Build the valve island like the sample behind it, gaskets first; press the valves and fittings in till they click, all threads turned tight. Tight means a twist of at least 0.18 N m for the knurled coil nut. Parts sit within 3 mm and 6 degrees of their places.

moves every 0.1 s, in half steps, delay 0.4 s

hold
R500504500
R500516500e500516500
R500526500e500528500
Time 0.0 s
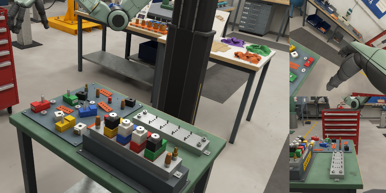C527 R388580535500600500437500422115t519487648i527625649m505626650r484626645e473570576

R500522500e498524499
R500508500
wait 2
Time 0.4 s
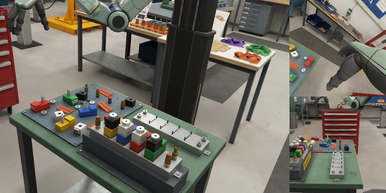C527 R388583535500600500437500423115t519487648i527625649m505626650r484626645e473574576

hold
hold
B499500501
B492500510
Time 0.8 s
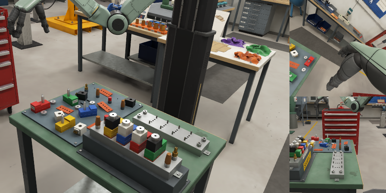C527 R388584535500600500437500423115t519487648i527625649m505626650r484626645e473575576

B479500525
R504496501 B468499539
B462498547
R508494503 B463498545
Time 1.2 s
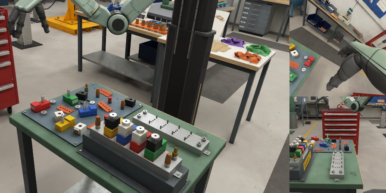C527 R389585534500600500438500422115t519487648i527625649m505626650r484626645e474575577

R501500498 B470499535
B482500521
R491506496
R492504497
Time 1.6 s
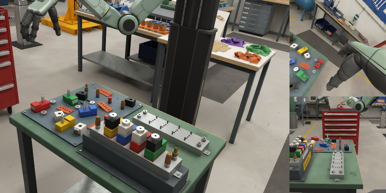C527 R410584526500600500448500414115t519487648i527625649m505626650r484626645e487575579

R497502498
R502500501
hold
hold
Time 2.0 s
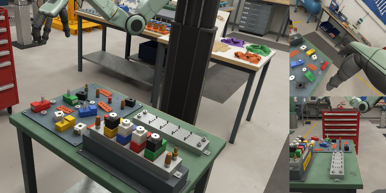C527 R414584524500600500452500413115t519487648i527625649m505626650r484626645e491575580

hold
hold
hold
hold
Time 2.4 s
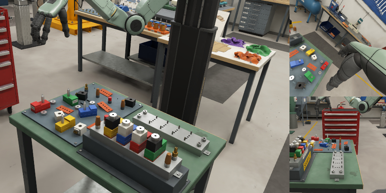C527 R415584525500600500451500413115t519487648i527625649m505626650r484626645e491575580

hold
Ri498500500m500485500r500494501
Ri495500500m500453488r500468498
Ri494500499m502434460r501430472
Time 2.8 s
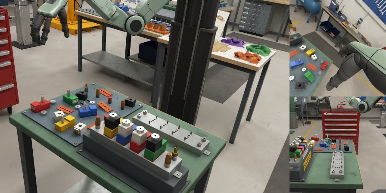C527 R414584525500600500451500413115t519487648i527625649m505626650r484626645e491575580

Ri495500499m503448444r503433442
Rm503477456r507465443
Rr502494468
Rm500499494r499498491
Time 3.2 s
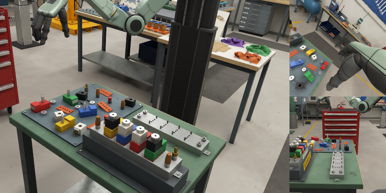C527 R414584525500600500451500413094t519487648i523625649m505576634r480585640e491575580

Rr500499494
hold
R506502505t500502501i499491502
R525512514500502500500t500506501i499487502
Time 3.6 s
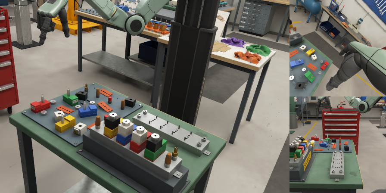C527 R415584525500600500451500413083t520487648i520625648m508553591r487549584e491575580

R545524524500504500500t500509501i500486501
R565532534500504500500t500511501i500489500
R577538541500504500500t500509500i500490500
R580540543500506500500t500506499i500490500
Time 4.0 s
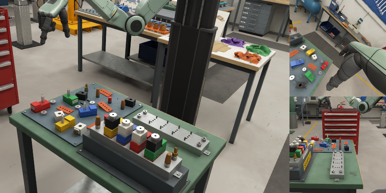C527 R417585526500600500451500413076t520489648i519617650m508552590r487549579e493577581

R580542543501506498500t500504498i500489500
R581542542501506498500t500507500i500489500
R581542542501506498500t500509500i500489500
R580542543501506498500t499511500i500489500
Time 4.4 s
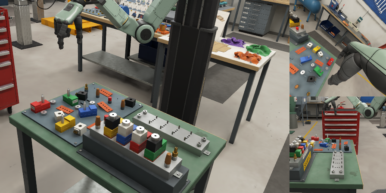C527 R432593534499600499447499415056t520501649i519602650m508552590r487549579e509588588

R574540541t500511500i501489500
R560532533501504498500t500511500i500495500
R541522522t500511500i500495500
R520512510t500511500i500497500
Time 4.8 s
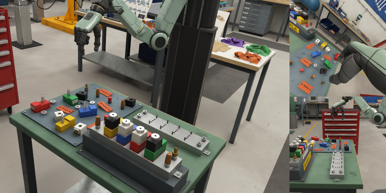C527 R450602544499600500443499418040t520511649i520588650m508552590r487549579e528597596

Rt500511500
Rt501506499i501492499m500500499
Rt500499500i500499500m500501500
Rt500501500i500501500
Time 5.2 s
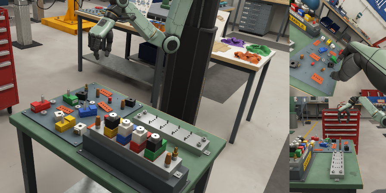C527 R460607549499600500442499419022t519525649i520581650m508552590r487549579e540599600

Rt500502500m500500501
Rt500503500
hold
R502504494498500499500i500501500
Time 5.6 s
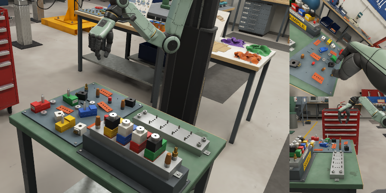C527 R460608549500600500442500419017t520529649i521578650m508553589r487549579e540599600

R506518482497502498500
R513536467497504498500
R516554452495504496500
R519564442494504495500
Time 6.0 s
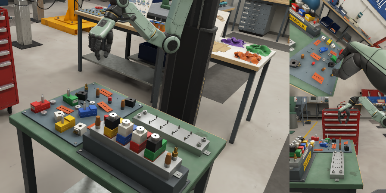C527 R460608548500600500442500419014t520532649i521579650m508552590r487549579e540599600

R522568439494506495500
R522566439494506495500
R522568439492506497500
R522568439492506497500
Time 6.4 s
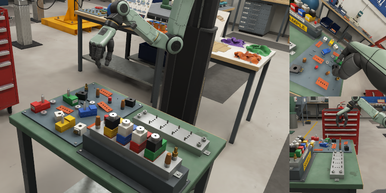C527 R463619538503600497440499420015t520532649i521580650m508552590r487549579e545600601

R521570443492504497500
R519566449492504497500
R512558464
R507544480497502500500
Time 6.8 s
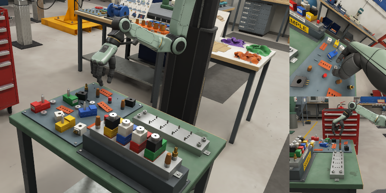C527 R468634525507599492436499423015t520532649i521580650m508552590r487549579e549600601

R503522492497502500500
hold
hold
hold
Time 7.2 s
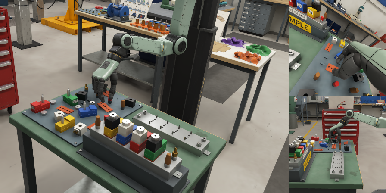C527 R471646516508599489434497424015t520532649i521580650m508552590r487549579e549600601

hold
R498516499
R497532500
R499530502
R500518500
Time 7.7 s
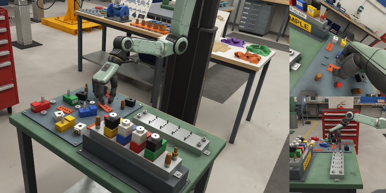C527 R471647516508599488434497425015t520532649i521580650m508552590r487549579e550600602

R500510500
hold
hold
hold
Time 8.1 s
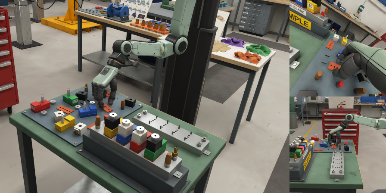C527 R471652516509599488434497425015t520532649i521580650m508552590r487549579e550600602

Rt500503500i500497500
Rt500505500i500496500
Ri500496500
Rt499499500i500495500
hold
Rt500499500i501495500
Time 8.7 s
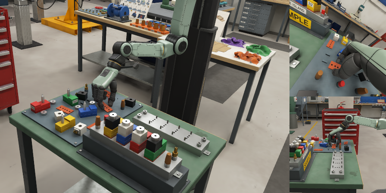C527 R471653516508599488434497425012t520534649i521578650m508552590r487549579e550600602

Ri501495500
Ri500495500
R502502501t500505499i500496499m500500499
Rt501513497i502489496m500500497r500500498
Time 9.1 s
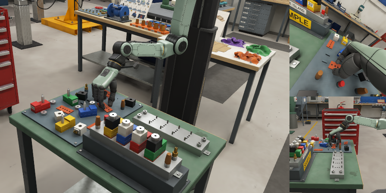C527 R471653516508599488434497425010t519534649i521574650m508552590r487549579e550600602

Rt502519494i503483493m500499496r500500496
Rt501518494i503482493m500500496
Rm500500496r500500496
Rm500500496r500500497
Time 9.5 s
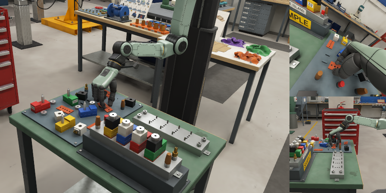C527 R471653516508599488434496425007t520535649i521570650m508552589r487549579e550600602

Rm500500496r500500497
Rm500500496r500501497
hold
R503488500m500500496r500501497
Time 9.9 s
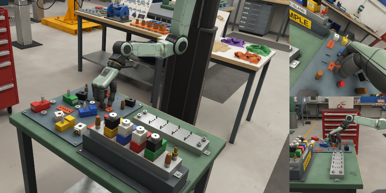C527 R471653516508599488434497425004t520538648i521570650m508552584r487549574e550600602

R508464496500504500500
R517450491498516499500t501511497i502488496m500501497r500501497
R532454484500526497500t502509497i502490496
R542466482498532496500t502511497i502488496m500501499r499502499
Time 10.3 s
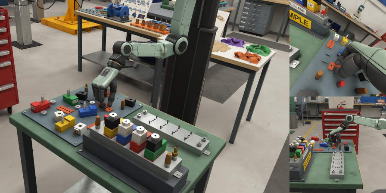C527 R471653516508599488434497425004t520538648i522569650m508552580r487550571e550600602

R543480480498536496500t502514496i502486495m500501499
R543488480498536496500t502516495i502485494
R541492479497536498500t502518494i503483493
R543494480497536498500
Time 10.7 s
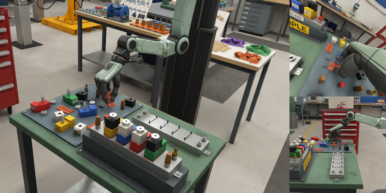C527 R476643513508599486424497435005t519537648i522569650m508553576r487551568e553601604

R544494478495534496500
R544494478495534496500
R543496480497536498500
R543496480497536498500
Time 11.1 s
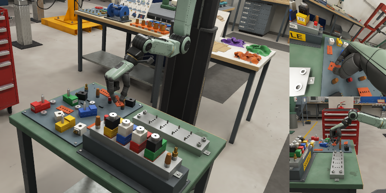C527 R485640509505598482409498459005t519537648i522569650m508554576r486552568e555601606

R544494478497536498500
R543494477496536499500
R544494478496534499500
R544494478497534498500
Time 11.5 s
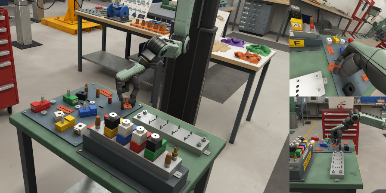C527 R495639504501598478401498485005t519538648i522569650m508554576r486552568e554601604

R543496480497536498500
R544496478496536499500
R544496478496534499500
R543500477496534499500
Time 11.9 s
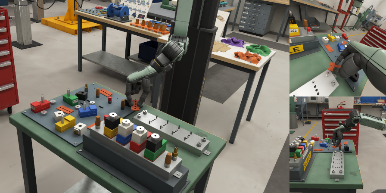C527 R504638499495597475401498512005t519538648i522569650m508554576r486552568e553600596

R543504477497534498500
R539512482498530499500
R528522486500524500500
R516522492500514500500
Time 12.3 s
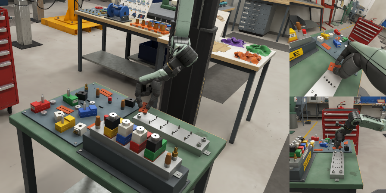C527 R514637495488596474408499539005t519538648i522569650m508554576r486552568e554599585

R507510498498506499500
Rt502515496i502486495
Rt502509498i501492497r500500499
Rt502507499i501494498
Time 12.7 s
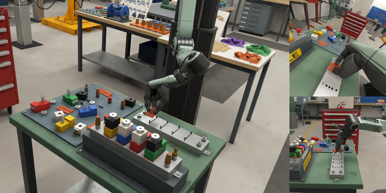C527 R521640491482595475418499557005t519538648i522569650m508554576r486552568e556596576

hold
Rt501507498
R500500500i500494498
hold
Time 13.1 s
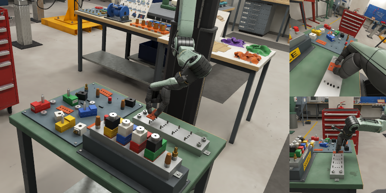C527 R521641491482595475419500559005t519537648i522569650m508554576r486552567e556596576

R500502500497502500500
R500506503492506501500
R499512504490506500500
R499514504491504498500
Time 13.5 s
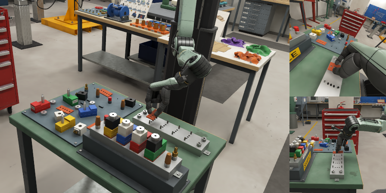C527 R521641491482595475419500558005t519537648i522569650m508554576r486552567e556596576

R499516502
R500518500
R500518500
R500518500
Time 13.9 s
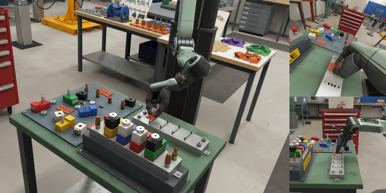C527 R521643491481594470421503561005t519537648i522569650m508554575r486552567e555597579

R500514500
hold
hold
Rr500500501
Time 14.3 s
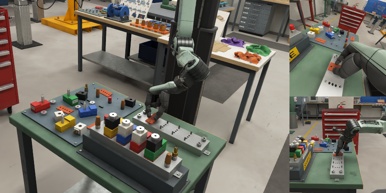C527 R521647491481593469421504561005t519537648i522569650m508554576r486552567e555597579

Rt501504499i501498499m500500502r501499503
Rt500499500i499505500m500498507r500499506
Rt500495500i498510500m500497510r501496509
Rt500494501i498511501m500499510r500497508
Ri499507501r500499506
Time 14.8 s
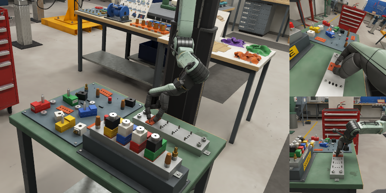C527 R521648491481593469421504561005t519538648i522569650m508554576r486552567e555597579

Rm500500503
Rm500500502r500500502
R500496500
R493480500
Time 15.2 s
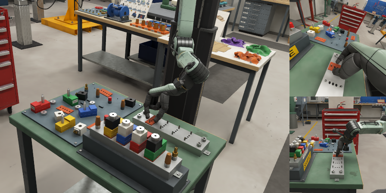C527 R521648491481593469421505561013t519533649i520579650m508552587r487548577e555597579

R482462497
R453462492502500501500
R424472485
R409488481503498500500
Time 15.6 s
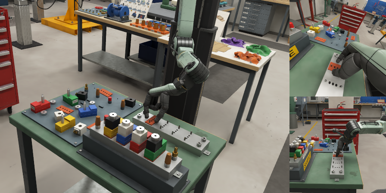C527 R521647491481593469421504561015t519532649i520581651m508552589r486548580e555597579

R406502481504498501500
R405508480504498501500
R406508481
R406506481502496501500
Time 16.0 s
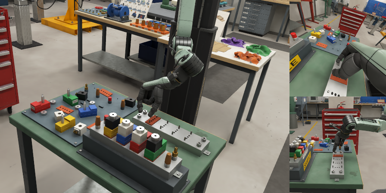C527 R509640489481594470421504561015t519532649i520581651m508552589r486548580e552596575

R406508481503496502500
R408512483503498502500
R413516482502498501500
R434524488502498501500
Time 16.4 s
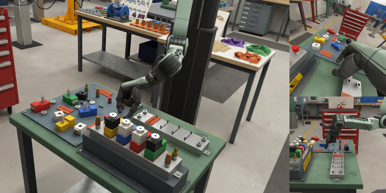C527 R488642485483595473420503560015t519532649i520581651m508552589r486548580e545593568

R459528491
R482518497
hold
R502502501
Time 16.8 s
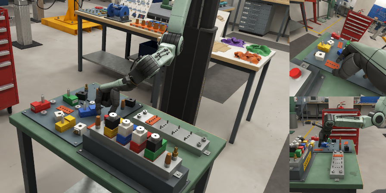C527 R468644481483595474419501558015t519532649i520581651m508552589r486548580e537589561

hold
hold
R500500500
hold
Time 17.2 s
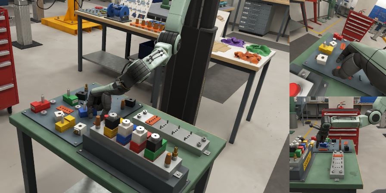C527 R465648480482595475418500558015t519532649i520581651m508552589r486548580e535588560

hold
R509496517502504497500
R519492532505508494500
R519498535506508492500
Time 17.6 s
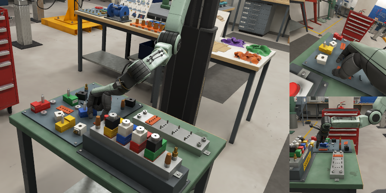C527 R465648480482595475418500558015t519532649i520581651m508552589r486548580e535588560

R515504529506506495500
R508506516504504498500
R502504504501502498500
hold
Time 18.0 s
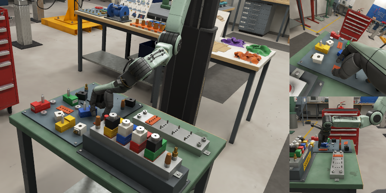C527 R468647486485596478421502561015t519532649i520581651m508552589r486548580e537589562

hold
hold
R502504501498496503500
R503512502494492505500
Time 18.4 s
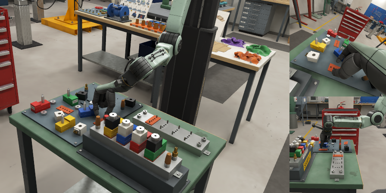C527 R469648488486597480422502563015t519532649i520581651m508552589r486548580e537590563

R503520502494492505500
R502524501496494505500
R502522501498496503500
R500516500
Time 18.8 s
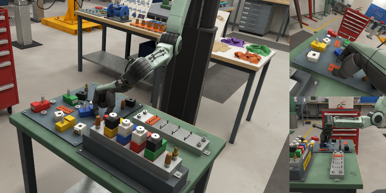C527 R469649488485596477420502560015t519532649i520581651m508552589r486548580e538591565

R500510500
hold
hold
Rt500503500i500496500
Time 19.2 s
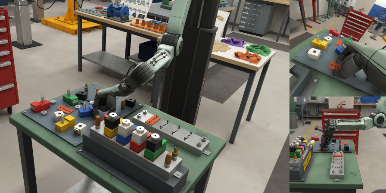C527 R469654488483595475418501558015t519532649i520581651m508552589r486548580e539592568

Rt500506500i501493500
Rt500506500i501493500
Rt500506500i501493500
Rt500506500i501493500
Rt500506499i501493499
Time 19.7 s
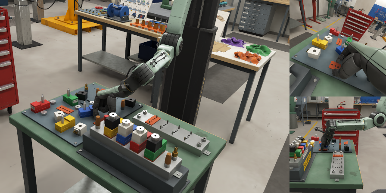C527 R469654488483595475418501558013t519533649i520579651m508552589r486548580e539592567

Rt500506500i501493500
Rt500506498i501493498
Rt501513496i502486495m500500497r500500497
Rt502520492i504479491m500499496r500500496
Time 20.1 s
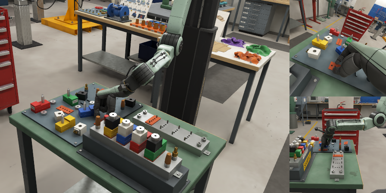C527 R469654488483595475419501558002t520540649i521571651m508552589r486548580e539592567

Rt502522492i504478491
Rm500500496r500500496
Rt502520494i501480492m500500496
Rt502522493i501478491m500500496r500500497
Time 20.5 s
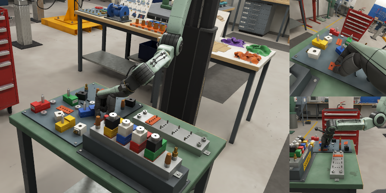C527 R469654488483595475419501558002t520540649i522570651m508552588r486548578e539592567

Rm500500496r500501497
R502498501m500500496r500501497
R508478499r500501497
R522456497t503520494i503482493m500501497r500501497
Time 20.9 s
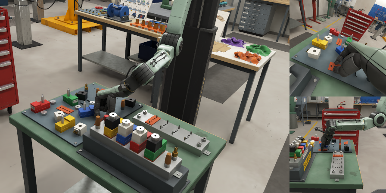C527 R469654488483595475419501558001t518540649i523569651m508551582r487548573e539592567

R552450494t503513496i502488496
R580458493t503515495i503486495m500501498r500501498
R597470491t503518494i503484494m500502499r500502499
R603480490t503520494i503482493
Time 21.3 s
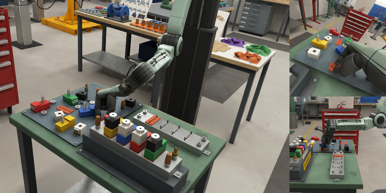C527 R471650488483595475419501558001t518540649i521569651m508552578r486550570e540593568

R604484489t504521493i503479492
R603486490t504522492i503478491
R603488490
R604486489
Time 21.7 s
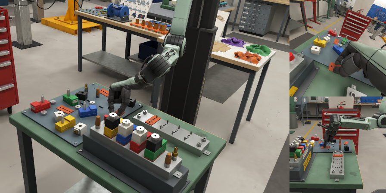C527 R489642487483595475418501558003t518540649i522569651m508554576r486551567e547594570

R604490489
R600496491501502498500
R579510492
R552522494500500500500
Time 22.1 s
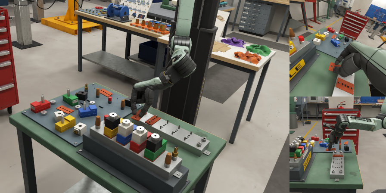C527 R512639484482595475419500558003t518540649i522569651m508554576r486552567e554594570

R524518498
R508506499t504519494i503482493
Rt503517495i502484494
R500498500501500498500t503511497i501490496m500500499
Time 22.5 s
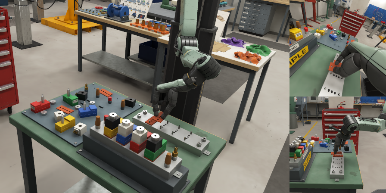C527 R531640483482595475419500559003t518540649i522569651m508554576r486552567e559593567

hold
hold
hold
R499504502497508500500
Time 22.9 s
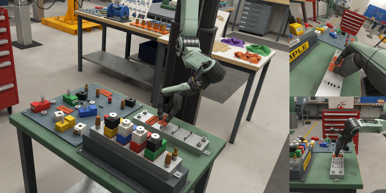C527 R533641482482595475419500559003t518540649i522569651m508554576r486552567e559593567

R498508503497518500500
R499512502497518500500
R500514500499512502500
R499516502
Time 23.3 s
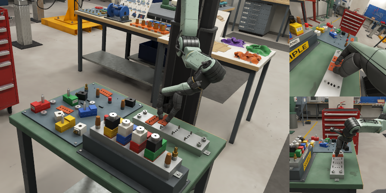C527 R533641482482595475419500559003t519540649i522570651m508554575r486552567e559593567

R499518502
R500520500
R500520500m500500501
hold
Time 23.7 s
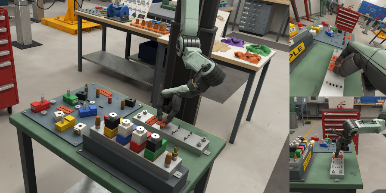C527 R532644483478595476427501568003t519540649i522570651m508554575r486552567e560592564

R500502500
Rt502513496i501488496
Rt502515496i501486496
Ri502486495
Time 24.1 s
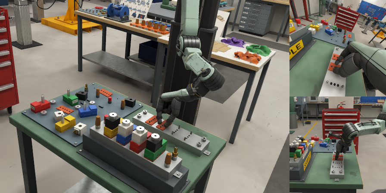C527 R532648483478595476427501568003t518539649i522569650m508554575r486552567e560592564

Rt502510497i501491497m500500502r500499503
Rt502501499i500502499m500498508r500497508
Rt501494499i498510499m499499508r500498507
Rt501493500i498511500r500498508
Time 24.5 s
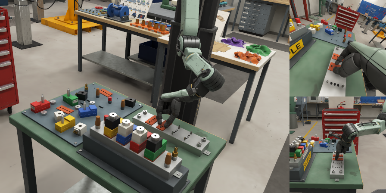C527 R532648483479595476426501568003t518539649i521569651m509554576r486552567e560592564

Rt501492500i499509500m500500503r500499506
Ri499503500m500500503
Rt500496500
Rt500500501m500500503
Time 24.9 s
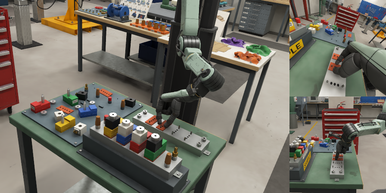C527 R532648483479595476426501568008t519537648i521575650m508553583r487549575e560592564

Rt500502500i500499500
Rm500500502
Rm500500502
hold
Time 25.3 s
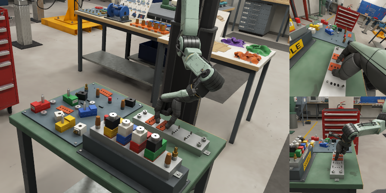C527 R532648483479595476426501568017t520531649i520580650m508553588r487548580e560592564

hold
R492476507t499495500i499504500
R482454517501496498500t499492500i499508500
R460454540504490495500t499489500i499511500
R437466560508486493500t500489500i500511500
R425482571510484493500t501489500i500511500
R424494573511484496500
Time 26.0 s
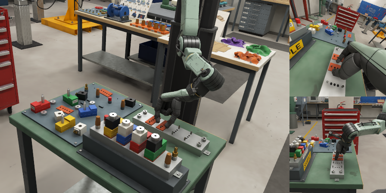C527 R531644484479595476426501567018t520530648i520582650m508553590r487548580e559593566

R424500573511484496500
R424504573511486496500t500498500
R424504573511490496500i500501500
R424504573511494496500
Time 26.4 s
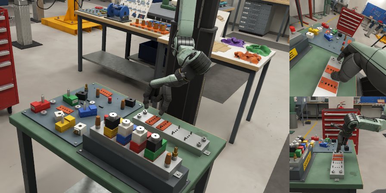C527 R518638497487597479419501559039t520517648i520596650m508553590r487548580e554598581

R424504573511498496500
R424506570511500496500
R425506571511504496500
R425504571511510496500
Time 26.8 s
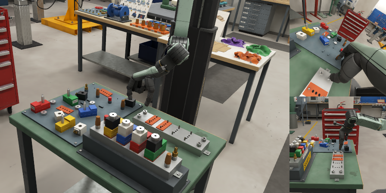C527 R502639513493599486414501551043t520514648i519598650m508553590r487548580e551600593

R424506573511512496500
R424508570511514496500
R427516570511514496500
R430524565511514496500
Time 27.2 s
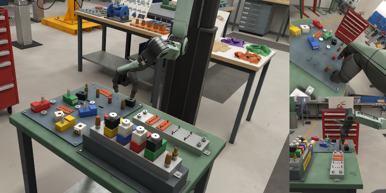C527 R485640529498600493415502552043t520513648i519599650m508553590r487548580e550600597

R447532550510510497500
R467536530506506499500
R486526515
R498508503502502501500
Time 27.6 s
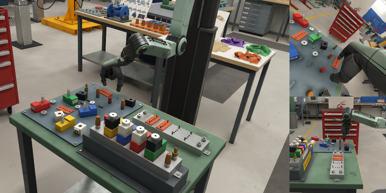C527 R469642545503600501420502560043t520513648i519599650m508553590r487548580e547600596

R500500500
hold
hold
R500516500500500503500
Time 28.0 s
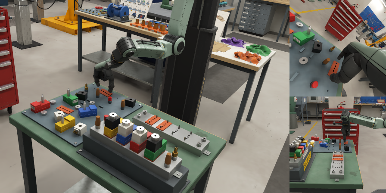C527 R463648551504600504423501563043t520513648i519599650m508553590r487548580e545600596

R502530501500502503500
R502528501502502501500
R500518500
R500510500
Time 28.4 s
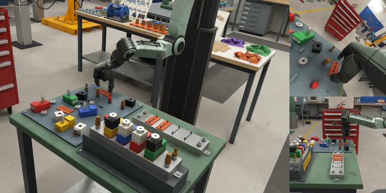C527 R463649551503600504423500564043t520513648i519599650m508553590r487548580e546600596

hold
hold
hold
Rt500504500i500497500
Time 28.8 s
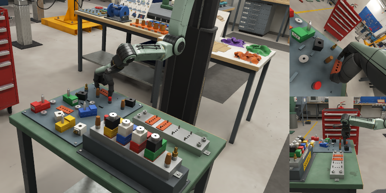C527 R463654551503600505423499564043t520513648i519599650m508553590r487548580e546600596

Rt500506500i500495500
hold
Rm500500499r500500499
R500500500t500506500i501495500m500500497r500500497
Rt500507500i501493500m500499496
Rt500508499i501492499m500500496r500500497
Rt500509499i500492499m500500496r500501497
Rt500509499i500492499m500500497r500501497
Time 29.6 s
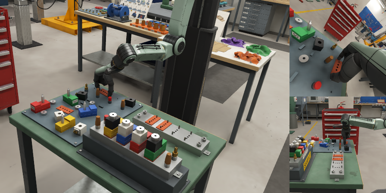C527 R463654551503600505423499564039t520516649i519596650m508553589r487548579e546600596

Rt501509499i501491499m500500497r500501497
Rt500510499i501490499
R504488498500498500500t501511499i502489499m500500498r500501498
R509464494500496500500t501512498i502488498m500500498
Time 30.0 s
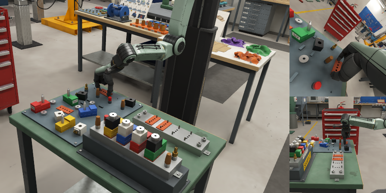C527 R463654551503600505423499564030t520522648i520591650m508553585r487549576e546600596

R524446478499488502500t501513498i501487498r500500498
R544446458499474502500t501514498i501486498m500501498r500500498
R561456446499466502500t501515497i501485497
R565472441496464502500
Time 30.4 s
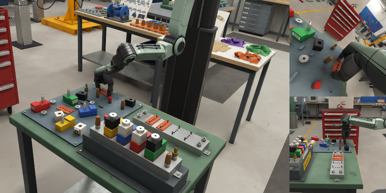C527 R464652551503600505423499564030t520523649i520590650m508553581r487550572e546600596

R566484440494462501500t501517497i502483497m500500498r500501498
R566490440496462499500t501519496i502482496
R565494441496462499500
R565494441496462499500
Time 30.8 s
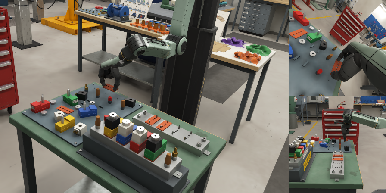C527 R474641542500600504412498547030t520522649i520590650m508554579r487550570e551600600

R566496440496464499500m500500499r500500499
R564496438494464498500
R564496438494462498500
R564496438494462498500
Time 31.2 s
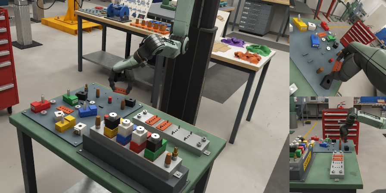C527 R488639528498600501402498520030t520522649i520590650m508554577r486551568e554601603

R566496440494462498500
R564494438495462496500
R564494438495462496500
R564494438495462496500
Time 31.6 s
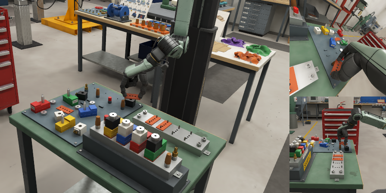C527 R503638515499600498400498492030t520522649i520590650m508554576r487551568e554601604

R564496438495462496500
R564496438495462496500
R564496438495462496500
R564498438495462496500
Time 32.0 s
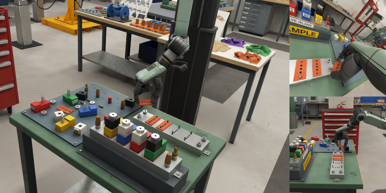C527 R517636502501600495407499464030t520522649i520590650m508554576r487551568e554601602

R564504438495464496500
R564510438496464495500
R556520447498468496500
R540530460498476496500
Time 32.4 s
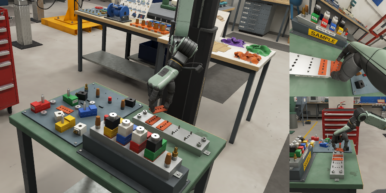C527 R531635488504600493420499439030t520522649i520590650m508554576r487551568e554600597

R523530477497486498500
R507516490497494498500
R501504498
hold
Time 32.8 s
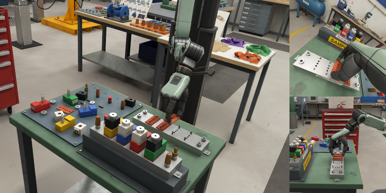C527 R544639476508599494438500422030t520522649i520590650m508554576r487551568e554599590

hold
R500500500
hold
hold
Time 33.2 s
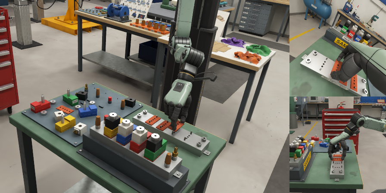C527 R546642474509599493441500419030t520522649i520590650m508554576r487551568e554599590

R500502500496500495500
R499508502493500492500
R499512502495500494500
R502514501
R502516501
R500518500
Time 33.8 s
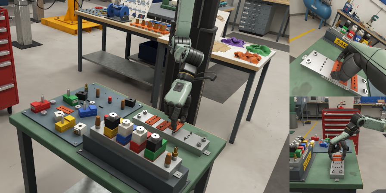C527 R546642474512599491441500419030t520522649i520590650m508554576r487551568e554600592

R500518500
R499516502
R499510502
hold
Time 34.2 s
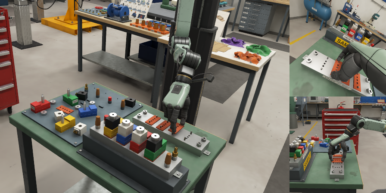C527 R546645474514598489441499419030t520522649i520590650m508554576r487551568e554600593

hold
R500500500
hold
hold
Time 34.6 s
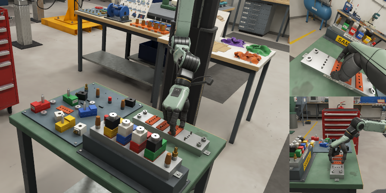C527 R546648474514598489441499419030t520522649i520590650m508554576r487551568e554600593

hold
Rt501518497i502483497
R498502499t500510499i501491499m500499504r500499504
R498504499t500498500i500502500m500498509r500499508
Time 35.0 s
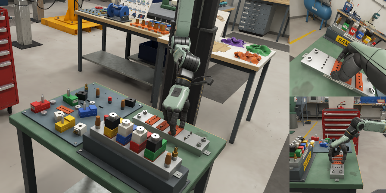C527 R546648474514598489441499419031t520522649i520590650m508554576r487551568e554600593

Rt499493500i499508500m500499510r500498511
Rt499492500i500509500m500500508r500498508
Rt499492500i500508500m500501505
Rt499494500i500502500
Rt499496500
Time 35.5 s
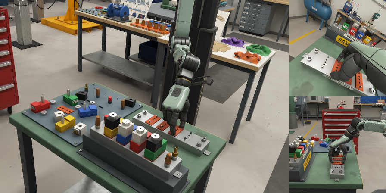C527 R546648474514598489441499419030t521521649i520590650m508552583r487550574e554600593

Rt500499500i500499500
Rt500502500i500499500
R500498500
Rt500502500
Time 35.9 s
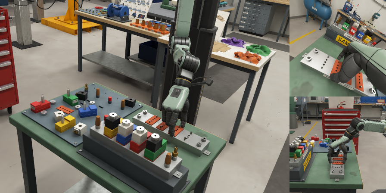C527 R546648474514598490441500419044t519513649i520599650m508552590r487548580e554600593

hold
Rt500501500
hold
R496492502t500503500i500497500
R485470503t500506500i500494500
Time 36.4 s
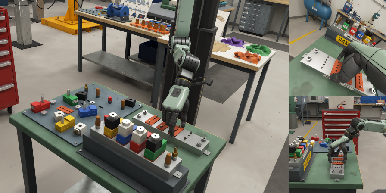C527 R546648474514598489441499419042t519514649i520598650m508553590r487548580e554600593

R466456509500498500500t500509500i500491500
R435458516502498501500t500510500i500490500
R410470522t500510500i501489500
R401480525503498502500t500509500i500495500
R398488525502498504500t500503500i500495500
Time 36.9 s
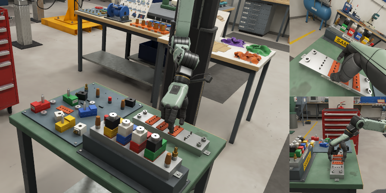C527 R543642475514598489442499419034t520520649i520592650m508553590r487548580e554600594

R399494524502498504500t500503500
R401498525502498504500t500503499i500495499m500500499
R399498526502498504500t501500500i500499500m499500500
R398498528502498504500t500502500i500498500
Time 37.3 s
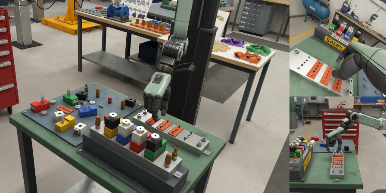C527 R521637481512599491443500418019t519530649i520583650m508553590r487548580e551600594

R398498525502498504500t500508498i501492498m500500498r500501498
R398496525502498504500t499500500i500500501m500500501r500501500
R399498526t500498501i500503501m500500501r500500501
R398496525502498504500t500496501i499505501
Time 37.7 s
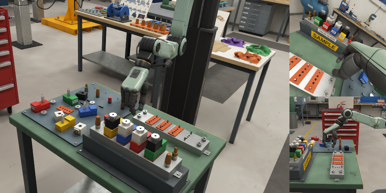C527 R499637487511599492445500417016t520531649i520580650m508552589r487548580e547599592

R398496525504498505500
R399496526
R399498526502500504500
R401500525502498504500
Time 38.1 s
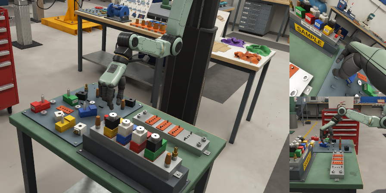C527 R476636493509599494446500416015t519532649i521580650m508552590r487549580e539598588

R401504525502498504500
R401512525502498504500
R406528524502498504500
R421542521
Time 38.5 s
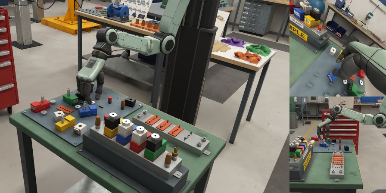C527 R454636499507600496448500415015t519532649i520580650m508553590r487548580e527594583

R450550512502500504500
R478544506
R496524502
hold
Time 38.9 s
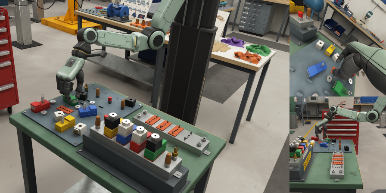C527 R433642504506600497449500414015t519532649i520580650m508553590r487548580e514589580

hold
hold
R500500500
hold
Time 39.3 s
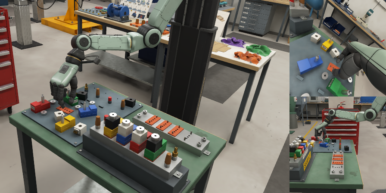C527 R430648505504600498449500414015t519532649i520580650m508553590r487548580e512588580

hold
R500518497
R500534497498500499500
R500532497
R498520499500500500500
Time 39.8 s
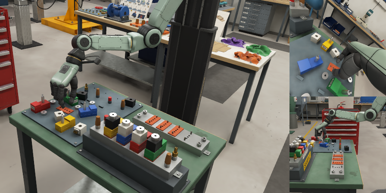C527 R430648505504600498449500414015t519532649i520580650m508553590r487548580e512588580

R500508500
hold
hold
R500502500
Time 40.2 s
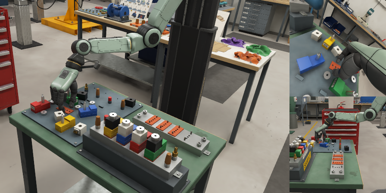C527 R430654504505600497449500414015t519532649i520580650m508553590r487548580e511587579

Rt500502500i500498500
Rt500505500i500495500
Ri501495500
Rt500504500i501494500
Ri501495499r500500499
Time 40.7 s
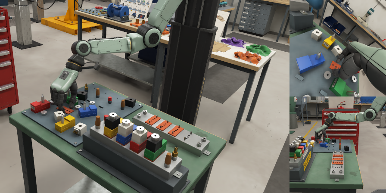C527 R430654504504600497449500414014t519532649i520580650m508553590r487548580e512587579

Rt501507498i501491498m500500497r500500498
Rt501509498i501491498m500500496r500500496
Rt501509498i501491498
Rt500507498i501493498m500500496r500500497
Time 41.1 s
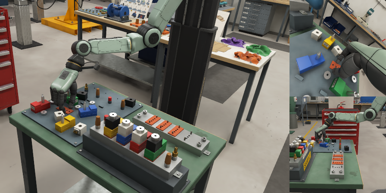C527 R430654504504600497449500414009t519536649i521576651m508552590r487548580e511587579

Rt500508498i501492498m500500496r500501497
Rt500509497i501491497m500500496r500501497
R502500501t501510497i502490497m500500497r500501497
R503478500t501511497i502489496
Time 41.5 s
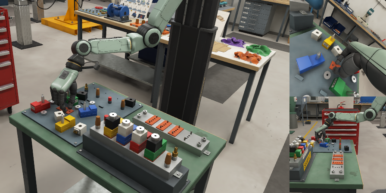C527 R430654504504600497449500414003t520539648i521571650m508553585r487548576e511587579

R507450498500498500500t501512497m500500498r500501498
R520426493500492500500t501513496i501488495r500501498
R540418490501486498500t502515495i502487495m500501498
R563426483501478498500
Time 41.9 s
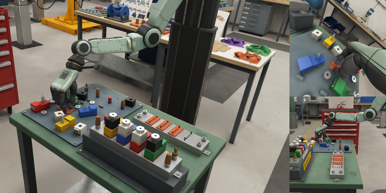C527 R430652504504600497449500414003t520539648i522571650m508553581r487550572e512588579

R581446476500472500500t502517495i503485495m500500498r500500499
R592468475501470498500t502518494i502484494m500500498r500501498
R598484474501468498500
R601494474500466497500
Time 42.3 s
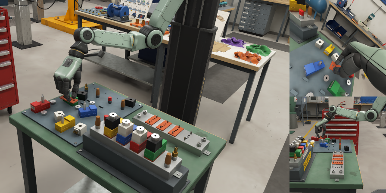C527 R439636502504600498458500409004t519539648i522571649m508554579r487551570e516590580

R602500472500464497500
R602502472500466497500
R602502472500466497500
R601502474501466498500i503483494m500500499r500500499
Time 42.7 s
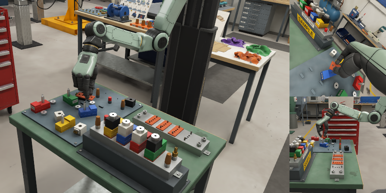C527 R460631497504600499480500402004t519540648i521571650m508554577r487552568e523593580

R601502474500466500500
R601502474498466499500
R601502474500466497500
R600502471500466497500
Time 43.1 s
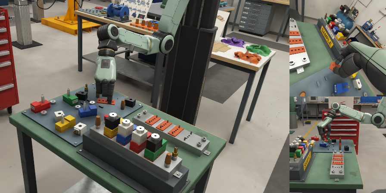C527 R482631491505600501506501400004t519540648i521571650m508554577r487552568e530594580

R600502471500468497500
R601502474500468497500
R601500474500466500500
R601500474500466500500
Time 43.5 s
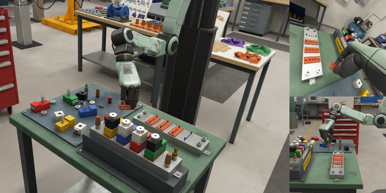C527 R504632485504600502532500405004t519540648i522571650m508554576r487552567e535595579

R599502472500468497500
R599504472500468497500
R601506474500466497500
R598516474498466499500
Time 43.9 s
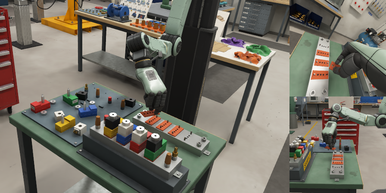C527 R526632479503600503555501416004t519540648i522571650m508554576r487552567e540595575

R589524475498470499500
R566534482500478497500
R540538490500488497500
R517526498
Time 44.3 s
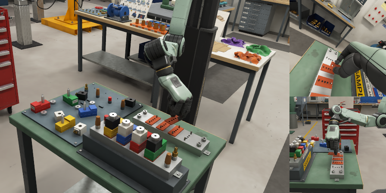C527 R548634473503600504574501433004t519540648i522571650m508554576r487552567e544593568

hold
hold
R500500500500500500500
hold
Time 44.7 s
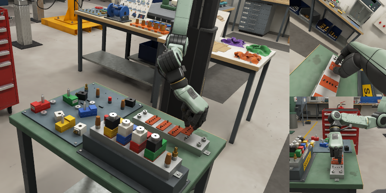C527 R559641470503600505581500442004t519540648i522571650m508554576r487552567e546592565

hold
hold
R497502498505502496500
R498506496510502493500
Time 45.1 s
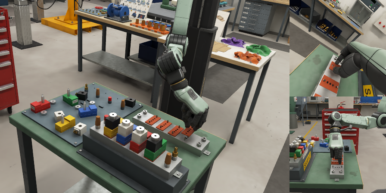C527 R559641470503600505581500442004t519540648i522571650m508554576r487552567e546592565

R498512496509502494500
R498516496
R498516499501500498500
R500516500
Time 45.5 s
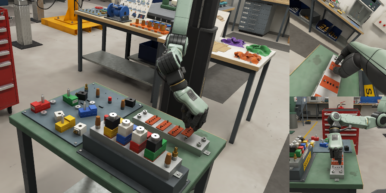C527 R559642470506599509581500441004t519540648i522571650m508554576r487552567e545591563

R500518500
R500520500
hold
R500502500
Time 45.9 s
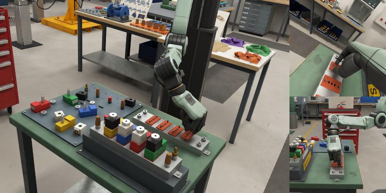C527 R558645470508599511581500441004t520540648i522571650m508554576r487552567e545590561

R500500500
hold
hold
Rt501512496i501489496m500500502r500499503
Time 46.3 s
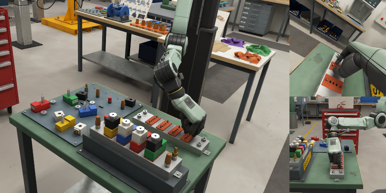C527 R558648470508599511580500441004t520540648i522571650m508554576r487552567e545590561

Rt500501499i499500499m500499509r500499506
Rt500494500i499508500m500499507r500496509
Rt500493501i499509501m500499509r500497508
Rt500493501m500500507r500499506
R500498500m500499504
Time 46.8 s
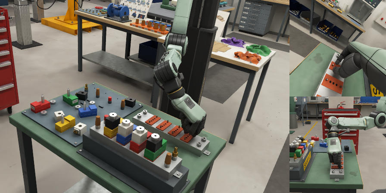C527 R559648470508599511580500441004t520539648i521571649m508553579r487551570e545590561

R500486500t500499500m500500502
R500476500i500499500
R500472500
R500474500
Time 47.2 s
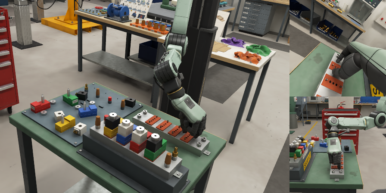C527 R558648469508599511580500441015t519532649i520580650m508552589r487548579e545590561

R500484500
hold
hold
hold
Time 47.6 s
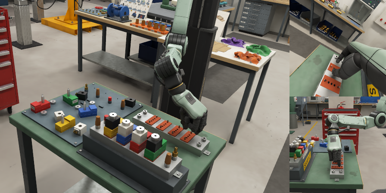C527 R558642469508599510580500441014t519532649i521580650m508552590r487548579e545590561

Rt500496501i500507501m499500505
Rt500482503i501521503m498505524
Rt500467501i504534501m498530549
Rt500463498i507535497m500557550
Rt500473496i505523496m502565531
Rt500486497i506511497m502540509
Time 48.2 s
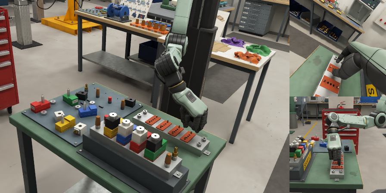C527 R558642469508599511580500441019t519530649i521584651m508552593r487548579e545590561

Rm501521501
hold
Ri501504499
Rt500505501i501503499m500499500
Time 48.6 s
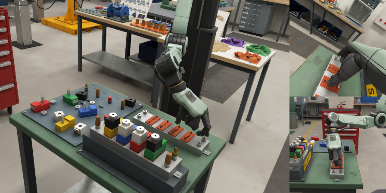C527 R558642469508599511580500441109t519490648i527624650m508614650r487548579e545590561

R488498503500508500500t500508501i501499499m500495500
R471498508500516500500t500510501i500494500m500492500
R454498510501526498500t500510500i500493499m500490500
R442498514501534498500t500511500i500494498m500489500
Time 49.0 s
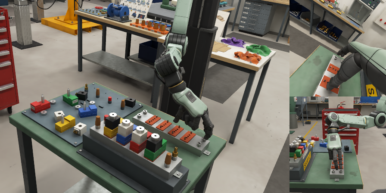C527 R558642469508599511580500441115t519487648i530622650m508626650r487548579e545590561

R436496514501536498500t500511500i500494499m500489500
R435496516503536500500t500511500i500492500m500489500
R436496514502536501500t500511500i500490500m500489500
R436498514500536500500t500511500i500489500m500489500
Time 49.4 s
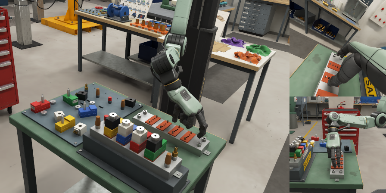C527 R551641471510599510570500429095t520500649i530613651m508616650r487548579e543593567

R436496514501536498500t500509500i500490500m500490500
R436496514501538498500t500509500i500490500m500490500
R436496514500538500500t500501500i500490500m500495500
R438498516500536500500t500502500i500495500m500495500
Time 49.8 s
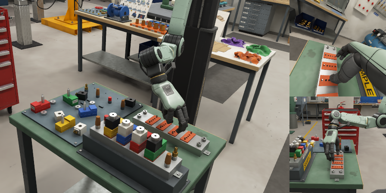C527 R537640474513599507548500412069t519514649i530603650m508601650r487548579e542595575

R438496516500536500500t500499500i501500500m500499500
R438498516501536498500t500506499i500498499m500496499r500500499
R436496514501536498500t500501500i500498500m500499500r500500501
R436496514500536500500t500503500m500498500r500500501
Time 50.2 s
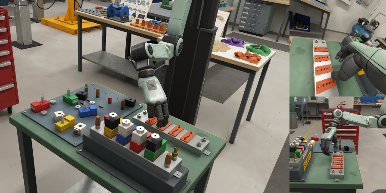C527 R523639478517599503521500402049t519522649i530590650m508591650r487548579e541597580

R436498514500538500500t501509499i500495500m500495499r500500498
R438496516500538500500t500501500i500499500m501500500r500500499
R438496516500536500500t500497500i500501500m500502500r500500501
R438496516500536500500m500503501
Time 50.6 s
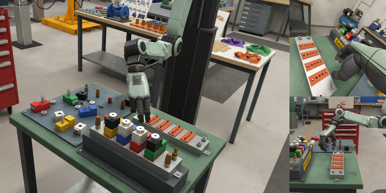C527 R509638481519598499493500400044t519525649i531588650m508588650r487548580e541597584

R436496514500536500500r500500501
R438496516500536500500
R436496514500538500500
R439496514500536500500
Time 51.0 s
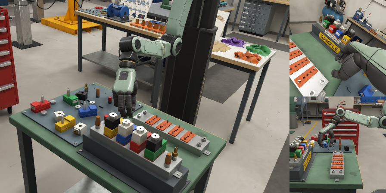C527 R495638484519598493465500406042t520526648i531587650m508587649r487548580e540598586

R438496516500536500500
R438496516500538500500
R439496514500538500500
R439498514500536500500
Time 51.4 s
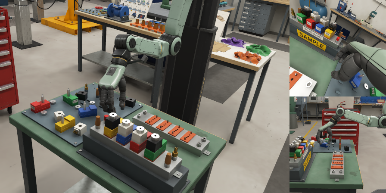C527 R481637487517598488440501420044t520524648i531588650m508588650r487548580e539598586

R438496516499536502500
R438496516499536502500
R439496514500536500500
R439496514500538500500
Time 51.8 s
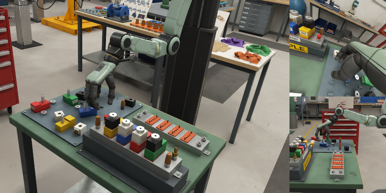C527 R467636490514598483420501440044t520524648i531588650m508588650r487548580e536597585

R439496514499538502500
R439496514499536502500
R439496514500536500500
R439496514500538500500
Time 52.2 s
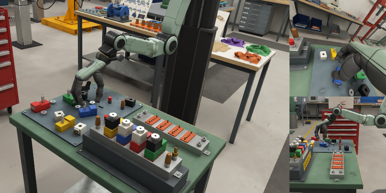C527 R452635494509597479406501465044t520524648i531588650m508588650r487548580e532595581

R439496514499538502500
R439496514499536502500
R439496514500536500500
R439496514502538501500
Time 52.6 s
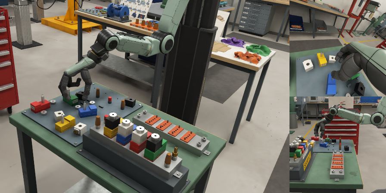C527 R439634497503597476400501493044t520524648i531588650m508588650r487548580e526592577

R439498514500538503500
R439500514499536502500
R439500514500536500500
R439502514500536500500
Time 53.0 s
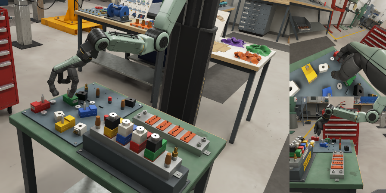C527 R425634500496597475402501521044t520524648i531588650m508588650r487548580e518587570

R449508511500532503500
R461516508500524503500
R478512503500514500500
R492504501
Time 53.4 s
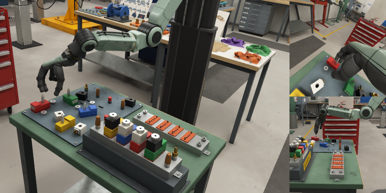C527 R410634503489597477412501548044t520524648i531588650m508588650r487548580e508579563

hold
hold
hold
hold
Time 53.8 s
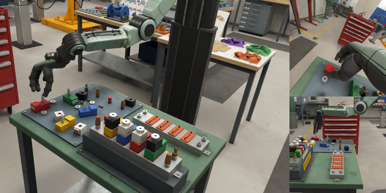C527 R403636505485597479421501561044t520524648i531588650m508588650r487548580e502573558

R500524503502502501500
R502546507
R502558504
R500556500
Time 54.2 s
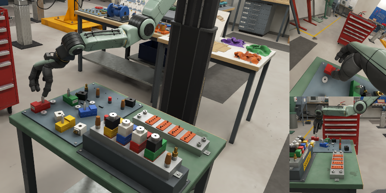C527 R403636505485597479421501561044t520524648i531588650m508588650r487548580e502573559

R500542500502500501500
R502526501
R502512501
hold
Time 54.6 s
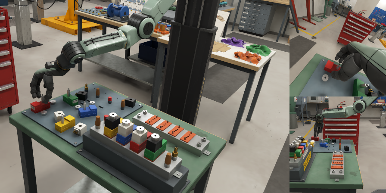C527 R403648506485597480421500562044t520524648i531588650m508588650r487548580e500570557

hold
hold
Rt500502500i500499500m500498500
Rt500505500i500495500m500495500
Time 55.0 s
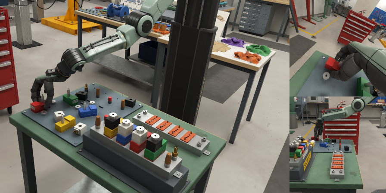C527 R403651506484597480421499562044t520524648i531588650m508588650r487548580e499569556

Rm500495500
Rt500504500i500495500m500495500
Rt500503500i500495500m500495500
Rt500503500i500495500m500495500
Rt500499500i500498500m500499500
Rt500510498i499496499m500496498r500500498
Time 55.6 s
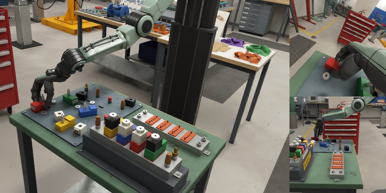C527 R403652506484597480421500562035t520529648i531583650m508583650r487548580e499569556

Rt502522494i499491497m500491496r500500496
Rt503531490i498487495m499487494
Rt503529491i499487496m499487495r500500496
Rt503529491i498486496m499486495r500500497
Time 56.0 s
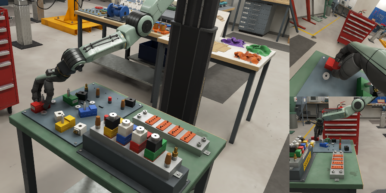C527 R403651506484597480421500562031t520529649i531579650m508580650r487548580e499569556

Rr500500497
Rr500501497
hold
R500494500r500501497
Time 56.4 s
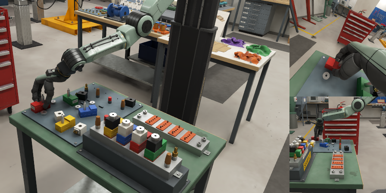C527 R403652506484597480421500562028t520532648i531579649m508579649r487549574e499569556

R501472498
R508448496500496500500t502529491r500501497
R522442491500488500500
R537448488500482500500
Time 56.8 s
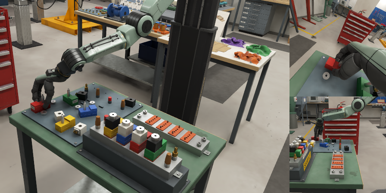C527 R403651506484597480421500562028t520532648i530579650m508579650r487550571e500569556

R543452483500478500500r500501499
R553462477500472500500
R563474473498466499500
R569484472498464499500
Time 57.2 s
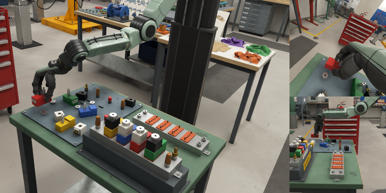C527 R408640504486597479417500555028t520532648i530579650m508579650r487551568e506577561

R571490473500462500500
R571496473500462500500
R569498472498464499500
R567498471498464499500
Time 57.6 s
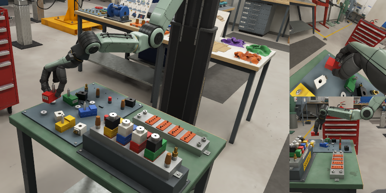C527 R421633498491597476406500533028t520532648i530579650m508579650r487551568e517585567

R567500471500462500500
R570500471500462500500
R569500472498464499500
R569500472498464499500
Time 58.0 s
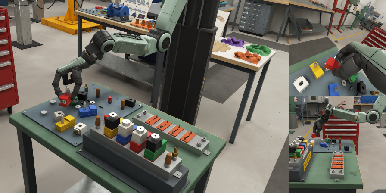C527 R437633492498597475400500506028t520532648i530579650m508579650r487551568e525591573

R569498472500464497500
R569498472500464497500
R569498469498462499500
R570500471500462500500
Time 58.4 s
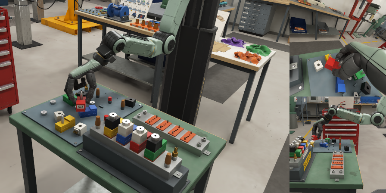C527 R453633485505597475403499477028t520532648i530579650m508579650r487551568e531594577

R570498471498464499500
R569498472498464499500
R569500472498464499500
R569500469500464497500
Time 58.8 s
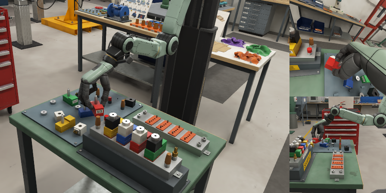C527 R469633479512597478413499451028t520532648i530579650m508579650r487551568e535595579

R567498471501462498500
R570498471500462500500
R570500471498464499500
R570502471500464497500
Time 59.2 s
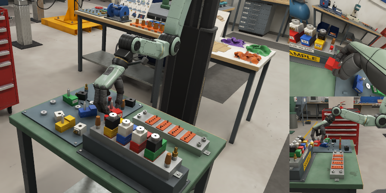C527 R484633473518597482430500429028t520532648i530579650m508579650r487551568e537596579

R567504471500464497500
R569508469500464497500
R570518471498464499500
R569536472498464499500
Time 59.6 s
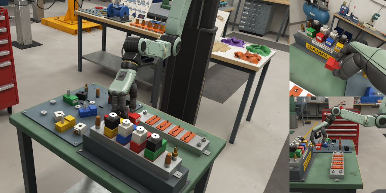C527 R500633466522597488453500412028t520532648i530579650m508579650r487551568e538595576

R562550474500468500500
R542556482500478500500
R520554490500490497500
R504532498
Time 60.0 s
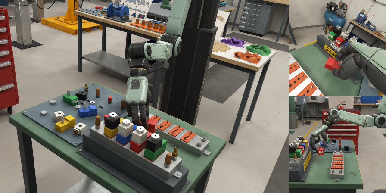C527 R516638460525597494479500402028t520532648i530579650m508579650r487551568e539594571

R499510502498500499500
hold
hold
hold
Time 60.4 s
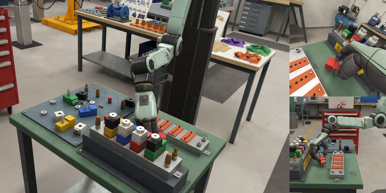C527 R522648457526597498490500400028t520532648i530579650m508579650r487551568e539592568

R500510503499500502500
R501522506
R499524504
R499516502
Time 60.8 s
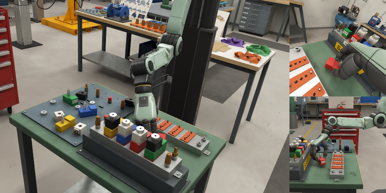C527 R522648457526597497490500400028t520532648i530579650m508579650r487551568e539593569

R500508500
hold
hold
hold
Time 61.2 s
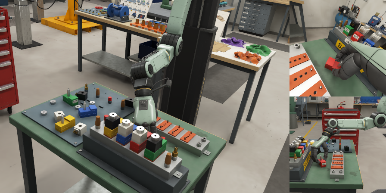C527 R522653458525597497490499400028t520532648i530579650m508579650r487551568e539593569

R500498500500498500500t501515496i500493498m500493497
Rt501500500i500499500m500499500
Rt500499500i500501500m500501500
hold
Rt500500499i500501500m500501500
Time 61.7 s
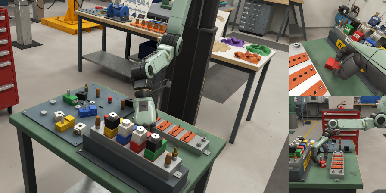C527 R522653458525597497491499400028t520532648i530579650m508579650r487551568e539593569

Ri500501500m500501500
Rt500496500i500505500m500505500r500500501
Rt500492501i500509500m500508500r500498505
Rt500489501i500511500m500510500r500499506
Rt500489500i500511500m500511500r500499506
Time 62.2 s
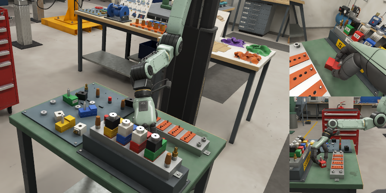C527 R522653458525597497491499400033t520529648i530581650m508581650r487551568e539593569

Rt500490500i500511500m500511500r500499506
Rt500490500i500511500m500511500r500499505
Rt500490500i500510500m500510500r500499504
hold
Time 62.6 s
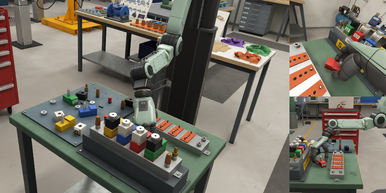C527 R522653458525597497491499400052t520520649i530592650m508591650r487550573e539593569

hold
hold
R500486500
R499462502
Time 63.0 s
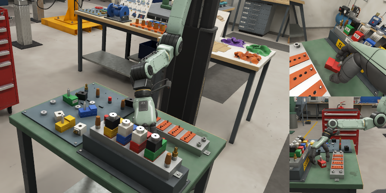C527 R522653458525597497491499400078t520508649i530605650m508605650r487549579e539593569

R494434501500502500500
R489412502
R479402504500504503500
R467404507500506503500
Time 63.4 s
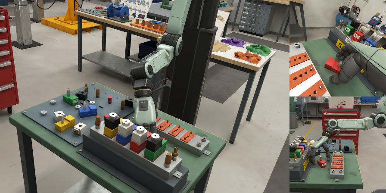C527 R522651458525597497491499400082t520506649i530607650m508606650r487548579e539593570

R450414510502508504500
R429428514502512507500
R415448516502514507500
R405468518502516507500
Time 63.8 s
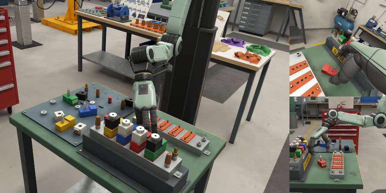C527 R518632459524597496488498401082t520506649i530607650m508606650r487548579e538592569

R403482519504518508500
R401486520504518508500
R400486519503518510500
R401488518503518510500
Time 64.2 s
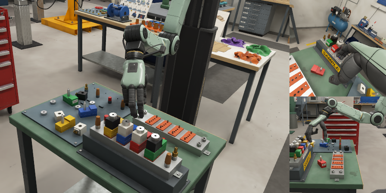C527 R502618462519598494479499402082t520506649i530607650m508606650r487548579e532590567

R401488518503518510500
R401488520506518509500
R401488518506518509500
R401494518504518508500
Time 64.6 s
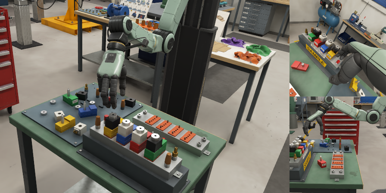C527 R480615467512599495465499406082t520506649i530607650m508606650r487548579e525588565

R405510518504516508500
R411530518503516510500
R426556514504514508500
R448580508504510505500
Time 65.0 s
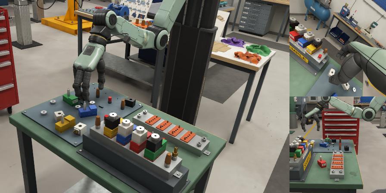C527 R457612471506600497453500412082t520506649i530607650m508606650r487548579e516583563

R471584505
R489572502499502504500
R498548499
R503522500
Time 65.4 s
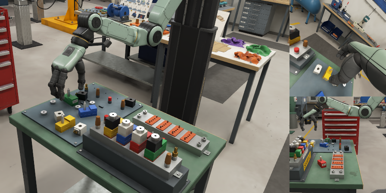C527 R439621475501600500443500418082t520506649i530607650m508606650r487548579e511580562

hold
hold
hold
hold
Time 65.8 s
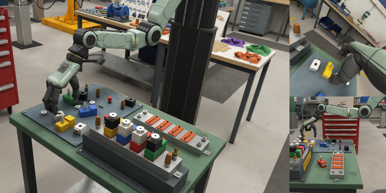C527 R436635475500600500442500418082t520506649i530607650m508606650r487548579e511581563

R501518496501500498500
R502536494502502497500
R502546494
R500548497
R500548500
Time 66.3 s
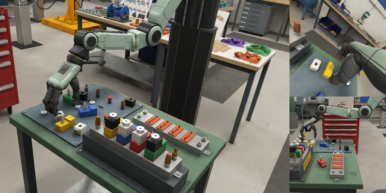C527 R436635475499600500442499418082t520506649i530607650m508606650r487548579e511580563

R500542503
R502532501
R502520501
R500510500
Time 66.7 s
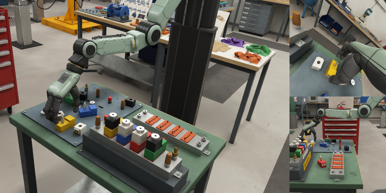C527 R436646474501600501441501419082t520506649i530607650m508606650r487548579e510579561

hold
hold
hold
Rt500505500i500496500m500497500
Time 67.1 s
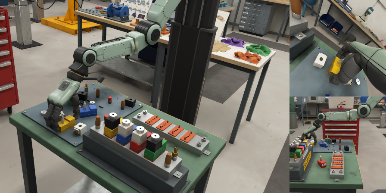C527 R436652474501600501441501419082t520506649i530607650m508606650r487548579e510579561

Rt500506500i500495500m500495500
Rt500506500i500495500m500495500
Rt500505500i500495500m500495500
Rt500504500i500495500m500495500
Rt499500500i501500500m500499500
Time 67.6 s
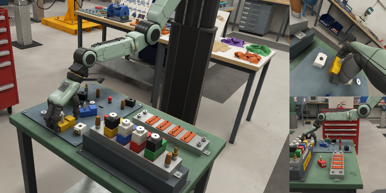C527 R436652474501600501441501419077t520508649i530605650m508605650r487548579e510579561

Rt500511500i500496500m500495499r500500499
Rt501524498i499490500m500490498r500500496
Rt502532495i499485499m500485497
Rr500500496
Rt503531494i499483498m499483496r500500497
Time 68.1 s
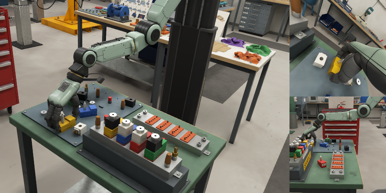C527 R436652474501600501441501419070t519511649i531600650m508600650r487548579e510579561

Rr500500497
Rr500501497
hold
Rm500484497r500501497
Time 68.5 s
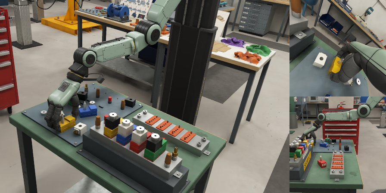C527 R436652474501600501441501419066t519515649i531600650m508600650r487549575e510579561

R504484501
R510458500r500501497
R526444505
R552446512
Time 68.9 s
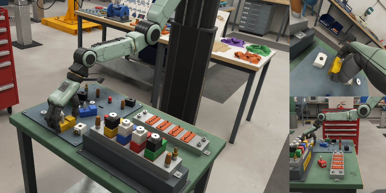C527 R436652474501600501441501419066t520514649i531599650m508599650r487550571e510579561

R571456516r500501499
R586468515
R599482518
R607490521
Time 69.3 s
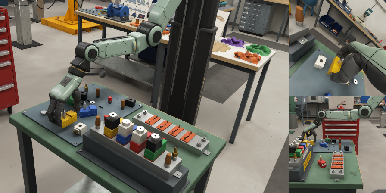C527 R440643475500600500441501419066t520514649i531599650m508599650r487551568e516584565

R609492522
R607494521
R607496521
R607496521
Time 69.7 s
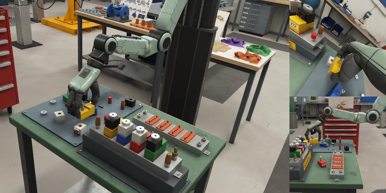C527 R460637479500600500441500419066t520514649i531599650m508599650r487551567e530592574

R607494521
R607494521
R607496521
R607500521
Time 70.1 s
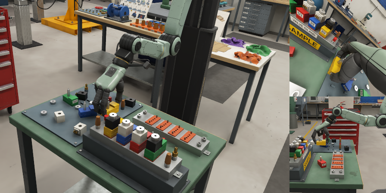C527 R484636484500600500441500419066t520514649i531599650m508599650r487551567e542598584

R603506520
R581518516
R554526511
R526520505
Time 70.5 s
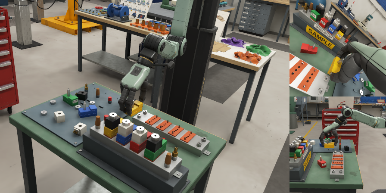C527 R507635488500600500441500419066t520514649i531599650m508599650r487551567e551600595

R507508500
hold
R500498500501500498500
hold
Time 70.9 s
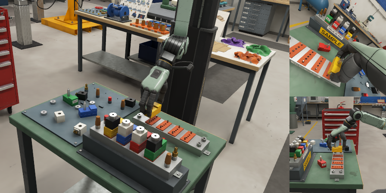C527 R523639492500600501441501419066t520514649i531599650m508599650r487551567e553600601

hold
hold
R498506499498500499500
R497512500
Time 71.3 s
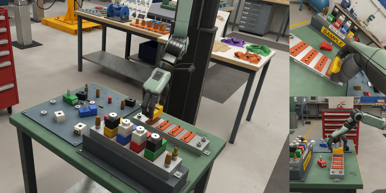C527 R523639491501600501441502419066t520514649i531599650m508599650r487551567e553600600

R499516502
R499516502
R500516500
R500514500
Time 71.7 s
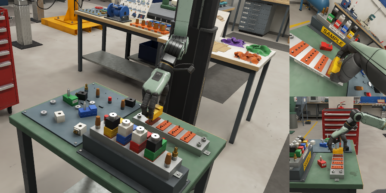C527 R523641491502600501441501419066t520514649i531599650m508599650r487551567e553600601

R502510501
hold
hold
R500506500t503537492i498481497m499481496
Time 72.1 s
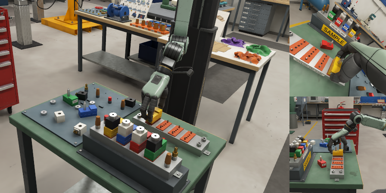C527 R523644491502600501441501419066t520514649i531599650m508599650r487551567e553600601

R500514500t504546489i498476497m499477495
R500520500t504548488
R502526501501500498500t505548487
R502534501t504548487i499477496m500477494
R500540503
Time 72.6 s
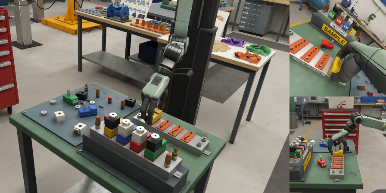C527 R523645491501600500441501419065t520514649i530598650m508599650r487551567e554600602

R502538501
hold
hold
R503524502
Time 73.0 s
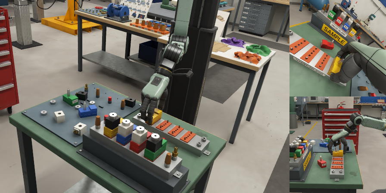C527 R523645491502600499441500419065t519514648i530598650m508598649r487551567e554600602

R503512502
R502504501
R503498502
R503498502
R502498501
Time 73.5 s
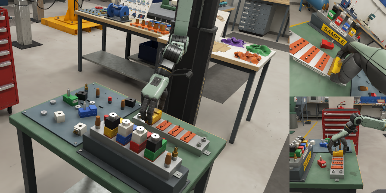C527 R523645491502600499441501419065t519513648i531597649m508597649r487551567e553601601

hold
hold
Rt502525497i499488499m499488498
Rt500501500i500500501m500499500
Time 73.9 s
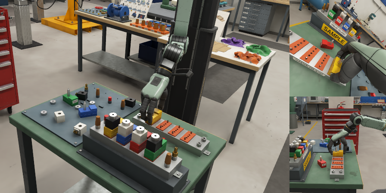C527 R523645491502600500441501419065t519513648i531597649m508598649r487551567e554601602

Rt500499500i500501500m500501500
hold
R502500501t500500499i500500499
Rt500499500i500501500m501500500
Rt500496500i500504500m500504500r500500501
Rt500493500i500508500m500509500r500498506
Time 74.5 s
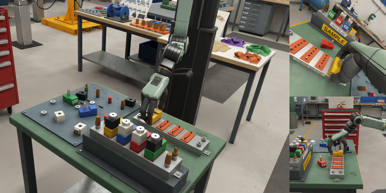C527 R523645491502600500441501419070t519511648i531600649m508600649r487551567e554600602

Ri500508500m500510500r500497508
Rt500497500i500504500m500505500r500497508
Rt500500501i500500501m499500500r500499506
Ri500498500m500497500r500500504
R497486500i500498500
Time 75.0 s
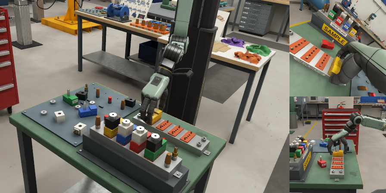C527 R523645491502600500441502419084t519505648i531608649m509609650r487549573e554600602

R494462501
R478446503502504501500r500500501
R448442506502510504500
R421454508504516505500
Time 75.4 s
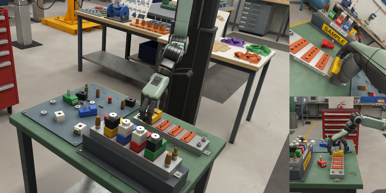C527 R523644492502600500441502419083t519505649i531607650m508608649r487548579e553600601

R406474511505520504500
R400490512504520505500
R400496512505520506500
R400498512505520506500
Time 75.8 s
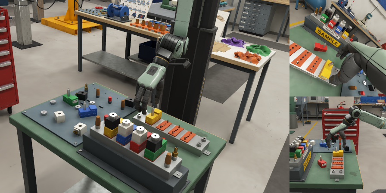C527 R512633493500600502436501423083t519505649i531607650m509607650r487548580e552600597

R399498514505520506500
R399498514505520506500
R400498512505520506500
R399502511505520506500
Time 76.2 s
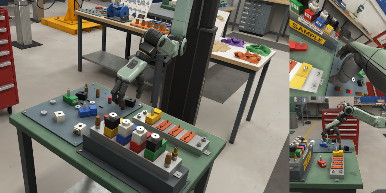C527 R490631496498600505425502434083t519505649i531607650m509607650r487548580e547599590

R402506510505520506500
R414514510505518506500
R440526507505512504500
R466524505503506502500
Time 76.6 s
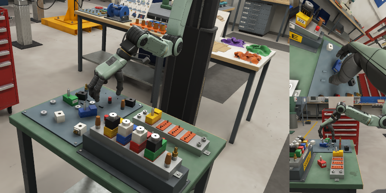C527 R468631499495599510416501447083t519505649i531607650m509607650r487548580e539597582

R489512502
R500504500499502502500
hold
hold
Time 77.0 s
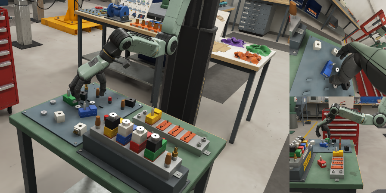C527 R453635501495599514411501455083t519505649i531607650m509607650r487548580e533594578

hold
R498518499499498502500
R498536499498498503500
R500546500
R501548498
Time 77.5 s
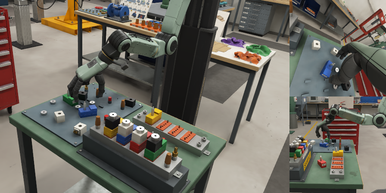C527 R453635501494599513410501456083t519505649i531607650m509607650r487548580e533595578

R500546500
R500542500
R500530500
R500518500
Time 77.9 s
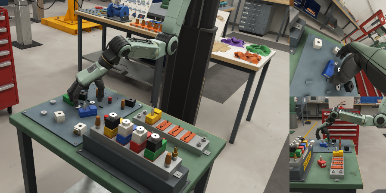C527 R453643501493599512411499455083t519505649i531607650m509607650r487548580e534595579

R500508500
hold
hold
R500500500
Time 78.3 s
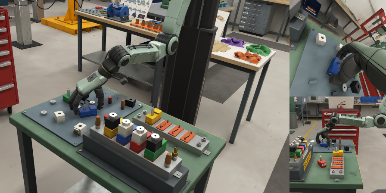C527 R453651501493599512411499455083t519505649i531607650m509607650r487548580e534595579

Ri500497500m500498500
Rt501503499i500494500m500495500
Ri500494500
Rt500504500i500494500m500495500
Rt500506500i500495500m500495500
Ri500499500m500495500
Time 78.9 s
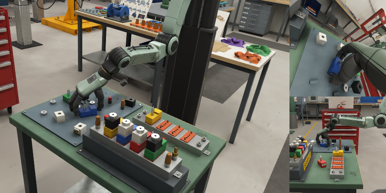C527 R453652501493599512411499455081t519505649i531605650m509606650r487548580e535595580

Rt500500501m500495500
Rt500501500i500499500m499500500
Rt501513500i499493500m500495500r500500498
Rt501526497i499488499m500490498r500500496
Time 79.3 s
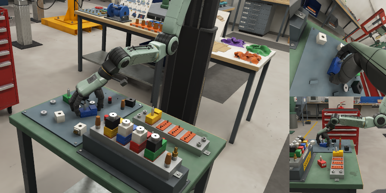C527 R453652501493599512411499455070t519510648i531599650m508600650r487548580e535595580

Rt502533495i499484498m500486497
Rm499486497r500500496
Rt502533495i499482498m499484497r500500497
Rr500500497
Rr500501497
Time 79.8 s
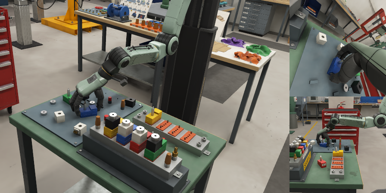C527 R453652501493599512411499455066t519513649i531598650m508598650r487548576e535595580

R500496500
R506474499r500501497
R514450498500498500500
R538434493500492500500i498483498r500501497
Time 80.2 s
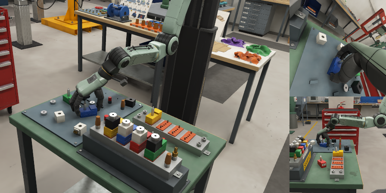C527 R453652501493599512411499455066t519513649i531597650m508598650r487549572e535595580

R562432487500488500500
R583444483500486500500
R593460480501484498500i499483498r500501499
R599470480501484498500
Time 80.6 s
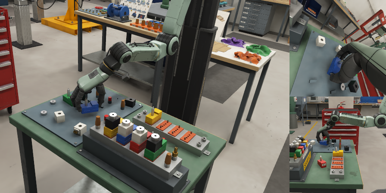C527 R457643500492599512412499453066t519513649i531597650m508598650r487550569e536596581

R600474478500484500500
R600476478500482500500
R601476479501482498500
R601476479501482498500
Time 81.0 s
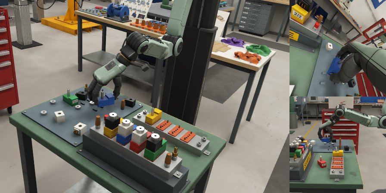C527 R476633496491599511418499443066t519513649i531597650m508598650r487551567e543598584

R600478478501482498500
R600478478501484498500
R601480479501484498500
R601490479500482497500
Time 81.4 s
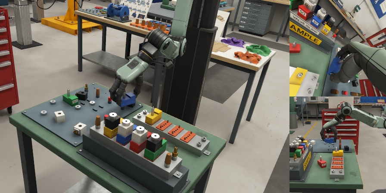C527 R498628491489599510426498433066t519513649i531597650m508598650r487551567e549599587

R599508480500482497500
R582540482500486500500
R559568485500490500500
R533572493500494497500
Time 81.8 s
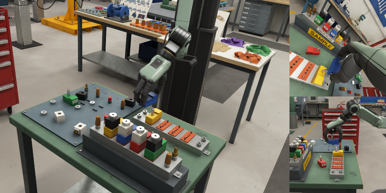C527 R520624487488599508435498424066t519513649i531597650m508598650r487551567e552599587

R512558497
R503534500
hold
hold
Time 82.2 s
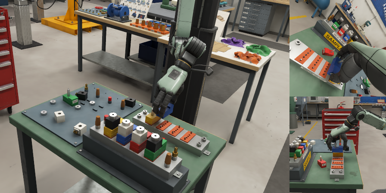C527 R534636483487599508442499419066t519513649i531597650m508598650r487551567e554599590

hold
hold
R498504499
R497510498501498498500
R498512499
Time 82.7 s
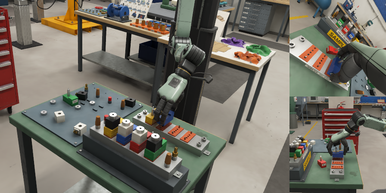C527 R534640483488599507442499419066t519513649i531597650m508598650r487551567e554600591

R500512500
R500514500
R500512500
R500506500
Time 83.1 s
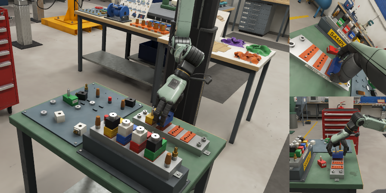C527 R534642483488599508442500418066t519513649i531597650m508598650r487551567e554600591

hold
hold
R500508500t503545489i498477496m500479494
R500514500t503548488i498475496m500477494
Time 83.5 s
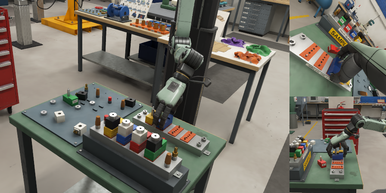C527 R534645483488599508443500418066t519512649i531597650m508598650r487551567e554600591

R499520502t504549487
R499528502
R499534502
R499540502
hold
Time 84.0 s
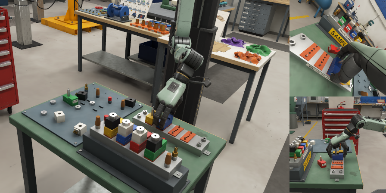C527 R534645483488599507442499418065t518513649i530597650m508597649r487551567e554599591

hold
R499524502
R499512502
R499504502
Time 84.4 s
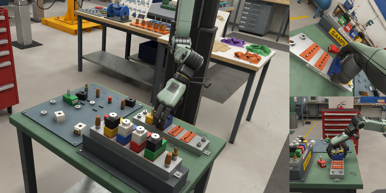C527 R534646483488599506442498419065t517512648i530596650m508596649r487551567e554599591

R500498503
R500498503
R499498502
hold
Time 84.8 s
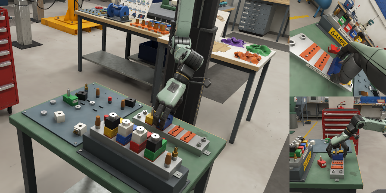C527 R534645483488599507442499418065t518512648i530596650m508596649r487551567e554600591

hold
Rt502526497i499488499m499488498
Rt499500500i500499500m500499500
Rt500499500i500501500m500501500
hold
Rt500501500i500501500m500501500
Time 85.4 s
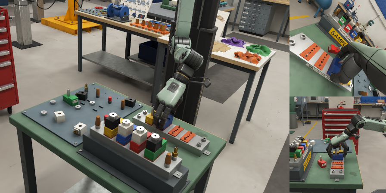C527 R534645483488599507443499418066t519512648i531597650m508597650r487551567e554600591

Rt500500499
Rt500496500i500504500m500504500r500500501
Rt500493500i499509500m500509500r500498506
Rt500495501m500509500
Rt501499500i500504500m500504500r500499507
Rt501502500i500499500m499499500r500499506
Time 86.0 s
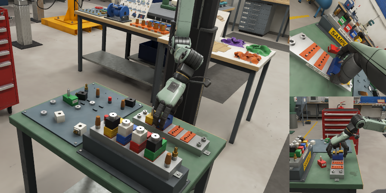C527 R534645483488599508443499418071t519509648i531599650m509600650r487551567e554600591

Rr500499505
Rm500498500r500499503
Rt500501500r500500502
hold
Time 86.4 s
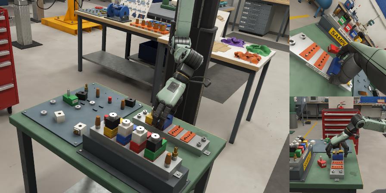C527 R534645483488599508443500418084t519504648i530607650m509608650r487549575e554600591

hold
R497472500t500505500i500497500m500497500
R490442503t500508500i500493500m500493500
R465432513502502501500t500511500i500490500m500490500
R433440525504504501500t500511500i500489500m500489500
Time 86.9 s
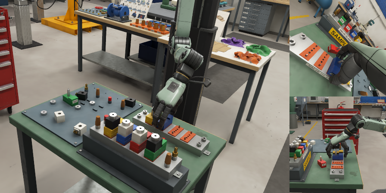C527 R534645483488599508443500418081t520506648i530606650m508606650r487548580e554600591

R410458532506504499500t500511500i500490500m500489500
R401478535507504500500t500503500i500498500m500498500
R398492538507504500500t501517498i500491499m499492498r500500497
R398498538507504500500t500499500i500497500m500497500r500500501
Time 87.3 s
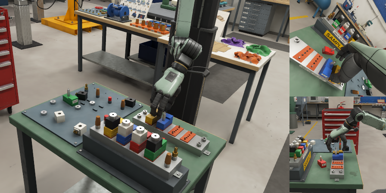C527 R526632486488599509441500419059t520517648i530595650m508595650r487548580e553599590

R398500538507504500500t499500500r500500501
R398502538506504502500t499495501
R398502538506506502500
R397502537507506500500
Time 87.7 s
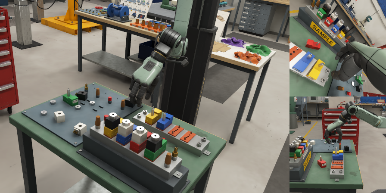C527 R504629495489598514439505421038t520529648i530586650m508587649r487548578e549599590

R397500537507504500500
R398502538506504502500
R398502538506504502500
R397500537506504502500
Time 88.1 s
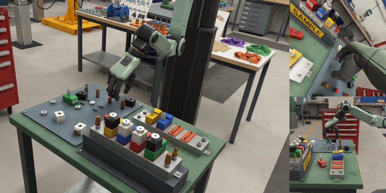C527 R481629503490598519436509423044t519524649i530588650m508587650r487548580e544599588

R398502535506504502500
R399504536507504500500
R399508536507504500500
R402512536506504502500
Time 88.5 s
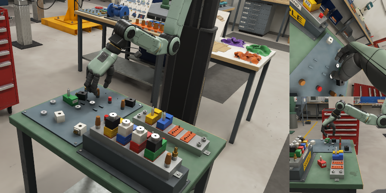C527 R458629512491597524434512426044t519524649i530588650m508587650r487548580e535596584

R423520529503504502500
R448526518502502501500
R477518507
R494506501
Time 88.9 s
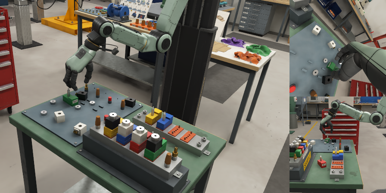C527 R436631521492595529432517428044t519524649i530588650m508587650r487548580e522592580

hold
hold
hold
hold
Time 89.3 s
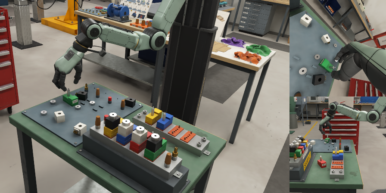C527 R428635523493595530432517429044t519524649i530588650m508587650r487548580e519591580

R503518500500502500500
R503536500
R502546501
R500546500
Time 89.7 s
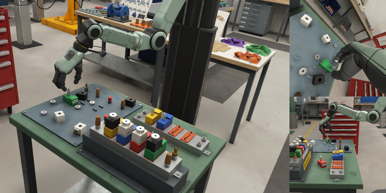C527 R429635523492595530432517429044t519524649i530588650m508587650r487548580e519591580

R500546500
R500540500
R500528500
R500518500
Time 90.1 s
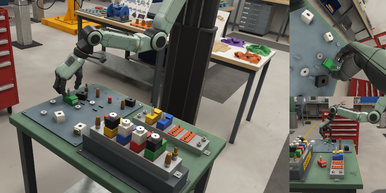C527 R429644523493595530431517430044t519524649i530588650m508587650r487548580e520591580

R500508500
hold
hold
Rt500502500i500498500m500498500
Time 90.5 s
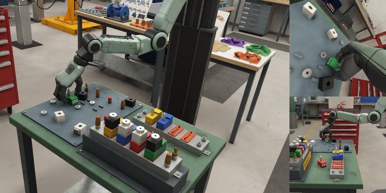C527 R429651523493595530431517430044t519524649i530588650m508587650r487548580e520592581

Rt500506500i500495500m500495500
Rm500495500
Rt500505500i500495500m500495500
Rt500504500i500495500m500495500
Rt500499500i500495500m500499500
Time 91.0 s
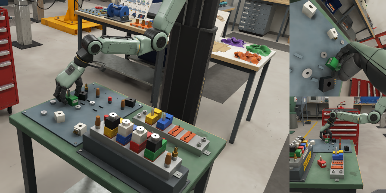C527 R429651523493595530431517430040t520526649i530586650m508585650r487548580e520592581

Rt500505499i500498499m500497499
Rt501518496i499494498m499493497r500500497
Rt503529491i499489496m499488495r500500496
Rt503530490i499486496m499487495
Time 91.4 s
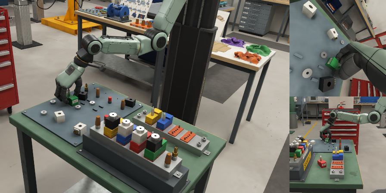C527 R429651523492595530431517430032t520529649i530581650m508581650r487548580e520592581

Ri499485496m500485495r500500497
Rr500500497
Rm499485494r500500497
Rr500501497
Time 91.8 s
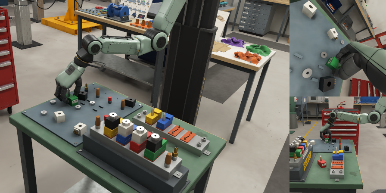C527 R429651523493595530431517430029t520533648i531581650m508580650r487549576e520592581

Rr500501497
R500496500
R504472498r500501497
R512446494500496500500
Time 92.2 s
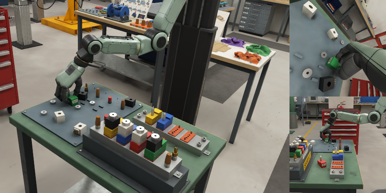C527 R429651523492595530431517430029t520533648i531580650m508580650r487549573e520592581

R539432482500486500500
R568432474500476500500r500501498
R587444465500468500500
R596460460500464500500
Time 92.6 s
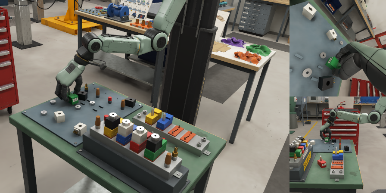C527 R430645523492595530432517429029t520533648i531581650m508580650r487550569e521592581

R601476456501462498500
R603484458501462498500
R603488458501462498500
R604488456501462498500
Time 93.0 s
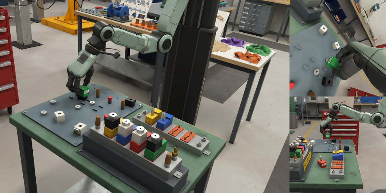C527 R447633515484595527449516415028t520533648i531581650m508580650r487551567e529595583

R604488456501462498500
R603486458500462497500
R603488458500462497500
R603488458501462498500
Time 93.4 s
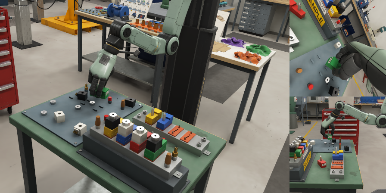C527 R469630506477595522475517405028t520533648i531581650m508580650r487551567e537597585

R603486458501462498500
R604486459500460497500
R603486458500460497500t502528491i497484495
R603486458500462497500
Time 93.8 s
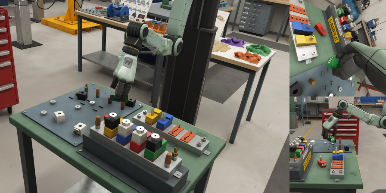C527 R491627496472595516503517402028t520533648i531581650m508580650r487551567e543598585

R601486456498462499500
R601488456498462499500
R602488459501462498500
R602492459501462498500
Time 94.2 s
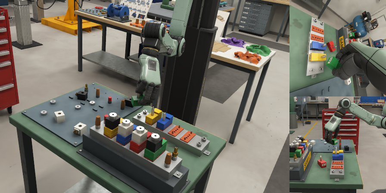C527 R514624486469595507532518407028t520533648i530581650m508580650r487551567e546598582

R600502458500462497500
R596518460500462497500
R585544464498468499500
R567566471498474499500
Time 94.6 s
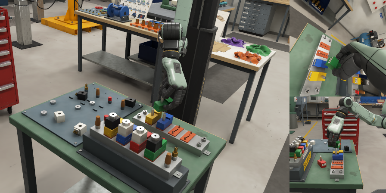C527 R536622477467595498557518420028t520533648i530581650m508580650r487551567e549596576

R541570483500484497500
R518562493500492497500
R504536498
R500512500
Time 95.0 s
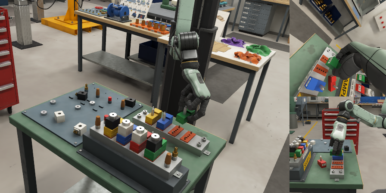C527 R554631469469595491575519436028t520533648i530581650m508580650r487551567e552595571

hold
hold
hold
R499500502498498496500
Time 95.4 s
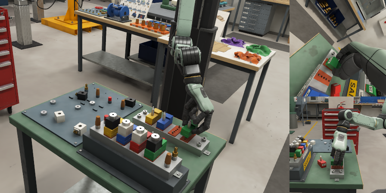C527 R557640467470595490577518439028t520533648i530581650m508580650r487551567e552595572

R498504503498496493500
R498508503499496494500
R500514503500498497500
R502516501
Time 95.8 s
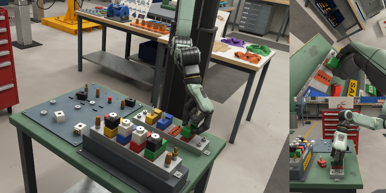C527 R557640468471595489578516439028t520533648i530581650m508580650r487551567e552595572

R500516500
hold
hold
hold
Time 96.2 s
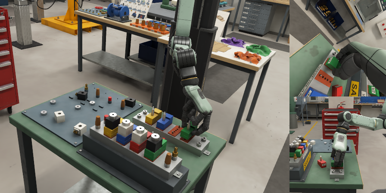C527 R557643468474596488579514441028t520533648i530581650m508580650r487551567e552595573

R499506502t502533488i498481494m500482493
R500514503t503540483i498477492m499479490
R500520503t503542482i498477492m499478490
R499526502t504542482
R499532502
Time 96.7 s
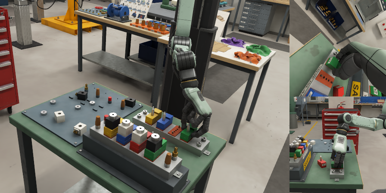C527 R557644468474596488579514441028t520533648i530581650m508580650r487551567e552595574

R499536502t506543482m499479491
R498536503
R498536503
hold
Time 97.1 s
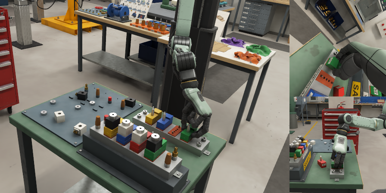C527 R557645468474596487579513440028t519533648i530579649m508579649r487551567e552595574

hold
R496522502
R496510502
R498502503
R498496503
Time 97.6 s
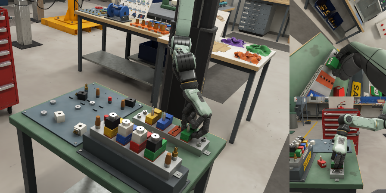C527 R557645468474596486579512440027t518531648i530578648m508578648r487551567e552596574

hold
hold
R498498503t504534488i498484495m499484494
Rt501512497i499494498m500494498
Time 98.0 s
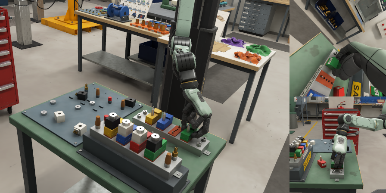C527 R557645468475596488579513441028t519532648i530579649m508579648r487551567e552596574

Rt500499500i500501500m500499500
Rm500501500
Rt500499500
Ri500500499
Rt500497500i500502500m500501500
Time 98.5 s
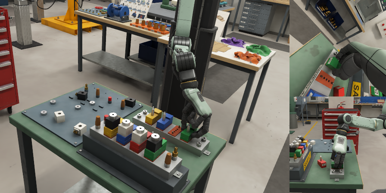C527 R557645468475596488579513441030t519531649i530580649m508580649r487551567e552596574

Rt500497500i500502500m500502499
Ri500502500m500502499
Ri500501500m500502499
Rm500501500
Rt500499500i500499500m500500501r500499502
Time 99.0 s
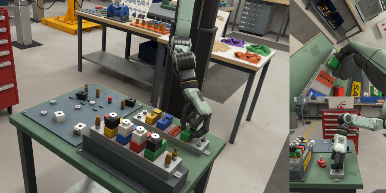C527 R557645468474596488579514441035t519529649i531583649m508583649r487551567e552596574

Rr500498506
Ri500500501r500499506
R500498500r500499507
R500496500t500498500i500503500m500503500r500499505
R497480498500506500500t500494500i500506500m500506501r500499505
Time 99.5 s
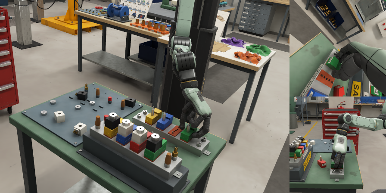C527 R557645468474596488579514441038t519527648i531584649m508585649r487551568e552596574

R492462497501516498500t501491500i500509500m500509500
R489462494500526497500t501490500i500511500m500511500r500500502
R485474493500534497500t500489500i500511500m500511500
R484484495501536498500t500489500i500511500m500511500r500500501
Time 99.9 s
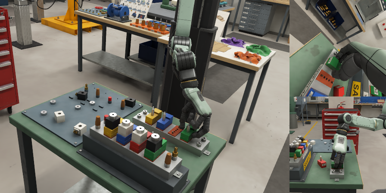C527 R557644468474596488579514440041t519526648i531586650m508586649r487549577e552596574

R485488493500538500500t500491500i500509500m500509500
R485492493498538499500
R485494493498536499500
R482496494498536499500
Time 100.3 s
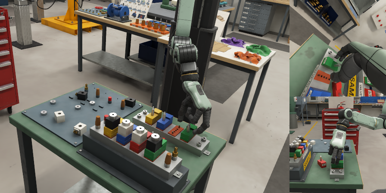C527 R554637467474596494565513425067t519513649i531599650m508600650r487548579e552596574

R483498492498538499500
R483498492498538499500
R483498492498538499500
R484498495498536499500
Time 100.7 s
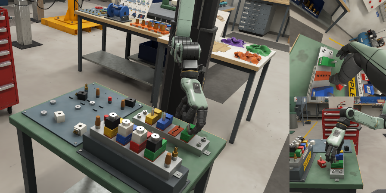C527 R550635466475597501541512409081t519506649i531606650m508607650r487548580e553596574

R484498495498536499500
R482498494496538499500
R482498494497538500500
R484500495498536499500
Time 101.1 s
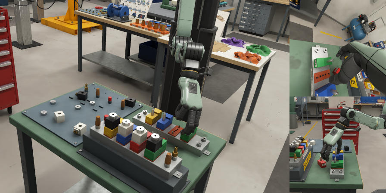C527 R546635465478597507512510401081t519506649i531606650m508607650r487548580e553595573

R485500493498536499500
R483498492497538500500
R482498494497538500500
R482498494497536500500
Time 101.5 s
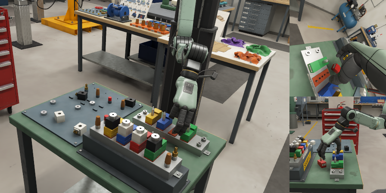C527 R543634464481598511484508402081t519506649i531606650m508607650r487548580e554595571

R484498495497536500500
R484498495497536500500
R484498495499536502500
R484498495499538502500
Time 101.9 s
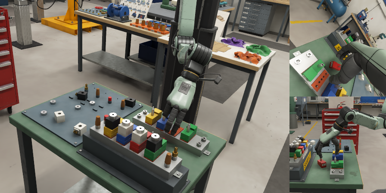C527 R539634462486598514456507410081t519506649i531606650m508607650r487548580e555593567

R482498494497538500500
R482500494497536500500
R482498494499536502500
R484498495499538502500
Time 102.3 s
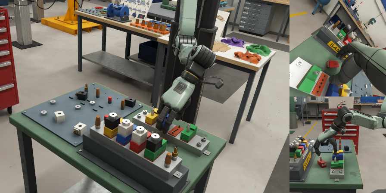C527 R536634461490598516433505426081t519506649i531606650m508607650r487548580e556591561

R484498495498538503500
R482500497498536503500
R482500497499536502500
R482500494499538502500
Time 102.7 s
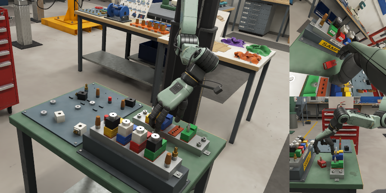C527 R532634460494599516414504448081t519506649i531606650m508607650r487548580e556587554

R482502494499538502500
R484506495499536502500
R485510496499536502500
R487514498499530502500
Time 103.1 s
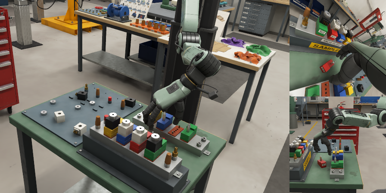C527 R528634459498599516403502475081t519506649i531606650m508607650r487548580e556582546

R490516497499522502500
R494510498
hold
R500500500500500500500
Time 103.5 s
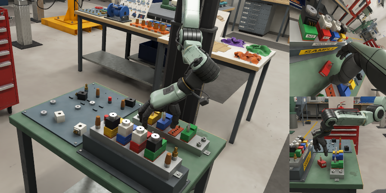C527 R525635458501599515400501503081t519506649i531606650m508607650r487548580e554576538

hold
hold
R502518501499498502500
R503536502497496500500
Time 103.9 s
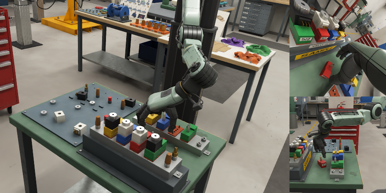C527 R524637458502599514401500510081t519506649i531606650m508607650r487548580e554574536

R503546502
R502546501
R500546500
R501540498
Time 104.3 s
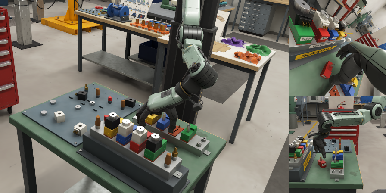C527 R524640458501599514400500509081t519506649i531606650m508607650r487548580e554575537

R500530500
R500518500
R500508500
hold
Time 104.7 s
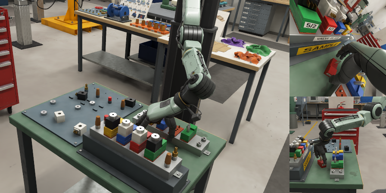C527 R524650458501599514400500509081t519506649i531606650m508607650r487548580e554573535

hold
hold
Rt500505500i500496500m500496500
Rt500507500i500495500m500495500
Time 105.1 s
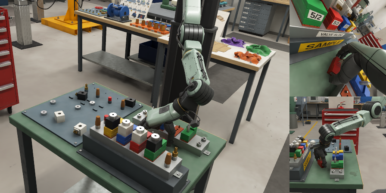C527 R524654458501599513400500509081t519506649i531606650m508607650r487548580e554572534

Ri500495500m500495500
Rt500505500i500495500m500495500
Rt500504500i500495500m500495500
Rt500504500i500498500m500498500
Rt501517499i499493500m500494499r500500497
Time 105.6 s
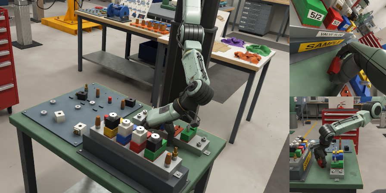C527 R524654458501599513400500509070t520512649i531601650m508601650r487548580e554572534

Rt502529496i499488499m499488498r500500496
Rt502531495i499485499m499486497
Rt502532494i499483498m499484497r500500497
Rr500500497
Rr500500497
Rm500484497r500501497
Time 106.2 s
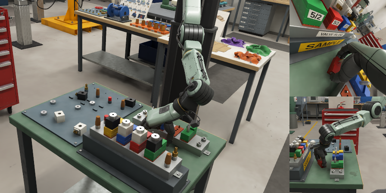C527 R524654458501599513400500509066t520515649i530600650m508600650r487548576e554572535

R500486500500498500500r500501497
R503460502500496500500
R508446506500490500500r500501497
R515448514500480500500
R519456517500474500500
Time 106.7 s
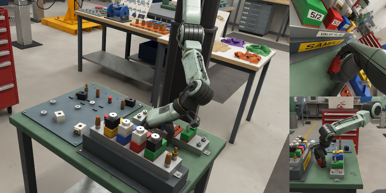C527 R524654458501599513400500508066t520515649i531600650m508600650r487549572e554573535

R523468520500468500500r500502498
R527478521502466501500
R527486523502464501500
R526486522500464500500
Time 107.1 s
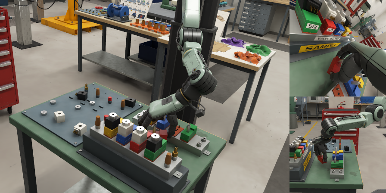C527 R527643460500599513400500497066t520515649i531600650m508600650r487550569e556581545

R526486522500464500500
R526486522500466500500
R526488522500466500500
R526488522500464500500
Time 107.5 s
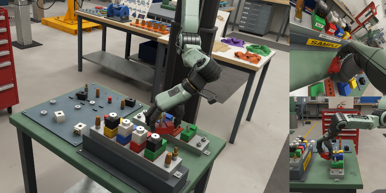C527 R532638464496599513404500471066t520515649i531600650m508600650r487552567e557589557

R526488522500464500500
R526490522501466498500
R526498522501466498500
R524508521500466500500
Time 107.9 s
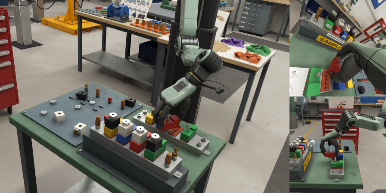C527 R538635469492599511416499446066t520515649i531600650m508600650r487552567e558594569

R518524516500474500500
R512536511500484500500
R506528505
hold
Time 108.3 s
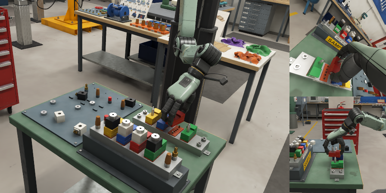C527 R544634474490599509433500425066t520515649i531600650m508600650r487552567e557597579

R500498500498500499500
hold
hold
hold
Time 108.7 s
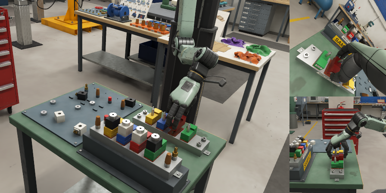C527 R546640476488599508442499419066t520515649i531600650m508600650r487552567e557598583

R497506500501500498500
R497512500502498497500
R497514500
R497512500
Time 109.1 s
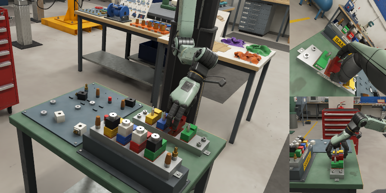C527 R546640476489599507442499419066t520515649i531600650m508600650r487552567e557598583

R500512500
R500512500
R500508500
hold
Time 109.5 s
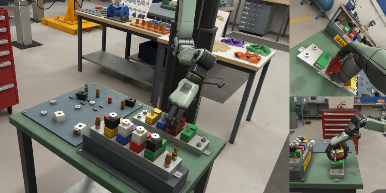C527 R545642476490599508442501418066t520515649i531600650m508600650r487552567e556598583

hold
R502506501t502544489i498477497m499478495
R502514501t503546487i498475496m499476494
R499520502t503547487
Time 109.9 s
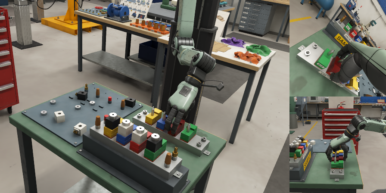C527 R545644476490599508442501418066t520515649i531600650m508600650r487552567e556598583

R499526502
R499534502
R499538504
R499538504
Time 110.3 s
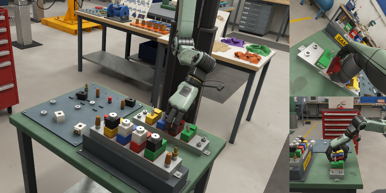C527 R545645476490599507442500418065t519515648i530599650m508599649r487552567e556598583

hold
hold
R499524504
R499512504
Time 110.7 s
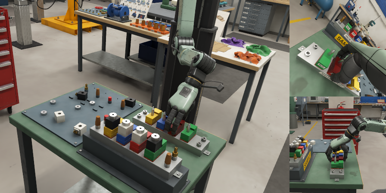C527 R545645475490599506442499419065t517514648i530598649m508598649r487552567e557598583

R499506504
R499500504
R499498504
hold
hold
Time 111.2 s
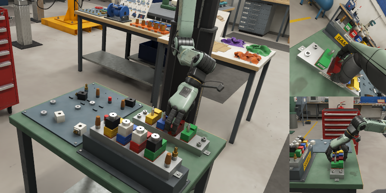C527 R545645475490599507442500419065t518514648i530598649m508599649r487552567e557598583

R500498500500500500500
hold
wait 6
R500500500t503535494i499483499m499484497
Rt501510500i500495500m500495500
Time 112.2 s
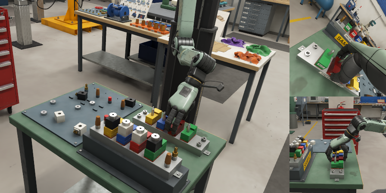C527 R545645475490599507442500418066t518514649i530599650m508599649r487552567e556598583

Rt500499500i500501500m500501500
hold
Ri500501500
Rt500500499m500501500
Rt500498500i500503500m500503500
Rt501493500i500507500m500507500r500498504
Rt501492500i500508500m500508500r500497507
Rt501496500i500504500m500505500r500497509
R499496502t501500500i500499500m500501500r500498507
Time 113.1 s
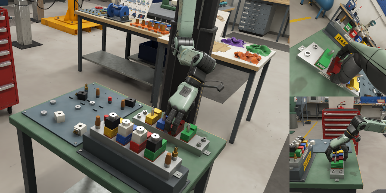C527 R545645475490599507442500418072t518511648i531601650m508602649r487552567e556598583

R495480506500498500500m500498500r500499505
R491464508500496500500t500502500i500498500m500497500r500500503
R487460510500494500500
R486466512498494499500
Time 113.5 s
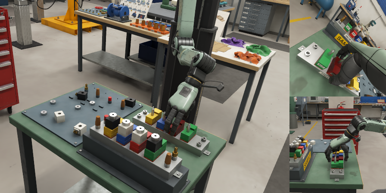C527 R545645476490599508442500418085t519505648i531608650m508609649r487548576e556598583

R491480508
hold
hold
hold
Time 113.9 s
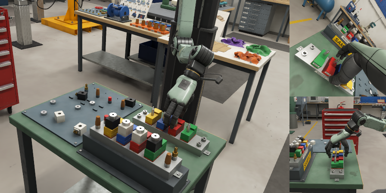C527 R543637478490599506446500416081t519506648i531606650m508606649r487548579e556599586

Rt500500501i500501501m500498500
Rt500495501i497507501m499484496
Rt500488501i493513500m498460477
Rt500484499i492515498m499455456
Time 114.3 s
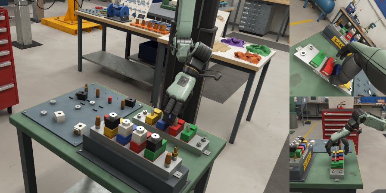C527 R543636478490599506446500416081t519506648i531606650m508606649r487548579e556599586

Rt500487498i492511498m501468454
Rm501487471
Rm501496489
Rm500498492
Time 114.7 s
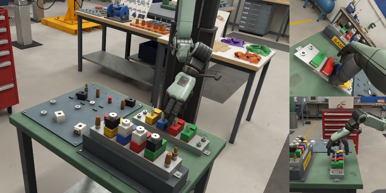C527 R543636478490599506446500416079t519494649i524619650m506566624r487548579e556599586

Rm500500494
hold
R497500500t500507501i500492501
R491500506500496500500t500510501i500489501
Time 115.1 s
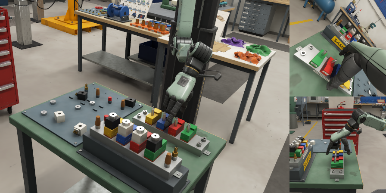C527 R543636478490599506446500416082t519487647i519625648m508552594r487548579e556599586

R485500513500494500500t500512501i500488501
R477500520500492497500t500511500i500490500
R469500524500488497500t500511500i500490500
R464500528498486499500t500511500i500490500
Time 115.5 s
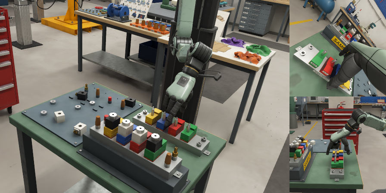C527 R542636478490599506447500415072t519494648i519617649m507553590r487548579e555599587

R461500531497484498500t500511500i500490500
R460500533497484498500t500511500i500489500
R459500531498484499500t500510500i500489500
R459502531498484499500t500510500i500489500
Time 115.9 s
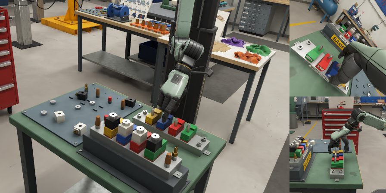C527 R535636484491599505454500411051t519508649i519604650m507553590r487548579e554600593

R459502531498484499500t500509500i500489500
R459500531498484499500t500509500i501490500
R460500533500484497500t500509500i500496500
R459500534500486497500t501505499i501493499m500500499
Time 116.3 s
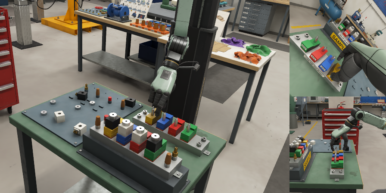C527 R526636491492600502466499406031t519521649i520590650m508553590r487548579e553600601

R459502534498486499500t502517495i503479494m500500496r500500497
R459502531498484499500t503533488i506463487r500500496
R460500530500484497500t504534486i506466485m500500496
R460500530500484497500t498486505i496517506m501500500r500500499
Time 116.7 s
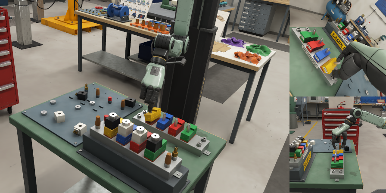C527 R517636498494600500478499403017t520531649i520583650m508553590r487548579e554601605

R459500531500484497500i496519506m500500503r500500504
R459502531500484497500t499485504i497518505m500499504
R459502531500484497500t500493501m500500503
R459502531500486497500
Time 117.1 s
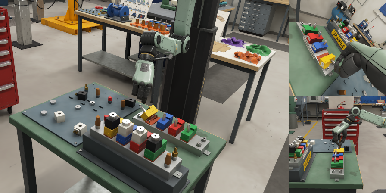C527 R508636505496600498490497401000t520547644i523563645m508553585r487548575e555601606

R459502531500486497500
R459504531501484498500
R463506529501484498500
R468510526501488498500
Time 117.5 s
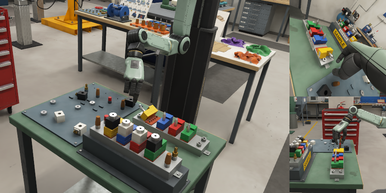C527 R499637512498600496502496400015t519532648i520580650m508552589r487548579e553601604

R473512519501490498500
R483514512
R491512506500496500500
R498508503500498500500
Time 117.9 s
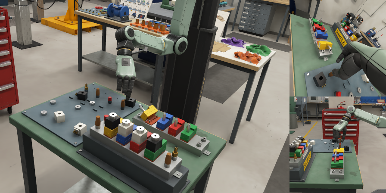C527 R491638518500600496513496401015t520532648i520580650m508553590r487548579e549600601

hold
hold
Rt500501500
hold
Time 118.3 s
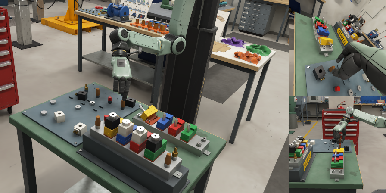C527 R489641520501600496517496402015t520532648i520580650m508553590r487548579e547600600

hold
R498516499
R498534499499500502500
R501540498
R500536500
R500526500
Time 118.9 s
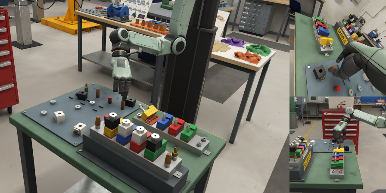C527 R489642520501600496517496401015t520533648i520580650m508553590r487548579e547600600

R500516500
R500508500
hold
hold
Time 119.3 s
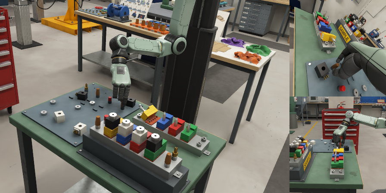C527 R489650520501600496517496402015t520533648i520580650m508553590r487548579e548600601

Ri500499500
R500500500t500504500i500496500
hold
Rt500504500i501496500
Rt500503500i501496500
Rt500503500
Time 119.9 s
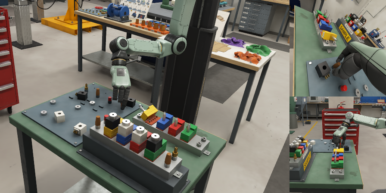C527 R489651520500600496517496401014t520533648i520580650m508553590r487548579e548600601

Rt500503500i500496500
Rt500503500i500496500
Rt500502499i500497499
Rt500509497i501491497m500500497r500500498
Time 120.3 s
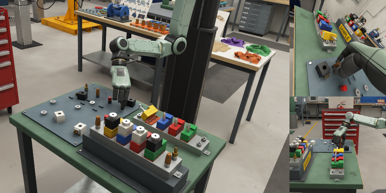C527 R489651520500600496517496401007t520538648i521575650m508553590r487548579e548600601

Rt501516495i502485495m500499496r500500496
Rt502518494i503483494
Ri503483494m500500496r500500496
Rt502518495m500500496r500500497
Rm500500496r500500497
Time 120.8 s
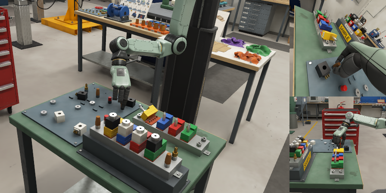C527 R489651520500600496517496401003t519540648i521572650m508553588r487549578e548600601

Rm500500496r500501497
hold
R500498500m500500496r500501497
R500492500
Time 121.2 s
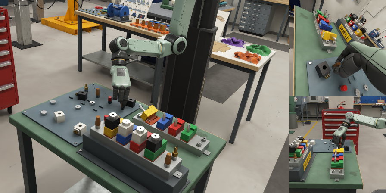C527 R489651520500600496517496401002t519541648i522572650m508552583r487549573e548600601

R500486500t503517494m500501497r500501497
R500482500
R501480498
R507468490m500501499r500501499
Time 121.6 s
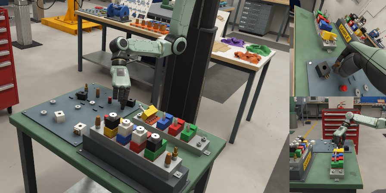C527 R489651520500600496517496401002t519541648i522572650m508552578r487550570e548600601

R517456478
R538460453
R556472430
R563482420
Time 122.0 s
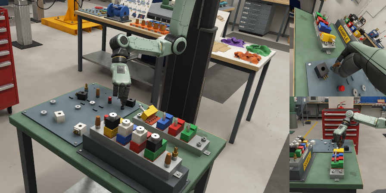C527 R489646519500600496517496401003t519541648i522572650m508553576r487551568e548600601

R562488422
R550506440
R532518461
R516516482
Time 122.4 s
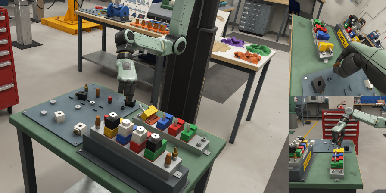C527 R498639508500600496517496401003t519541648i522572650m508554576r487551567e547600598

hold
hold
hold
hold
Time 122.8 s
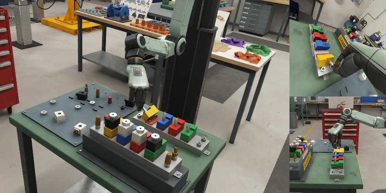C527 R507640496500600496517496401003t519541648i522572650m508554576r487551567e547600595

R500506500498500499500
R500510500
R500512500500500497500
R500510500
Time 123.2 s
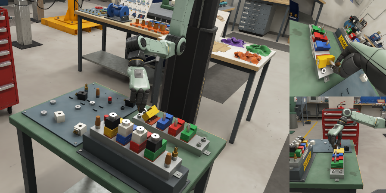C527 R508640496500600496517496401003t519541648i522572650m508554576r487551567e547600596

R500506500
hold
hold
hold
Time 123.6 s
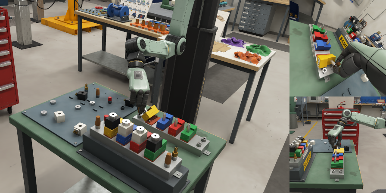C527 R508643496502600495517495402003t519541648i522572650m508554576r487551567e547600596

R500504500t504526490i504474489m500500501r500500501
R500506500t506532487i506469486
R500506500t505533486i506468485
R500506500
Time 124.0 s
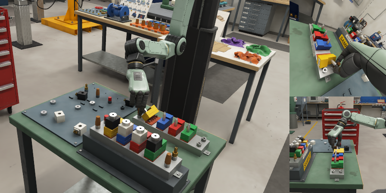C527 R508643496502600495517495402003t519541648i522572650m508554576r487551567e547600596

R500510500m500500499
R502512501
R502516501
R503522500
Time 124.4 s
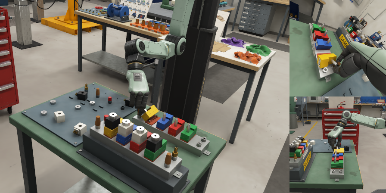C527 R508644496502600495517495402002t519542648i522572650m508554576r487551568e547600596

R503528500
R503532500
hold
R503530502504500501500
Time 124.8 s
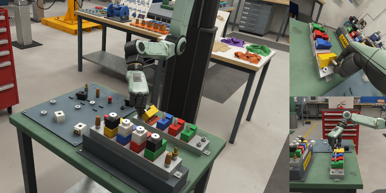C527 R508645496502600494516494402002t519542648i522571650m508554575r487551568e548600596

hold
hold
R503520502
R503512502
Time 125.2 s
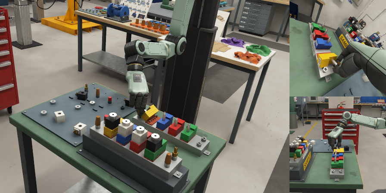C527 R507645496502600493516493402002t520541648i522571649m509554575r487551568e548600596

R503504500
R502498501
R502498501
hold
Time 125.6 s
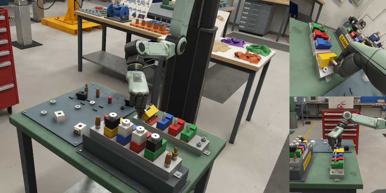C527 R507645496502600493516493402002t520542648i522571649m509554575r487551568e548600596

hold
Rt502517494i502483494
Rt500499500i500499500
Ri500501500
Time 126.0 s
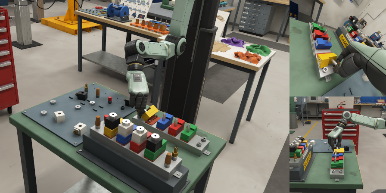C527 R508645496502600495516494401002t520542648i522571650m509554575r487551568e548600596

hold
Rt501500500i500501500
Rt500499500i500502500
Rt500496500i500504500
Ri500505500
R503498500t500498500i500505501
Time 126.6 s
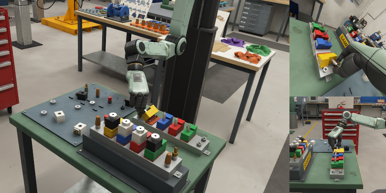C527 R508645496501600495516495401005t520540648i522573650m509554575r487551568e548600596

Ri499506501
R503486500
R501464498i500506501
R501452498i500503501m500500501
R500450500t500499500i500498500m500499506r500498505
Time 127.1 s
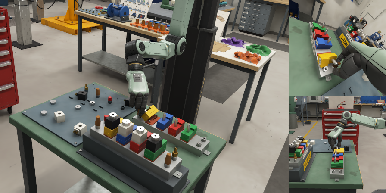C527 R508645496501600495516495401009t519536648i522574649m508554575r487551568e548600596

R500464500m500498508r500499506
R500484500i499498500m500498509r500499506
R500498500m500500503r500499506
Ri499500500m499500503r500498505
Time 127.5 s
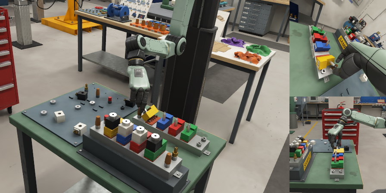C527 R508637496501600495516495402012t519536648i522580650m508554576r487551568e547600595

Rt500499501m499500503r500499504
hold
Rt500499501i500502501
Rt500490502i500513503m500501512
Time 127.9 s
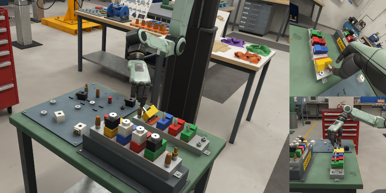C527 R508634496501600495516495402010t519535648i521578650m509552585r487549577e546600595

Rt500474502i502527502m499512537
Rt500461500i506537499m498544556
Rt501464497i506530497m500562547
Rt501477496i508520496m502557522
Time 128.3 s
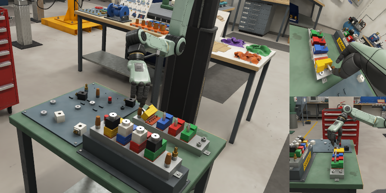C527 R508634496502600495516495402013t519534649i521580651m508552588r487548579e546600595

Rm502533503
Rt500497499m501515499
Ri501501500
hold
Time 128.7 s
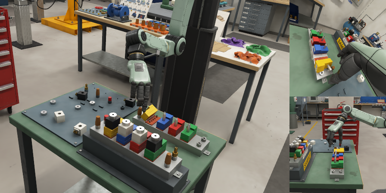C527 R508634496502600495516495401100t520492649i526620651m507603650r487548579e546600595

R503498500500502500500t500507501i500494501m500497500
R516494492500510503500t500510501i500490501m500493500
R531492483500518503500t500512501i500489500m500491500
R544488476501526506500t500511500i500490500m500490500
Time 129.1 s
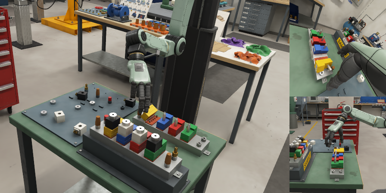C527 R508634496502600495516495401115t520487647i531626649m508626650r487548579e546600595

R553486473502532507500t500505500i500495500m500490500
R559484469501534506500t500505500i500495500m500495500
R557484468501534506500i500496500m500495500
R556486470504532505500t500505500i500499500m500499500
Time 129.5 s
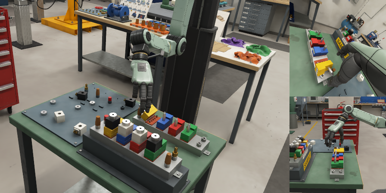C527 R512632494500600496507496400097t520499649i531614650m508617650r487548579e549600597

R557486468504532505500t500513500i500495501m500494500r500500497
R557486468504534505500t499500500i500499500m500499500r500500501
R557486468504534505500m500499500r500500501
R556488470504534505500
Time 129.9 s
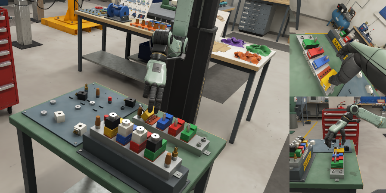C527 R525629487494600498481497402084t520505649i531607650m508609650r487548579e552600596

R553494470505532504500t500497500
R541506476503524502500
R528514483503516502500
R513512492
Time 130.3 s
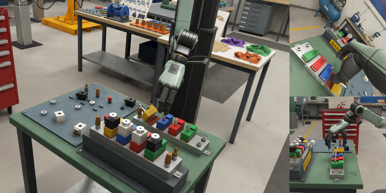C527 R537626480490599504456499410080t519507649i531606650m508607650r487548580e554599586

R503504500501502498500
hold
hold
hold
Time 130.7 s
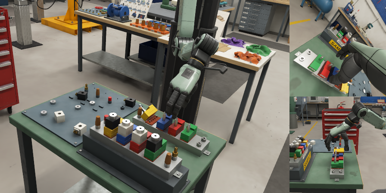C527 R545627475488599508442500419082t519506649i531606650m508607650r487548580e557597579

R501518498
R500538500
R502548501
R502548501
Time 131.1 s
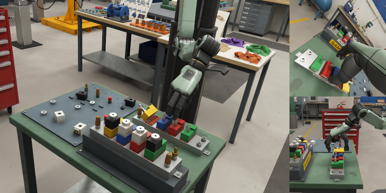C527 R545628476489599508442500419082t519506649i531606650m508607650r487548580e557597579

R500546500
R500542500
R500530500
R500518500
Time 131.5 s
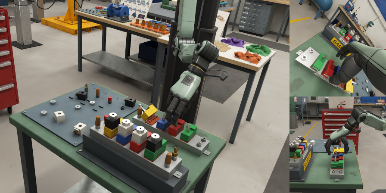C527 R545636476489599509442501419082t519506649i531606650m508607650r487548580e557598581

R500508500
hold
hold
hold
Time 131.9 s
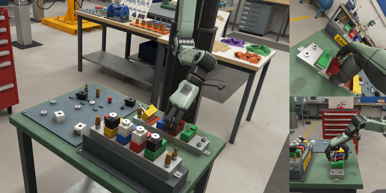C527 R545644476489599509442500419082t519506649i531606650m508607650r487548580e557598583

Rt500503500i500497500m500497500
Rt500504500i500495500m500495500
Rt500504500i500495500m500495500
Rt500504500i500495500m500495500
Rt500504500i500495500m500495500
Ri500499500m501500500
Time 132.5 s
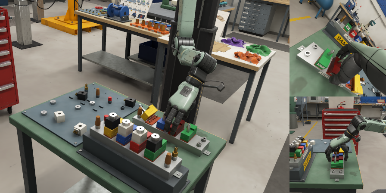C527 R545645476489599508442500419079t519507649i531605650m508605650r487548580e557598583

Rt500504500i500501500m500501500
Rt501510500i500495500m500495499r500500499
Rt501521498i499488499m499488498r500500496
Rt502530495i499483498m499483496
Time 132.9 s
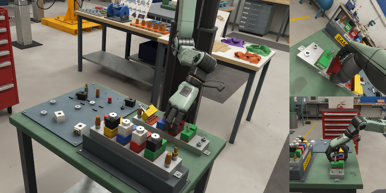C527 R545645475489599508442500419070t519511649i531600650m508601650r487548580e557598583

Rm500484497r500500496
Rt502531495i499482498m500483497r500500497
Rr500500497
R500500500r500501497
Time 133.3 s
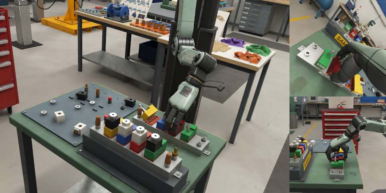C527 R545645476489599508442500419066t519514649i531599650m508600649r487549576e557598583

hold
Rr500501497
hold
R500498500r500501497
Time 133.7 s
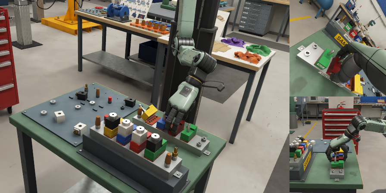C527 R545645476489599508442500419066t519514649i531599650m508599650r487549572e557598583

R500494500
R500492500
R500488500r500501499
hold
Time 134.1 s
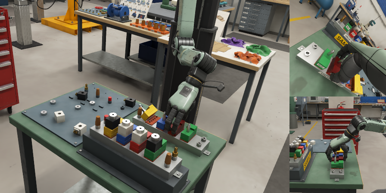C527 R545645476489599509442500419066t520514649i531599650m508599650r487550569e557598583

R500488500
hold
hold
R502496501
R502502501
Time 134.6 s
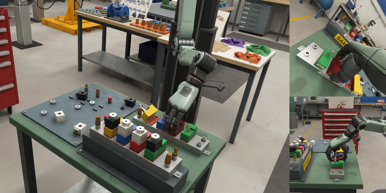C527 R545644475489599509442501419066t520514649i531598650m509599650r487551567e557598583

R502504501
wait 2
Rt501516499i499492500m500492499
Rt501500500i501500500m500499500
Rt500499500i500501500m500501500
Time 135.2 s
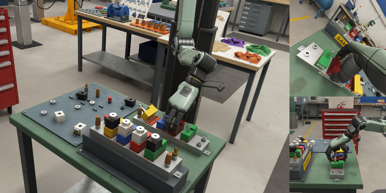C527 R545645475489599508442500419068t519513649i531599650m508600650r487551567e557598583

hold
Rt500499500i500501500m500501500
hold
Rt500495500i500504500m500504500r500500501
Rt500494500i500507500m500507500r500498505
Rt500496500i499505500m500505500r500499506
Ri500501500m500501500r500499506
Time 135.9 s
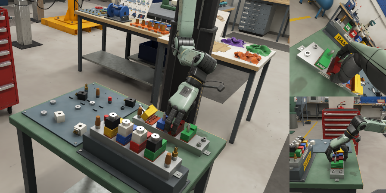C527 R545645475489599508442500419071t519511649i531601650m508601650r487551567e557598583

R497486500i500499500r500499506
R495464504i500499500r500499505
R482450514498506499500t500501500r500499504
R460448530498512499500
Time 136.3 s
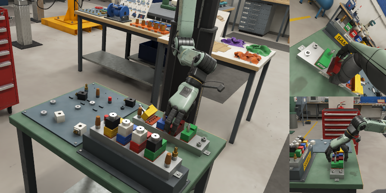C527 R545645476489599508442500419082t519506649i531607650m508607650r487550574e557598583

R440460545498518499500
R430482552497522498500
R426498557497524498500
R424502557498524499500
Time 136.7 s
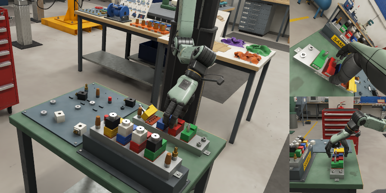C527 R541636479490599508438500421081t519506649i531606650m508606650r487549579e556598585

R422504559497524500500
R424506560496524499500
R428514555497522500500
R434532550497520500500
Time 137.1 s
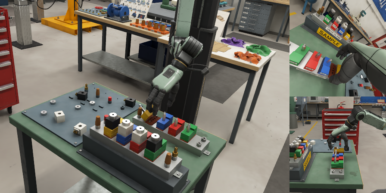C527 R525633491493600507425499433080t519507649i531606650m508606650r487549579e554600593

R451548538497516500500
R474550521499508502500
R491538506500504503500
hold
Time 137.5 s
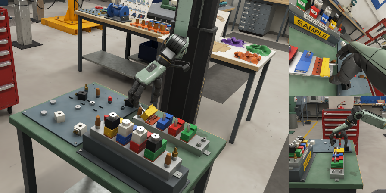C527 R509637504496600505415499447080t519507649i531606650m508606650r487549579e554601602

hold
hold
hold
Rt500499500i499501500m500499500
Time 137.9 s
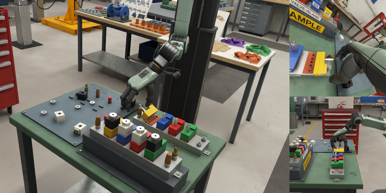C527 R506645506495600505413498451080t519507649i531606650m508606650r487549579e554601605

Rt500495500i497506501m499485496
Rt500488500i493513500m498459477
Rt500484499i492514499m499453455
Rt500486499i492512498m501467452
hold
Rm501496488
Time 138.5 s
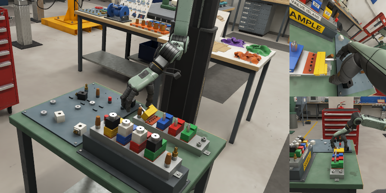C527 R506645506495600504413498451080t519504649i529611651m508595647r487549579e554601605

Rm500499493
hold
R498500503t500503501i500496501
R494500505500502500500t500506501i500493501m500500499
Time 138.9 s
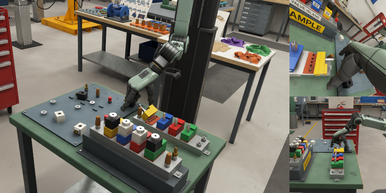C527 R506645506495600504413498451082t519487648i520624649m508553596r487549579e554601605

R490500507t500509501i500491500
R487498510498504499500t500510500i500493499
R485498513498506499500t500510500
R481498515500506500500t500511500i500495499
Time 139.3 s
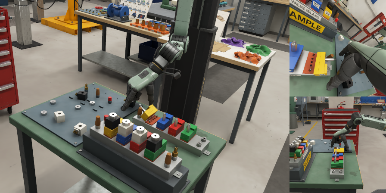C527 R505645507495600505413498451078t519489648i520619650m508552590r487549579e554601605

R477496517499506502500t500511500i500493500
R473496519497508500500t500511500i500491500
R473496519498510499500t500511500i500490500
R474496521500510500500t500510500i500489500
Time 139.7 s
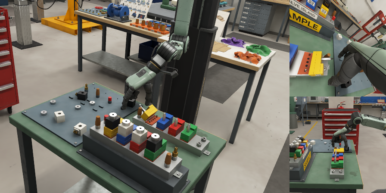C527 R502645509496600504411498454060t519502649i520609650m508552590r487549579e555601606

R474496521499508502500t500510500i500489500
R473498522499508502500t500509500i500489500
R474498521500508500500t500509500i500489500
R474496521500508500500t500509500i500495500
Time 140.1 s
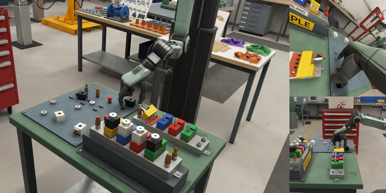C527 R497644513497600503409498460040t519516649i520597650m508552590r487549579e555601607

R473496519499508502500t500503500i500495500
R473496519499508502500t500504500i500496500
R473496522497510500500t500503499i500495499m500500499
R473496522497508500500t501513497i502487497m500500497r500500498
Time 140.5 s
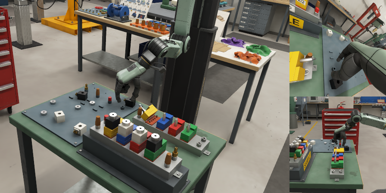C527 R491643518497600502406498465022t519527649i520584650m508552590r487549579e556601608

R474498521500508500500t500501500i500499500m500501500r500500501
R474496521500508500500t501505499i501495499m500500499r500500499
R473498519499508502500t500495501i499506501m500500502r500500501
R474500521499508502500m500500501
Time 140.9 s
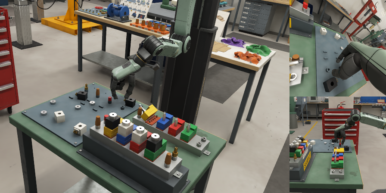C527 R485642523496600501404497472014t519533648i520579650m508552589r487549579e557600609

R475502519499508502500i499505501
R478502516499508502500
R482506514500506500500
R486510512500504500500
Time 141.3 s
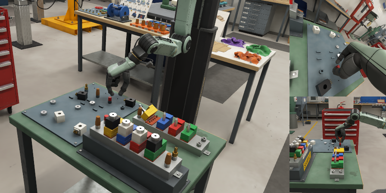C527 R479642527496600500403497477009t520536648i521576649m508552589r487549579e557600609

R491510508
R495510504500502500500
R499508502
R500504500
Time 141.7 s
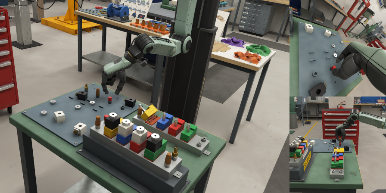C527 R474643531496600499402496482014t520533648i520579650m508553590r487549579e557600608

hold
hold
hold
hold
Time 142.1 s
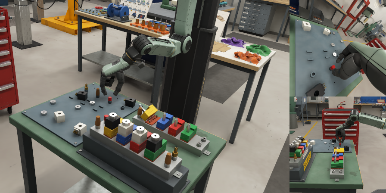C527 R473645532497600499401496483014t520533648i520579650m508553590r487549579e557600609

R501516498499500502500
R501532498
R501530498499500502500
R501520498
hold
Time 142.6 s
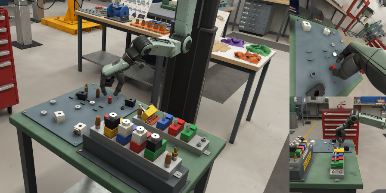C527 R473646531496600499401496484014t520533648i520579650m508553590r487549579e557600609

hold
hold
Rt500503500i500498500
Rt500504500i500496500
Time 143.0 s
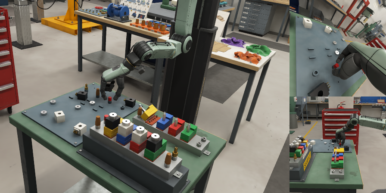C527 R474651531495600499401495484014t520533648i520579650m508553590r487549579e558600609

Rt500504500
Rt500503500i501496500
Rt500503500i501496500
Ri500496500
Rt500503500i500496500
Rt500503500i500501500
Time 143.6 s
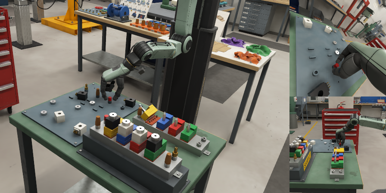C527 R474651531495600499401495484008t520537648i521576650m508552590r487549579e558600609

Rt500503500i500501500
Rt500502499i501495499
Rt500508497i502486496m500500497r500500497
Rt501515495i503480493m500499496r500500496
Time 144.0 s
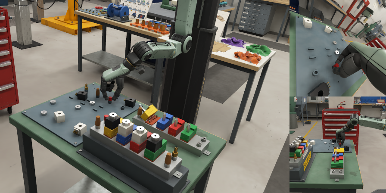C527 R474651531495600499401495484003t520540648i521572650m508552590r487549579e558600609

Rt502517494m500500496
Rm500500496r500500497
Rm500500496r500500497
Rm500500496r500500497
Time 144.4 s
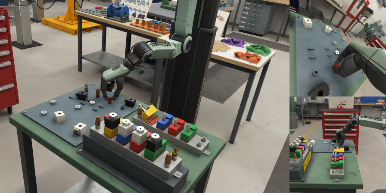C527 R474651531495600499401495484002t520541648i522571650m508553588r487549578e558600609

Rt502516495m500500496r500501497
R500496500m500500496r500501497
R502490501
R502484501m500501497r500501497
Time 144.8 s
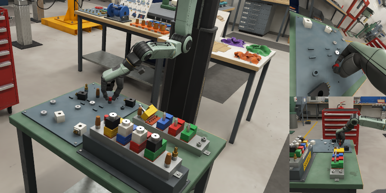C527 R474651531495600499401495484001t520542648i521570650m508552583r487549573e558600609

R500484500
R501476498
R505462496m500501499r500501499
R524456485
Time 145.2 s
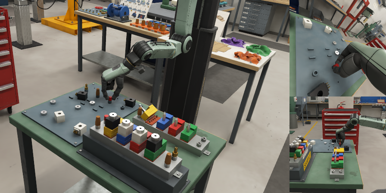C527 R474649531495600499401495484001t520541648i521570650m508553578r487550570e558600610

R551458466
R572470452
R581484446
R585494444
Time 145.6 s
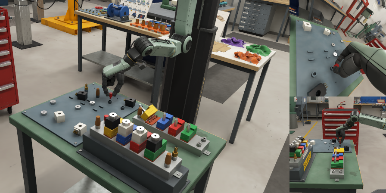C527 R475643530495600498401495484002t520541648i521570650m508554576r487551568e557600609

R585498444
R584498446
R585500444
R574510453
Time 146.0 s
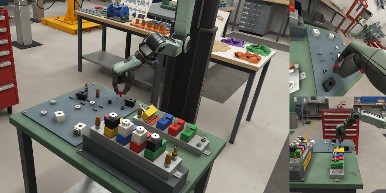C527 R490637520494600499401494484002t520541648i521570650m508555576r487551568e555601607

R552520464
R530522480
R510512493
hold
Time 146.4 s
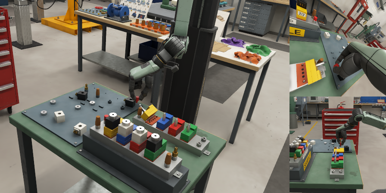C527 R509637508494600498402494484002t520541648i521570650m508555576r487551568e554600600

hold
hold
hold
R501506498500500497500t504517495
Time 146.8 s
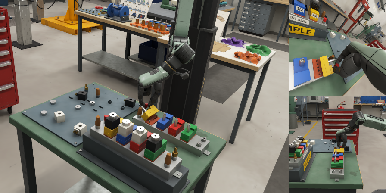C527 R514640504495600499401495484002t519542648i521570650m508555576r487551568e554600599

R501512498499500494500
R501516498501500496500
R501518498
R502516497
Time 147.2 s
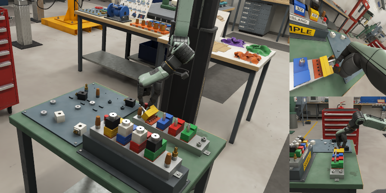C527 R514640504496600499401495484002t519542648i521570650m508555576r487551568e554600599

Rt507513496
hold
hold
R505500496
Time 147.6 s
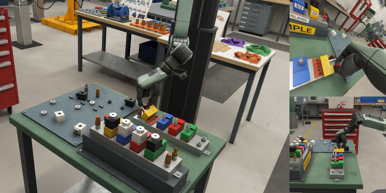C527 R514642505498600499401498484000t517544647i521572650m508555576r487551568e554600599

R505490496
R502490497
R501496498
hold
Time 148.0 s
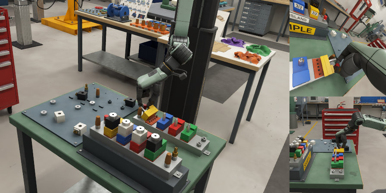C527 R514642505498600499401498484000t518544647i521572650m508555576r487551568e554600599

hold
hold
hold
hold
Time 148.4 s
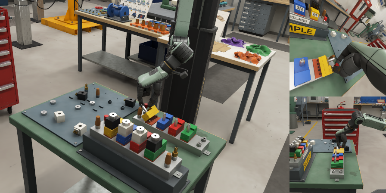C527 R514641504498600499401498483001t521543648i521571650m508554576r487551568e554600598

R501506498499500502500
R503510500496500505500
R503514500
R503516500
R504514498
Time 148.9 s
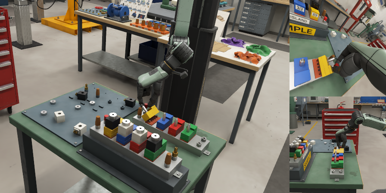C527 R514641504498600499401497484001t520543648i521571650m508554576r487551568e554600598

hold
hold
hold
hold
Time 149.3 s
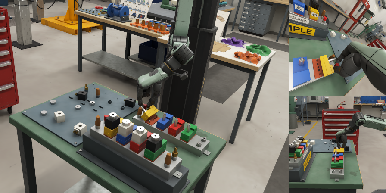C527 R514642505496600497401496484000t518544647i521572650m508554576r487551568e554600600

R504498498t508512496
R504488498
R502490497
hold
hold
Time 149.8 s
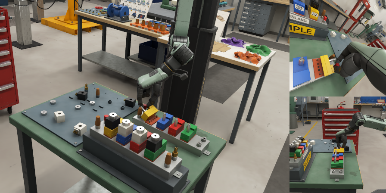C527 R514642505496600497401496483000t519544647i521572650m508554576r487551568e554600600

hold
hold
R500506500t502515495
R502512501499502502500
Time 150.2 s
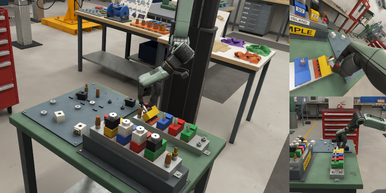C527 R515640504496600497401496483001t522542648i521571650m508554576r487551568e554600599

R502518501
R502518501
R503514500
Rt506512496
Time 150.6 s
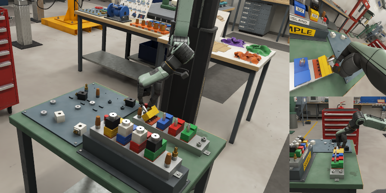C527 R514641504495600497401495484001t521543647i521571650m508554576r487551568e554600600

hold
hold
R504498498
R504490498
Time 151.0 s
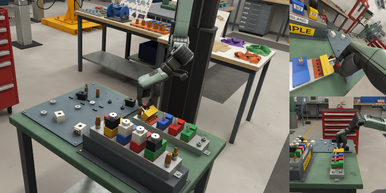C527 R514642505495600497401495484000t519545647i521573650m508554576r487551568e554600600

R502490497i504480493
hold
hold
hold
hold
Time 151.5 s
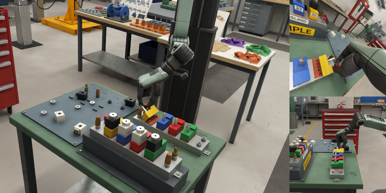C527 R514641505495600497401495484001t521543647i521572650m508554576r487551568e554600600

R501494498
R500486500
R500484500
R497482500
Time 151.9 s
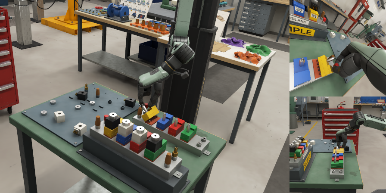C527 R514641505495600497401495484001t522542647i523571650m508554576r487551568e554600600

R491474506
R479470514
R454482530
R429500547t501515496
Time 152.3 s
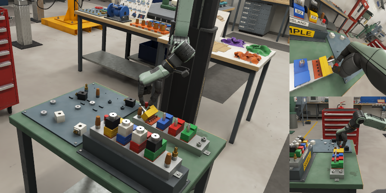C527 R515638504495600497401495484001t523542648i523571650m508554576r487551568e554600599

R420514552
R417520553499498502500
R417522553
R420524552499500502500
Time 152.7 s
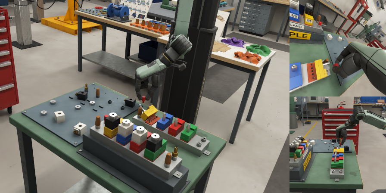C527 R507633509496600497401495484001t523542648i523571650m508554576r487551568e554601603

R420526552
R425530549
R442534536
R463534522
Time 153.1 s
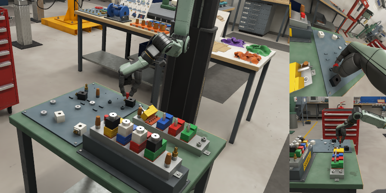C527 R489637521496600496402495483002t522541648i523570650m508554576r487551568e556600609

R484522511
hold
R500500500
hold
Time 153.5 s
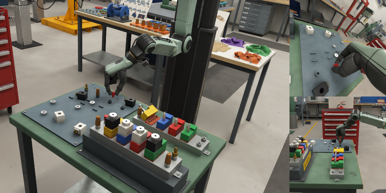C527 R475644530496600496401496483002t522541648i523570650m508554576r487551568e558600610

hold
R498506499503500500500
R497512500508500499500
R497514500
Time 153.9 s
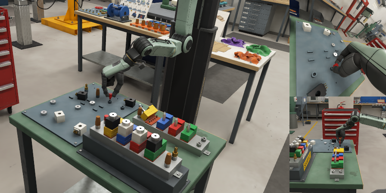C527 R473646531495600496401495484002t522541648i523570650m508554576r487551568e558600610

R498514499503500500500
R500508500
hold
hold
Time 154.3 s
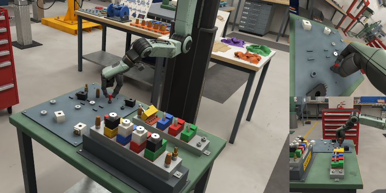C527 R473648531496600500401496483002t522541648i523570650m508554576r487551568e557600609

R500506500
R500510500
R500508500
hold
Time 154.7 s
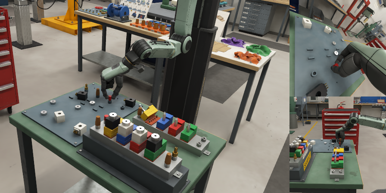C527 R473649531496600500401496483002t522541648i523570650m508554576r487551568e557600608

hold
hold
Rt501508498i500491497
Rt499500500i500499500
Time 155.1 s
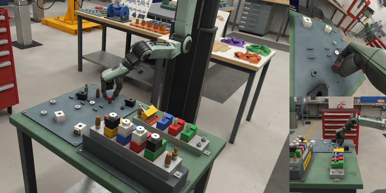C527 R473651531496600500401496483002t522541648i523570650m508554576r487551568e557600609

Rt500499500i500501500
hold
Rt501500500i500501500
Rt500499500
Rt500496500i500504500
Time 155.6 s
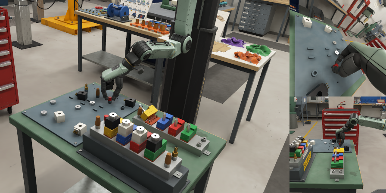C527 R473651531496600500401496483004t522539649i523571650m508554576r487551568e557600609

Rt500496499
Rm500499503r500499503
Rt499499500i499502500m500499507r500499506
R500492500t498499501i498502500m500500507r500499506
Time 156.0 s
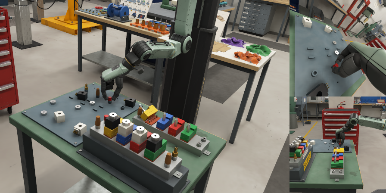C527 R473651531496600500401496483007t522538649i523573650m508554576r487551568e557600609

R500478500m500500507r500499507
R500468500m500499506r500499506
R500466500r500499505
R500474500
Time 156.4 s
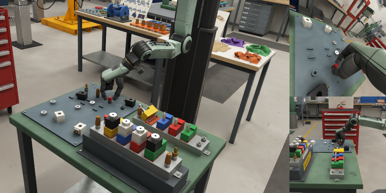C527 R473650531496600500401496483011t521535648i522577650m508553582r487550573e557600609

Rm500500502
hold
hold
Rt499499500i500502500m499500501
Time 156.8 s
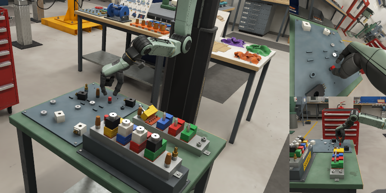C527 R473643531496600500401496483012t520534649i521578650m508552588r487549579e556600608

Rt499489502i500514503m499501512
Rt499472502i501529502m498515539
Rt500461500i504535500m499548555
Rt501465496i509531496m500562544
Ri508519496m502553519
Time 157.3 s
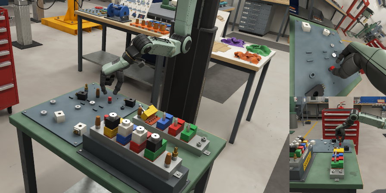C527 R473643531496600500401496483017t519531650i521582651m508552593r487549580e556601608

Rt500492498i505508498m502531502
hold
hold
Rm500501500
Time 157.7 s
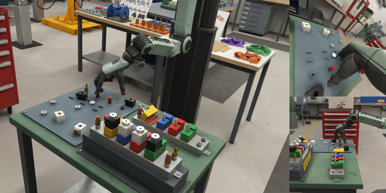C527 R473643531496600500401496483107t520490648i529619651m507612651r487549580e556601608

R504496498497496498500t500503501i501496501m500496500
R512494491492490497500t500507501i500492501m500492500
R521492486487482498500t500510501i500490500m500490500
R529488482481474495500t500511500i500490499m500489500
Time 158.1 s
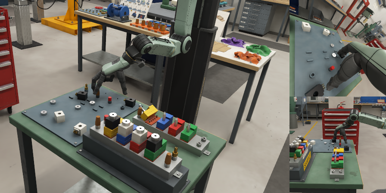C527 R473643531496600500401496483115t519487648i530625649m508626650r487549580e556601608

R533486480479472491500t500510500i500491500m500489500
R533486477477472490500t500503500i500499500m500498500
R531488476478470489500t500509501i500495501m500494500r500500498
R531488476478470489500t500503500i500497500m500497500r500499500
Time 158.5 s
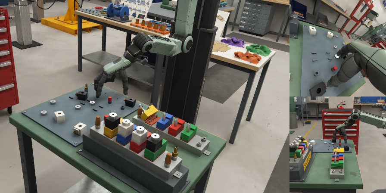C527 R477642528499600491404497471097t519498649i530613650m508615650r487549580e560600612

R531488476480472487500t500504500i500498500m500497500r500499500
R534488475479474484500t500510500i500496500m500495500r500500497
R536486472478474483500t500499500i500501500m500499500r500501500
R537486471479476481500m500501500
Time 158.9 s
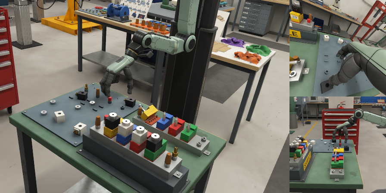C527 R485638522511596476413497450081t519507649i530607650m508607650r487548579e563600614

R540486467479478479500i500502499
R541486466478480476500r500500501
R543486463477482475500
R546486462478486473500
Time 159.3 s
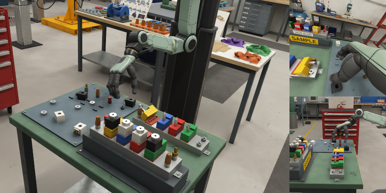C527 R494635516528589465424498435079t519508649i530606650m508605650r487549579e563600613

R549486462479490471500
R550490460477490470500
R545498464479492474500
R533510473483494479500
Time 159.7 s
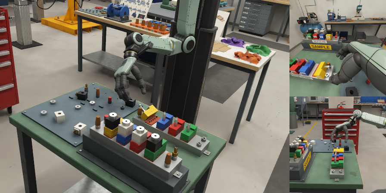C527 R504631507548576456433499425081t519506649i530607649m508606650r487549579e561600610

R521514483491498486500
hold
R503502500498500499500
hold
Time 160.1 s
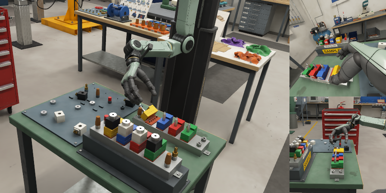C527 R514630499564558449438499421082t519506649i530607649m508606650r487549579e559600610

hold
hold
R500524500
R502546501
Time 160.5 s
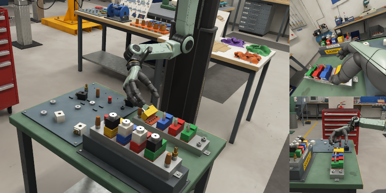C527 R516631498565556449438500421082t519506649i530607649m508606650r487549579e559600610

R502556501
R500556500
R500544500
R500526500
R500512500
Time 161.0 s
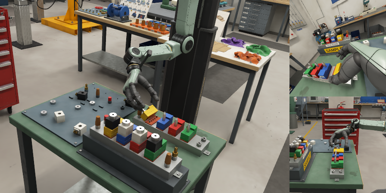C527 R516638498566555449438500421082t519506649i530607649m508606650r487549579e559600609

hold
hold
Ri500497500m500498500
Rt500503499i500493500m500495500
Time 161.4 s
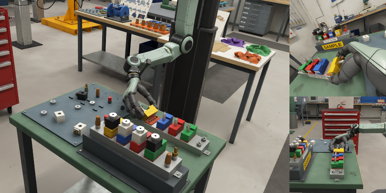C527 R516646498566555449438500421082t519506649i530607649m508606650r487549579e558600609

Rm500495500
Rt500504500i500494501m500495500
Rt500505500i500499500m500495500
Rt500505500m500495500
Rt500499500i500501500m500499500
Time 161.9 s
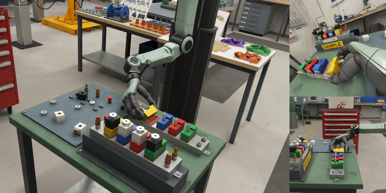C527 R516646498565556449438500421076t520508649i530602649m508603650r487549579e558600609

Rt500510500i500494500m500495499r500500499
Rt501523498i499488499m500490498r500500496
Rt502533496i499484499m500485497
Rr500500496
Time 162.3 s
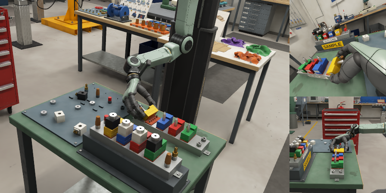C527 R516646498565556449438500421069t520511649i530599650m508599650r487549579e558600609

Rt502532495i499483499m499483497r500500497
Ri499483498r500500497
Rr500501497
hold
R500496500r500501497
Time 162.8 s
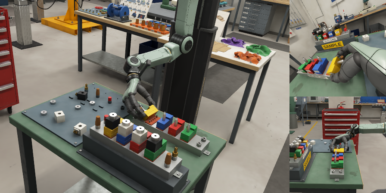C527 R516646498565556449438500421066t520513649i531598650m508598650r487549574e558600609

R501474498502498501500
R502452497505498506500r500501497
R506456495513498515500
R510472493519500525500
R512484491521500529500
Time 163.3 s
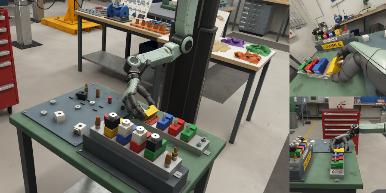C527 R516645498565556449438500421066t519513649i531598650m508598650r487550570e558600609

R511490488523498530500
R511492488521498531500
R511494488520498530500
R513496490521498529500
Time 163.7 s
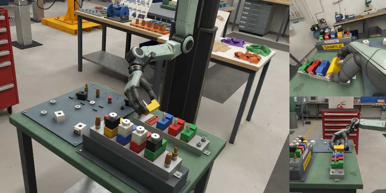C527 R517638497557570456439500421066t519513649i531598650m508598650r487551568e559600611

R513496490523498530500
R513496490521498531500
R511496488521498531500
R511496488521498531500
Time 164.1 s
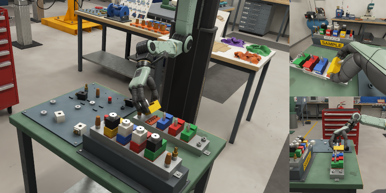C527 R519638495539587470440500420066t519513649i531598650m508598650r487551568e558600610

R513498490521498531500
R514500488523498530500
R513504490521498529500
R512510491516498525500
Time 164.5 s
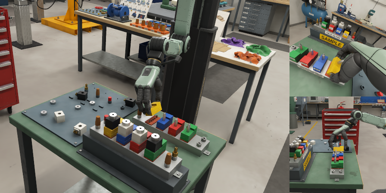C527 R521637494517598487441499419066t519513649i531598650m508598650r487551568e555601607

R509514494514500518500
R505508496508500509500
R501502498
hold
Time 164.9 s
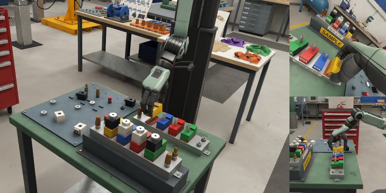C527 R522638492495600502442499419066t519513649i531598650m508598650r487551568e554600600

hold
hold
R498504499
R497510498503500500500
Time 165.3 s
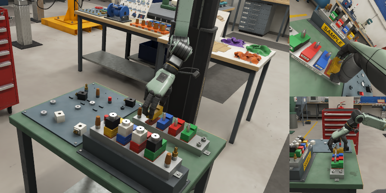C527 R523640492488599508442499418066t519513649i531598650m508598650r487551568e553600598

R497514498
R500514497500500500500
R501512498
R500512500
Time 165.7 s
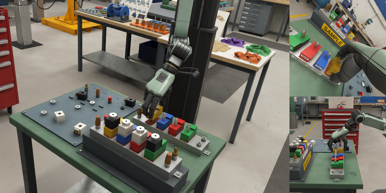C527 R523640492489599507442500418066t519513649i531598650m508598650r487551568e553600598

hold
hold
R500500500
hold
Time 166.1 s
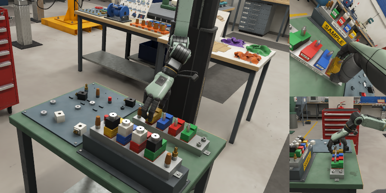C527 R523644491489599508442500418066t519513649i531598650m508598650r487551568e553600598

Rt503538492i498481497m500482495r500501500
R500508500t504547488i498476496m500477494
R500514500t504548488
R499520502t504549487
R499528502
R499534502
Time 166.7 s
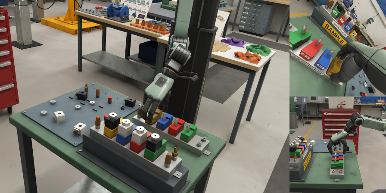C527 R523645491489599508442500418065t519513649i530597650m508597650r487551568e553600598

R499540502
R499538502
hold
hold
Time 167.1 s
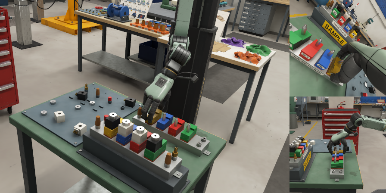C527 R523645491488599507442499418065t518512648i530596650m508597649r487552568e553600598

R498524503
R498512503
R499504502
R500498503
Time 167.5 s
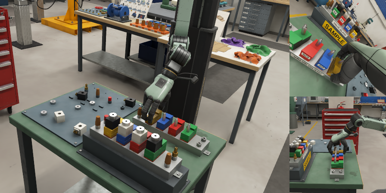C527 R523645491488599507442499419065t517512648i530596649m508596649r487552568e553600598

R500498503
R499498502
hold
hold
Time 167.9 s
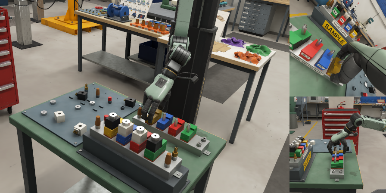C527 R523645491489599508442500419065t518512648i530596650m508597649r487552568e553600598

Rt502526497i499488499m499488498
Rt499500500i500499500m500499500
Rt500499500i500501500m500501500
hold
Rt500501500i500501500m500501500
Rt500500499
Rt500496500i500504500m500504500r500500501
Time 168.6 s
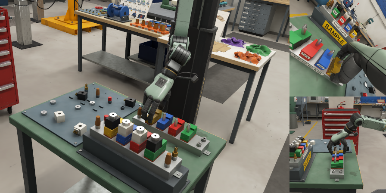C527 R523645491488599508442500418068t519510648i531597650m509598650r487552568e553600598

Rt500493500i500509500m500509500r500498505
Rt500495500i500509500m500509500r500497508
Rt501499500i500504500m500504500r500497508
R500488500t501502500i500499500m500499500r500499506
R499462502
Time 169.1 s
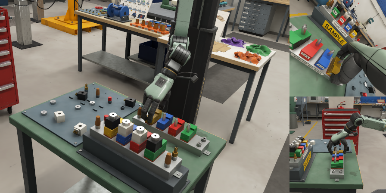C527 R523645491489599508442500418075t519507648i531601650m509602650r487552569e553600598

R486452512498506499500r500500502
R463460529497518498500i500499500
R442486546497526498500
R430520555497530498500
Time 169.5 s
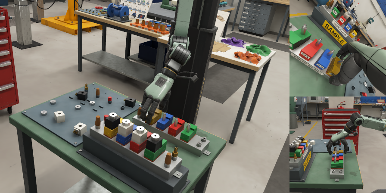C527 R523643491489599508442500418083t520505648i531607650m509607650r487548578e553600598

R438540548497528498500
R459546534497520500500
R478534519499510502500
R491516508
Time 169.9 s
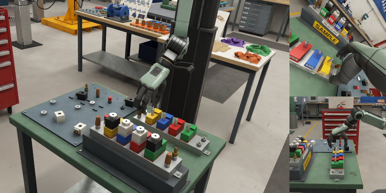C527 R513637499492599507431499428081t520506648i531606650m509606650r487548579e554601602

R499504502
hold
hold
Ri500501500m499498500
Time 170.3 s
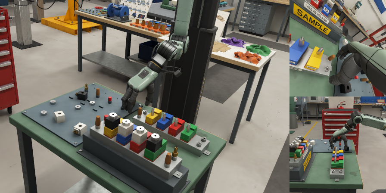C527 R505645505494600506422499437081t520506648i531606650m509606650r487548579e554601606

Rt500496501i497506501m498486498
Rt500489501i493513500m498460478
Rt500484500i493514499m499453456
Rt500486499i492512498m501466452
Rm501487468
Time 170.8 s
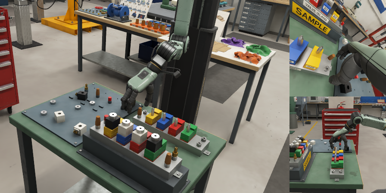C527 R505645505493600506422499437081t520505648i530608650m508602649r487548579e554601606

Rm501496487
Rm501499493
Rm500500495
hold
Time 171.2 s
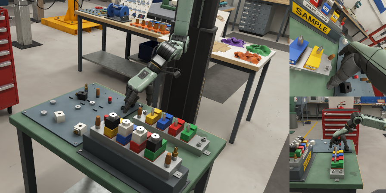C527 R505645505493600506422499437082t520488648i520625648m507553598r487548579e554601606

R499500502500502500500t500507501i500492502
R495500504t500510501i500489502
R491498506498504499500t500512501i500487501
R487498510498506499500t500511500i500489500
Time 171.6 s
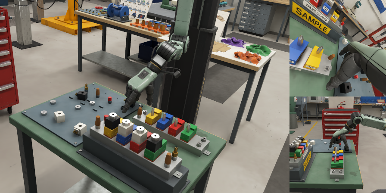C527 R505645505493600506422499437083t520487647i520625648m508553590r487548579e554601606

R483498515500508500500t500510500i500490500
R481498515499508502500t500510500i500490500
R478496516497510500500t500511500i500490500
R475496519498512499500t500511500i500490500
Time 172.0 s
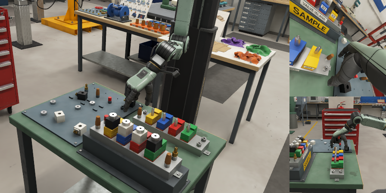C527 R504645507494600506420499439061t520501649i520610650m508553590r487548579e555601606

R474496521498512499500t500510500i500490500
R474498521497512500500t500510500i500489500
R473498522497512500500t500509500i500489500
R475496523497512500500t499510500i500489500
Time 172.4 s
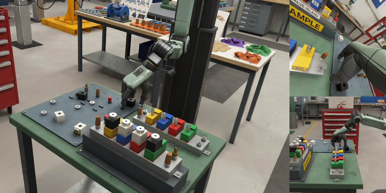C527 R499644511495600505416498446042t520514649i520597650m508553590r487548579e555601607

R476496522500512500500t500510500i500494500
R474496521500512500500t500501499i500496499
R473496519497512500500t501512497i502485496m500500497r500500498
R473498522497512500500t500501500i500499500m501500500r500500501
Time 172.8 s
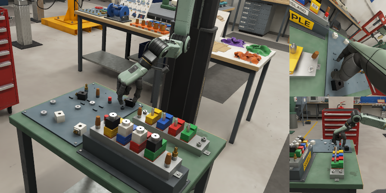C527 R493643515495600503411497454023t519526649i520584650m508552590r487548579e556600609

R474496521499512502500t500502500i500499500r500500501
R474496521499512502500t501511498i501491498m500500498r500501498
R474496521497512500500t500499501i500503501m499500500r500500501
R473498522497512500500r500500501
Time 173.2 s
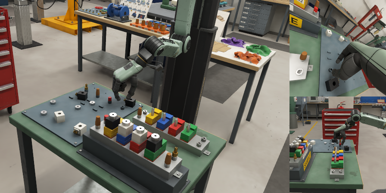C527 R487643520496600502408497462008t520535647i521573648m508552588r487548578e556600609

R474498521500512500500m500500502
R474498521500512500500
R474500521499512502500t500499500
R477502520499510502500i499501500
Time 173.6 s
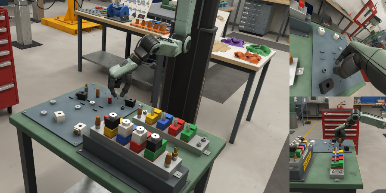C527 R481642525496600500404496471010t520535648i521576650m508552589r487548580e557600609

R482506517499508502500
R485508513499508502500
R488510509500506500500
R492510504
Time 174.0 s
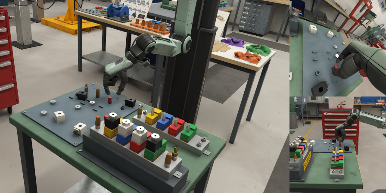C527 R476642529496600500402496479014t519533649i521579650m508552590r487548580e557600609

R496510502
R499506502499500502500
hold
hold
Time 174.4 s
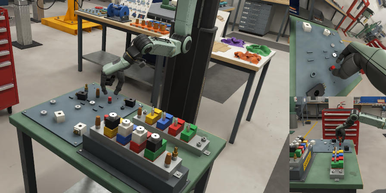C527 R473644531496600500402496483014t519533649i520579650m508552590r487548580e557600608

hold
hold
R501516498
R500532497500502497500
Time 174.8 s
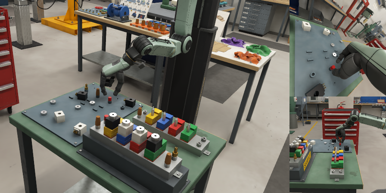C527 R473645532495600499402495483014t519533649i520579650m508552590r487548580e557600609

R498530499
R500520500
hold
R500502500
hold
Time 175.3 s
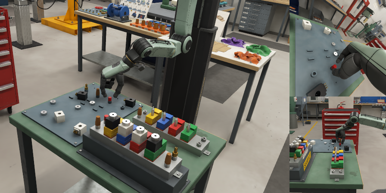C527 R473649531497600499401496484014t519533649i520579650m508552590r487548580e557600608

hold
Rt500502500i500498500
Rt500506500i501494500
hold
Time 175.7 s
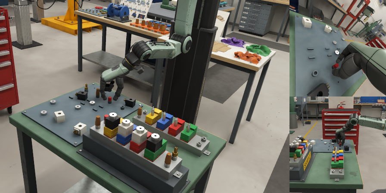C527 R473651531497600499401496484014t519533649i520579650m508552590r487548580e557600609

Rt500505500i501494500
Rt500505500i501494500
Rt500504500i501494500
Rt500503499i500497499
Rt501510496i501490496m500500497r500500497
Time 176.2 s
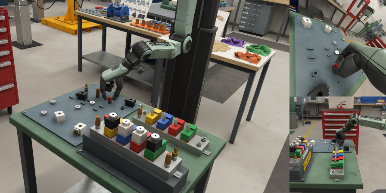C527 R473651531497600499401496484005t520539649i521573650m508552590r487548580e557600609

Rt502517494i503484493m500499496r500500496
Rt502519494i503482493
Rm500500496r500500497
Rm500500496r500500497
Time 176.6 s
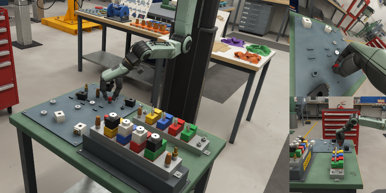C527 R473651531497600499401496484002t520540649i521570650m508552589r487549579e557600609

Rm500500496r500500497
Rm500500496r500500497
Rm500500496r500501497
hold
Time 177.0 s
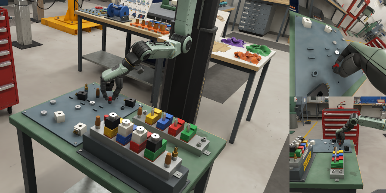C527 R473651531497600499401496484001t519541648i522570650m508552584r487549574e557600609

R500492500m500501497r500501497
R500486500
R500484500
R501482498t503518494m500501498r500502498
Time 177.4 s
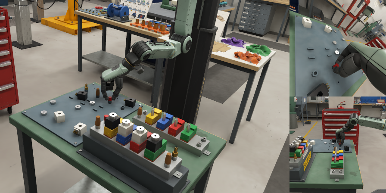C527 R473651531497600499401496484001t519541648i522570650m508552579r487549571e557600609

R504468498
R512456491
R538456476
R564464458
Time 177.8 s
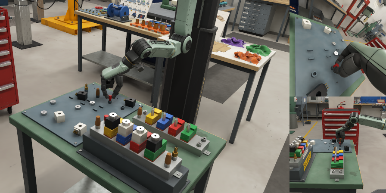C527 R473647531496600499401496484001t519541648i522570650m508553577r487550568e557600608

R579478449
R584490446
R585496444
R585498444
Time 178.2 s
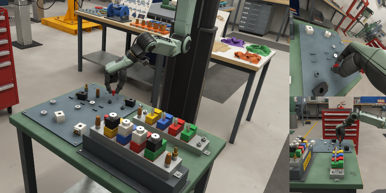C527 R481638526496600499401496484002t519541648i522570650m508554575r487552567e556601608

R585498444
R583504447
R564516458
R542524472
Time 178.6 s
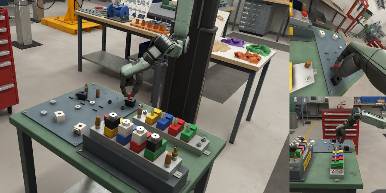C527 R500637514496600499401496484002t519541648i522570650m508554575r487552567e554601604

R521518486
hold
hold
hold
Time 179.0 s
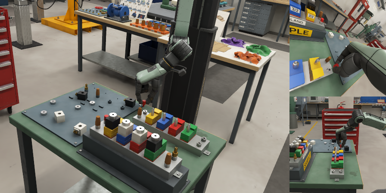C527 R514639505496600499401496484002t519541648i522570650m508554575r487552567e554600598

hold
R499506502500500497500
R497512500501500496500
R497514500
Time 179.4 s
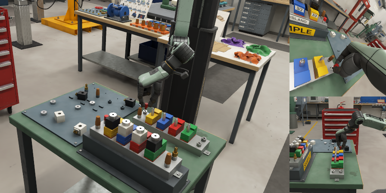C527 R514640504496600499401496484002t519541648i522570650m508554575r487552567e554600598

R500512500
R500508500
hold
hold
hold
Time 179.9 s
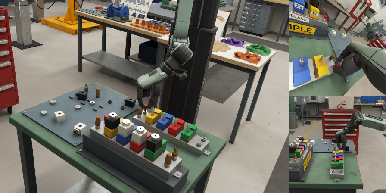C527 R514643504499600499401498484002t519541648i522570650m508554575r487552567e554600598

R500504500t505527489i505475489m500500501r499500501
R500506500t505533486i506469486
R502506501i506468485
R502506501t505533486
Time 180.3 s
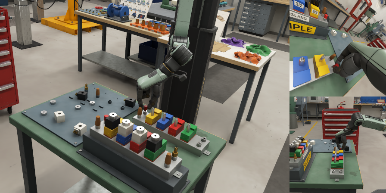C527 R514643504498600499401498484002t519541648i522570650m508554575r487552567e554600598

R500510500r500500499
R500512500
R500516500
R500520500
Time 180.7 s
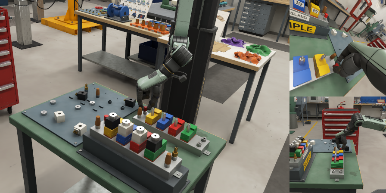C527 R514645504498600499401498484001t519542648i522570650m508554576r486552568e554600599

R500524500
R500528500
R500528500
hold
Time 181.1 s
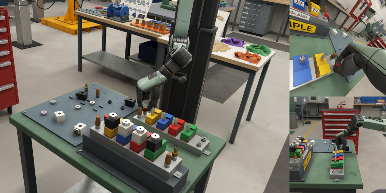C527 R514645504498600499401498484000t519542648i522570650m508554576r486552567e554600599

hold
R500518500
R499510502
R500504500
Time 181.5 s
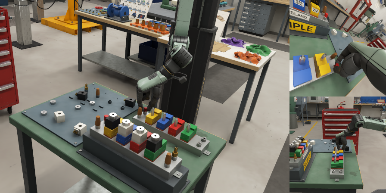C527 R514646504498600498401498484000t518543648i522570650m508554576r486552567e554600599

R500498500501500498500
hold
hold
R500498500t504525490i504475489
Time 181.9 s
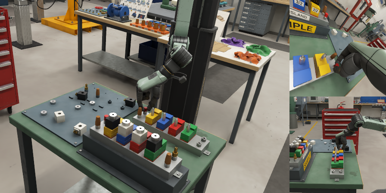C527 R514645504498600499401498484000t518542648i522570650m508554576r486552567e554600599

Rt501509497i501491497
Rt500499500i501500500
Ri501501500
hold
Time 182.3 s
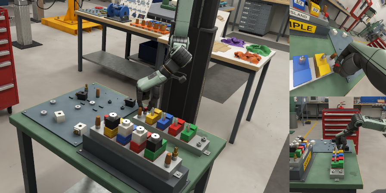C527 R514645504499600499401499484001t518542648i522570650m508554576r486552567e554600599

Rt501500500i500501500
Rt500498500i499502500
Rt501494500i499506500m500499503r500499504
Rm500498505r501497507
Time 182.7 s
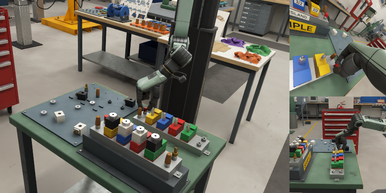C527 R514645504499600499401499484004t518540648i522572650m508554576r486552567e554600599

Rt501497500i499503500m500497506r501497508
Rm500500507r500498507
Rm500500506r500500505
Rm500501505
Rr500500502
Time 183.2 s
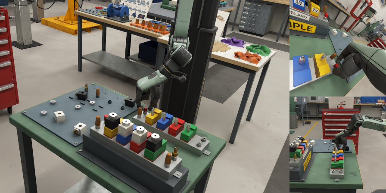C527 R514645504499600499401499484011t519534648i521578650m508552581r487549574e554600599

Rm500501502
hold
Rm499500501
R500496500t500501500i500499500
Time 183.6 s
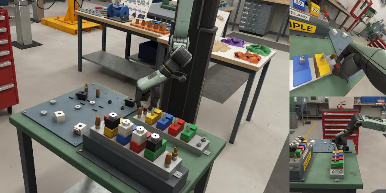C527 R514645504499600499401499484012t519534648i521578650m508552588r486548579e554600599

R495474504t500502500i500497500
R487452510t501507499i501492498m500500498r500500498
R461450528t501500500i500499500m500500501r500500501
R432460546t500499500i499503500r500500501
R416478557
R412494559500500503500
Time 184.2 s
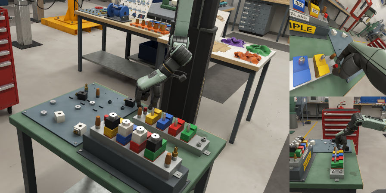C527 R513641505499600499401499484009t519536648i521576650m508552589r486548579e553600599

R412502559
R412504559
R411506561
R411506561
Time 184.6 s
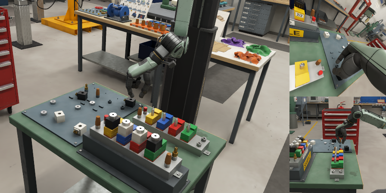C527 R498634515499600499401499484009t520536648i521576650m508552590r486548580e554601604

R411504561
R411506561
R411506558501500506500
R411506558
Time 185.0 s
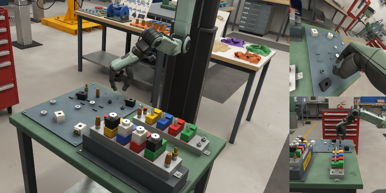C527 R479635529499600499401499484009t520536648i521576650m508552590r486548580e556601607

R412510559
R416516557
R433524545
R454528530
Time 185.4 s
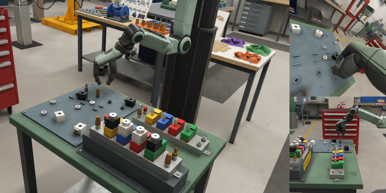C527 R460636542498600499401497483009t520536648i521576650m508552590r486548580e554601605

R478518513
R495506504
hold
hold
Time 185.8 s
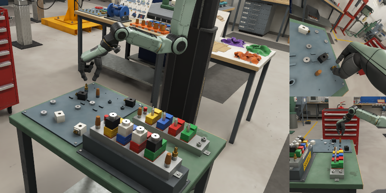C527 R443640553497600499401497484009t520536648i521576650m508552590r486548580e548600602

hold
R498520499499500502500
R498538496500502503500
R500536497
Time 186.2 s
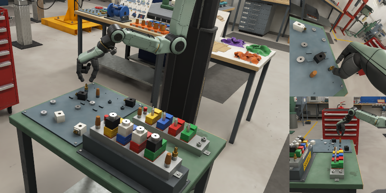C527 R442641554497600499401496484009t520536648i521576650m508552590r486548580e548600602

R500524500
R499512502
hold
hold
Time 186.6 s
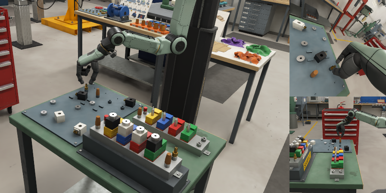C527 R441646554495600500401495484009t520536648i521576650m508552590r486548580e549600602

hold
Rt500502500i500498500
Rt500504501i501497501
Ri501497500
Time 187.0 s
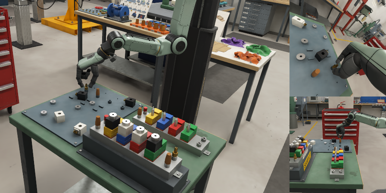C527 R441649554495600500401495485009t520536648i521576650m508552590r486548580e549600603

Rt500504500i501495500
Rt500505500i500495500
Rt500505500i500496500
Rt499505500i500495500
Rt500501499i500498499
Rt500508497i501492497m500500498r500500498
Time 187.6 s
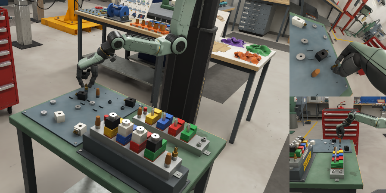C527 R441649554495600500401495485001t520541649i522571650m508552590r486548580e549600603

Rt502515494i503485494m500499496r500500496
Rt502519493i503482493
Rm500500496r500500496
Rm501500496r500500497
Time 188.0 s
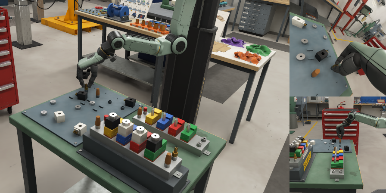C527 R441649554495600500401495485000t519543649i522568650m508552590r486548579e549600603

Rm501500496r500500497
Rt503517494m500500496r500501497
hold
Rm500500496r500501497
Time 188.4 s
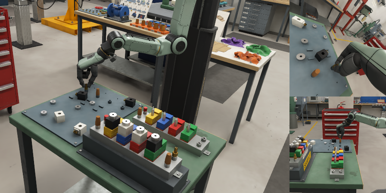C527 R441649554495600500401495485000t519545648i522568650m508552584r486548574e549600603

R500496500
R500488500m500500497r500501497
R500482500
R501482498m500501498r500501498
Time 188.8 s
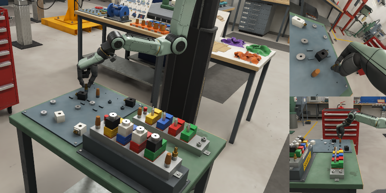C527 R441649554495600500401495485000t519545648i522568650m508552580r486550571e549600603

R505472496
R512454491
R531444479
R557450461
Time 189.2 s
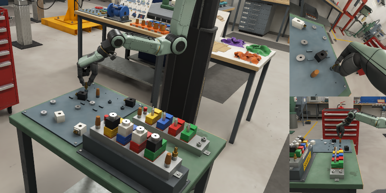C527 R441645554495600500401495485000t519545648i522568650m508553577r486551568e549600602

R578462447
R586476440
R589488439
R590494438
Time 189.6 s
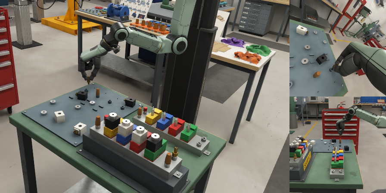C527 R448635549495600499401495485000t519545648i522568650m508553576r486551567e551600603

R590498438
R590498438
R590498438
R588498437
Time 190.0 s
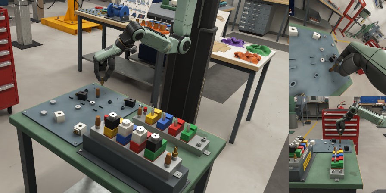C527 R468631536494600500401494485000t519545648i522568650m508553576r486551567e555601606

R590498435
R591498436
R590498438
R588498437
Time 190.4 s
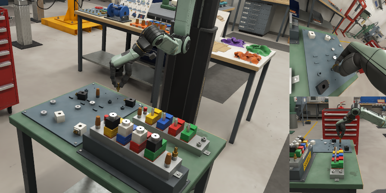C527 R487630522494600500401494485000t519545648i522568650m508553576r486551567e555601606

R590498438
R591498436
R590496435
R590496435
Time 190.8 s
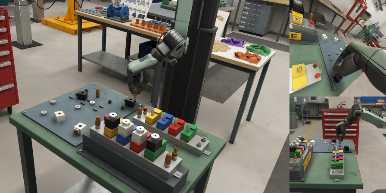C527 R507630508494600500401494485000t519545648i522568650m508553576r486551567e553600598

R590498438
R590498438
R590496438t504517494m500501499r500501500
R589496439
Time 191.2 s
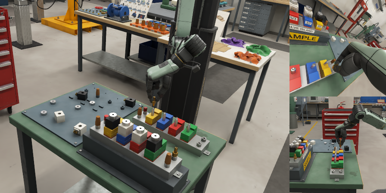C527 R527629494494600500401494485000t519545648i522568650m508553576r486551567e555599586

R589498439501498498500
R588502437
R586512440
R584526443
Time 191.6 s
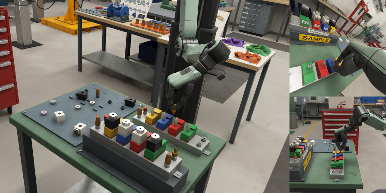C527 R546628481495600500401495485000t520545648i522568650m508554575r486552567e562595571

R565538454
R539548472
R517542488
R504520498
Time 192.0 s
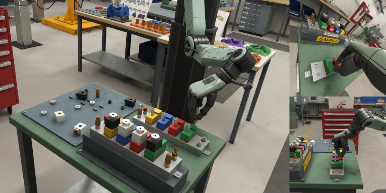C527 R566631467494600501401495484000t520545648i522568650m508554575r486552567e571587557

hold
hold
hold
hold
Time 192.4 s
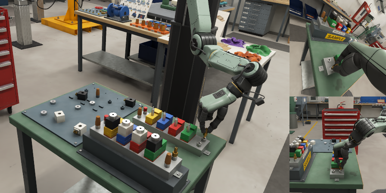C527 R571639463495600501401495484000t520545648i522568650m508554575r486552567e574584553

R500502500499500504500
R500504503
R503508502499500504500
R502510501
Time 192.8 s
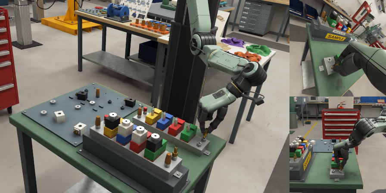C527 R571639463495600500401495484000t520545648i522568650m508554575r486552567e574584553

R500506500
hold
hold
R500504500t504519493i504481492
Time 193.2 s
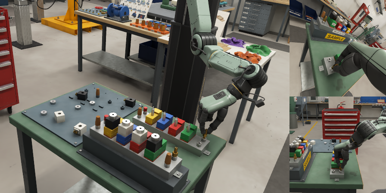C527 R571641464492600500402492484000t520545648i522568650m508554575r486552567e574584553

R500506500t504521493i504480492
R500506500t504521492
R500504500i502479491
R500506500
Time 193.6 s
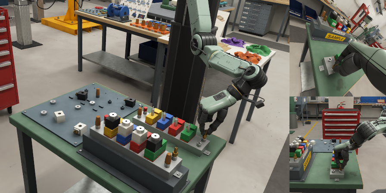C527 R571642464492600500402492484000t520545648i522568650m508554575r486552567e574584553

R500510500
R500512500
R500516500
R498522499
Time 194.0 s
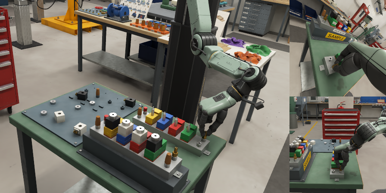C527 R571643464492600500402492484000t520546648i524568650m508554575r486552567e574584553

R498526499
R499528502t503520492
R499532502
R497532500
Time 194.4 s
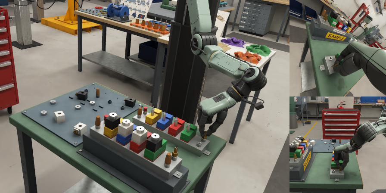C527 R572643464492600499402492484000t519546648i524568650m508554575r486552567e575584553

hold
hold
R497520500
R499510502
R499504502
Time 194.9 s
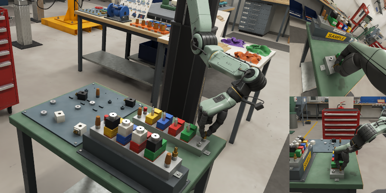C527 R572643464492600498402492484000t518547647i524568650m508554575r486552567e575584553

R499498502
hold
hold
Rt502515495i501484494
R498498499t501505498i500494498
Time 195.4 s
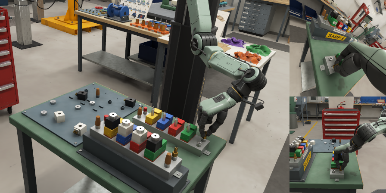C527 R572643464492600499402492484000t518546647i524568650m508554575r486552567e574584553

Rt500499500i501500500
Ri500501500
Ri500501500
Rt501500500i500501500
Rt500498500i500503500
Rt501493500i499507500m500499504r500499503
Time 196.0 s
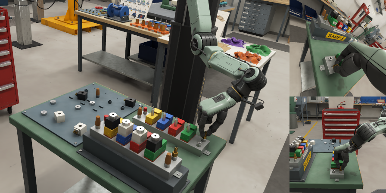C527 R571643464492600500402492484000t518543648i524569650m508554575r486552567e574584553

Rt501489500i498508500m500498508r500497507
Rt501492501i498506500m500499510r500497508
Ri498503500m500499508r500498508
Rm499500506
R499496502i499501500r500500503
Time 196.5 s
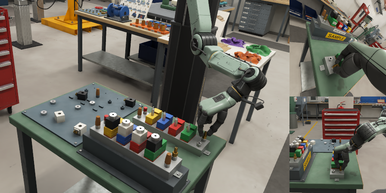C527 R571643464492600500402492484008t519537648i523576650m508553579r486550571e574584553

R498474503
R491450508r500500501
R470438520m500500501
R448438536503500500500
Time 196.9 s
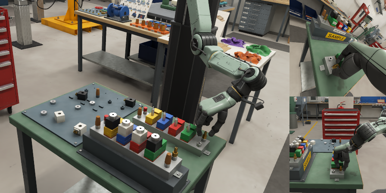C527 R571643464492600500402492484014t519533649i521579650m508552588r486548579e574584553

R428452548
R418474555504500501500
R412492559
R412502559504500501500
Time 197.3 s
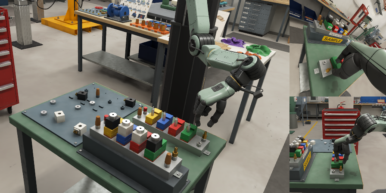C527 R565630468492600500402493484014t519533649i521580650m508552589r486548579e571587558

R414506557
R414506557504502501500
R414508557
R414508557503500502500
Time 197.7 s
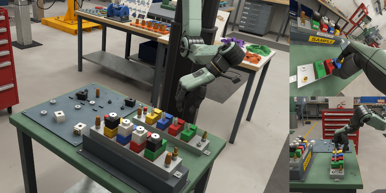C527 R547627481493600502402493483014t519533649i521580650m508552589r486548579e562594570

R415508559503500502500
R415506559503500502500
R414506557504500501500
R415508556
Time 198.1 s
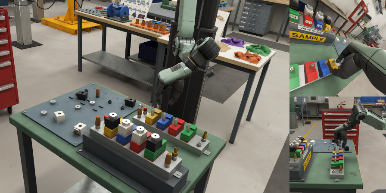C527 R528628494493600505402494483014t519533649i521580650m508552589r486548579e556598582

R415508556
R415508559503500502500
R415506559
R415506556503500502500
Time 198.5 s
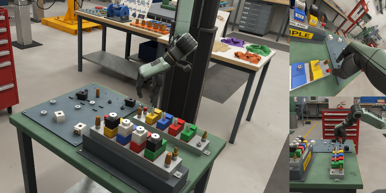C527 R509630507494600507402495483014t519533649i521580650m508552589r486548579e553600593

R415508556
R415508556503500502500
R414508557
R414512557503502502500
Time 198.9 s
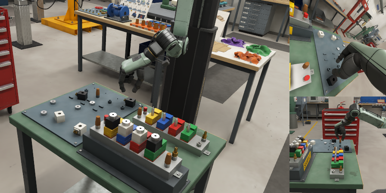C527 R490631520494599509402495483014t519533649i521580650m508552589r486548579e553600601

R415518556504500501500
R421524551
R440532540
R462534524
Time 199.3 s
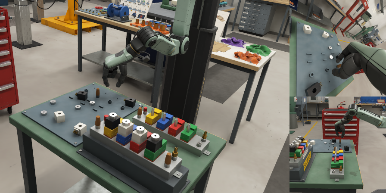C527 R471633533494599511402495483014t519533649i521580650m508552589r486548579e553601603

R483522509
R496508502
R500502500502502501500
hold
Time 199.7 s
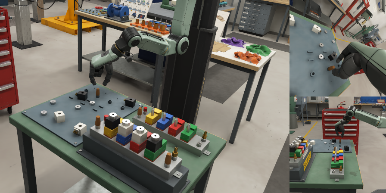C527 R458640542494599512402496482014t519533649i521580650m508552589r486548579e552600603

hold
R503516500502500501500
R503534500
R503540500502500501500
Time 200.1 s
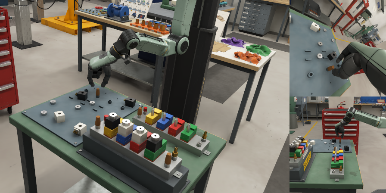C527 R457641542493599513402496483014t519533649i521580650m508552589r486548579e551600602

R502536501
R500528500
R500518500
R500508500
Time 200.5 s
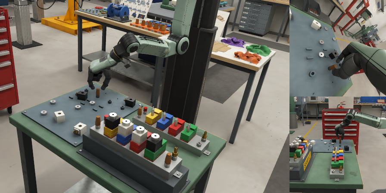C527 R457646542493599514402495483014t519533649i521580650m508552589r486548579e552601603

hold
hold
R500500500t500502500i500498500
Rt500506500i500495500
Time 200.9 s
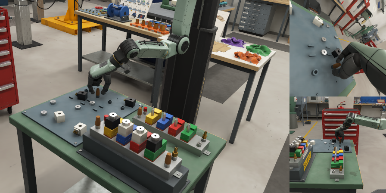C527 R457651542493599514402495483014t519533649i521580650m508552589r486548579e553601603

Ri500495500
Rt500505500i501494500
Rt500505500i501494500
Rt500505500i501494500
Rt500504499i500496499
Rt501511496i501489496m500500497r500500497
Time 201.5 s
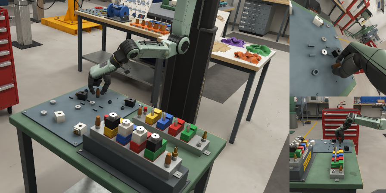C527 R457651542493599514402495483007t520538649i521575650m508552589r486548579e553601604

Rt502518493i503483493m500500496r500500496
Rt502519493i503482493
Rt502520494i503482494m500500496r500500497
Rt502519494m500500496r500500497
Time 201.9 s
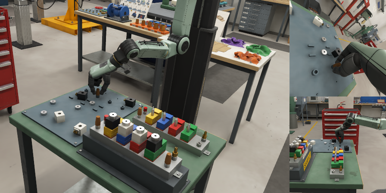C527 R457651542493599514402495483004t519540649i521573651m508552589r486548579e553601604

Rm500500496r500500497
Ri503481493m500500496r500501497
Rm500500496r500501497
R500498500
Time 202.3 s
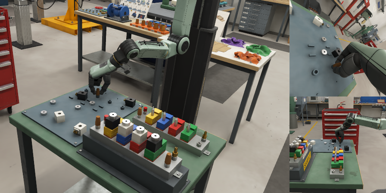C527 R457651542493599514402495483002t519541648i521572650m508552584r486548575e553601604

R500492500t503519494m500500497r500501497
R500486500
R500482500m500501498r500501498
R501476498
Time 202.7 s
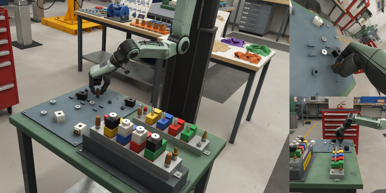C527 R457651542493599514402495483002t519541648i521572650m508553579r486549571e553601604

R506458495
R515438487
R536432469500498500500r500501500
R558436454501496498500
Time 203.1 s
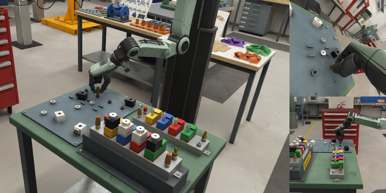C527 R457648542492599514402495483002t519541648i521572650m508553577r486550568e552601603

R572452442501496498500
R580468435501494498500
R582482432501494498500
R583490430500494500500
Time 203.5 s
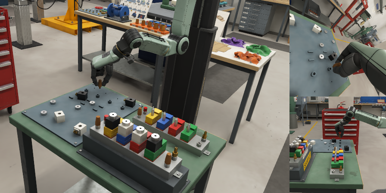C527 R463635537492599513402494482003t519541648i521572650m508554576r486551568e552600602

R586494430500494497500
R586494430500494497500
R585494431500494497500
R585494431500492497500
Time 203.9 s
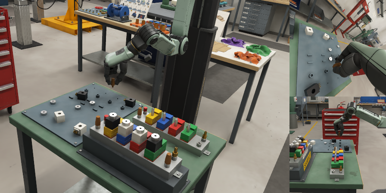C527 R480628523491599514403494478003t519541648i521572650m508554576r486551568e551600598

R586492430
R586492430500494500500
R585494431501492498500
R585494431500494497500
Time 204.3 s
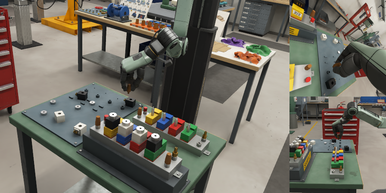C527 R499627508491599513404495473003t519541648i521572650m508554576r486551568e551599591

R583492430500494497500
R583492430500494497500
R585492431498494499500
R584494433498494499500
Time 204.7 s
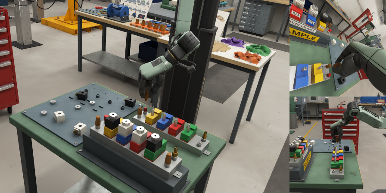C527 R518625493490599513405495469003t519541648i521572650m508554576r486551568e554597578

R585494431500492497500
R585498431500492497500
R581508433498494499500
R578524437498494499500
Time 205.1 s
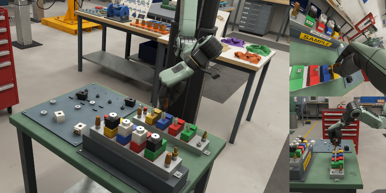C527 R537624477490599513407495465003t519541648i521572650m508554576r486551568e560592565

R568550444498494499500
R553570457
R531572476498498499500
R513560490
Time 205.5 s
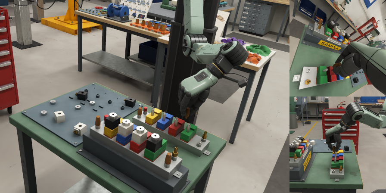C527 R555625462489599513408495460003t519541648i521572650m508554576r486551568e568584552

R501536498
hold
hold
hold
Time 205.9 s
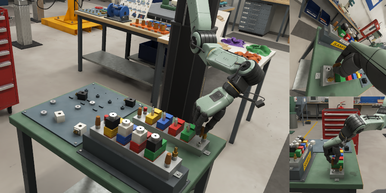C527 R565639454489599513409495458003t519541648i521572650m508554576r486551568e572580546

hold
R500502503499500502500
R501504506
R501508506499500502500
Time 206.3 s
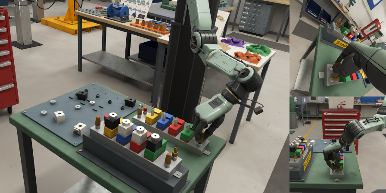C527 R565642454489599512409495458003t519541648i521572650m508554576r486551568e572580546

R500510503
hold
hold
hold
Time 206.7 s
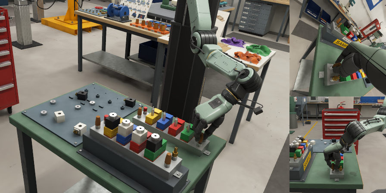C527 R565643455488599511409494458003t519541648i521572650m508554576r486551568e572581547

R500502500t505528489i505473488
R500506500t505533486i506468485
R500506500t506534485i506467484
R500506500
R500508500
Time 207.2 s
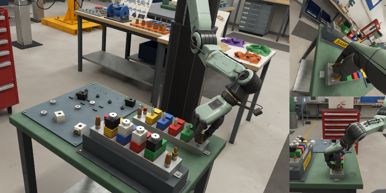C527 R565644455488599511409494458003t519541648i521571650m508554576r486551568e572581547

R500512500
R500518500
R500522500
R500528500
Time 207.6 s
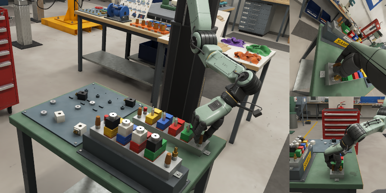C527 R565645455488599511409494458002t519541648i521571650m508554576r486551568e572580547

R499532502t505533486
hold
R499530502
hold
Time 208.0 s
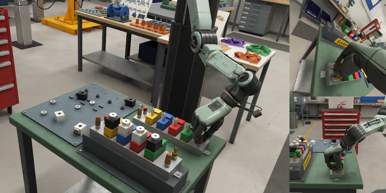C527 R565645455488599510409493458001t518542648i521571650m508554576r486551568e573580546

hold
R499520502
R499510502
R499504502
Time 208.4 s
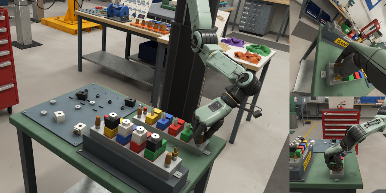C527 R565646455488599510409493458001t517542648i521571650m508554576r486551568e573580546

R499498502
hold
hold
Rt504526490i505474489
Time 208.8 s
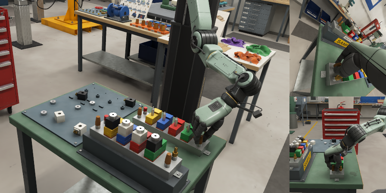C527 R565645455488599511409494458001t517542648i521571650m508554576r486551568e573580547

Rt501509497i501491497
Rt500499500i499500500
Ri499501500
hold
Rt500500499i500501500
Rt500498500i500502500
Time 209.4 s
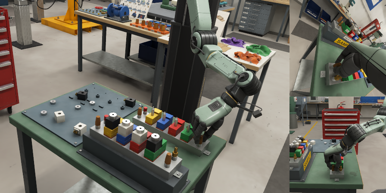C527 R565645455488599511409494458004t518540648i521572650m508554576r486551568e572580547

Rt500493500i499507499m500500502r500499503
Rt501490500i498511499m500497505r500498507
Rt502490501i499510500m500499508r500497508
Rm500500505r500498507
Rm500500503r500499505
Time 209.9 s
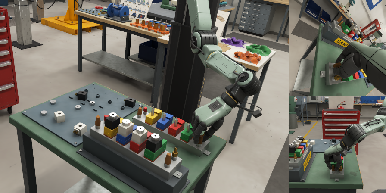C527 R565645455488599511409494458009t518537648i521576650m508554577r486551568e572580547

R500494500t500499500m500500503r500500503
R498472503
R494448505500498500500m500500503
R479440514498494499500m500500503
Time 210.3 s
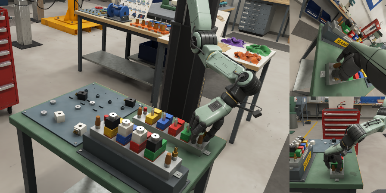C527 R565645455488599511409494458023t519527649i520586650m508552584r486548578e572580547

R463440525495492496500
R451446531494490495500m500501502
R438460538494488495500
R428474545494486495500
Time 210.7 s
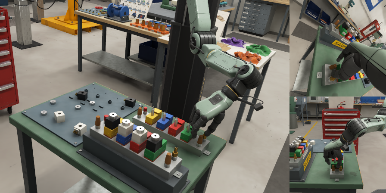C527 R563636456489599510410494456023t519527649i520586650m508551587r486548579e571583550

R417488553492482494500
R411498558490482493500
R406502561489482492500
R406504561489480492500
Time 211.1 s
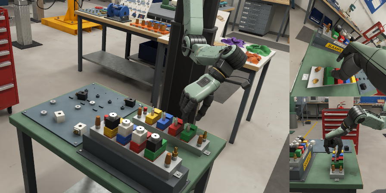C527 R551626464492600504415495448023t519527649i520586650m508552589r486548579e563591564

R410506559489480492500
R412506556492482491500
R417506553492484491500
R420506549492484491500
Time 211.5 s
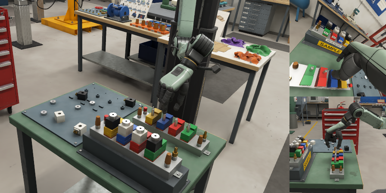C527 R531626477499600495423496436023t519527649i520586650m508552589r486548579e554598584

R424504547493484492500
R425504546493484492500
R425504546493486492500
R426506547494486491500
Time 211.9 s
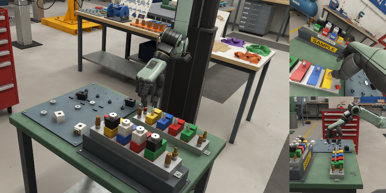C527 R513627489508599489432497426023t519527649i520586650m508552589r486548579e552600597

R428506545496484492500
R424504547496484492500
R420504549496484489500
R416506551496482489500
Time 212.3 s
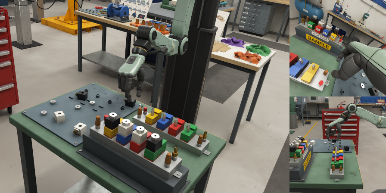C527 R497628499516597485441497419023t519527649i520586650m508552589r486548579e550600600

R410506552496482489500
R408504555497482488500
R406504557497480488500
R409506554497480488500
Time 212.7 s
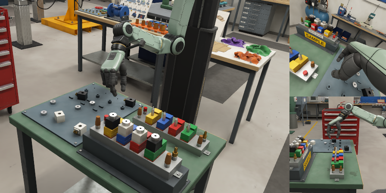C527 R479629510526595484453498412023t519527649i520586650m508552589r486548579e542599596

R417512550498482489500
R422516546500484490500
R434522540500486490500
R446528532500490493500
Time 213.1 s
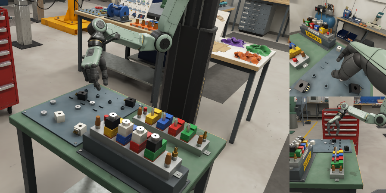C527 R460630522538591485466498406023t519527649i520586650m508552589r486548579e523595593

R451534528499490494500
R462540524501492496500
R475548516501496498500
R490540507500498500500
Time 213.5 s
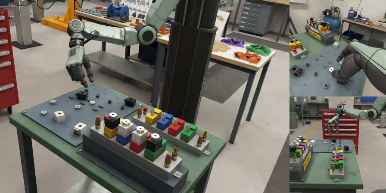C527 R445635532546588488476500403023t519527649i520586650m508552589r486548579e504586592

R498518503
hold
R500498500502500501500
hold
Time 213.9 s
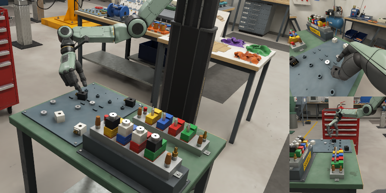C527 R439644535550586490481500402023t519527649i520586650m508552589r486548579e494580591

hold
hold
R501518498500498500500
R501534498
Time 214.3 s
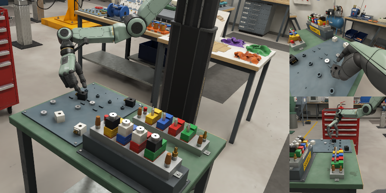C527 R439644536549587491481500402023t519527649i520586650m508552589r486548579e494580591

R501530498500498500500
R500520500
hold
hold
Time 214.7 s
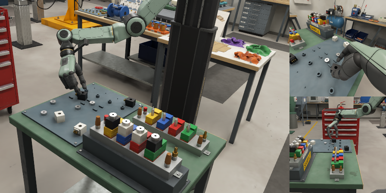C527 R439648535549586491482500402023t519527649i520586650m508552589r486548579e492578590

R502500501
hold
Rt500502500i500499500
Rt500506500i500495500
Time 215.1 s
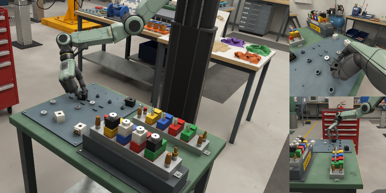C527 R439651535549587491483500402023t519527649i520586650m508552589r486548579e491577590

hold
Rt500505500i500495500
Rt500505500i500495500
Rt500500499i500498500
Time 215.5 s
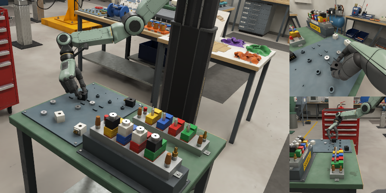C527 R439651535549587491483500402021t519529649i520585650m508552589r486548579e491578590

Rt501508498i501492498m500500499r500500499
Rt501516495i502484495m500500496r500500497
Rt502523493i503478493r500500496
Rm500500496
Rm500500496r500500497
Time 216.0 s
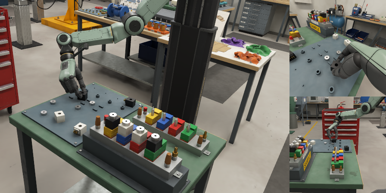C527 R439651535549587491483500402015t519532649i520581650m508552589r486548579e491578590

Rm500500496r500500497
Rm500500496r500501497
R501496498m500500496r500501497
R506480495500506500500
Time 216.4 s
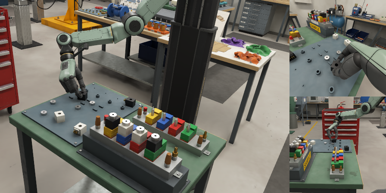C527 R439651535549587491483500402012t519534648i520579650m508552584r486548575e491578590

R516464492500512500500m500501497r500501497
R527462488500518500500
R536470482500522500500
R540478480500526500500t503522494m500501499r500501498
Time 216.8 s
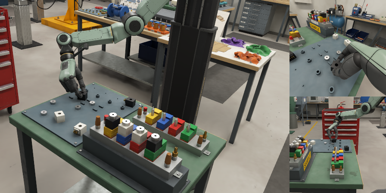C527 R439650535549587491482500402012t519534648i520579650m508553579r486549571e494579591

R547480478500532500500
R551480476498534499500
R555482474498536499500
R555484474498538499500
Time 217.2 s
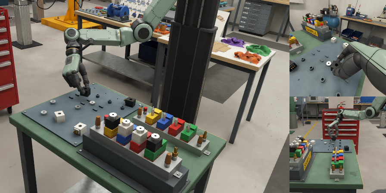C527 R445643532547587484467500405013t519534648i520579650m508554577r486550569e509589593

R556486472498538499500
R556486472500536500500
R555486474500536500500
R555486474498538499500
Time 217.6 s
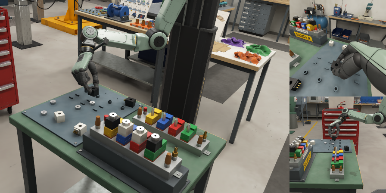C527 R456639526541587472443500418013t519534648i520579650m508554576r486551567e531597597

R556486472498538499500
R556486472500536500500
R553488473500536500500
R552488474498534499500
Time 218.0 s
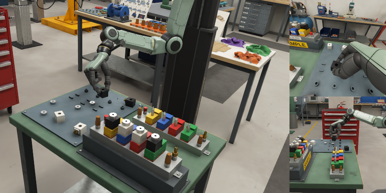C527 R468635519531587462422500437013t519534648i520579650m508554576r486551567e549600603

R551488473498534499500
R549488475498532499500
R549486475498532499500
R548488474500532500500
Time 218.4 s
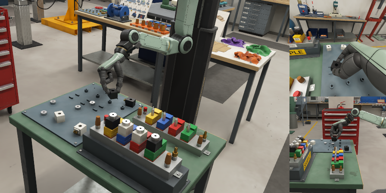C527 R480632513519587455408500461013t519534648i520579650m508554576r486551567e560600610

R548488474500532500500
R548488474498534499500
R549486472498534499500
R552488472501534498500
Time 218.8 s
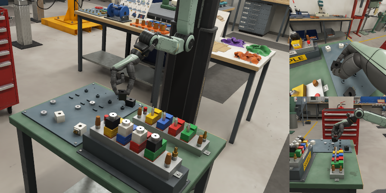C527 R490629507507587451401500486013t519534648i520579650m508554576r486551567e560600615

R555488471501536498500
R556488470501538498500
R555490467501538498500
R555492467501538498500
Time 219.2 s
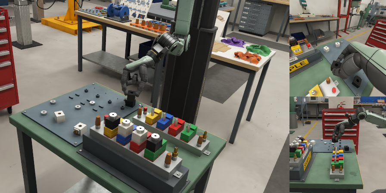C527 R501627501494586450401499511013t519534648i520579650m508554576r486551567e555600609

R554496468501536498500
R545504474501530498500
R533510480502522497500
R517508491502514497500
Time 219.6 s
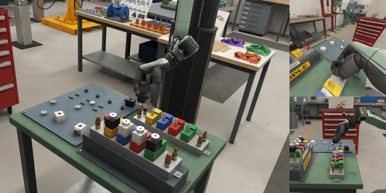C527 R513624494479586453408499539013t519534648i520579650m508554576r486551567e555600593

R504504498
hold
hold
hold
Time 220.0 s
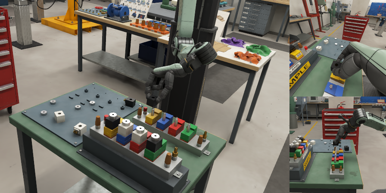C527 R521625489470586459418499558013t519534648i520579650m508554576r486551567e557598581

R502506501
R502514504
R502516504498500499500
R502516501
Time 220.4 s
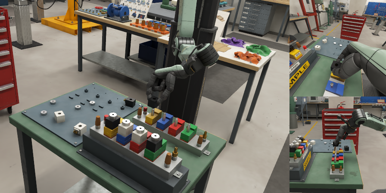C527 R521625489470586459419500559013t519534648i520579650m508554576r486551567e557598581

R500518500
R500520500
R500526500
R500530500
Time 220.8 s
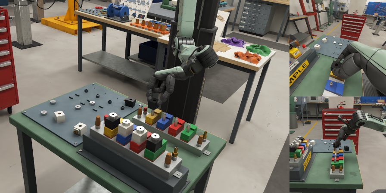C527 R522628490471586459419501559013t519534648i520579650m508554576r486551567e557598582

R500526500
R500518503
hold
R500500500
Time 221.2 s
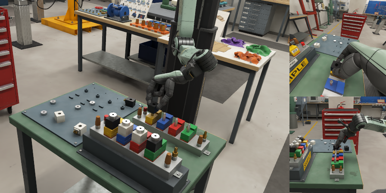C527 R522634490471586459419501558013t519534648i520579650m508554576r486551567e557598583

hold
hold
R500500500t502511497i502489497
Rt499500500i500499500
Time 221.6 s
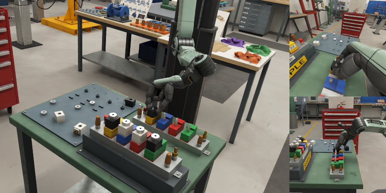C527 R522637490471586459419501558013t519534648i520579650m508554576r486551567e557598583

Rt500499500i500501500
hold
Rt501500500i500501500
Rt500499500
Rt500495500i499504500m500500501r500500501
Rt500494500i499505500m500499506r500498506
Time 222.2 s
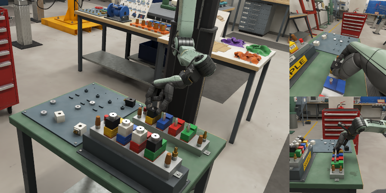C527 R522637490471586459419501558017t519532649i520581650m508554576r486551567e557598583

Rt500496500m500500507r500499506
Ri500501500m500500507r500499507
R497486500i500499500m500499506r500499506
R491462498r500499505
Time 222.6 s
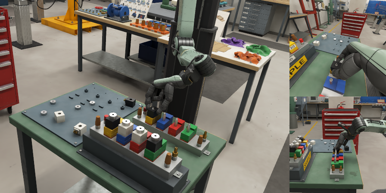C527 R522637490471586459419501558022t519528649i520585650m508554578r486550569e557598583

R468452489504496498500m500499504r500499503
R434462478509494494500r500500502
R410480469510494493500
R400500466510494493500
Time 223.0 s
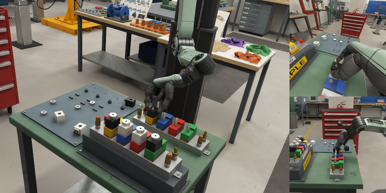C527 R521633490471586459419501558024t519526649i520586650m508553587r486549578e557598583

R397512467512492494500
R399518468513492492500m499500501
R401518468512494494500
R400518466512494494500
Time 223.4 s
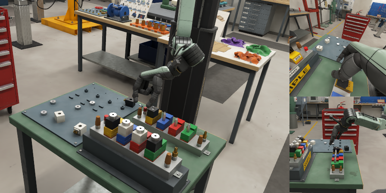C527 R504628484478591464416501554023t519526649i520586650m508552589r486549580e552596575

R400518466512492494500
R400518466512492494500
R406522468512492494500
R416524471509494494500
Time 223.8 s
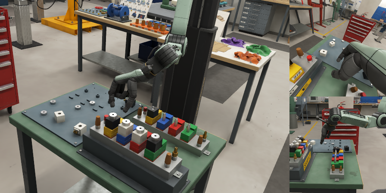C527 R482632477485595473413500550023t519526649i520586650m508552589r486549580e542591563

R427528474508494496500
R445536480507496498500
R464540488504498498500
R485526493
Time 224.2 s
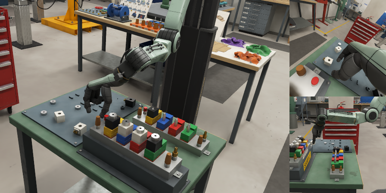C527 R461637471491598481411501545023t519526649i520586650m508552589r486549580e530581551

hold
R502500501
hold
R500502500
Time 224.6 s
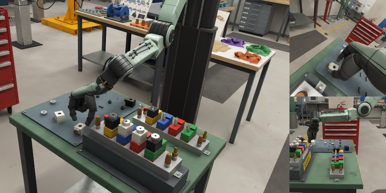C527 R452644468494599484410501543023t519526649i520586650m508552589r486549580e523574543

hold
hold
hold
R499516502502498501500
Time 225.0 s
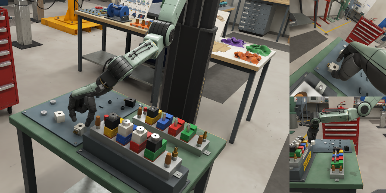C527 R452645468493598484410501543023t519526649i520586650m508552589r486549580e524574544

R497532500503498502500
R497530500
R500520500
hold
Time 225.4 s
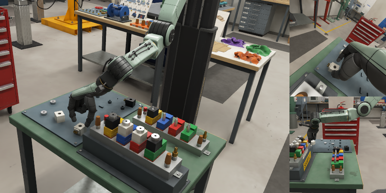C527 R452646468493599485410500543023t519526649i520586650m508552589r486549580e523574543

hold
hold
hold
Rt500502500i500498500
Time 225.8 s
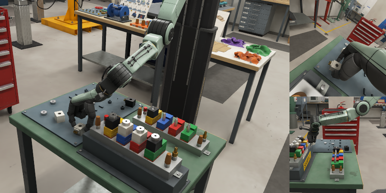C527 R452651468492599485409499542023t519526649i520586650m508552589r486549580e523572542

Rt500505500i500495500
hold
Rt500504500i500495500
Rt500504500i501495500
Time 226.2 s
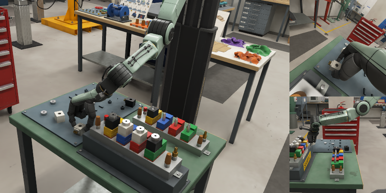C527 R452651468492599485409499542023t519527649i520585650m508552589r486549580e523572542

Rt500504500i501494500
Ri501495499
Rt501512497i501487496m500500497r500500497
Rt502521494i503480494m501500496r500500496
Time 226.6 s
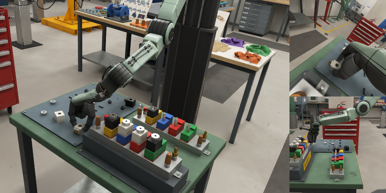C527 R452651468492599485409499542016t519532649i520581650m508552589r486549580e523572542

Rt502523493i503479493
R500500500t503524493i504477493m500500496r500500497
Rm500500496r500500497
Rm500500496r500500497
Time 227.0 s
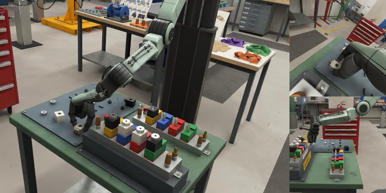C527 R452651468492599485409499542013t519533649i520578650m508552587r486549577e523572542

Rm500500496r500501497
Rm500500496r500501497
R500496500
R503472500500496500500m500501497r500501497
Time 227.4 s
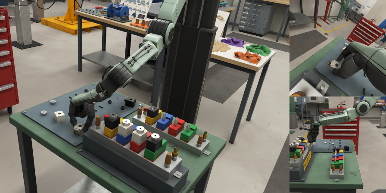C527 R452651468492599485409499542013t519533649i521578650m508552582r486549573e523572542

R507448500500492500500
R519442502500484500500
R527446501500476500500m500501499r500501499
R533454503500470500500
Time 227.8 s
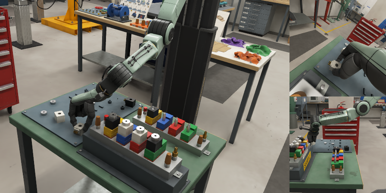C527 R452648468493599485409499541013t519533649i521578650m508553578r486550570e523573543

R536464502500466500500
R539474502500462500500
R539478502500462500500
R539482502501462498500
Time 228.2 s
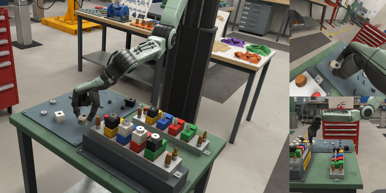C527 R458636468495599484403499526014t519533649i521578650m508554576r486551568e528581551

R539486502501464498500
R537490501498464499500
R537492501498462499500
R538492503500462500500
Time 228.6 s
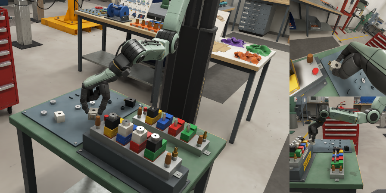C527 R467631469500599484400499497014t519533649i521578650m508554576r486551568e533588560

R538492503500464500500
R539492502500464497500
R539492502500464497500
R537492501501464498500
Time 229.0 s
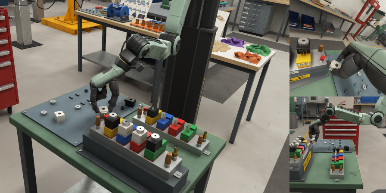C527 R475629469504599485405499468014t519533649i521578650m508554576r486551568e536592568

R539494502501462498500
R539492502498462499500t505524493
R537492501498464499500
R536494502501464498500
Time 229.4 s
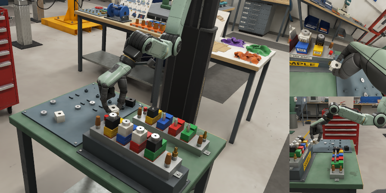C527 R484628470509599487417500444014t519533649i521578650m508554576r486551568e538594572

R539494502501462498500
R540492500500462497500
R539492502500464497500
R539492502500464500500
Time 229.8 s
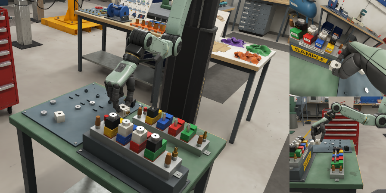C527 R493626470512599490437500422014t521533649i521578650m508554576r486551568e539595575

R539492502500462500500
R537492501500462497500
R538492499500464497500t502523493
R540492500501464498500
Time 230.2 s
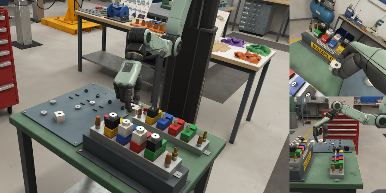C527 R502625470515599494462500408014t521533649i521578650m508554576r486551568e539595576

R539494502501464498500
R539494502501464498500
R540492500501462498500
R540492500500462497500
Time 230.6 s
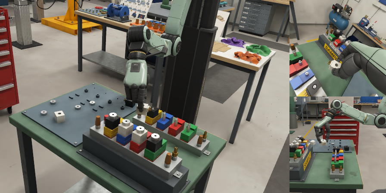C527 R510623471516599499489501401014t521533649i521578650m508554576r486551568e538594574

R540492500500464497500
R539492502501464498500
R539492502500462500500
R540496500500462500500
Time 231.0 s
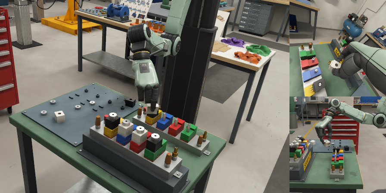C527 R519622471516599504518501402014t521533649i521578650m508554576r486551568e537593571

R540496500501464498500
R539498502501464498500
R540498500501464498500
R540502500501464498500
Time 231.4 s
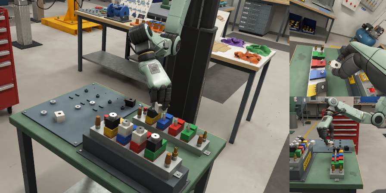C527 R528620471514599508545501411014t521533649i521578650m508554576r486551568e536591566

R539506502501464498500
R536514502500468500500
R529524502498474499500
R517522501500484497500
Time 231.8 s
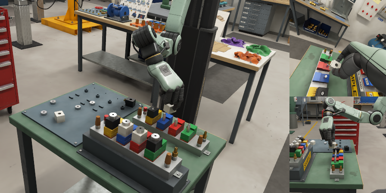C527 R537620472512598513568501427014t521533649i521578650m508554576r486551568e536588560

R504510501
R500502500500500500500
hold
hold
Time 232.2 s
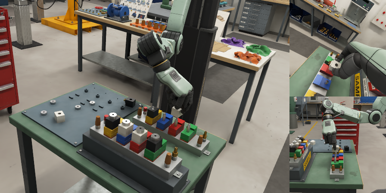C527 R543625472510598515581501442014t521533649i521578650m508554576r486551568e537587557

hold
R498502503494502501500
R496508505490502503500
R498512503
R500516500497500500500
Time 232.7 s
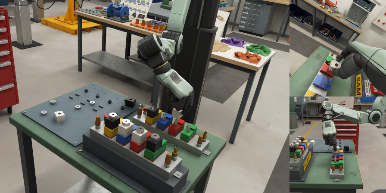C527 R543625472510598515582501442014t521533649i521578650m508554576r486551568e537587557

R500520500
R500522500
R500524500
R499530502
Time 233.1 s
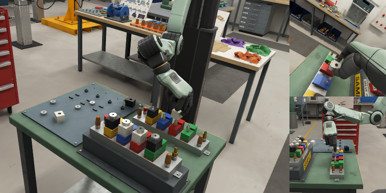C527 R543627473509599510581499441014t521533649i521578650m508554576r486551568e538589560

R499528502
R499522502t501523493
hold
R500502500
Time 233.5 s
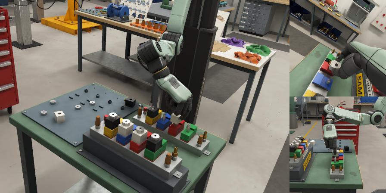C527 R543633472509599510581499442014t521534649i521578650m508554576r486551568e538589561

hold
hold
Rt502517495i502482495
Rt501506499i501494499
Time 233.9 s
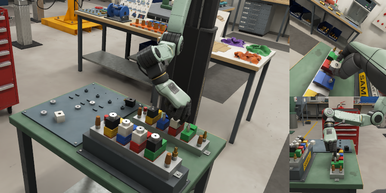C527 R543636472509599510581499441014t520534649i521578650m508554576r486551568e539589561

Rt500499500i500501500
hold
Rt500499500
Ri500500499
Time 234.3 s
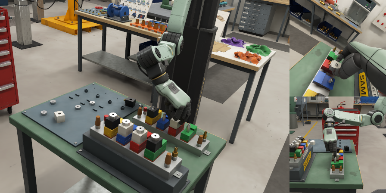C527 R543636472509599510581499441014t520533649i521579651m508554576r486551568e539589561

R500500500t500497500i500502500
Rt500495500i499505500m500499504r500499503
Rt500496500i499504500m500500507r500498507
Rt500499500i499502500m500500507r500497508
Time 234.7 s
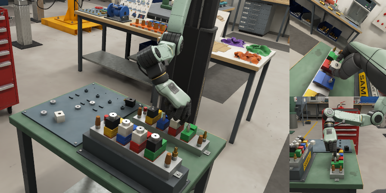C527 R543636472509599510581499441017t520531649i521581650m508554576r486551568e539589561

Ri500499500m500500507r500499507
Rm500498505r500500505
Rm500499505r500500503
hold
hold
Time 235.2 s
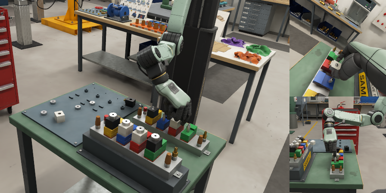C527 R543636472509599510581499441023t520527649i520585650m508554583r486548575e539589561

R499474502t499498500i499503500
R496450505t499494500i499506500
R482438524495498504500t500491500i500509500
R466444545492496507500t500491500i500509500
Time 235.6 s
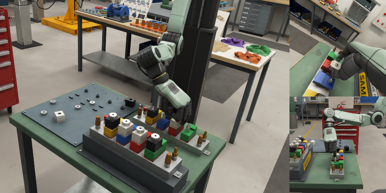C527 R543636472509599510581499441021t520528649i520584650m508552589r487548579e539589561

R453470565488492509500
R442498576487490510500
R439518580487490510500
R439526580487492510500
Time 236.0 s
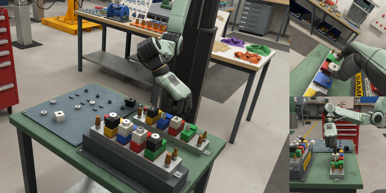C527 R540626476507600507582499442032t519521649i520592650m508553589r487548579e538591564

R441528581486492509500
R441528581486490509500
R439528580487490510500
R439530580487490510500
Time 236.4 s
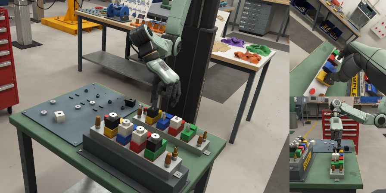C527 R527626492499600496585499448038t519517649i520596650m508553589r487548579e539596579

R439530580486490509500
R441530578486492509500
R442534576486492509500
R445540572486492509500
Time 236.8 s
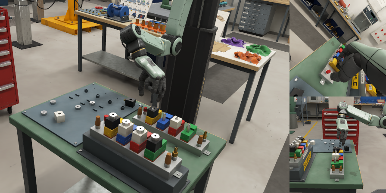C527 R514631509493598484588499453038t519517649i520596650m508553589r487548579e542599592

R459542554491494506500
R475540533496496505500
R489526514
R496510505
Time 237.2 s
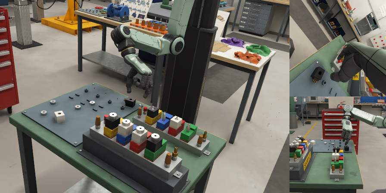C527 R501638525489595471591499459038t519517649i520596650m508553589r487548579e546600599

hold
R500500500
hold
hold
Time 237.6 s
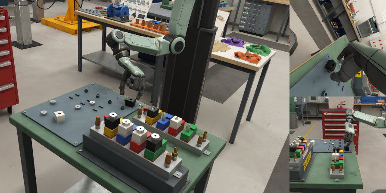C527 R496645531487594468592499462038t519517649i520596650m508553589r487548579e546600600

R500518500
R500534500500502503500
R500532500
R500522500
hold
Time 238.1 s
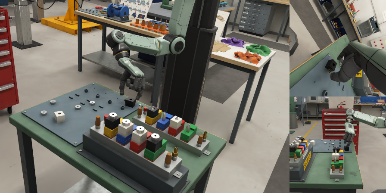C527 R496645531487594468592500462038t519517649i520596650m508553589r487548579e546600600

hold
hold
R500500500
Rt500504500i500498500
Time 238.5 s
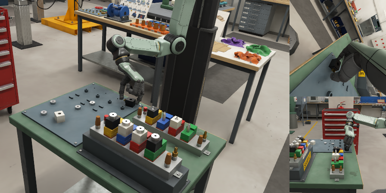C527 R496652531486594468592501461038t519517649i520596650m508553589r487548579e547600601

Rt500507500i500495500
Ri500494500
Rt500505500i500494500
Rt500500499i500498500
Rt501506499i501492499m500500499r500500499
Rt501513497i502485497m500500496r500500496
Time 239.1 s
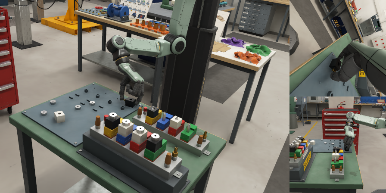C527 R496651531485594468592501461032t519522649i520593650m508553589r487548579e548600601

Rt501518497i502482496
Rt501518497m500500496r500500496
Rt501519497i502483497m500500496r500500497
Rm500500496r500500497
Rm500500496r500501497
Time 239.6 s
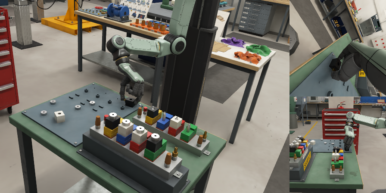C527 R496652531485594468592501461028t520523648i520589650m508553586r487548577e548600601

hold
R500494500i502482496m500500496r500501497
R502472497500502500500
R509446492500506500500m500501497r500501497
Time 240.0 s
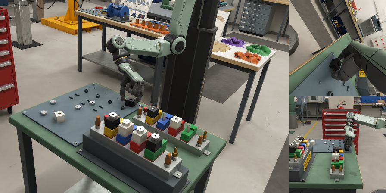C527 R496652531485594468592501461028t520524649i520589650m508553581r487549573e547600601

R523432477500518500500
R536430462500530500500
R547444455498534499500r500501499
R546460452498536499500
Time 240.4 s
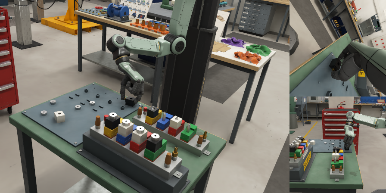C527 R496647531485594469591501460028t520524649i519589650m508553577r486550569e548600601

R546474452498538499500
R545480451497538500500
R545482451497538500500
R546484452497536500500
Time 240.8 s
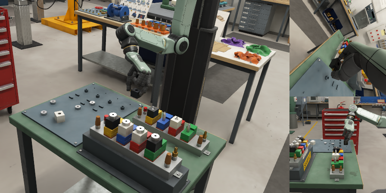C527 R504634522478594473580501440028t520524649i519589650m508554576r486551567e554601605

R545486451497536500500
R545486451498538499500
R545486451498538499500
R545486451497536500500
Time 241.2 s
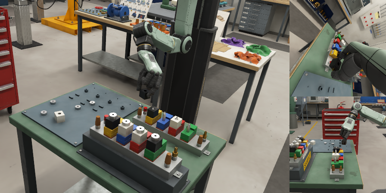C527 R514629512471594481559502420028t520524649i519589650m508554576r486551567e558600610

R545486451497536500500
R543484450497538500500
R545484451498538499500t500518497
R545484451498536499500
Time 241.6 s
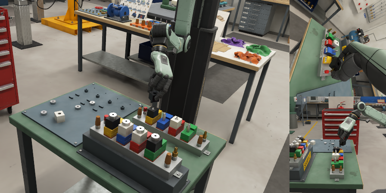C527 R523626502467594489534501406028t520524649i519589650m508554576r486551567e556600609

R543484450500536500500
R543484450500536500500
R545484451497538500500
R545486451497538500500
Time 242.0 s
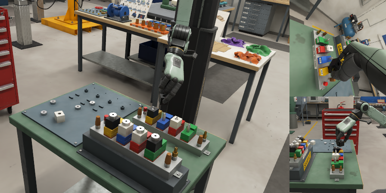C527 R533623491465594498506501400029t519523649i519588650m508554576r486551567e554600599

R545490451500536500500
R542494452500536500500
R542504452500536500500
R541516453498536499500
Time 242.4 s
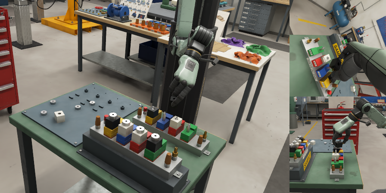C527 R543620480465593508477500403029t519523649i519588650m508554576r486551567e557598583

R529532465498526499500
R519540479500516500500
R508528493
hold
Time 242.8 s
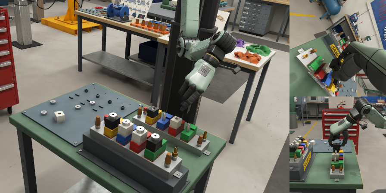C527 R552620470469593517451500413029t519523649i519588650m508554576r486551567e564592566

R499500502498500499500
hold
hold
R500502500501498496500
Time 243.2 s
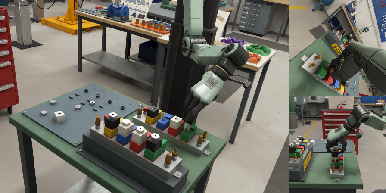C527 R556626466471593521441500419029t519523649i519588650m508554576r486551567e566590562

R500506500500496493500
R500512500
R499516502
R500518500
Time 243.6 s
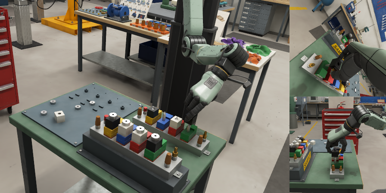C527 R556626466472594520441500419029t519523649i519588650m508554576r486551567e565591562

R500520500
R502526501
R502530501
R500526500
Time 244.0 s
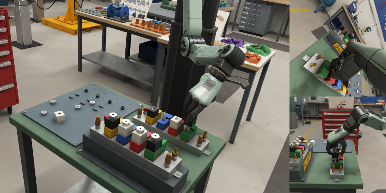C527 R556629466474594520443502418029t519523649i519588650m508554576r486551567e565591563

R500518500
R500510500
hold
hold
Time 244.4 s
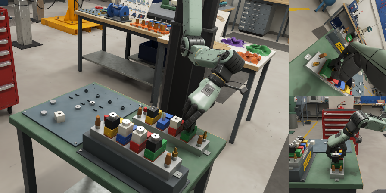C527 R556635466474594520443502418029t519523649i519588650m508554576r486551567e564592564

R500498500501500498500t501515497i502487498
Rt500505499i500496499
Rt500499500i500501500
hold
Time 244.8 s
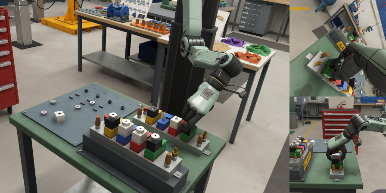C527 R556637466474594520443502418029t519523649i519588650m508554576r486551567e564592565

Rt500499500
Rt500499500i500501500
Rt500497500i500503500
Rt500493500i500506500m500499504r500499504
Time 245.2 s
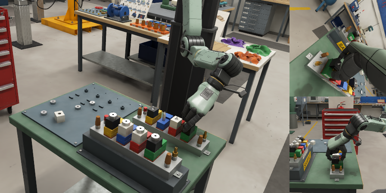C527 R556637466475594521443503418031t519522649i519591650m508554576r486551567e564592564

Rt500495500i500504500m500499508r500499506
Rt501498500m500498509r500499507
R500496500m499500507r500499507
R494476501500498500500m499500505r500499506
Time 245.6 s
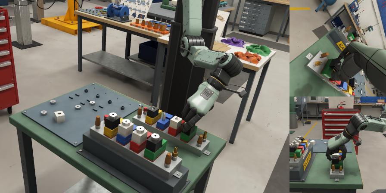C527 R556637466475594521443503418036t518518649i519594650m508553577r486551568e564592564

R482454504500494500500r500499504
R450450510500488500500m500500502r500499502
R421458515499480502500
R403478519500476500500
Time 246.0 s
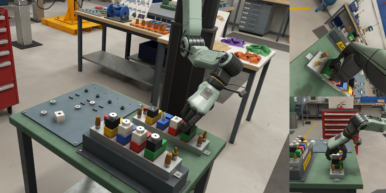C527 R556635466474594520443502418039t519516649i519596650m508552587r487549577e564592564

R397494520502476501500
R398504518500474503500
R399508516499474502500
R398510518499474502500
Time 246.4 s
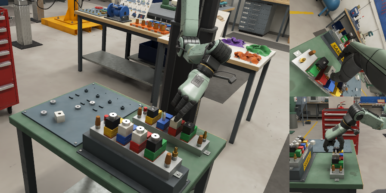C527 R540626469472595516455502411039t520516649i519596650m508552589r487548579e558594570

R397512520499474502500
R397512520499474502500
R398512518499474502500
R400512519500474500500
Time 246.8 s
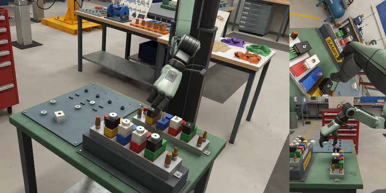C527 R517628472468594510474502403039t519516649i519596650m508552589r487548579e550597578

R399512521500474500500
R397510520499476502500
R395510518499476502500
R398510518499474502500
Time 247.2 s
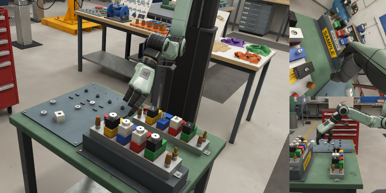C527 R495630477467594504494502400039t519516649i519596650m508552589r487548579e544597581

R398510518499474502500
R398512518500474500500
R398512518500474500500
R397512520499474502500
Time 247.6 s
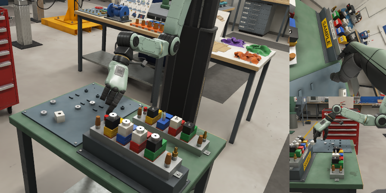C527 R472633480467594496513501401039t519516649i519596650m508552589r487548579e534595579

R400514519499474502500
R412516516500478500500
R425516513500482500500
R436520512499484502500
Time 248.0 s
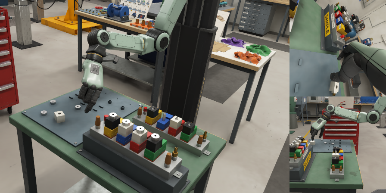C527 R449636484468594489533500406039t519516649i519596650m508552589r487548579e518588574

R448528508499488502500
R462534507502492501500
R482520504
R496506502500498500500
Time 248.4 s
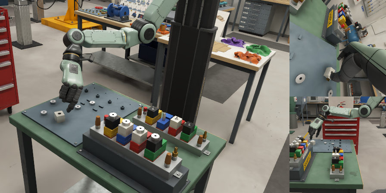C527 R432640487470594483547499412039t519516649i519596650m508552589r487548579e501578569

hold
hold
hold
hold
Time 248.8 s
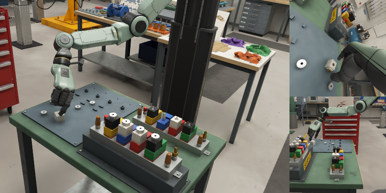C527 R427645488471594483551500414039t519516649i519596650m508552589r487548579e495572567

R501518498
R501534498500498503500
R498532499
R498522499
R500512500
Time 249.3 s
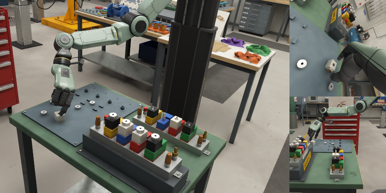C527 R427645488471594482551500414039t519516649i519596650m508552589r487548579e494572567

hold
hold
Rt500502500i500498500
Rt500505500i500495500
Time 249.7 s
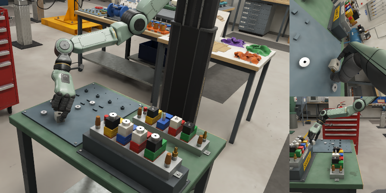C527 R427651488470594482552500414039t519516649i519596650m508552589r487548579e493570566

hold
Rt500504500i500495500
Rt500504500i500495500
Rt500504500i500495500
Rt500502500i500497500
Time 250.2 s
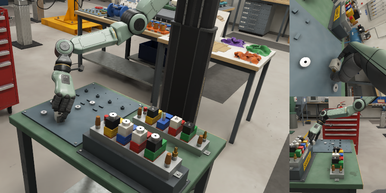C527 R427651488470594482552500414034t520519649i519593650m508552589r487548579e493570566

Rt501509498i502491498m500500498r500500498
Rt501516497i502484497m500500496r500500496
Rt501517497i502483497
Rt501518497i502482497m500500496r500500497
Rm500500496r500500497
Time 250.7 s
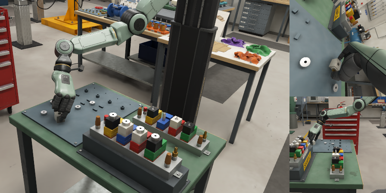C527 R427651488470594482552500414030t519521649i519590650m508552589r487548579e493570566

Rt502518497m500500496r500500497
Rm500500496r500501497
Rm500500496r500501497
R498502499t502516497i502484497m500500497r500501497
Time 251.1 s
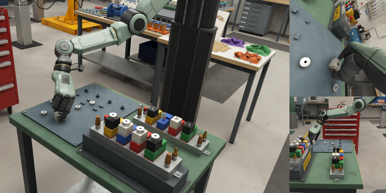C527 R427651488470594482552500414028t519523649i520588650m508552584r487548575e493570566

Rm500501497r500501497
hold
hold
R500500500m500501499r500502499
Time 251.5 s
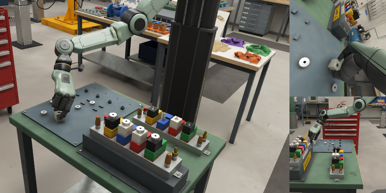C527 R427650488470594482552501414022t518527648i520584649m508552578r487549571e493570566

hold
hold
hold
hold
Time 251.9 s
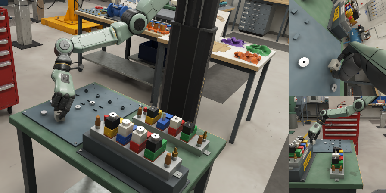C527 R426650488470594482552501414023t519527648i520583650m508553576r487551568e493570566

Rt501508499i501493499
Rt500499500i500501500
hold
Rt500499500
Rt500499500i500500499
Rt500498500i500501500
Rt501494500i500506500m500500501r500499501
Rt501490500i500510500m500499506r500498505
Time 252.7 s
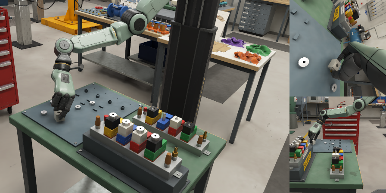C527 R426650488470594482552500414025t518525648i520585650m508554575r487552567e493570566

Rt501489500m500498509r500497508
Rt501494500m500498509r500497508
Rt501500500m500500507r500499506
Rt500503500m500501505r500500504
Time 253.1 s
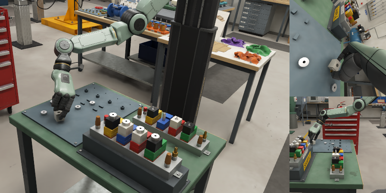C527 R426650488470594482552500414031t519521648i520589650m508554576r487551568e493570566

hold
hold
R502490501r500500501
R502480504
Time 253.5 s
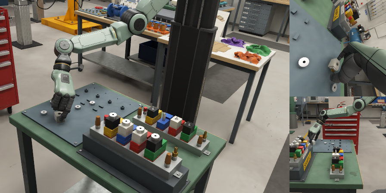C527 R426650488470594482552500414040t520515648i520596649m508552587r487548578e493570566

R502474504
R502472501
R501480498
hold
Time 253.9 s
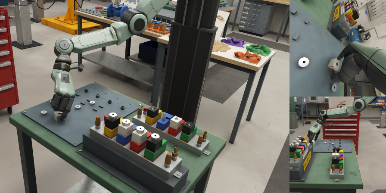C527 R426648488470594482552500414039t519517648i520596649m508553589r487549579e494571567

R500502500
hold
hold
hold
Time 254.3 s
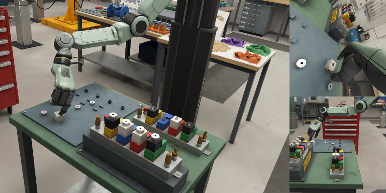C527 R427644488470594482552500414039t519517648i520596649m508553589r487549580e495573567

R500520500501500498500
R500538500
R498536499
R499524502500502500500
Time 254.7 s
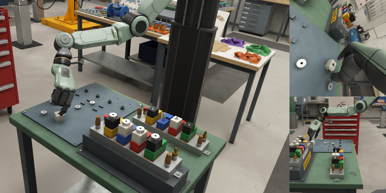C527 R427644488470594482552500414039t519517648i520596649m508553589r487549580e495572567

R499510502
hold
hold
hold
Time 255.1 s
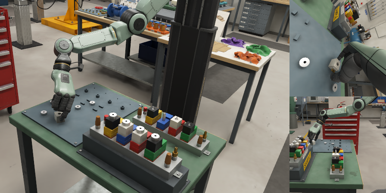C527 R426651488471594483551500414039t519517648i520596649m508553589r487549580e492569566

Rt500501500i500498500
Rt500505500i500495500
hold
Rt500504500i500496500
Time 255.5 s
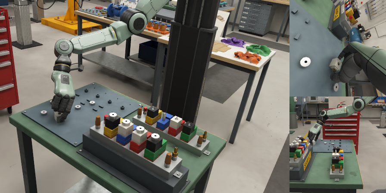C527 R426651488471594483551501414039t519517648i520596649m508553589r487549580e492569566

Rt500503500i500496500
Rt500503500i500496500
Rt500499500i500500501
Rt501506499i501494499m500500499r500500498
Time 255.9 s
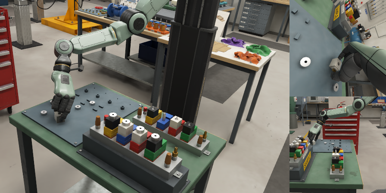C527 R426651488471594483551501414031t519521649i520590650m508553589r487549580e492569566

Rt501513498i501487498m500500496r500500496
Rt501517497i502483497
Rm500500496r500500496
Rt501518497i502483497m500500496r500500497
Rm500500496r500500497
Rm500500496r500501497
Rm500500496r500501497
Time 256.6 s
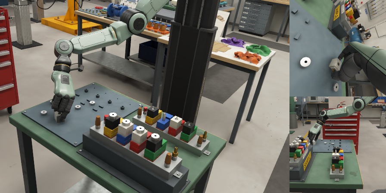C527 R426652488471594483551501414029t519523648i520588650m508553585r487549576e492569566

R503496500
R510482497500502500500m500500497r500501497
R520466497500506500500
R534468498500510500500t502516497i502486497m500501498r500501498
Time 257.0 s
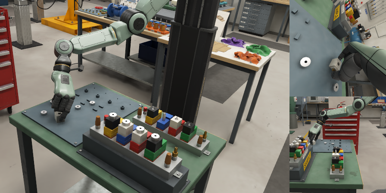C527 R426651488471594483551501414028t519523648i519588650m508553580r487549572e492569566

R547474498500514500500t501508499i501493499r500501499
R552478497500516500500t500505500i500495500m500501500
R550480498500514500500t499489503i498510503m500499514r500497512
R530490497500508500500t499492503i499507503r500497512
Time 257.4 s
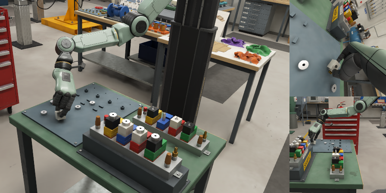C527 R429646488470594484548501412007t520538646i521574647m508553577r487551569e499576568

R508498499t499497502i499503502
Rt500504501
Rt500506500i500496500
Rt500505500i501496500
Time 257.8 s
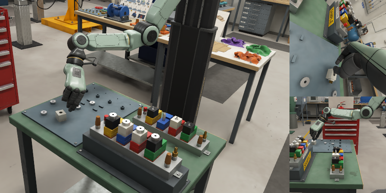C527 R440642487468594487539501408007t520538647i521575649m508552584r487548575e510585572

Rt500505500i501496500
Ri501496500
Rt500504500i500496500
Rt500504500i500496500
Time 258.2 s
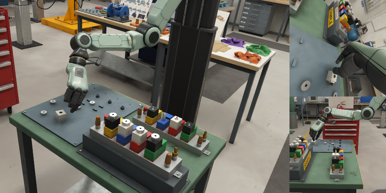C527 R440642487468594487539501408004t520540649i521574650m508553590r487548580e510585572

Rt499504500i500496500
Rt500497500i500502500
R493500502500496500500t500492500i499506500
R482500504500490500500t500489500i499510500
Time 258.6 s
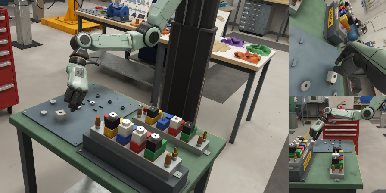C527 R440642487468594487539501408000t520545649i522569650m508553590r487548580e510585572

R470500507500484500500t500489500i499511500
R463500509500480500500t500489500i499511500
R462502511500480500500t500489500i499511500
R463502509500480500500t500488500i499511500
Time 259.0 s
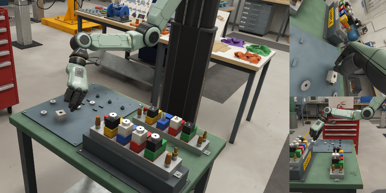C527 R439642487469594487541501409001t520542649i521571650m508553590r487548580e508583572

R472508507500484500500t500488500i499511500
R481514505500490500500t500491500i499509500
R490510503
R497502500i500502500
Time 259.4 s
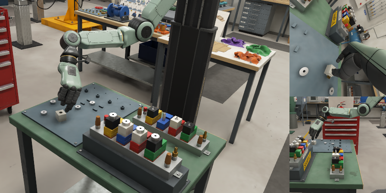C527 R431642489471594482554501416022t519528649i520585650m508553590r487548580e497575569

Rt500499500
hold
hold
hold
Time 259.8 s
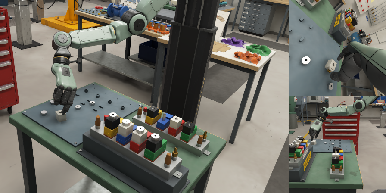C527 R427644490472594480559500419037t519517649i519595650m508553590r487548580e493571567

R500520500
R500540500
R500538500
R500522500
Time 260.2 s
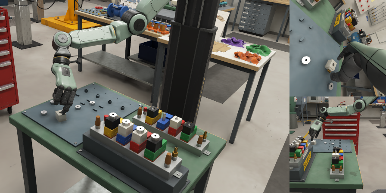C527 R427644490472594480559501419038t519517649i519595650m508553590r487548580e493571567

R502512501
hold
hold
hold
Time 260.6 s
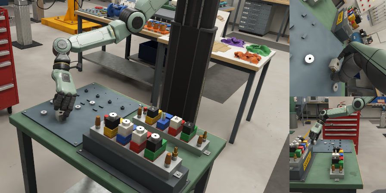C527 R427652490472594480559501419038t519517649i519595650m508553590r487548580e490568566

Rt500502500i500498500
Rt500505500i500495500
Rt500505500i500495500
Rt500504500i500495500
Rt500504500i500494500
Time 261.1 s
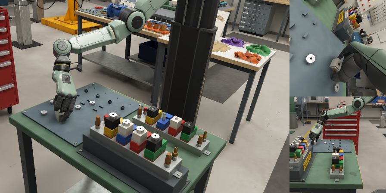C527 R427652490472594480559501419038t519517649i519595650m508553590r487548580e490568566

Rt500499500i500499500
Rt501506499i501493499m500500499r500500499
Rt501513498i502487498m500499496r500500496
Rt501518497i502483497
Rm500500496r500500496
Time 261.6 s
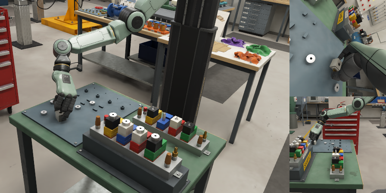C527 R427652490472594480559501419031t519521649i519590650m508553590r487548580e490568566

Rt501519496i502482496m500500496r500500497
Rm500500496r500500497
Rm500500496r500501497
R500496500
R507482498500502500500m500500496r500501497
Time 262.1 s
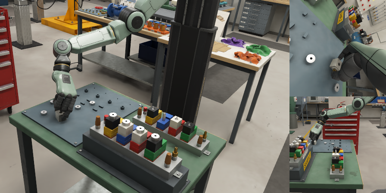C527 R427652490472594480559501419028t520523649i520588650m508552585r487548575e490568566

R514468498500504500500
R527464498500508500500m500501497r500501497
R538468496500512500500
R548476496500516500500
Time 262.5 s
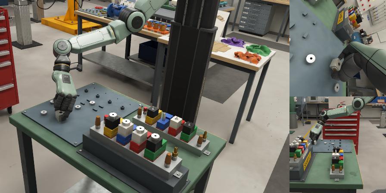C527 R427651490472594480559501419028t520523648i520588650m508552580r487549572e492570567

R548478496500516500500t501518497m500501499r500501499
R558478494501518498500
R570478493500524500500
R580480493500528500500
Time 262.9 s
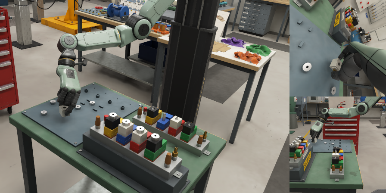C527 R434644490470594482553501415029t520523648i520588650m508553577r487550568e504580571

R589478492500530500500
R597476491500532500500
R600478491500534500500
R600478491498534499500
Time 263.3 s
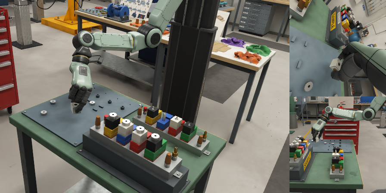C527 R448640489468594488538501407029t520523648i520588650m508554576r486551568e519590576

R600478491498532499500
R598478490500532500500
R598480490501534498500
R598480490501534498500
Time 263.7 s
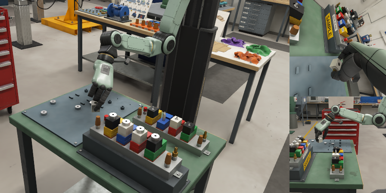C527 R469634487466594496513501401029t520523648i520588650m508554576r487551568e536597583

R600478491500534500500
R599478492498534499500
R599480492500534497500
R598482490501534498500
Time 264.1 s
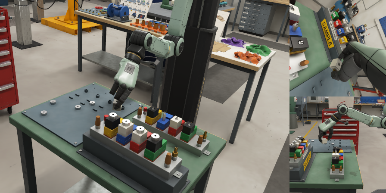C527 R491630485467594505488501401029t520523648i520588650m508554576r487551568e546599587

R598486490501534498500
R593494490501532498500
R573508493501526498500
R548518496501516498500
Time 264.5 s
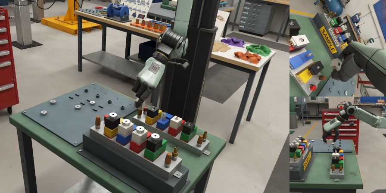C527 R513625484469594513463500407029t520523648i520588650m508554576r487551568e552599585

R521512499500508500500
hold
hold
R498500499
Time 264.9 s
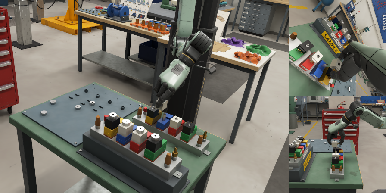C527 R532625482473594519443500418029t520523648i520588650m508554576r487551568e556597580

hold
R500500500
hold
hold
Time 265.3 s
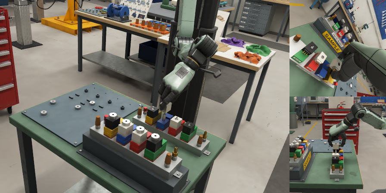C527 R533626482473594520442500419029t520523648i520588650m508554576r487551568e556597579

R503508500
R504514498503500500500
R504516498
R501516498
R500518500
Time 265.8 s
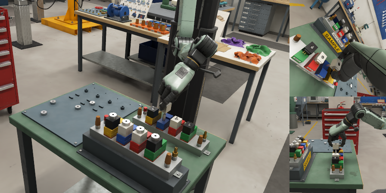C527 R533626482473594520442500419029t520523648i520588650m508554576r487551568e556597579

R499520502
R500526500
R500530500
R500526500
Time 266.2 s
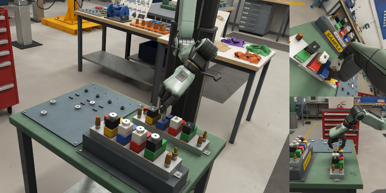C527 R534630482473594521442501419029t520523648i520588650m508554576r487551568e556597580

R500518500
R500508500
hold
hold
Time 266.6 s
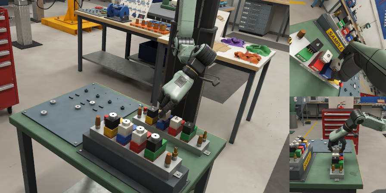C527 R534636482473594521442502419029t520523648i520588650m508554576r487551568e556598581

Rt501510499i501491499
Rt500501500i500499500
Rt500499500i500501500
hold
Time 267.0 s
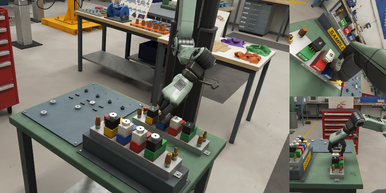C527 R534638482473594521442501419030t520522649i520588650m508554576r487551568e556598581

Ri500501500
Rt500499500
Rt500496500i500505500m500500501r500500501
Rt500495500m500499506r500498506
Rt500498500m500498509r500499506
Ri500501500m500498509r500499507
Rm500500507r500499506
Rr500499505
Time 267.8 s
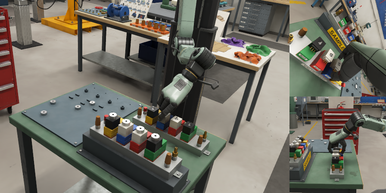C527 R534638482473594521442501419036t519518649i519593650m508554577r487551568e556598581

Rr500499503
Rm500500501
Rm500500501
hold
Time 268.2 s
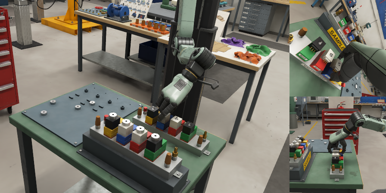C527 R534638482473594521442501419037t519517649i519595650m508552588r487549577e556598581

hold
R496476502t500504500i500496500
R487454508t500507500i500493500
R460452520497500498500t500510500i500494500
R432466536495500494500t500504500i500495500
R415486546494500491500t500503500i500495500
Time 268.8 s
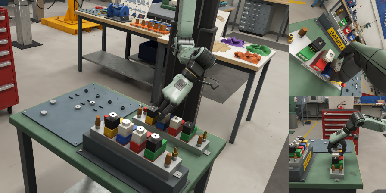C527 R533636482473594521442501419036t519518649i519594650m508552589r487548579e556598581

R411504548494500491500t500499500i500499500
R411514548493500492500t500504499i500495499m500500499
R412518546493500492500t500501500i500498500m500500501
R412520546493500492500i500499500
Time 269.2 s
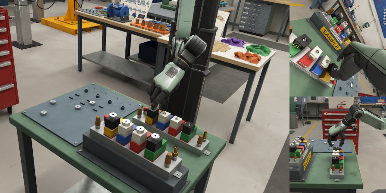C527 R521629489477596518442501419025t520525649i520587650m508552589r487548579e553599587

R412518546493500492500t500506499i501494499m500500499r500500499
R412518546493500492500t500501500i500499500m499500500r500500501
R412518546493500492500t500503500i500497500r500500501
R412520546493502492500t500498501i500503501m500500501
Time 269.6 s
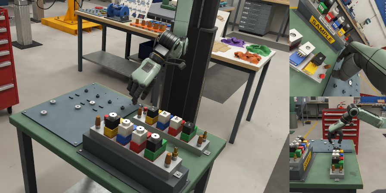C527 R501632499484598513442501418022t520527649i520584650m508552590r487548579e551600596

R412520546495502494500i500502500
R412520546495500494500t500499500
R413520545493500492500
R416526544493500492500i499500500
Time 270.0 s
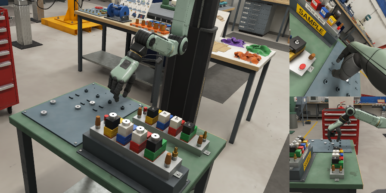C527 R482637509491599507442501418018t520530649i520582650m508552589r487548580e550600599

R420532542495500494500
R440536532496502495500
R463534519
R486522509499500502500
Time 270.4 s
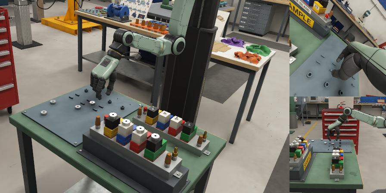C527 R463642519498600502443501418020t520529649i520584650m508552590r487548580e544600597

R499506502
hold
R500498500
hold
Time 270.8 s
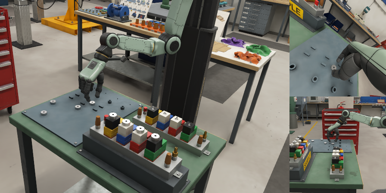C527 R454649524501600500442501418020t520529649i520584650m508552590r487548580e540599596

hold
hold
R500516500
R498532499501502498500
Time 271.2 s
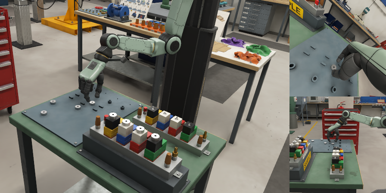C527 R454649524500600500442500418020t520529649i520584650m508552590r487548580e540599596

R498530499
R498518499
R500508500
hold
hold
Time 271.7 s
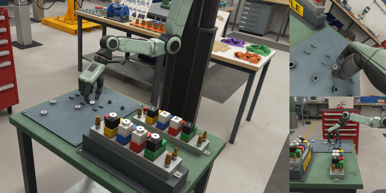C527 R454653524501600501442501419020t520529649i520584650m508552590r487548580e540599596

hold
Rt500501500i500499500
Rt500505500i501496500
hold
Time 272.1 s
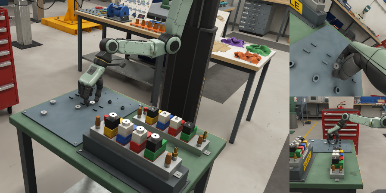C527 R454654524501600500442501419020t520529649i520584650m508552590r487548580e540599596

Rt500504500i501495500
Rt500504500i500495500
Ri500495500
Rt500504500i500495500
Rt499501500i500497500
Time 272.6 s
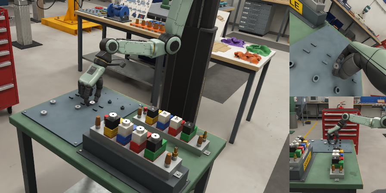C527 R453654524501600500441501419014t520533649i521581650m508552590r487548580e540599596

Rt500502499i501496499m500500499r500500499
Rt500506498i501492498m500500497r500500497
Rt501510497i501490497m500500496r500500496
Rm500500496r500500496
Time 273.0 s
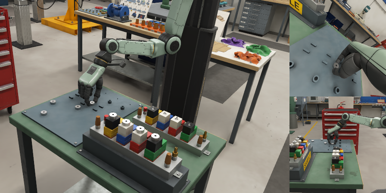C527 R453654524501600500442500419010t520536649i520578651m508552590r487548580e540599596

Ri501490498m500500496r500500496
Rm500500496r500500497
Rm500500496r500500497
R503500500m500500496r500501497
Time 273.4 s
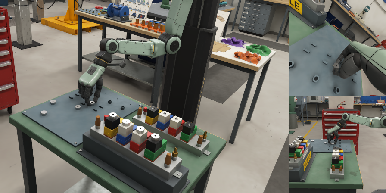C527 R453654524501600500442501419008t519537648i521576650m508552586r487548576e540599596

R511480496
R521456489m500500496r500501497
R548446474
R573450463
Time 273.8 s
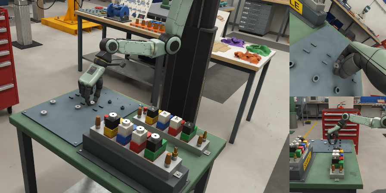C527 R454654524501600500442501419008t519537648i521576650m508553581r487549572e540599596

R587458455t502510498m500501498r500501498
R591464453
R591468453
R589470452
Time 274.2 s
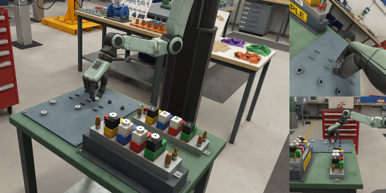C527 R464644519500600501441501419009t519537648i521576650m508553577r487550569e544600598

R589470452
R591468453
R591470453
R591470453
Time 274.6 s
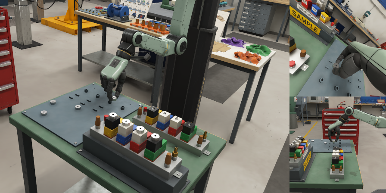C527 R484636508500600501441501419009t520537648i521576651m508554575r487551567e550600600

R591472453
R588476454
R572492462
R551506473
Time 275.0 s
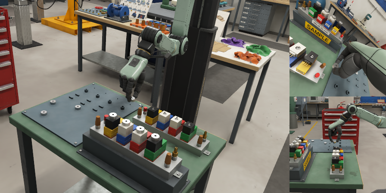C527 R504629498500600501441501419009t520537648i521576651m508554575r487551567e551600598

R527506485
R506502495
hold
R499500502
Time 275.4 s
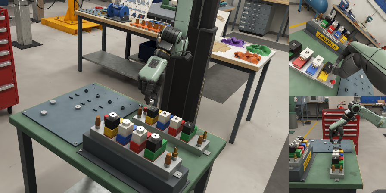C527 R520627489500600501441501419009t520537648i521576651m508554575r487551567e552600595

hold
hold
hold
R499508502
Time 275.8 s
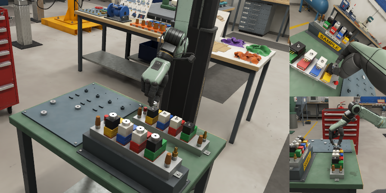C527 R521628489501600501442501419009t520537648i521576651m508554575r487551567e552600594

R499514502499500502500
R500516503
R502516501
R500510500
hold
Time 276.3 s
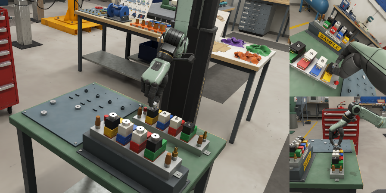C527 R521629489500600500442501419009t520537648i521576651m508554575r487551567e552600595

hold
Rm500500501r500500501
Rt500500499i500500499m500500502r500499502
Rt499495500i500505500m500500503r500499503
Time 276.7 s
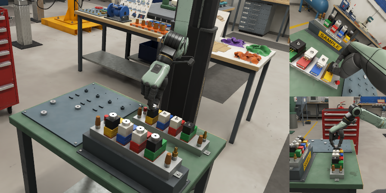C527 R521631489500600500442500419009t520537648i521576651m508554575r487551567e552600596

Rt495496500i504504500m500500503r500499503
Rt489500500i510500500m500500503
Rt485505500i515495500r500500502
Rt486508500i513492500m500500502r500500502
Rt494509500i506492500
Rt503510500i499490499m500500502
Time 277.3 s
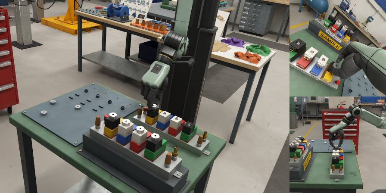C527 R521631489500600500442500419015t517533648i523580650m508554579r487549571e552600596

Rt509512499i494489497r500500501
Rt510507500
Rt510506500i495493498r500500501
Rt510506499
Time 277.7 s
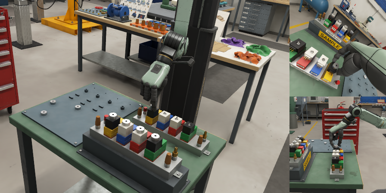C527 R521631489500600500442500419002t502542649i537571651m508554581r487549573e552600596

Rt511506498i495493497m500500501
Rt511506498i493493497
Rt512507497i493493496r500500501
Rt512508497i493492496
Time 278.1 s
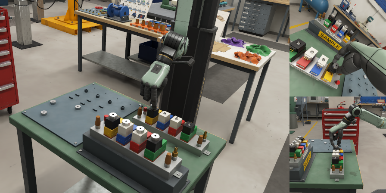C527 R521631489500600500442500419000t506543649i534570651m508554582r487549574e552600596

Rt511510497i494491497
Rt510511497
Rt505500500i497501500
Rt503498500i499502500
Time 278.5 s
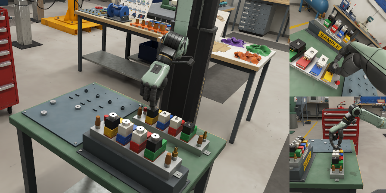C527 R521631489500600500442500419006t512538649i528574651m508554583r487549574e552600596

Rt501496500i499504500
Rt499497500i502503500
Rt492499500i508501500
Rt486504500i513496500
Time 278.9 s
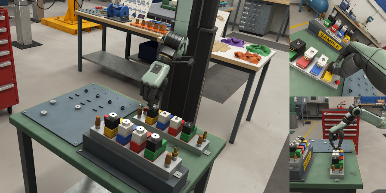C527 R521631489500600500442500419010t519536649i521577651m508554583r487549575e552600596

Rt484508500i514493500
Rt490509499i508492499
Rt499510499i501491499
Rt507511499i495489498
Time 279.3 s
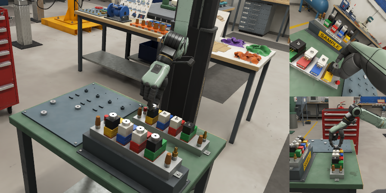C527 R521631489500600500442500419015t514533649i527580651m508554583r487549575e552600596

Rt510511499i494489497
Rt510506500i495493498
Rt510505499
Rt511505499i495493497
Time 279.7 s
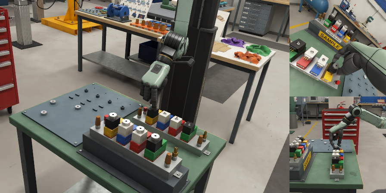C527 R521631489500600500442500419000t503544649i536570650m508554583r487549575e552600596

Rt511506498i494493497
Rt512507498i494493497
Rt512508497i494492496
Rt512509497i494491496
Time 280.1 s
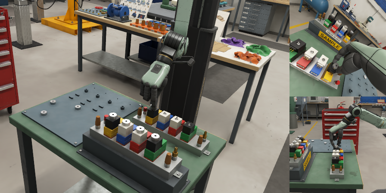C527 R521631489500600500442500419001t506542649i534570651m508554583r487549575e552600596

Rt511510497i495490497
hold
Rt503499500i498501500
Rt502496500i499504500
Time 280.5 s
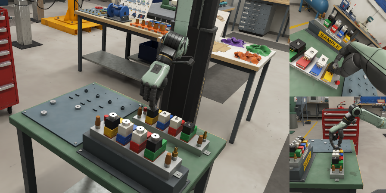C527 R521631489500600500442500419007t513538649i527575651m508554583r487549575e552600596

Rt501496500i500504500
Rt495498500i505502500
Rt488502500i511498500
Rt484507500i514494500
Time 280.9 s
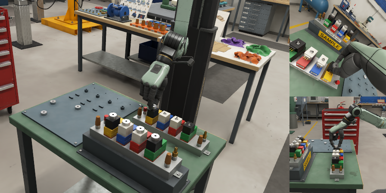C527 R521631489500600500442500419011t518535649i521577651m508554583r487549575e552600596

Rt487508499i512493499
Rt496509499i505492499
Rt505510499i498490498
Rt509512499i494488497
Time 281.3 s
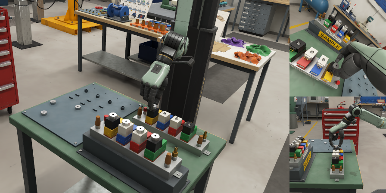C527 R521631489500600500442500419013t511534649i529578651m508554583r487549575e552600596

Rt510507500i495492498
Ri495493498
Rt510506499i495493498
Rt511506498i494493497
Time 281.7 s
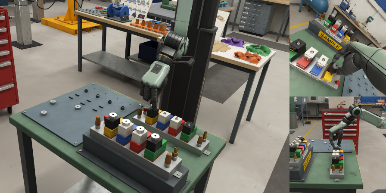C527 R521631489500600500442500419000t504544648i536569650m508554583r487549575e552600596

Rt512506498i494493497
Rt512507497i493493496
Rt512509497i493492496
Rt511510497i494491497
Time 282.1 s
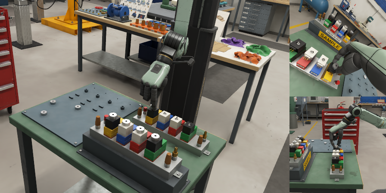C527 R521631489500600500442500419001t507542649i533571651m508554583r487549575e552600596

Rt510511497
Rt504500500i497501500
Rt502497500i499503500
Rt501496500i500504500
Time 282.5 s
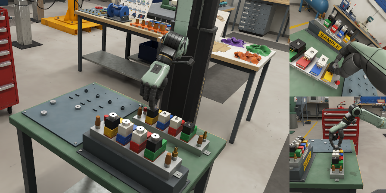C527 R521631489500600500442500419008t515537649i524575650m508554583r487549575e552600596

Rt498497500i503503500
Rt491500500i509500500
Rt485505500i514495500
Rt485508500i514492500
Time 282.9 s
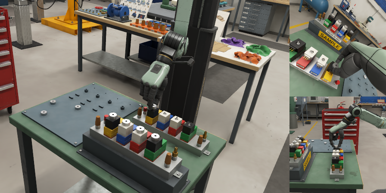C527 R521631489500600500442500419012t519534649i521578651m508554583r487549575e552600596

Rt492509499i507492499
Rt501510499i499491499
Rt508511499i495489498
Rt509511499i494489497
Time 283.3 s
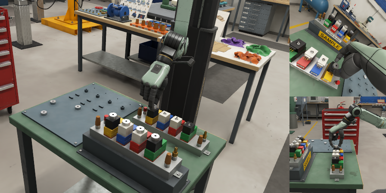C527 R521631489500600500442500419011t507535649i533577651m508554583r487549575e552600596

Rt509506500i495493498
Rt510506499i495493497
Rt511506499i495494497
Rt512506498i494493497
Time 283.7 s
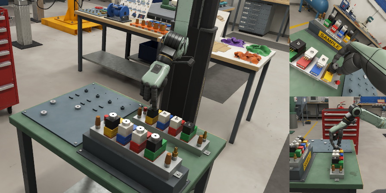C527 R521631489500600500442500419000t505544649i536569651m508554583r487549575e552600596

Rt512507498i493493497
Rt512508497i493492497
Rt512510497i494491497
Rt511511496i496490496
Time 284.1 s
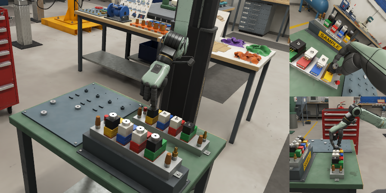C527 R521631489500600500442500419002t508542649i532572651m508554583r487549575e552600596

Ri498489497
Rt503498500i499502500
Rt501496500i500505500
Rt499496500i501504500
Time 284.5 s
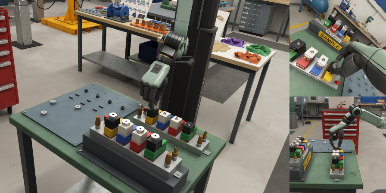C527 R521631489500600500442500419009t516537649i523575651m508554583r487549575e552600596

Rt493499500i506501500
Rt487503500i512497500
Rt485507500i515493500
Rt489509499i510492499
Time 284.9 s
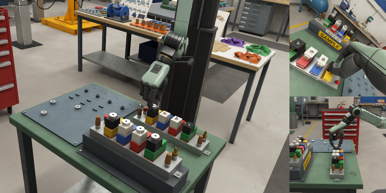C527 R521631489500600500442500419013t519534649i521579651m508554583r487549575e552600596

Rt498509499i503492499
Rt505511499i496490498
Rt509511499i494489497
Rt510506500i495492498
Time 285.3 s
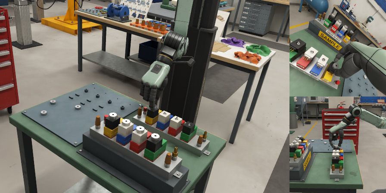C527 R521631489500600500442500419008t505537649i536575651m508554583r487549575e552600596

Ri496493498
Rt510505499i495493497
Rt511506499i494493497
Rt512506498i493493497
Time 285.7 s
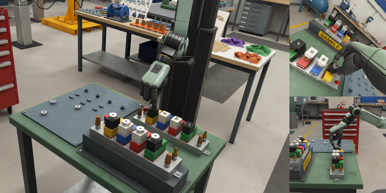C527 R521631489500600500442500419000t505544648i535569650m508554583r487549575e552600596

Rt512508498i493492497
Rt513509497i494491497
Rt512510497i495490497
hold
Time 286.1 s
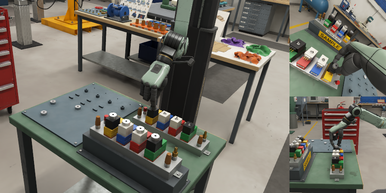C527 R521631489500600500442500419003t508541649i531572651m508554583r487549575e552600596

Rt504499499i498501499
Rt501497499i499504499
Rt501496499i500504499
Rt496498500i504503500
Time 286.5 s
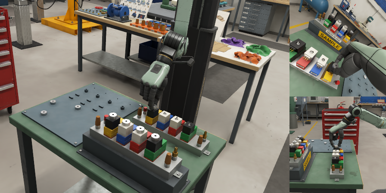C527 R521631489500600500442500419009t517537649i522576651m508554583r487549575e552600596

Rt489501500i510499500
Rt484506500i514494500
Rt486508500i513492500
Rt494509500i506492500
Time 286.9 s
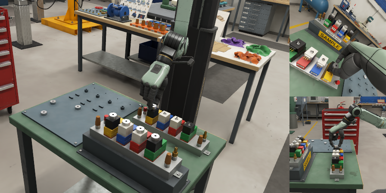C527 R521631489500600500442500419014t519533648i521580650m508554583r487549575e552600596

Rt503510500i498491499
Rt509511499i494489497
Rt511507500i495491498
Ri496492498
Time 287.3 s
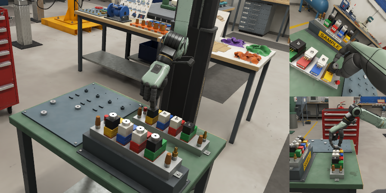C527 R521631489500600500442500419006t502539649i537574651m508554583r487549575e552600596

Rt510506499i495493497
Rt511506499i494493497
Rt512506498i494493497
Rt512507498i493492497
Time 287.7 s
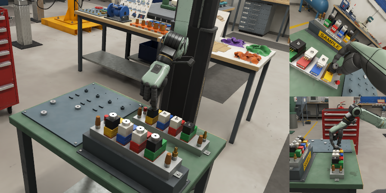C527 R521631489500600500442500419000t505544649i535569651m508554583r487549575e552600596

Rt513508497i493492497
Rt513510497i494491497
Ri496490497
Rt505500499i497500499
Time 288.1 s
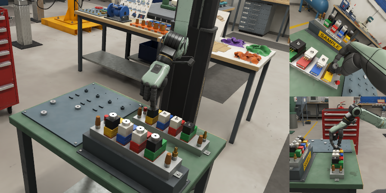C527 R521631489500600500442500419004t509540649i530573651m508554583r487549575e552600596

Rt502498499i499503499
Rt501496500i500504500
Rt498497500i502503500
Rt492499500i508501500
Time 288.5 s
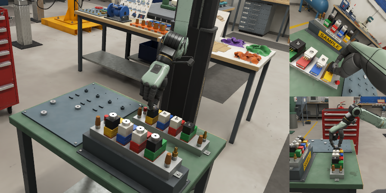C527 R521631489500600500442500419009t519537649i521576651m508554583r487549575e552600596

Rt486504500i513496500
Rt485508500i514493500
Rt491509500i509492500
Rt499509499i501491499
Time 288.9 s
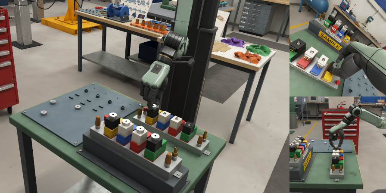C527 R521631489500600500442500419015t518533649i522580651m508554583r487549575e552600596

Rt506511499i495489498
Rt509511499i494489497
Rt510506500i495492498
Rt510506499i495493497
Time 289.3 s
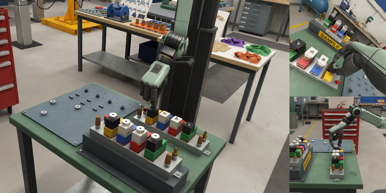C527 R521631489500600500442500419003t502541649i538572651m508554583r487549575e552600596

Rt511506499i495493497
Rt511506498i494493496
Rt513507498i494492497
Rt513508497i493492496
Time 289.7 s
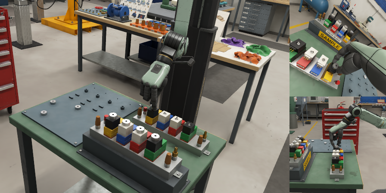C527 R521631489500600500442500419000t505543649i534570651m508554583r487549575e552600596

Rt512509497i494491497
Rt510511497i495490497
Rt508511497
Rt503499500i498501500
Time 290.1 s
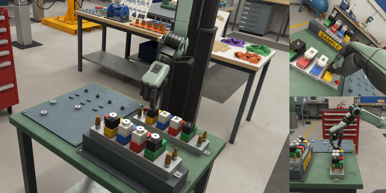C527 R521631489500600500442500419006t511539649i529574651m508554583r487549575e552600596

Rt501495500i499504500
Ri500504500
Rt495498500i505502500
Rt488502500i511498500
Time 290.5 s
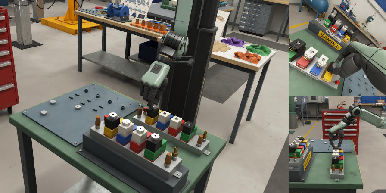C527 R521631489500600500442500419009t519537649i521576651m508554583r487549575e552600596

Rt484507500i515494500
Rt487508499i512492499
Rt496509499i505492499
Rt504510499i497490498
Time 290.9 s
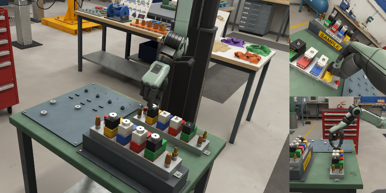C527 R521631489500600500442500419015t516533649i524580651m508554583r487549575e552600596

Rt509511499i494489498
Rt510507500
Rt510506500i495493498
Rt511506499i495493497
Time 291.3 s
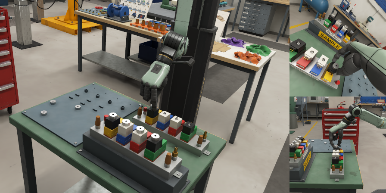C527 R521631489500600500442500419001t503542648i538571650m508554583r487549575e552600596

R500502500i494493497
Rt511507498i493493497
Rt512508497i493492496
Rt512509497i494491496
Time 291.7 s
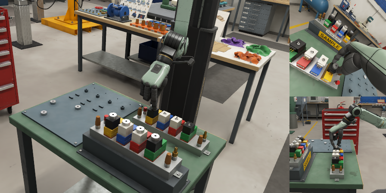C527 R521631489500600500442500419000t506543649i534570651m508554583r487549575e552600596

Rt511510497i495490497
Rt510511497
Rt504499500i497501500
Rt502497499i499503499
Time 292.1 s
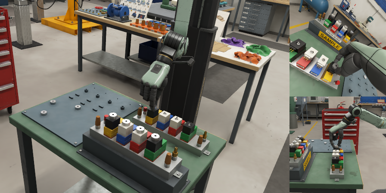C527 R521631489500600500442500419006t512538649i527574651m508554583r487549575e552600596

Rt501496499i499505499
Rt498497500i503503500
Rt491500500i509500500
Rt485505500i514495500
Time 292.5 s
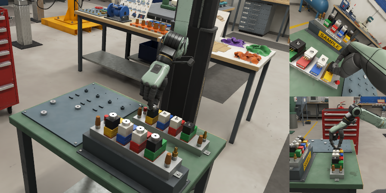C527 R521631489500600500442500419010t519536649i521577651m508554583r487549575e552600596

Rt485508500i514492500
Rt492509500i507492500
Rt501510500i500491499
Rt508511499i495489498
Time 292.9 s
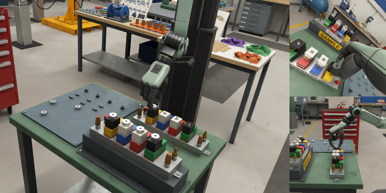C527 R521631489500600500442500419014t513533649i528579651m508554583r487549575e552600596

Rt509511498i494489497
Rt510506500i495493498
Rt510505499i495493497
Rt511505499i494493497
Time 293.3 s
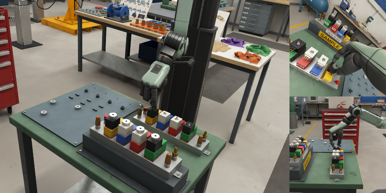C527 R521631489500600500442500419000t504544649i537569650m508554583r487549575e552600596

Rt512506498i494493497
Rt512507498i493493497
Rt512509497i494492496
Rt511510497i494491497
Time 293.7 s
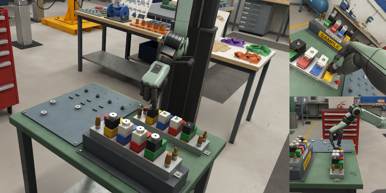C527 R521631489500600500442500419001t506542649i534570651m508554583r487549575e552600596

Rt510511497i495490497
Rt509512497
Rt503498499i498502499
Rt501495499i500505499
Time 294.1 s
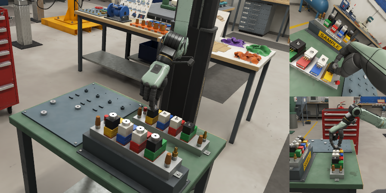C527 R521631489500600500442500419007t514538649i526575651m508554583r487549575e552600596

Rt499496500i502504500
Rt493498500i507502500
Rt487503500i512497500
Rt484508500i514493500
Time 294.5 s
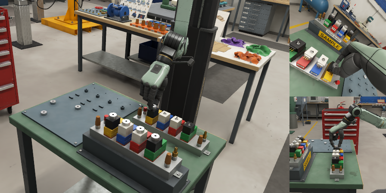C527 R521631489500600500442500419011t519535649i520577650m508554583r487549575e552600596

Rt489509500i510492500
Rt498509500i503492500
Rt506511499i497490498
Rt509511499i494488497
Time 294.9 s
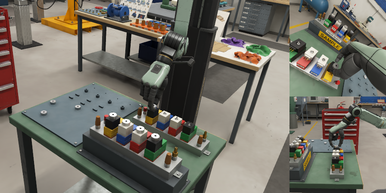C527 R521631489500600500442500419013t509534649i531578650m508554583r487549575e552600596

Rt510507500i495492498
Rt510506499i495493498
Rt510506499i494493497
Rt511506498i494493497
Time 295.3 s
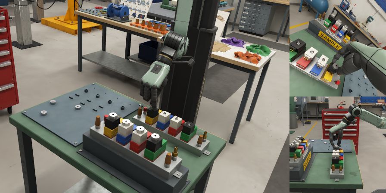C527 R521631489500600500442500419000t504544649i536569650m508554583r487549575e552600596

Rt512507498i494493497
Rt512508497i494492496
Rt512509497i494491497
Rt511510497i495490497
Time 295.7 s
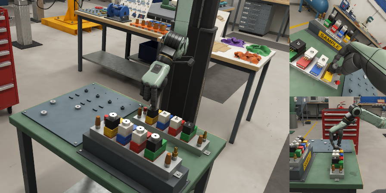C527 R521631489500600500442500419002t507542649i532571651m508554583r487549575e552600596

Rt510511497i497490497
Rt504499499i497501499
Rt502496499i499504499
Rt501496500i500505500
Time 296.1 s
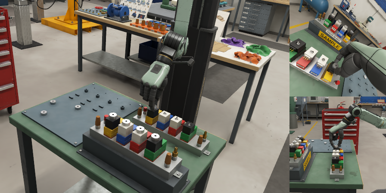C527 R521631489500600500442500419008t515537649i525575651m508554583r487549575e552600596

Rt496498500i504503500
Rt489501500i510499500
Rt484506500i514494500
Rt486508500i513492500
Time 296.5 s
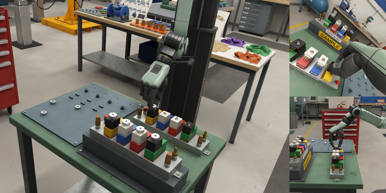C527 R521631489500600500442500419013t520534648i521578650m508554583r487549575e552600596

Rt494509500i506492500
Rt503510499i498491498
Rt509512499i494489497
Rt510507500i494492498
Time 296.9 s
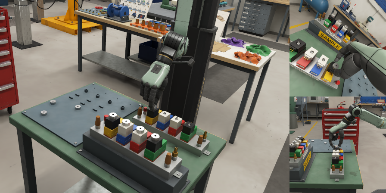C527 R521631489500600500442500419010t506536649i534577651m508554583r487549575e552600596

Rt510506500
Rt510506499
Rt510506498i495493497
Rt511506498i494493497
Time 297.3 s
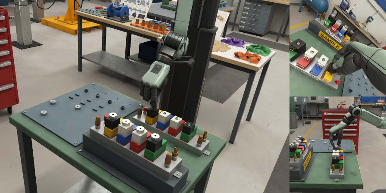C527 R521631489500600500442500419000t505544649i535569650m508554583r487549575e552600596

Rt512507497i493493496
Rt512508497i493492496
Rt511510497i494491497
Rt510511497i496490497
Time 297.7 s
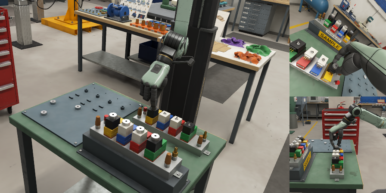C527 R521631489500600500442500419002t508541649i532572651m508554583r487549575e552600596

Rt505500500i497501500
Rt503497500i499502500
Rt502496500i500504500
Rt499497500i502503500
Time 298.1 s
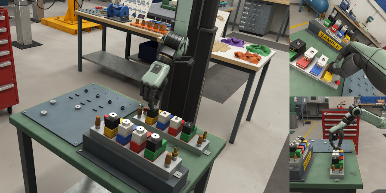C527 R521631489500600500442500419008t516537649i523576651m508554583r487549575e552600596

Rt492499500i508501500
Rt486504500i513496500
Rt484508500i514493500
Rt490509500i509492500
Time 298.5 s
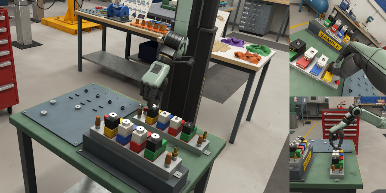C527 R521631489500600500442500419014t520534649i521579651m508554583r487549575e552600596

Rt499510499i501491499
Rt507511499i495489498
Rt510511498i494489497
Rt510506500i495493498
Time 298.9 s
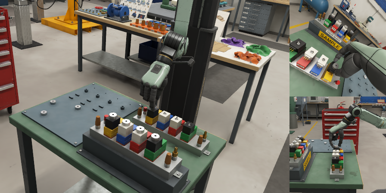C527 R521631489500600500442500419008t503538649i536575651m508554583r487549575e552600596

Rt510505499
Rt511505499i495493497
Rt511506498i494493496
Rt512507498i493493497
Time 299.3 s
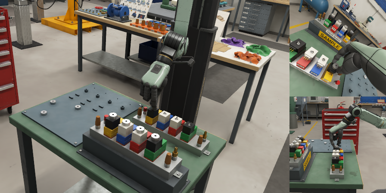C527 R521631489500600500442500419000t505545648i535569651m508554583r487549575e552600596

Rt512508498i493492497
Rt512509497i494491497
Rt511510497i495490497
Rt510511497
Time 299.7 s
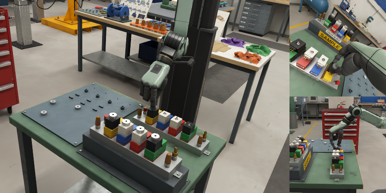C527 R521631489500600500442500419003t509540649i531572651m508554583r487549575e552600596

Rt504499500i498502500
Rt502496499i500504499
Rt500496499i501504499
Rt495498500i506502500
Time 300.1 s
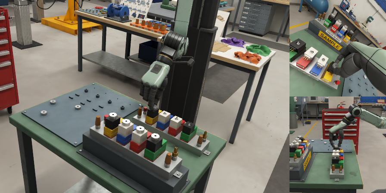C527 R521631489500600500442500419009t517537649i521576651m508554583r487549575e552600596

Rt488502500i511499500
Rt484507500i514494500
Rt487508500i512492500
Rt496509500i505492500
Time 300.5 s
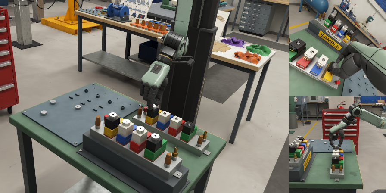C527 R521631489500600500442500419014t519533648i521580650m508554583r487549575e552600596

Rt504510499i497490498
Rt509512499i493488497
Rt510507500i495492498
Ri496493498
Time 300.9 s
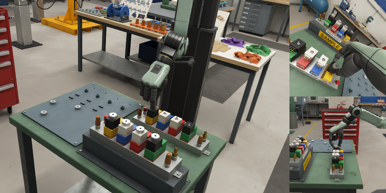C527 R521631489500600500442500419005t502539649i538573651m508554583r487549575e552600596

Rt510506499i495493497
Rt511506498i494494497
Rt512506498i494493497
Rt513507498i494492497
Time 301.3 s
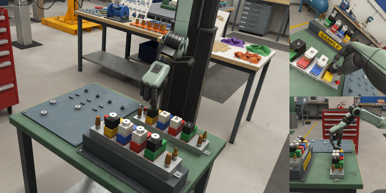C527 R521631489500600500442500419000t505544649i535569651m508554583r487549575e552600596

Rt513508497i494492497
Rt512510497i494491497
hold
Rt505500500i497501500
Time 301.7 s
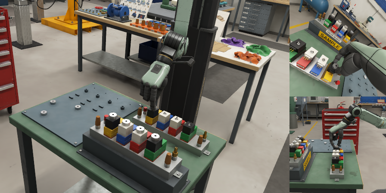C527 R521631489500600500442500419004t510540649i530573651m508554583r487549575e552600596

Rt503497499i499503499
Rt501495499i499504499
Rt498497500i503503500
Rt490500500i509500500
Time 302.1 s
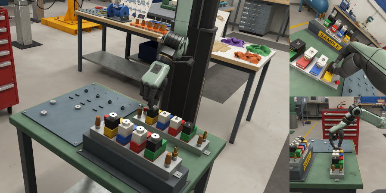C527 R521631489500600500442500419009t518537649i522576651m508554583r487549575e552600596

Rt485505500i514495500
Rt485509500i514492500
Rt492509500i507492500
Rt501510500i500491499
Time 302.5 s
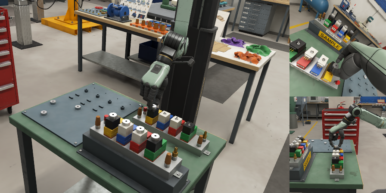C527 R521631489500600500442500419015t518532649i523580651m508554583r487549575e552600596

Rt508511499i494489498
Rt510510499i494489497
Rt510506500i495493498
Rt510505499
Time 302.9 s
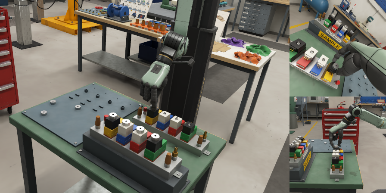C527 R521631489500600500442500419002t502541649i538572651m508554583r487549575e552600596

Rt511505499i495494497
Rt512506498i494493497
Rt512507498i493493497
Rt512508497i493492496
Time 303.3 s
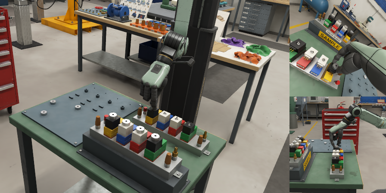C527 R521631489500600500442500419000t505544649i534569651m508554583r487549575e552600596

Rt513509497i494491496
Ri496490497
Rt509511497i498489497
Rt502498500i498502500
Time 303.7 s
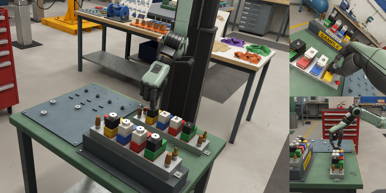C527 R521631489500600500442500419006t510539649i528574651m508554583r487549575e552600596

Rt501495500i499505500
Rt499496500i501504500
Rt494498500i507502500
Rt487503500i513497500
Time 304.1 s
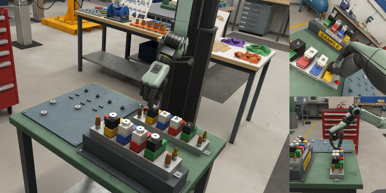C527 R521631489500600500442500419009t519537649i521576651m508554583r487549575e552600596

Rt484507500i514493500
Rt489509499i510492499
Rt498509499i503491499
Rt506511499i497490498
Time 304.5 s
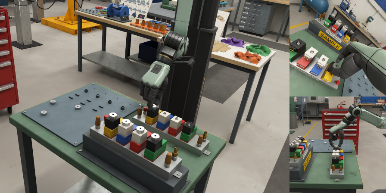C527 R521631489500600500442500419015t515533649i525580651m508554583r487549575e552600596

Rt509511499i494488497
Rt510507500i495492498
Ri495493498
Rt510506499i494493497
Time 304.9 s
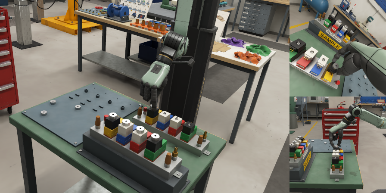C527 R521631489500600500442500419000t503543648i537570650m508554583r487549575e552600596

Rt511506498i494493497
Rt512506498i493493497
Rt513508497i494492496
Rt512509497i494491497
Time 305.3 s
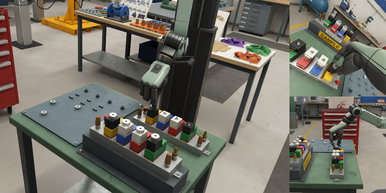C527 R521631489500600500442500419000t506543649i534570651m508554583r487549575e552600596

Rt510510497i495490497
Rt509511497
Rt503499500i497501500
Rt501496500i499504500
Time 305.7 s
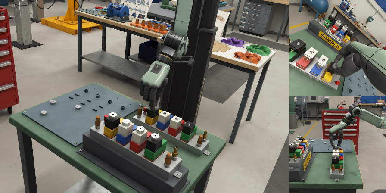C527 R521631489500600500442500419006t513538649i527574651m508554583r487549575e552600596

Rt500495499i500505499
Rt496497499i504503499
Rt489501500i510499500
Rt485506500i514494500
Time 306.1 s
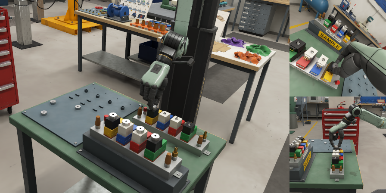C527 R521631489500600500442500419010t519536649i521577651m508554583r487549575e552600596

Rt486508500i513492500
Rt494509500i506492500
Rt503510500i499491499
R500500500t509512499i494489497
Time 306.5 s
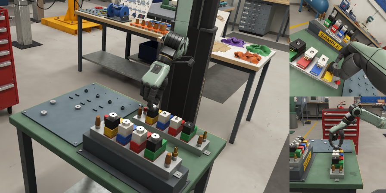C527 R521631489500600500442500419014t511534649i528579651m508554583r487549575e552600596

Rt510507500
Rt510506500i495493498
Rt510505499i495493498
Rt511506498i495493497
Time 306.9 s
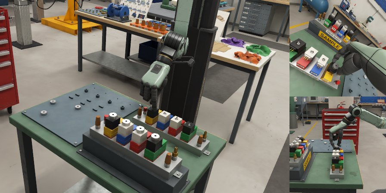C527 R521631489500600500442500419000t504544649i536569650m508554583r487549575e552600596

Rt511506498i494493497
Rt512507497i494492496
Rt512508497i493492496
Rt511509497i494491497
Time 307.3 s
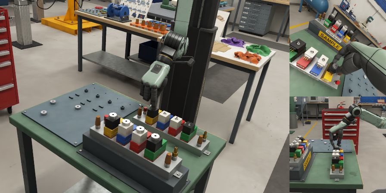C527 R521631489500600500442500419001t507542649i533571651m508554583r487549575e552600596

Rt510510497i495490497
Rt504499500i496501500
Rt503497500i499503500
Rt501495500i500505500
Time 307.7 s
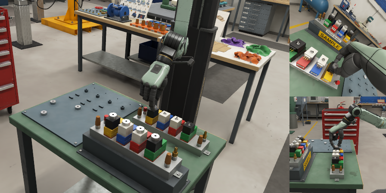C527 R521631489500600500442500419007t514538649i525575650m508554583r487549575e552600596

Rt498497500i502503500
Rt492499500i508501500
Rt486504500i513496500
Rt485508500i514492500
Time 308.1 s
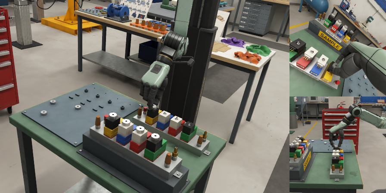C527 R521631489500600500442500419012t519535649i521578651m508554583r487549575e552600596

Rt490509500i509492500
Rt499510500i501491499
Rt507511499i496489498
Rt510511498i494489497
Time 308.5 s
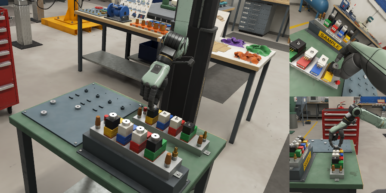C527 R521631489500600500442500419012t508535649i532578651m508554583r487549575e552600596

Rt510506499i495493497
Rt510505499
Rt511505499i495493497
Rt511506498i494493497
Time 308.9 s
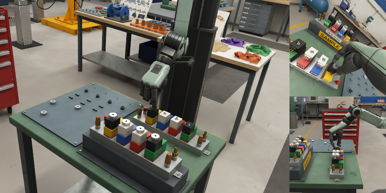C527 R521631489500600500442500419000t504545649i536569651m508554583r487549575e552600596

Rt511507498i493493497
Rt512508498i493492497
Rt512509497i494491497
Rt511510497i495490497
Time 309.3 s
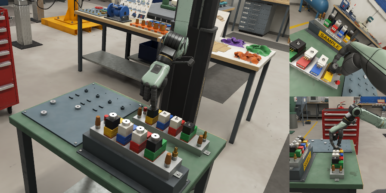C527 R521631489500600500442500419001t508542649i533571651m508554583r487549575e552600596

Rt509511497
Rt503498500i498502500
Rt502496500i500505500
Rt501496500
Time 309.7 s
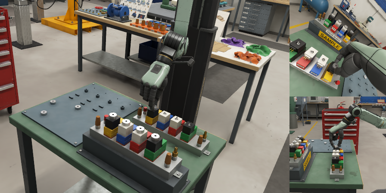C527 R521631489500600500442500419008t515538649i524575651m508554583r487549575e552600596

Rt495498500i505502500
Rt488502500i511498500
Rt484506500i515494500
Rt487508499i512492499
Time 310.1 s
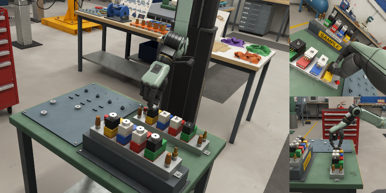C527 R521631489500600500442500419013t519534649i521579651m508554583r487549575e552600596

Rt495509499i504492499
Rt504510499i497490498
Rt509511499i494489497
Rt510507500i495492498
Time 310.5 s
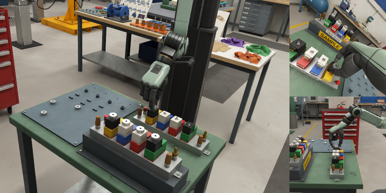C527 R521631489500600500442500419009t505536649i535576651m508554583r487549575e552600596

Rt510505500
Rt510505499i495494498
Rt510505498i494493497
Rt511506498i494493497
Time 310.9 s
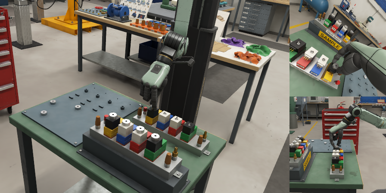C527 R521631489500600500442500419000t505545648i535569650m508554583r487549575e552600596

Rt512507498i494493497
Rt512508498i494492497
Rt511509497i494491497
Rt510510497
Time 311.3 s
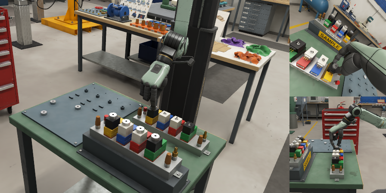C527 R521631489500600500442500419002t509541648i531572651m508554583r487549575e552600596

Rt505499500i497501500
Rt503496500i499504500
Rt501495500i499505500
Rt497496500i503503500
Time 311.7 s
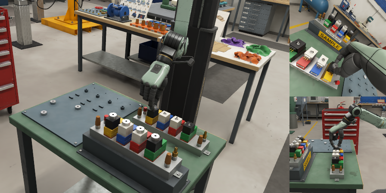C527 R521631489500600500442500419008t516538649i523575651m508554583r487549575e552600596

Rt491500500i509500500
Rt485505500i514495500
Rt485509499i513492499
Rt492509499i507492499
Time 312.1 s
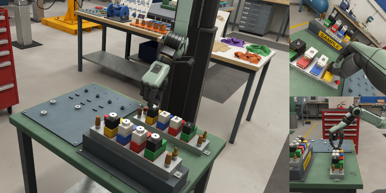C527 R521631489500600500442500419013t520534649i521579651m508554583r487549575e552600596

Rt501510500i500491499
Rt508511500i495489498
Rt509510499i494489497
Rt509506500i495493498
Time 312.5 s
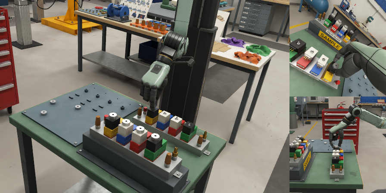C527 R521631489500600500442500419006t503539648i537574651m508554583r487549575e552600596

Rt510505499
Rt511505499i495494497
Rt512505498i494494497
Rt512506498i493493497
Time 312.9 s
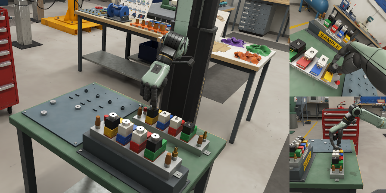C527 R521631489500600500442500419000t505545649i535569651m508554583r487549575e552600596

Rt512507497i493492497
Rt511509497i494491497
Rt511510497i496490497
Ri498490497
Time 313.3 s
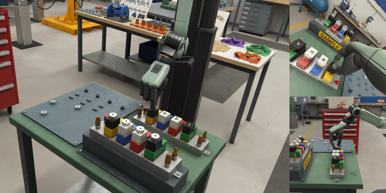C527 R521631489500600500442500419003t510541649i530573651m508554583r487549575e552600596

Rt503498500i498502500
Rt501495500i499505500
Rt499495500i501505500
Rt494498500i507502500
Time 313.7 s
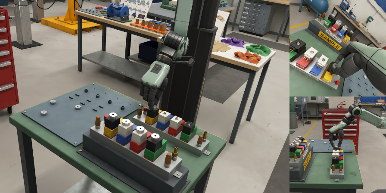C527 R521631489500600500442500419008t518538649i522575651m508554583r487549575e552600596

Rt487503500i512497500
Rt484507500i514493500
Rt489509499i510492499
Rt497509500i503492499
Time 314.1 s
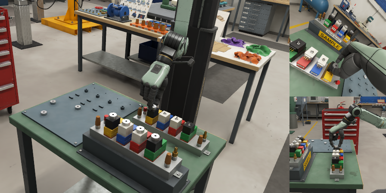C527 R521631489500600500442500419015t519533649i522580651m508554583r487549575e552600596

Rt506510499i497490498
Rt509511499i494488497
Rt510506500i495492498
Rt509505500i495493498
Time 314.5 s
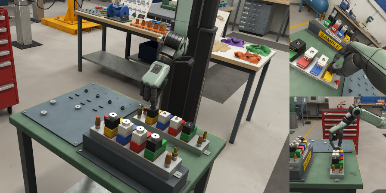C527 R521631489500600500442500419004t502540649i537573651m508554583r487549575e552600596

Rt510505499i495494497
Rt511506498i495494497
Rt512506498i494493497
Rt512507497i493493497
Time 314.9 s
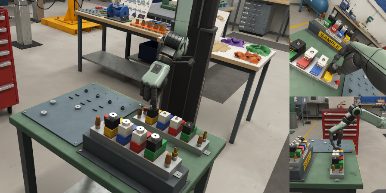C527 R521631489500600500442500419000t506544649i534569651m508554583r487549575e552600596

Rt512508497i494492497
Rt511510497i495491497
Ri497490497
Rt504498500i497501500
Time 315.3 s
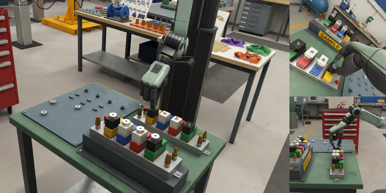C527 R521631489500600500442500419004t511540649i529573651m508554583r487549575e552600596

Rt502495500i498504500
Rt501495500i500505500
Rt496497500i504503500
Rt489501500i510499500
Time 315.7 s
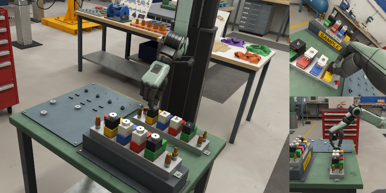C527 R521631489500600500442500419008t518538649i522576651m508554583r487549575e552600596

Rt485506500i514494500
Rt486508500i513492500
Rt494509499i506492499
Rt503510499i499491498
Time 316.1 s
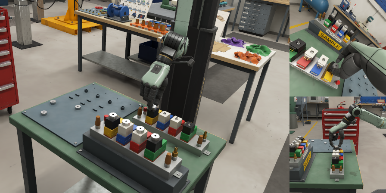C527 R521631489500600500442500419015t517533649i524580651m508554583r487549575e552600596

Rt509511499i494489497
Rt510507500
Ri495493498
Rt509505499i495494498
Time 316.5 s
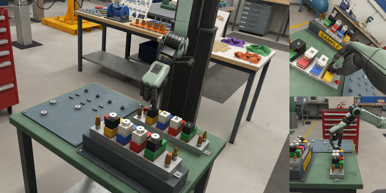C527 R521631489500600500442500419001t502542649i538571651m508554583r487549575e552600596

Rt510505498i494494497
Rt511506498i494494497
Rt512507498i494493497
Rt512508498i494492497
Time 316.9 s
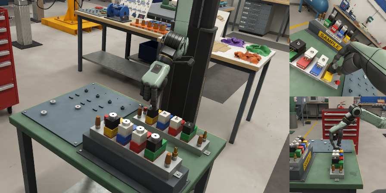C527 R521631489500600500442500419000t506544649i534569651m508554583r487549575e552600596

Rt512509497i495491497
Ri496490497
Rt504498500i496501500
Rt502496500i498503500
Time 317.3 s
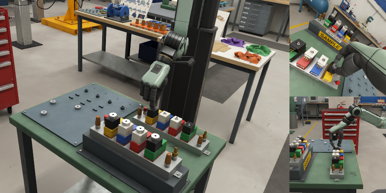C527 R521631489500600500442500419005t512540649i527574651m508554583r487549575e552600596

Rt501494500i499505500
Rt498496500i502504500
Rt492499500i508501500
Rt486504500i513496500
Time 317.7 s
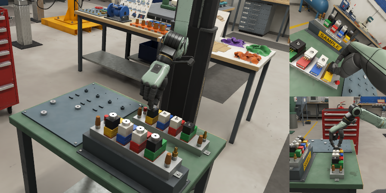C527 R521631489500600500442500419009t519537649i521576651m508554583r487549575e552600596

Rt485508500i514493500
Rt491509499i509492499
Rt500510500i502491499
Rt507511499i496489498
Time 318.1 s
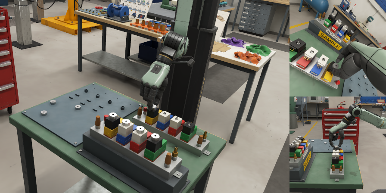C527 R521631489500600500442500419015t514533649i526580651m508554583r487549575e552600596

R500500500t509511499i494489497
Rt509506500i495493498
Rt509505499
Rt510505499i495494497
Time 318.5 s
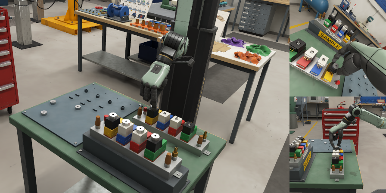C527 R521631489500600500442500419000t504543649i537569650m508554583r487549575e552600596

Rt511505498i494494497
Rt512506498i493494497
Rt512507497i493493497
Rt512508497i494491497
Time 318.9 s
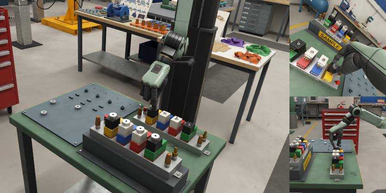C527 R521631489500600500442500419000t506544649i534569651m508554583r487549575e552600596

Rt511510497i496490497
Ri498490497
Rt503497500i498502500
Rt501494500i498505500
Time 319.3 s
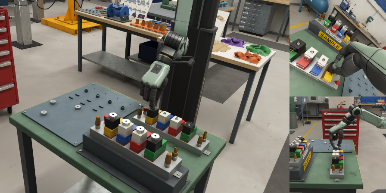C527 R521631489500600500442500419006t513539649i526574651m508554583r487549575e552600596

Rt500494500i500505500
Rt495497500i505502500
Rt488502500i511498500
Rt484507500i514494500
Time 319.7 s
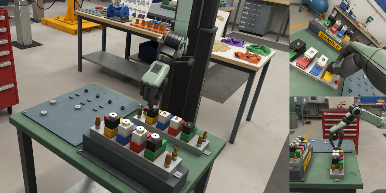C527 R521631489500600500442500419009t519537648i521577651m508554583r487549575e552600596

Rt487508500i512492500
Rt496509500i505492499
Rt505511499i498490498
Rt509512499i493488497
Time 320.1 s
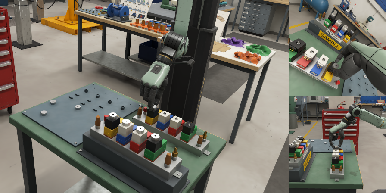C527 R521632489500600500442500419013t511534649i529579651m508554583r487549575e552600596

Rt510507500i495492498
Rt509505500i495493498
Rt510505499i496494497
Rt510505498i494494497
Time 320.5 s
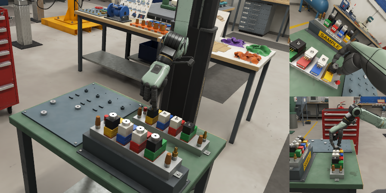C527 R521631489500600500442500419000t505544649i536569650m508554583r487549575e552600596

Rt511506498i494494497
Rt512507498i494493497
Rt512508497i494492497
Rt511509497i494491497
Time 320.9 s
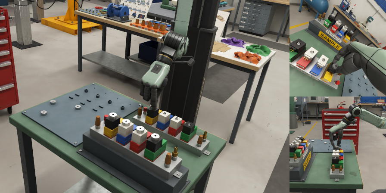C527 R521631489500600500442500419000t507543649i533570651m508554583r487549575e552600596

Rt510510497
Rt504498500i497501500
Rt502496500i499504500
Rt501494500i499505500
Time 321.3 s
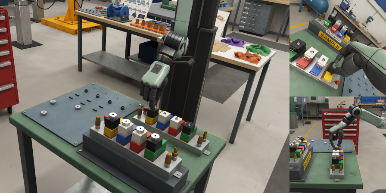C527 R521631489500600500442500419006t515539649i525575651m508554583r487549575e552600596

Rt498496500i503503500
Rt491500500i509500500
Rt485505500i514495500
Rt485508500i514493500
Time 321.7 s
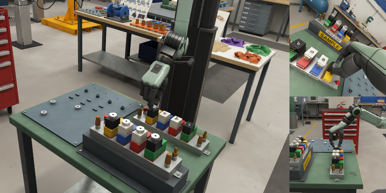C527 R521631489500600500442500419011t519535649i521578651m508554583r487549575e552600596

Rt492509499i508492499
Rt501510499i500491498
Rt508511499i494489497
Rt509510499i493489497
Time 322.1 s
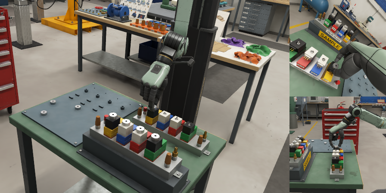C527 R521632489500600500442500419011t507535649i533577651m508554583r487549575e552600596

Rt509506500i495493498
Rt510505500i496494498
Rt511505499i496495498
Rt512505498i495495497
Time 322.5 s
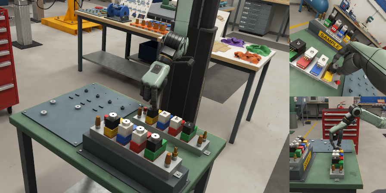C527 R521631489500600500442500419000t505545648i535568650m508554583r487549575e552600596

Rt513505498i494495497
Rt513505498i493494497
Rt512504498i494495498
Rt509502499i495496499
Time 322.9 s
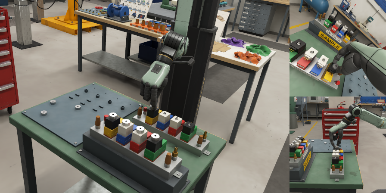C527 R521631489500600500442500419000t507544648i532570650m508554583r487549575e552600596

hold
Rt503500500i498500500
Rt501493501i499507501
Rt500487502i498513502
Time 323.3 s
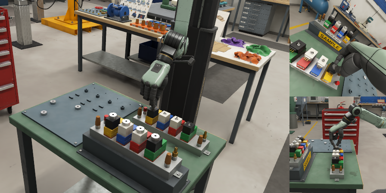C527 R521630489500600499442500419000t516545646i524568649m508554583r487549575e552600596

hold
Ri499508501
hold
hold
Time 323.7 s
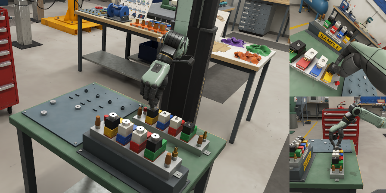C527 R521630489500600499442500419000t520544647i522569648m508554583r487549575e552600596

hold
Rm500500502r500500502
Rr500499505
Rm500500503
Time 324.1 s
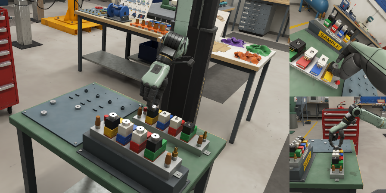C527 R521632489500600500442500419016t519532649i521580650m508554583r487549575e552600596

R500496500500494500500t500504500i500496500m499499505
R500490500500482500500t500506500i500494500
R498488499499472502500i500494500
R498492499499470502500t500505500i500494500m500500501
R500496500500470500500t500504500i501495500
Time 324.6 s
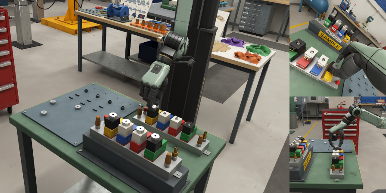C527 R521631489500600500442500418016t519532649i521581650m508553586r487548579e552600596

R500500500501468498500t500502500i500498500
R500502500500468500500t500504499i501495499m500500499r500500499
R500504500500470500500t500501500i500499500m501500500r500500501
R500504500498476499500t500501500i500498500m501500500r500500501
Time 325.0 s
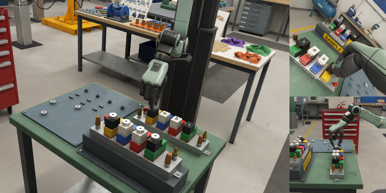C527 R521629489499600500460500408005t519538649i521573651m508552590r487548580e552600596

Ri500501500m500500501r500500501
R500502500501498498500t500501500m499500500
Ri500502500r500500499
R500502500500500500500
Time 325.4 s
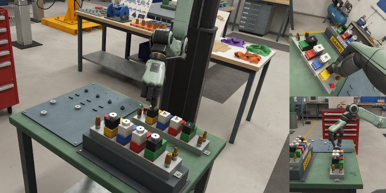C527 R521630489499600500482500402000t520541649i522569650m508552589r487548580e551600596

Rt500503500i500498500
R500502500t500505500i500497500
Rt500505500i500496500
Rt500505500i501495500
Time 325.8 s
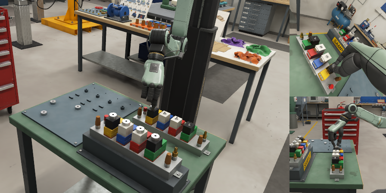C527 R521630489500600500485500401000t520542649i522570650m508553590r487548580e550600595

Rt500506500i501495500
Rt500503500i501495500
Rt500505498i500495498m500500499
Rt501510496i502491496m500500496r500500497
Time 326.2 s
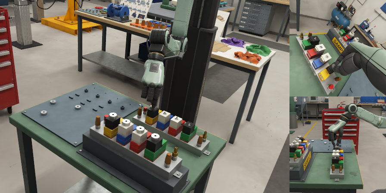C527 R521630489500600499485499401000t520545649i522568650m508552590r487548579e550600595

Rt501513495i502488495r500500496
Ri502487495m501500496
R500506500m501500496r500500497
R500512500m500500496r500500497
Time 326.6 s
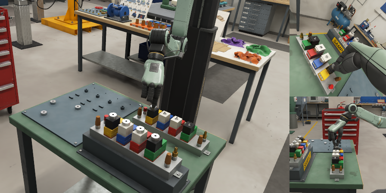C527 R521630489500600499485499401000t519547649i522566651m508552589r487548579e550600595

R500518500m500500496r500500497
R500528503m500500496r500501497
R500536503m500500496r500501497
R500548503
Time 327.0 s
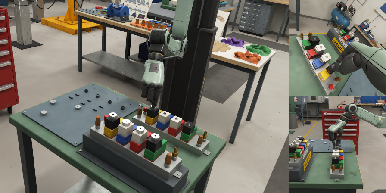C527 R521630489500600499485499401000t519547649i522566650m508553583r487548575e550600595

R499554502506506499500m500501497r500501497
R499554502506522499500
R499554502504532498500
R500554503504536498500r500502499
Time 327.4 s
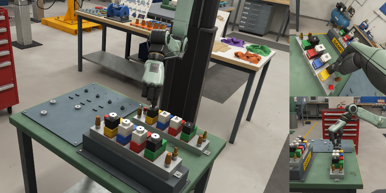C527 R521630489500600498485498401000t519546649i522566650m508553578r487549571e551600596

R499554504506538499500
R499554504506538499500
R499554504506538499500
R499554504506538499500
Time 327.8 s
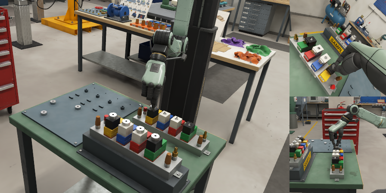C527 R521630488500600497469497405000t517546649i522565650m508554576r487550568e552600597

R499554504504538498500
R498554506504538498500
R498552506506538499500
R499552504507538498500
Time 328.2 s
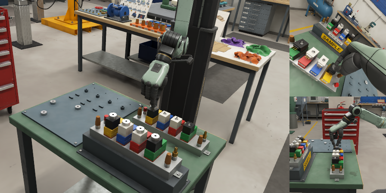C527 R521630488499600498443498418000t514546649i522565650m508554576r487552568e552600596

R498552506507538498500
R500552507506538499500
R500552507504538498500
R500552507505538496500
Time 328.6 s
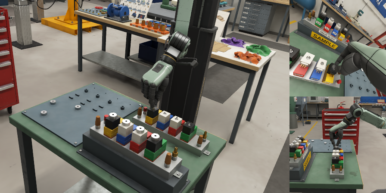C527 R521630488499600497423498436000t513546648i522565650m508554576r487552568e553600592

R501552508507532498500
hold
R502552511507506498500
hold
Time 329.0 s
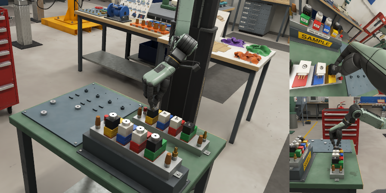C527 R521630488499600497409498460000t510546648i522565650m508554576r487552568e553599586

hold
R502552511505514496500
R502552511505524496500
R502552511507528498500
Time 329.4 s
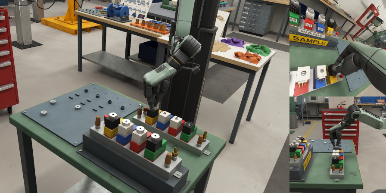C527 R520630488499600497405498469000t509546648i523564650m508554576r487552568e553598584

R504552511507528498500
R504552511507528498500
R503550512505526496500
R503550512505518496500
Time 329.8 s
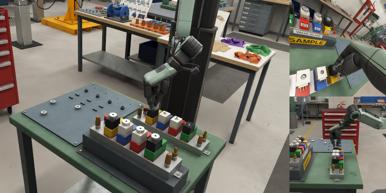C527 R520630488499600497402498482000t508546648i523564650m508554576r487552568e553598581

hold
R506550512
hold
R506550512505500496500
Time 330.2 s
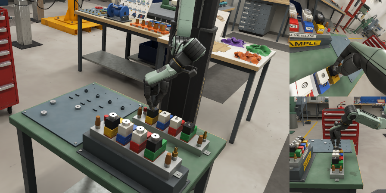C527 R520630487498600497400498498000t506546647i523564649m508554576r487552568e554596576

R506550512507488498500
R506550512507474498500
R503546512505468496500
R503542512505468496500
R503534510504468498500
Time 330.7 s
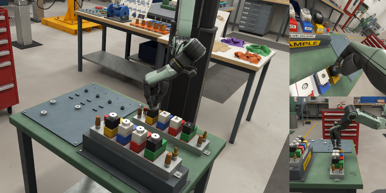C527 R520630487498600497400498496000t506546647i523564650m508554576r487552568e554597577

R503526510504470498500
R503518510504478498500
R502510507503486500500
R501510506503492500500
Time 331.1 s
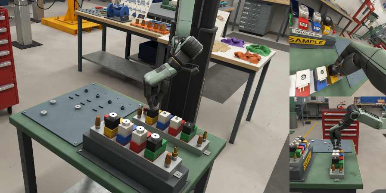C527 R520630488499600498404499473000t510546648i522565650m508554576r487552568e553598584

hold
hold
R500500500500500500500
hold
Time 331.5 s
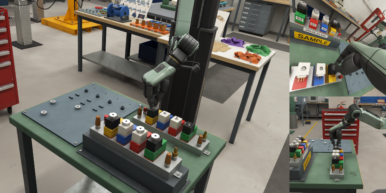C527 R521630488499600499409499458000t514546649i522565650m508554576r487552568e553599588

hold
hold
hold
Rt506510497i502491497m500500502r500499502
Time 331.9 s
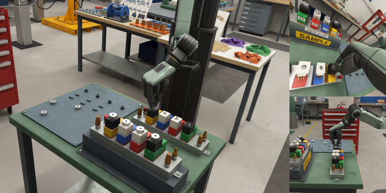C527 R521630489500600499410499457000t515546649i522566650m508554576r487552568e553599588

Rt505502499i500500499m500500505r500497507
Rt505494500i499507500m500500508r500498507
Rt504492500i498508500m500499511r500497509
Rt504492500i499508500r500499506
Rt502494500i500503500m500499504
Rt500498500m500500502
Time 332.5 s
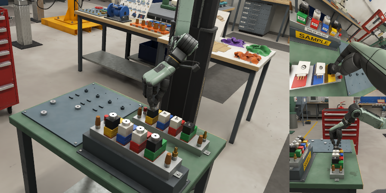C527 R520630489500600499410499457000t517545648i522567650m508553581r487549574e553599588

Rt499501500
R500500503
R502500504501502498500
R500498503
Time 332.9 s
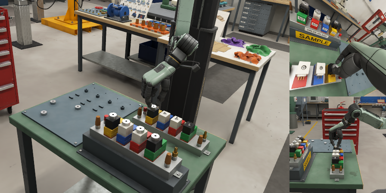C527 R521630488500600499410499457007t520537648i521574650m508552589r487548579e553599588

R500496500
R500496500
hold
hold
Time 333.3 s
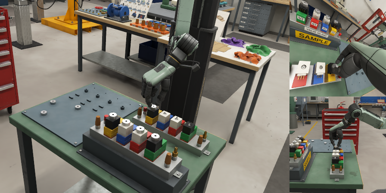C527 R521630489500600500409500458006t520538648i521574650m508553590r487548579e553599587

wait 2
R500502500502484501500t500502500i500498500
R500504500502468501500t500501500i500499500
R499504502500464500500t500505499i500496499m500500498r500500499
R500502503498464499500t500501500i500498500m499500500r500500501
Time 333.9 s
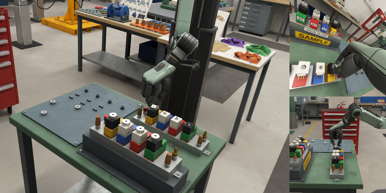C527 R521629489500600500409500458006t520538648i521574650m508553590r487548579e553599587

R500500500498464499500t500501500i500499500r500500501
R500500500500462500500t501505499i501495499m500500498r500500498
R500500500500462500500t500501501i500500501m501500500r500500499
R500500500500464500500t500501500i500498500
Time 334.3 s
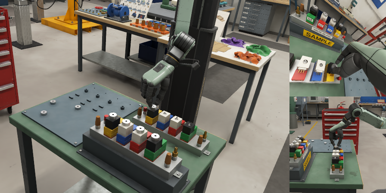C527 R521630489500600501421500439001t520541648i521571649m508553589r487548579e553600592

R500500500500464500500t500504499i501495499m500500498r500500498
R500500500498464499500t500499500i500501500m499500501r500500501
R500502500498464499500
R500502500500464500500t499497501i499504501m500500502
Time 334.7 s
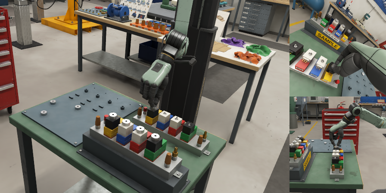C527 R521630489500600501442500419000t520543648i522569650m508552589r487548578e552600596

R500504500500464500500i499502500
R500506500500466500500
R499504502500480500500
R500504500501494498500
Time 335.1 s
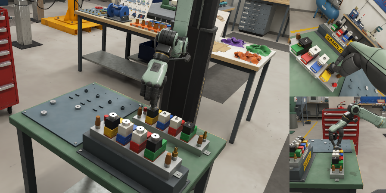C527 R521630489499600500466500406000t520543648i522569650m508552590r487548579e551600596

hold
hold
Rt500501500i500499500
Rt500505500i500496500
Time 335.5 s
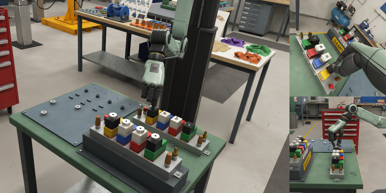C527 R521630489499600500486500401000t520542649i521571650m508553590r487548579e550600595

hold
Rt500505500i501495500
Rt500506500i501494500
Ri501494500
Rt500504499i500495499
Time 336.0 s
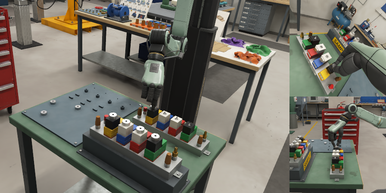C527 R521630489500600500486500401000t519544649i521570650m508553590r487548579e550600595

Rt501509497i502491497m500500497r500500498
Rt501514495i502487495m500499496r500500496
Rt502515495i503486495
Rm500500496r500500496
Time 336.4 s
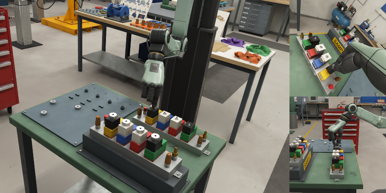C527 R521630489500600500486500401000t519547650i522566651m508553590r487548579e550600595

R500512503m500500496r500500497
R502518501m500500496r500500497
R502526501m500500496r500501497
R502534501
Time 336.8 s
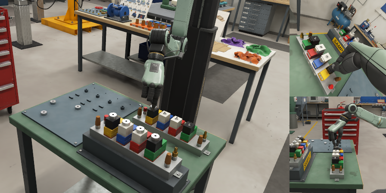C527 R521630489500600500486500401000t520547649i523566651m508552585r487549575e550600595

R502546501m500500496r500501497
R502554501503502500500
R502556501504516498500m500501497r500501497
R502556501506530499500
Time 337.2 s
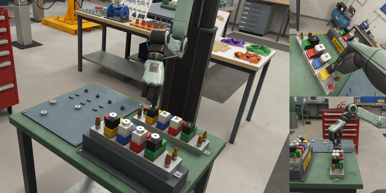C527 R520630489499600499486498401000t520547649i523565651m508552580r487549571e550600595

R502556501506536499500
R500556503506538499500
R499556504506538499500
R499556504504538498500
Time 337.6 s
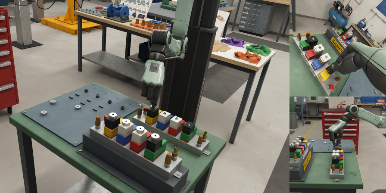C527 R521630489499600498474497403000t518547649i523565651m508553576r487550568e551600596

R499556504505538496500t506516495m500501499r500501500
R498556506507538498500
R498554506506540499500
R500554507506540499500
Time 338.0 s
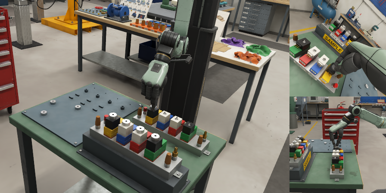C527 R521630488499600497449497414000t513546649i524564651m508553576r487551568e552600597

R498554509507540498500
R498554509507540498500
R499554512508540499500
R499554512508540499500
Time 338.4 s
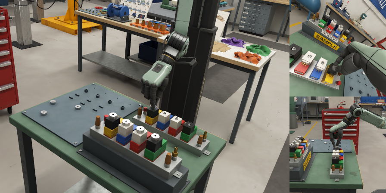C527 R521630488499600497428497431000t508546648i524563650m508554575r487551568e553600594

R500552513507540498500
R499552514507538498500
R501552516507524498500
hold
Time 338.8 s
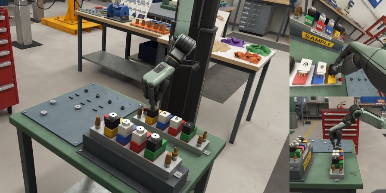C527 R521631487499600497412498453000t504547647i525562650m508554575r487551568e553599588

hold
R502550517507490498500
R502550517507478498500
R501546516507472498500
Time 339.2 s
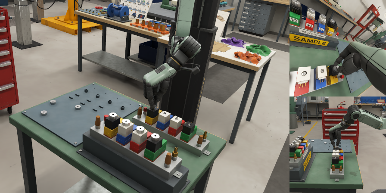C527 R520631487499600497405498468000t502548646i525561650m508554575r487551568e553598584

R501542516507470498500
R500536513506470499500
R500528513506472499500
R499518512506480499500
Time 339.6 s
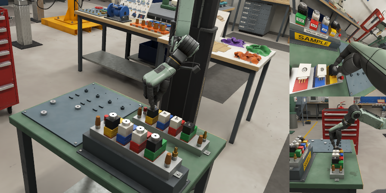C527 R521631487499600497411498454000t504548647i525562650m508554575r487551568e553599588

R500512510506488499500
R500510510
hold
hold
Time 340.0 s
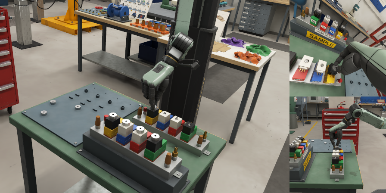C527 R521630488499600498422498438000t508547648i525563650m508554575r487551568e553600592

R500500500500500500500
hold
hold
hold
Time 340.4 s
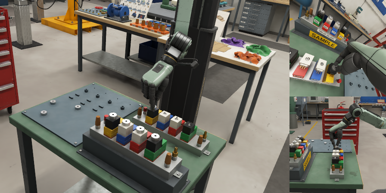C527 R521630488499600499425499434000t509547648i525564651m508554575r487551568e553600593

Ri500488495
Rt511511497i500491496m500499503r500499502
R499500502t510501499i499500498m500498508r500498506
Rt509493500i498508499m500501509r500500508
Rt507492500i498509500m500501509r500498510
Rt505492501i498509501m500500507r500499506
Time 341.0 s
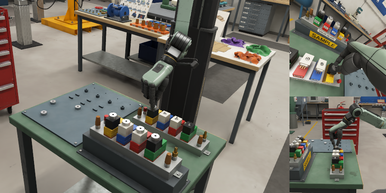C527 R521630488499600499425499434000t510547648i524564651m508554575r487551568e553600593

Rt502496501i499503501
R500502503t500499500r500500501
R501502506503502500500t499501500
R501500506
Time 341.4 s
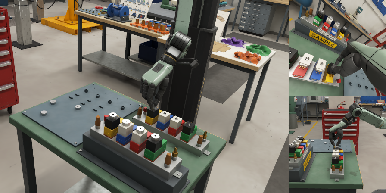C527 R521630488499600499425499434004t519540648i522572650m508554586r487549578e553600593

R502496501
hold
R500498500
hold
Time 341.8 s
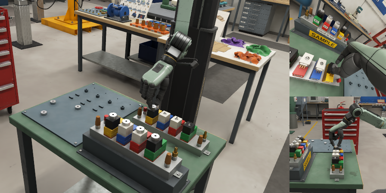C527 R521630489500600500424500435006t520538649i521574651m508553589r487549580e553600593

hold
hold
R498500499498484499500t500503500i500497500
R498500499498468499500t500503499i500496499
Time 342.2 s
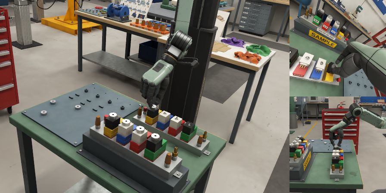C527 R521629489500600500424500435006t519539649i521574651m508553589r487549580e553600593

R499500502500464500500t500508498i501492498m500500498r500500497
R499500502500464500500t500499500i500499500m500500501r500499500
R500500500500464500500t500503499i500497499m500500499r500500499
R500502500500462500500t501506498i501493498m500500497r500500497
R500502500498462499500t500498501i500502501m500500501r500500501
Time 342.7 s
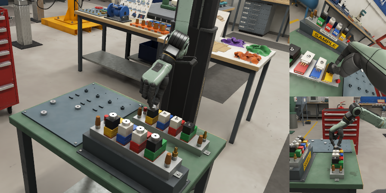C527 R521629489500600500435500424001t520541648i521571650m508553589r487549580e552600595

R500502500498464499500t500498501i500501501m500500501r500500502
R500504500500464500500t499496502i499506502m500500502
R500508500500466500500i499506501
R500510500500480500500i499507501
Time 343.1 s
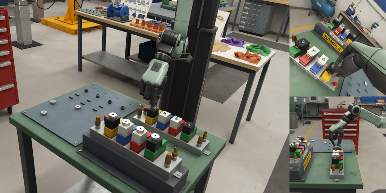C527 R521630489500600500459500409000t520547647i522564648m508553587r487549577e552600597

R501508498501494498500
hold
hold
R500504500t501503500i500500501
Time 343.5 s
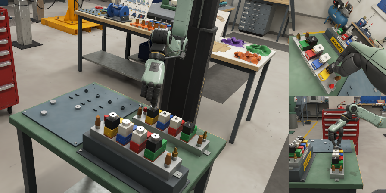C527 R520630489500600499484499401000t519542649i522569650m508553589r487549580e551600596

Rt501507500i501496500
Ri500499500
R500504500t501507499
Rt501506498i501494498
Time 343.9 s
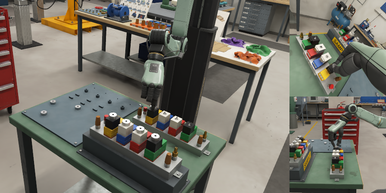C527 R521630489500600499485499401001t519542649i521572651m508553589r487549580e550600596

Rt501510497i501488497m500500497r500500497
Rt501513495i502485495m500500496r500500496
Ri502487496
Rt502513495m500500496r500500497
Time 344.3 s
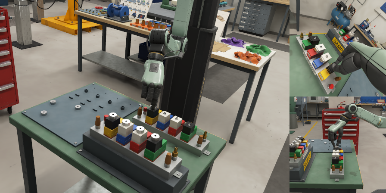C527 R521630489500600499485499401000t519547649i521571650m508553589r487549580e550600596

R500510500m500500496r500500497
R500516500m500500496r500500497
R502524501m500500496r500501497
R502532501m500500496r500501497
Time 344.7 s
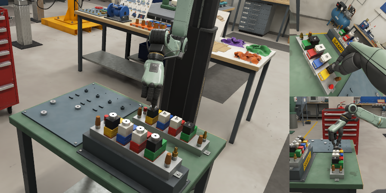C527 R521630489500600499485499401000t519547649i522567650m508553585r487549575e550600596

R500544503
R500552503504502501500m500500497r500501497
R500554503506514499500
R500554503506530499500
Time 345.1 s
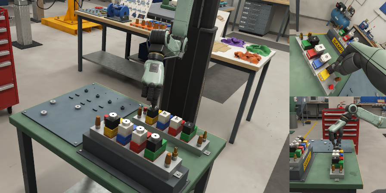C527 R521630489500600498485498401000t519546649i522567650m508553579r487549571e551600596

R500554503506536499500m500501499r500501499
R499554504505538496500
R498554503505538496500
R496554505506538499500
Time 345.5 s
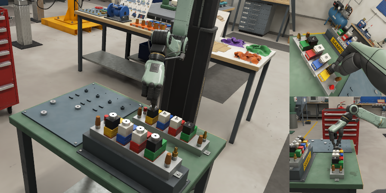C527 R521630488499600497474497403000t517546648i522566650m508553577r487550568e551600597

R498554506506538499500
R498552506507540498500
R497552508507540498500
R497552508507540498500
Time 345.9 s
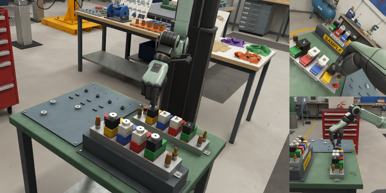C527 R521630488499600497449497414000t512545648i522565649m508554576r487551568e552600597

R497552510506540499500
R499552512506540499500
R499550512507540498500
R499550512507540498500
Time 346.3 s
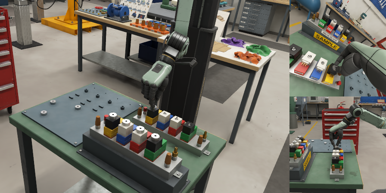C527 R521630488499600497427498431000t508545647i523564649m508554576r487551568e552600594

R499550514507540498500
R499550514505538496500
R502548511504524498500
R502548511
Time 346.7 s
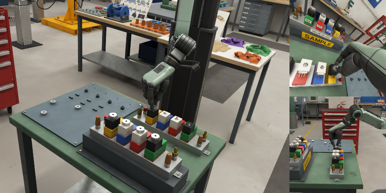C527 R521631487499600497411498454000t504547646i523564649m508554576r487551568e553599588

hold
hold
R502548511505488496500
R502548511505474496500
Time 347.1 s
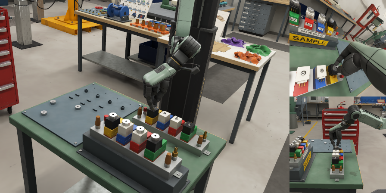C527 R520631488498600497405498469000t504548646i523564649m508554576r487551568e553598585

R502544511504470498500
R503540510504468498500
R501532508504466498500
R502526507504468498500
R501516506503478500500
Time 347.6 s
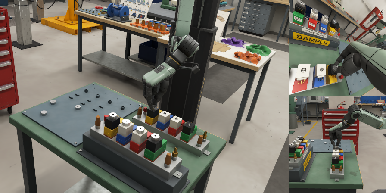C527 R520631488499600498410498457000t506547646i523565649m508554576r487551568e553599588

R501510506503486500500
R502508504
R502508504501498498500
hold
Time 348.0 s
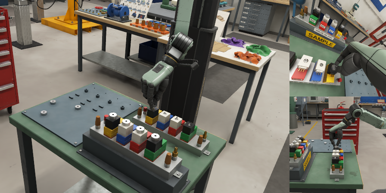C527 R520630489500600499423499436000t511547647i522566650m508554576r487551568e553600593

hold
R500500500500500500500
hold
hold
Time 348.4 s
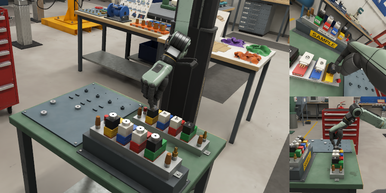C527 R520630489500600499426499432000t512547647i522566650m508554576r487551568e553600594

hold
Rt507512497
Rt507509498i501492497m500499502r500500501
Rt507500500i500500499m500499506r500498506
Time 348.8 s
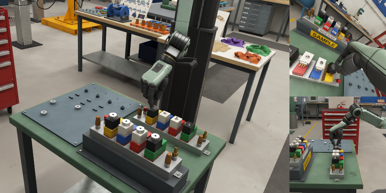C527 R520630489499600499427499432000t513547648i522566650m508554576r487551568e553600594

Rt506493501i499506500m500500508r500498509
Rt506491501i499507501m500499510r500500508
Rt505490501i499507501r500499506
Rt503492500i500503500
Rt502495500m500500502
Rt500499500
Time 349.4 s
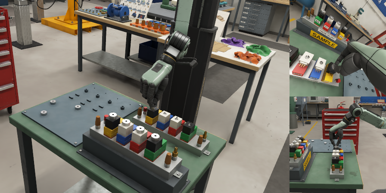C527 R520630489500600499427499432000t518543648i521571650m508553585r487550576e553600594

Rt499502500
R502498501500502500500
R502496501t499502500
R500494500
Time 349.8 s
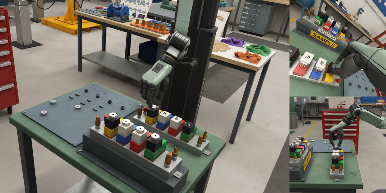C527 R520630489500600499427499432008t521536649i521574650m508552589r487548579e553600594

hold
hold
hold
hold
hold
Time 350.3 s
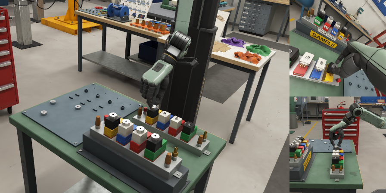C527 R521629489500600499426499433006t520538649i521574650m508552589r487548579e553600594

R500502500501484498500t500502500i500499500
R500502500503470500500t500501500i499500500
R500500500500466500500t500504499i500496499m500500499r500500499
R500500500500464500500t500501500i500500501m499500500r500500501
R502500501500464500500i500499500r500500501
R500500500498464499500t500503499i501497499m500500499r500500499
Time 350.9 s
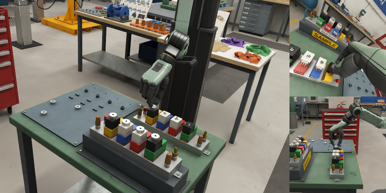C527 R521630489500600501434500425004t520539649i521574650m508552589r487548579e552600594

R500502500498464499500t499500500i500498500m500500501r499500500
R500502500500466500500r500500501
R500506500501466498500t500504499i500496499m500500499r500500499
R500508500501468498500t500499500i500499500m500501500r501500500
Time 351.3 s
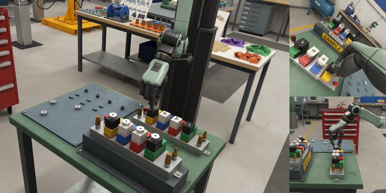C527 R521629489500600500457500410001t520541648i522571650m508552589r487548580e552600596

R499506502500480500500t501500500i500498500
Rt500504499i501494498m500500499r500500499
R502506501t501509498i502490497m500500496r500500496
Rt501510497i502489496
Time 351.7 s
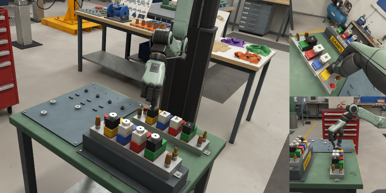C527 R521630489500600500482500402000t520543648i522569650m508552589r487548579e550600595

Rm500500496r500500496
Rm500500496r500500497
Rm500500496r500500497
R503510502m500500496r500501497
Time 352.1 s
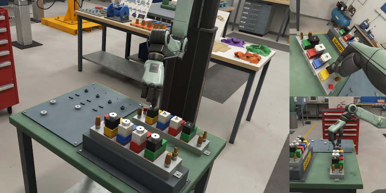C527 R520630489500600500485500401000t520545647i522567649m508553586r487548576e550600595

R503514502m500500496r500501497
R502522504
R502532504m500500497r500501497
R502542504
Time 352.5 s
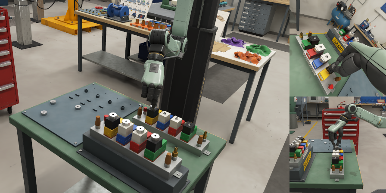C527 R520630489500600499485499401000t520545647i522567649m508553581r487549572e550600595

R502552504504502498500m500501497r499501498
R502552504506516499500
R502552504507530498500
R502552504507536498500
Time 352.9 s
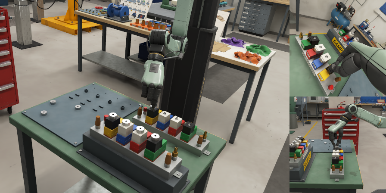C527 R520630488499600498485498401000t520544647i522566649m508553577r487550569e550600596

R502552507506538499500
R502552507506538499500
R500552507506538499500
R500552507507538498500
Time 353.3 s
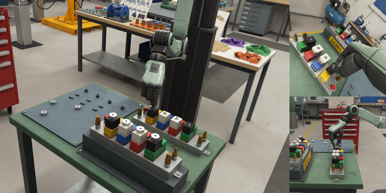C527 R521630488500600498468498405000t517543647i522566648m508554575r486551568e551600596

R500552507507540498500
R500552510506540499500
R500550510506540499500
R500550510506540499500
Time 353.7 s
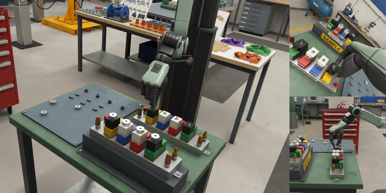C527 R521630488499600498444498417000t512544647i523565648m508554575r486551568e552600596

R500550513506540499500
R500550513505540496500
R500550513505540496500
R502548514507540498500
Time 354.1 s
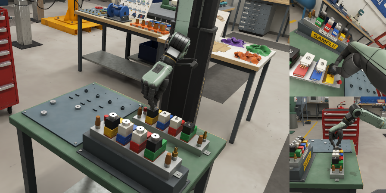C527 R521631487499600498423498436000t508544646i523565648m508554575r486551568e552600592

R502548514506538499500
R504546511506524499500
R504546511506510499500
hold
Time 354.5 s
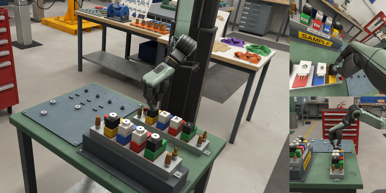C527 R520631488500600498408499460000t506546645i523565648m508554575r486551568e553599586

hold
R504546511504510498500
R504546511504516498500
R506546512504518498500
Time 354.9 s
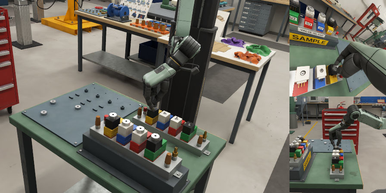C527 R520631488499600499405499469000t505546645i524565648m508554575r486551568e553598584

R506546512504520498500
R507546510505520496500
R507546510505518496500
hold
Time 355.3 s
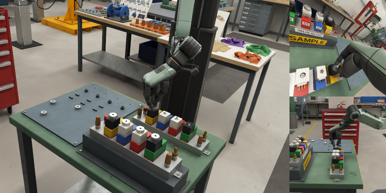C527 R520631488499600498403499476000t504547644i524564648m508554575r486551568e553598582

hold
R509546512504488498500
R509546512504470498500
R507542510504464498500
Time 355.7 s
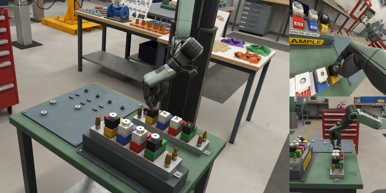C527 R520631488499600498401499486000t503547644i524564648m508554575r486551568e553597579

R507538510504464498500
R506530509504464498500
R507524508504464498500
R505514506504474498500
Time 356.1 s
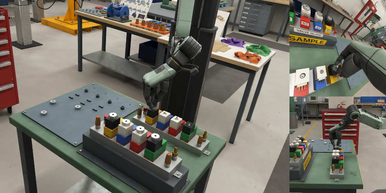C527 R520631488499600499405499468000t506546645i523565648m508554575r486551568e553598584

R505508506501484498500
R505506504
hold
hold
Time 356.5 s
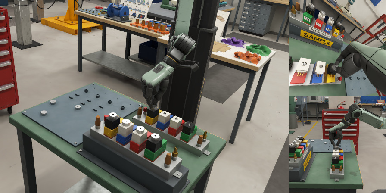C527 R520631489500600500416500445000t512546646i523566649m508554575r486551568e553600590

R500500500500500500500
hold
hold
hold
R500500500500500500500
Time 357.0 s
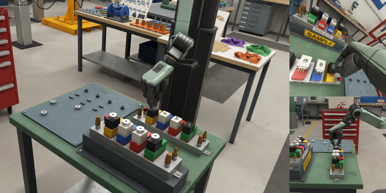C527 R520630489500600500418500442000t514546646i522567649m508554575r486551568e553600591

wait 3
Rt505507498i501492497m500500501r500501500
Rt505501500i500499499m500499503r500500503
Rt504490501i498510500m500499505r501498507
Rt504484502i498517501m500499511r501499508
Rt501483502m500499510r500499507
Rt500490501i499509501r500499506
Rt500497500m500500503
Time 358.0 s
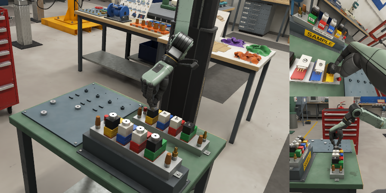C527 R520630489500600500419500442000t517545647i522567649m508553577r486551570e553600592

Ri499501500
R499496502
R492482504501502498500m500500501
R477470507
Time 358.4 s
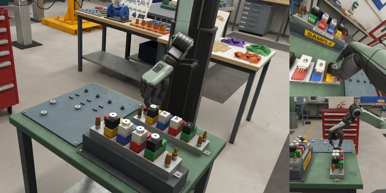C527 R520630489500600500419500442021t519528649i520583650m508552588r487549579e553600591

R445478516500500500500
R415496523500498500500
R403512529500496500500
R403520529
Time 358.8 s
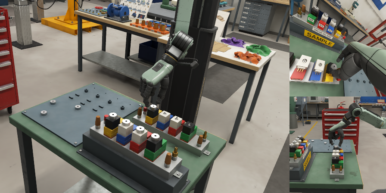C527 R519628490500600500418500442021t520528649i520584650m508552589r487548580e552599590

R404526527
R405526526500498503500
R405526526
R402526526499498502500
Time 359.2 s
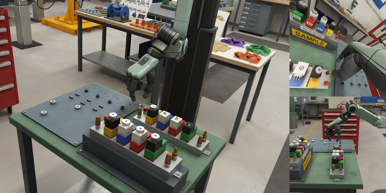C527 R501627495501600500419501441021t520528649i520584650m508552590r487548580e549600592

R404528527499496502500
R404528527
R405526526
R405528526500498500500
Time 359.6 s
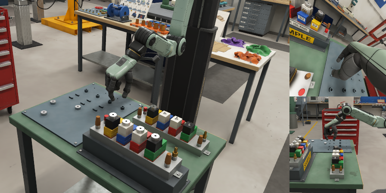C527 R479633501501600501420501440021t520528649i520584650m508552590r487548580e545599591

R405532526
R413536525500498503500
R435538519500498503500
R459534511
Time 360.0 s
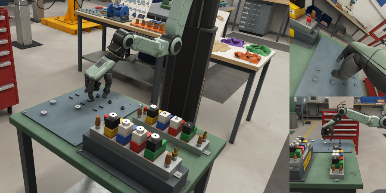C527 R458639507501600500421501438021t520528649i520584650m508552590r487548580e537598588

R481520505
hold
hold
hold
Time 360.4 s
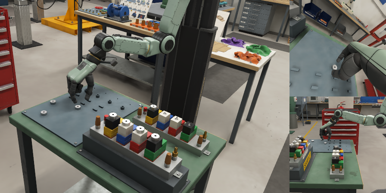C527 R441647512501600501423501437021t520528649i520584650m508552590r487548580e529596586

hold
R500516497499500502500
R499530494
R501530496
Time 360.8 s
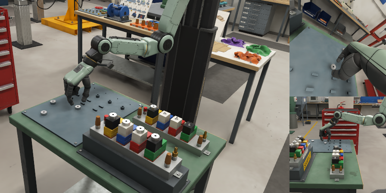C527 R440648512500600501423501437021t520528649i520584650m508552590r487548580e529596586

R501520498
hold
hold
R500502500
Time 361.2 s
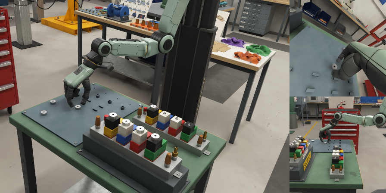C527 R440653512500600500423500437021t520528649i520584650m508552590r487548580e529596586

Ri500499500
R500502500500498500500t500503500i500497500
Rt500505500i501495500
R500502500500500500500
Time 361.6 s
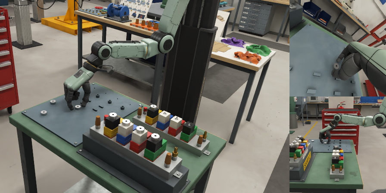C527 R440654511499600500423500437021t520528649i520584650m508552590r487548580e529596586

Rt500504500i501495500
Rt500504500i500496500
Rt500504500i500496500
Rt500504500i500495500
Rt500502500i501495500
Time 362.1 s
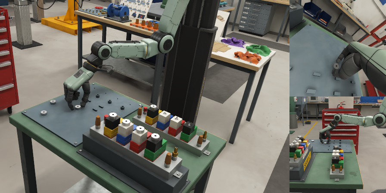C527 R440654512499600500423499436015t520532649i521580650m508552590r487548580e529596586

Rt500503499i500497499r500500499
Rt500507498i501494498m500500497r500500497
Rt501511497i501491497m500499496r500500496
Rr500500496
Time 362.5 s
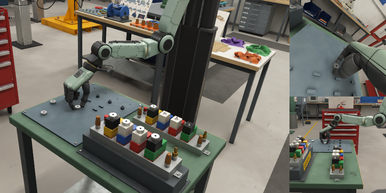C527 R440654511499600500423499436010t520535649i521577651m508552590r487548580e529596586

Ri501490497m500500496r500500496
Rm500500496r500500497
Rm500500496r500500497
Rm500500496r500501497
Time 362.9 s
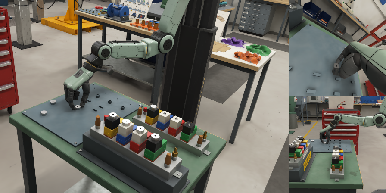C527 R440654511499600500423499436008t519536648i521576650m508552587r487548577e529596586

hold
R506490499m500500496r500501497
R515466497
R537448488500496500500
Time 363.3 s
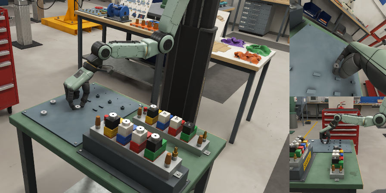C527 R440654511499600500423499436008t519536648i521575650m508552582r487548572e529596586

R565446477500494500500m500502498r500501498
R585454471500494500500
R594464469500492500500
R597470468501492498500
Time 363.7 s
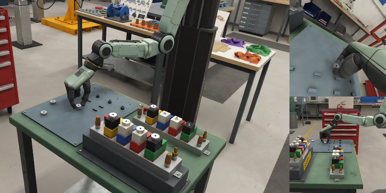C527 R442649511499600500423499436008t519536648i521575650m508552578r487550569e532596587

R597472468501492498500
R597474468501492498500
R598476467500492497500
R599474465500492497500
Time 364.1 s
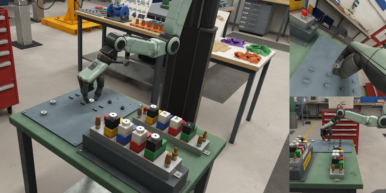C527 R461640505498600500427499432009t519536648i521575650m508554576r487551567e540599590

R598474467501490498500
R597474468501490498500
R598474467498492499500
R598474467498492499500
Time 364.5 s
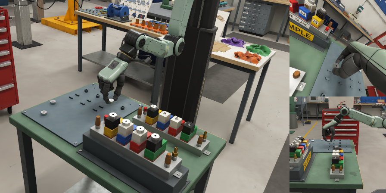C527 R483634497499600500431499428009t519536648i521575650m508554576r487551567e547599592

R598476467501492498500
R598480467501492498500
R598488467500492497500
R585502471500492497500
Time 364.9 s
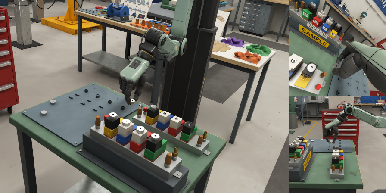C527 R504628490498600500435499424009t519536648i521575650m508554576r487551567e550600592

R560520480501494498500
R534524488
R514512495
hold
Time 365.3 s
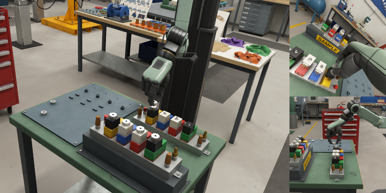C527 R526625483499600500440499420009t519536648i521575650m508554576r487551567e552599589

hold
hold
hold
R497506500498498499500
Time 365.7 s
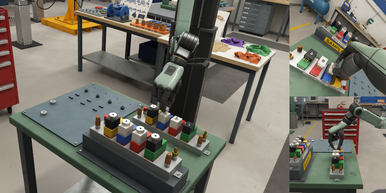C527 R533628481499600501441500419009t519536648i521575650m508554576r487551567e553599589

R494512501
R497514500
R500512500
R500508500
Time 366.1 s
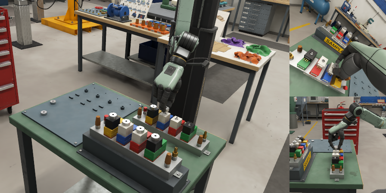C527 R533628481499600500442500419009t519536648i521575650m508554576r487551567e553599589

hold
hold
Rm500500501r500500501
Rt500500499i500500499m500500502r500499502
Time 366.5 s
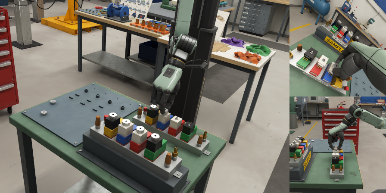C527 R532631481500600500442500418009t520536648i521575650m508554576r487551567e553599590

Rt499495500i500505500m500500503r500499503
Rt495496500i504504500m500500503r500499503
Rt489500500i510500500m500500503
Rt485506500i515495500r500500502
Rt486509500i513492500m500500502r500500502
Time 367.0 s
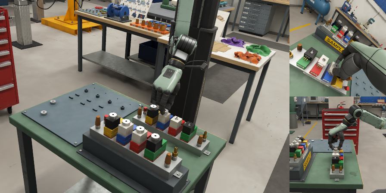C527 R532631481500600500442500418012t519534648i521577649m508554578r487550569e553599590

Rt494509500i506492500m500500502
Rt503510500i498490499
Rt509511499i494489497r500500501
Rt511507500m500500501
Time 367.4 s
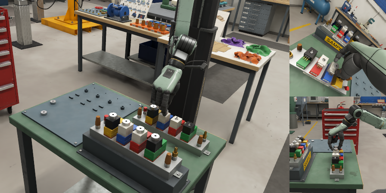C527 R532631481500600500442500418008t503537649i536574650m508554581r487549572e553599590

Ri495493498r500500501
Rt510506499
Rt511506498i495493497m500500501
Rt512507498i494493496
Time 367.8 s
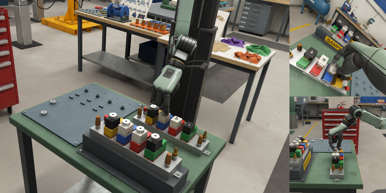C527 R532631481500600500442500418000t504543649i535568650m508554583r487549573e553599590

Rt512507498i493493496r500500501
Rt512509497i493492496
Rt512510497i494491497
Rt511511497i496490497
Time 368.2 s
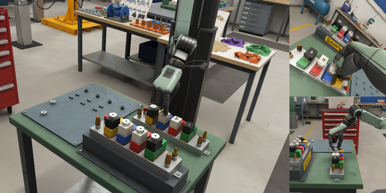C527 R532631481500600500442500418004t508540649i532571650m508554584r487549574e553599590

Rt505500500i497501500
Rt503498500i499503500
Rt501496499i499505499
Rt499497499i502503499
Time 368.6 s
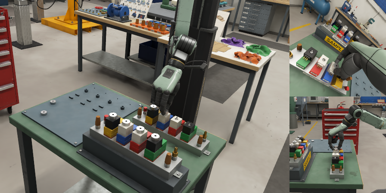C527 R532631481500600500442500418009t517536649i522575650m508554584r487549575e553599590

Rt492499500i508501500
Rt486504500i513496500
Rt485508500i514492500
Rt491509500i509492500
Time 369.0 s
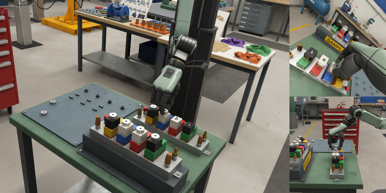C527 R532631481500600500442500418015t519532648i521579649m508554584r487549575e553599590

Rt499510500i501491500
Rt507511499i495489498
Rt509511499i493489497
Rt510506500i495493498
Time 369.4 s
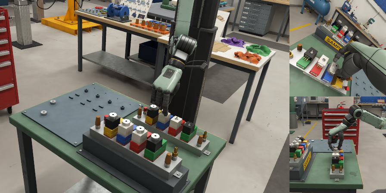C527 R532631481500600500442500418005t502538649i538572650m508554584r487549575e553599590

Rt510506499
Rt511506499i495494497
Rt511507498i494493496
Rt512507498i494493496
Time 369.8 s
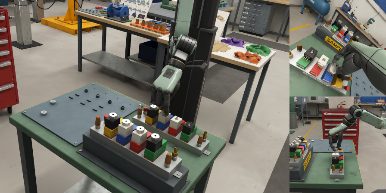C527 R532631481500600500442500418000t505543649i534568650m508554584r487549575e553599590

Rt512508497i494492496
Rt512509497i494492497
Rt511511497i495491497
Rt509512497i497490497
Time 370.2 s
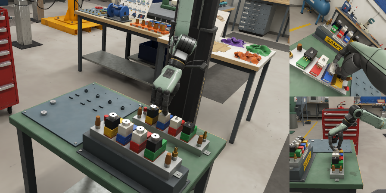C527 R532631481500600500442500418005t510539649i530572650m508554584r487549575e553599590

Rt503499500i497502500
Rt502496500i499505500
Rt500496499
Rt495498499i506502499
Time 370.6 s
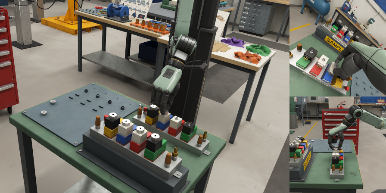C527 R532631481500600500442500418009t518536649i522575650m508554584r487549575e553599590

Rt488502500i511498500
Rt485507500i515494500
Rt487509500i512492500
Rt495509499i504492499
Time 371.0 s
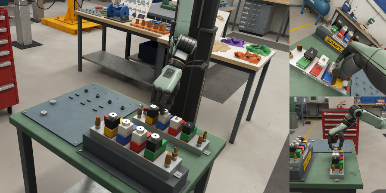C527 R532631481500600500442500418015t518532648i523579650m508554584r487549575e553599590

Rt504510499i497490498
Rt509511499i493489497
Rt511507500i495492498
Rt510506500
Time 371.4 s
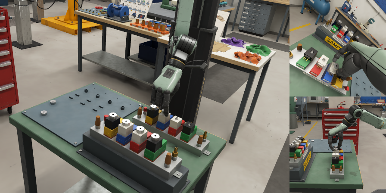C527 R532631481500600500442500418003t502540649i538571650m508554584r487549575e553599590

Rt510506500i495494498
Rt511506499i494494497
Rt512506498i493494497
Rt513507497i494493496
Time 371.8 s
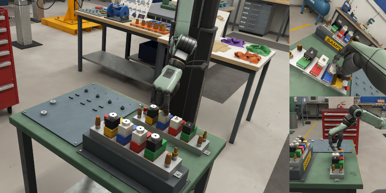C527 R532631481500600500442500418000t505542649i535568650m508554584r487549575e553599590

Rt512509497i494492497
Rt512510497i495491497
Ri496490497
Rt504500500i497501500
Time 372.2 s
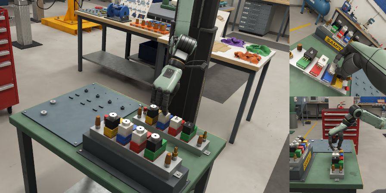C527 R532631481500600500442500418006t511538649i528573650m508554584r487549575e553599590

Rt502497500i499503500
Rt501496500i500505500
Rt498497499i503503499
Rt491500500i509500500
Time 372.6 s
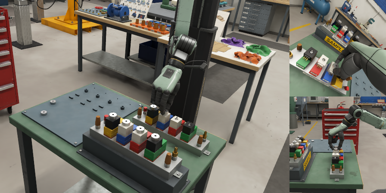C527 R532631481500600500442500418010t518535649i521575650m508554584r487549575e553599590

Rt486505500i514495500
Rt485509500i513492500
Rt492509499i507492499
Rt501510499i500491498
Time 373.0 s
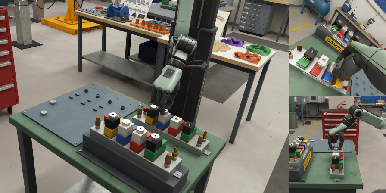C527 R532631481500600500442500418016t515532649i525579650m508554584r487549575e553599590

Rt508511499i495489498
Rt509511499i494489497
Rt510506500i495493498
Ri495494498
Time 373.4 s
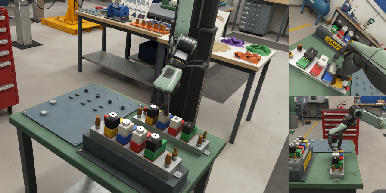C527 R532631481500600500442500418001t503542648i537569649m508554584r487549575e553599590

Rt511506499i494494497
Rt512506498i494494497
Rt513507497i494493496
Rt512508497i494492496
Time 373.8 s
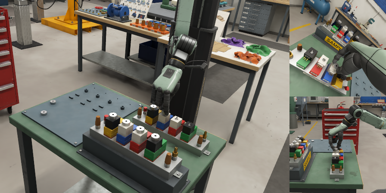C527 R532631481500600500442500418000t505542649i534568650m508554584r487549575e553599590

Rt512510497i495491497
Rt511511497i496491497
hold
Rt503498500i498502500
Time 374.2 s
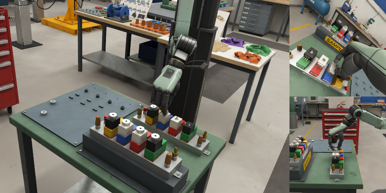C527 R532631481500600500442500418007t512537649i527573650m508554584r487549575e553599590

Rt501496500i499505500
Rt499496500i500505500
Rt493499500i506502500
Rt487503500i512497500
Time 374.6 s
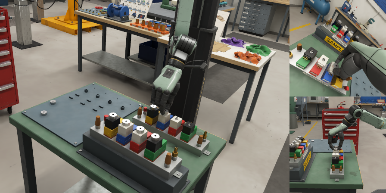C527 R532631481500600500442500418010t519535649i522575650m508554584r487549575e553599590

Rt485508500i515492500
Rt489509499i510491499
Rt498509499i503491499
Rt506510499i496490498
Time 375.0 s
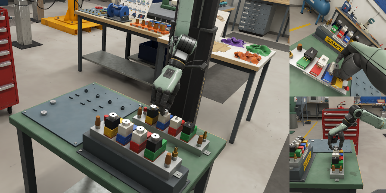C527 R532631481500600500442500418014t512533649i528579650m508554584r487549575e553599590

Rt510511499i494489497
Rt510507500i495493498
Rt510506500i495494498
Rt511506499i495494497
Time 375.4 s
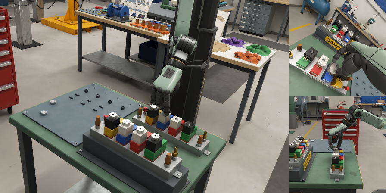C527 R532631481500600500442500418000t504543648i536567649m508554584r487549575e553599590

Rt511506499i494494497
Rt512507498i494493497
Rt512508497i493493496
Rt512509497i494492497
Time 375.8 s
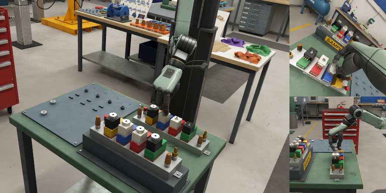C527 R532631481500600500442500418001t506541649i533569650m508554584r487549575e553599590

Rt511510497i495491497
Rt510511497i497490497
Rt504499500i497501500
Rt502497500i499504500
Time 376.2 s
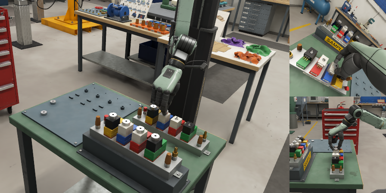C527 R532631481500600500442500418008t514537649i525574650m508554584r487549575e553599590

Rt500496500i500505500
Rt496498499i504503499
Rt489501500i510499500
Rt485506500i514494500
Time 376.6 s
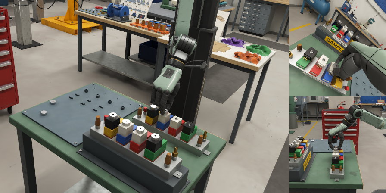C527 R532631481500600500442500418012t519534649i521577650m508554584r487549575e553599590

Rt486509500i513492500
Rt494509499i506492499
Rt503510499i499491498
Rt509511499i494489498
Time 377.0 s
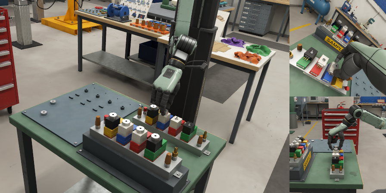C527 R532631481500600500442500418013t508534649i531577650m508554584r487549575e553599590

Rt510507500
Rt510506500i495493498
Rt510506499i495494497
Rt511506499i495494497
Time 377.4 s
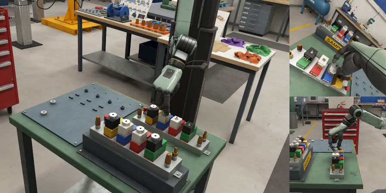C527 R532631481500600500442500418000t504543648i536567649m508554584r487549575e553599590

Rt512507498i494494497
Rt512507498i493493497
Rt512508497i493492496
Rt512510497i495491497
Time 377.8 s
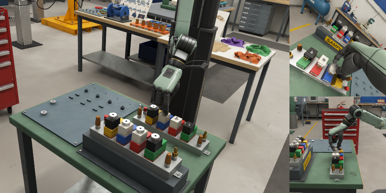C527 R532631481500600500442500418002t507541649i533570650m508554584r487549575e553599590

Rt511511497i497490497
Rt505500500i497501500
Rt503498499i498503499
Rt501496499i499505499
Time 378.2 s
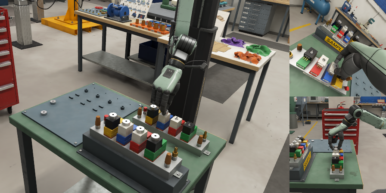C527 R532631481500600500442500418009t515536649i524574650m508554584r487549575e553599590

Rt499497500i502503500
Rt492499500i508501500
Rt486504500i513496500
Rt485508500i514492500
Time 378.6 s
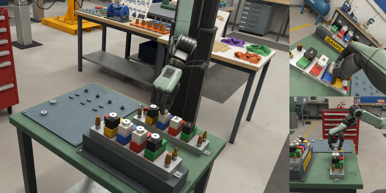C527 R532631481500600500442500418013t519533648i521578649m508554584r487549575e553599590

Rt491509500i509492500
Rt499510500i501491499
Rt507511499i495489498
Rt509511499i493489497
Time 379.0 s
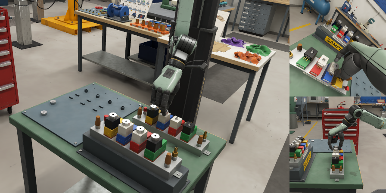C527 R532631481500600500442500418010t505535649i535575650m508554584r487549575e553599590

Rt510506500i495493498
Rt510506499
Rt511506499i496494497
Rt511507498i494494497
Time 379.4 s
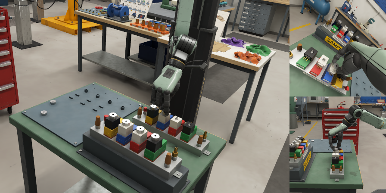C527 R532631481500600500442500418000t504543649i535568650m508554584r487549575e553599590

Rt512507498i493494497
Rt512508497i493493496
Rt512509497i494491496
Rt511511497
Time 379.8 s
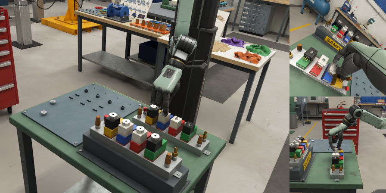C527 R532631481500600500442500418003t508540649i532571650m508554584r487549575e553599590

Ri498490497
Rt504499499i498502500
Rt502496499i499505500
hold
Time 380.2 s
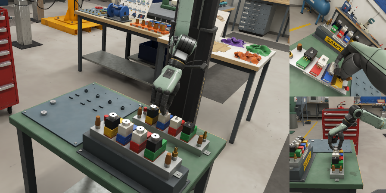C527 R532631481500600500442500418009t516536649i523574650m508554584r487549575e553599590

Rt495498500i505502500
Rt488502500i511498500
Rt484507500i515494500
Rt487509500i512492500
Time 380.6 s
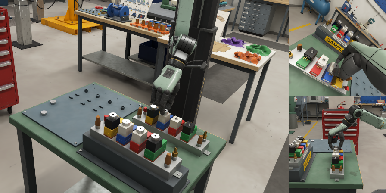C527 R532631481500600500442500418014t519533648i521579650m508554584r487549575e553599590

Rt496509500i505492499
Rt504510500i497490498
Rt509511499i493488497
Rt510507500i494492498
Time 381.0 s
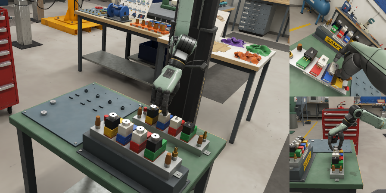C527 R532631481500600500442500418007t503537648i537574650m508554584r487549575e553599590

Rt510506500i495494498
Rt511506499
Rt511506498i495494497
Rt512507498i494494497
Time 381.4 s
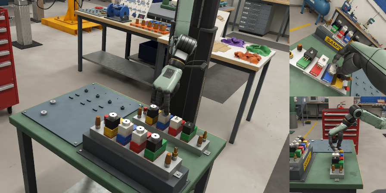C527 R532631481500600500442500418000t504543649i535568650m508554584r487549575e553599590

Rt512508497i493493496
Rt512509497i494492496
Rt512510497i495491497
hold
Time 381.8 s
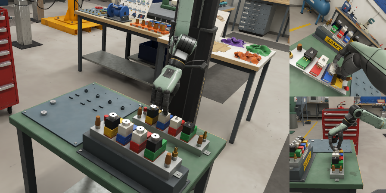C527 R532631481500600500442500418004t509539649i531571650m508554584r487549575e553599590

Rt505500500i497501500
Rt502497500i498503500
Rt501496500i499505500
Rt497497500i503503500
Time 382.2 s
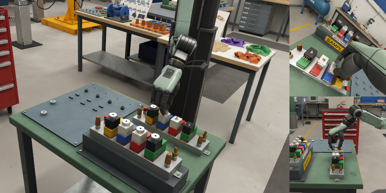C527 R532631481500600500442500418009t517536649i523575650m508554584r487549575e553599590

Rt491500500i509500500
Rt486505500i514495500
Rt486509500i514492500
Rt492509499i507492499
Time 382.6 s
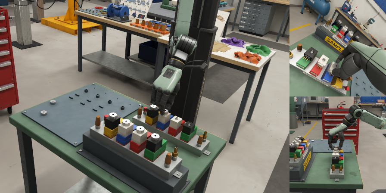C527 R532631481500600500442500418015t518532649i522579650m508554584r487549575e553599590

Rt501510499i500491498
Rt508511499i495489498
Rt509510499i494489497
Rt510506500i495493498
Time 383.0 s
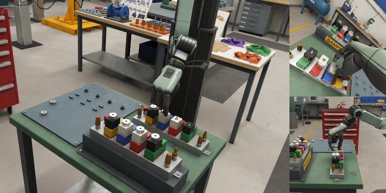C527 R532631481500600500442500418004t502539649i538572650m508554584r487549575e553599590

Ri495494497
Rt511505499i494494497
Rt512506498i494494497
Rt513507498i494494497
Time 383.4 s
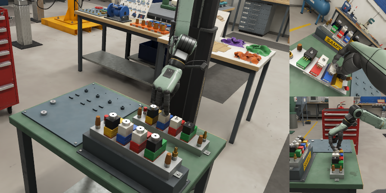C527 R532631481500600500442500418000t505543649i535567650m508554584r487549575e553599590

Rt513508497i494493496
Rt512510497i494492497
Rt510511497i495490497
Rt509512497
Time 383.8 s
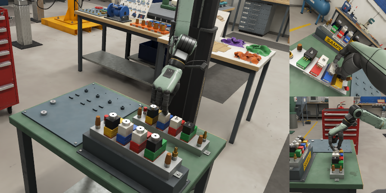C527 R532631481500600500442500418005t510538649i529572650m508554584r487549575e553599590

Rt503498500i498502500
Rt502496499i500505499
Rt499496499i501504499
Rt494499500i507502500
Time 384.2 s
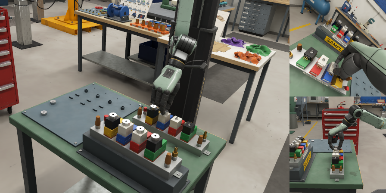C527 R532631481500600500442500418009t518536649i521575650m508554584r487549575e553599590

Rt487503500i513497500
Rt485508500i515493500
Rt489509500i510491500
Rt497509500i502491500
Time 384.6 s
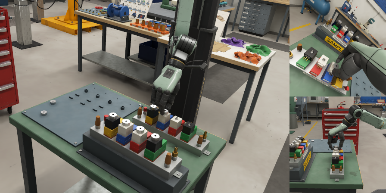C527 R532631481500600500442500418015t517532648i523579649m508554584r487549575e553599590

Rt506510499i496490498
Rt509511499i493489497
Rt510506500i495493498
hold
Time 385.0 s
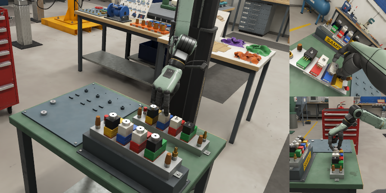C527 R532631481500600500442500418002t502541649i538570650m508554584r487549575e553599590

Rt510506499i495494497
Rt511506498i494494497
Rt512506498i493494497
Rt513508497i494493496
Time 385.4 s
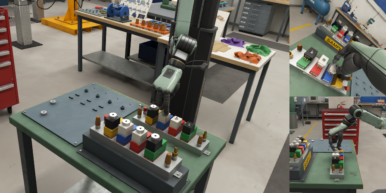C527 R532631481500600500442500418000t505542649i534568650m508554584r487549575e553599590

Rt512509497i494492496
Rt511510497i495491497
Rt510511497
Rt504499500i497501500
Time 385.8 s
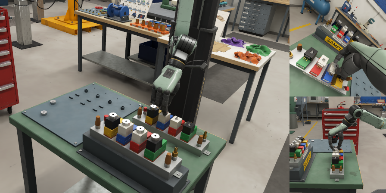C527 R532631481500600500442500418006t511538649i528573650m508554584r487549575e553599590

Rt502497500i499504500
Rt501496500i500504500
Rt497498500i505503500
Rt490501500i511499500
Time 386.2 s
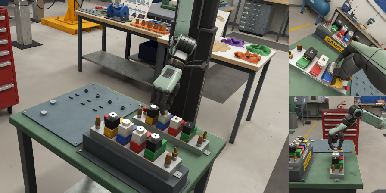C527 R532631481500600500442500418010t518535649i521576650m508554584r487549575e553599590

Rt485506500i515494500
Rt486509500i513492500
Rt493509499i505492499
Rt503510499i498491498
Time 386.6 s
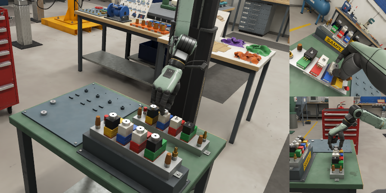C527 R532631481500600500442500418015t515532649i526579650m508554584r487549575e553599590

Rt509511499i494489497
Rt511507500i495492498
Ri495493498
Rt510506499i495494497
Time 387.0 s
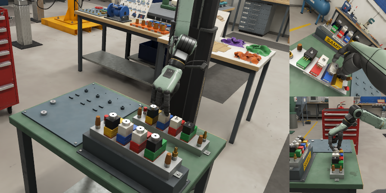C527 R532631481500600500442500418000t503543649i537569649m508554584r487549575e553599590

Rt510506498i494494497
Rt512506498i494494497
Rt513507498i494493497
Rt513508498i494492497
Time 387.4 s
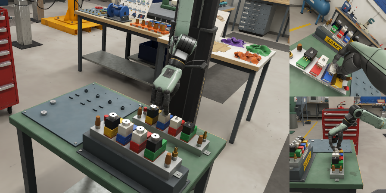C527 R532631481500600500442500418000t506542649i534569650m508554584r487549575e553599590

Rt512510497i494491497
Rt511511497
Rt505500499i496501499
Rt503498499i499503499
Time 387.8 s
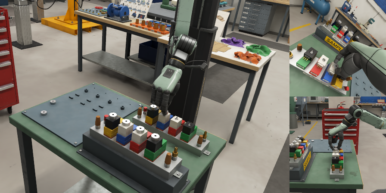C527 R532631481500600500442500418007t512537649i527573650m508554584r487549575e553599590

Rt502496500i500505500
Rt499497500i502503500
Rt492499500i508500500
Rt486504500i513496500
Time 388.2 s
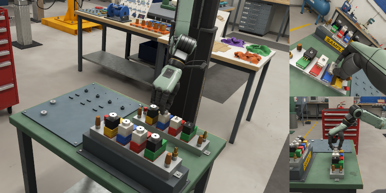C527 R532631481500600500442500418012t518534649i521576650m508554584r487549575e553599590

Rt485508500i514492500
Rt491509500i509492500
Rt499510500i501491499
Rt507511499i495490498
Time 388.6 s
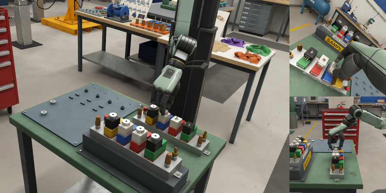C527 R532631481500600500442500418014t511533649i529578650m508554584r487549575e553599590

Rt509511499i493489497
Rt510506500i495493498
Rt510506499
Rt511506499i496494497
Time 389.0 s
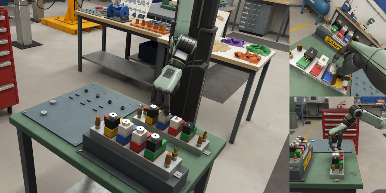C527 R532631481500600500442500418000t504543649i536568649m508554584r487549575e553599590

Rt511506498i494494497
Rt512507498i493494497
Rt513508497i493493496
Rt513509497i494492496
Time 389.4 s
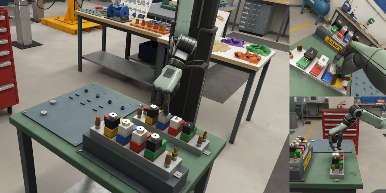C527 R532631481500600500442500418001t506542649i534569650m508554584r487549575e553599590

Rt512510497i495490497
hold
Rt502499500i498501500
Rt501496500i500504500
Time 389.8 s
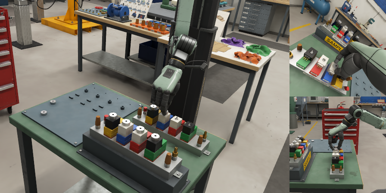C527 R532631481500600500442500418008t514537649i525574650m508554584r487549575e553599590

Rt500496499i501505499
Rt495498500i506502500
Rt488502500i511498500
Rt484507500i514493500
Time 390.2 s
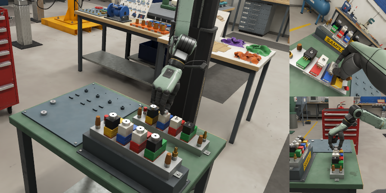C527 R532631481500600500442500418012t519534649i521577650m508554584r487549575e553599590

Rt487509500i512492500
Rt496509499i505492499
Rt504510499i497490498
Rt509511499i493489497
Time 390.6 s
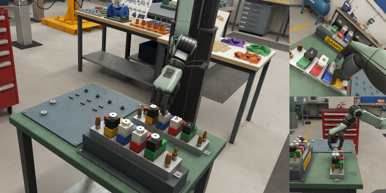C527 R532631481500600500442500418011t508534649i533576650m508554584r487549575e553599590

Rt510507500i494492498
Rt510506500i495493498
Rt511506499i496494497
Rt511506499i495494497
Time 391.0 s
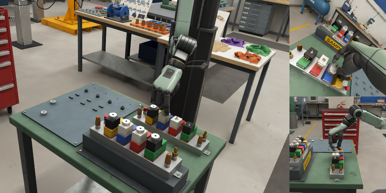C527 R532631481500600500442500418000t504543648i536567649m508554584r487549575e553599590

Rt512507498i494494497
Rt512507498i493493497
Rt512509497i493492497
Rt511510497
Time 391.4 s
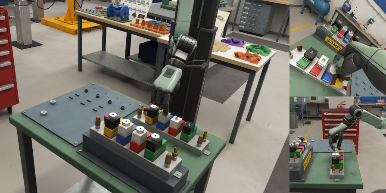C527 R532631481500600500442500418002t507541649i533570650m508554584r487549575e553599590

Rt510511497i497490497
Rt504499499i497501499
Rt502497499i498504499
Rt501496500i500505500
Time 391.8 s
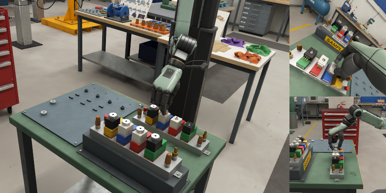C527 R532631481500600500442500418008t515537649i524574650m508554584r487549575e553599590

Rt497497500i503503500
Rt491500500i509500500
Rt485505500i513495500
Rt486508500i514492500
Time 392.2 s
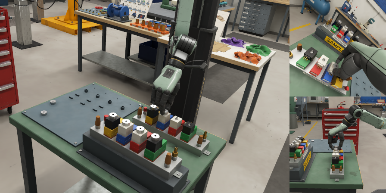C527 R532631481500600500442500418013t519533648i521578650m508554584r487549575e553599590

Rt492509500i507492500
Rt501510500i500491499
Rt508511499i495489497
Rt510511499i494489497
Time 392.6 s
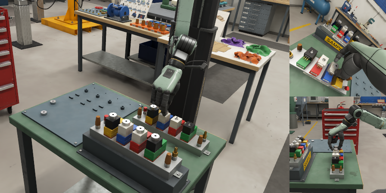C527 R532631481500600500442500418009t504536649i535575650m508554584r487549575e553599590

Rt510506500i495493498
Rt510505499
Rt511506499i494494497
Rt512506498i494494497
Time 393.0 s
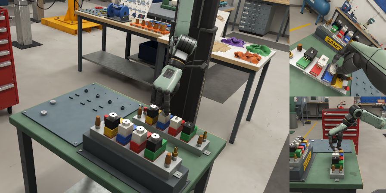C527 R532631481500600500442500418000t504544649i536567649m508554584r487549575e553599590

Rt512507497i493494496
Rt512508497i494493496
Rt511510497i494491496
Rt511511497i496490497
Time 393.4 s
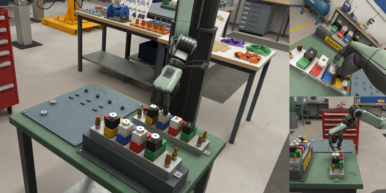C527 R532631481500600500442500418003t508540649i531571650m508554584r487549575e553599590

Ri498490497
Rt503498500i498502500
Rt501495500i499505500
Rt499496500i501505500
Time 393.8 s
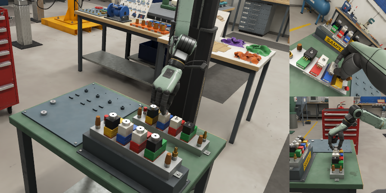C527 R532631481500600500442500418009t516536649i523574650m508554584r487549575e553599590

Rt494498500i507502500
Rt487503500i512497500
Rt484508500i514492500
Rt489509500i510491500
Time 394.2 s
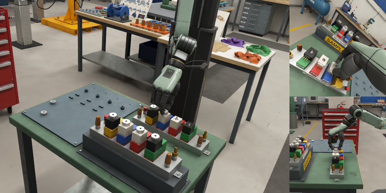C527 R532631481500600500442500418015t519532649i521579650m508554584r487549575e553599590

Rt498509499i503492499
Rt506511499i496490498
Rt510511499i494489497
Rt510506500i495493498
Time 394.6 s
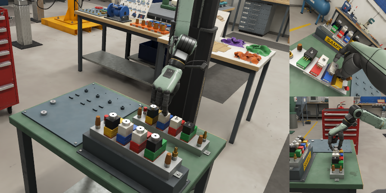C527 R532631481500600500442500418006t502538649i537573650m508554584r487549575e553599590

hold
Rt510505499i495494497
Rt511506498i494494497
Rt512507498i494494497
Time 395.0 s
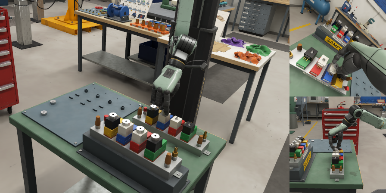C527 R532631481500600500442500418000t505543649i535567650m508554584r487549575e553599590

Rt512508497i494493496
Rt512509497i494492496
Rt512510497i495491497
Ri497490497
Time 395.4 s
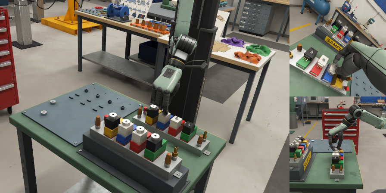C527 R532631481500600500442500418004t509539649i530571650m508554584r487549575e553599590

Rt504499500i497502500
Rt502496500i499504500
Rt501495500i500505500
Rt496497500i504503500
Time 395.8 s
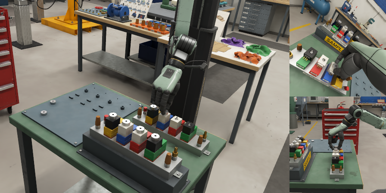C527 R532631481500600500442500418009t518536649i522574650m508554584r487549575e553599590

Rt489501500i510499500
Rt485506500i514494500
Rt486509500i513492500
Rt494509499i506492499
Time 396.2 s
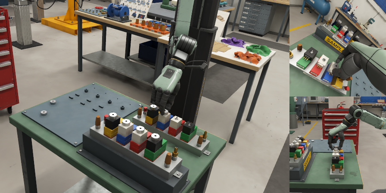C527 R532631481500600500442500418016t518532649i522579650m508554584r487549575e553599590

Rt503510499i498491498
Rt509511498i494489497
Rt510507500i494492498
Rt510506500
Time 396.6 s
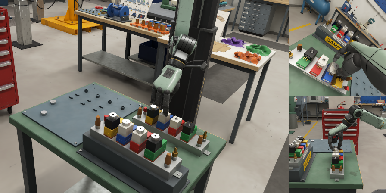C527 R532631481500600500442500418004t502540649i538571650m508554584r487549575e553599590

Rt510505500i496494498
Rt510506498i495494497
Rt511506498i494494497
Rt512507498i494494497
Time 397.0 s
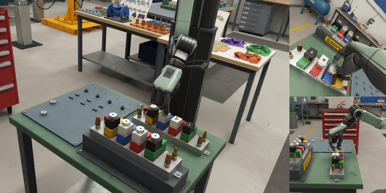C527 R532631481500600500442500418000t506543649i534568650m508554584r487549575e553599590

Rt512508497i494493497
Rt512509497i495492497
Rt511510497i496491497
Rt505499500i496502500
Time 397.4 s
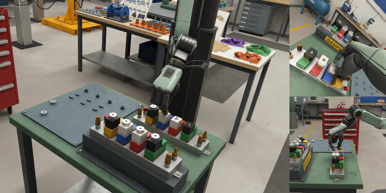C527 R532631481500600500442500418005t510539649i529572650m508554584r487549575e553599590

Rt503497500i498504500
Rt501495500i499505500
Rt499496500i502504500
Rt492499500i508501500
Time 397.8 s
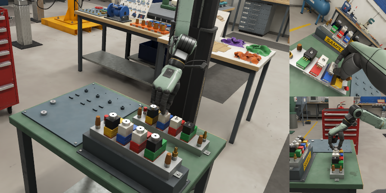C527 R532631481500600500442500418009t518536649i522575650m508554584r487549575e553599590

Rt486504500i513496500
Rt485508500i514492500
Rt491509500i509492500
Rt499510500i501491499
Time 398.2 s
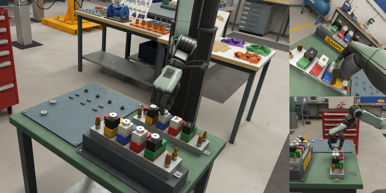C527 R532631481500600500442500418016t516532649i524579650m508554584r487549575e553599590

Rt507511499i495489497
Rt509511499i493489497
Rt510506499i495493498
Ri496494498
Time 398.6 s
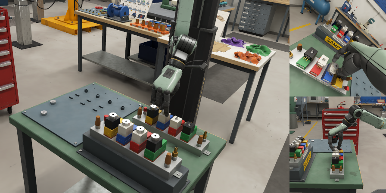C527 R532631481500600500442500418001t503541649i538570650m508554584r487549575e553599590

Rt511505499i496494497
Rt511506499i494494497
Rt512507498i493494497
Rt512508497i493493496
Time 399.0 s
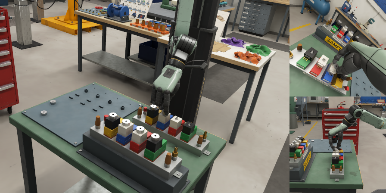C527 R532631481500600500442500418000t506542649i534568650m508554584r487549575e553599590

Rt512509497i494492497
Rt511510497i496491497
hold
Rt503498500i498502500
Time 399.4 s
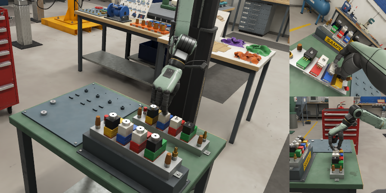C527 R532631481500600500442500418006t512538649i527573650m508554584r487549575e553599590

Rt502495500i499505500
Rt500495500
Rt495498500i505502500
Rt488502500i511498500
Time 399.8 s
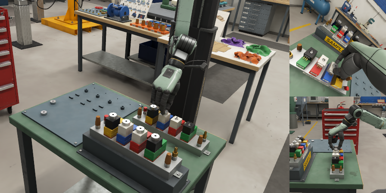C527 R532631481500600500442500418009t518536649i522575650m508554584r487549575e553599590

Rt485507500i515494500
Rt487509499i512492499
Rt495509499i504492499
Rt504510499i497490498
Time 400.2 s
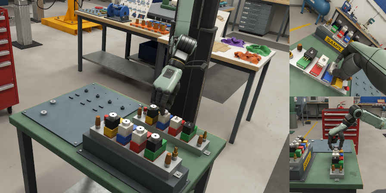C527 R532631481500600500442500418015t513532649i527578650m508554584r487549575e553599590

Rt509511499i493489497
Rt510507500i495492498
Rt510506500i496494498
Rt510505500i496494498
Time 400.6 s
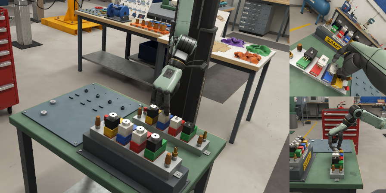C527 R532631481500600500442500418000t503543648i536568649m508554584r487549575e553599590

Rt511505498i495495497
Rt512506498i494494497
Rt512507498i493494497
Rt512508498i494493497
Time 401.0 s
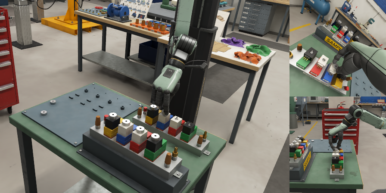C527 R532631481500600500442500418000t506542649i534568650m508554584r487549575e553599590

Rt512509497i495492497
Ri496491497
Rt504498500i496502500
Rt502496500i498505500
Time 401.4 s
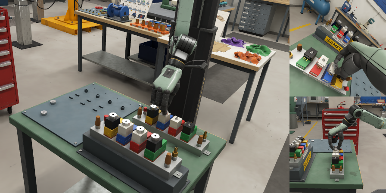C527 R532631481500600500442500418006t513538649i526573650m508554584r487549575e553599590

Rt501495500i500506500
Rt497496500i503504500
Rt490500500i509500500
Rt485505500i514495500
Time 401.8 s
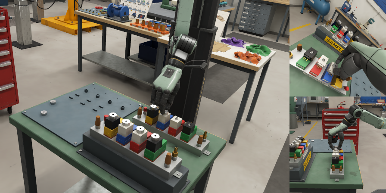C527 R532631481500600500442500418011t519535649i521576650m508554584r487549575e553599590

Rt486509500i514492500
Rt493509500i508492500
Rt502510499i500491498
Rt508511499i494489497
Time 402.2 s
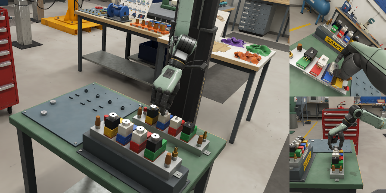C527 R532631481500600500442500418013t509533649i530578650m508554584r487549575e553599590

Rt509510499i493489497
Rt509506500i495494499
Rt510505499i496494498
Rt511505499i496495497
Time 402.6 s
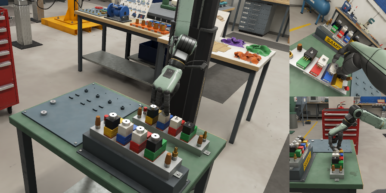C527 R532631481500600500442500418000t504544649i536567649m508554584r487549575e553599590

Rt511506498i494495497
Rt512507498i494494497
Rt512508497i494493497
Rt512509497i495492497
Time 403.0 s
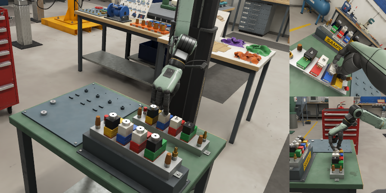C527 R532631481500600500442500418000t507541649i533568650m508554584r487549575e553599590

Ri495492497
Rt509510497
Rt503497500i498504500
Rt501494500i499507500
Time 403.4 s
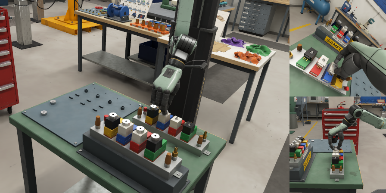C527 R532631481500600500442500418006t514538649i525573650m508554584r487549575e553599590

Rt499494500i501506500
Rt493497500i506502500
Rt487503500i512497500
Rt485507500i515493500
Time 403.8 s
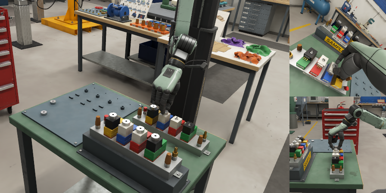C527 R532631481500600500442500418011t519535648i521576650m508554584r487549575e553599590

Rt489509500i510492500
Rt498509500i503491499
Rt505511499i496490498
Rt510511499i494489497
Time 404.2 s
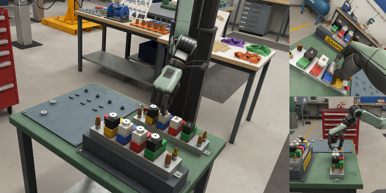C527 R532631481500600500442500418011t506535649i534576650m508554584r487549575e553599590

Rt510506500i495493498
Ri496494498
Rt510505499i495495498
Rt511505498i495495497
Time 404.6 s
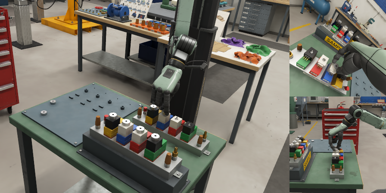C527 R532631481500600500442500418000t504544648i535567649m508554584r487549575e553599590

Rt512506498i494495497
Rt512507498i494494497
Rt512508497i494493497
Rt511509497i495492497
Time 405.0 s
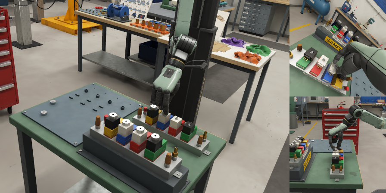C527 R532631481500600500442500418001t508541649i532569650m508554584r487549575e553599590

Rt509510497i496491497
Rt503498500i497503500
Rt502494500i499506500
Rt500494500i500506500
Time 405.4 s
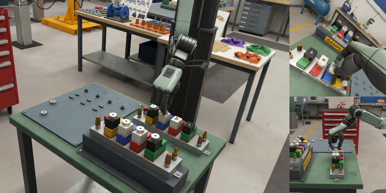C527 R532631481500600500442500418006t516538648i524573650m508554584r487549575e553599590

Rt496496500i504504500
Rt489501500i510499500
Rt485506500i514494500
Rt486509500i513492500
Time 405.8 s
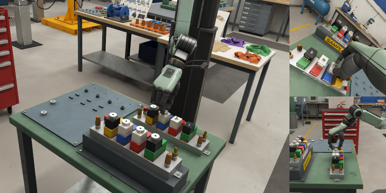C527 R532631481500600500442500418013t519533648i521578649m508554584r487549575e553599590

Rt494509500i506492500
Rt503510500i499491499
Rt509511499i494489497
Rt510507500i494492498
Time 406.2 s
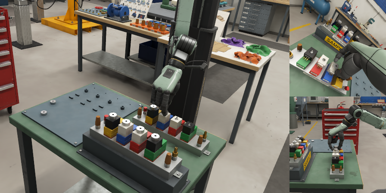C527 R532631481500600500442500418008t504537649i536574650m508554584r487549575e553599590

Rt509505499
Rt510505499i496494498
Rt510505499i495494497
Rt511506499i494495497
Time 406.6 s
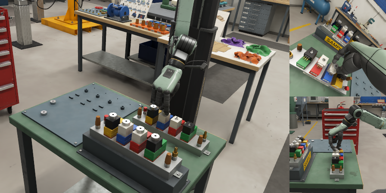C527 R532631481500600500442500418000t505544649i535567649m508554584r487549575e553599590

Rt512506498i494494497
Rt512507497i494494497
Rt512508497i495492497
Rt510509497i495492497
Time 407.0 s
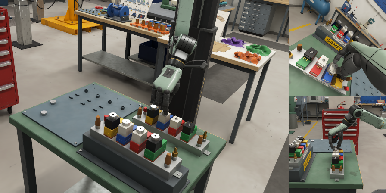C527 R532631481500600500442500418002t508541649i531570650m508554584r487549575e553599590

Rt505498500i496502500
Rt502495500i498505500
Rt501493500i500507500
Rt498495500i502505500
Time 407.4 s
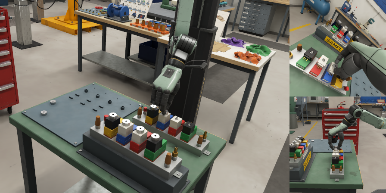C527 R532631481500600500442500418006t517538648i523572650m508554584r487549575e553599590

Rt492499500i508501500
Rt486504500i513496500
Rt485508500i514492500
Rt491509500i509492500
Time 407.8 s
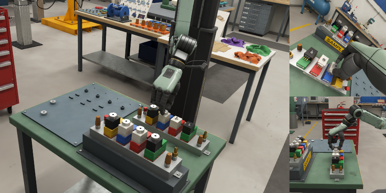C527 R532631481500600500442500418015t519532648i522579650m508554584r487549575e553599590

Rt499510500i501491499
Rt507511500i495490498
Rt509511499i493489497
Rt510506500i495493498
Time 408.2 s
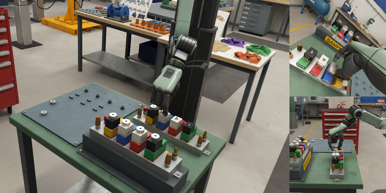C527 R532631481500600500442500418005t502538648i538572650m508554584r487549575e553599590

Rt510505499i496494498
Rt510504499i495495497
Rt511505498i495495497
Rt511506498i494495497
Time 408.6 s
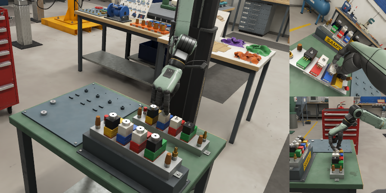C527 R532631481500600500442500418000t505544649i534567650m508554584r487549575e553599590

Rt512507498i494494497
Rt512508497i494493497
Rt511509497i495492497
Rt509509497
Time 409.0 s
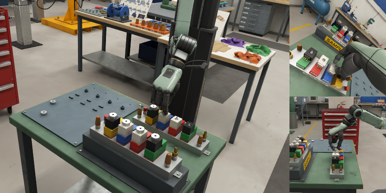C527 R532631481500600500442500418003t510540648i530570650m508554584r487549575e553599590

Rt502493501i498506501
Rt500487502i499511502
Rt499487502
Rt494489502i505505501
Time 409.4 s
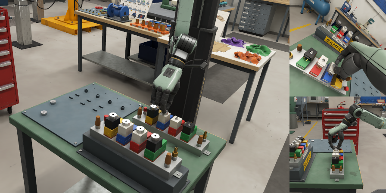C527 R532630481500600499442499418000t520544647i522568648m508554584r487549575e553599590

Rt487493502i511499500
Rt484502501i515494500
Rt487508500i512492500
Rt496509500i504492499
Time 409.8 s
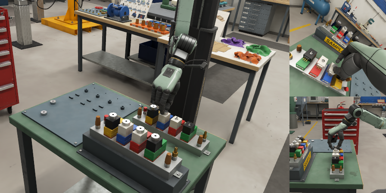C527 R532631481500600500442500418011t518536648i523579650m508554584r487549575e553599590

Rt505511500i497490498
Rt509511499i493489497
Rt510507500i495492498
hold
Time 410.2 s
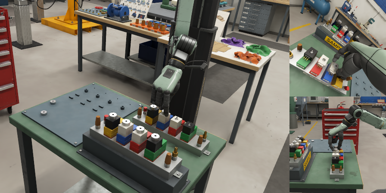C527 R532631481500600500442500418003t502540649i538571650m508554584r487549575e553599590

Rt510505499i496494497
Rt510505498i494495497
Rt512505498i494495497
Rt512505498i494496498
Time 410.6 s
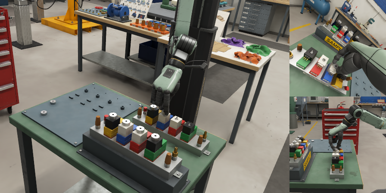C527 R532631481500600500442500418000t506543649i534567650m508554584r487549575e553599590

Rt511505498i495497498
Rt509503498i495497498
Rt507502499i496496499
Rt502491502i496507502
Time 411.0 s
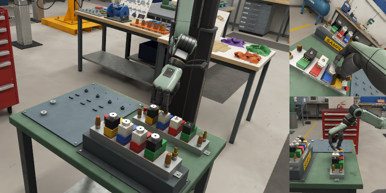C527 R532630481500600499442499418000t512544648i529567648m508554584r487549575e553599590

Rt501488502i498510502
Rt500487502i499512502
Rt497489501i503507500
Rt490492502i509501500
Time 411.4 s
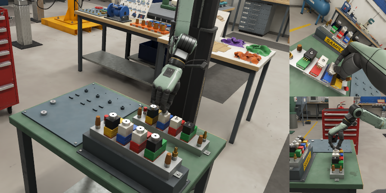C527 R532630481500600499442499418000t520544647i522568648m508554584r487549575e553599590

Rt485502501i514495500
Rt485507500i513492500
Rt492509499i507492499
Rt501510499i499491498
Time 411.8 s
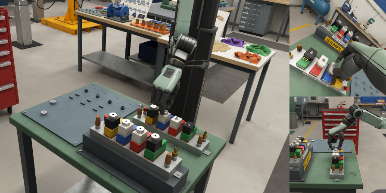C527 R532631481500600500442500418014t516533648i525579650m508554584r487549575e553599590

Rt508511500i495489498
Rt509510499i494489497
Rt510505500i496493498
Ri496495498
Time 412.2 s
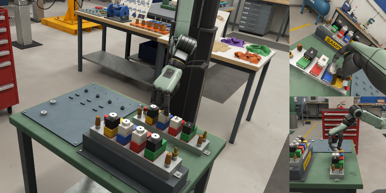C527 R532631481500600500442500418000t503542648i537569649m508554584r487549575e553599590

Rt510504499i495495497
Rt510504498i494496497
Rt511504498i494497498
Rt511504498i495497498
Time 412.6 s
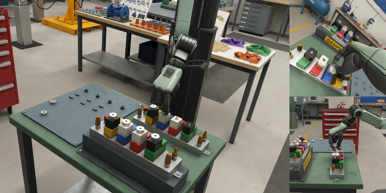C527 R532631481500600500442500418000t507544649i534567649m508554584r487549575e553599590

Rt509503499i495497499
Rt508502499i496496498
hold
Rt501489502i497508502
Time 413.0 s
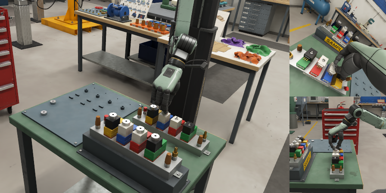C527 R532630481500600499442499418000t515546647i527568648m508554584r487549575e553599590

Rt500487502i498511502
Rt498487502i500511502
Rt493490502i506505500
Rt487500501i512498500
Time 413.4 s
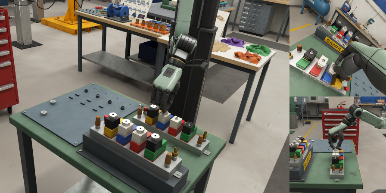C527 R532630481500600499442499418000t520544647i522568648m508554584r487549575e553599590

Rt485507500i515493500
Rt489509500i510492500
Rt498509499i503492499
Rt506510499i496490498
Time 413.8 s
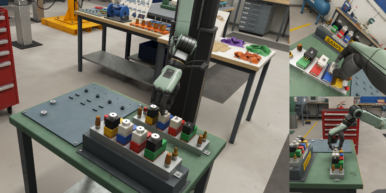C527 R532631481500600500442500418014t512533649i528578650m508554584r487549575e553599590

Rt510511499i494489497
Rt509506500i495493498
Rt509505500
Rt510505499i496495498
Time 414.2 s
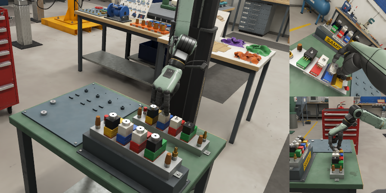C527 R532631481500600500442500418000t504543648i536568649m508554584r487549575e553599590

Rt511505498i495495497
Rt511505498i494495497
Rt512506498i494495497
Rt511506498i494496498
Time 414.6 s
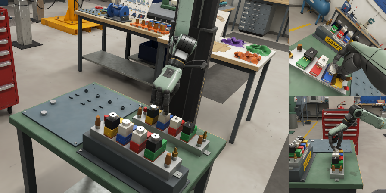C527 R532631481500600500442500418000t507543649i533567650m508554584r487549575e553599590

Rt509504498i495497498
Rt507502499
Rt502491502i497507502
Rt501488502i498511502
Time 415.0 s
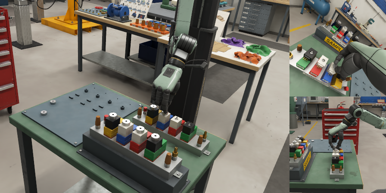C527 R532630481500600499442499418000t516546647i526568648m508554584r487549575e553599590

Rt500487502i499512502
Rt496489502i504506501
Rt489493502i510499500
Rt485503500i514494500
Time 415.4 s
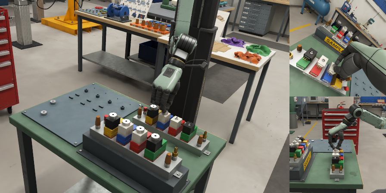C527 R532630481500600499442499418001t519543647i521573649m508554584r487549575e553599590

Rt486508500i513492500
Rt494509500i506492500
Rt503510499i499491498
Rt509511499i494489497
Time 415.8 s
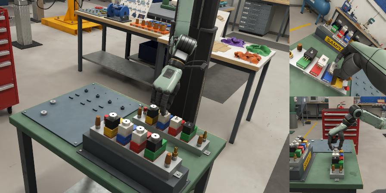C527 R532631481500600500442500418012t509534649i531577650m508554584r487549575e553599590

Rt510507500i494492498
Rt509505500i495494498
Rt510505499
Ri495495497
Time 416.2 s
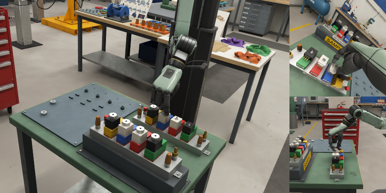C527 R532631481500600500442500418000t505544648i536567649m508554584r487549575e553599590

Rt511504498i495496497
Rt511504498i494497498
Rt511503498i495497498
Rt509501499i495497499
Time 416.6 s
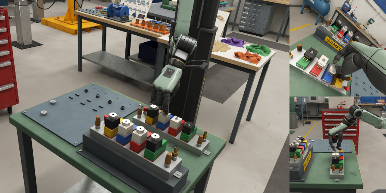C527 R532631481500600499442499418000t508544648i532566649m508554584r487549575e553599590

Rt508502499i496497499
Rt504491502i496507502
Rt502489502i497510502
Rt500488502i498512502
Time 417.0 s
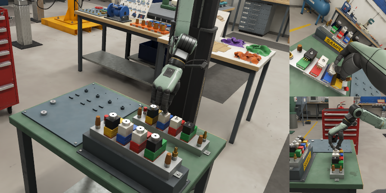C527 R532630480500600499442499418000t516545647i525567648m508554584r487549575e553599590

Rt498489501i502508500
Rt492493501i508502500
Rt486502500i513496500
Rt485508500i514492500
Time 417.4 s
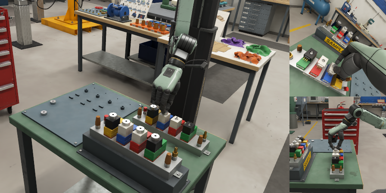C527 R532630480500600499442499418006t519540647i521576650m508554584r487549575e553599590

R500500500t491509500i509492499
Rt499510500i501491499
Rt506511500i495490498
Rt509511499i493489497
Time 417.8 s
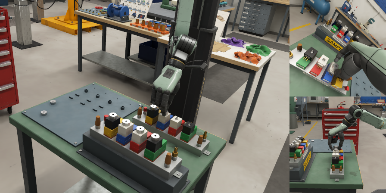C527 R532631481500600500442500418010t505536648i535575650m508554584r487549575e553599590

Rt510506500i495493498
Rt510505499i496494498
Rt511504499i496495498
Rt512504498i495495497
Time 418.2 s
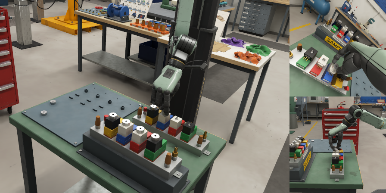C527 R532631481500600500442500418000t504544649i535567649m508554584r487549575e553599590

Rt512504498i494496497
Rt511504498i494497498
Rt509502499i495497498
Rt509502499i495496498
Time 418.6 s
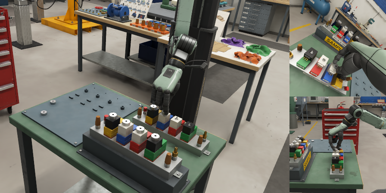C527 R532631481500600499442499418000t509544648i531566649m508554584r487549575e553599590

Rt509503499i497496499
Rt505501500i499498500
Rt503494501i499506501
Rt501488502i499512502
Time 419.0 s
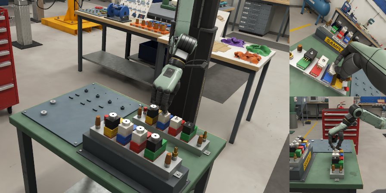C527 R532630480500600499442499418000t516545647i524568648m508554584r487549575e553599590

Rt501487502i499512502
R502508501501500498500
hold
hold
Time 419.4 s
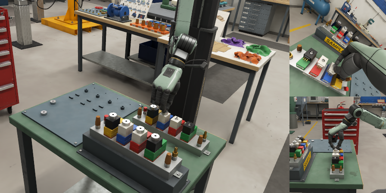C527 R532630481500600499442499418001t519543646i522571649m508554584r487549575e553599590

Rt500501500
Rt500501500m500500502r500500502
Ri499501500m499500503r500499504
Rr500499504
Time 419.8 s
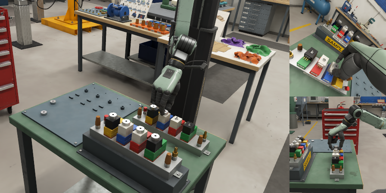C527 R532631481500600500442500418016t520531649i521579650m508554584r487549575e553599590

R499498502500496500500t500502500i499498500m500499504
R499490502500484500500t500506500i500494500m500499503
R497486500502474501500t500505500i500495500
R497490500500470500500t500504500i501495500
R499496502500470500500t500504500i501495500
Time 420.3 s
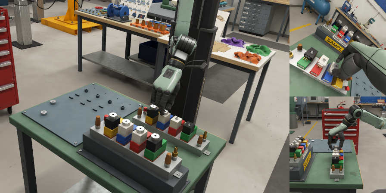C527 R532631481500600500443500418015t520533649i520580650m508553587r487548579e553599590

R500500500500470500500t500504500
R501500498500470500500t499500500i500499500
R500504500500470500500t500504499i500495499m500500499r500500499
R500506500500474500500t500501500i500499500m500500501r500500501
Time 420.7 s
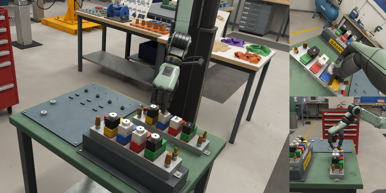C527 R532629481500600500462500407005t520538649i521573650m508552589r487548579e552600591

R500504500498486499500t500502499i500498499m500499500r500500501
R500502500t500505499i501495499m500500498r500500498
Rt500499501i500502501m500501500r499500500
Rt500501500i500499500m500501500r500500499
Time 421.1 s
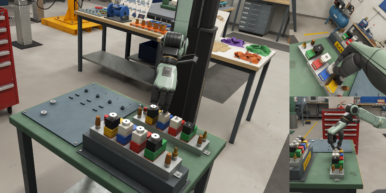C527 R532630481499600500483500401000t520542648i522569650m508553589r487548579e551599591

Rt500499501i500503501m500500501r500500501
Rt500503500
Rt500504500r500500501
Rt500504500
Rt499504500i499502500
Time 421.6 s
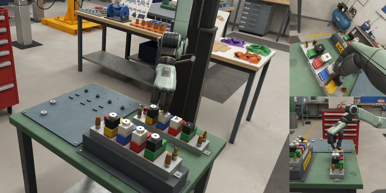C527 R532630481500600499485499401000t520544649i522568650m508553589r486548579e551600591

Rt499504500
Rt500502499i500497499
Rt501507497i501492498m500500497r500500497
Rt501511495i502487496m500500496r500500496
Rm500500496
Rm500500496r500500497
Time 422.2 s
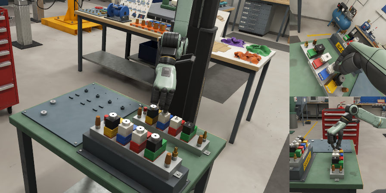C527 R532630481500600500485500401000t519547649i522569650m508553589r486548580e551600591

R500508500m500500496r500500497
R500514500m500500496r500500497
R500522503503500500500m500500496r500501497
R500532503m500500496r500501497
R500544503
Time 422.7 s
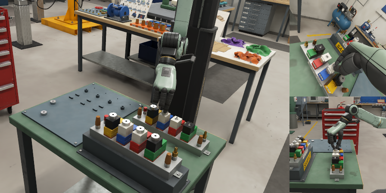C527 R532630481500600499485499401000t519546648i522567650m508553584r486548575e551600591

R500550503503504500500m500501497r500501497
R500552503506518499500
R500552503506530499500
R500552503506536499500m500500499r500502499
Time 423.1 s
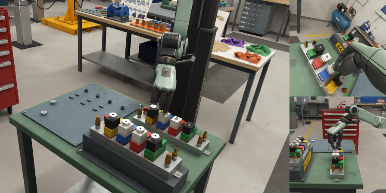C527 R532630481500600498485498401000t519545648i522566649m508553579r486549571e551599591

R499552504506538499500
R498552506506538499500
R498552506507538498500
R498550506507538498500
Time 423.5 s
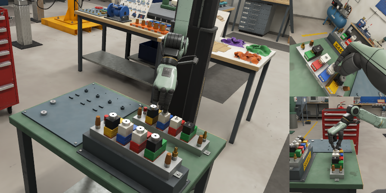C527 R532630480500600497470497405000t516545648i522566649m508554576r486550568e552600592

R498550506506538499500
R498550506507538500500
R500550507508538499500
R498550509507538498500
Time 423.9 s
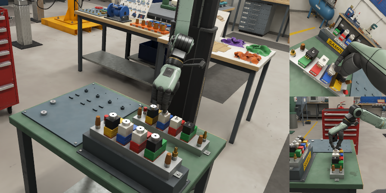C527 R532630480500600497444497417000t514545648i522566649m508554576r486552568e553599590

R498550509506538499500
R498550509506538499500
R500550510506538499500
R500550510507540498500
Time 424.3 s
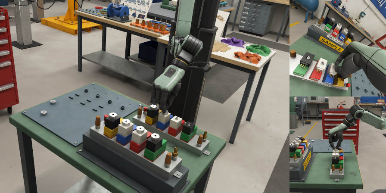C527 R532630480499600498424498435000t511545647i523565649m508554576r486552568e554599585

R500548510507536498500
hold
R502548511506508499500
hold
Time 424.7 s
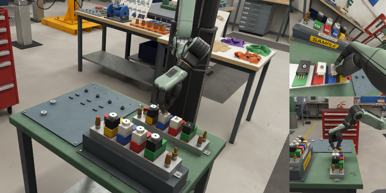C527 R532630480499600497409498458000t508546647i523565649m508554576r486552568e555597579

hold
R502548511507510498500
R502548511507518498500
R503548512506520499500
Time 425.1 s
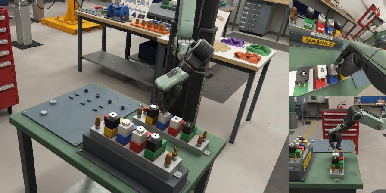C527 R532631480499600497405498469000t506546646i523565649m508554576r486552568e556597577

R503548512504520498500
R503548512505522496500
R503548512507520498500
R505548514507512498500
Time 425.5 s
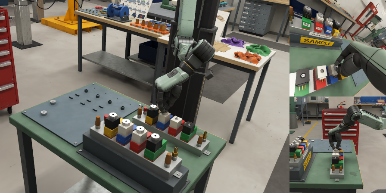C527 R531631480499600498403499477000t505546646i523564649m508554576r486552568e556596574

hold
hold
R505546514506490499500
R505546514506474499500
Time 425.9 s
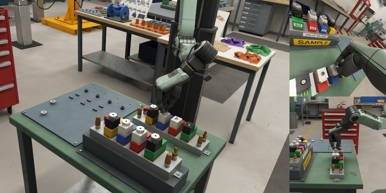C527 R531631479499600498401499490000t504547646i523564648m508554576r486552568e556595571

R505542514507468498500
R503538512505468496500
R502532511504468498500
R503524510504470498500
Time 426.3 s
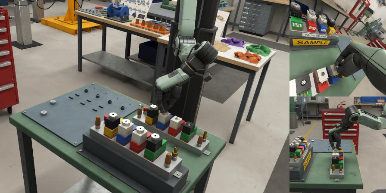C527 R531631480499600498401498484000t505546646i523564649m508554576r486552568e556596574

R503516510504476498500
R501508508503486500500
R501506506503494500500
hold
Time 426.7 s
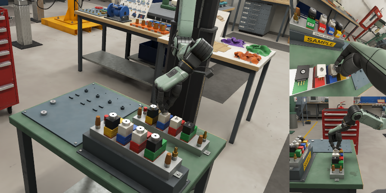C527 R532630480500600498409499460000t510546647i523565649m508554576r486552568e555598580

hold
R500500500500500500500
hold
R500500500
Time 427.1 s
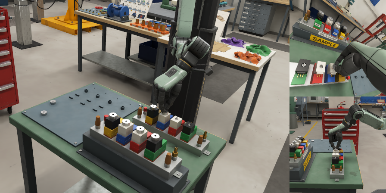C527 R532630481500600499413499451000t513546648i522566649m508554576r486552568e555598582

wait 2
Rt507508498i501495498m500500502r500499501
Rt507495500i499507500m500499506r500497506
Rt506485501i497516501m500499511r500498508
Rt505483501i497518501m500499506
Rt501487501m500500503r500499506
Rm500500503r500499505
Ri500501500m500500503r500499503
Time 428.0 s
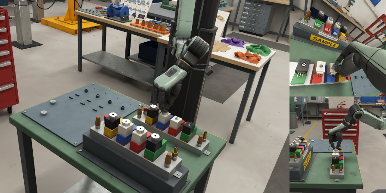C527 R531630481500600499413499450000t517544648i522569649m508553580r486550572e555598582

Rm500500503
Rm500500502
R500500500t500501500
R489488504
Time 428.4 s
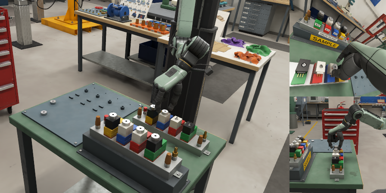C527 R532630481500600499413499451021t519528649i520584650m508552587r486549579e555598582

R473472512501500498500
R443474522501498498500
R414486527500496500500
R399502531500496500500
R397510532500496500500
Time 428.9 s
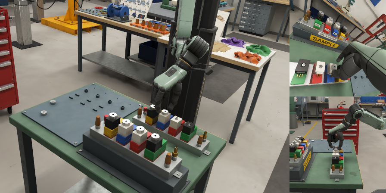C527 R530628481500600500413500451021t520529649i520584650m508552589r486548580e554598582

R399514531500496503500
R400518529500496503500
R399520531499496502500
R397518532499496502500
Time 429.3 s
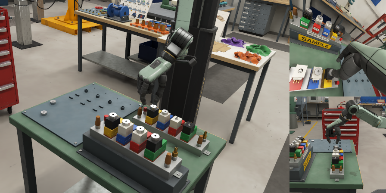C527 R511626488501600500414501448020t520529649i520584650m508552589r486548580e550599587

R399518531
R399518531500496503500
R399518531
R399518531500496500500
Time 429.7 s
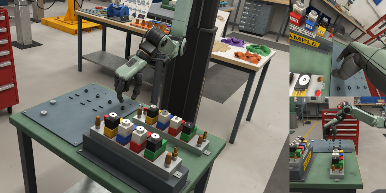C527 R489630495501600500416501445020t520529649i520584650m508552589r486548580e546599589

R399518531500496500500
R399518531499496502500
R399518531500496503500
R400518529500496503500
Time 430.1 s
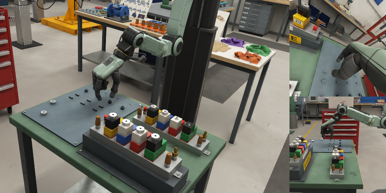C527 R466634502500600500418500443020t520529649i520584650m508552589r486548580e539598587

R398518528499496502500
R400520529
R400522529500496503500
R401526530500496503500
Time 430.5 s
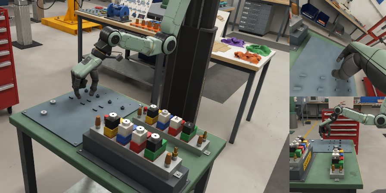C527 R443638509501600500420501440020t520529649i520584650m508552589r486548580e528595584

R419528524
R445532516500498500500
R472522507
R492508501
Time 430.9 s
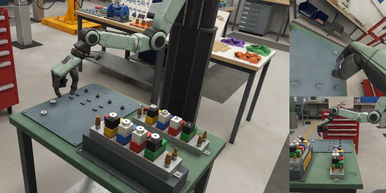C527 R421643515500600500422500437020t520529649i520584650m508552589r486548580e513589582

hold
hold
hold
hold
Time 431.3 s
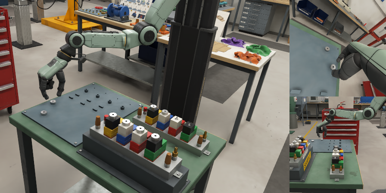C527 R410648519501600500423501436020t520529649i520584650m508552589r486548580e507585581

R501518498499500502500
R502534497
R504532498
R501520498
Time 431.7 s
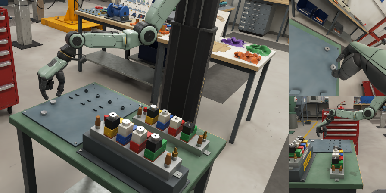C527 R411648519500600500423500436020t520529649i520584650m508552589r486548580e507586581

R500510500
hold
hold
Rt500504500i500497500
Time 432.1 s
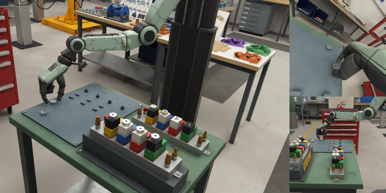C527 R411654518500600500423500436020t520529649i520584650m508552589r486548580e507586581

Rt500505500i500495500
Rt500506500
Rt500506500i501495500
Rt500505500i501495500
Rt500506499i501495500
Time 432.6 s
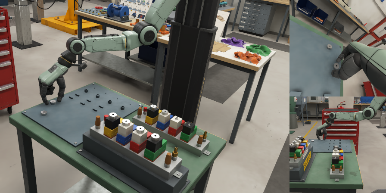C527 R411654518500600500423500436019t520530649i520583650m508552589r486548580e507585581

Rt500506499i500495500
Rt500504499i500497499
Rt501507498i501494498m500500498r500500498
Rt501511497i501491497m500500496r500500496
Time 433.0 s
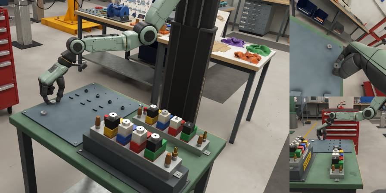C527 R411654518500600500423500436011t520535649i521577650m508552589r486548580e507585581

hold
Rt501511497i501490497m500500496r500500496
Rm500500496r500500497
Rm500500496r500500497
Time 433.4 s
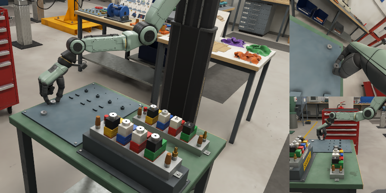C527 R411654518500600500423499436009t520536649i521576650m508552588r486548578e507586581

Rm500500496r500501497
R506490499
R514468495m500500496r500501497
R535452487500498500500
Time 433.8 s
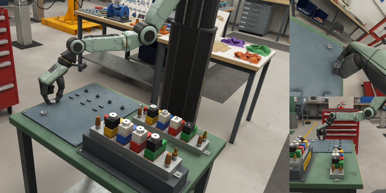C527 R411654518500600500423499436008t520537649i521576650m508553583r486548574e507586581

R565454477500496500500m500501497r500501497
R587462471500496500500
R594470469500494500500
R595476467501494498500r500501499
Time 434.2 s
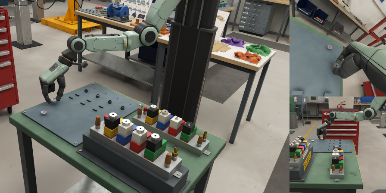C527 R413650517499600499423499436008t520537648i521576650m508553578r486550570e511588581

R595480467501494498500
R595482467501494498500
R597484466500494497500
R597484466498494499500
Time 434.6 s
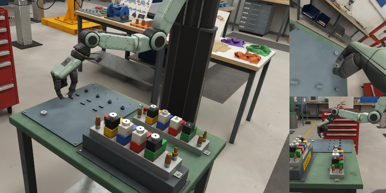C527 R432642511499600499425499434009t520537648i521576650m508554576r486551568e524594584

R598484467500494500500
R597482468501494498500
R595482467500494497500
R594482466500494497500
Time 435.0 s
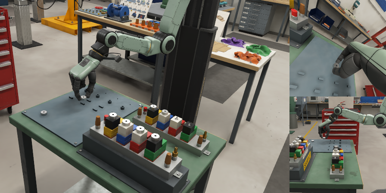C527 R453638504499600499428499431009t520537648i521576650m508554576r486551567e535597586

R595484467501494498500
R595482467500494500500
R595484467498494499500
R595482467500494497500
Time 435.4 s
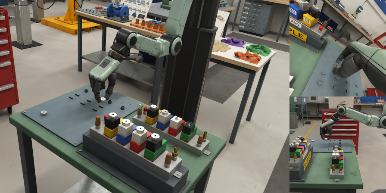C527 R474634497499600499431499428009t520537648i521576650m508554576r486551567e543599589

R595482467501494498500
R595482467501494498500
R595482467500494497500
R595482467498494499500
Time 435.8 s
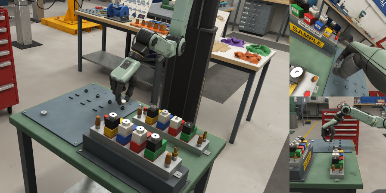C527 R495630489499600499434499425009t520537648i521576650m508554576r486551567e547599589

R595484467500494500500
R595490467501494498500
R595498467501494498500
R580508471
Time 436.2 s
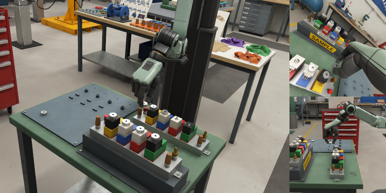C527 R517626482499600499437499422009t520537648i521576650m508554576r486551567e551599587

R556524480500496497500
R531524489
R512512497
hold
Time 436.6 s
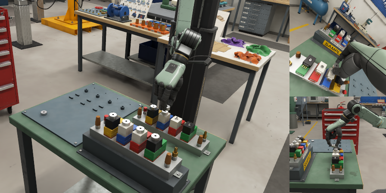C527 R538624474499600500441499420009t520537648i521576650m508554576r486551567e554598582

hold
hold
hold
R498506503t500510498
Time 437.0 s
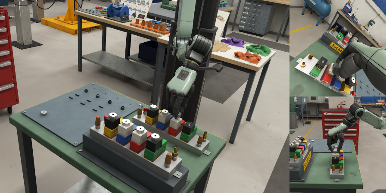C527 R544628472500600500442500419009t520537648i521576650m508554576r486551567e555598581

R496512505
R496514505
R499512502
R500508500
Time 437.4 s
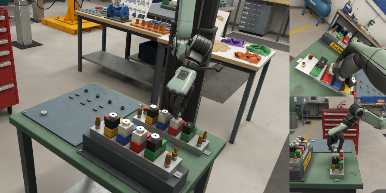C527 R544629473500600500442500419009t520537649i521576650m508554576r486551567e555598582

hold
hold
hold
hold
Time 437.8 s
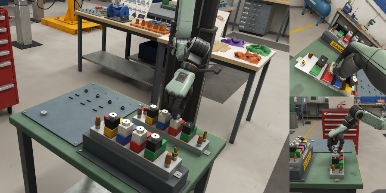C527 R543631473500600500442500419009t519536649i521576650m508554576r486551567e555598583

Rt501510498m500500501r500500501
Rt500500499i500501500m500500502r500499502
Rt499495500i500505500m500500503r500499503
Rt495496500i504504500m500500503
Rt489500500i511500500m500500503r500500502
Rt485506500i515494500m500500503r500500502
Rt486509500i513492500
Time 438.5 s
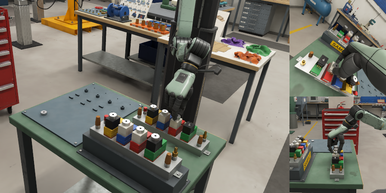C527 R543631473500600500442500419012t519535649i521578650m509554578r486551569e555598583

Rt494509500i505492499m500500502r500500502
Rt503510499i498491498
Rt509511499i494489497
Rt511507500m500500501
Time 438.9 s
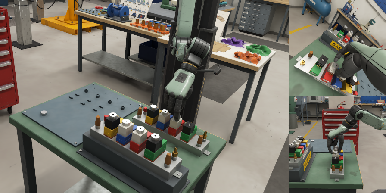C527 R543631473500600500442500419008t503537649i536574650m508554582r486550572e555598583

Rt510505500i495492498r500499501
Rt510505500i495493498
Rt510506499i494493497
Rt511506498i493493496
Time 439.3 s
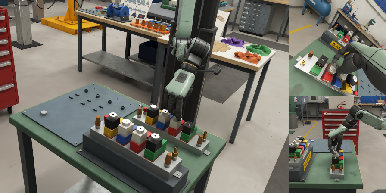C527 R543631473500600500442500419000t504544649i535569649m508554583r486550573e555598583

Rt512507497i493492496
Rt512508497i494492497m500500501
Rt511510497i495491497
Rt510511497i496490497
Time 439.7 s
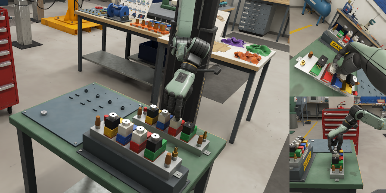C527 R543631473500600500442500419003t508540649i531572650m508554583r486549574e555598583

Rt505500500i497501500r500500501
Rt503498500i499503500
Rt501496500i500505500
Rt498497500i502503500
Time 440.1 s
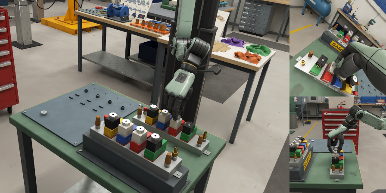C527 R543631473500600500442500419009t517537649i522575650m508553584r486549574e555598583

Rt492499500i508500500
Rt486504500i513496500
Rt485508500i514492500
Rt491509499i509492499
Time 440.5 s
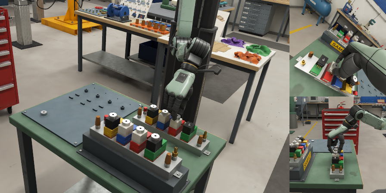C527 R543631473500600500442500419015t518533649i522580650m508554584r486549575e555598583

Rt500510499i501491499
Rt507511499i495490498
Rt509511499i493489497
Rt510506500i495492498
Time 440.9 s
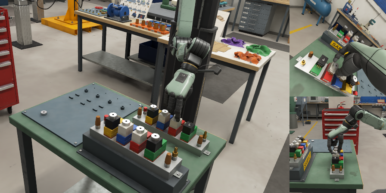C527 R543631473500600500442500419005t502539650i538573650m508554584r486549575e555598583

Ri495493498
Rt511505499i495493497
Rt511506498i494493496
Rt512507498i494493496
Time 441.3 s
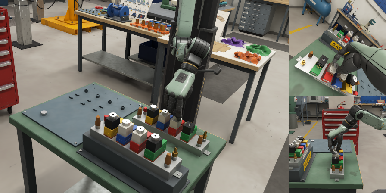C527 R543631473500600500442500419000t504544649i535569650m508554584r486549575e555598583

Rt512508497i494492496
Rt512509497i494491497
Ri495490497
Rt509511497i497490497
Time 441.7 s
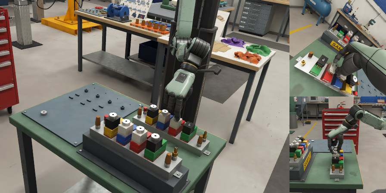C527 R543631473500600500442500419005t510539649i530573650m508554584r486549575e555598583

Rt503499500i498502500
Rt501496500i499505500
Ri500505500
Rt494498500i505502500
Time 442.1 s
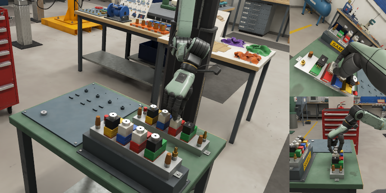C527 R543631473500600500442500419009t518536649i522575650m508554584r486549575e555598583

Rt488502500i511498500
Rt484507500i514493500
Rt487509499i512492499
Rt496509499i505491499
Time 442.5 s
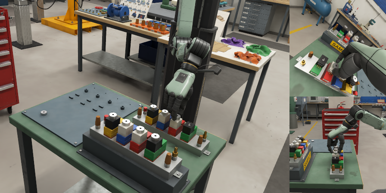C527 R543631473500600500442500419015t517533649i523580650m508554584r486549575e555598583

Rt505510499i498490498
Rt510511499i494489497
Rt510506500i494492498
Rt510505500i495493498
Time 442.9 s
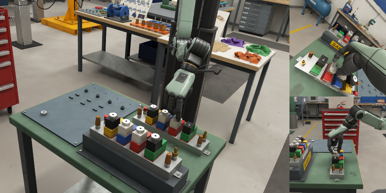C527 R543631473500600500442500419002t501541649i538571649m508554584r486549575e555598583

Rt510505500i495493498
R500502500t510506499i494493497
Rt511507498i493493496
Rt512507497i493493496
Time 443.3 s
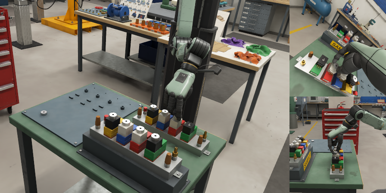C527 R543631473500600500442500419000t506543649i535569650m508554584r486549575e555598583

Rt512509497i494492496
Rt512510497i495491497
Rt510511497
Rt504500500i497501500
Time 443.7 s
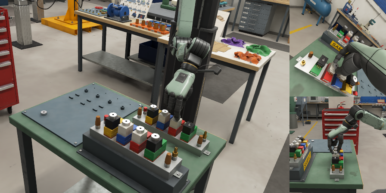C527 R543631473500600500442500419006t510539649i528573650m508554584r486549575e555598583

Rt502497500i499503500
Rt501496500i499505500
Rt498497500i503503500
Rt491500500i509500500
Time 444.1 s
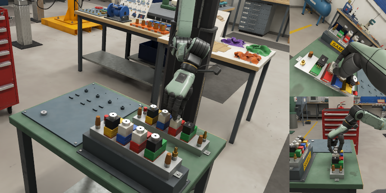C527 R543631473500600500442500419010t518536649i522576650m508554584r486549575e555598583

Rt485505500i514495500
Rt485509500i513492500
Rt492509499i507492499
Rt502510499i500491498
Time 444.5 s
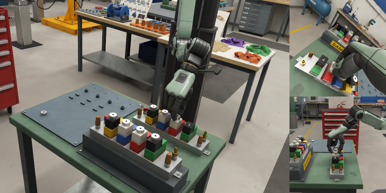C527 R543631473500600500442500419015t515532649i525580650m508554584r486549575e555598583

Rt508511499i495489497
Rt510511499i494489497
Rt510506500i495493498
Ri495494498
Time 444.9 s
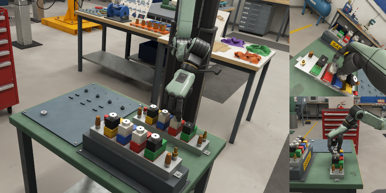C527 R543631473500600500442500419000t502542649i537570649m508554584r486549575e555598583

Rt511505499i495494497
Rt511506498i494493497
Rt512507498i493493497
Rt512508498i493492497
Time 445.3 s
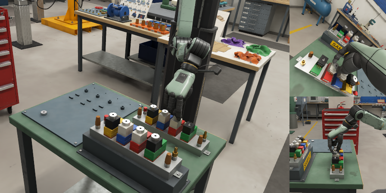C527 R543631473500600500442500419000t505543649i534570650m508554584r486549575e555598583

Rt512510497i494492497
Rt511511497i496491497
hold
Rt503498500i498502500
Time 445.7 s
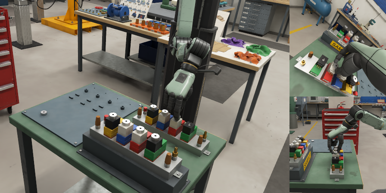C527 R543631473500600500442500419007t512538649i527574650m508554584r486549575e555598583

Rt501496500i499505500
Rt499496499i501505499
Rt494499499i507502499
Rt487503499i512497500
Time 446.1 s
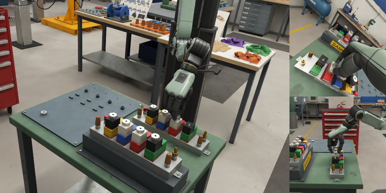C527 R543631473500600500442500419010t518536650i521576650m508554584r486549575e555598583

Rt485508500i515493501
Rt489509500i510491500
Rt498509500i503491499
Rt506511500i496490498
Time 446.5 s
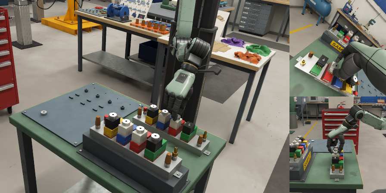C527 R543631473500600500442500419014t512533649i528579649m508554584r486549575e555598583

Rt510511499i494489497
Rt510506500i495493498
Ri495493498
Rt510505499i494494497
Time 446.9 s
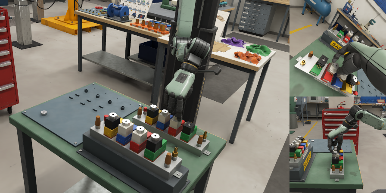C527 R543631473500600500442500419000t504544649i537568649m508554584r486549575e555598583

Rt511506499i494494497
Rt512507498i494493497
Rt512508498i494493497
Rt512509497i494492497
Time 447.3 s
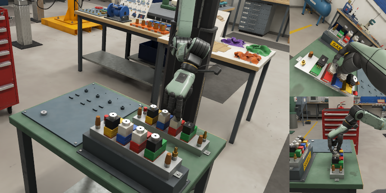C527 R543631473500600500442500419001t506542649i533570650m508554584r486549575e555598583

Rt512510497i495491497
Ri497490497
Rt504499499i497501499
Rt502497499i499504499
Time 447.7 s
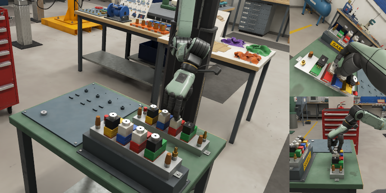C527 R543631473500600500442500419007t513537650i526574650m508554584r486549575e555598583

Rt501496500i500505500
Rt496498500i504503500
Rt489501500i510499500
Rt484506500i514494500
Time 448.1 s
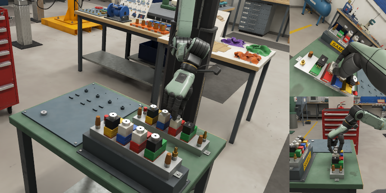C527 R543631473500600500442500419012t519534649i521577650m508554584r486549575e555598583

Rt486509500i513492500
Rt494510500i506492500
Rt503511499i498490498
Rt510512499i494489497
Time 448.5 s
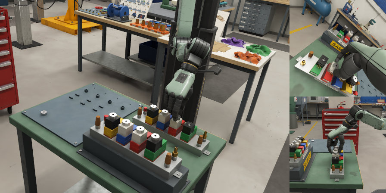C527 R543631473500600500442500419012t508534649i532578650m508554584r486549575e555598583

Rt511507500i494492498
Rt510505500
Rt510505499
Rt511506499i495493497
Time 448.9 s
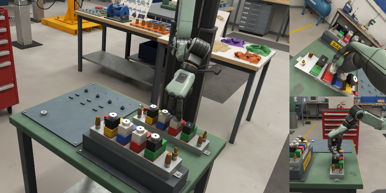C527 R543631473500600500442500419000t504545649i536568649m508554584r486549575e555598583

Rt512506498i494493496
Rt512507497i493493496
Rt512509497i493492496
Rt512510497i494491497
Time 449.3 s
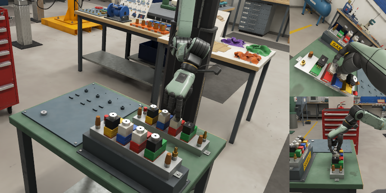C527 R543631473500600499442499419001t507541649i533570650m508554584r486549575e555598583

Rt511511497i496490497
Rt505500500i497501500
Rt502498500i499503500
Rt501496500i500505500
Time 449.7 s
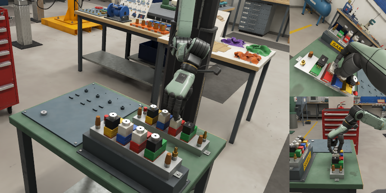C527 R543632473500600500442500419008t514537649i524575650m508554584r486549575e555598583

Rt499497500i502503500
Rt493500500i508500500
Rt486504500i513496500
Rt485508500i514492500
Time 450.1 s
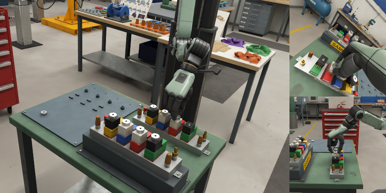C527 R543631473500600500442500419013t518534649i521578650m508554584r486549575e555598583

Rt491509499i509492499
Rt500510499i501491499
Rt507511499i495490498
Rt509511499i493489497
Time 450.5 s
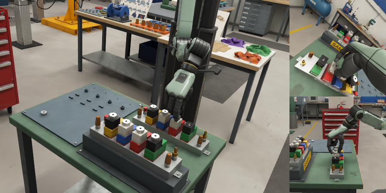C527 R543631473500600500442500419010t505536650i535576650m508554584r486549575e555598583

Rt510506500i495493498
hold
Rt511505499i496493497
Rt511506498i494493496
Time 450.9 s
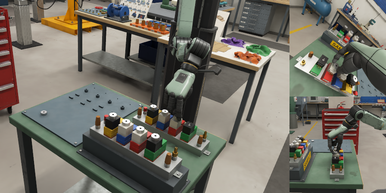C527 R543631473500600500442500419000t504544649i535568650m508554584r486549575e555598583

Rt512506498i493493497
Rt513508498i493493497
Rt512509497i494492496
Rt512511497i495491497
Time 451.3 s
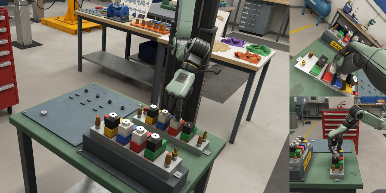C527 R543631473500600500442500419002t507541649i532571650m508554584r486549575e555598583

hold
Rt503499500i498501500
Rt501496500i500504500
Rt500496499i501504499
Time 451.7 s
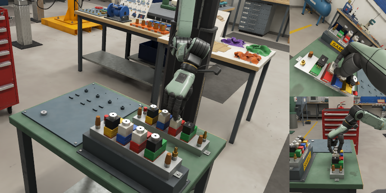C527 R543631473500600500442500419008t516537649i523575650m508554584r486549575e555598583

Rt495498500i505502500
Rt488502500i511498500
Rt484507500i514494500
Rt487509500i512492500
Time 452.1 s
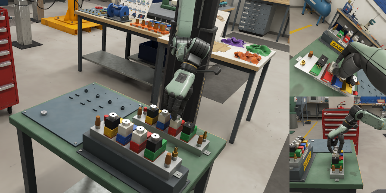C527 R543631473500600500442500419014t519533649i522579650m508554584r486549575e555598583

Rt496509499i504492499
Rt505511499i497490498
Rt510511499i494488497
Rt511506500i495492498
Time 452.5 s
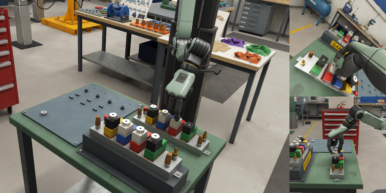C527 R543631473500600500442500419007t502538649i537574650m508554584r486549575e555598583

Ri495493498
Rt510505499i495493497
Rt511506499i494493497
Rt512506498i494493496
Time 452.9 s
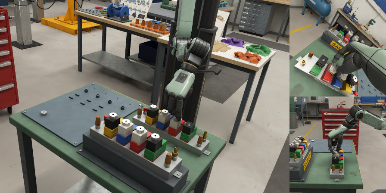C527 R543631473500600500442500419000t505544649i535568650m508554584r486549575e555598583

Rt513507498i493493497
Rt513509497i494492496
Rt512510497i494491497
Rt510511497
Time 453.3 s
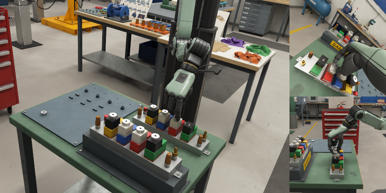C527 R543631473500600500442500419004t508540649i531572650m508554584r486549575e555598583

Rt504499500i497501500
Rt501497500i499503500
Rt501496500i500504500
Rt497497500i503503500
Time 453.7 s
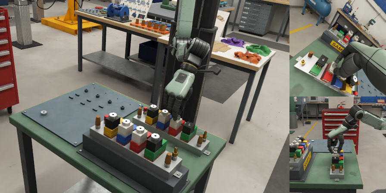C527 R543631473500600500442500419009t517537649i522575650m508554584r486549575e555598583

Rt491500500i509500500
Rt486505500i514495500
Rt486509500i514492500
Rt492509499i507492499
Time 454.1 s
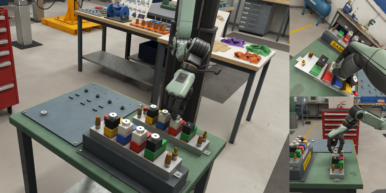C527 R543631473500600500442500419015t518533649i522579650m508554584r486549575e555598583

Rt501510499i499491498
Rt508511499i494489497
Rt509510499i494489497
Rt510506500i495493498
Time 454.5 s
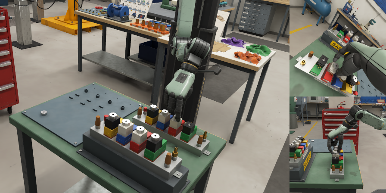C527 R543631473500600500442500419004t502540649i538572650m508554584r486549575e555598583

Rt511505500
Rt511505499i495493497
Rt512506499i494493497
Rt512507498i493493497
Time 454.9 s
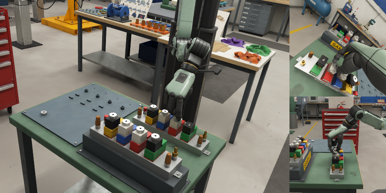C527 R543631473500600500442500419000t504544649i534569650m508554584r486549575e555598583

Rt513508497i494492496
Rt512510497i495491497
Rt511511497i496490497
hold
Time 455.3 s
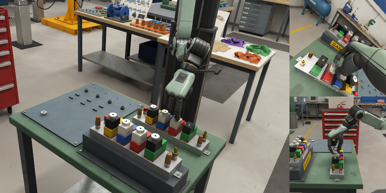C527 R543631473500600500442500419005t510539650i529573650m508554584r486549575e555598583

Rt502498499i497502499
Rt500495499i499505499
Rt499496500i501504500
Rt494498500i507502500
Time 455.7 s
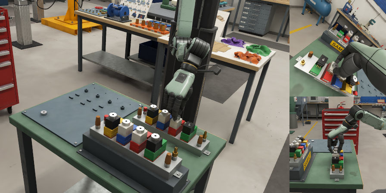C527 R543631473500600500442500419009t518537650i522575650m508554584r486549575e555598583

Rt487503500i512497500
Rt484508500i514493500
Rt489509500i510491500
Rt498510499i503491499
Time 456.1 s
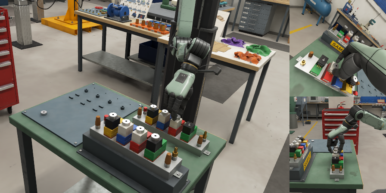C527 R543631473500600500442500419015t517532649i523580650m508554584r486549575e555598583

Rt506511499i496490498
Rt510511499i494489497
Rt510506500i495492498
Rt510505500i495493498
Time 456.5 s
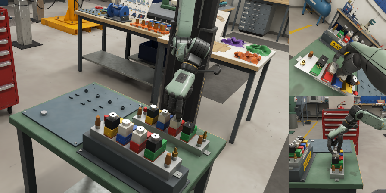C527 R543631473500600500442500419001t502541649i538570650m508554584r486549575e555598583

Rt511505499
Rt511506499i494493497
Rt512507498i494493496
Rt512508498i493493496
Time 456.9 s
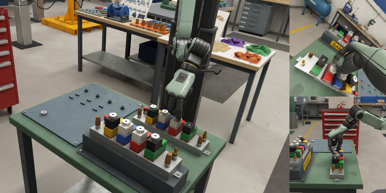C527 R543631473500600500442499419000t505543649i534569650m508554584r486549575e555598583

Rt512509497i494492496
Rt511510497i495491497
Ri497490497
Rt503499500i497501500
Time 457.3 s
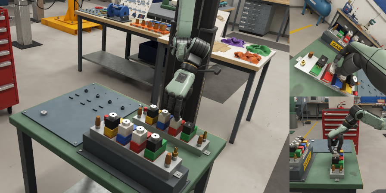C527 R543631473500600500442500419006t511539649i528574650m508554584r486549575e555598583

Rt502496500i499504500
Rt501496500i500505500
Rt497498500i504503500
Rt489501500i510499500
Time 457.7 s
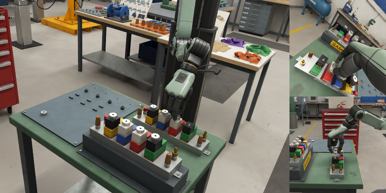C527 R543631473500600500442500419010t518536649i521576650m508554584r486549575e555598583

Rt485506500i514494500
Rt486509499i513491499
Rt494509499i506491499
Rt503510499i498491498
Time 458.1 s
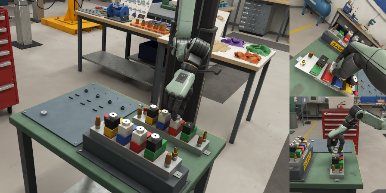C527 R543631473500600500442500419015t514533650i526580650m508554584r486549575e555598583

Rt509511500i494489498
Rt510507500i494492498
Rt510506500
Rt510505499i495494497
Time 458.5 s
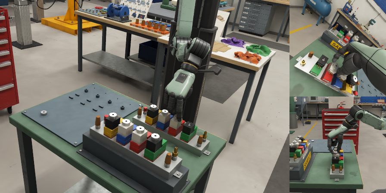C527 R543631473500600500442500419000t503543649i537569649m508554584r486549575e555598583

Rt511506499i495494497
Rt511506498i494494497
Rt512507498i494493497
Rt512508497i494492497
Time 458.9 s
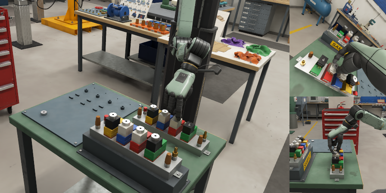C527 R543631473500600499442499419000t506542649i534569650m508554584r486549575e555598583

Rt511510497i494491497
Rt510511497
Rt504500500i496501500
Rt502498500i498503500
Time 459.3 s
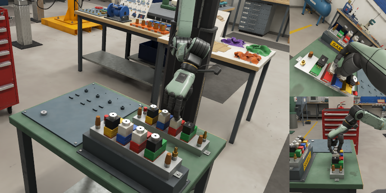C527 R543631473500600500442500419007t513538649i527574650m508554584r486549575e555598583

Rt501496499i499505499
Rt499497499i502503499
Rt493499500i508501500
Rt486504500i513496500
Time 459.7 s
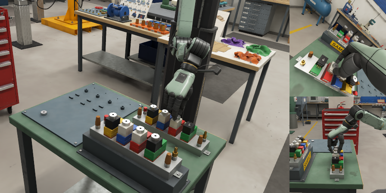C527 R543631473500600500442500419011t518535650i521577650m508554584r486549575e555598583

Rt485508500i514492500
Rt491509500i509492500
Rt500510500i502491499
Rt507511499i495490498
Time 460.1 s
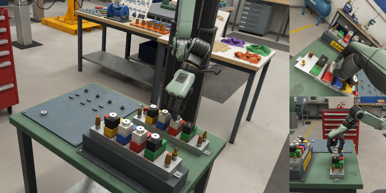C527 R543631473500600500442500419014t511533649i529578650m508554584r486549575e555598583

Rt509511499i493489497
Rt510506500i495493498
Rt510505500
Rt511505499i495494497
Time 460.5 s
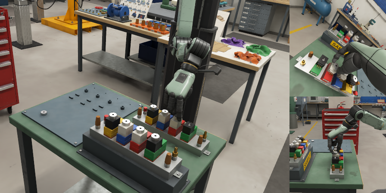C527 R543631473500600500442500419000t504544649i536568649m508554584r486549575e555598583

Rt511506498i494494497
Rt512507498i493493497
Rt512508497i494493496
Rt512509497i494492496
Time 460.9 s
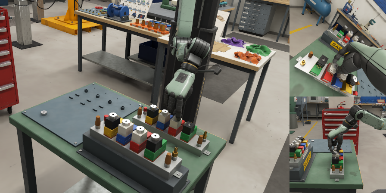C527 R543631473500600500442500419001t507542649i534570650m508554584r486549575e555598583

Rt511511497i495491497
hold
Rt503499500i498502500
Rt501496500i499504500
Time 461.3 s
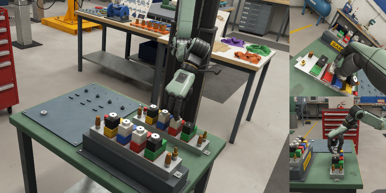C527 R543631473500600500442500419008t514537649i526574650m508554584r486549575e555598583

Rt500496500i500504500
Rt495498500i505502500
Rt488502500i511498500
Rt485507500i515494500
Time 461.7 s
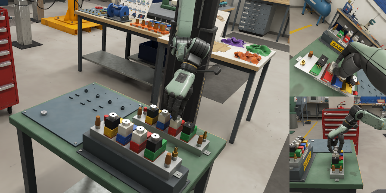C527 R543631473500600500442500419012t519535649i521577650m508554584r486549575e555598583

Rt487509499i512492499
Rt496509499i505492499
Rt504510499i497490498
Rt509511499i493489497
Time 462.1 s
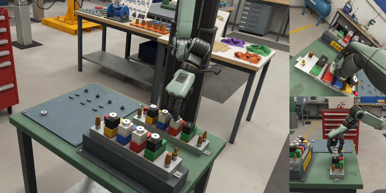C527 R543631473500600500442500419011t507535650i532577650m508554584r486549575e555598583

Rt510507500i494492498
Rt510505500i496494498
Ri496494498
Rt511506498i495494497
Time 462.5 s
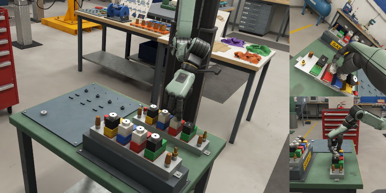C527 R543631473500600500442500419000t504544649i535568649m508554584r486549575e555598583

Rt512506498i494494497
Rt512507498i493493497
Rt512508498i493492497
Rt511510497i494491497
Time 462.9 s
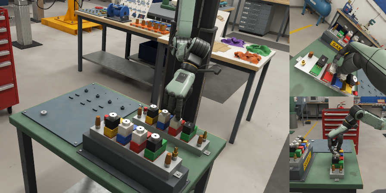C527 R543631473500600499442500419001t507542649i533570650m508554584r486549575e555598583

Rt510511497
Rt504500500i497501500
Rt502497500i499504500
Rt501496499i500505499
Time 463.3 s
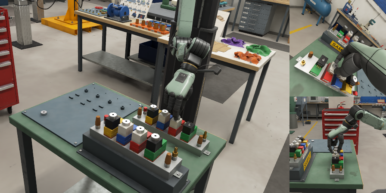C527 R543631473500600499442499419008t515537650i523574650m508554584r486549575e555598583

Rt498497499i504503499
Rt491500500i509500500
Rt486505500i514495500
Rt485509500i513492500
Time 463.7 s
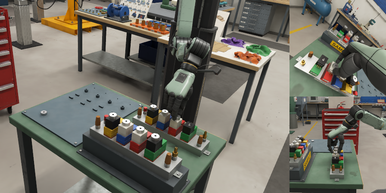C527 R543631473500600500442500419013t518534649i521578650m508554584r486549575e555598583

Rt492509500i507492500
Rt501510499i499491499
Rt509512499i495489498
Rt510511499i494489497
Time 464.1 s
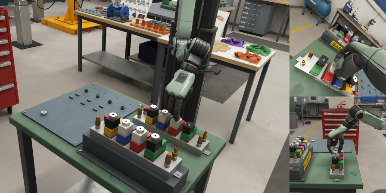C527 R543631473500600500442500419009t504536649i536575650m508554584r486549575e555598583

Rt510505500i496493498
Ri495494497
Rt511505499i495494497
Rt512505498i494494497
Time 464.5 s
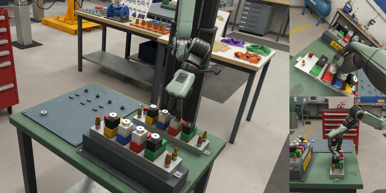C527 R543631473500600500442500419000t504545649i535568650m508554584r486549575e555598583

Rt512506498i493494497
Rt512508498i493493497
Rt512509497i494492496
Rt511511497i496491497
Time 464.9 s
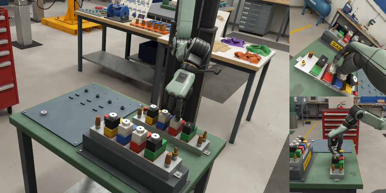C527 R543631473500600500442500419002t508541649i532571650m508554584r486549575e555598583

Ri498490497
Rt503498500i498502500
Rt501495500i499505500
Rt499496500i501504500
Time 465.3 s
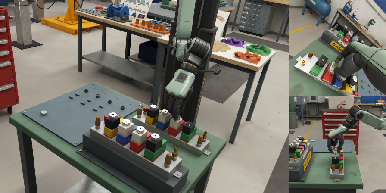C527 R543631473500600500442500419008t516537649i523575650m508554584r486549575e555598583

Rt494498500i507502500
Rt488503500i513497500
Rt485508500i514493500
Rt489509500i510491500
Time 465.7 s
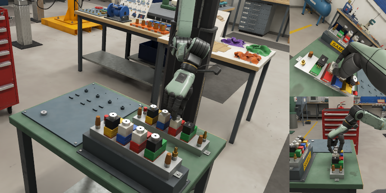C527 R543631473500600500442500419014t518533649i521579650m508554584r486549575e555598583

Rt498510499i503491499
Rt506511499i496490498
Rt509511499i493489497
Rt510506500i495493498
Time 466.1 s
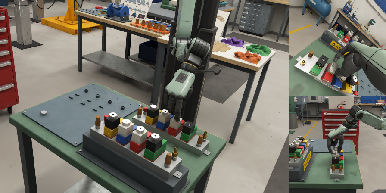C527 R543631473500600500442500419006t502538650i537573650m508554584r486549575e555598583

Ri496494498
Rt510505499i495494497
Rt511505498i494494497
Rt512506498i494494497
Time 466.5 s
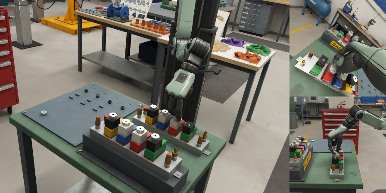C527 R543631473500600499442500419000t504544649i535568650m508554584r486549575e555598583

Rt513507498i494493497
Rt513509497i494492496
Rt512510497i495491497
Ri497490497
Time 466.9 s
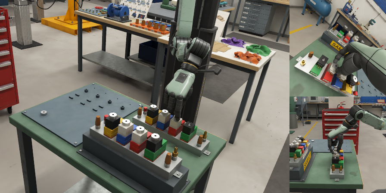C527 R543631473500600500442500419004t509540649i530572650m508554584r486549575e555598583

Rt503499500i497501500
Rt501496500i498504500
Rt501496500i500505500
Rt496497500i504503500
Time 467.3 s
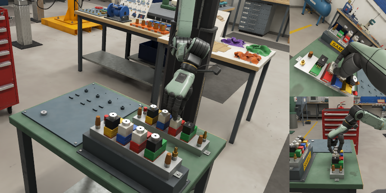C527 R543631473500600500442500419009t518536649i522575650m508554584r486549575e555598583

Rt489501500i510499500
Rt485506500i515494500
Rt486509499i513491499
Rt494509499i506491499
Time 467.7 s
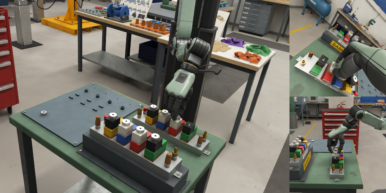C527 R543631473500600500442500419015t518532649i522580650m508554584r486549575e555598583

Rt503510499i498491498
Rt509511500i494489498
Rt511507500i494492498
hold
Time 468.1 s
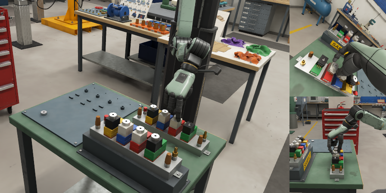C527 R543631473500600500442500419003t501540649i538571649m508554584r486549575e555598583

Rt510505499i496494497
Rt510505499i495494497
Rt512506498i494494497
Rt512507498i493494497
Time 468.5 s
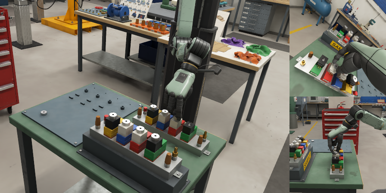C527 R543631473500600499442499419000t505544649i534568650m508554584r486549575e555598583

Rt513508498i494493497
Rt512509498i494492497
Rt511510497
Rt504499500i496501500
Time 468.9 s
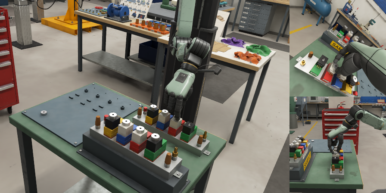C527 R543631473500600499442499419004t509540649i529573650m508554584r486549575e555598583

Rt502497499i498503500
Rt501495500i500505500
Rt498497500i502504500
Rt492499500i508501500
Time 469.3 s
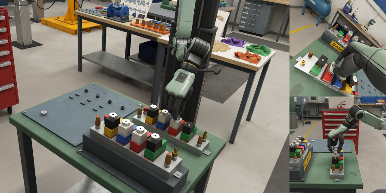C527 R543631473500600500442499419009t518536649i522575650m508554584r486549575e555598583

Rt486504500i513496500
Rt485508500i514492500
Rt491509499i509492499
Rt500510499i501491499
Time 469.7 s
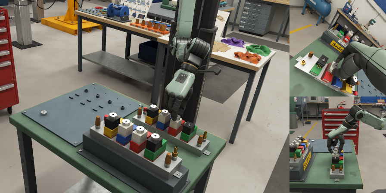C527 R543631473500600500442500419015t516532649i524580650m508554584r486549575e555598583

Rt507511499i495490498
Rt509511499i493489497
Rt510506500i495493498
hold
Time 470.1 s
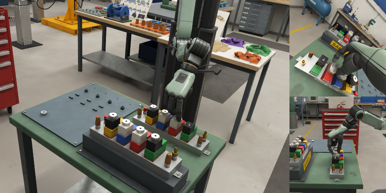C527 R543631473500600500442500419001t502542649i538570649m508554584r486549575e555598583

Rt510505499i495494497
Rt511505499i494494497
Rt512506498i493493496
Rt513507498i494492497
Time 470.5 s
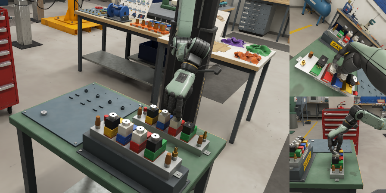C527 R543631473500600500442499419000t505543649i534569650m508554584r486549575e555598583

Rt512509497i494492497
Rt511510497
Ri498490497
Rt503498500i498502500
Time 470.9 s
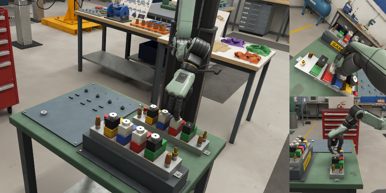C527 R543631473500600500442500419006t512538649i527573650m508554584r486549575e555598583

Rt501495500i499505500
Rt500495500i500505500
Rt495498500i505502500
Rt488502500i511498500
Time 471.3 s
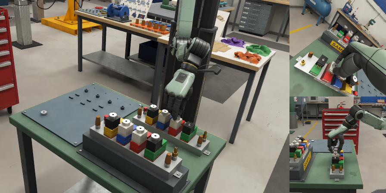C527 R543631473500600500442500419009t518536649i522575650m508554584r486549575e555598583

Rt484507500i514493500
Rt487509499i512492499
Rt496510499i504492499
Rt505511499i498491498
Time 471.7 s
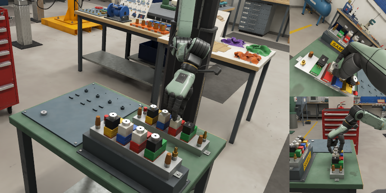C527 R543631473500600500442500419014t513533649i527579650m508554584r486549575e555598583

Rt510511499i494489497
Rt510506500
Ri495493498
Rt510505500i495494498
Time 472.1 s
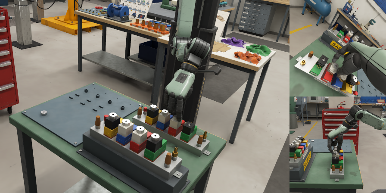C527 R543631473500600500442500419000t503544649i537569649m508554584r486549575e555598583

Rt511505499i494494497
Rt512506498i494494497
Rt512507498i493493497
Rt512508497i494493497
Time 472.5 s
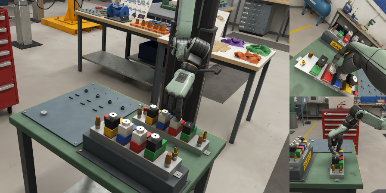C527 R543631473500600499442499419000t506543649i534569650m508554584r486549575e555598583

Rt511509497i494492497
Rt510511497
Rt504499500i497502500
Rt502496500i499504500
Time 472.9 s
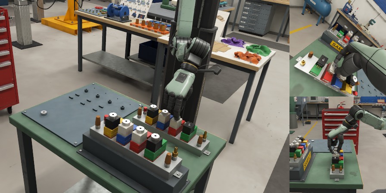C527 R543631473500600499442499419006t513538649i526573650m508554584r486549575e555598583

Rt501495500i500505500
Rt497497500i503503500
Rt490500500i509500500
Rt485505500i513495500
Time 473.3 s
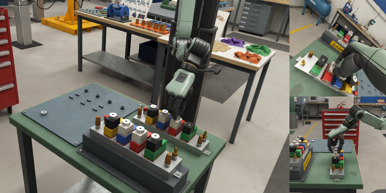C527 R543631473500600500442500419011t518535649i521577650m508554584r486549575e555598583

Rt485509500i513492500
Rt492509499i507492499
Rt502510499i500491498
Rt509511499i495489497
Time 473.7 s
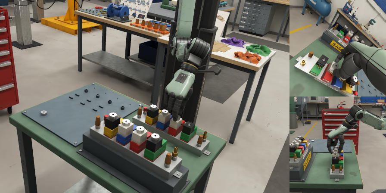C527 R543631473500600500442500419013t509534649i530578650m508554584r486549575e555598583

Rt510510499i494490497
Rt509505500i495493498
Rt510505500i496494498
Rt510505500i495495498
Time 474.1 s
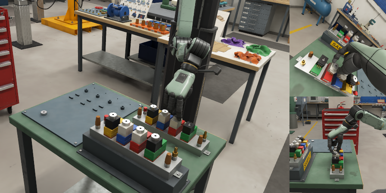C527 R543631473500600500442500419000t504545649i536568649m508554584r486549575e555598583

Rt511505498i494494497
Rt512506498i494494497
Rt512507497i494493497
Rt512508497i495493497
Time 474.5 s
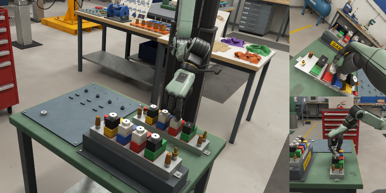C527 R543631473500600499442499419000t507543649i533569650m508554584r486549575e555598583

Rt511509497i495492497
hold
Rt503497500i498504500
Rt501494500i500507500
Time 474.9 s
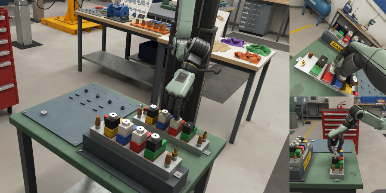C527 R543631473500600499442499419006t514538649i525573650m508554584r486549575e555598583

Rt499494500i501506500
Rt493497500i506503500
Rt487503500i512497500
Rt484508500i514493500
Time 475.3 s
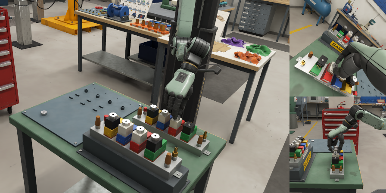C527 R543631473500600500442500419010t519535649i521577649m508554584r486549575e555598583

Rt489509500i510491500
Rt498509500i503491500
Rt506511500i496490499
Rt510511499i494489497
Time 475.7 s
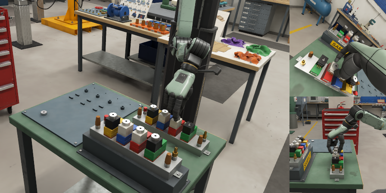C527 R543631473500600500442500419010t506535649i534576650m508554584r486549575e555598583

Rt510506500i495493498
hold
Rt510505499i495494497
Rt511505499i494494497
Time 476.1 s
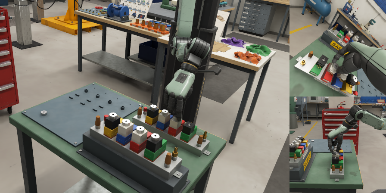C527 R543631473500600500442500419000t504545649i535568650m508554584r486549575e555598583

Rt511506498i493494496
Rt512507498i493493497
Rt512508497i494492497
Rt511509497i495491497
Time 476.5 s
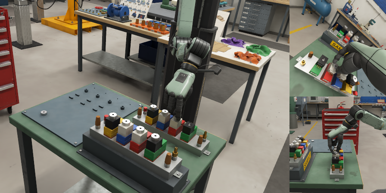C527 R543631473500600500442500419001t508542649i532570650m508554584r486549575e555598583

Rt510511497
Rt503499500i497502500
Rt501496500i499505500
Rt500495500i500505500
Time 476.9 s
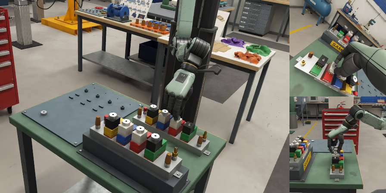C527 R543631473500600500442500419007t516537649i523574650m508554584r486549575e555598583

Rt496497500i504503500
Rt490501500i510499500
Rt485506500i514494500
Rt486509500i513492500
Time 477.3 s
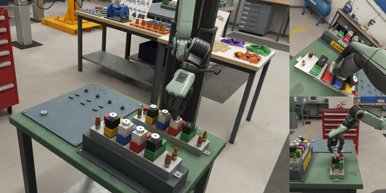C527 R543631473500600500442500419013t518534649i521578650m508554584r486549575e555598583

Rt494509499i506492499
Rt503510499i498491498
Rt509511499i494489497
Rt511506500
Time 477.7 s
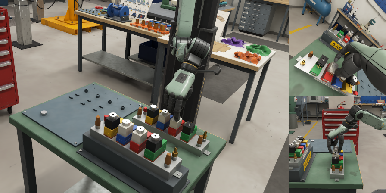C527 R543631473500600500442500419008t503537650i536574650m508554584r486549575e555598583

Ri496494498
Rt510505500i496494498
Rt510505499i495495497
Rt511505498i494494497
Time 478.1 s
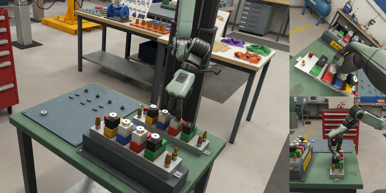C527 R543631473500600500442500419000t505545649i535568649m508554584r486549575e555598583

Rt512506498i493494497
Rt512507497i493493497
Rt512508497i495492497
Rt510510497i496492497
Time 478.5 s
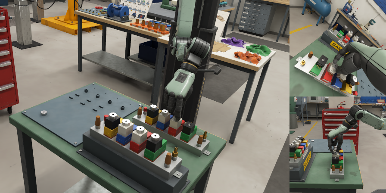C527 R543631473500600500442499419001t508542649i531571650m508554584r486549575e555598583

Rt504498500i496502500
Rt502495500i498505500
Rt501493500i499507500
Rt498495500i502505500
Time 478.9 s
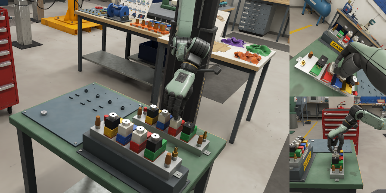C527 R543631473500600499442499419005t517539649i523573649m508554584r486549575e555598583

Rt492499500i508501500
Rt486505500i513496500
Rt485509500i514492500
Rt491509500i509492500
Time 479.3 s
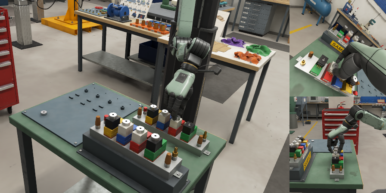C527 R543631473500600500442500419015t518532649i521580649m508554584r486549575e555598583

Rt500509500i502491499
Rt507511500i495490498
Rt510511499i494489497
Rt510506500i495493498
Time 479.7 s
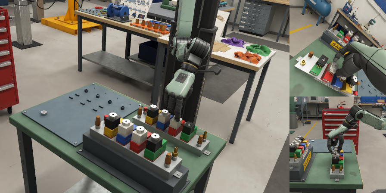C527 R543631473500600500442500419005t501539649i537573650m508554584r486549575e555598583

Ri496494498
Rt510504499i495495497
Rt511505498i494495497
Rt512506498i494495497
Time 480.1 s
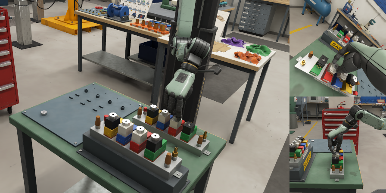C527 R543631473500600500442499419000t505545649i535567649m508554584r486549575e555598583

Rt512507497i494494497
Rt511508497i494493497
Rt511509497i495492497
hold
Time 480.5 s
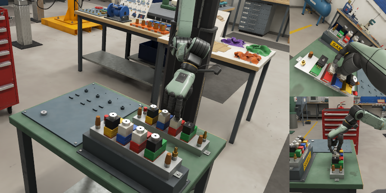C527 R543631473500600499442499419003t510540649i529571649m508554584r486549575e555598583

Rt503495501i498505501
Rt500490502i499510502
Rt499489502i500511502
Rt494494500i505506501
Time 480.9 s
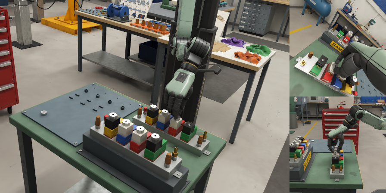C527 R543630473500600499442499419000t519543648i522569648m508554584r486549575e555598583

Rt488501500i511499500
Rt484507500i514493500
Rt487509500i511492500
Rt496509499i504492499
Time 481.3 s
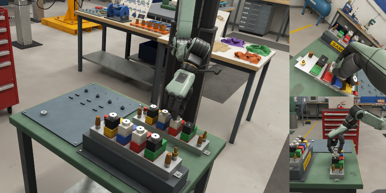C527 R543632473500600500442500419015t517533649i523580650m508554584r486549575e555598583

Rt505510499i497490498
Rt510511499i494489497
Rt510506500i495492498
Ri496494498
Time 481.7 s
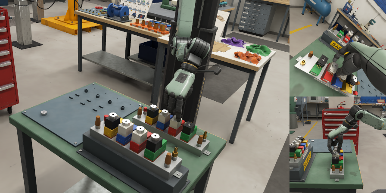C527 R543631473500600500442500419002t501541649i538571650m508554584r486549575e555598583

Rt509505499i495494497
Rt510505499i494494497
Rt511505498i494495497
Rt512505498i495497498
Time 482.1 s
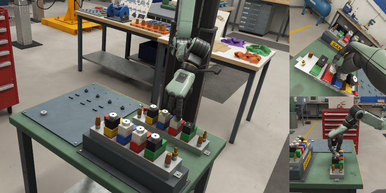C527 R543631473500600499442499419000t506544649i534568650m508554584r486549575e555598583

Rt511504498i495497498
Rt509503498i495496498
Rt507502499i496496499
Rt502491502i496507502
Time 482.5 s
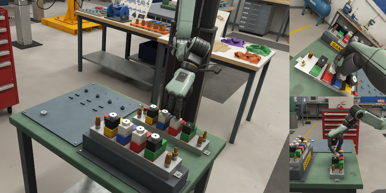C527 R543630473500600499442499419000t512545648i528568648m508554584r486549575e555598583

Rt500488502i498510502
Rt500487502i499512501
R500508503503500500500t497488502i503507500
Rt490491502i509501500
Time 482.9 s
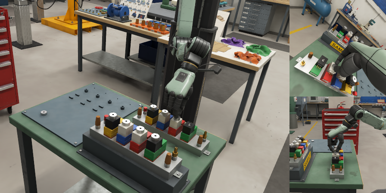C527 R543630473500600499442499419000t519545647i522569648m508554584r486549575e555598583

Rt485501501i514495500
Rt485508500i513492500
Rt492509500i507492500
Rt502510499i500491499
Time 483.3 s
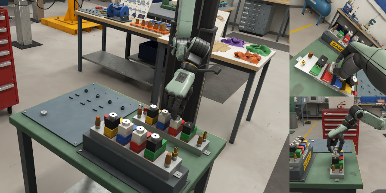C527 R543631473500600501442500419014t515533649i525580650m508554584r486549575e555598583

Rt509511499i495489498
Rt510510499i494489497
Rt509505500i495493498
R500502500t509504500
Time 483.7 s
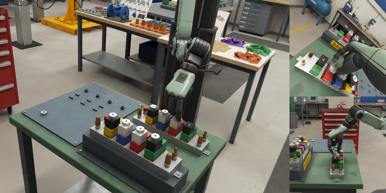C527 R543631473500600500442500419000t502543649i537570650m508554584r486549575e555598583

Rt510504499i495494497
Rt511504499i494494497
Rt512505498i493494497
Rt512506498i493494497
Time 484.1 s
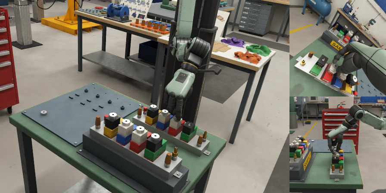C527 R543631473500600500442500419000t506545649i534569650m508554584r486549575e555598583

Rt512507498i494493497
Rt511508497i496492497
Ri498494498
Rt502490501i498508501
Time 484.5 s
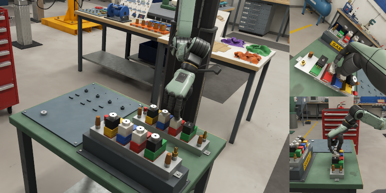C527 R543631473500600500442500419003t512541649i527572650m508554584r486549575e555598583

Rt500486502i499511501
Rt498487503i500512502
Rt493490502i506505501
Rt487494502i512498500
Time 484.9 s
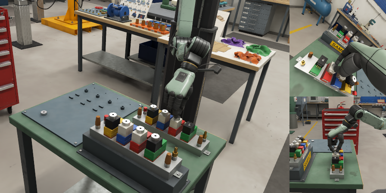C527 R543630473500600500442500419000t519545647i522569648m508554584r486549575e555598582

Rt484499502i515493500
Rt489507501i510491500
Rt498509500i503491499
Rt506511499i496490498
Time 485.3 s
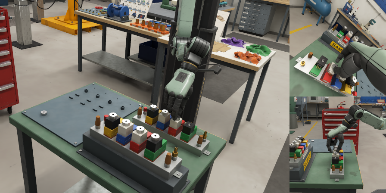C527 R543631473500600501442500419011t512536649i528579650m508554584r486549575e555598583

Rt510511499i494489497
Rt510505500i495493498
Ri495494498
Rt510504499
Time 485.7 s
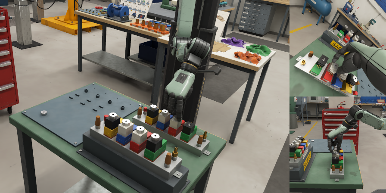C527 R543631473500600500442500419000t504544649i536568649m508554584r486549575e555598583

Rt511505498i495495497
Rt512505498i494495497
Rt512506498i493494497
Rt512506498i494495498
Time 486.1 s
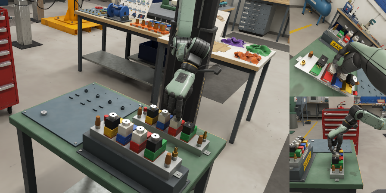C527 R543631473500600500442500419000t506543649i533569650m508554584r486549575e555598583

Rt509504498i495496498
Rt507502499
Rt503490502i497507501
Rt502487502i498511502
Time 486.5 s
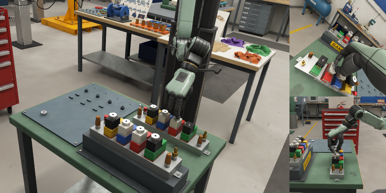C527 R543630473500600500442500419000t516547647i526569648m508554584r486549575e555598582

Rt501486502i499512502
Rt496488502i504506501
Rt489495502i510499500
Rt485505501i514494500
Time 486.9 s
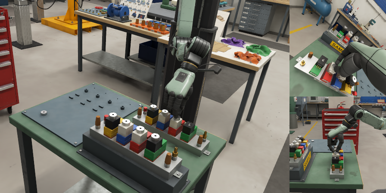C527 R543630473500600500442500419000t518544647i521574649m508554584r486549575e555598582

Rt487508500i513492500
Rt494509499i506492499
Rt503510499i498490498
Rt509511499i494489497
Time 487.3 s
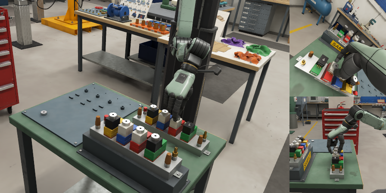C527 R543632473500600500442500419012t508534650i531577650m508554584r486549575e555598583

Rt510507500i494492498
Rt509505500
Rt510505500i496494498
Rt510505499i495494497
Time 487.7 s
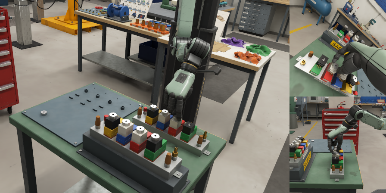C527 R543631473500600500442500419000t504545649i536568649m508554584r486549575e555598583

Rt511504498i494495497
Rt512504498i494496497
Rt511504498i495497498
Rt509503499i495497499
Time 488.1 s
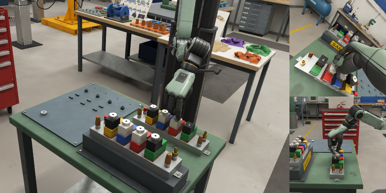C527 R543631473500600500442500419000t507544649i532568649m508554584r486549575e555598583

Rt508502499i496496499
Rt504491502i496507502
Rt503488502i498510502
Rt502486502i499512502
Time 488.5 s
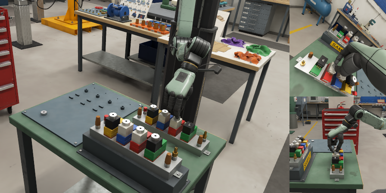C527 R543630473500600500442500419000t515546647i525568648m508554584r486549575e555598582

Rt499487502i502507500
Rt492490502i507501500
Rt486499501i513496500
Rt485507500i514492500
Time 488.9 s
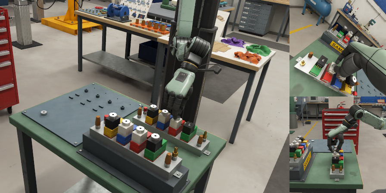C527 R543630473500600500442500419003t518543647i521577650m508554584r486549575e555598582

Rt491509500i509492500
Rt500510500i501491499
Rt507511500i495490498
Rt509511499i493489497
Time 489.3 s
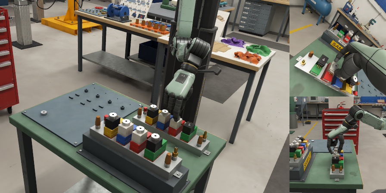C527 R543631473500600500442500419009t505536649i535576650m508554584r486549575e555598583

Rt509505500i495493498
Rt510505499
Rt510504499i495494497
Rt511504499i494495497
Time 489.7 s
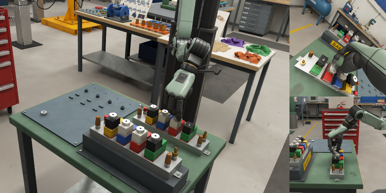C527 R543631473500600500442500419000t504545649i535568650m508554584r486549575e555598583

Rt512504499i493495497
Rt512504498i494496497
Rt511503498i495497498
Rt509502499i496496499
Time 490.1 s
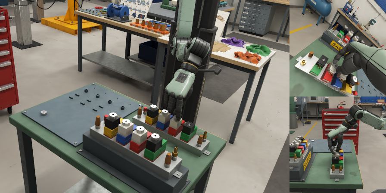C527 R543631473500600500442500419000t507544648i531568649m508554584r486549575e555598583

Ri497497499
Rt505500500i499498500
Rt503493501i499505501
Rt502487502i498511502
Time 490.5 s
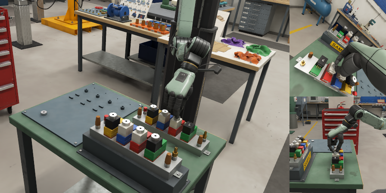C527 R543630473500600500442500419000t515546647i524568648m508554584r486549575e555598582

Rt501487502i498512502
Ri499509501
hold
hold
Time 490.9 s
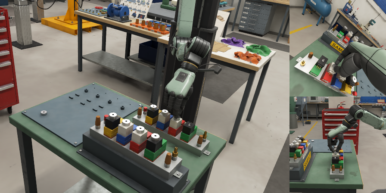C527 R543630473500600500442500419000t519543647i522571649m508554584r486549575e555598582

Rt500501500
Rt500501500m500500502r500500502
Rt501500500i499500500m499499504r500499504
Rt501499500m499499505r500499505
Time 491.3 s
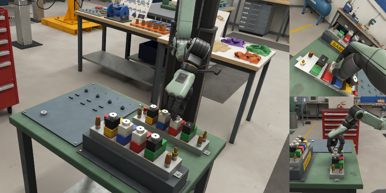C527 R543631473500600500442500419016t519532649i521580650m508554584r486549575e555598583

R500498500500496500500t501503500i500499500
R500490500500484500500t500506500i500495500
R500486500500474500500i501492501
R500490500498470499500t500505500
R500496500498470499500t500505500i500495500
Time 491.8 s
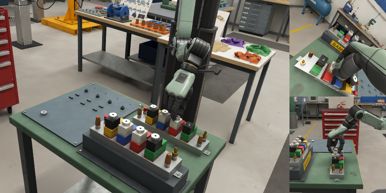C527 R543631473500600500442500418015t519532649i520581650m508552589r486548579e555598583

R500500500500470500500t500502499i500496499
R498500499500470500500t500506498i501492498m500500498r500500498
R498502499500470500500t500501500i500499500m501500500r500500499
R500504500500474500500
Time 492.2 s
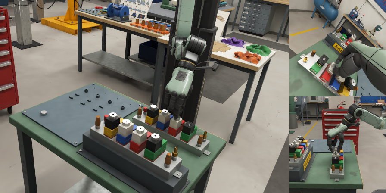C527 R543629473500600500459500409004t520539649i521573651m508552590r486548580e554598585

R500504500498484499500m500500501r500500501
hold
R500502500500500500500
Ri500502500
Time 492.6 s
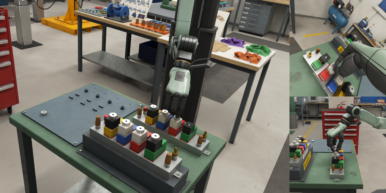C527 R543630473500600500481500402000t520543648i522569650m508552589r486548579e552599585

Rt500503500i500499500
Rt500505500i501496500
Rt500505500
Rt500505500i501495500
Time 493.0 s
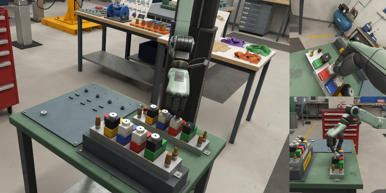C527 R543630473500600499485499401000t520542649i522569650m508552590r486548580e552599585

Rt500505500i500495500
Rt500503499i500497499
Rt501507497i501493497m500500497r500500498
Rt501512495i502489495m500500496r500500496
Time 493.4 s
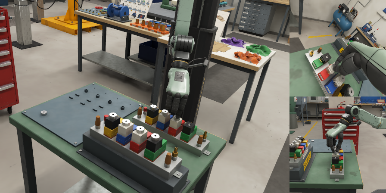C527 R543630473500600499485499401000t520546649i522567650m508553590r486548580e552599585

Rt501513495i502487495
R500508503m500500496r500500496
R500516503m500500496r500500497
R499524502m500500496r500500497
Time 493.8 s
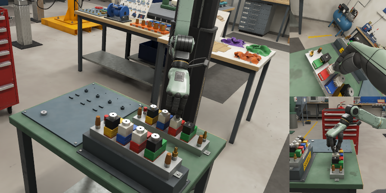C527 R543630473500600499485499401000t519546649i522567651m508553588r486549579e552599585

R500532500m500500496r500501497
R500544503
R500552503504504501500m500500496r500501497
R500552503506518499500
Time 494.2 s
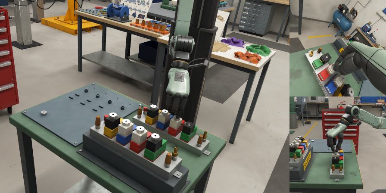C527 R543630473500600499485499401000t519546649i522566650m508553583r486549574e552598585

R500552503506532499500m500501497r500501497
R500552503506536499500
R499552504506536499500
R498552506506538499500r500501499
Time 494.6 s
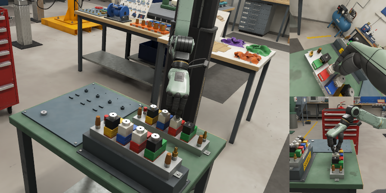C527 R543630473499600497482497402000t518546649i522566650m508553578r486550570e552598585

R498552506506538499500
R498552506506538499500
R498552506507538498500
R498552506507538498500
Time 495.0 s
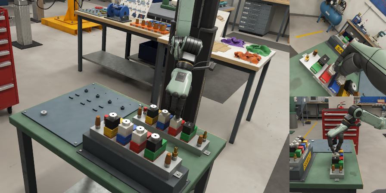C527 R543630472500600497457497410000t515545648i522565650m508554576r486551568e554598584

R497552508507538500500
R498550509507538500500
R498550509507540498500
R498550509507540498500
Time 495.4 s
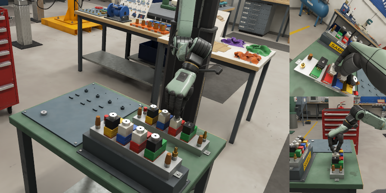C527 R543630472500600497434498425000t512545648i522565650m508554576r486551567e556598581

R500550510506538499500
R500550510507538500500
R502550511508534499500
R500550513507522498500
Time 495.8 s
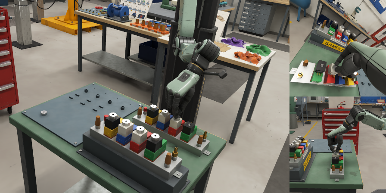C527 R543630472500600497416498446000t510545648i522565650m508554576r486551567e558596574

hold
R502548514
hold
R502548514506504499500
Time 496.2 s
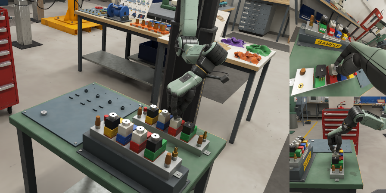C527 R543630471499600497405498468000t506546647i523564650m508554576r486551567e559594569

R502548514506512499500
R502548514507522498500
R502548514507524498500
R503548515507524498500
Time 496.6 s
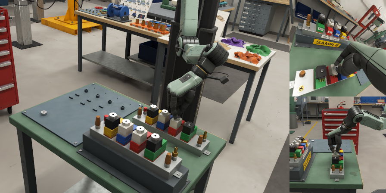C527 R543630471499600497405498470000t506546647i523564650m508554576r486551567e559594569

R503548515507526498500
R506548515507522498500
R506548515507512498500
hold
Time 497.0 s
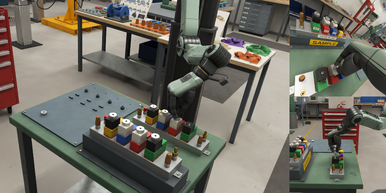C527 R543631471499600497401499485000t503547646i523563649m508554576r486551567e560592565

hold
R506546515506488499500
R506546515506472499500
R505542516506464499500
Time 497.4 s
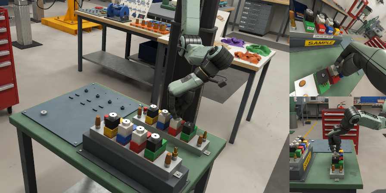C527 R542631471499600497400499494000t502547646i523563649m508554576r486551567e561591562

R503538515506464499500
R503532512506464499500
R503524512504464498500
R502516511504474498500
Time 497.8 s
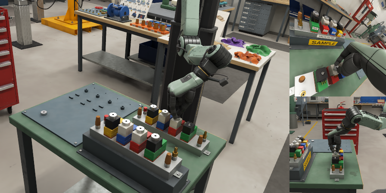C527 R543631471499600498403498476000t505547647i523564650m508554576r486551567e560593567

R503508510503484500500
R502506507503492500500
hold
hold
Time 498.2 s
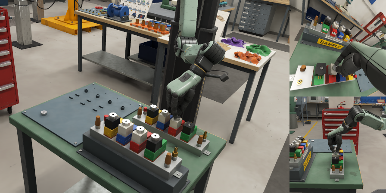C527 R543630472500600499412499453000t510546648i522565650m508554576r486551567e558596574

R500500500500500500500
hold
hold
hold
hold
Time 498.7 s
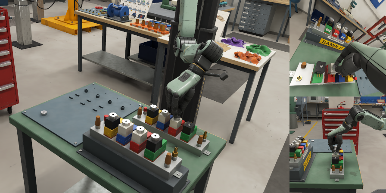C527 R543630472499600499414499449000t512546648i522566650m508554576r486551567e558596575

Rt508508498i501494497m500500502r500499502
Rt508496500i499506499r500499506
Rt508485501i498516500m500499507r500497511
Rt506482501i497518501m500499511r500498510
Rt502484501i498513501
R500500500t500494500i499505500m500500506
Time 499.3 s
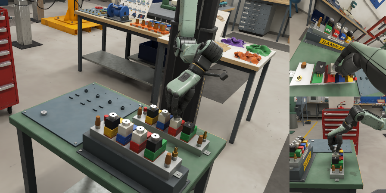C527 R543630473499600499414499449000t514545648i522566649m508554578r486550570e558596575

Rt500499500
hold
Rt500501500
hold
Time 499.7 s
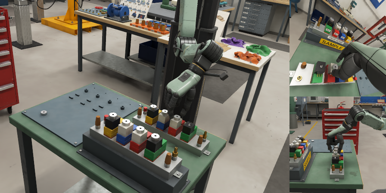C527 R543630472499600499414499449022t520527649i520584650m508553589r486548580e558596575

R489488504501500498500
R474472508
R443474512
R412486516502498501500
R397500517502496501500
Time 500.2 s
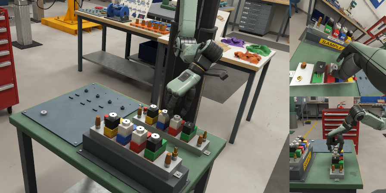C527 R542629473500600499414500449021t520528649i520584650m508552590r486548580e558596575

R395508516500496500500
R397514517
R397516517499498502500
R397516517499496502500
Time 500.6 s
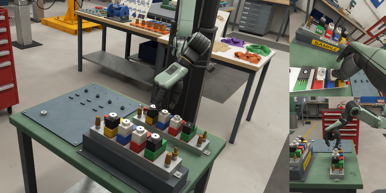C527 R525625476500600500415500448021t520528649i520584650m508552590r486548580e553596577

R397516517
R398516515499496502500
R398516515
R397516517499498502500
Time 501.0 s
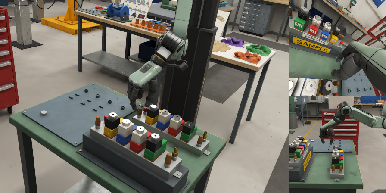C527 R502629480500600500416500445021t520529649i520584650m508553590r486548580e547597579

R395518516499496502500
R396516514
R398516515502498501500
R398516515502496501500
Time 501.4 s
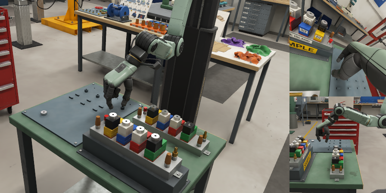C527 R479632483501600500418500443021t520529649i520584650m508553590r486548580e540596578

R395516516499496502500
R395516516
R398516515499498502500
R398516515499496502500
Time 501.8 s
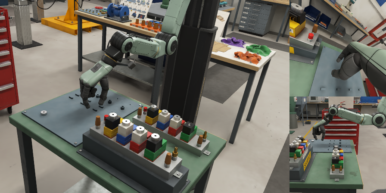C527 R456636487501600501419501441021t520529649i520584650m508553590r486548580e530593575

R398518515499496502500
R402520513500496503500
R405522513
R422526511499498502500
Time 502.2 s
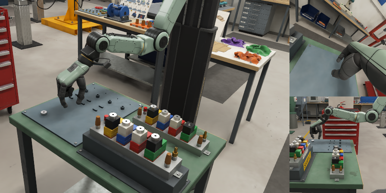C527 R433640491501600500421500439021t520529649i520584650m508553590r486548580e517587571

R442530506
R468524503
R490510500
hold
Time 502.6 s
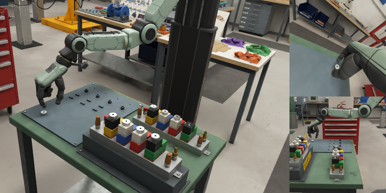C527 R413645494500600500422500437021t520529649i520584650m508553590r486548580e502578567

hold
hold
hold
hold
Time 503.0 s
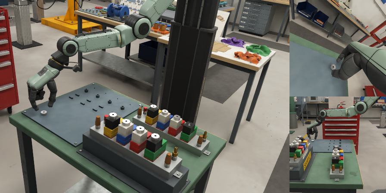C527 R408648495500600500423500437021t520529649i520584650m508553590r486548580e498574566

R500504500
R498518499501498498500
R497532498
R497530498
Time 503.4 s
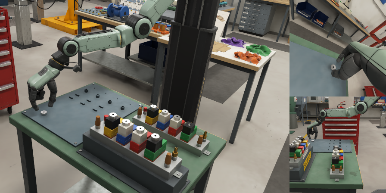C527 R409648495500600500422500437021t520529649i520584650m508553590r486548580e498574566

R500524500
hold
hold
Rt500502500i500499500
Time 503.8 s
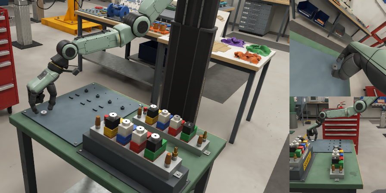C527 R408654494501600500423501436021t520529649i520584650m508553590r486548580e496571564

Rt500505500i501495500
Rt500505500
Rt500505500i501495500
Rt499505500i500495500
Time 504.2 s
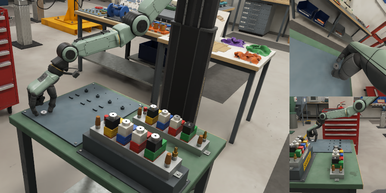C527 R408654494500600500423500436020t520529649i520584650m508553590r486548580e495571564

Ri500495500
Rt500504500i501494500
Rt500501499i500497499
Rt501505498i501494498m500500499r500500499
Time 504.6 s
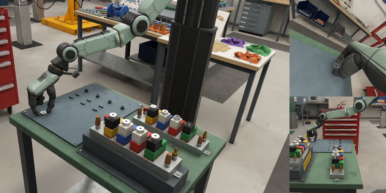C527 R408654494500600500423500436012t520535649i520580650m508553590r486548580e495571564

Rt501509497i501491497m500499496r500500496
Rt501511497i501490497
Rm500500496r500500496
Rm500500496r500500497
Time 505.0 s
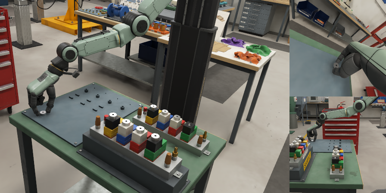C527 R408654494500600500423500436010t519536649i520578650m508553589r486548579e495571564

Rm500500496r500500497
Rt501509498m500500496r500501497
R503500500
R514480498m500500496r500501497
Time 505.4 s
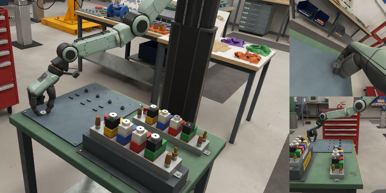C527 R408654494500600500423500436008t519537648i521577650m508552584r486549574e495571564

R528460493500498500500t501508498i501492498r500501497
R548456489t501507499i501493499m500501497r500501497
R568464487500496500500t501508498m500501498r500501498
R582472485t501510498i501490498m500501498r500501499
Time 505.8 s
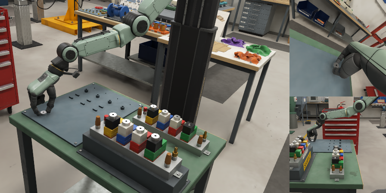C527 R409653494500600500423500436008t519537648i521577650m508552580r486550571e497573565

R595476482501494498500m500501499r500501499
R601480479501494498500
R604480479501494498500
R606482480501494498500
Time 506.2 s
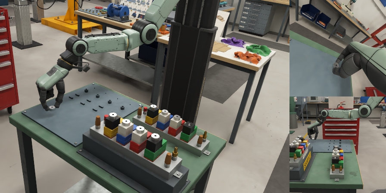C527 R423645491500600500424500434009t520537648i520578650m508553576r486551568e510583569

R606484480501494498500
R607484478500494497500
R605482477500494497500
R606482480501494498500
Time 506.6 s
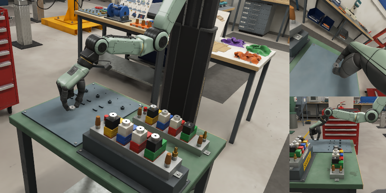C527 R445640487499600500427500431009t520537649i520578650m508554576r486552567e524590573

R606484480501494498500
R605484477501494498500
R605482477501494498500
R606482480500494497500
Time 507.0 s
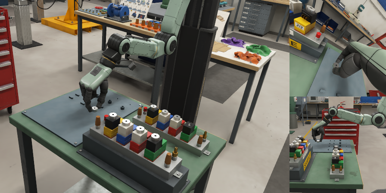C527 R469636483500600500430500428009t520537649i520578650m508554576r486552567e535595577

R604482479498494499500
R604484479500494500500
R606484480501494498500
R604482479500494497500
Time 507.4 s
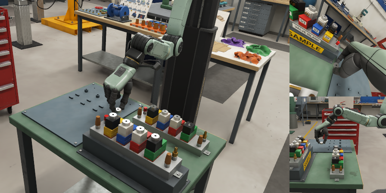C527 R492632478500600501433500425009t520537649i520578650m508554576r486552567e543597579

R603482480500494497500
R603484480501494498500
R604484479501494498500
R604486479501494498500
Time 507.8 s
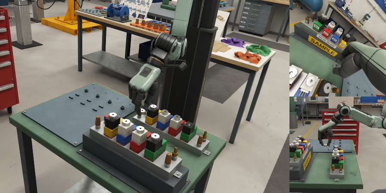C527 R515629473500600500437500423009t520537649i520578650m508554576r486552567e549597580

R604492479501494498500
R593502483
R570514488498496499500
R542520492
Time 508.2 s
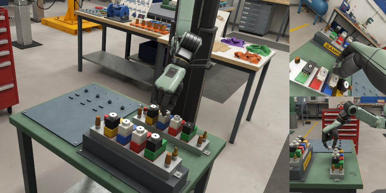C527 R538625469500600501440500420009t520538649i520578650m508554576r486552567e554596576

R517512498t501508498i502491498
R503502500i501492498
Rt500504499i500495499m500500501r500500501
Ri500495499m500499503r500499502
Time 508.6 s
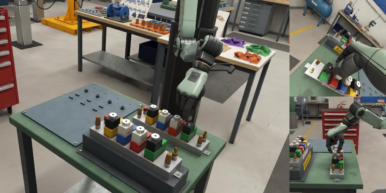C527 R554627466500600500442500418009t520538649i520578650m508554576r486552567e558596574

Rr500499503
Rm500499503r500499503
hold
hold
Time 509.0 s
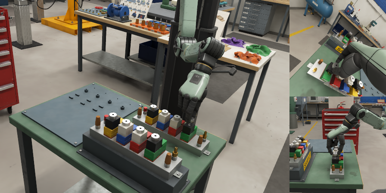C527 R555628466500600500442500418010t519537649i520578650m508554577r486551568e558596574

R500506500
R500514500
R500516500
R500514500
R500508500
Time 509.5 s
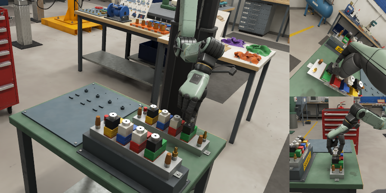C527 R555628466500600500442500418009t519537649i520578650m508552580r486550571e558596574

hold
hold
Rt501510498i501490498m500500501r500500501
Rt500500499i500500499m500500502r500500502
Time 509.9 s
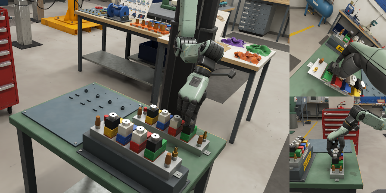C527 R555631465500600500442500418009t519537649i520578650m508552580r486550571e558596575

Rt500495500i501505500m500500503r500500503
Rt495495500i504504500m500500504r500499503
R500500500t489499500i511500500r500499503
Rt484505500i515495500m500500503
Rt486509500i514492500r500500502
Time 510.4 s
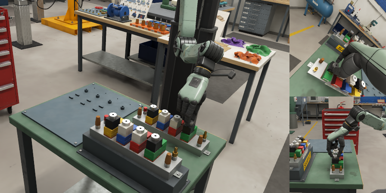C527 R555631466500600500442500418011t519536648i521580650m509552582r486550573e558596575

Rt493509500i506492500m500500502
Rt502511500i498490499
Rt509512499i494488497r500500501
Rt511507500i494492498m500500501
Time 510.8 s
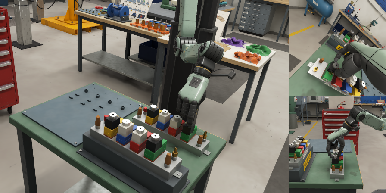C527 R555631466500600500442500418008t503538649i537577651m508552585r486549576e558596575

Rr500500501
Rt509505499i495494498r500500501
Rt510505498i495493497
Rt511505498i494493497m500501501
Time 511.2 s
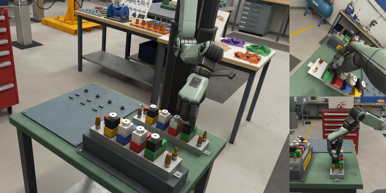C527 R555631465500600500442500418000t504546649i535571650m508552587r486549578e558596575

Rt512506498i493493497
Rt512507498i493492497
Rt512509497i494491497
Rt510510497i496490497
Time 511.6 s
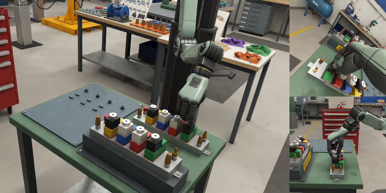C527 R554631465500600500442500418002t508542649i531574651m508552587r486549578e558596575

Rt504499500i497501500r500500501
Rt502497500i499503500
Rt501495500i500505500
Rt498496500i502504500
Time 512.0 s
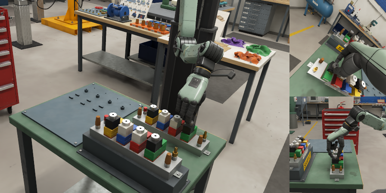C527 R554631465500600500442500418008t518538649i522577651m508553588r486549578e558596575

Rt491499500i508501500
Rt485504500i513496500
Rt484508500i514492500
Rt490509499i509492499
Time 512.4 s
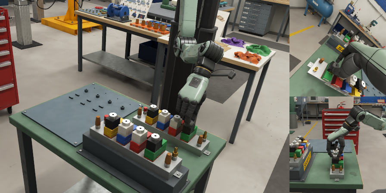C527 R555631466500600500442500418015t519534649i521582651m508553588r486549579e558596575

Rt500510499i502491499
Rt507511499i496489498
Rt510511499i494489497
Rt509506500i495493498
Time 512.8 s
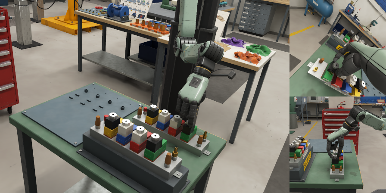C527 R555631466500600500442500418005t501540649i537575651m508553588r486549579e558596575

Rt509505500i495493498
Rt510505499i495494497
Rt511505498i494494497
Rt512506498i493493497
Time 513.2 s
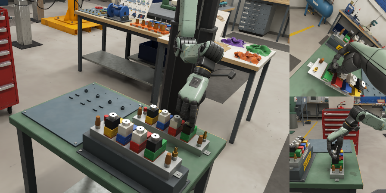C527 R555631465500600500442500418000t504545649i535571650m508553588r486549579e558596575

Rt512507497i493492497
Rt511508497i494491497
Rt510510497i495491497
Rt508511497
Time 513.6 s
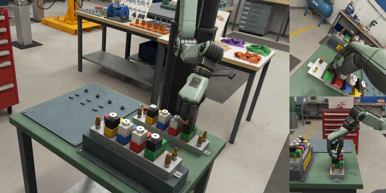C527 R555631465500600500442500418004t510541649i530575651m508553588r486549579e558596575

Rt502498500i497502500
Rt501495499i499505500
Rt499495500i500505500
Rt495497500i506503500
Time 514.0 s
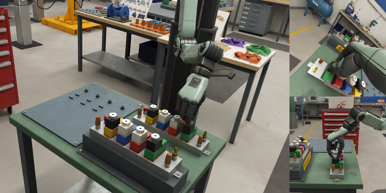C527 R554631466500600500442500418008t519538649i521577650m508553588r486549579e558596575

Rt488502500i512498500
Rt484507500i515493500
Rt486509500i512492500
Rt495509500i504492500
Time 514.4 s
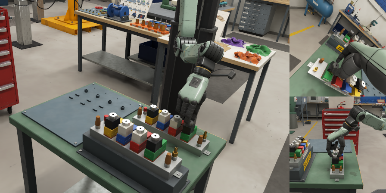C527 R555631466500600500442500418015t517533649i522582650m508553588r486549579e558596575

Rt504511499i497490498
Rt510512499i494488497
Rt510507500i495492498
Rt509505500
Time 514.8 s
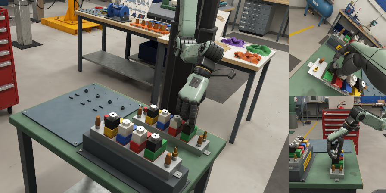C527 R555631466500600500442500418003t500541649i538574651m508553588r486549579e558596575

Rt510504499i495494497
Rt510505498i494494497
Rt511505498i493493497
Rt511506497i493493497
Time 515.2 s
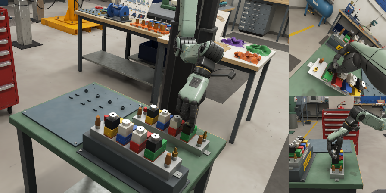C527 R555631465500600500442500418000t505545649i535571651m508553588r486549579e558596575

Rt512508497i494492497
Rt511509497i495491497
Rt509510497i496490497
Rt504499500i497501500
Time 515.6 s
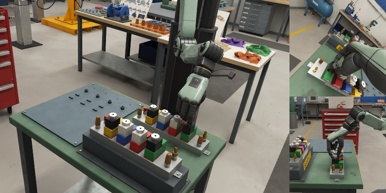C527 R554631465500600500442500418005t511540649i528575651m508553588r486549579e558596575

Rt502496500i499504500
Rt501495500i500505500
Rt497496500i503504500
Rt490500500i509500500
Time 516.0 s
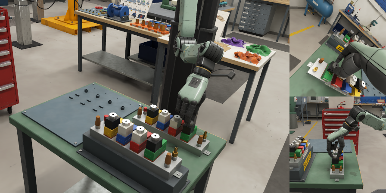C527 R554631466500600500442500418009t518537649i521578650m508553588r486549579e558596575

Rt484505500i514495500
Rt485509500i514492500
Rt492509500i508492500
Rt501510499i500491499
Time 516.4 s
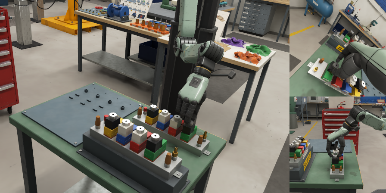C527 R555631466500600500442500418016t515533649i525582651m508553588r486549579e558596575

Rt508512499i494489498
Rt510511499i494489497
Rt509505500i495493498
Rt510504500i496494498
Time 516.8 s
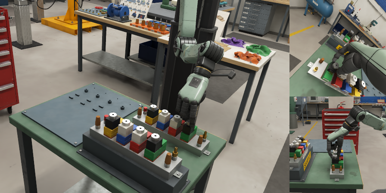C527 R555631466500600500442500418001t502543649i538572650m508553588r486549579e558596575

Rt511504499i495494497
Rt511505498i494494497
Rt511506498i493493497
Rt512507497i493492497
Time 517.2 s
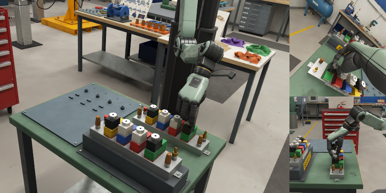C527 R555631465500600500442500418000t506545649i534572651m508553588r486549579e558596575

Rt511508497i494492497
Rt510510497i495491497
Rt508511497
Rt503497500i498503500
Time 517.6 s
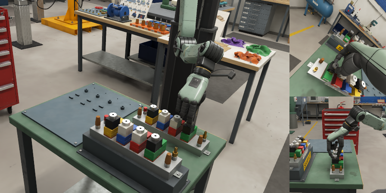C527 R554631465500600500442500418006t512540649i527576651m508553588r486549579e558596575

Rt501495499i500505500
Rt499495500i501505500
Rt493498500i507502500
Rt487503500i513497500
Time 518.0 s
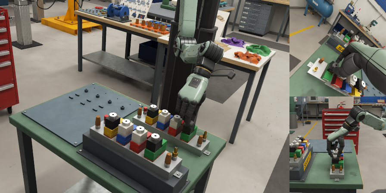C527 R554631466500600500442500418009t519537649i520578650m508553588r486549579e558596575

Rt484508500i515493500
Rt488509500i510491500
Rt497510499i503491499
Rt506511499i497490498
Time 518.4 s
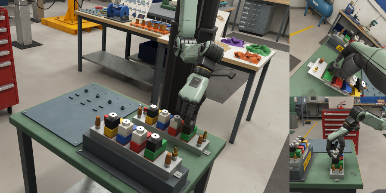C527 R555631465500600500442500418014t512534649i528581651m508553588r486549579e558596575

Rt510511499i494489497
Rt510505500i495493498
Ri495494498
Rt510504499i495494498
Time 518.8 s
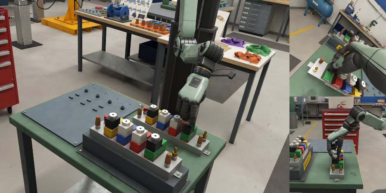C527 R555631465500600500442500418000t503546649i537571650m508553588r486549579e558596575

Rt510505499i494494498
Rt511505498i493494497
Rt512506498i493493497
Rt512508497i494492497
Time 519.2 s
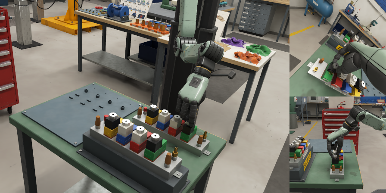C527 R555631465500600500442500418000t506544649i533572650m508553588r486549579e558596575

Rt511509497i495491497
Rt510510497
Rt504498500i497502500
Rt502495500i499504500
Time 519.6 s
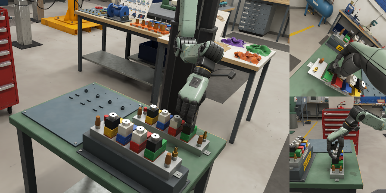C527 R554631465500600500442500418007t513539649i525577651m508553588r486549579e558596575

Rt500495500i500505500
Rt496497500i504503500
Rt489501500i511499500
Rt484506500i515494500
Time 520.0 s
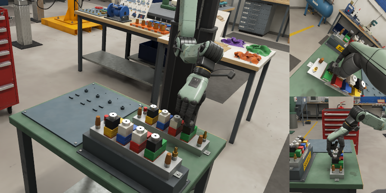C527 R554631466500600500442500418011t519536649i521580651m508553588r486549579e558596575

Rt485509500i513492500
Rt494509499i506492499
Rt503510499i498490498
Rt509511499i494489497
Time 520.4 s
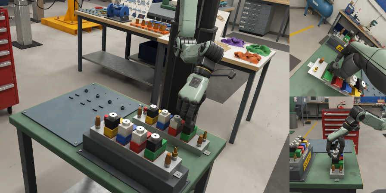C527 R555631466500600500442500418012t508535649i532580651m508553588r486549579e558596575

Rt510507500i494492498
Rt509505500
Ri496494498
Rt510505499i495494498
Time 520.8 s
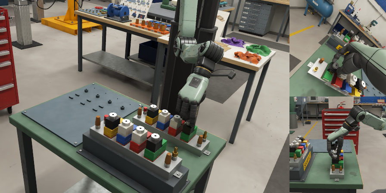C527 R555631465500600500442500418000t504546648i536571650m508553588r486549579e558596575

Rt511505498i494494497
Rt512506497i493493497
Rt512507497i493492497
Rt512508497i494491497
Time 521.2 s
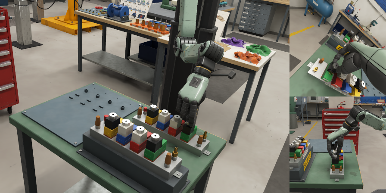C527 R555631465500600500442500418000t507544649i533573650m508553588r486549579e558596575

Rt511510497i496490497
Rt504499500i497501500
Rt501497500i498503500
Rt500495500i500505500
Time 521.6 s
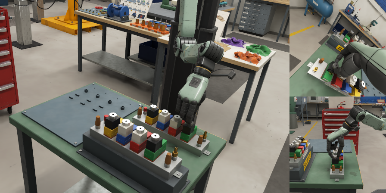C527 R554631465500600500442500418007t515539649i524577650m508553588r486549579e558596575

Rt498496500i502504500
Rt491499500i508501500
Rt485504500i513496500
Rt484508500i515492500
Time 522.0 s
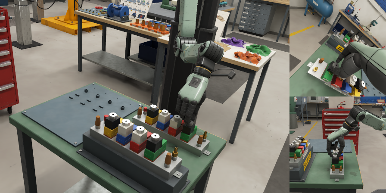C527 R555631466500600500442500418012t519535649i520580650m508553588r486549579e558596575

Rt491509500i510492500
Rt500510499i502491499
Rt507511499i495489498
Rt509511499i493489497
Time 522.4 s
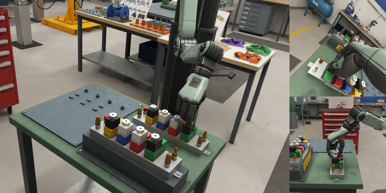C527 R555631466500600500442500418010t504537649i534578651m508553588r486549579e558596575

Rt509505500i495493498
Rt510505500i496493498
Rt510505499i495494497
Rt511505498i494494497
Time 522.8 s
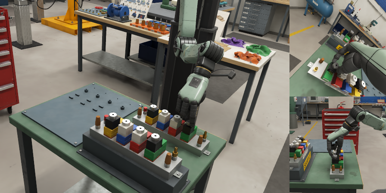C527 R555631465500600500442500418000t504546649i535571650m508553588r486549579e558596575

Rt512505498i493493497
Rt512507497i493492497
Rt512508497i494491497
Ri495491497
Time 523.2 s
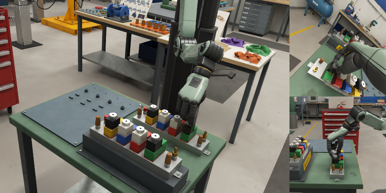C527 R555631465500600500442500418002t508543649i532574651m508553588r486549579e558596575

Rt508510497i497490497
Rt502498500i497502500
Rt501495500i499505500
Rt500495500i501505500
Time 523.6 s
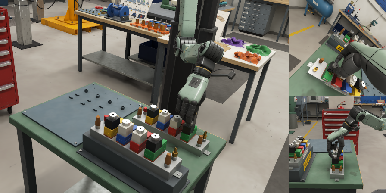C527 R554631465500600500442500418007t517539649i523577651m508553588r486549579e558596575

R500500500t495497500i506503500
Rt488502500i512498500
Rt484507500i515493500
Rt486509500i512492500
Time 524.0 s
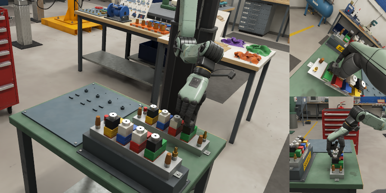C527 R555631466500600500442500418014t519534649i521581650m508553588r486549579e558596575

Rt495509499i504492499
Rt504511499i497490498
Rt510512499i494488497
Rt510506500i495492498
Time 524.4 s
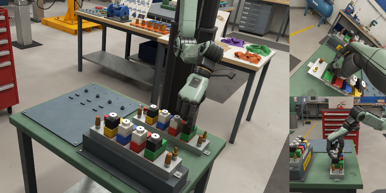C527 R555631465500600500442500418007t502539649i537576651m508553588r486549579e558596575

hold
Rt510504499i495494498
Rt510505499i494494498
Rt511505498i493494497
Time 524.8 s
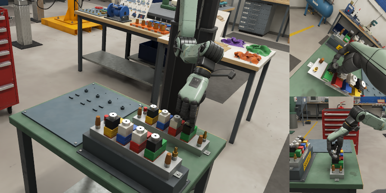C527 R555631465500600500442500418000t504546649i536570650m508553588r486549579e558596575

Rt512506498i493493497
Rt512507497i493492497
Rt511509497i494491497
Rt509510497
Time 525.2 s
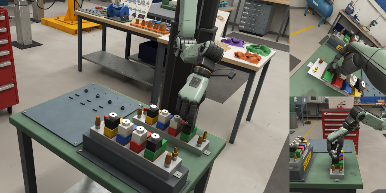C527 R555631465500600500442500418003t509542649i531574651m508553588r486549579e558596575

Rt503499500i497502500
Rt502496500i499504500
Rt501495500i499505500
Rt497496500i503503500
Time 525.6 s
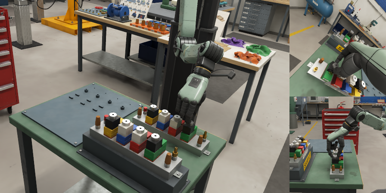C527 R554631465500600500442500418008t518538649i522577650m508553588r486549579e558596575

Rt490500500i509500500
Rt485505500i515495500
Rt485509500i514492500
Rt492509500i508492500
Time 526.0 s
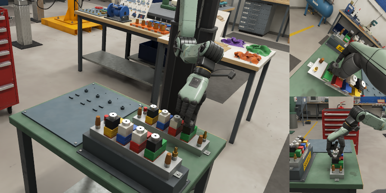C527 R555631466500600500442500418015t518534649i521582651m508553588r486549579e558596575

Rt501510499i500491499
Rt508512499i495489498
Rt510511499i494489497
Rt509505500i495493498
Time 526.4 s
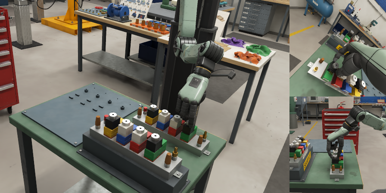C527 R555631466500600500442500418005t501540649i538575651m508553588r486549579e558596575

Rt509504499
Rt511504499i495494497
Rt511505498i494494497
Rt512506498i493494497
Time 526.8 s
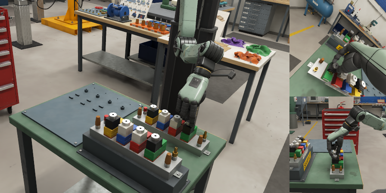C527 R555631465500600500442500418000t505546649i535571651m508553588r486549579e558596575

Rt512507497i493493497
Rt511508497i493492497
Rt510509497
Rt508510497i497490497
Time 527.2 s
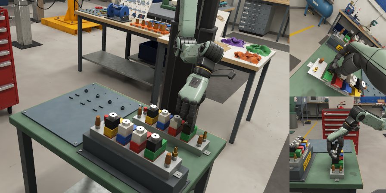C527 R554631465500600500442500418004t510541649i530575651m508553588r486549579e558596575

Rt503497500i498503500
Rt501495500i499506500
Rt499495500i501505500
Rt493498500i507502500
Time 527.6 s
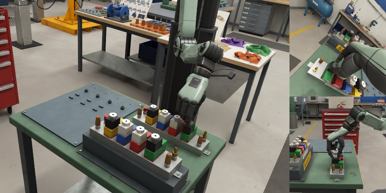C527 R554631466500600500442500418008t518538649i521577650m508553588r486549579e558596575

Rt487503500i513497500
Rt484508500i515493500
Rt489509500i511491500
Rt497510499i503491499
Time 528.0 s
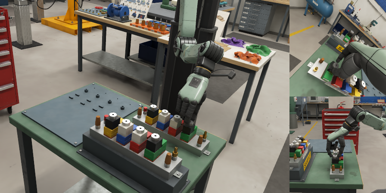C527 R555631465500600500442500418016t517533649i523582650m508553588r486549579e558596575

Rt505511499i496490498
Rt509511499i493489497
Rt509505500i495493498
Rt509504500i496494498
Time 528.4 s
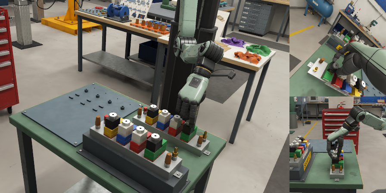C527 R555631465500600500442500418002t501542649i538573650m508553588r486549579e558596575

Rt510504499i496494498
Rt511505499i495494498
Rt511505498i493494497
Rt512506498i493493497
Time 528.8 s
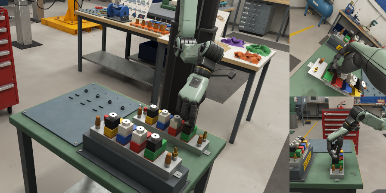C527 R555631465500600500442500418000t505545649i534571650m508553588r486549579e558596575

Rt512507497i493492497
Rt511509497i494491497
Rt510510497
Rt504498500i498502500
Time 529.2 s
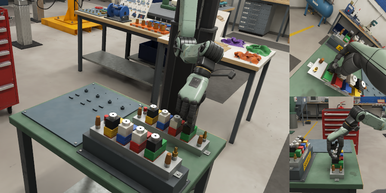C527 R555631465500600500442500418005t511541649i528576651m508553588r486549579e558596575

Rt501495500i499505500
Rt500495500i500505500
Rt496497500i504503500
Rt489501500i511499500
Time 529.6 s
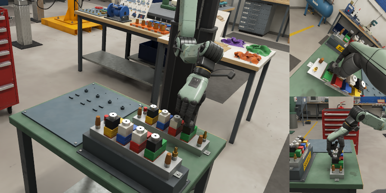C527 R554631466500600500442500418009t519538649i521578650m508553588r486549579e558596575

Rt484506500i515494500
Rt486509500i514492500
Rt494509500i506492500
Rt503510499i499490498
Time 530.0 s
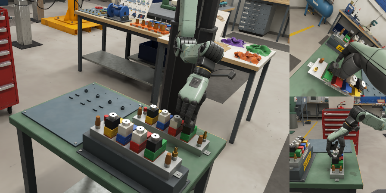C527 R555631466500600500442500418015t514533649i526582651m508553588r486549579e558596575

Rt509512499i494488498
Rt510507500i494492498
Rt509505500
Rt509505499i495494497
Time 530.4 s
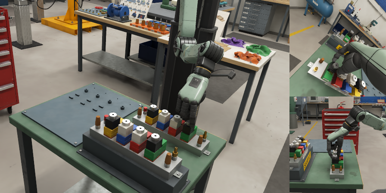C527 R555631465500600500442500418000t502544649i537572650m508553588r486549579e558596575

Rt510505498i495494497
Rt511505498i494494497
Rt512506498i494493497
Rt512507497i493492497
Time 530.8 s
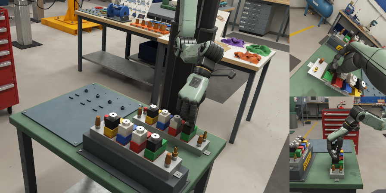C527 R555631465500600500442500418000t506544649i534572651m508553588r486549579e558596575

Rt512509497i494491497
Rt510510497i495490497
Rt504499500i496501500
Rt501497500i498503500
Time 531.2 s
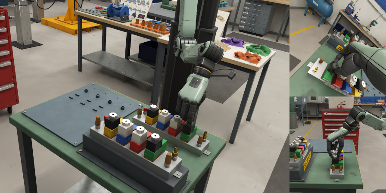C527 R554631465500600500442500418006t512540649i527576651m508553588r486549579e558596575

Rt500495500i500505500
Rt498496500i502504500
Rt492499500i508501500
Rt486504500i514496500
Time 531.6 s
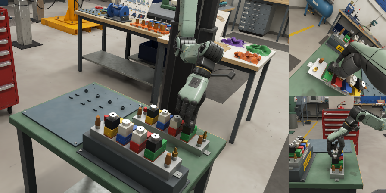C527 R554631466500600500442500418010t519537649i520579651m508553588r486549579e558596575

Rt484508500i515492500
Rt490509500i509492500
Rt499510499i501491499
Rt507512499i495489498
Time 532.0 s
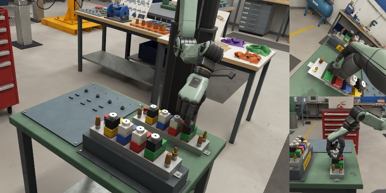C527 R555631466500600500442500418014t511534649i529581651m508553588r486549579e558596575

Rt510512499i494489497
Rt509505500i495493498
Rt510504500
Rt510504499i495494497
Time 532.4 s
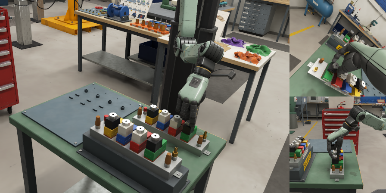C527 R555631465500600500442500418000t503546649i536571650m508553588r486549579e558596575

Rt511505498i494494497
Rt512505498i493493497
Rt512506497i493492497
Rt511508497i494491497
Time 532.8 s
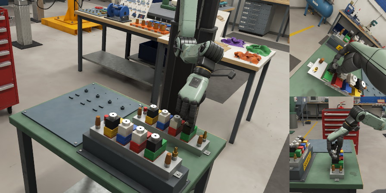C527 R554631465500600500442500418000t506544649i533573651m508553588r486549579e558596575

Rt510509497i495490497
Rt509510497
Rt503498500i498502500
Rt501495500i500505500
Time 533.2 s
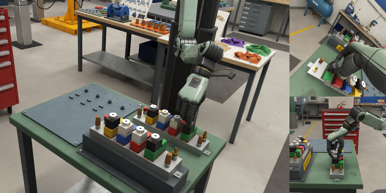C527 R554631465500600500442500418007t515539649i524577651m508553588r486549579e558596575

Rt499495500i501505500
Rt494497500i506503500
Rt488502500i512498500
Rt484507500i515494500
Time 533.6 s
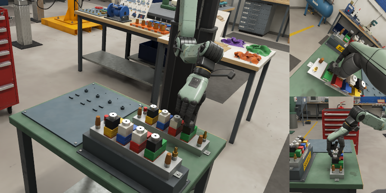C527 R554631466500600500442500418011t519536649i520579651m508553588r486549579e558596575

Rt487509500i512492500
Rt495509499i504492499
Rt504511499i497490498
Rt509512499i494488497
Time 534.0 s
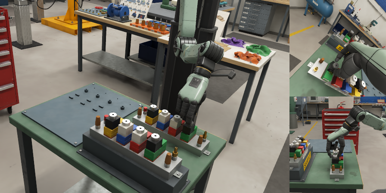C527 R555631466500600500442500418012t507536649i533579651m508553588r486549579e558596575

Rt510506500i495492498
hold
Rt510504499i495494498
Rt510504499i494494498
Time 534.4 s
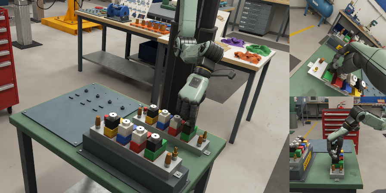C527 R555631465500600500442500418000t504546649i536570650m508553588r486549579e558596575

Rt511505498i493494497
Rt511506498i493493497
Rt512507497i494492497
Rt511508497i495491497
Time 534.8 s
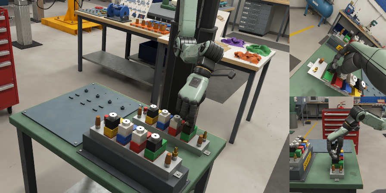C527 R555631465500600500442500418000t507543649i532573651m508553588r486549579e558596575

Rt510510497i496491497
Rt504498500i497502500
Rt502496500i499504500
Rt501494500i500505500
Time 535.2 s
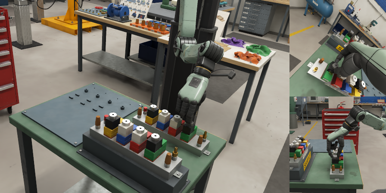C527 R554631465500600500442500418007t516539649i524577651m508553588r486549579e558596575

Rt497496500i503503500
Rt490500500i509500500
Rt484505500i514495500
Rt485509500i514492500
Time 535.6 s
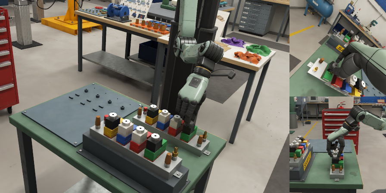C527 R555631466500600500442501418013t519535649i521581650m508553588r486549579e558596575

Rt492509500i508492500
Rt501510500i500491499
Rt508512499i495489498
R500500500t510511498i494489497
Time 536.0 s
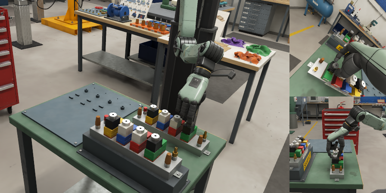C527 R555631466500600500442500418009t504537649i536577651m508553588r486549579e558596575

Rt509506499i495493498
Rt509504499i495494497
Rt510504499i495494497
Rt511505498i494494497
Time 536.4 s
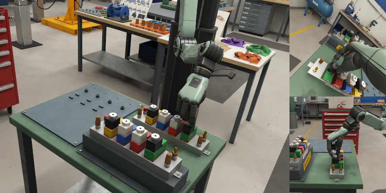C527 R555631465500600500442500418000t505546649i536570650m508554588r486549579e558596575

Rt511506498i493494497
Rt512507497i493493497
Rt511508497i494492497
Rt510510497i495491497
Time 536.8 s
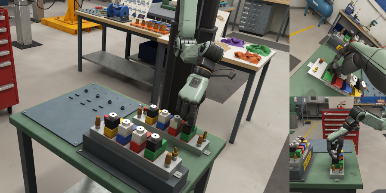C527 R555631465500600500442500418002t508542649i532573650m508553588r486549579e558596575

hold
Rt503497500i498503500
Rt501494500i500505500
Rt499495500i501505500
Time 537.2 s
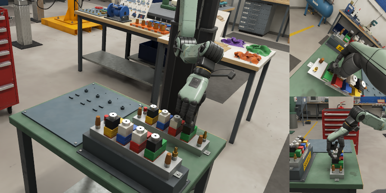C527 R554631465500600500442500418008t517538649i523577650m508553588r486549579e558596575

Rt493498500i507502500
Rt486503500i512497500
Rt484508500i515493500
Rt488509500i510491500
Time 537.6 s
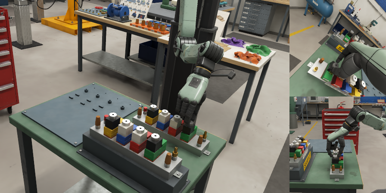C527 R555631466500600500442500418015t519534649i521582650m508553588r486549579e558596575

Rt497510499i503491499
Rt506511499i497490498
Rt510511499i494489498
Rt509505500i495493498
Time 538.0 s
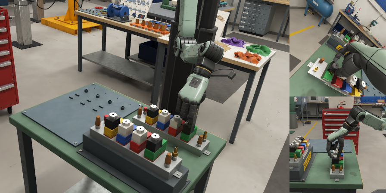C527 R555631466500600500442500418006t502539649i537576650m508553588r486549579e558596575

Rt509504500
Rt509504499i495494497
Rt510504499i494494498
Rt511505498i493494497
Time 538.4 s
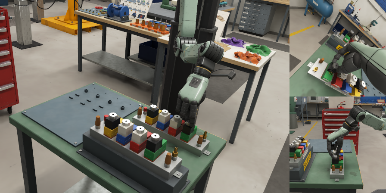C527 R555631465500600500442500418000t505546649i535570650m508553588r486549579e558596575

Rt512506498i493494497
Rt513507497i494493497
Ri495491497
Rt510510497
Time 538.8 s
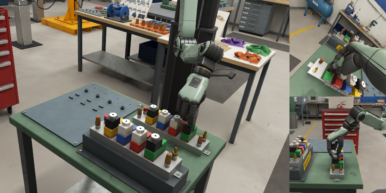C527 R555631465500600500442500418002t509542649i530574651m508553588r486549579e558596575

Rt503498500i497502500
Rt502495500i499505500
Rt501494500i500505500
Rt496496500i504503500
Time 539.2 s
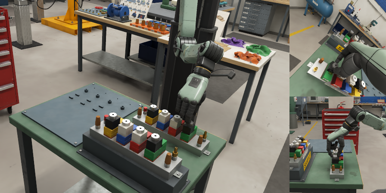C527 R554631466500600500442500418007t518539649i522577650m508553588r486549579e558596575

Rt489501500i511499500
Rt484506500i515494500
Rt485509500i513492500
Rt494509500i506492500
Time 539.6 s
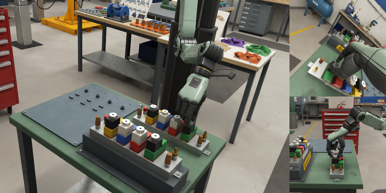C527 R555631466500600500442501418015t518533649i522582650m508553588r486549579e558596575

Rt503511499i498491499
Rt509512499i494488498
Rt510507500i494492498
hold
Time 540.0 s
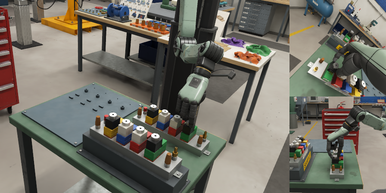C527 R555631466500600500442500418004t500541649i538575650m508553588r486549579e558596575

Rt509504499
Rt510504498i495494497
Rt511505498i494494497
Rt512505498i493494497
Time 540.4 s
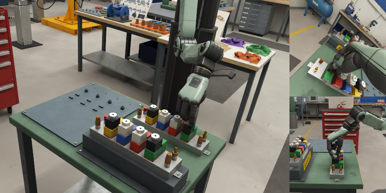C527 R555631465500600500442500418000t505546649i534571651m508553588r486549579e558596575

Rt512507498i493493497
Rt512508497i494491497
Rt511509497i496490497
Rt505498500i497501500
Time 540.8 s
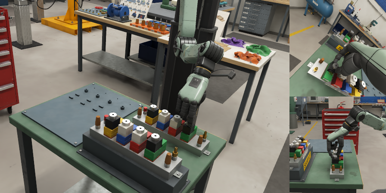C527 R555631465500600500442500418004t510541649i529575651m508553588r486549579e558596575

Rt502496500i498503500
Rt500494500i499505500
Rt498496500i502504500
Rt491499500i508501500
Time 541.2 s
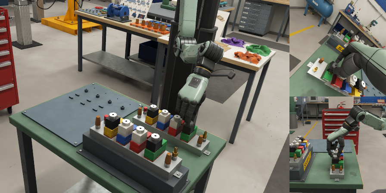C527 R554631466500600500442500418008t519538649i521578651m508553588r486549579e558596575

Rt486504500i514496500
Rt484508500i515492500
Rt490509500i509491500
Rt499510500i501491499
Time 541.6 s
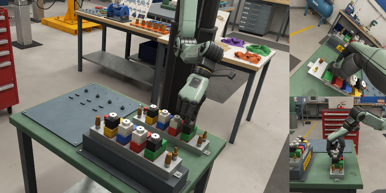C527 R555631466500600500442500418016t516533649i524582651m508553588r486549579e558596575

Rt507512499i495489498
Rt510512499i494489497
Rt509506500i495493498
Rt509505499
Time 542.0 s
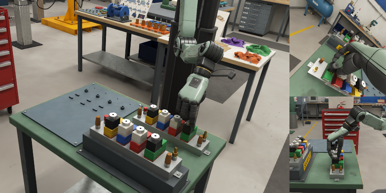C527 R555631466500600500442500418002t501542649i538572651m508553588r486549579e558596575

Rt510504499i495494497
Rt511505498i494494497
Rt512505498i493494497
Rt512506497i493493497
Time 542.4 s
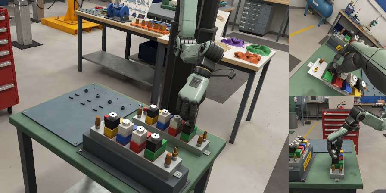C527 R555631465500600500442500418000t505545649i534571651m508553588r486549579e558596575

Rt512508497i494492497
Rt510509497i495490497
Rt508510497i497490497
Rt502497500i497502500
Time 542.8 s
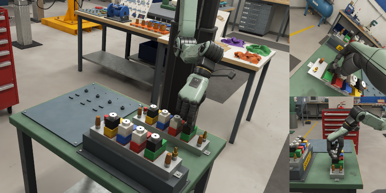C527 R554631465500600500442500418005t512540649i527576651m508553588r486549579e558596575

Rt500494500i499505500
Ri501505500
Rt494497500i506503500
Rt488502500i512498500
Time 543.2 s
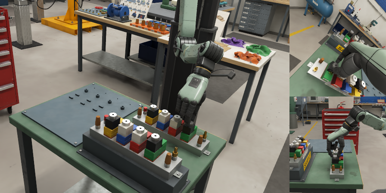C527 R554631466500600500442500418008t519538649i520578650m508553588r486549579e558596575

Rt484507500i515493500
Rt486509500i512492500
Rt495509499i504492499
Rt504511499i497490498
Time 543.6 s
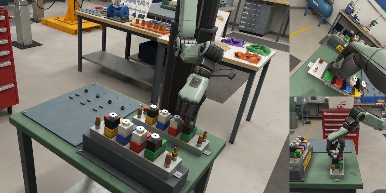C527 R555631466500600500442500418015t513534649i527582651m508553588r486549579e558596575

Rt510512499i494488497
Rt510506500i495492498
Rt509504500i496494498
Rt509504500i495494498
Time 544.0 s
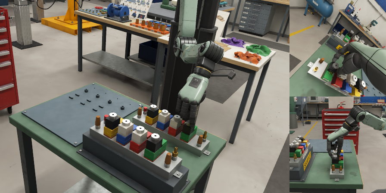C527 R555631465500600500442500418000t502545648i537571650m508553588r486549579e558596575

Rt510504499i495494498
Rt511505498i494494497
Rt512505498i494494497
Rt512506497i493493497
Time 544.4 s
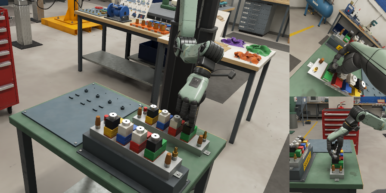C527 R555631465500600500442500418000t506545649i534572650m508553588r486549579e558596575

Rt511508497i494492497
Rt509509497i495491497
Rt503497500i496502500
Rt502495500i499505500
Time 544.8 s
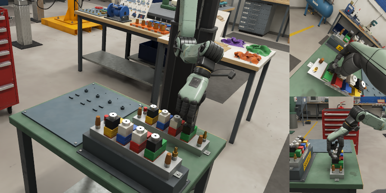C527 R554631465500600500442500418005t513541649i526576650m508553588r486549579e558596575

Rt501493500i500506500
Rt497495500i503504500
Rt490500500i509500500
Rt484505500i514495500
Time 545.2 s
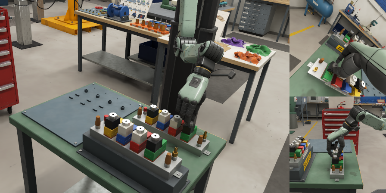C527 R555631466500600500442500418010t519537648i520579650m508553588r486549579e558596575

Rt485509500i515492500
Rt492509500i508491500
Rt501510500i500490499
Rt508511500i494489498
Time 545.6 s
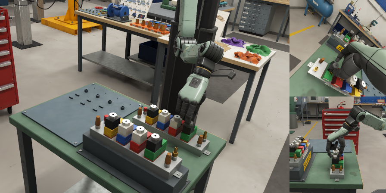C527 R555631466500600500442501418013t509535649i530581650m508553588r486549579e558596575

Rt510511499i494489497
Rt509505500i496494498
Rt509504499i496494498
Rt510504499i495495498
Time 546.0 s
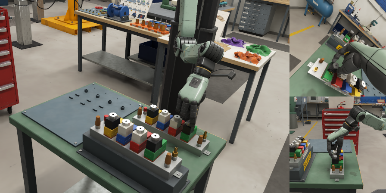C527 R555631465500600500442500418000t504546649i536570650m508553588r486549579e558596575

Rt511504498i494494497
Rt511505498i493494497
Rt512506497i493493497
Rt511508497i493492497
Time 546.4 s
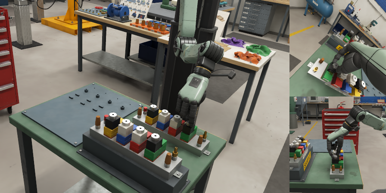C527 R555631465500600500442500418000t507544649i533572651m508553588r486549579e558596575

Rt510509497i495491497
hold
Rt502496500i498503500
Rt501493500i500506500
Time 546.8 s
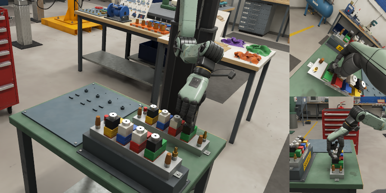C527 R555631465500600500442500418005t515540648i524576650m508553588r486549579e558596575

Rt498493500i501506500
Rt493497500i507503500
Rt486503500i512497500
Rt484508500i515492500
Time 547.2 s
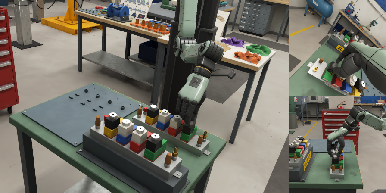C527 R555631466500600500442500418011t519537648i521579650m508553588r486549579e558596575

Rt489509500i511491500
Rt497509500i503491499
Rt506511499i497490498
Rt510512499i494489497
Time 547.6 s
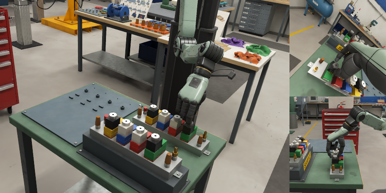C527 R555631466500600500442501418011t506536649i533579650m508553588r486549579e558596575

Rt509506500i495493498
Rt508504500
Rt509504499i495495498
Rt510504499i494495498
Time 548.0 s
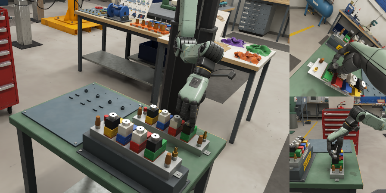C527 R555631465500600500442500418000t505547648i536569650m508553588r486549579e558596575

Rt511504498i493495497
Rt512505497i494494497
Rt512507497i494493497
Rt511508498i495492498
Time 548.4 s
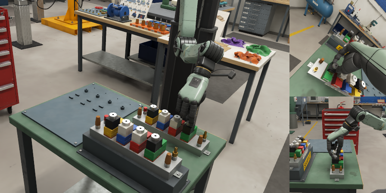C527 R555631465500600500442500418000t508544649i532572650m508553588r486549579e558596575

Rt509508498i496491498
Rt503496500i497503500
Rt501493500i499506500
Rt500492500i500506500
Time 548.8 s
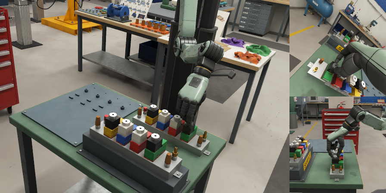C527 R555631465500600500442500418005t517541648i524576650m508553588r486549579e558596575

Rt495495500i504504500
Rt488501500i510499500
Rt484506500i515494500
Rt485509500i513492500
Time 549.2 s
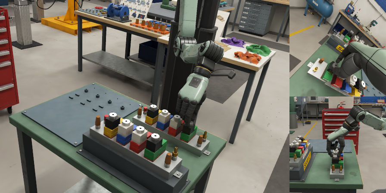C527 R555631466500600500442501418013t520535648i521581650m508553588r486549579e558596575

Rt494509500i506492500
Rt503510500i499491499
Rt509512499i494488497
R500500500t510507500i494492498
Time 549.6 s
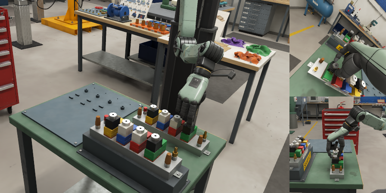C527 R555631466500600500442500418008t503538649i536577651m508553588r486549579e558596575

Rt509505500
Rt509504500i496494498
Rt509504499i495494498
Rt510504498i494494497
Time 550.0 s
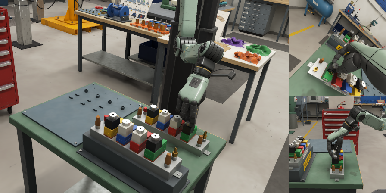C527 R555631465500600500442500418000t505547649i535570650m508553588r486549579e558596575

Rt511505498i493494497
Rt512506497i494493497
Rt511508497i494492497
Rt510509497i496491497
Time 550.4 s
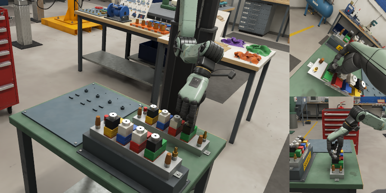C527 R555631465500600500442500418001t509543649i531573651m508553588r486549579e558596575

Rt504497500i496502500
Rt502495500i498504500
Rt501493500i499506500
Rt498495500i502504500
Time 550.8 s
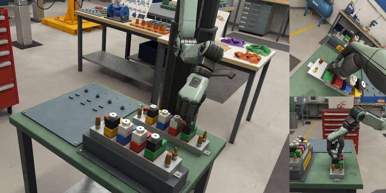C527 R555631465500600500442500418006t517540648i522576650m508553588r486549579e558596575

Rt491499500i508501500
Rt485504500i514496500
Rt484508500i515492500
Rt490509500i509492500
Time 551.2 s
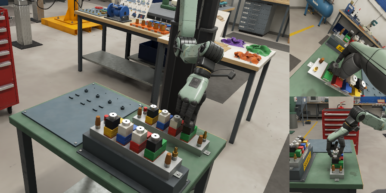C527 R555632466500600500442501418015t519534648i521582650m508553588r486549579e558596575

Rt500510500i502491499
Rt507511500i495490498
Rt510511499i494489497
Rt509505500i495493498
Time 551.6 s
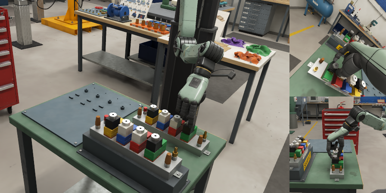C527 R555631466500600500442500418005t501540649i538575651m508553588r486549579e558596575

Rt509504499i496494498
Rt510504499i495495498
Rt510504498i494495497
Rt511505498i494494497
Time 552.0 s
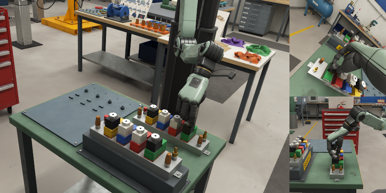C527 R555631465500600500442500418000t505546649i535570650m508553588r486549579e558596575

Rt512506497i494494497
Rt511507497i494493497
Rt510508497i494492497
Rt508508498
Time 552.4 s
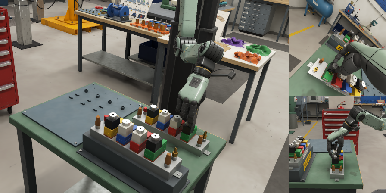C527 R555631465500600500442500418002t510542648i530574650m508553588r486549579e558596575

Rt502495501i497503501
Rt501492501i500506501
Rt500492500i501506500
Rt494496500i505503500
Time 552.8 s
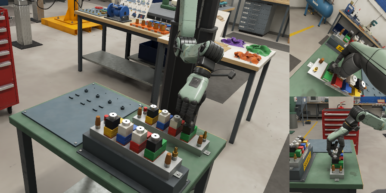C527 R555631465500600500442500418005t519541648i521576650m508553588r486549579e558596575

Rt487502500i511499500
Rt484507500i515494500
Rt487509500i513492500
Rt496509500i505491500
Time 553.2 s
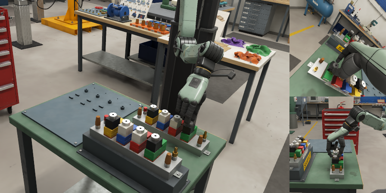C527 R555632465500600500442501418016t518533649i523582650m508553588r486549579e558596575

Rt504511499i497490498
Rt509512499i493488497
Rt510507500i495492498
Rt509504500i496494498
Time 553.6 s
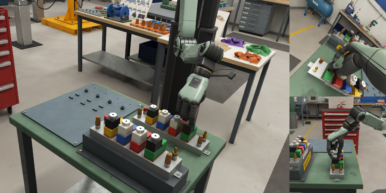C527 R555631466500600500442500418003t501541649i539574651m508553588r486549579e558596575

Ri496495498
Rt510504498i495495497
Rt511504498i494495497
Rt512505497i493494497
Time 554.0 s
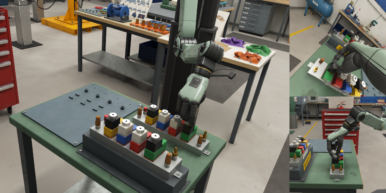C527 R555631465500600500442500418000t506546649i534570650m508553588r486549579e558596575

Rt512506498i493493498
Rt511507498i494492498
Rt510508498i496492498
Rt504495501i496503500
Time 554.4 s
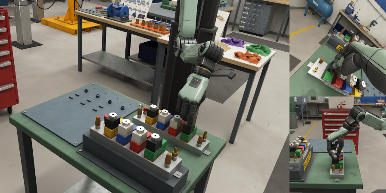C527 R555631465500600500442500418002t511542648i529574650m508553588r486549579e558596575

Rt501490501i498507500
Rt500488501i499509500
Rt497492501i503506501
Rt490499500i509501500
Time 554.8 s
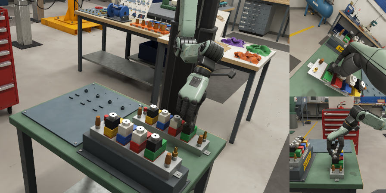C527 R555630465500600500442500418000t519545647i522574650m508553588r486549579e558596575

Rt485505500i515495500
Rt485509500i514492500
Rt492509500i508492500
Rt501510500i500491499
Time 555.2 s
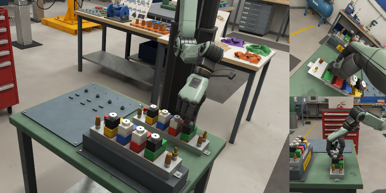C527 R555632465500600500442501418015t515533649i525582651m508553588r486549579e558596575

Rt508511499i495489498
Rt510511499i494489497
Rt509505499i495494498
hold
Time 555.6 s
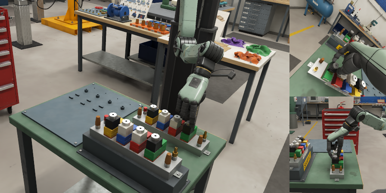C527 R555631465500600500442500418000t502543649i538572650m508553588r486549579e558596575

Rt510504499i495495498
Rt510503499i494495498
Rt512503498i493495497
Rt512504498i493496497
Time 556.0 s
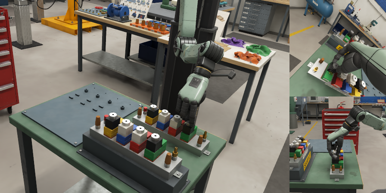C527 R555631465500600500442500418000t506546648i534570650m508553588r486549579e558596575

Rt510502498i494497498
Rt508501499
Ri497497499
Rt502499500i498500500
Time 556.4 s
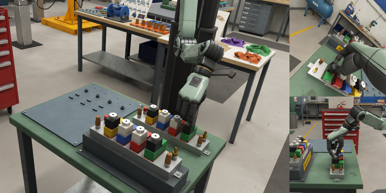C527 R555630465500600500442500418000t515548647i527570649m508553588r486549579e558596575

Rt500492501i498508501
Rt500486502i499513502
hold
hold
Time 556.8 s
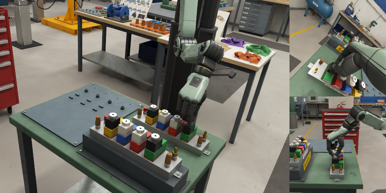C527 R555630465500600499443500418000t520546647i522570648m508553588r486549579e558596575

hold
hold
hold
Ri500499500m500500501
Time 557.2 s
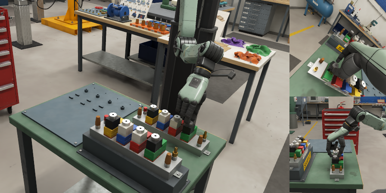C527 R555632465500600500442500418016t520533648i521583650m508553588r486549579e558596575

Rt500499500i499499500m499499501r500499500
hold
R500496500500494500500t500503500i500497500
R500488497499482502500t500507500i501493500
R498488496499474502500t500510500i501491500
R498494499500470500500t500504500i500494500
R497498500500470500500t500503500i500494500
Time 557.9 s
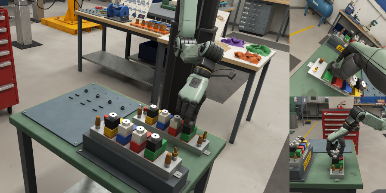C527 R555631465500600500444500417016t520532648i520582650m508552589r486549579e558596575

R499500502500470500500i500497499
R500502500500470500500t500506499i501493498m500500498r500500498
R500504500500470500500t500501500i500499500m500500501r500500501
R500504500500476500500t500501500i500499500m500500501r500500501
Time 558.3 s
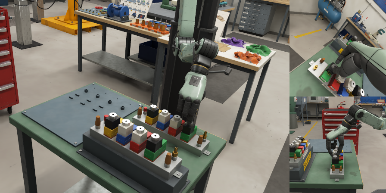C527 R554629465499600500463500407004t520540649i521573651m508552589r486548579e556597577

R500504500501488498500t500504499i500496499m500500499r500500499
R500502500t500499501i500502501m501500500r500500501
Rm500500501r500500501
R502502501500500500500t500497501i500504501m500500501r500500501
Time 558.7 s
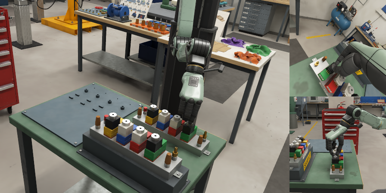C527 R554630465499600500484500401000t520543648i522569650m508552589r486548580e555597578

Rt500503500i500499501
Rt500506500i500496501
hold
R500504500i501495499
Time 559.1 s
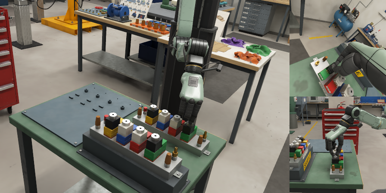C527 R554630465499600500485500401000t520543649i522569650m508552590r486548580e554597578

Rt500506498i501492498m500500499r500500499
Rt501510496i502488496m500500496r500500496
Rt501514495i503485494
Rm500500496r500500496
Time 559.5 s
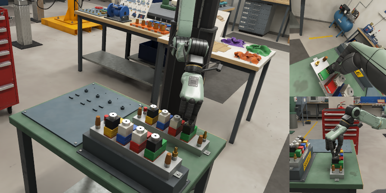C527 R554630465499600500485500401000t520547649i522566651m508552590r486548580e554597578

R502506501m500500496r500500497
R502512501m500500496r500500497
R502518501m500500496r500501497
R502526501
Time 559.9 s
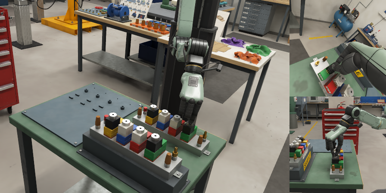C527 R554630465499600500485500401000t520546649i522565651m508552585r486549576e554597578

R500536503m500500496r500501497
R502548504
R502554504504508501500m500501497r500501497
R500554503506522499500
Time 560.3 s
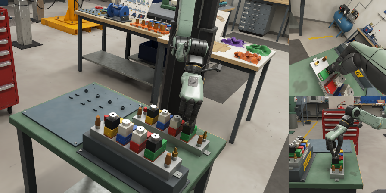C527 R554630465499600499485499401000t520546649i523565651m508553580r486549572e554597578

R500554503506532499500
R500554503504536501500m500501499r500501499
R500554503504538501500
R499552504506538499500
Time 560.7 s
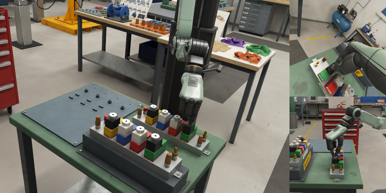C527 R554630464500600498478498403000t518546649i523565651m508553577r486550569e555597578

R499552504506538499500
R501552506506538502500
R500552507506538502500
R500552507506538499500
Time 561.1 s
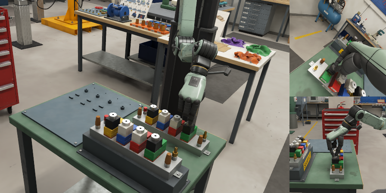C527 R554630464500600498452498412000t514546649i523564650m508554576r486551568e557596576

R500552507506538499500
R500552507506538499500
R498552509506538499500
R500552510508538499500
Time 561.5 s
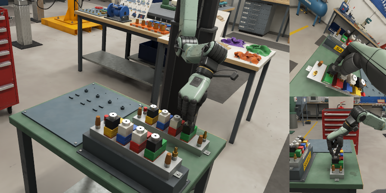C527 R554630464499600497430498429000t512546648i524564650m508554576r486551568e560595572

R500552510508540499500
R500552510506540499500
R502550511506532499500
hold
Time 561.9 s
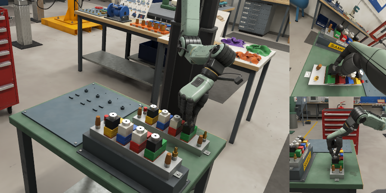C527 R554630464499600497413498450000t510546648i524564650m508554576r486551568e562592566

R502550511508506499500
hold
hold
R502550514506510499500
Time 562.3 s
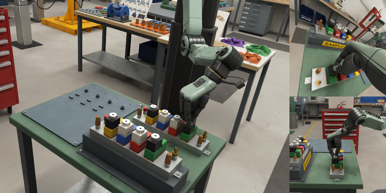C527 R554630463499600497405498469000t506546647i524563650m508554576r486551568e564590561

R502550514506520499500
R503550512507522498500
R503550512507522498500
R505550514507522498500
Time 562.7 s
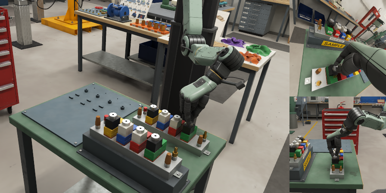C527 R554630463499600497404498472000t506546647i524563650m508554576r486551568e564589560

R505550514507522498500
hold
R505548514507506498500
hold
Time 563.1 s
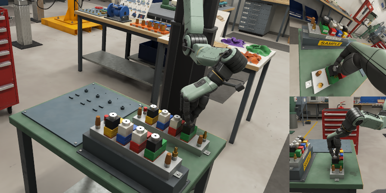C527 R554631463499600497401498487000t504547647i525562650m508554576r486551568e566587556

hold
R505548514506486499500
R505548514506470499500
R503544515506464499500
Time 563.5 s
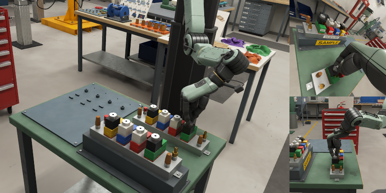C527 R554631463499600498400499492000t504548647i525562650m508554576r486551568e566586554

R503540512506462499500
R502534511506462499500
R502526511506464499500
R503518510504474501500
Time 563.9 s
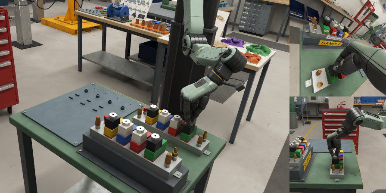C527 R554630464499600498404499473000t507547647i524564650m508554576r486551568e565589559

R501510508503484500500
R501508508503492500500
hold
hold
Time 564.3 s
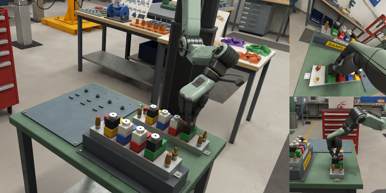C527 R554630464499600499414499450000t512546648i524565651m508554576r486551568e562592566

R500500500500500500500
hold
hold
hold
Ri501485495
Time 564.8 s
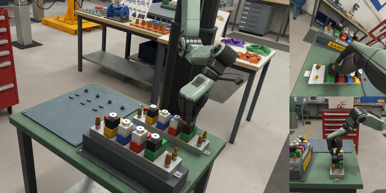C527 R554630464499600499416499446000t513547648i524565651m508554576r486551568e562593567

R500504503t507508497i500491496m500499502r500499501
R501508506501502498500t507495499i499505499m500498508r500498506
R501508506503502500500t506484500i497517499m500500509r500498509
Rt505482501i497518500m500499511r500500508
R500508503t502481501i497518500m500500507r500499506
Rt501492500i499507500
Rt500499500i500501500r500499502
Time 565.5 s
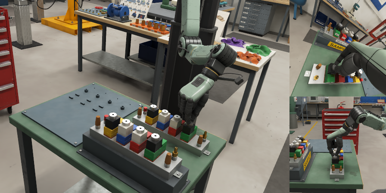C527 R554630465500600500415499447000t518543647i522569649m508553583r486549573e562593567

Ri500498500
hold
hold
hold
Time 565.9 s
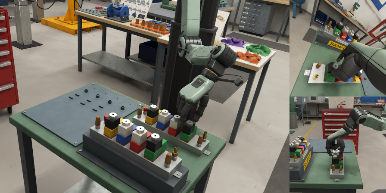C527 R554631465499600500415500447022t520528649i520585650m508553590r486548580e562593567

R493476510t499496500i499503500
R483450522t499493500i499507500
R468444546t500490500i500510500
R453448568500498500500t500492500i500508500
R445454579
R441460581
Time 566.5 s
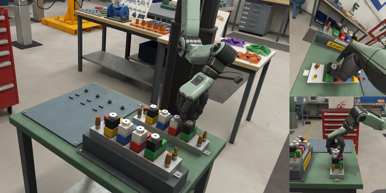C527 R553626467499600500415500447026t519525649i520588650m508553590r486548580e561593568

R441464581503498500500
R443464582
R441464584502498501500
R440464582
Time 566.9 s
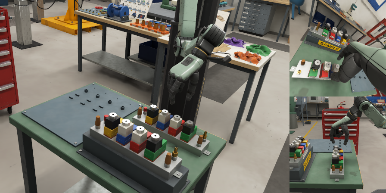C527 R541615483500600499416499446038t519517649i520595650m508553590r486548580e557597580

R440464582
R443466578502498501500
R453472565
R464478551
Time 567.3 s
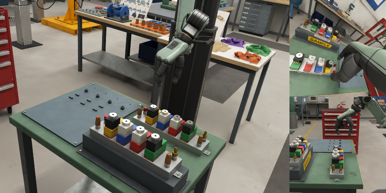C527 R529607501500600499417500444038t519517649i520595650m508553590r486548580e554600592

R481488528
hold
hold
hold
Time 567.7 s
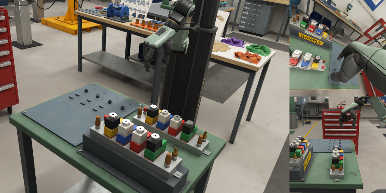C527 R518600516500600499417499443038t519517649i520595650m508553590r486548580e553600600

hold
hold
hold
hold
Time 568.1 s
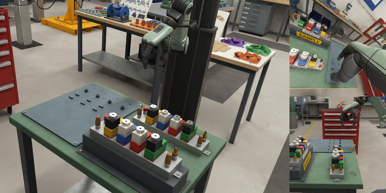C527 R518600517499600500417499444038t519517649i520595650m508553590r486548580e553600600

hold
hold
hold
hold
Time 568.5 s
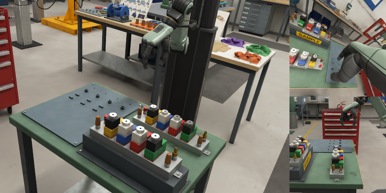C527 R518600517499600500417499444038t519517649i520595650m508553590r486548580e553600600

hold
hold
hold
hold
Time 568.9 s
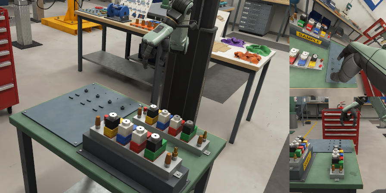C527 R518600517499600500417499444038t519517649i520595650m508553590r486548580e553600600

done
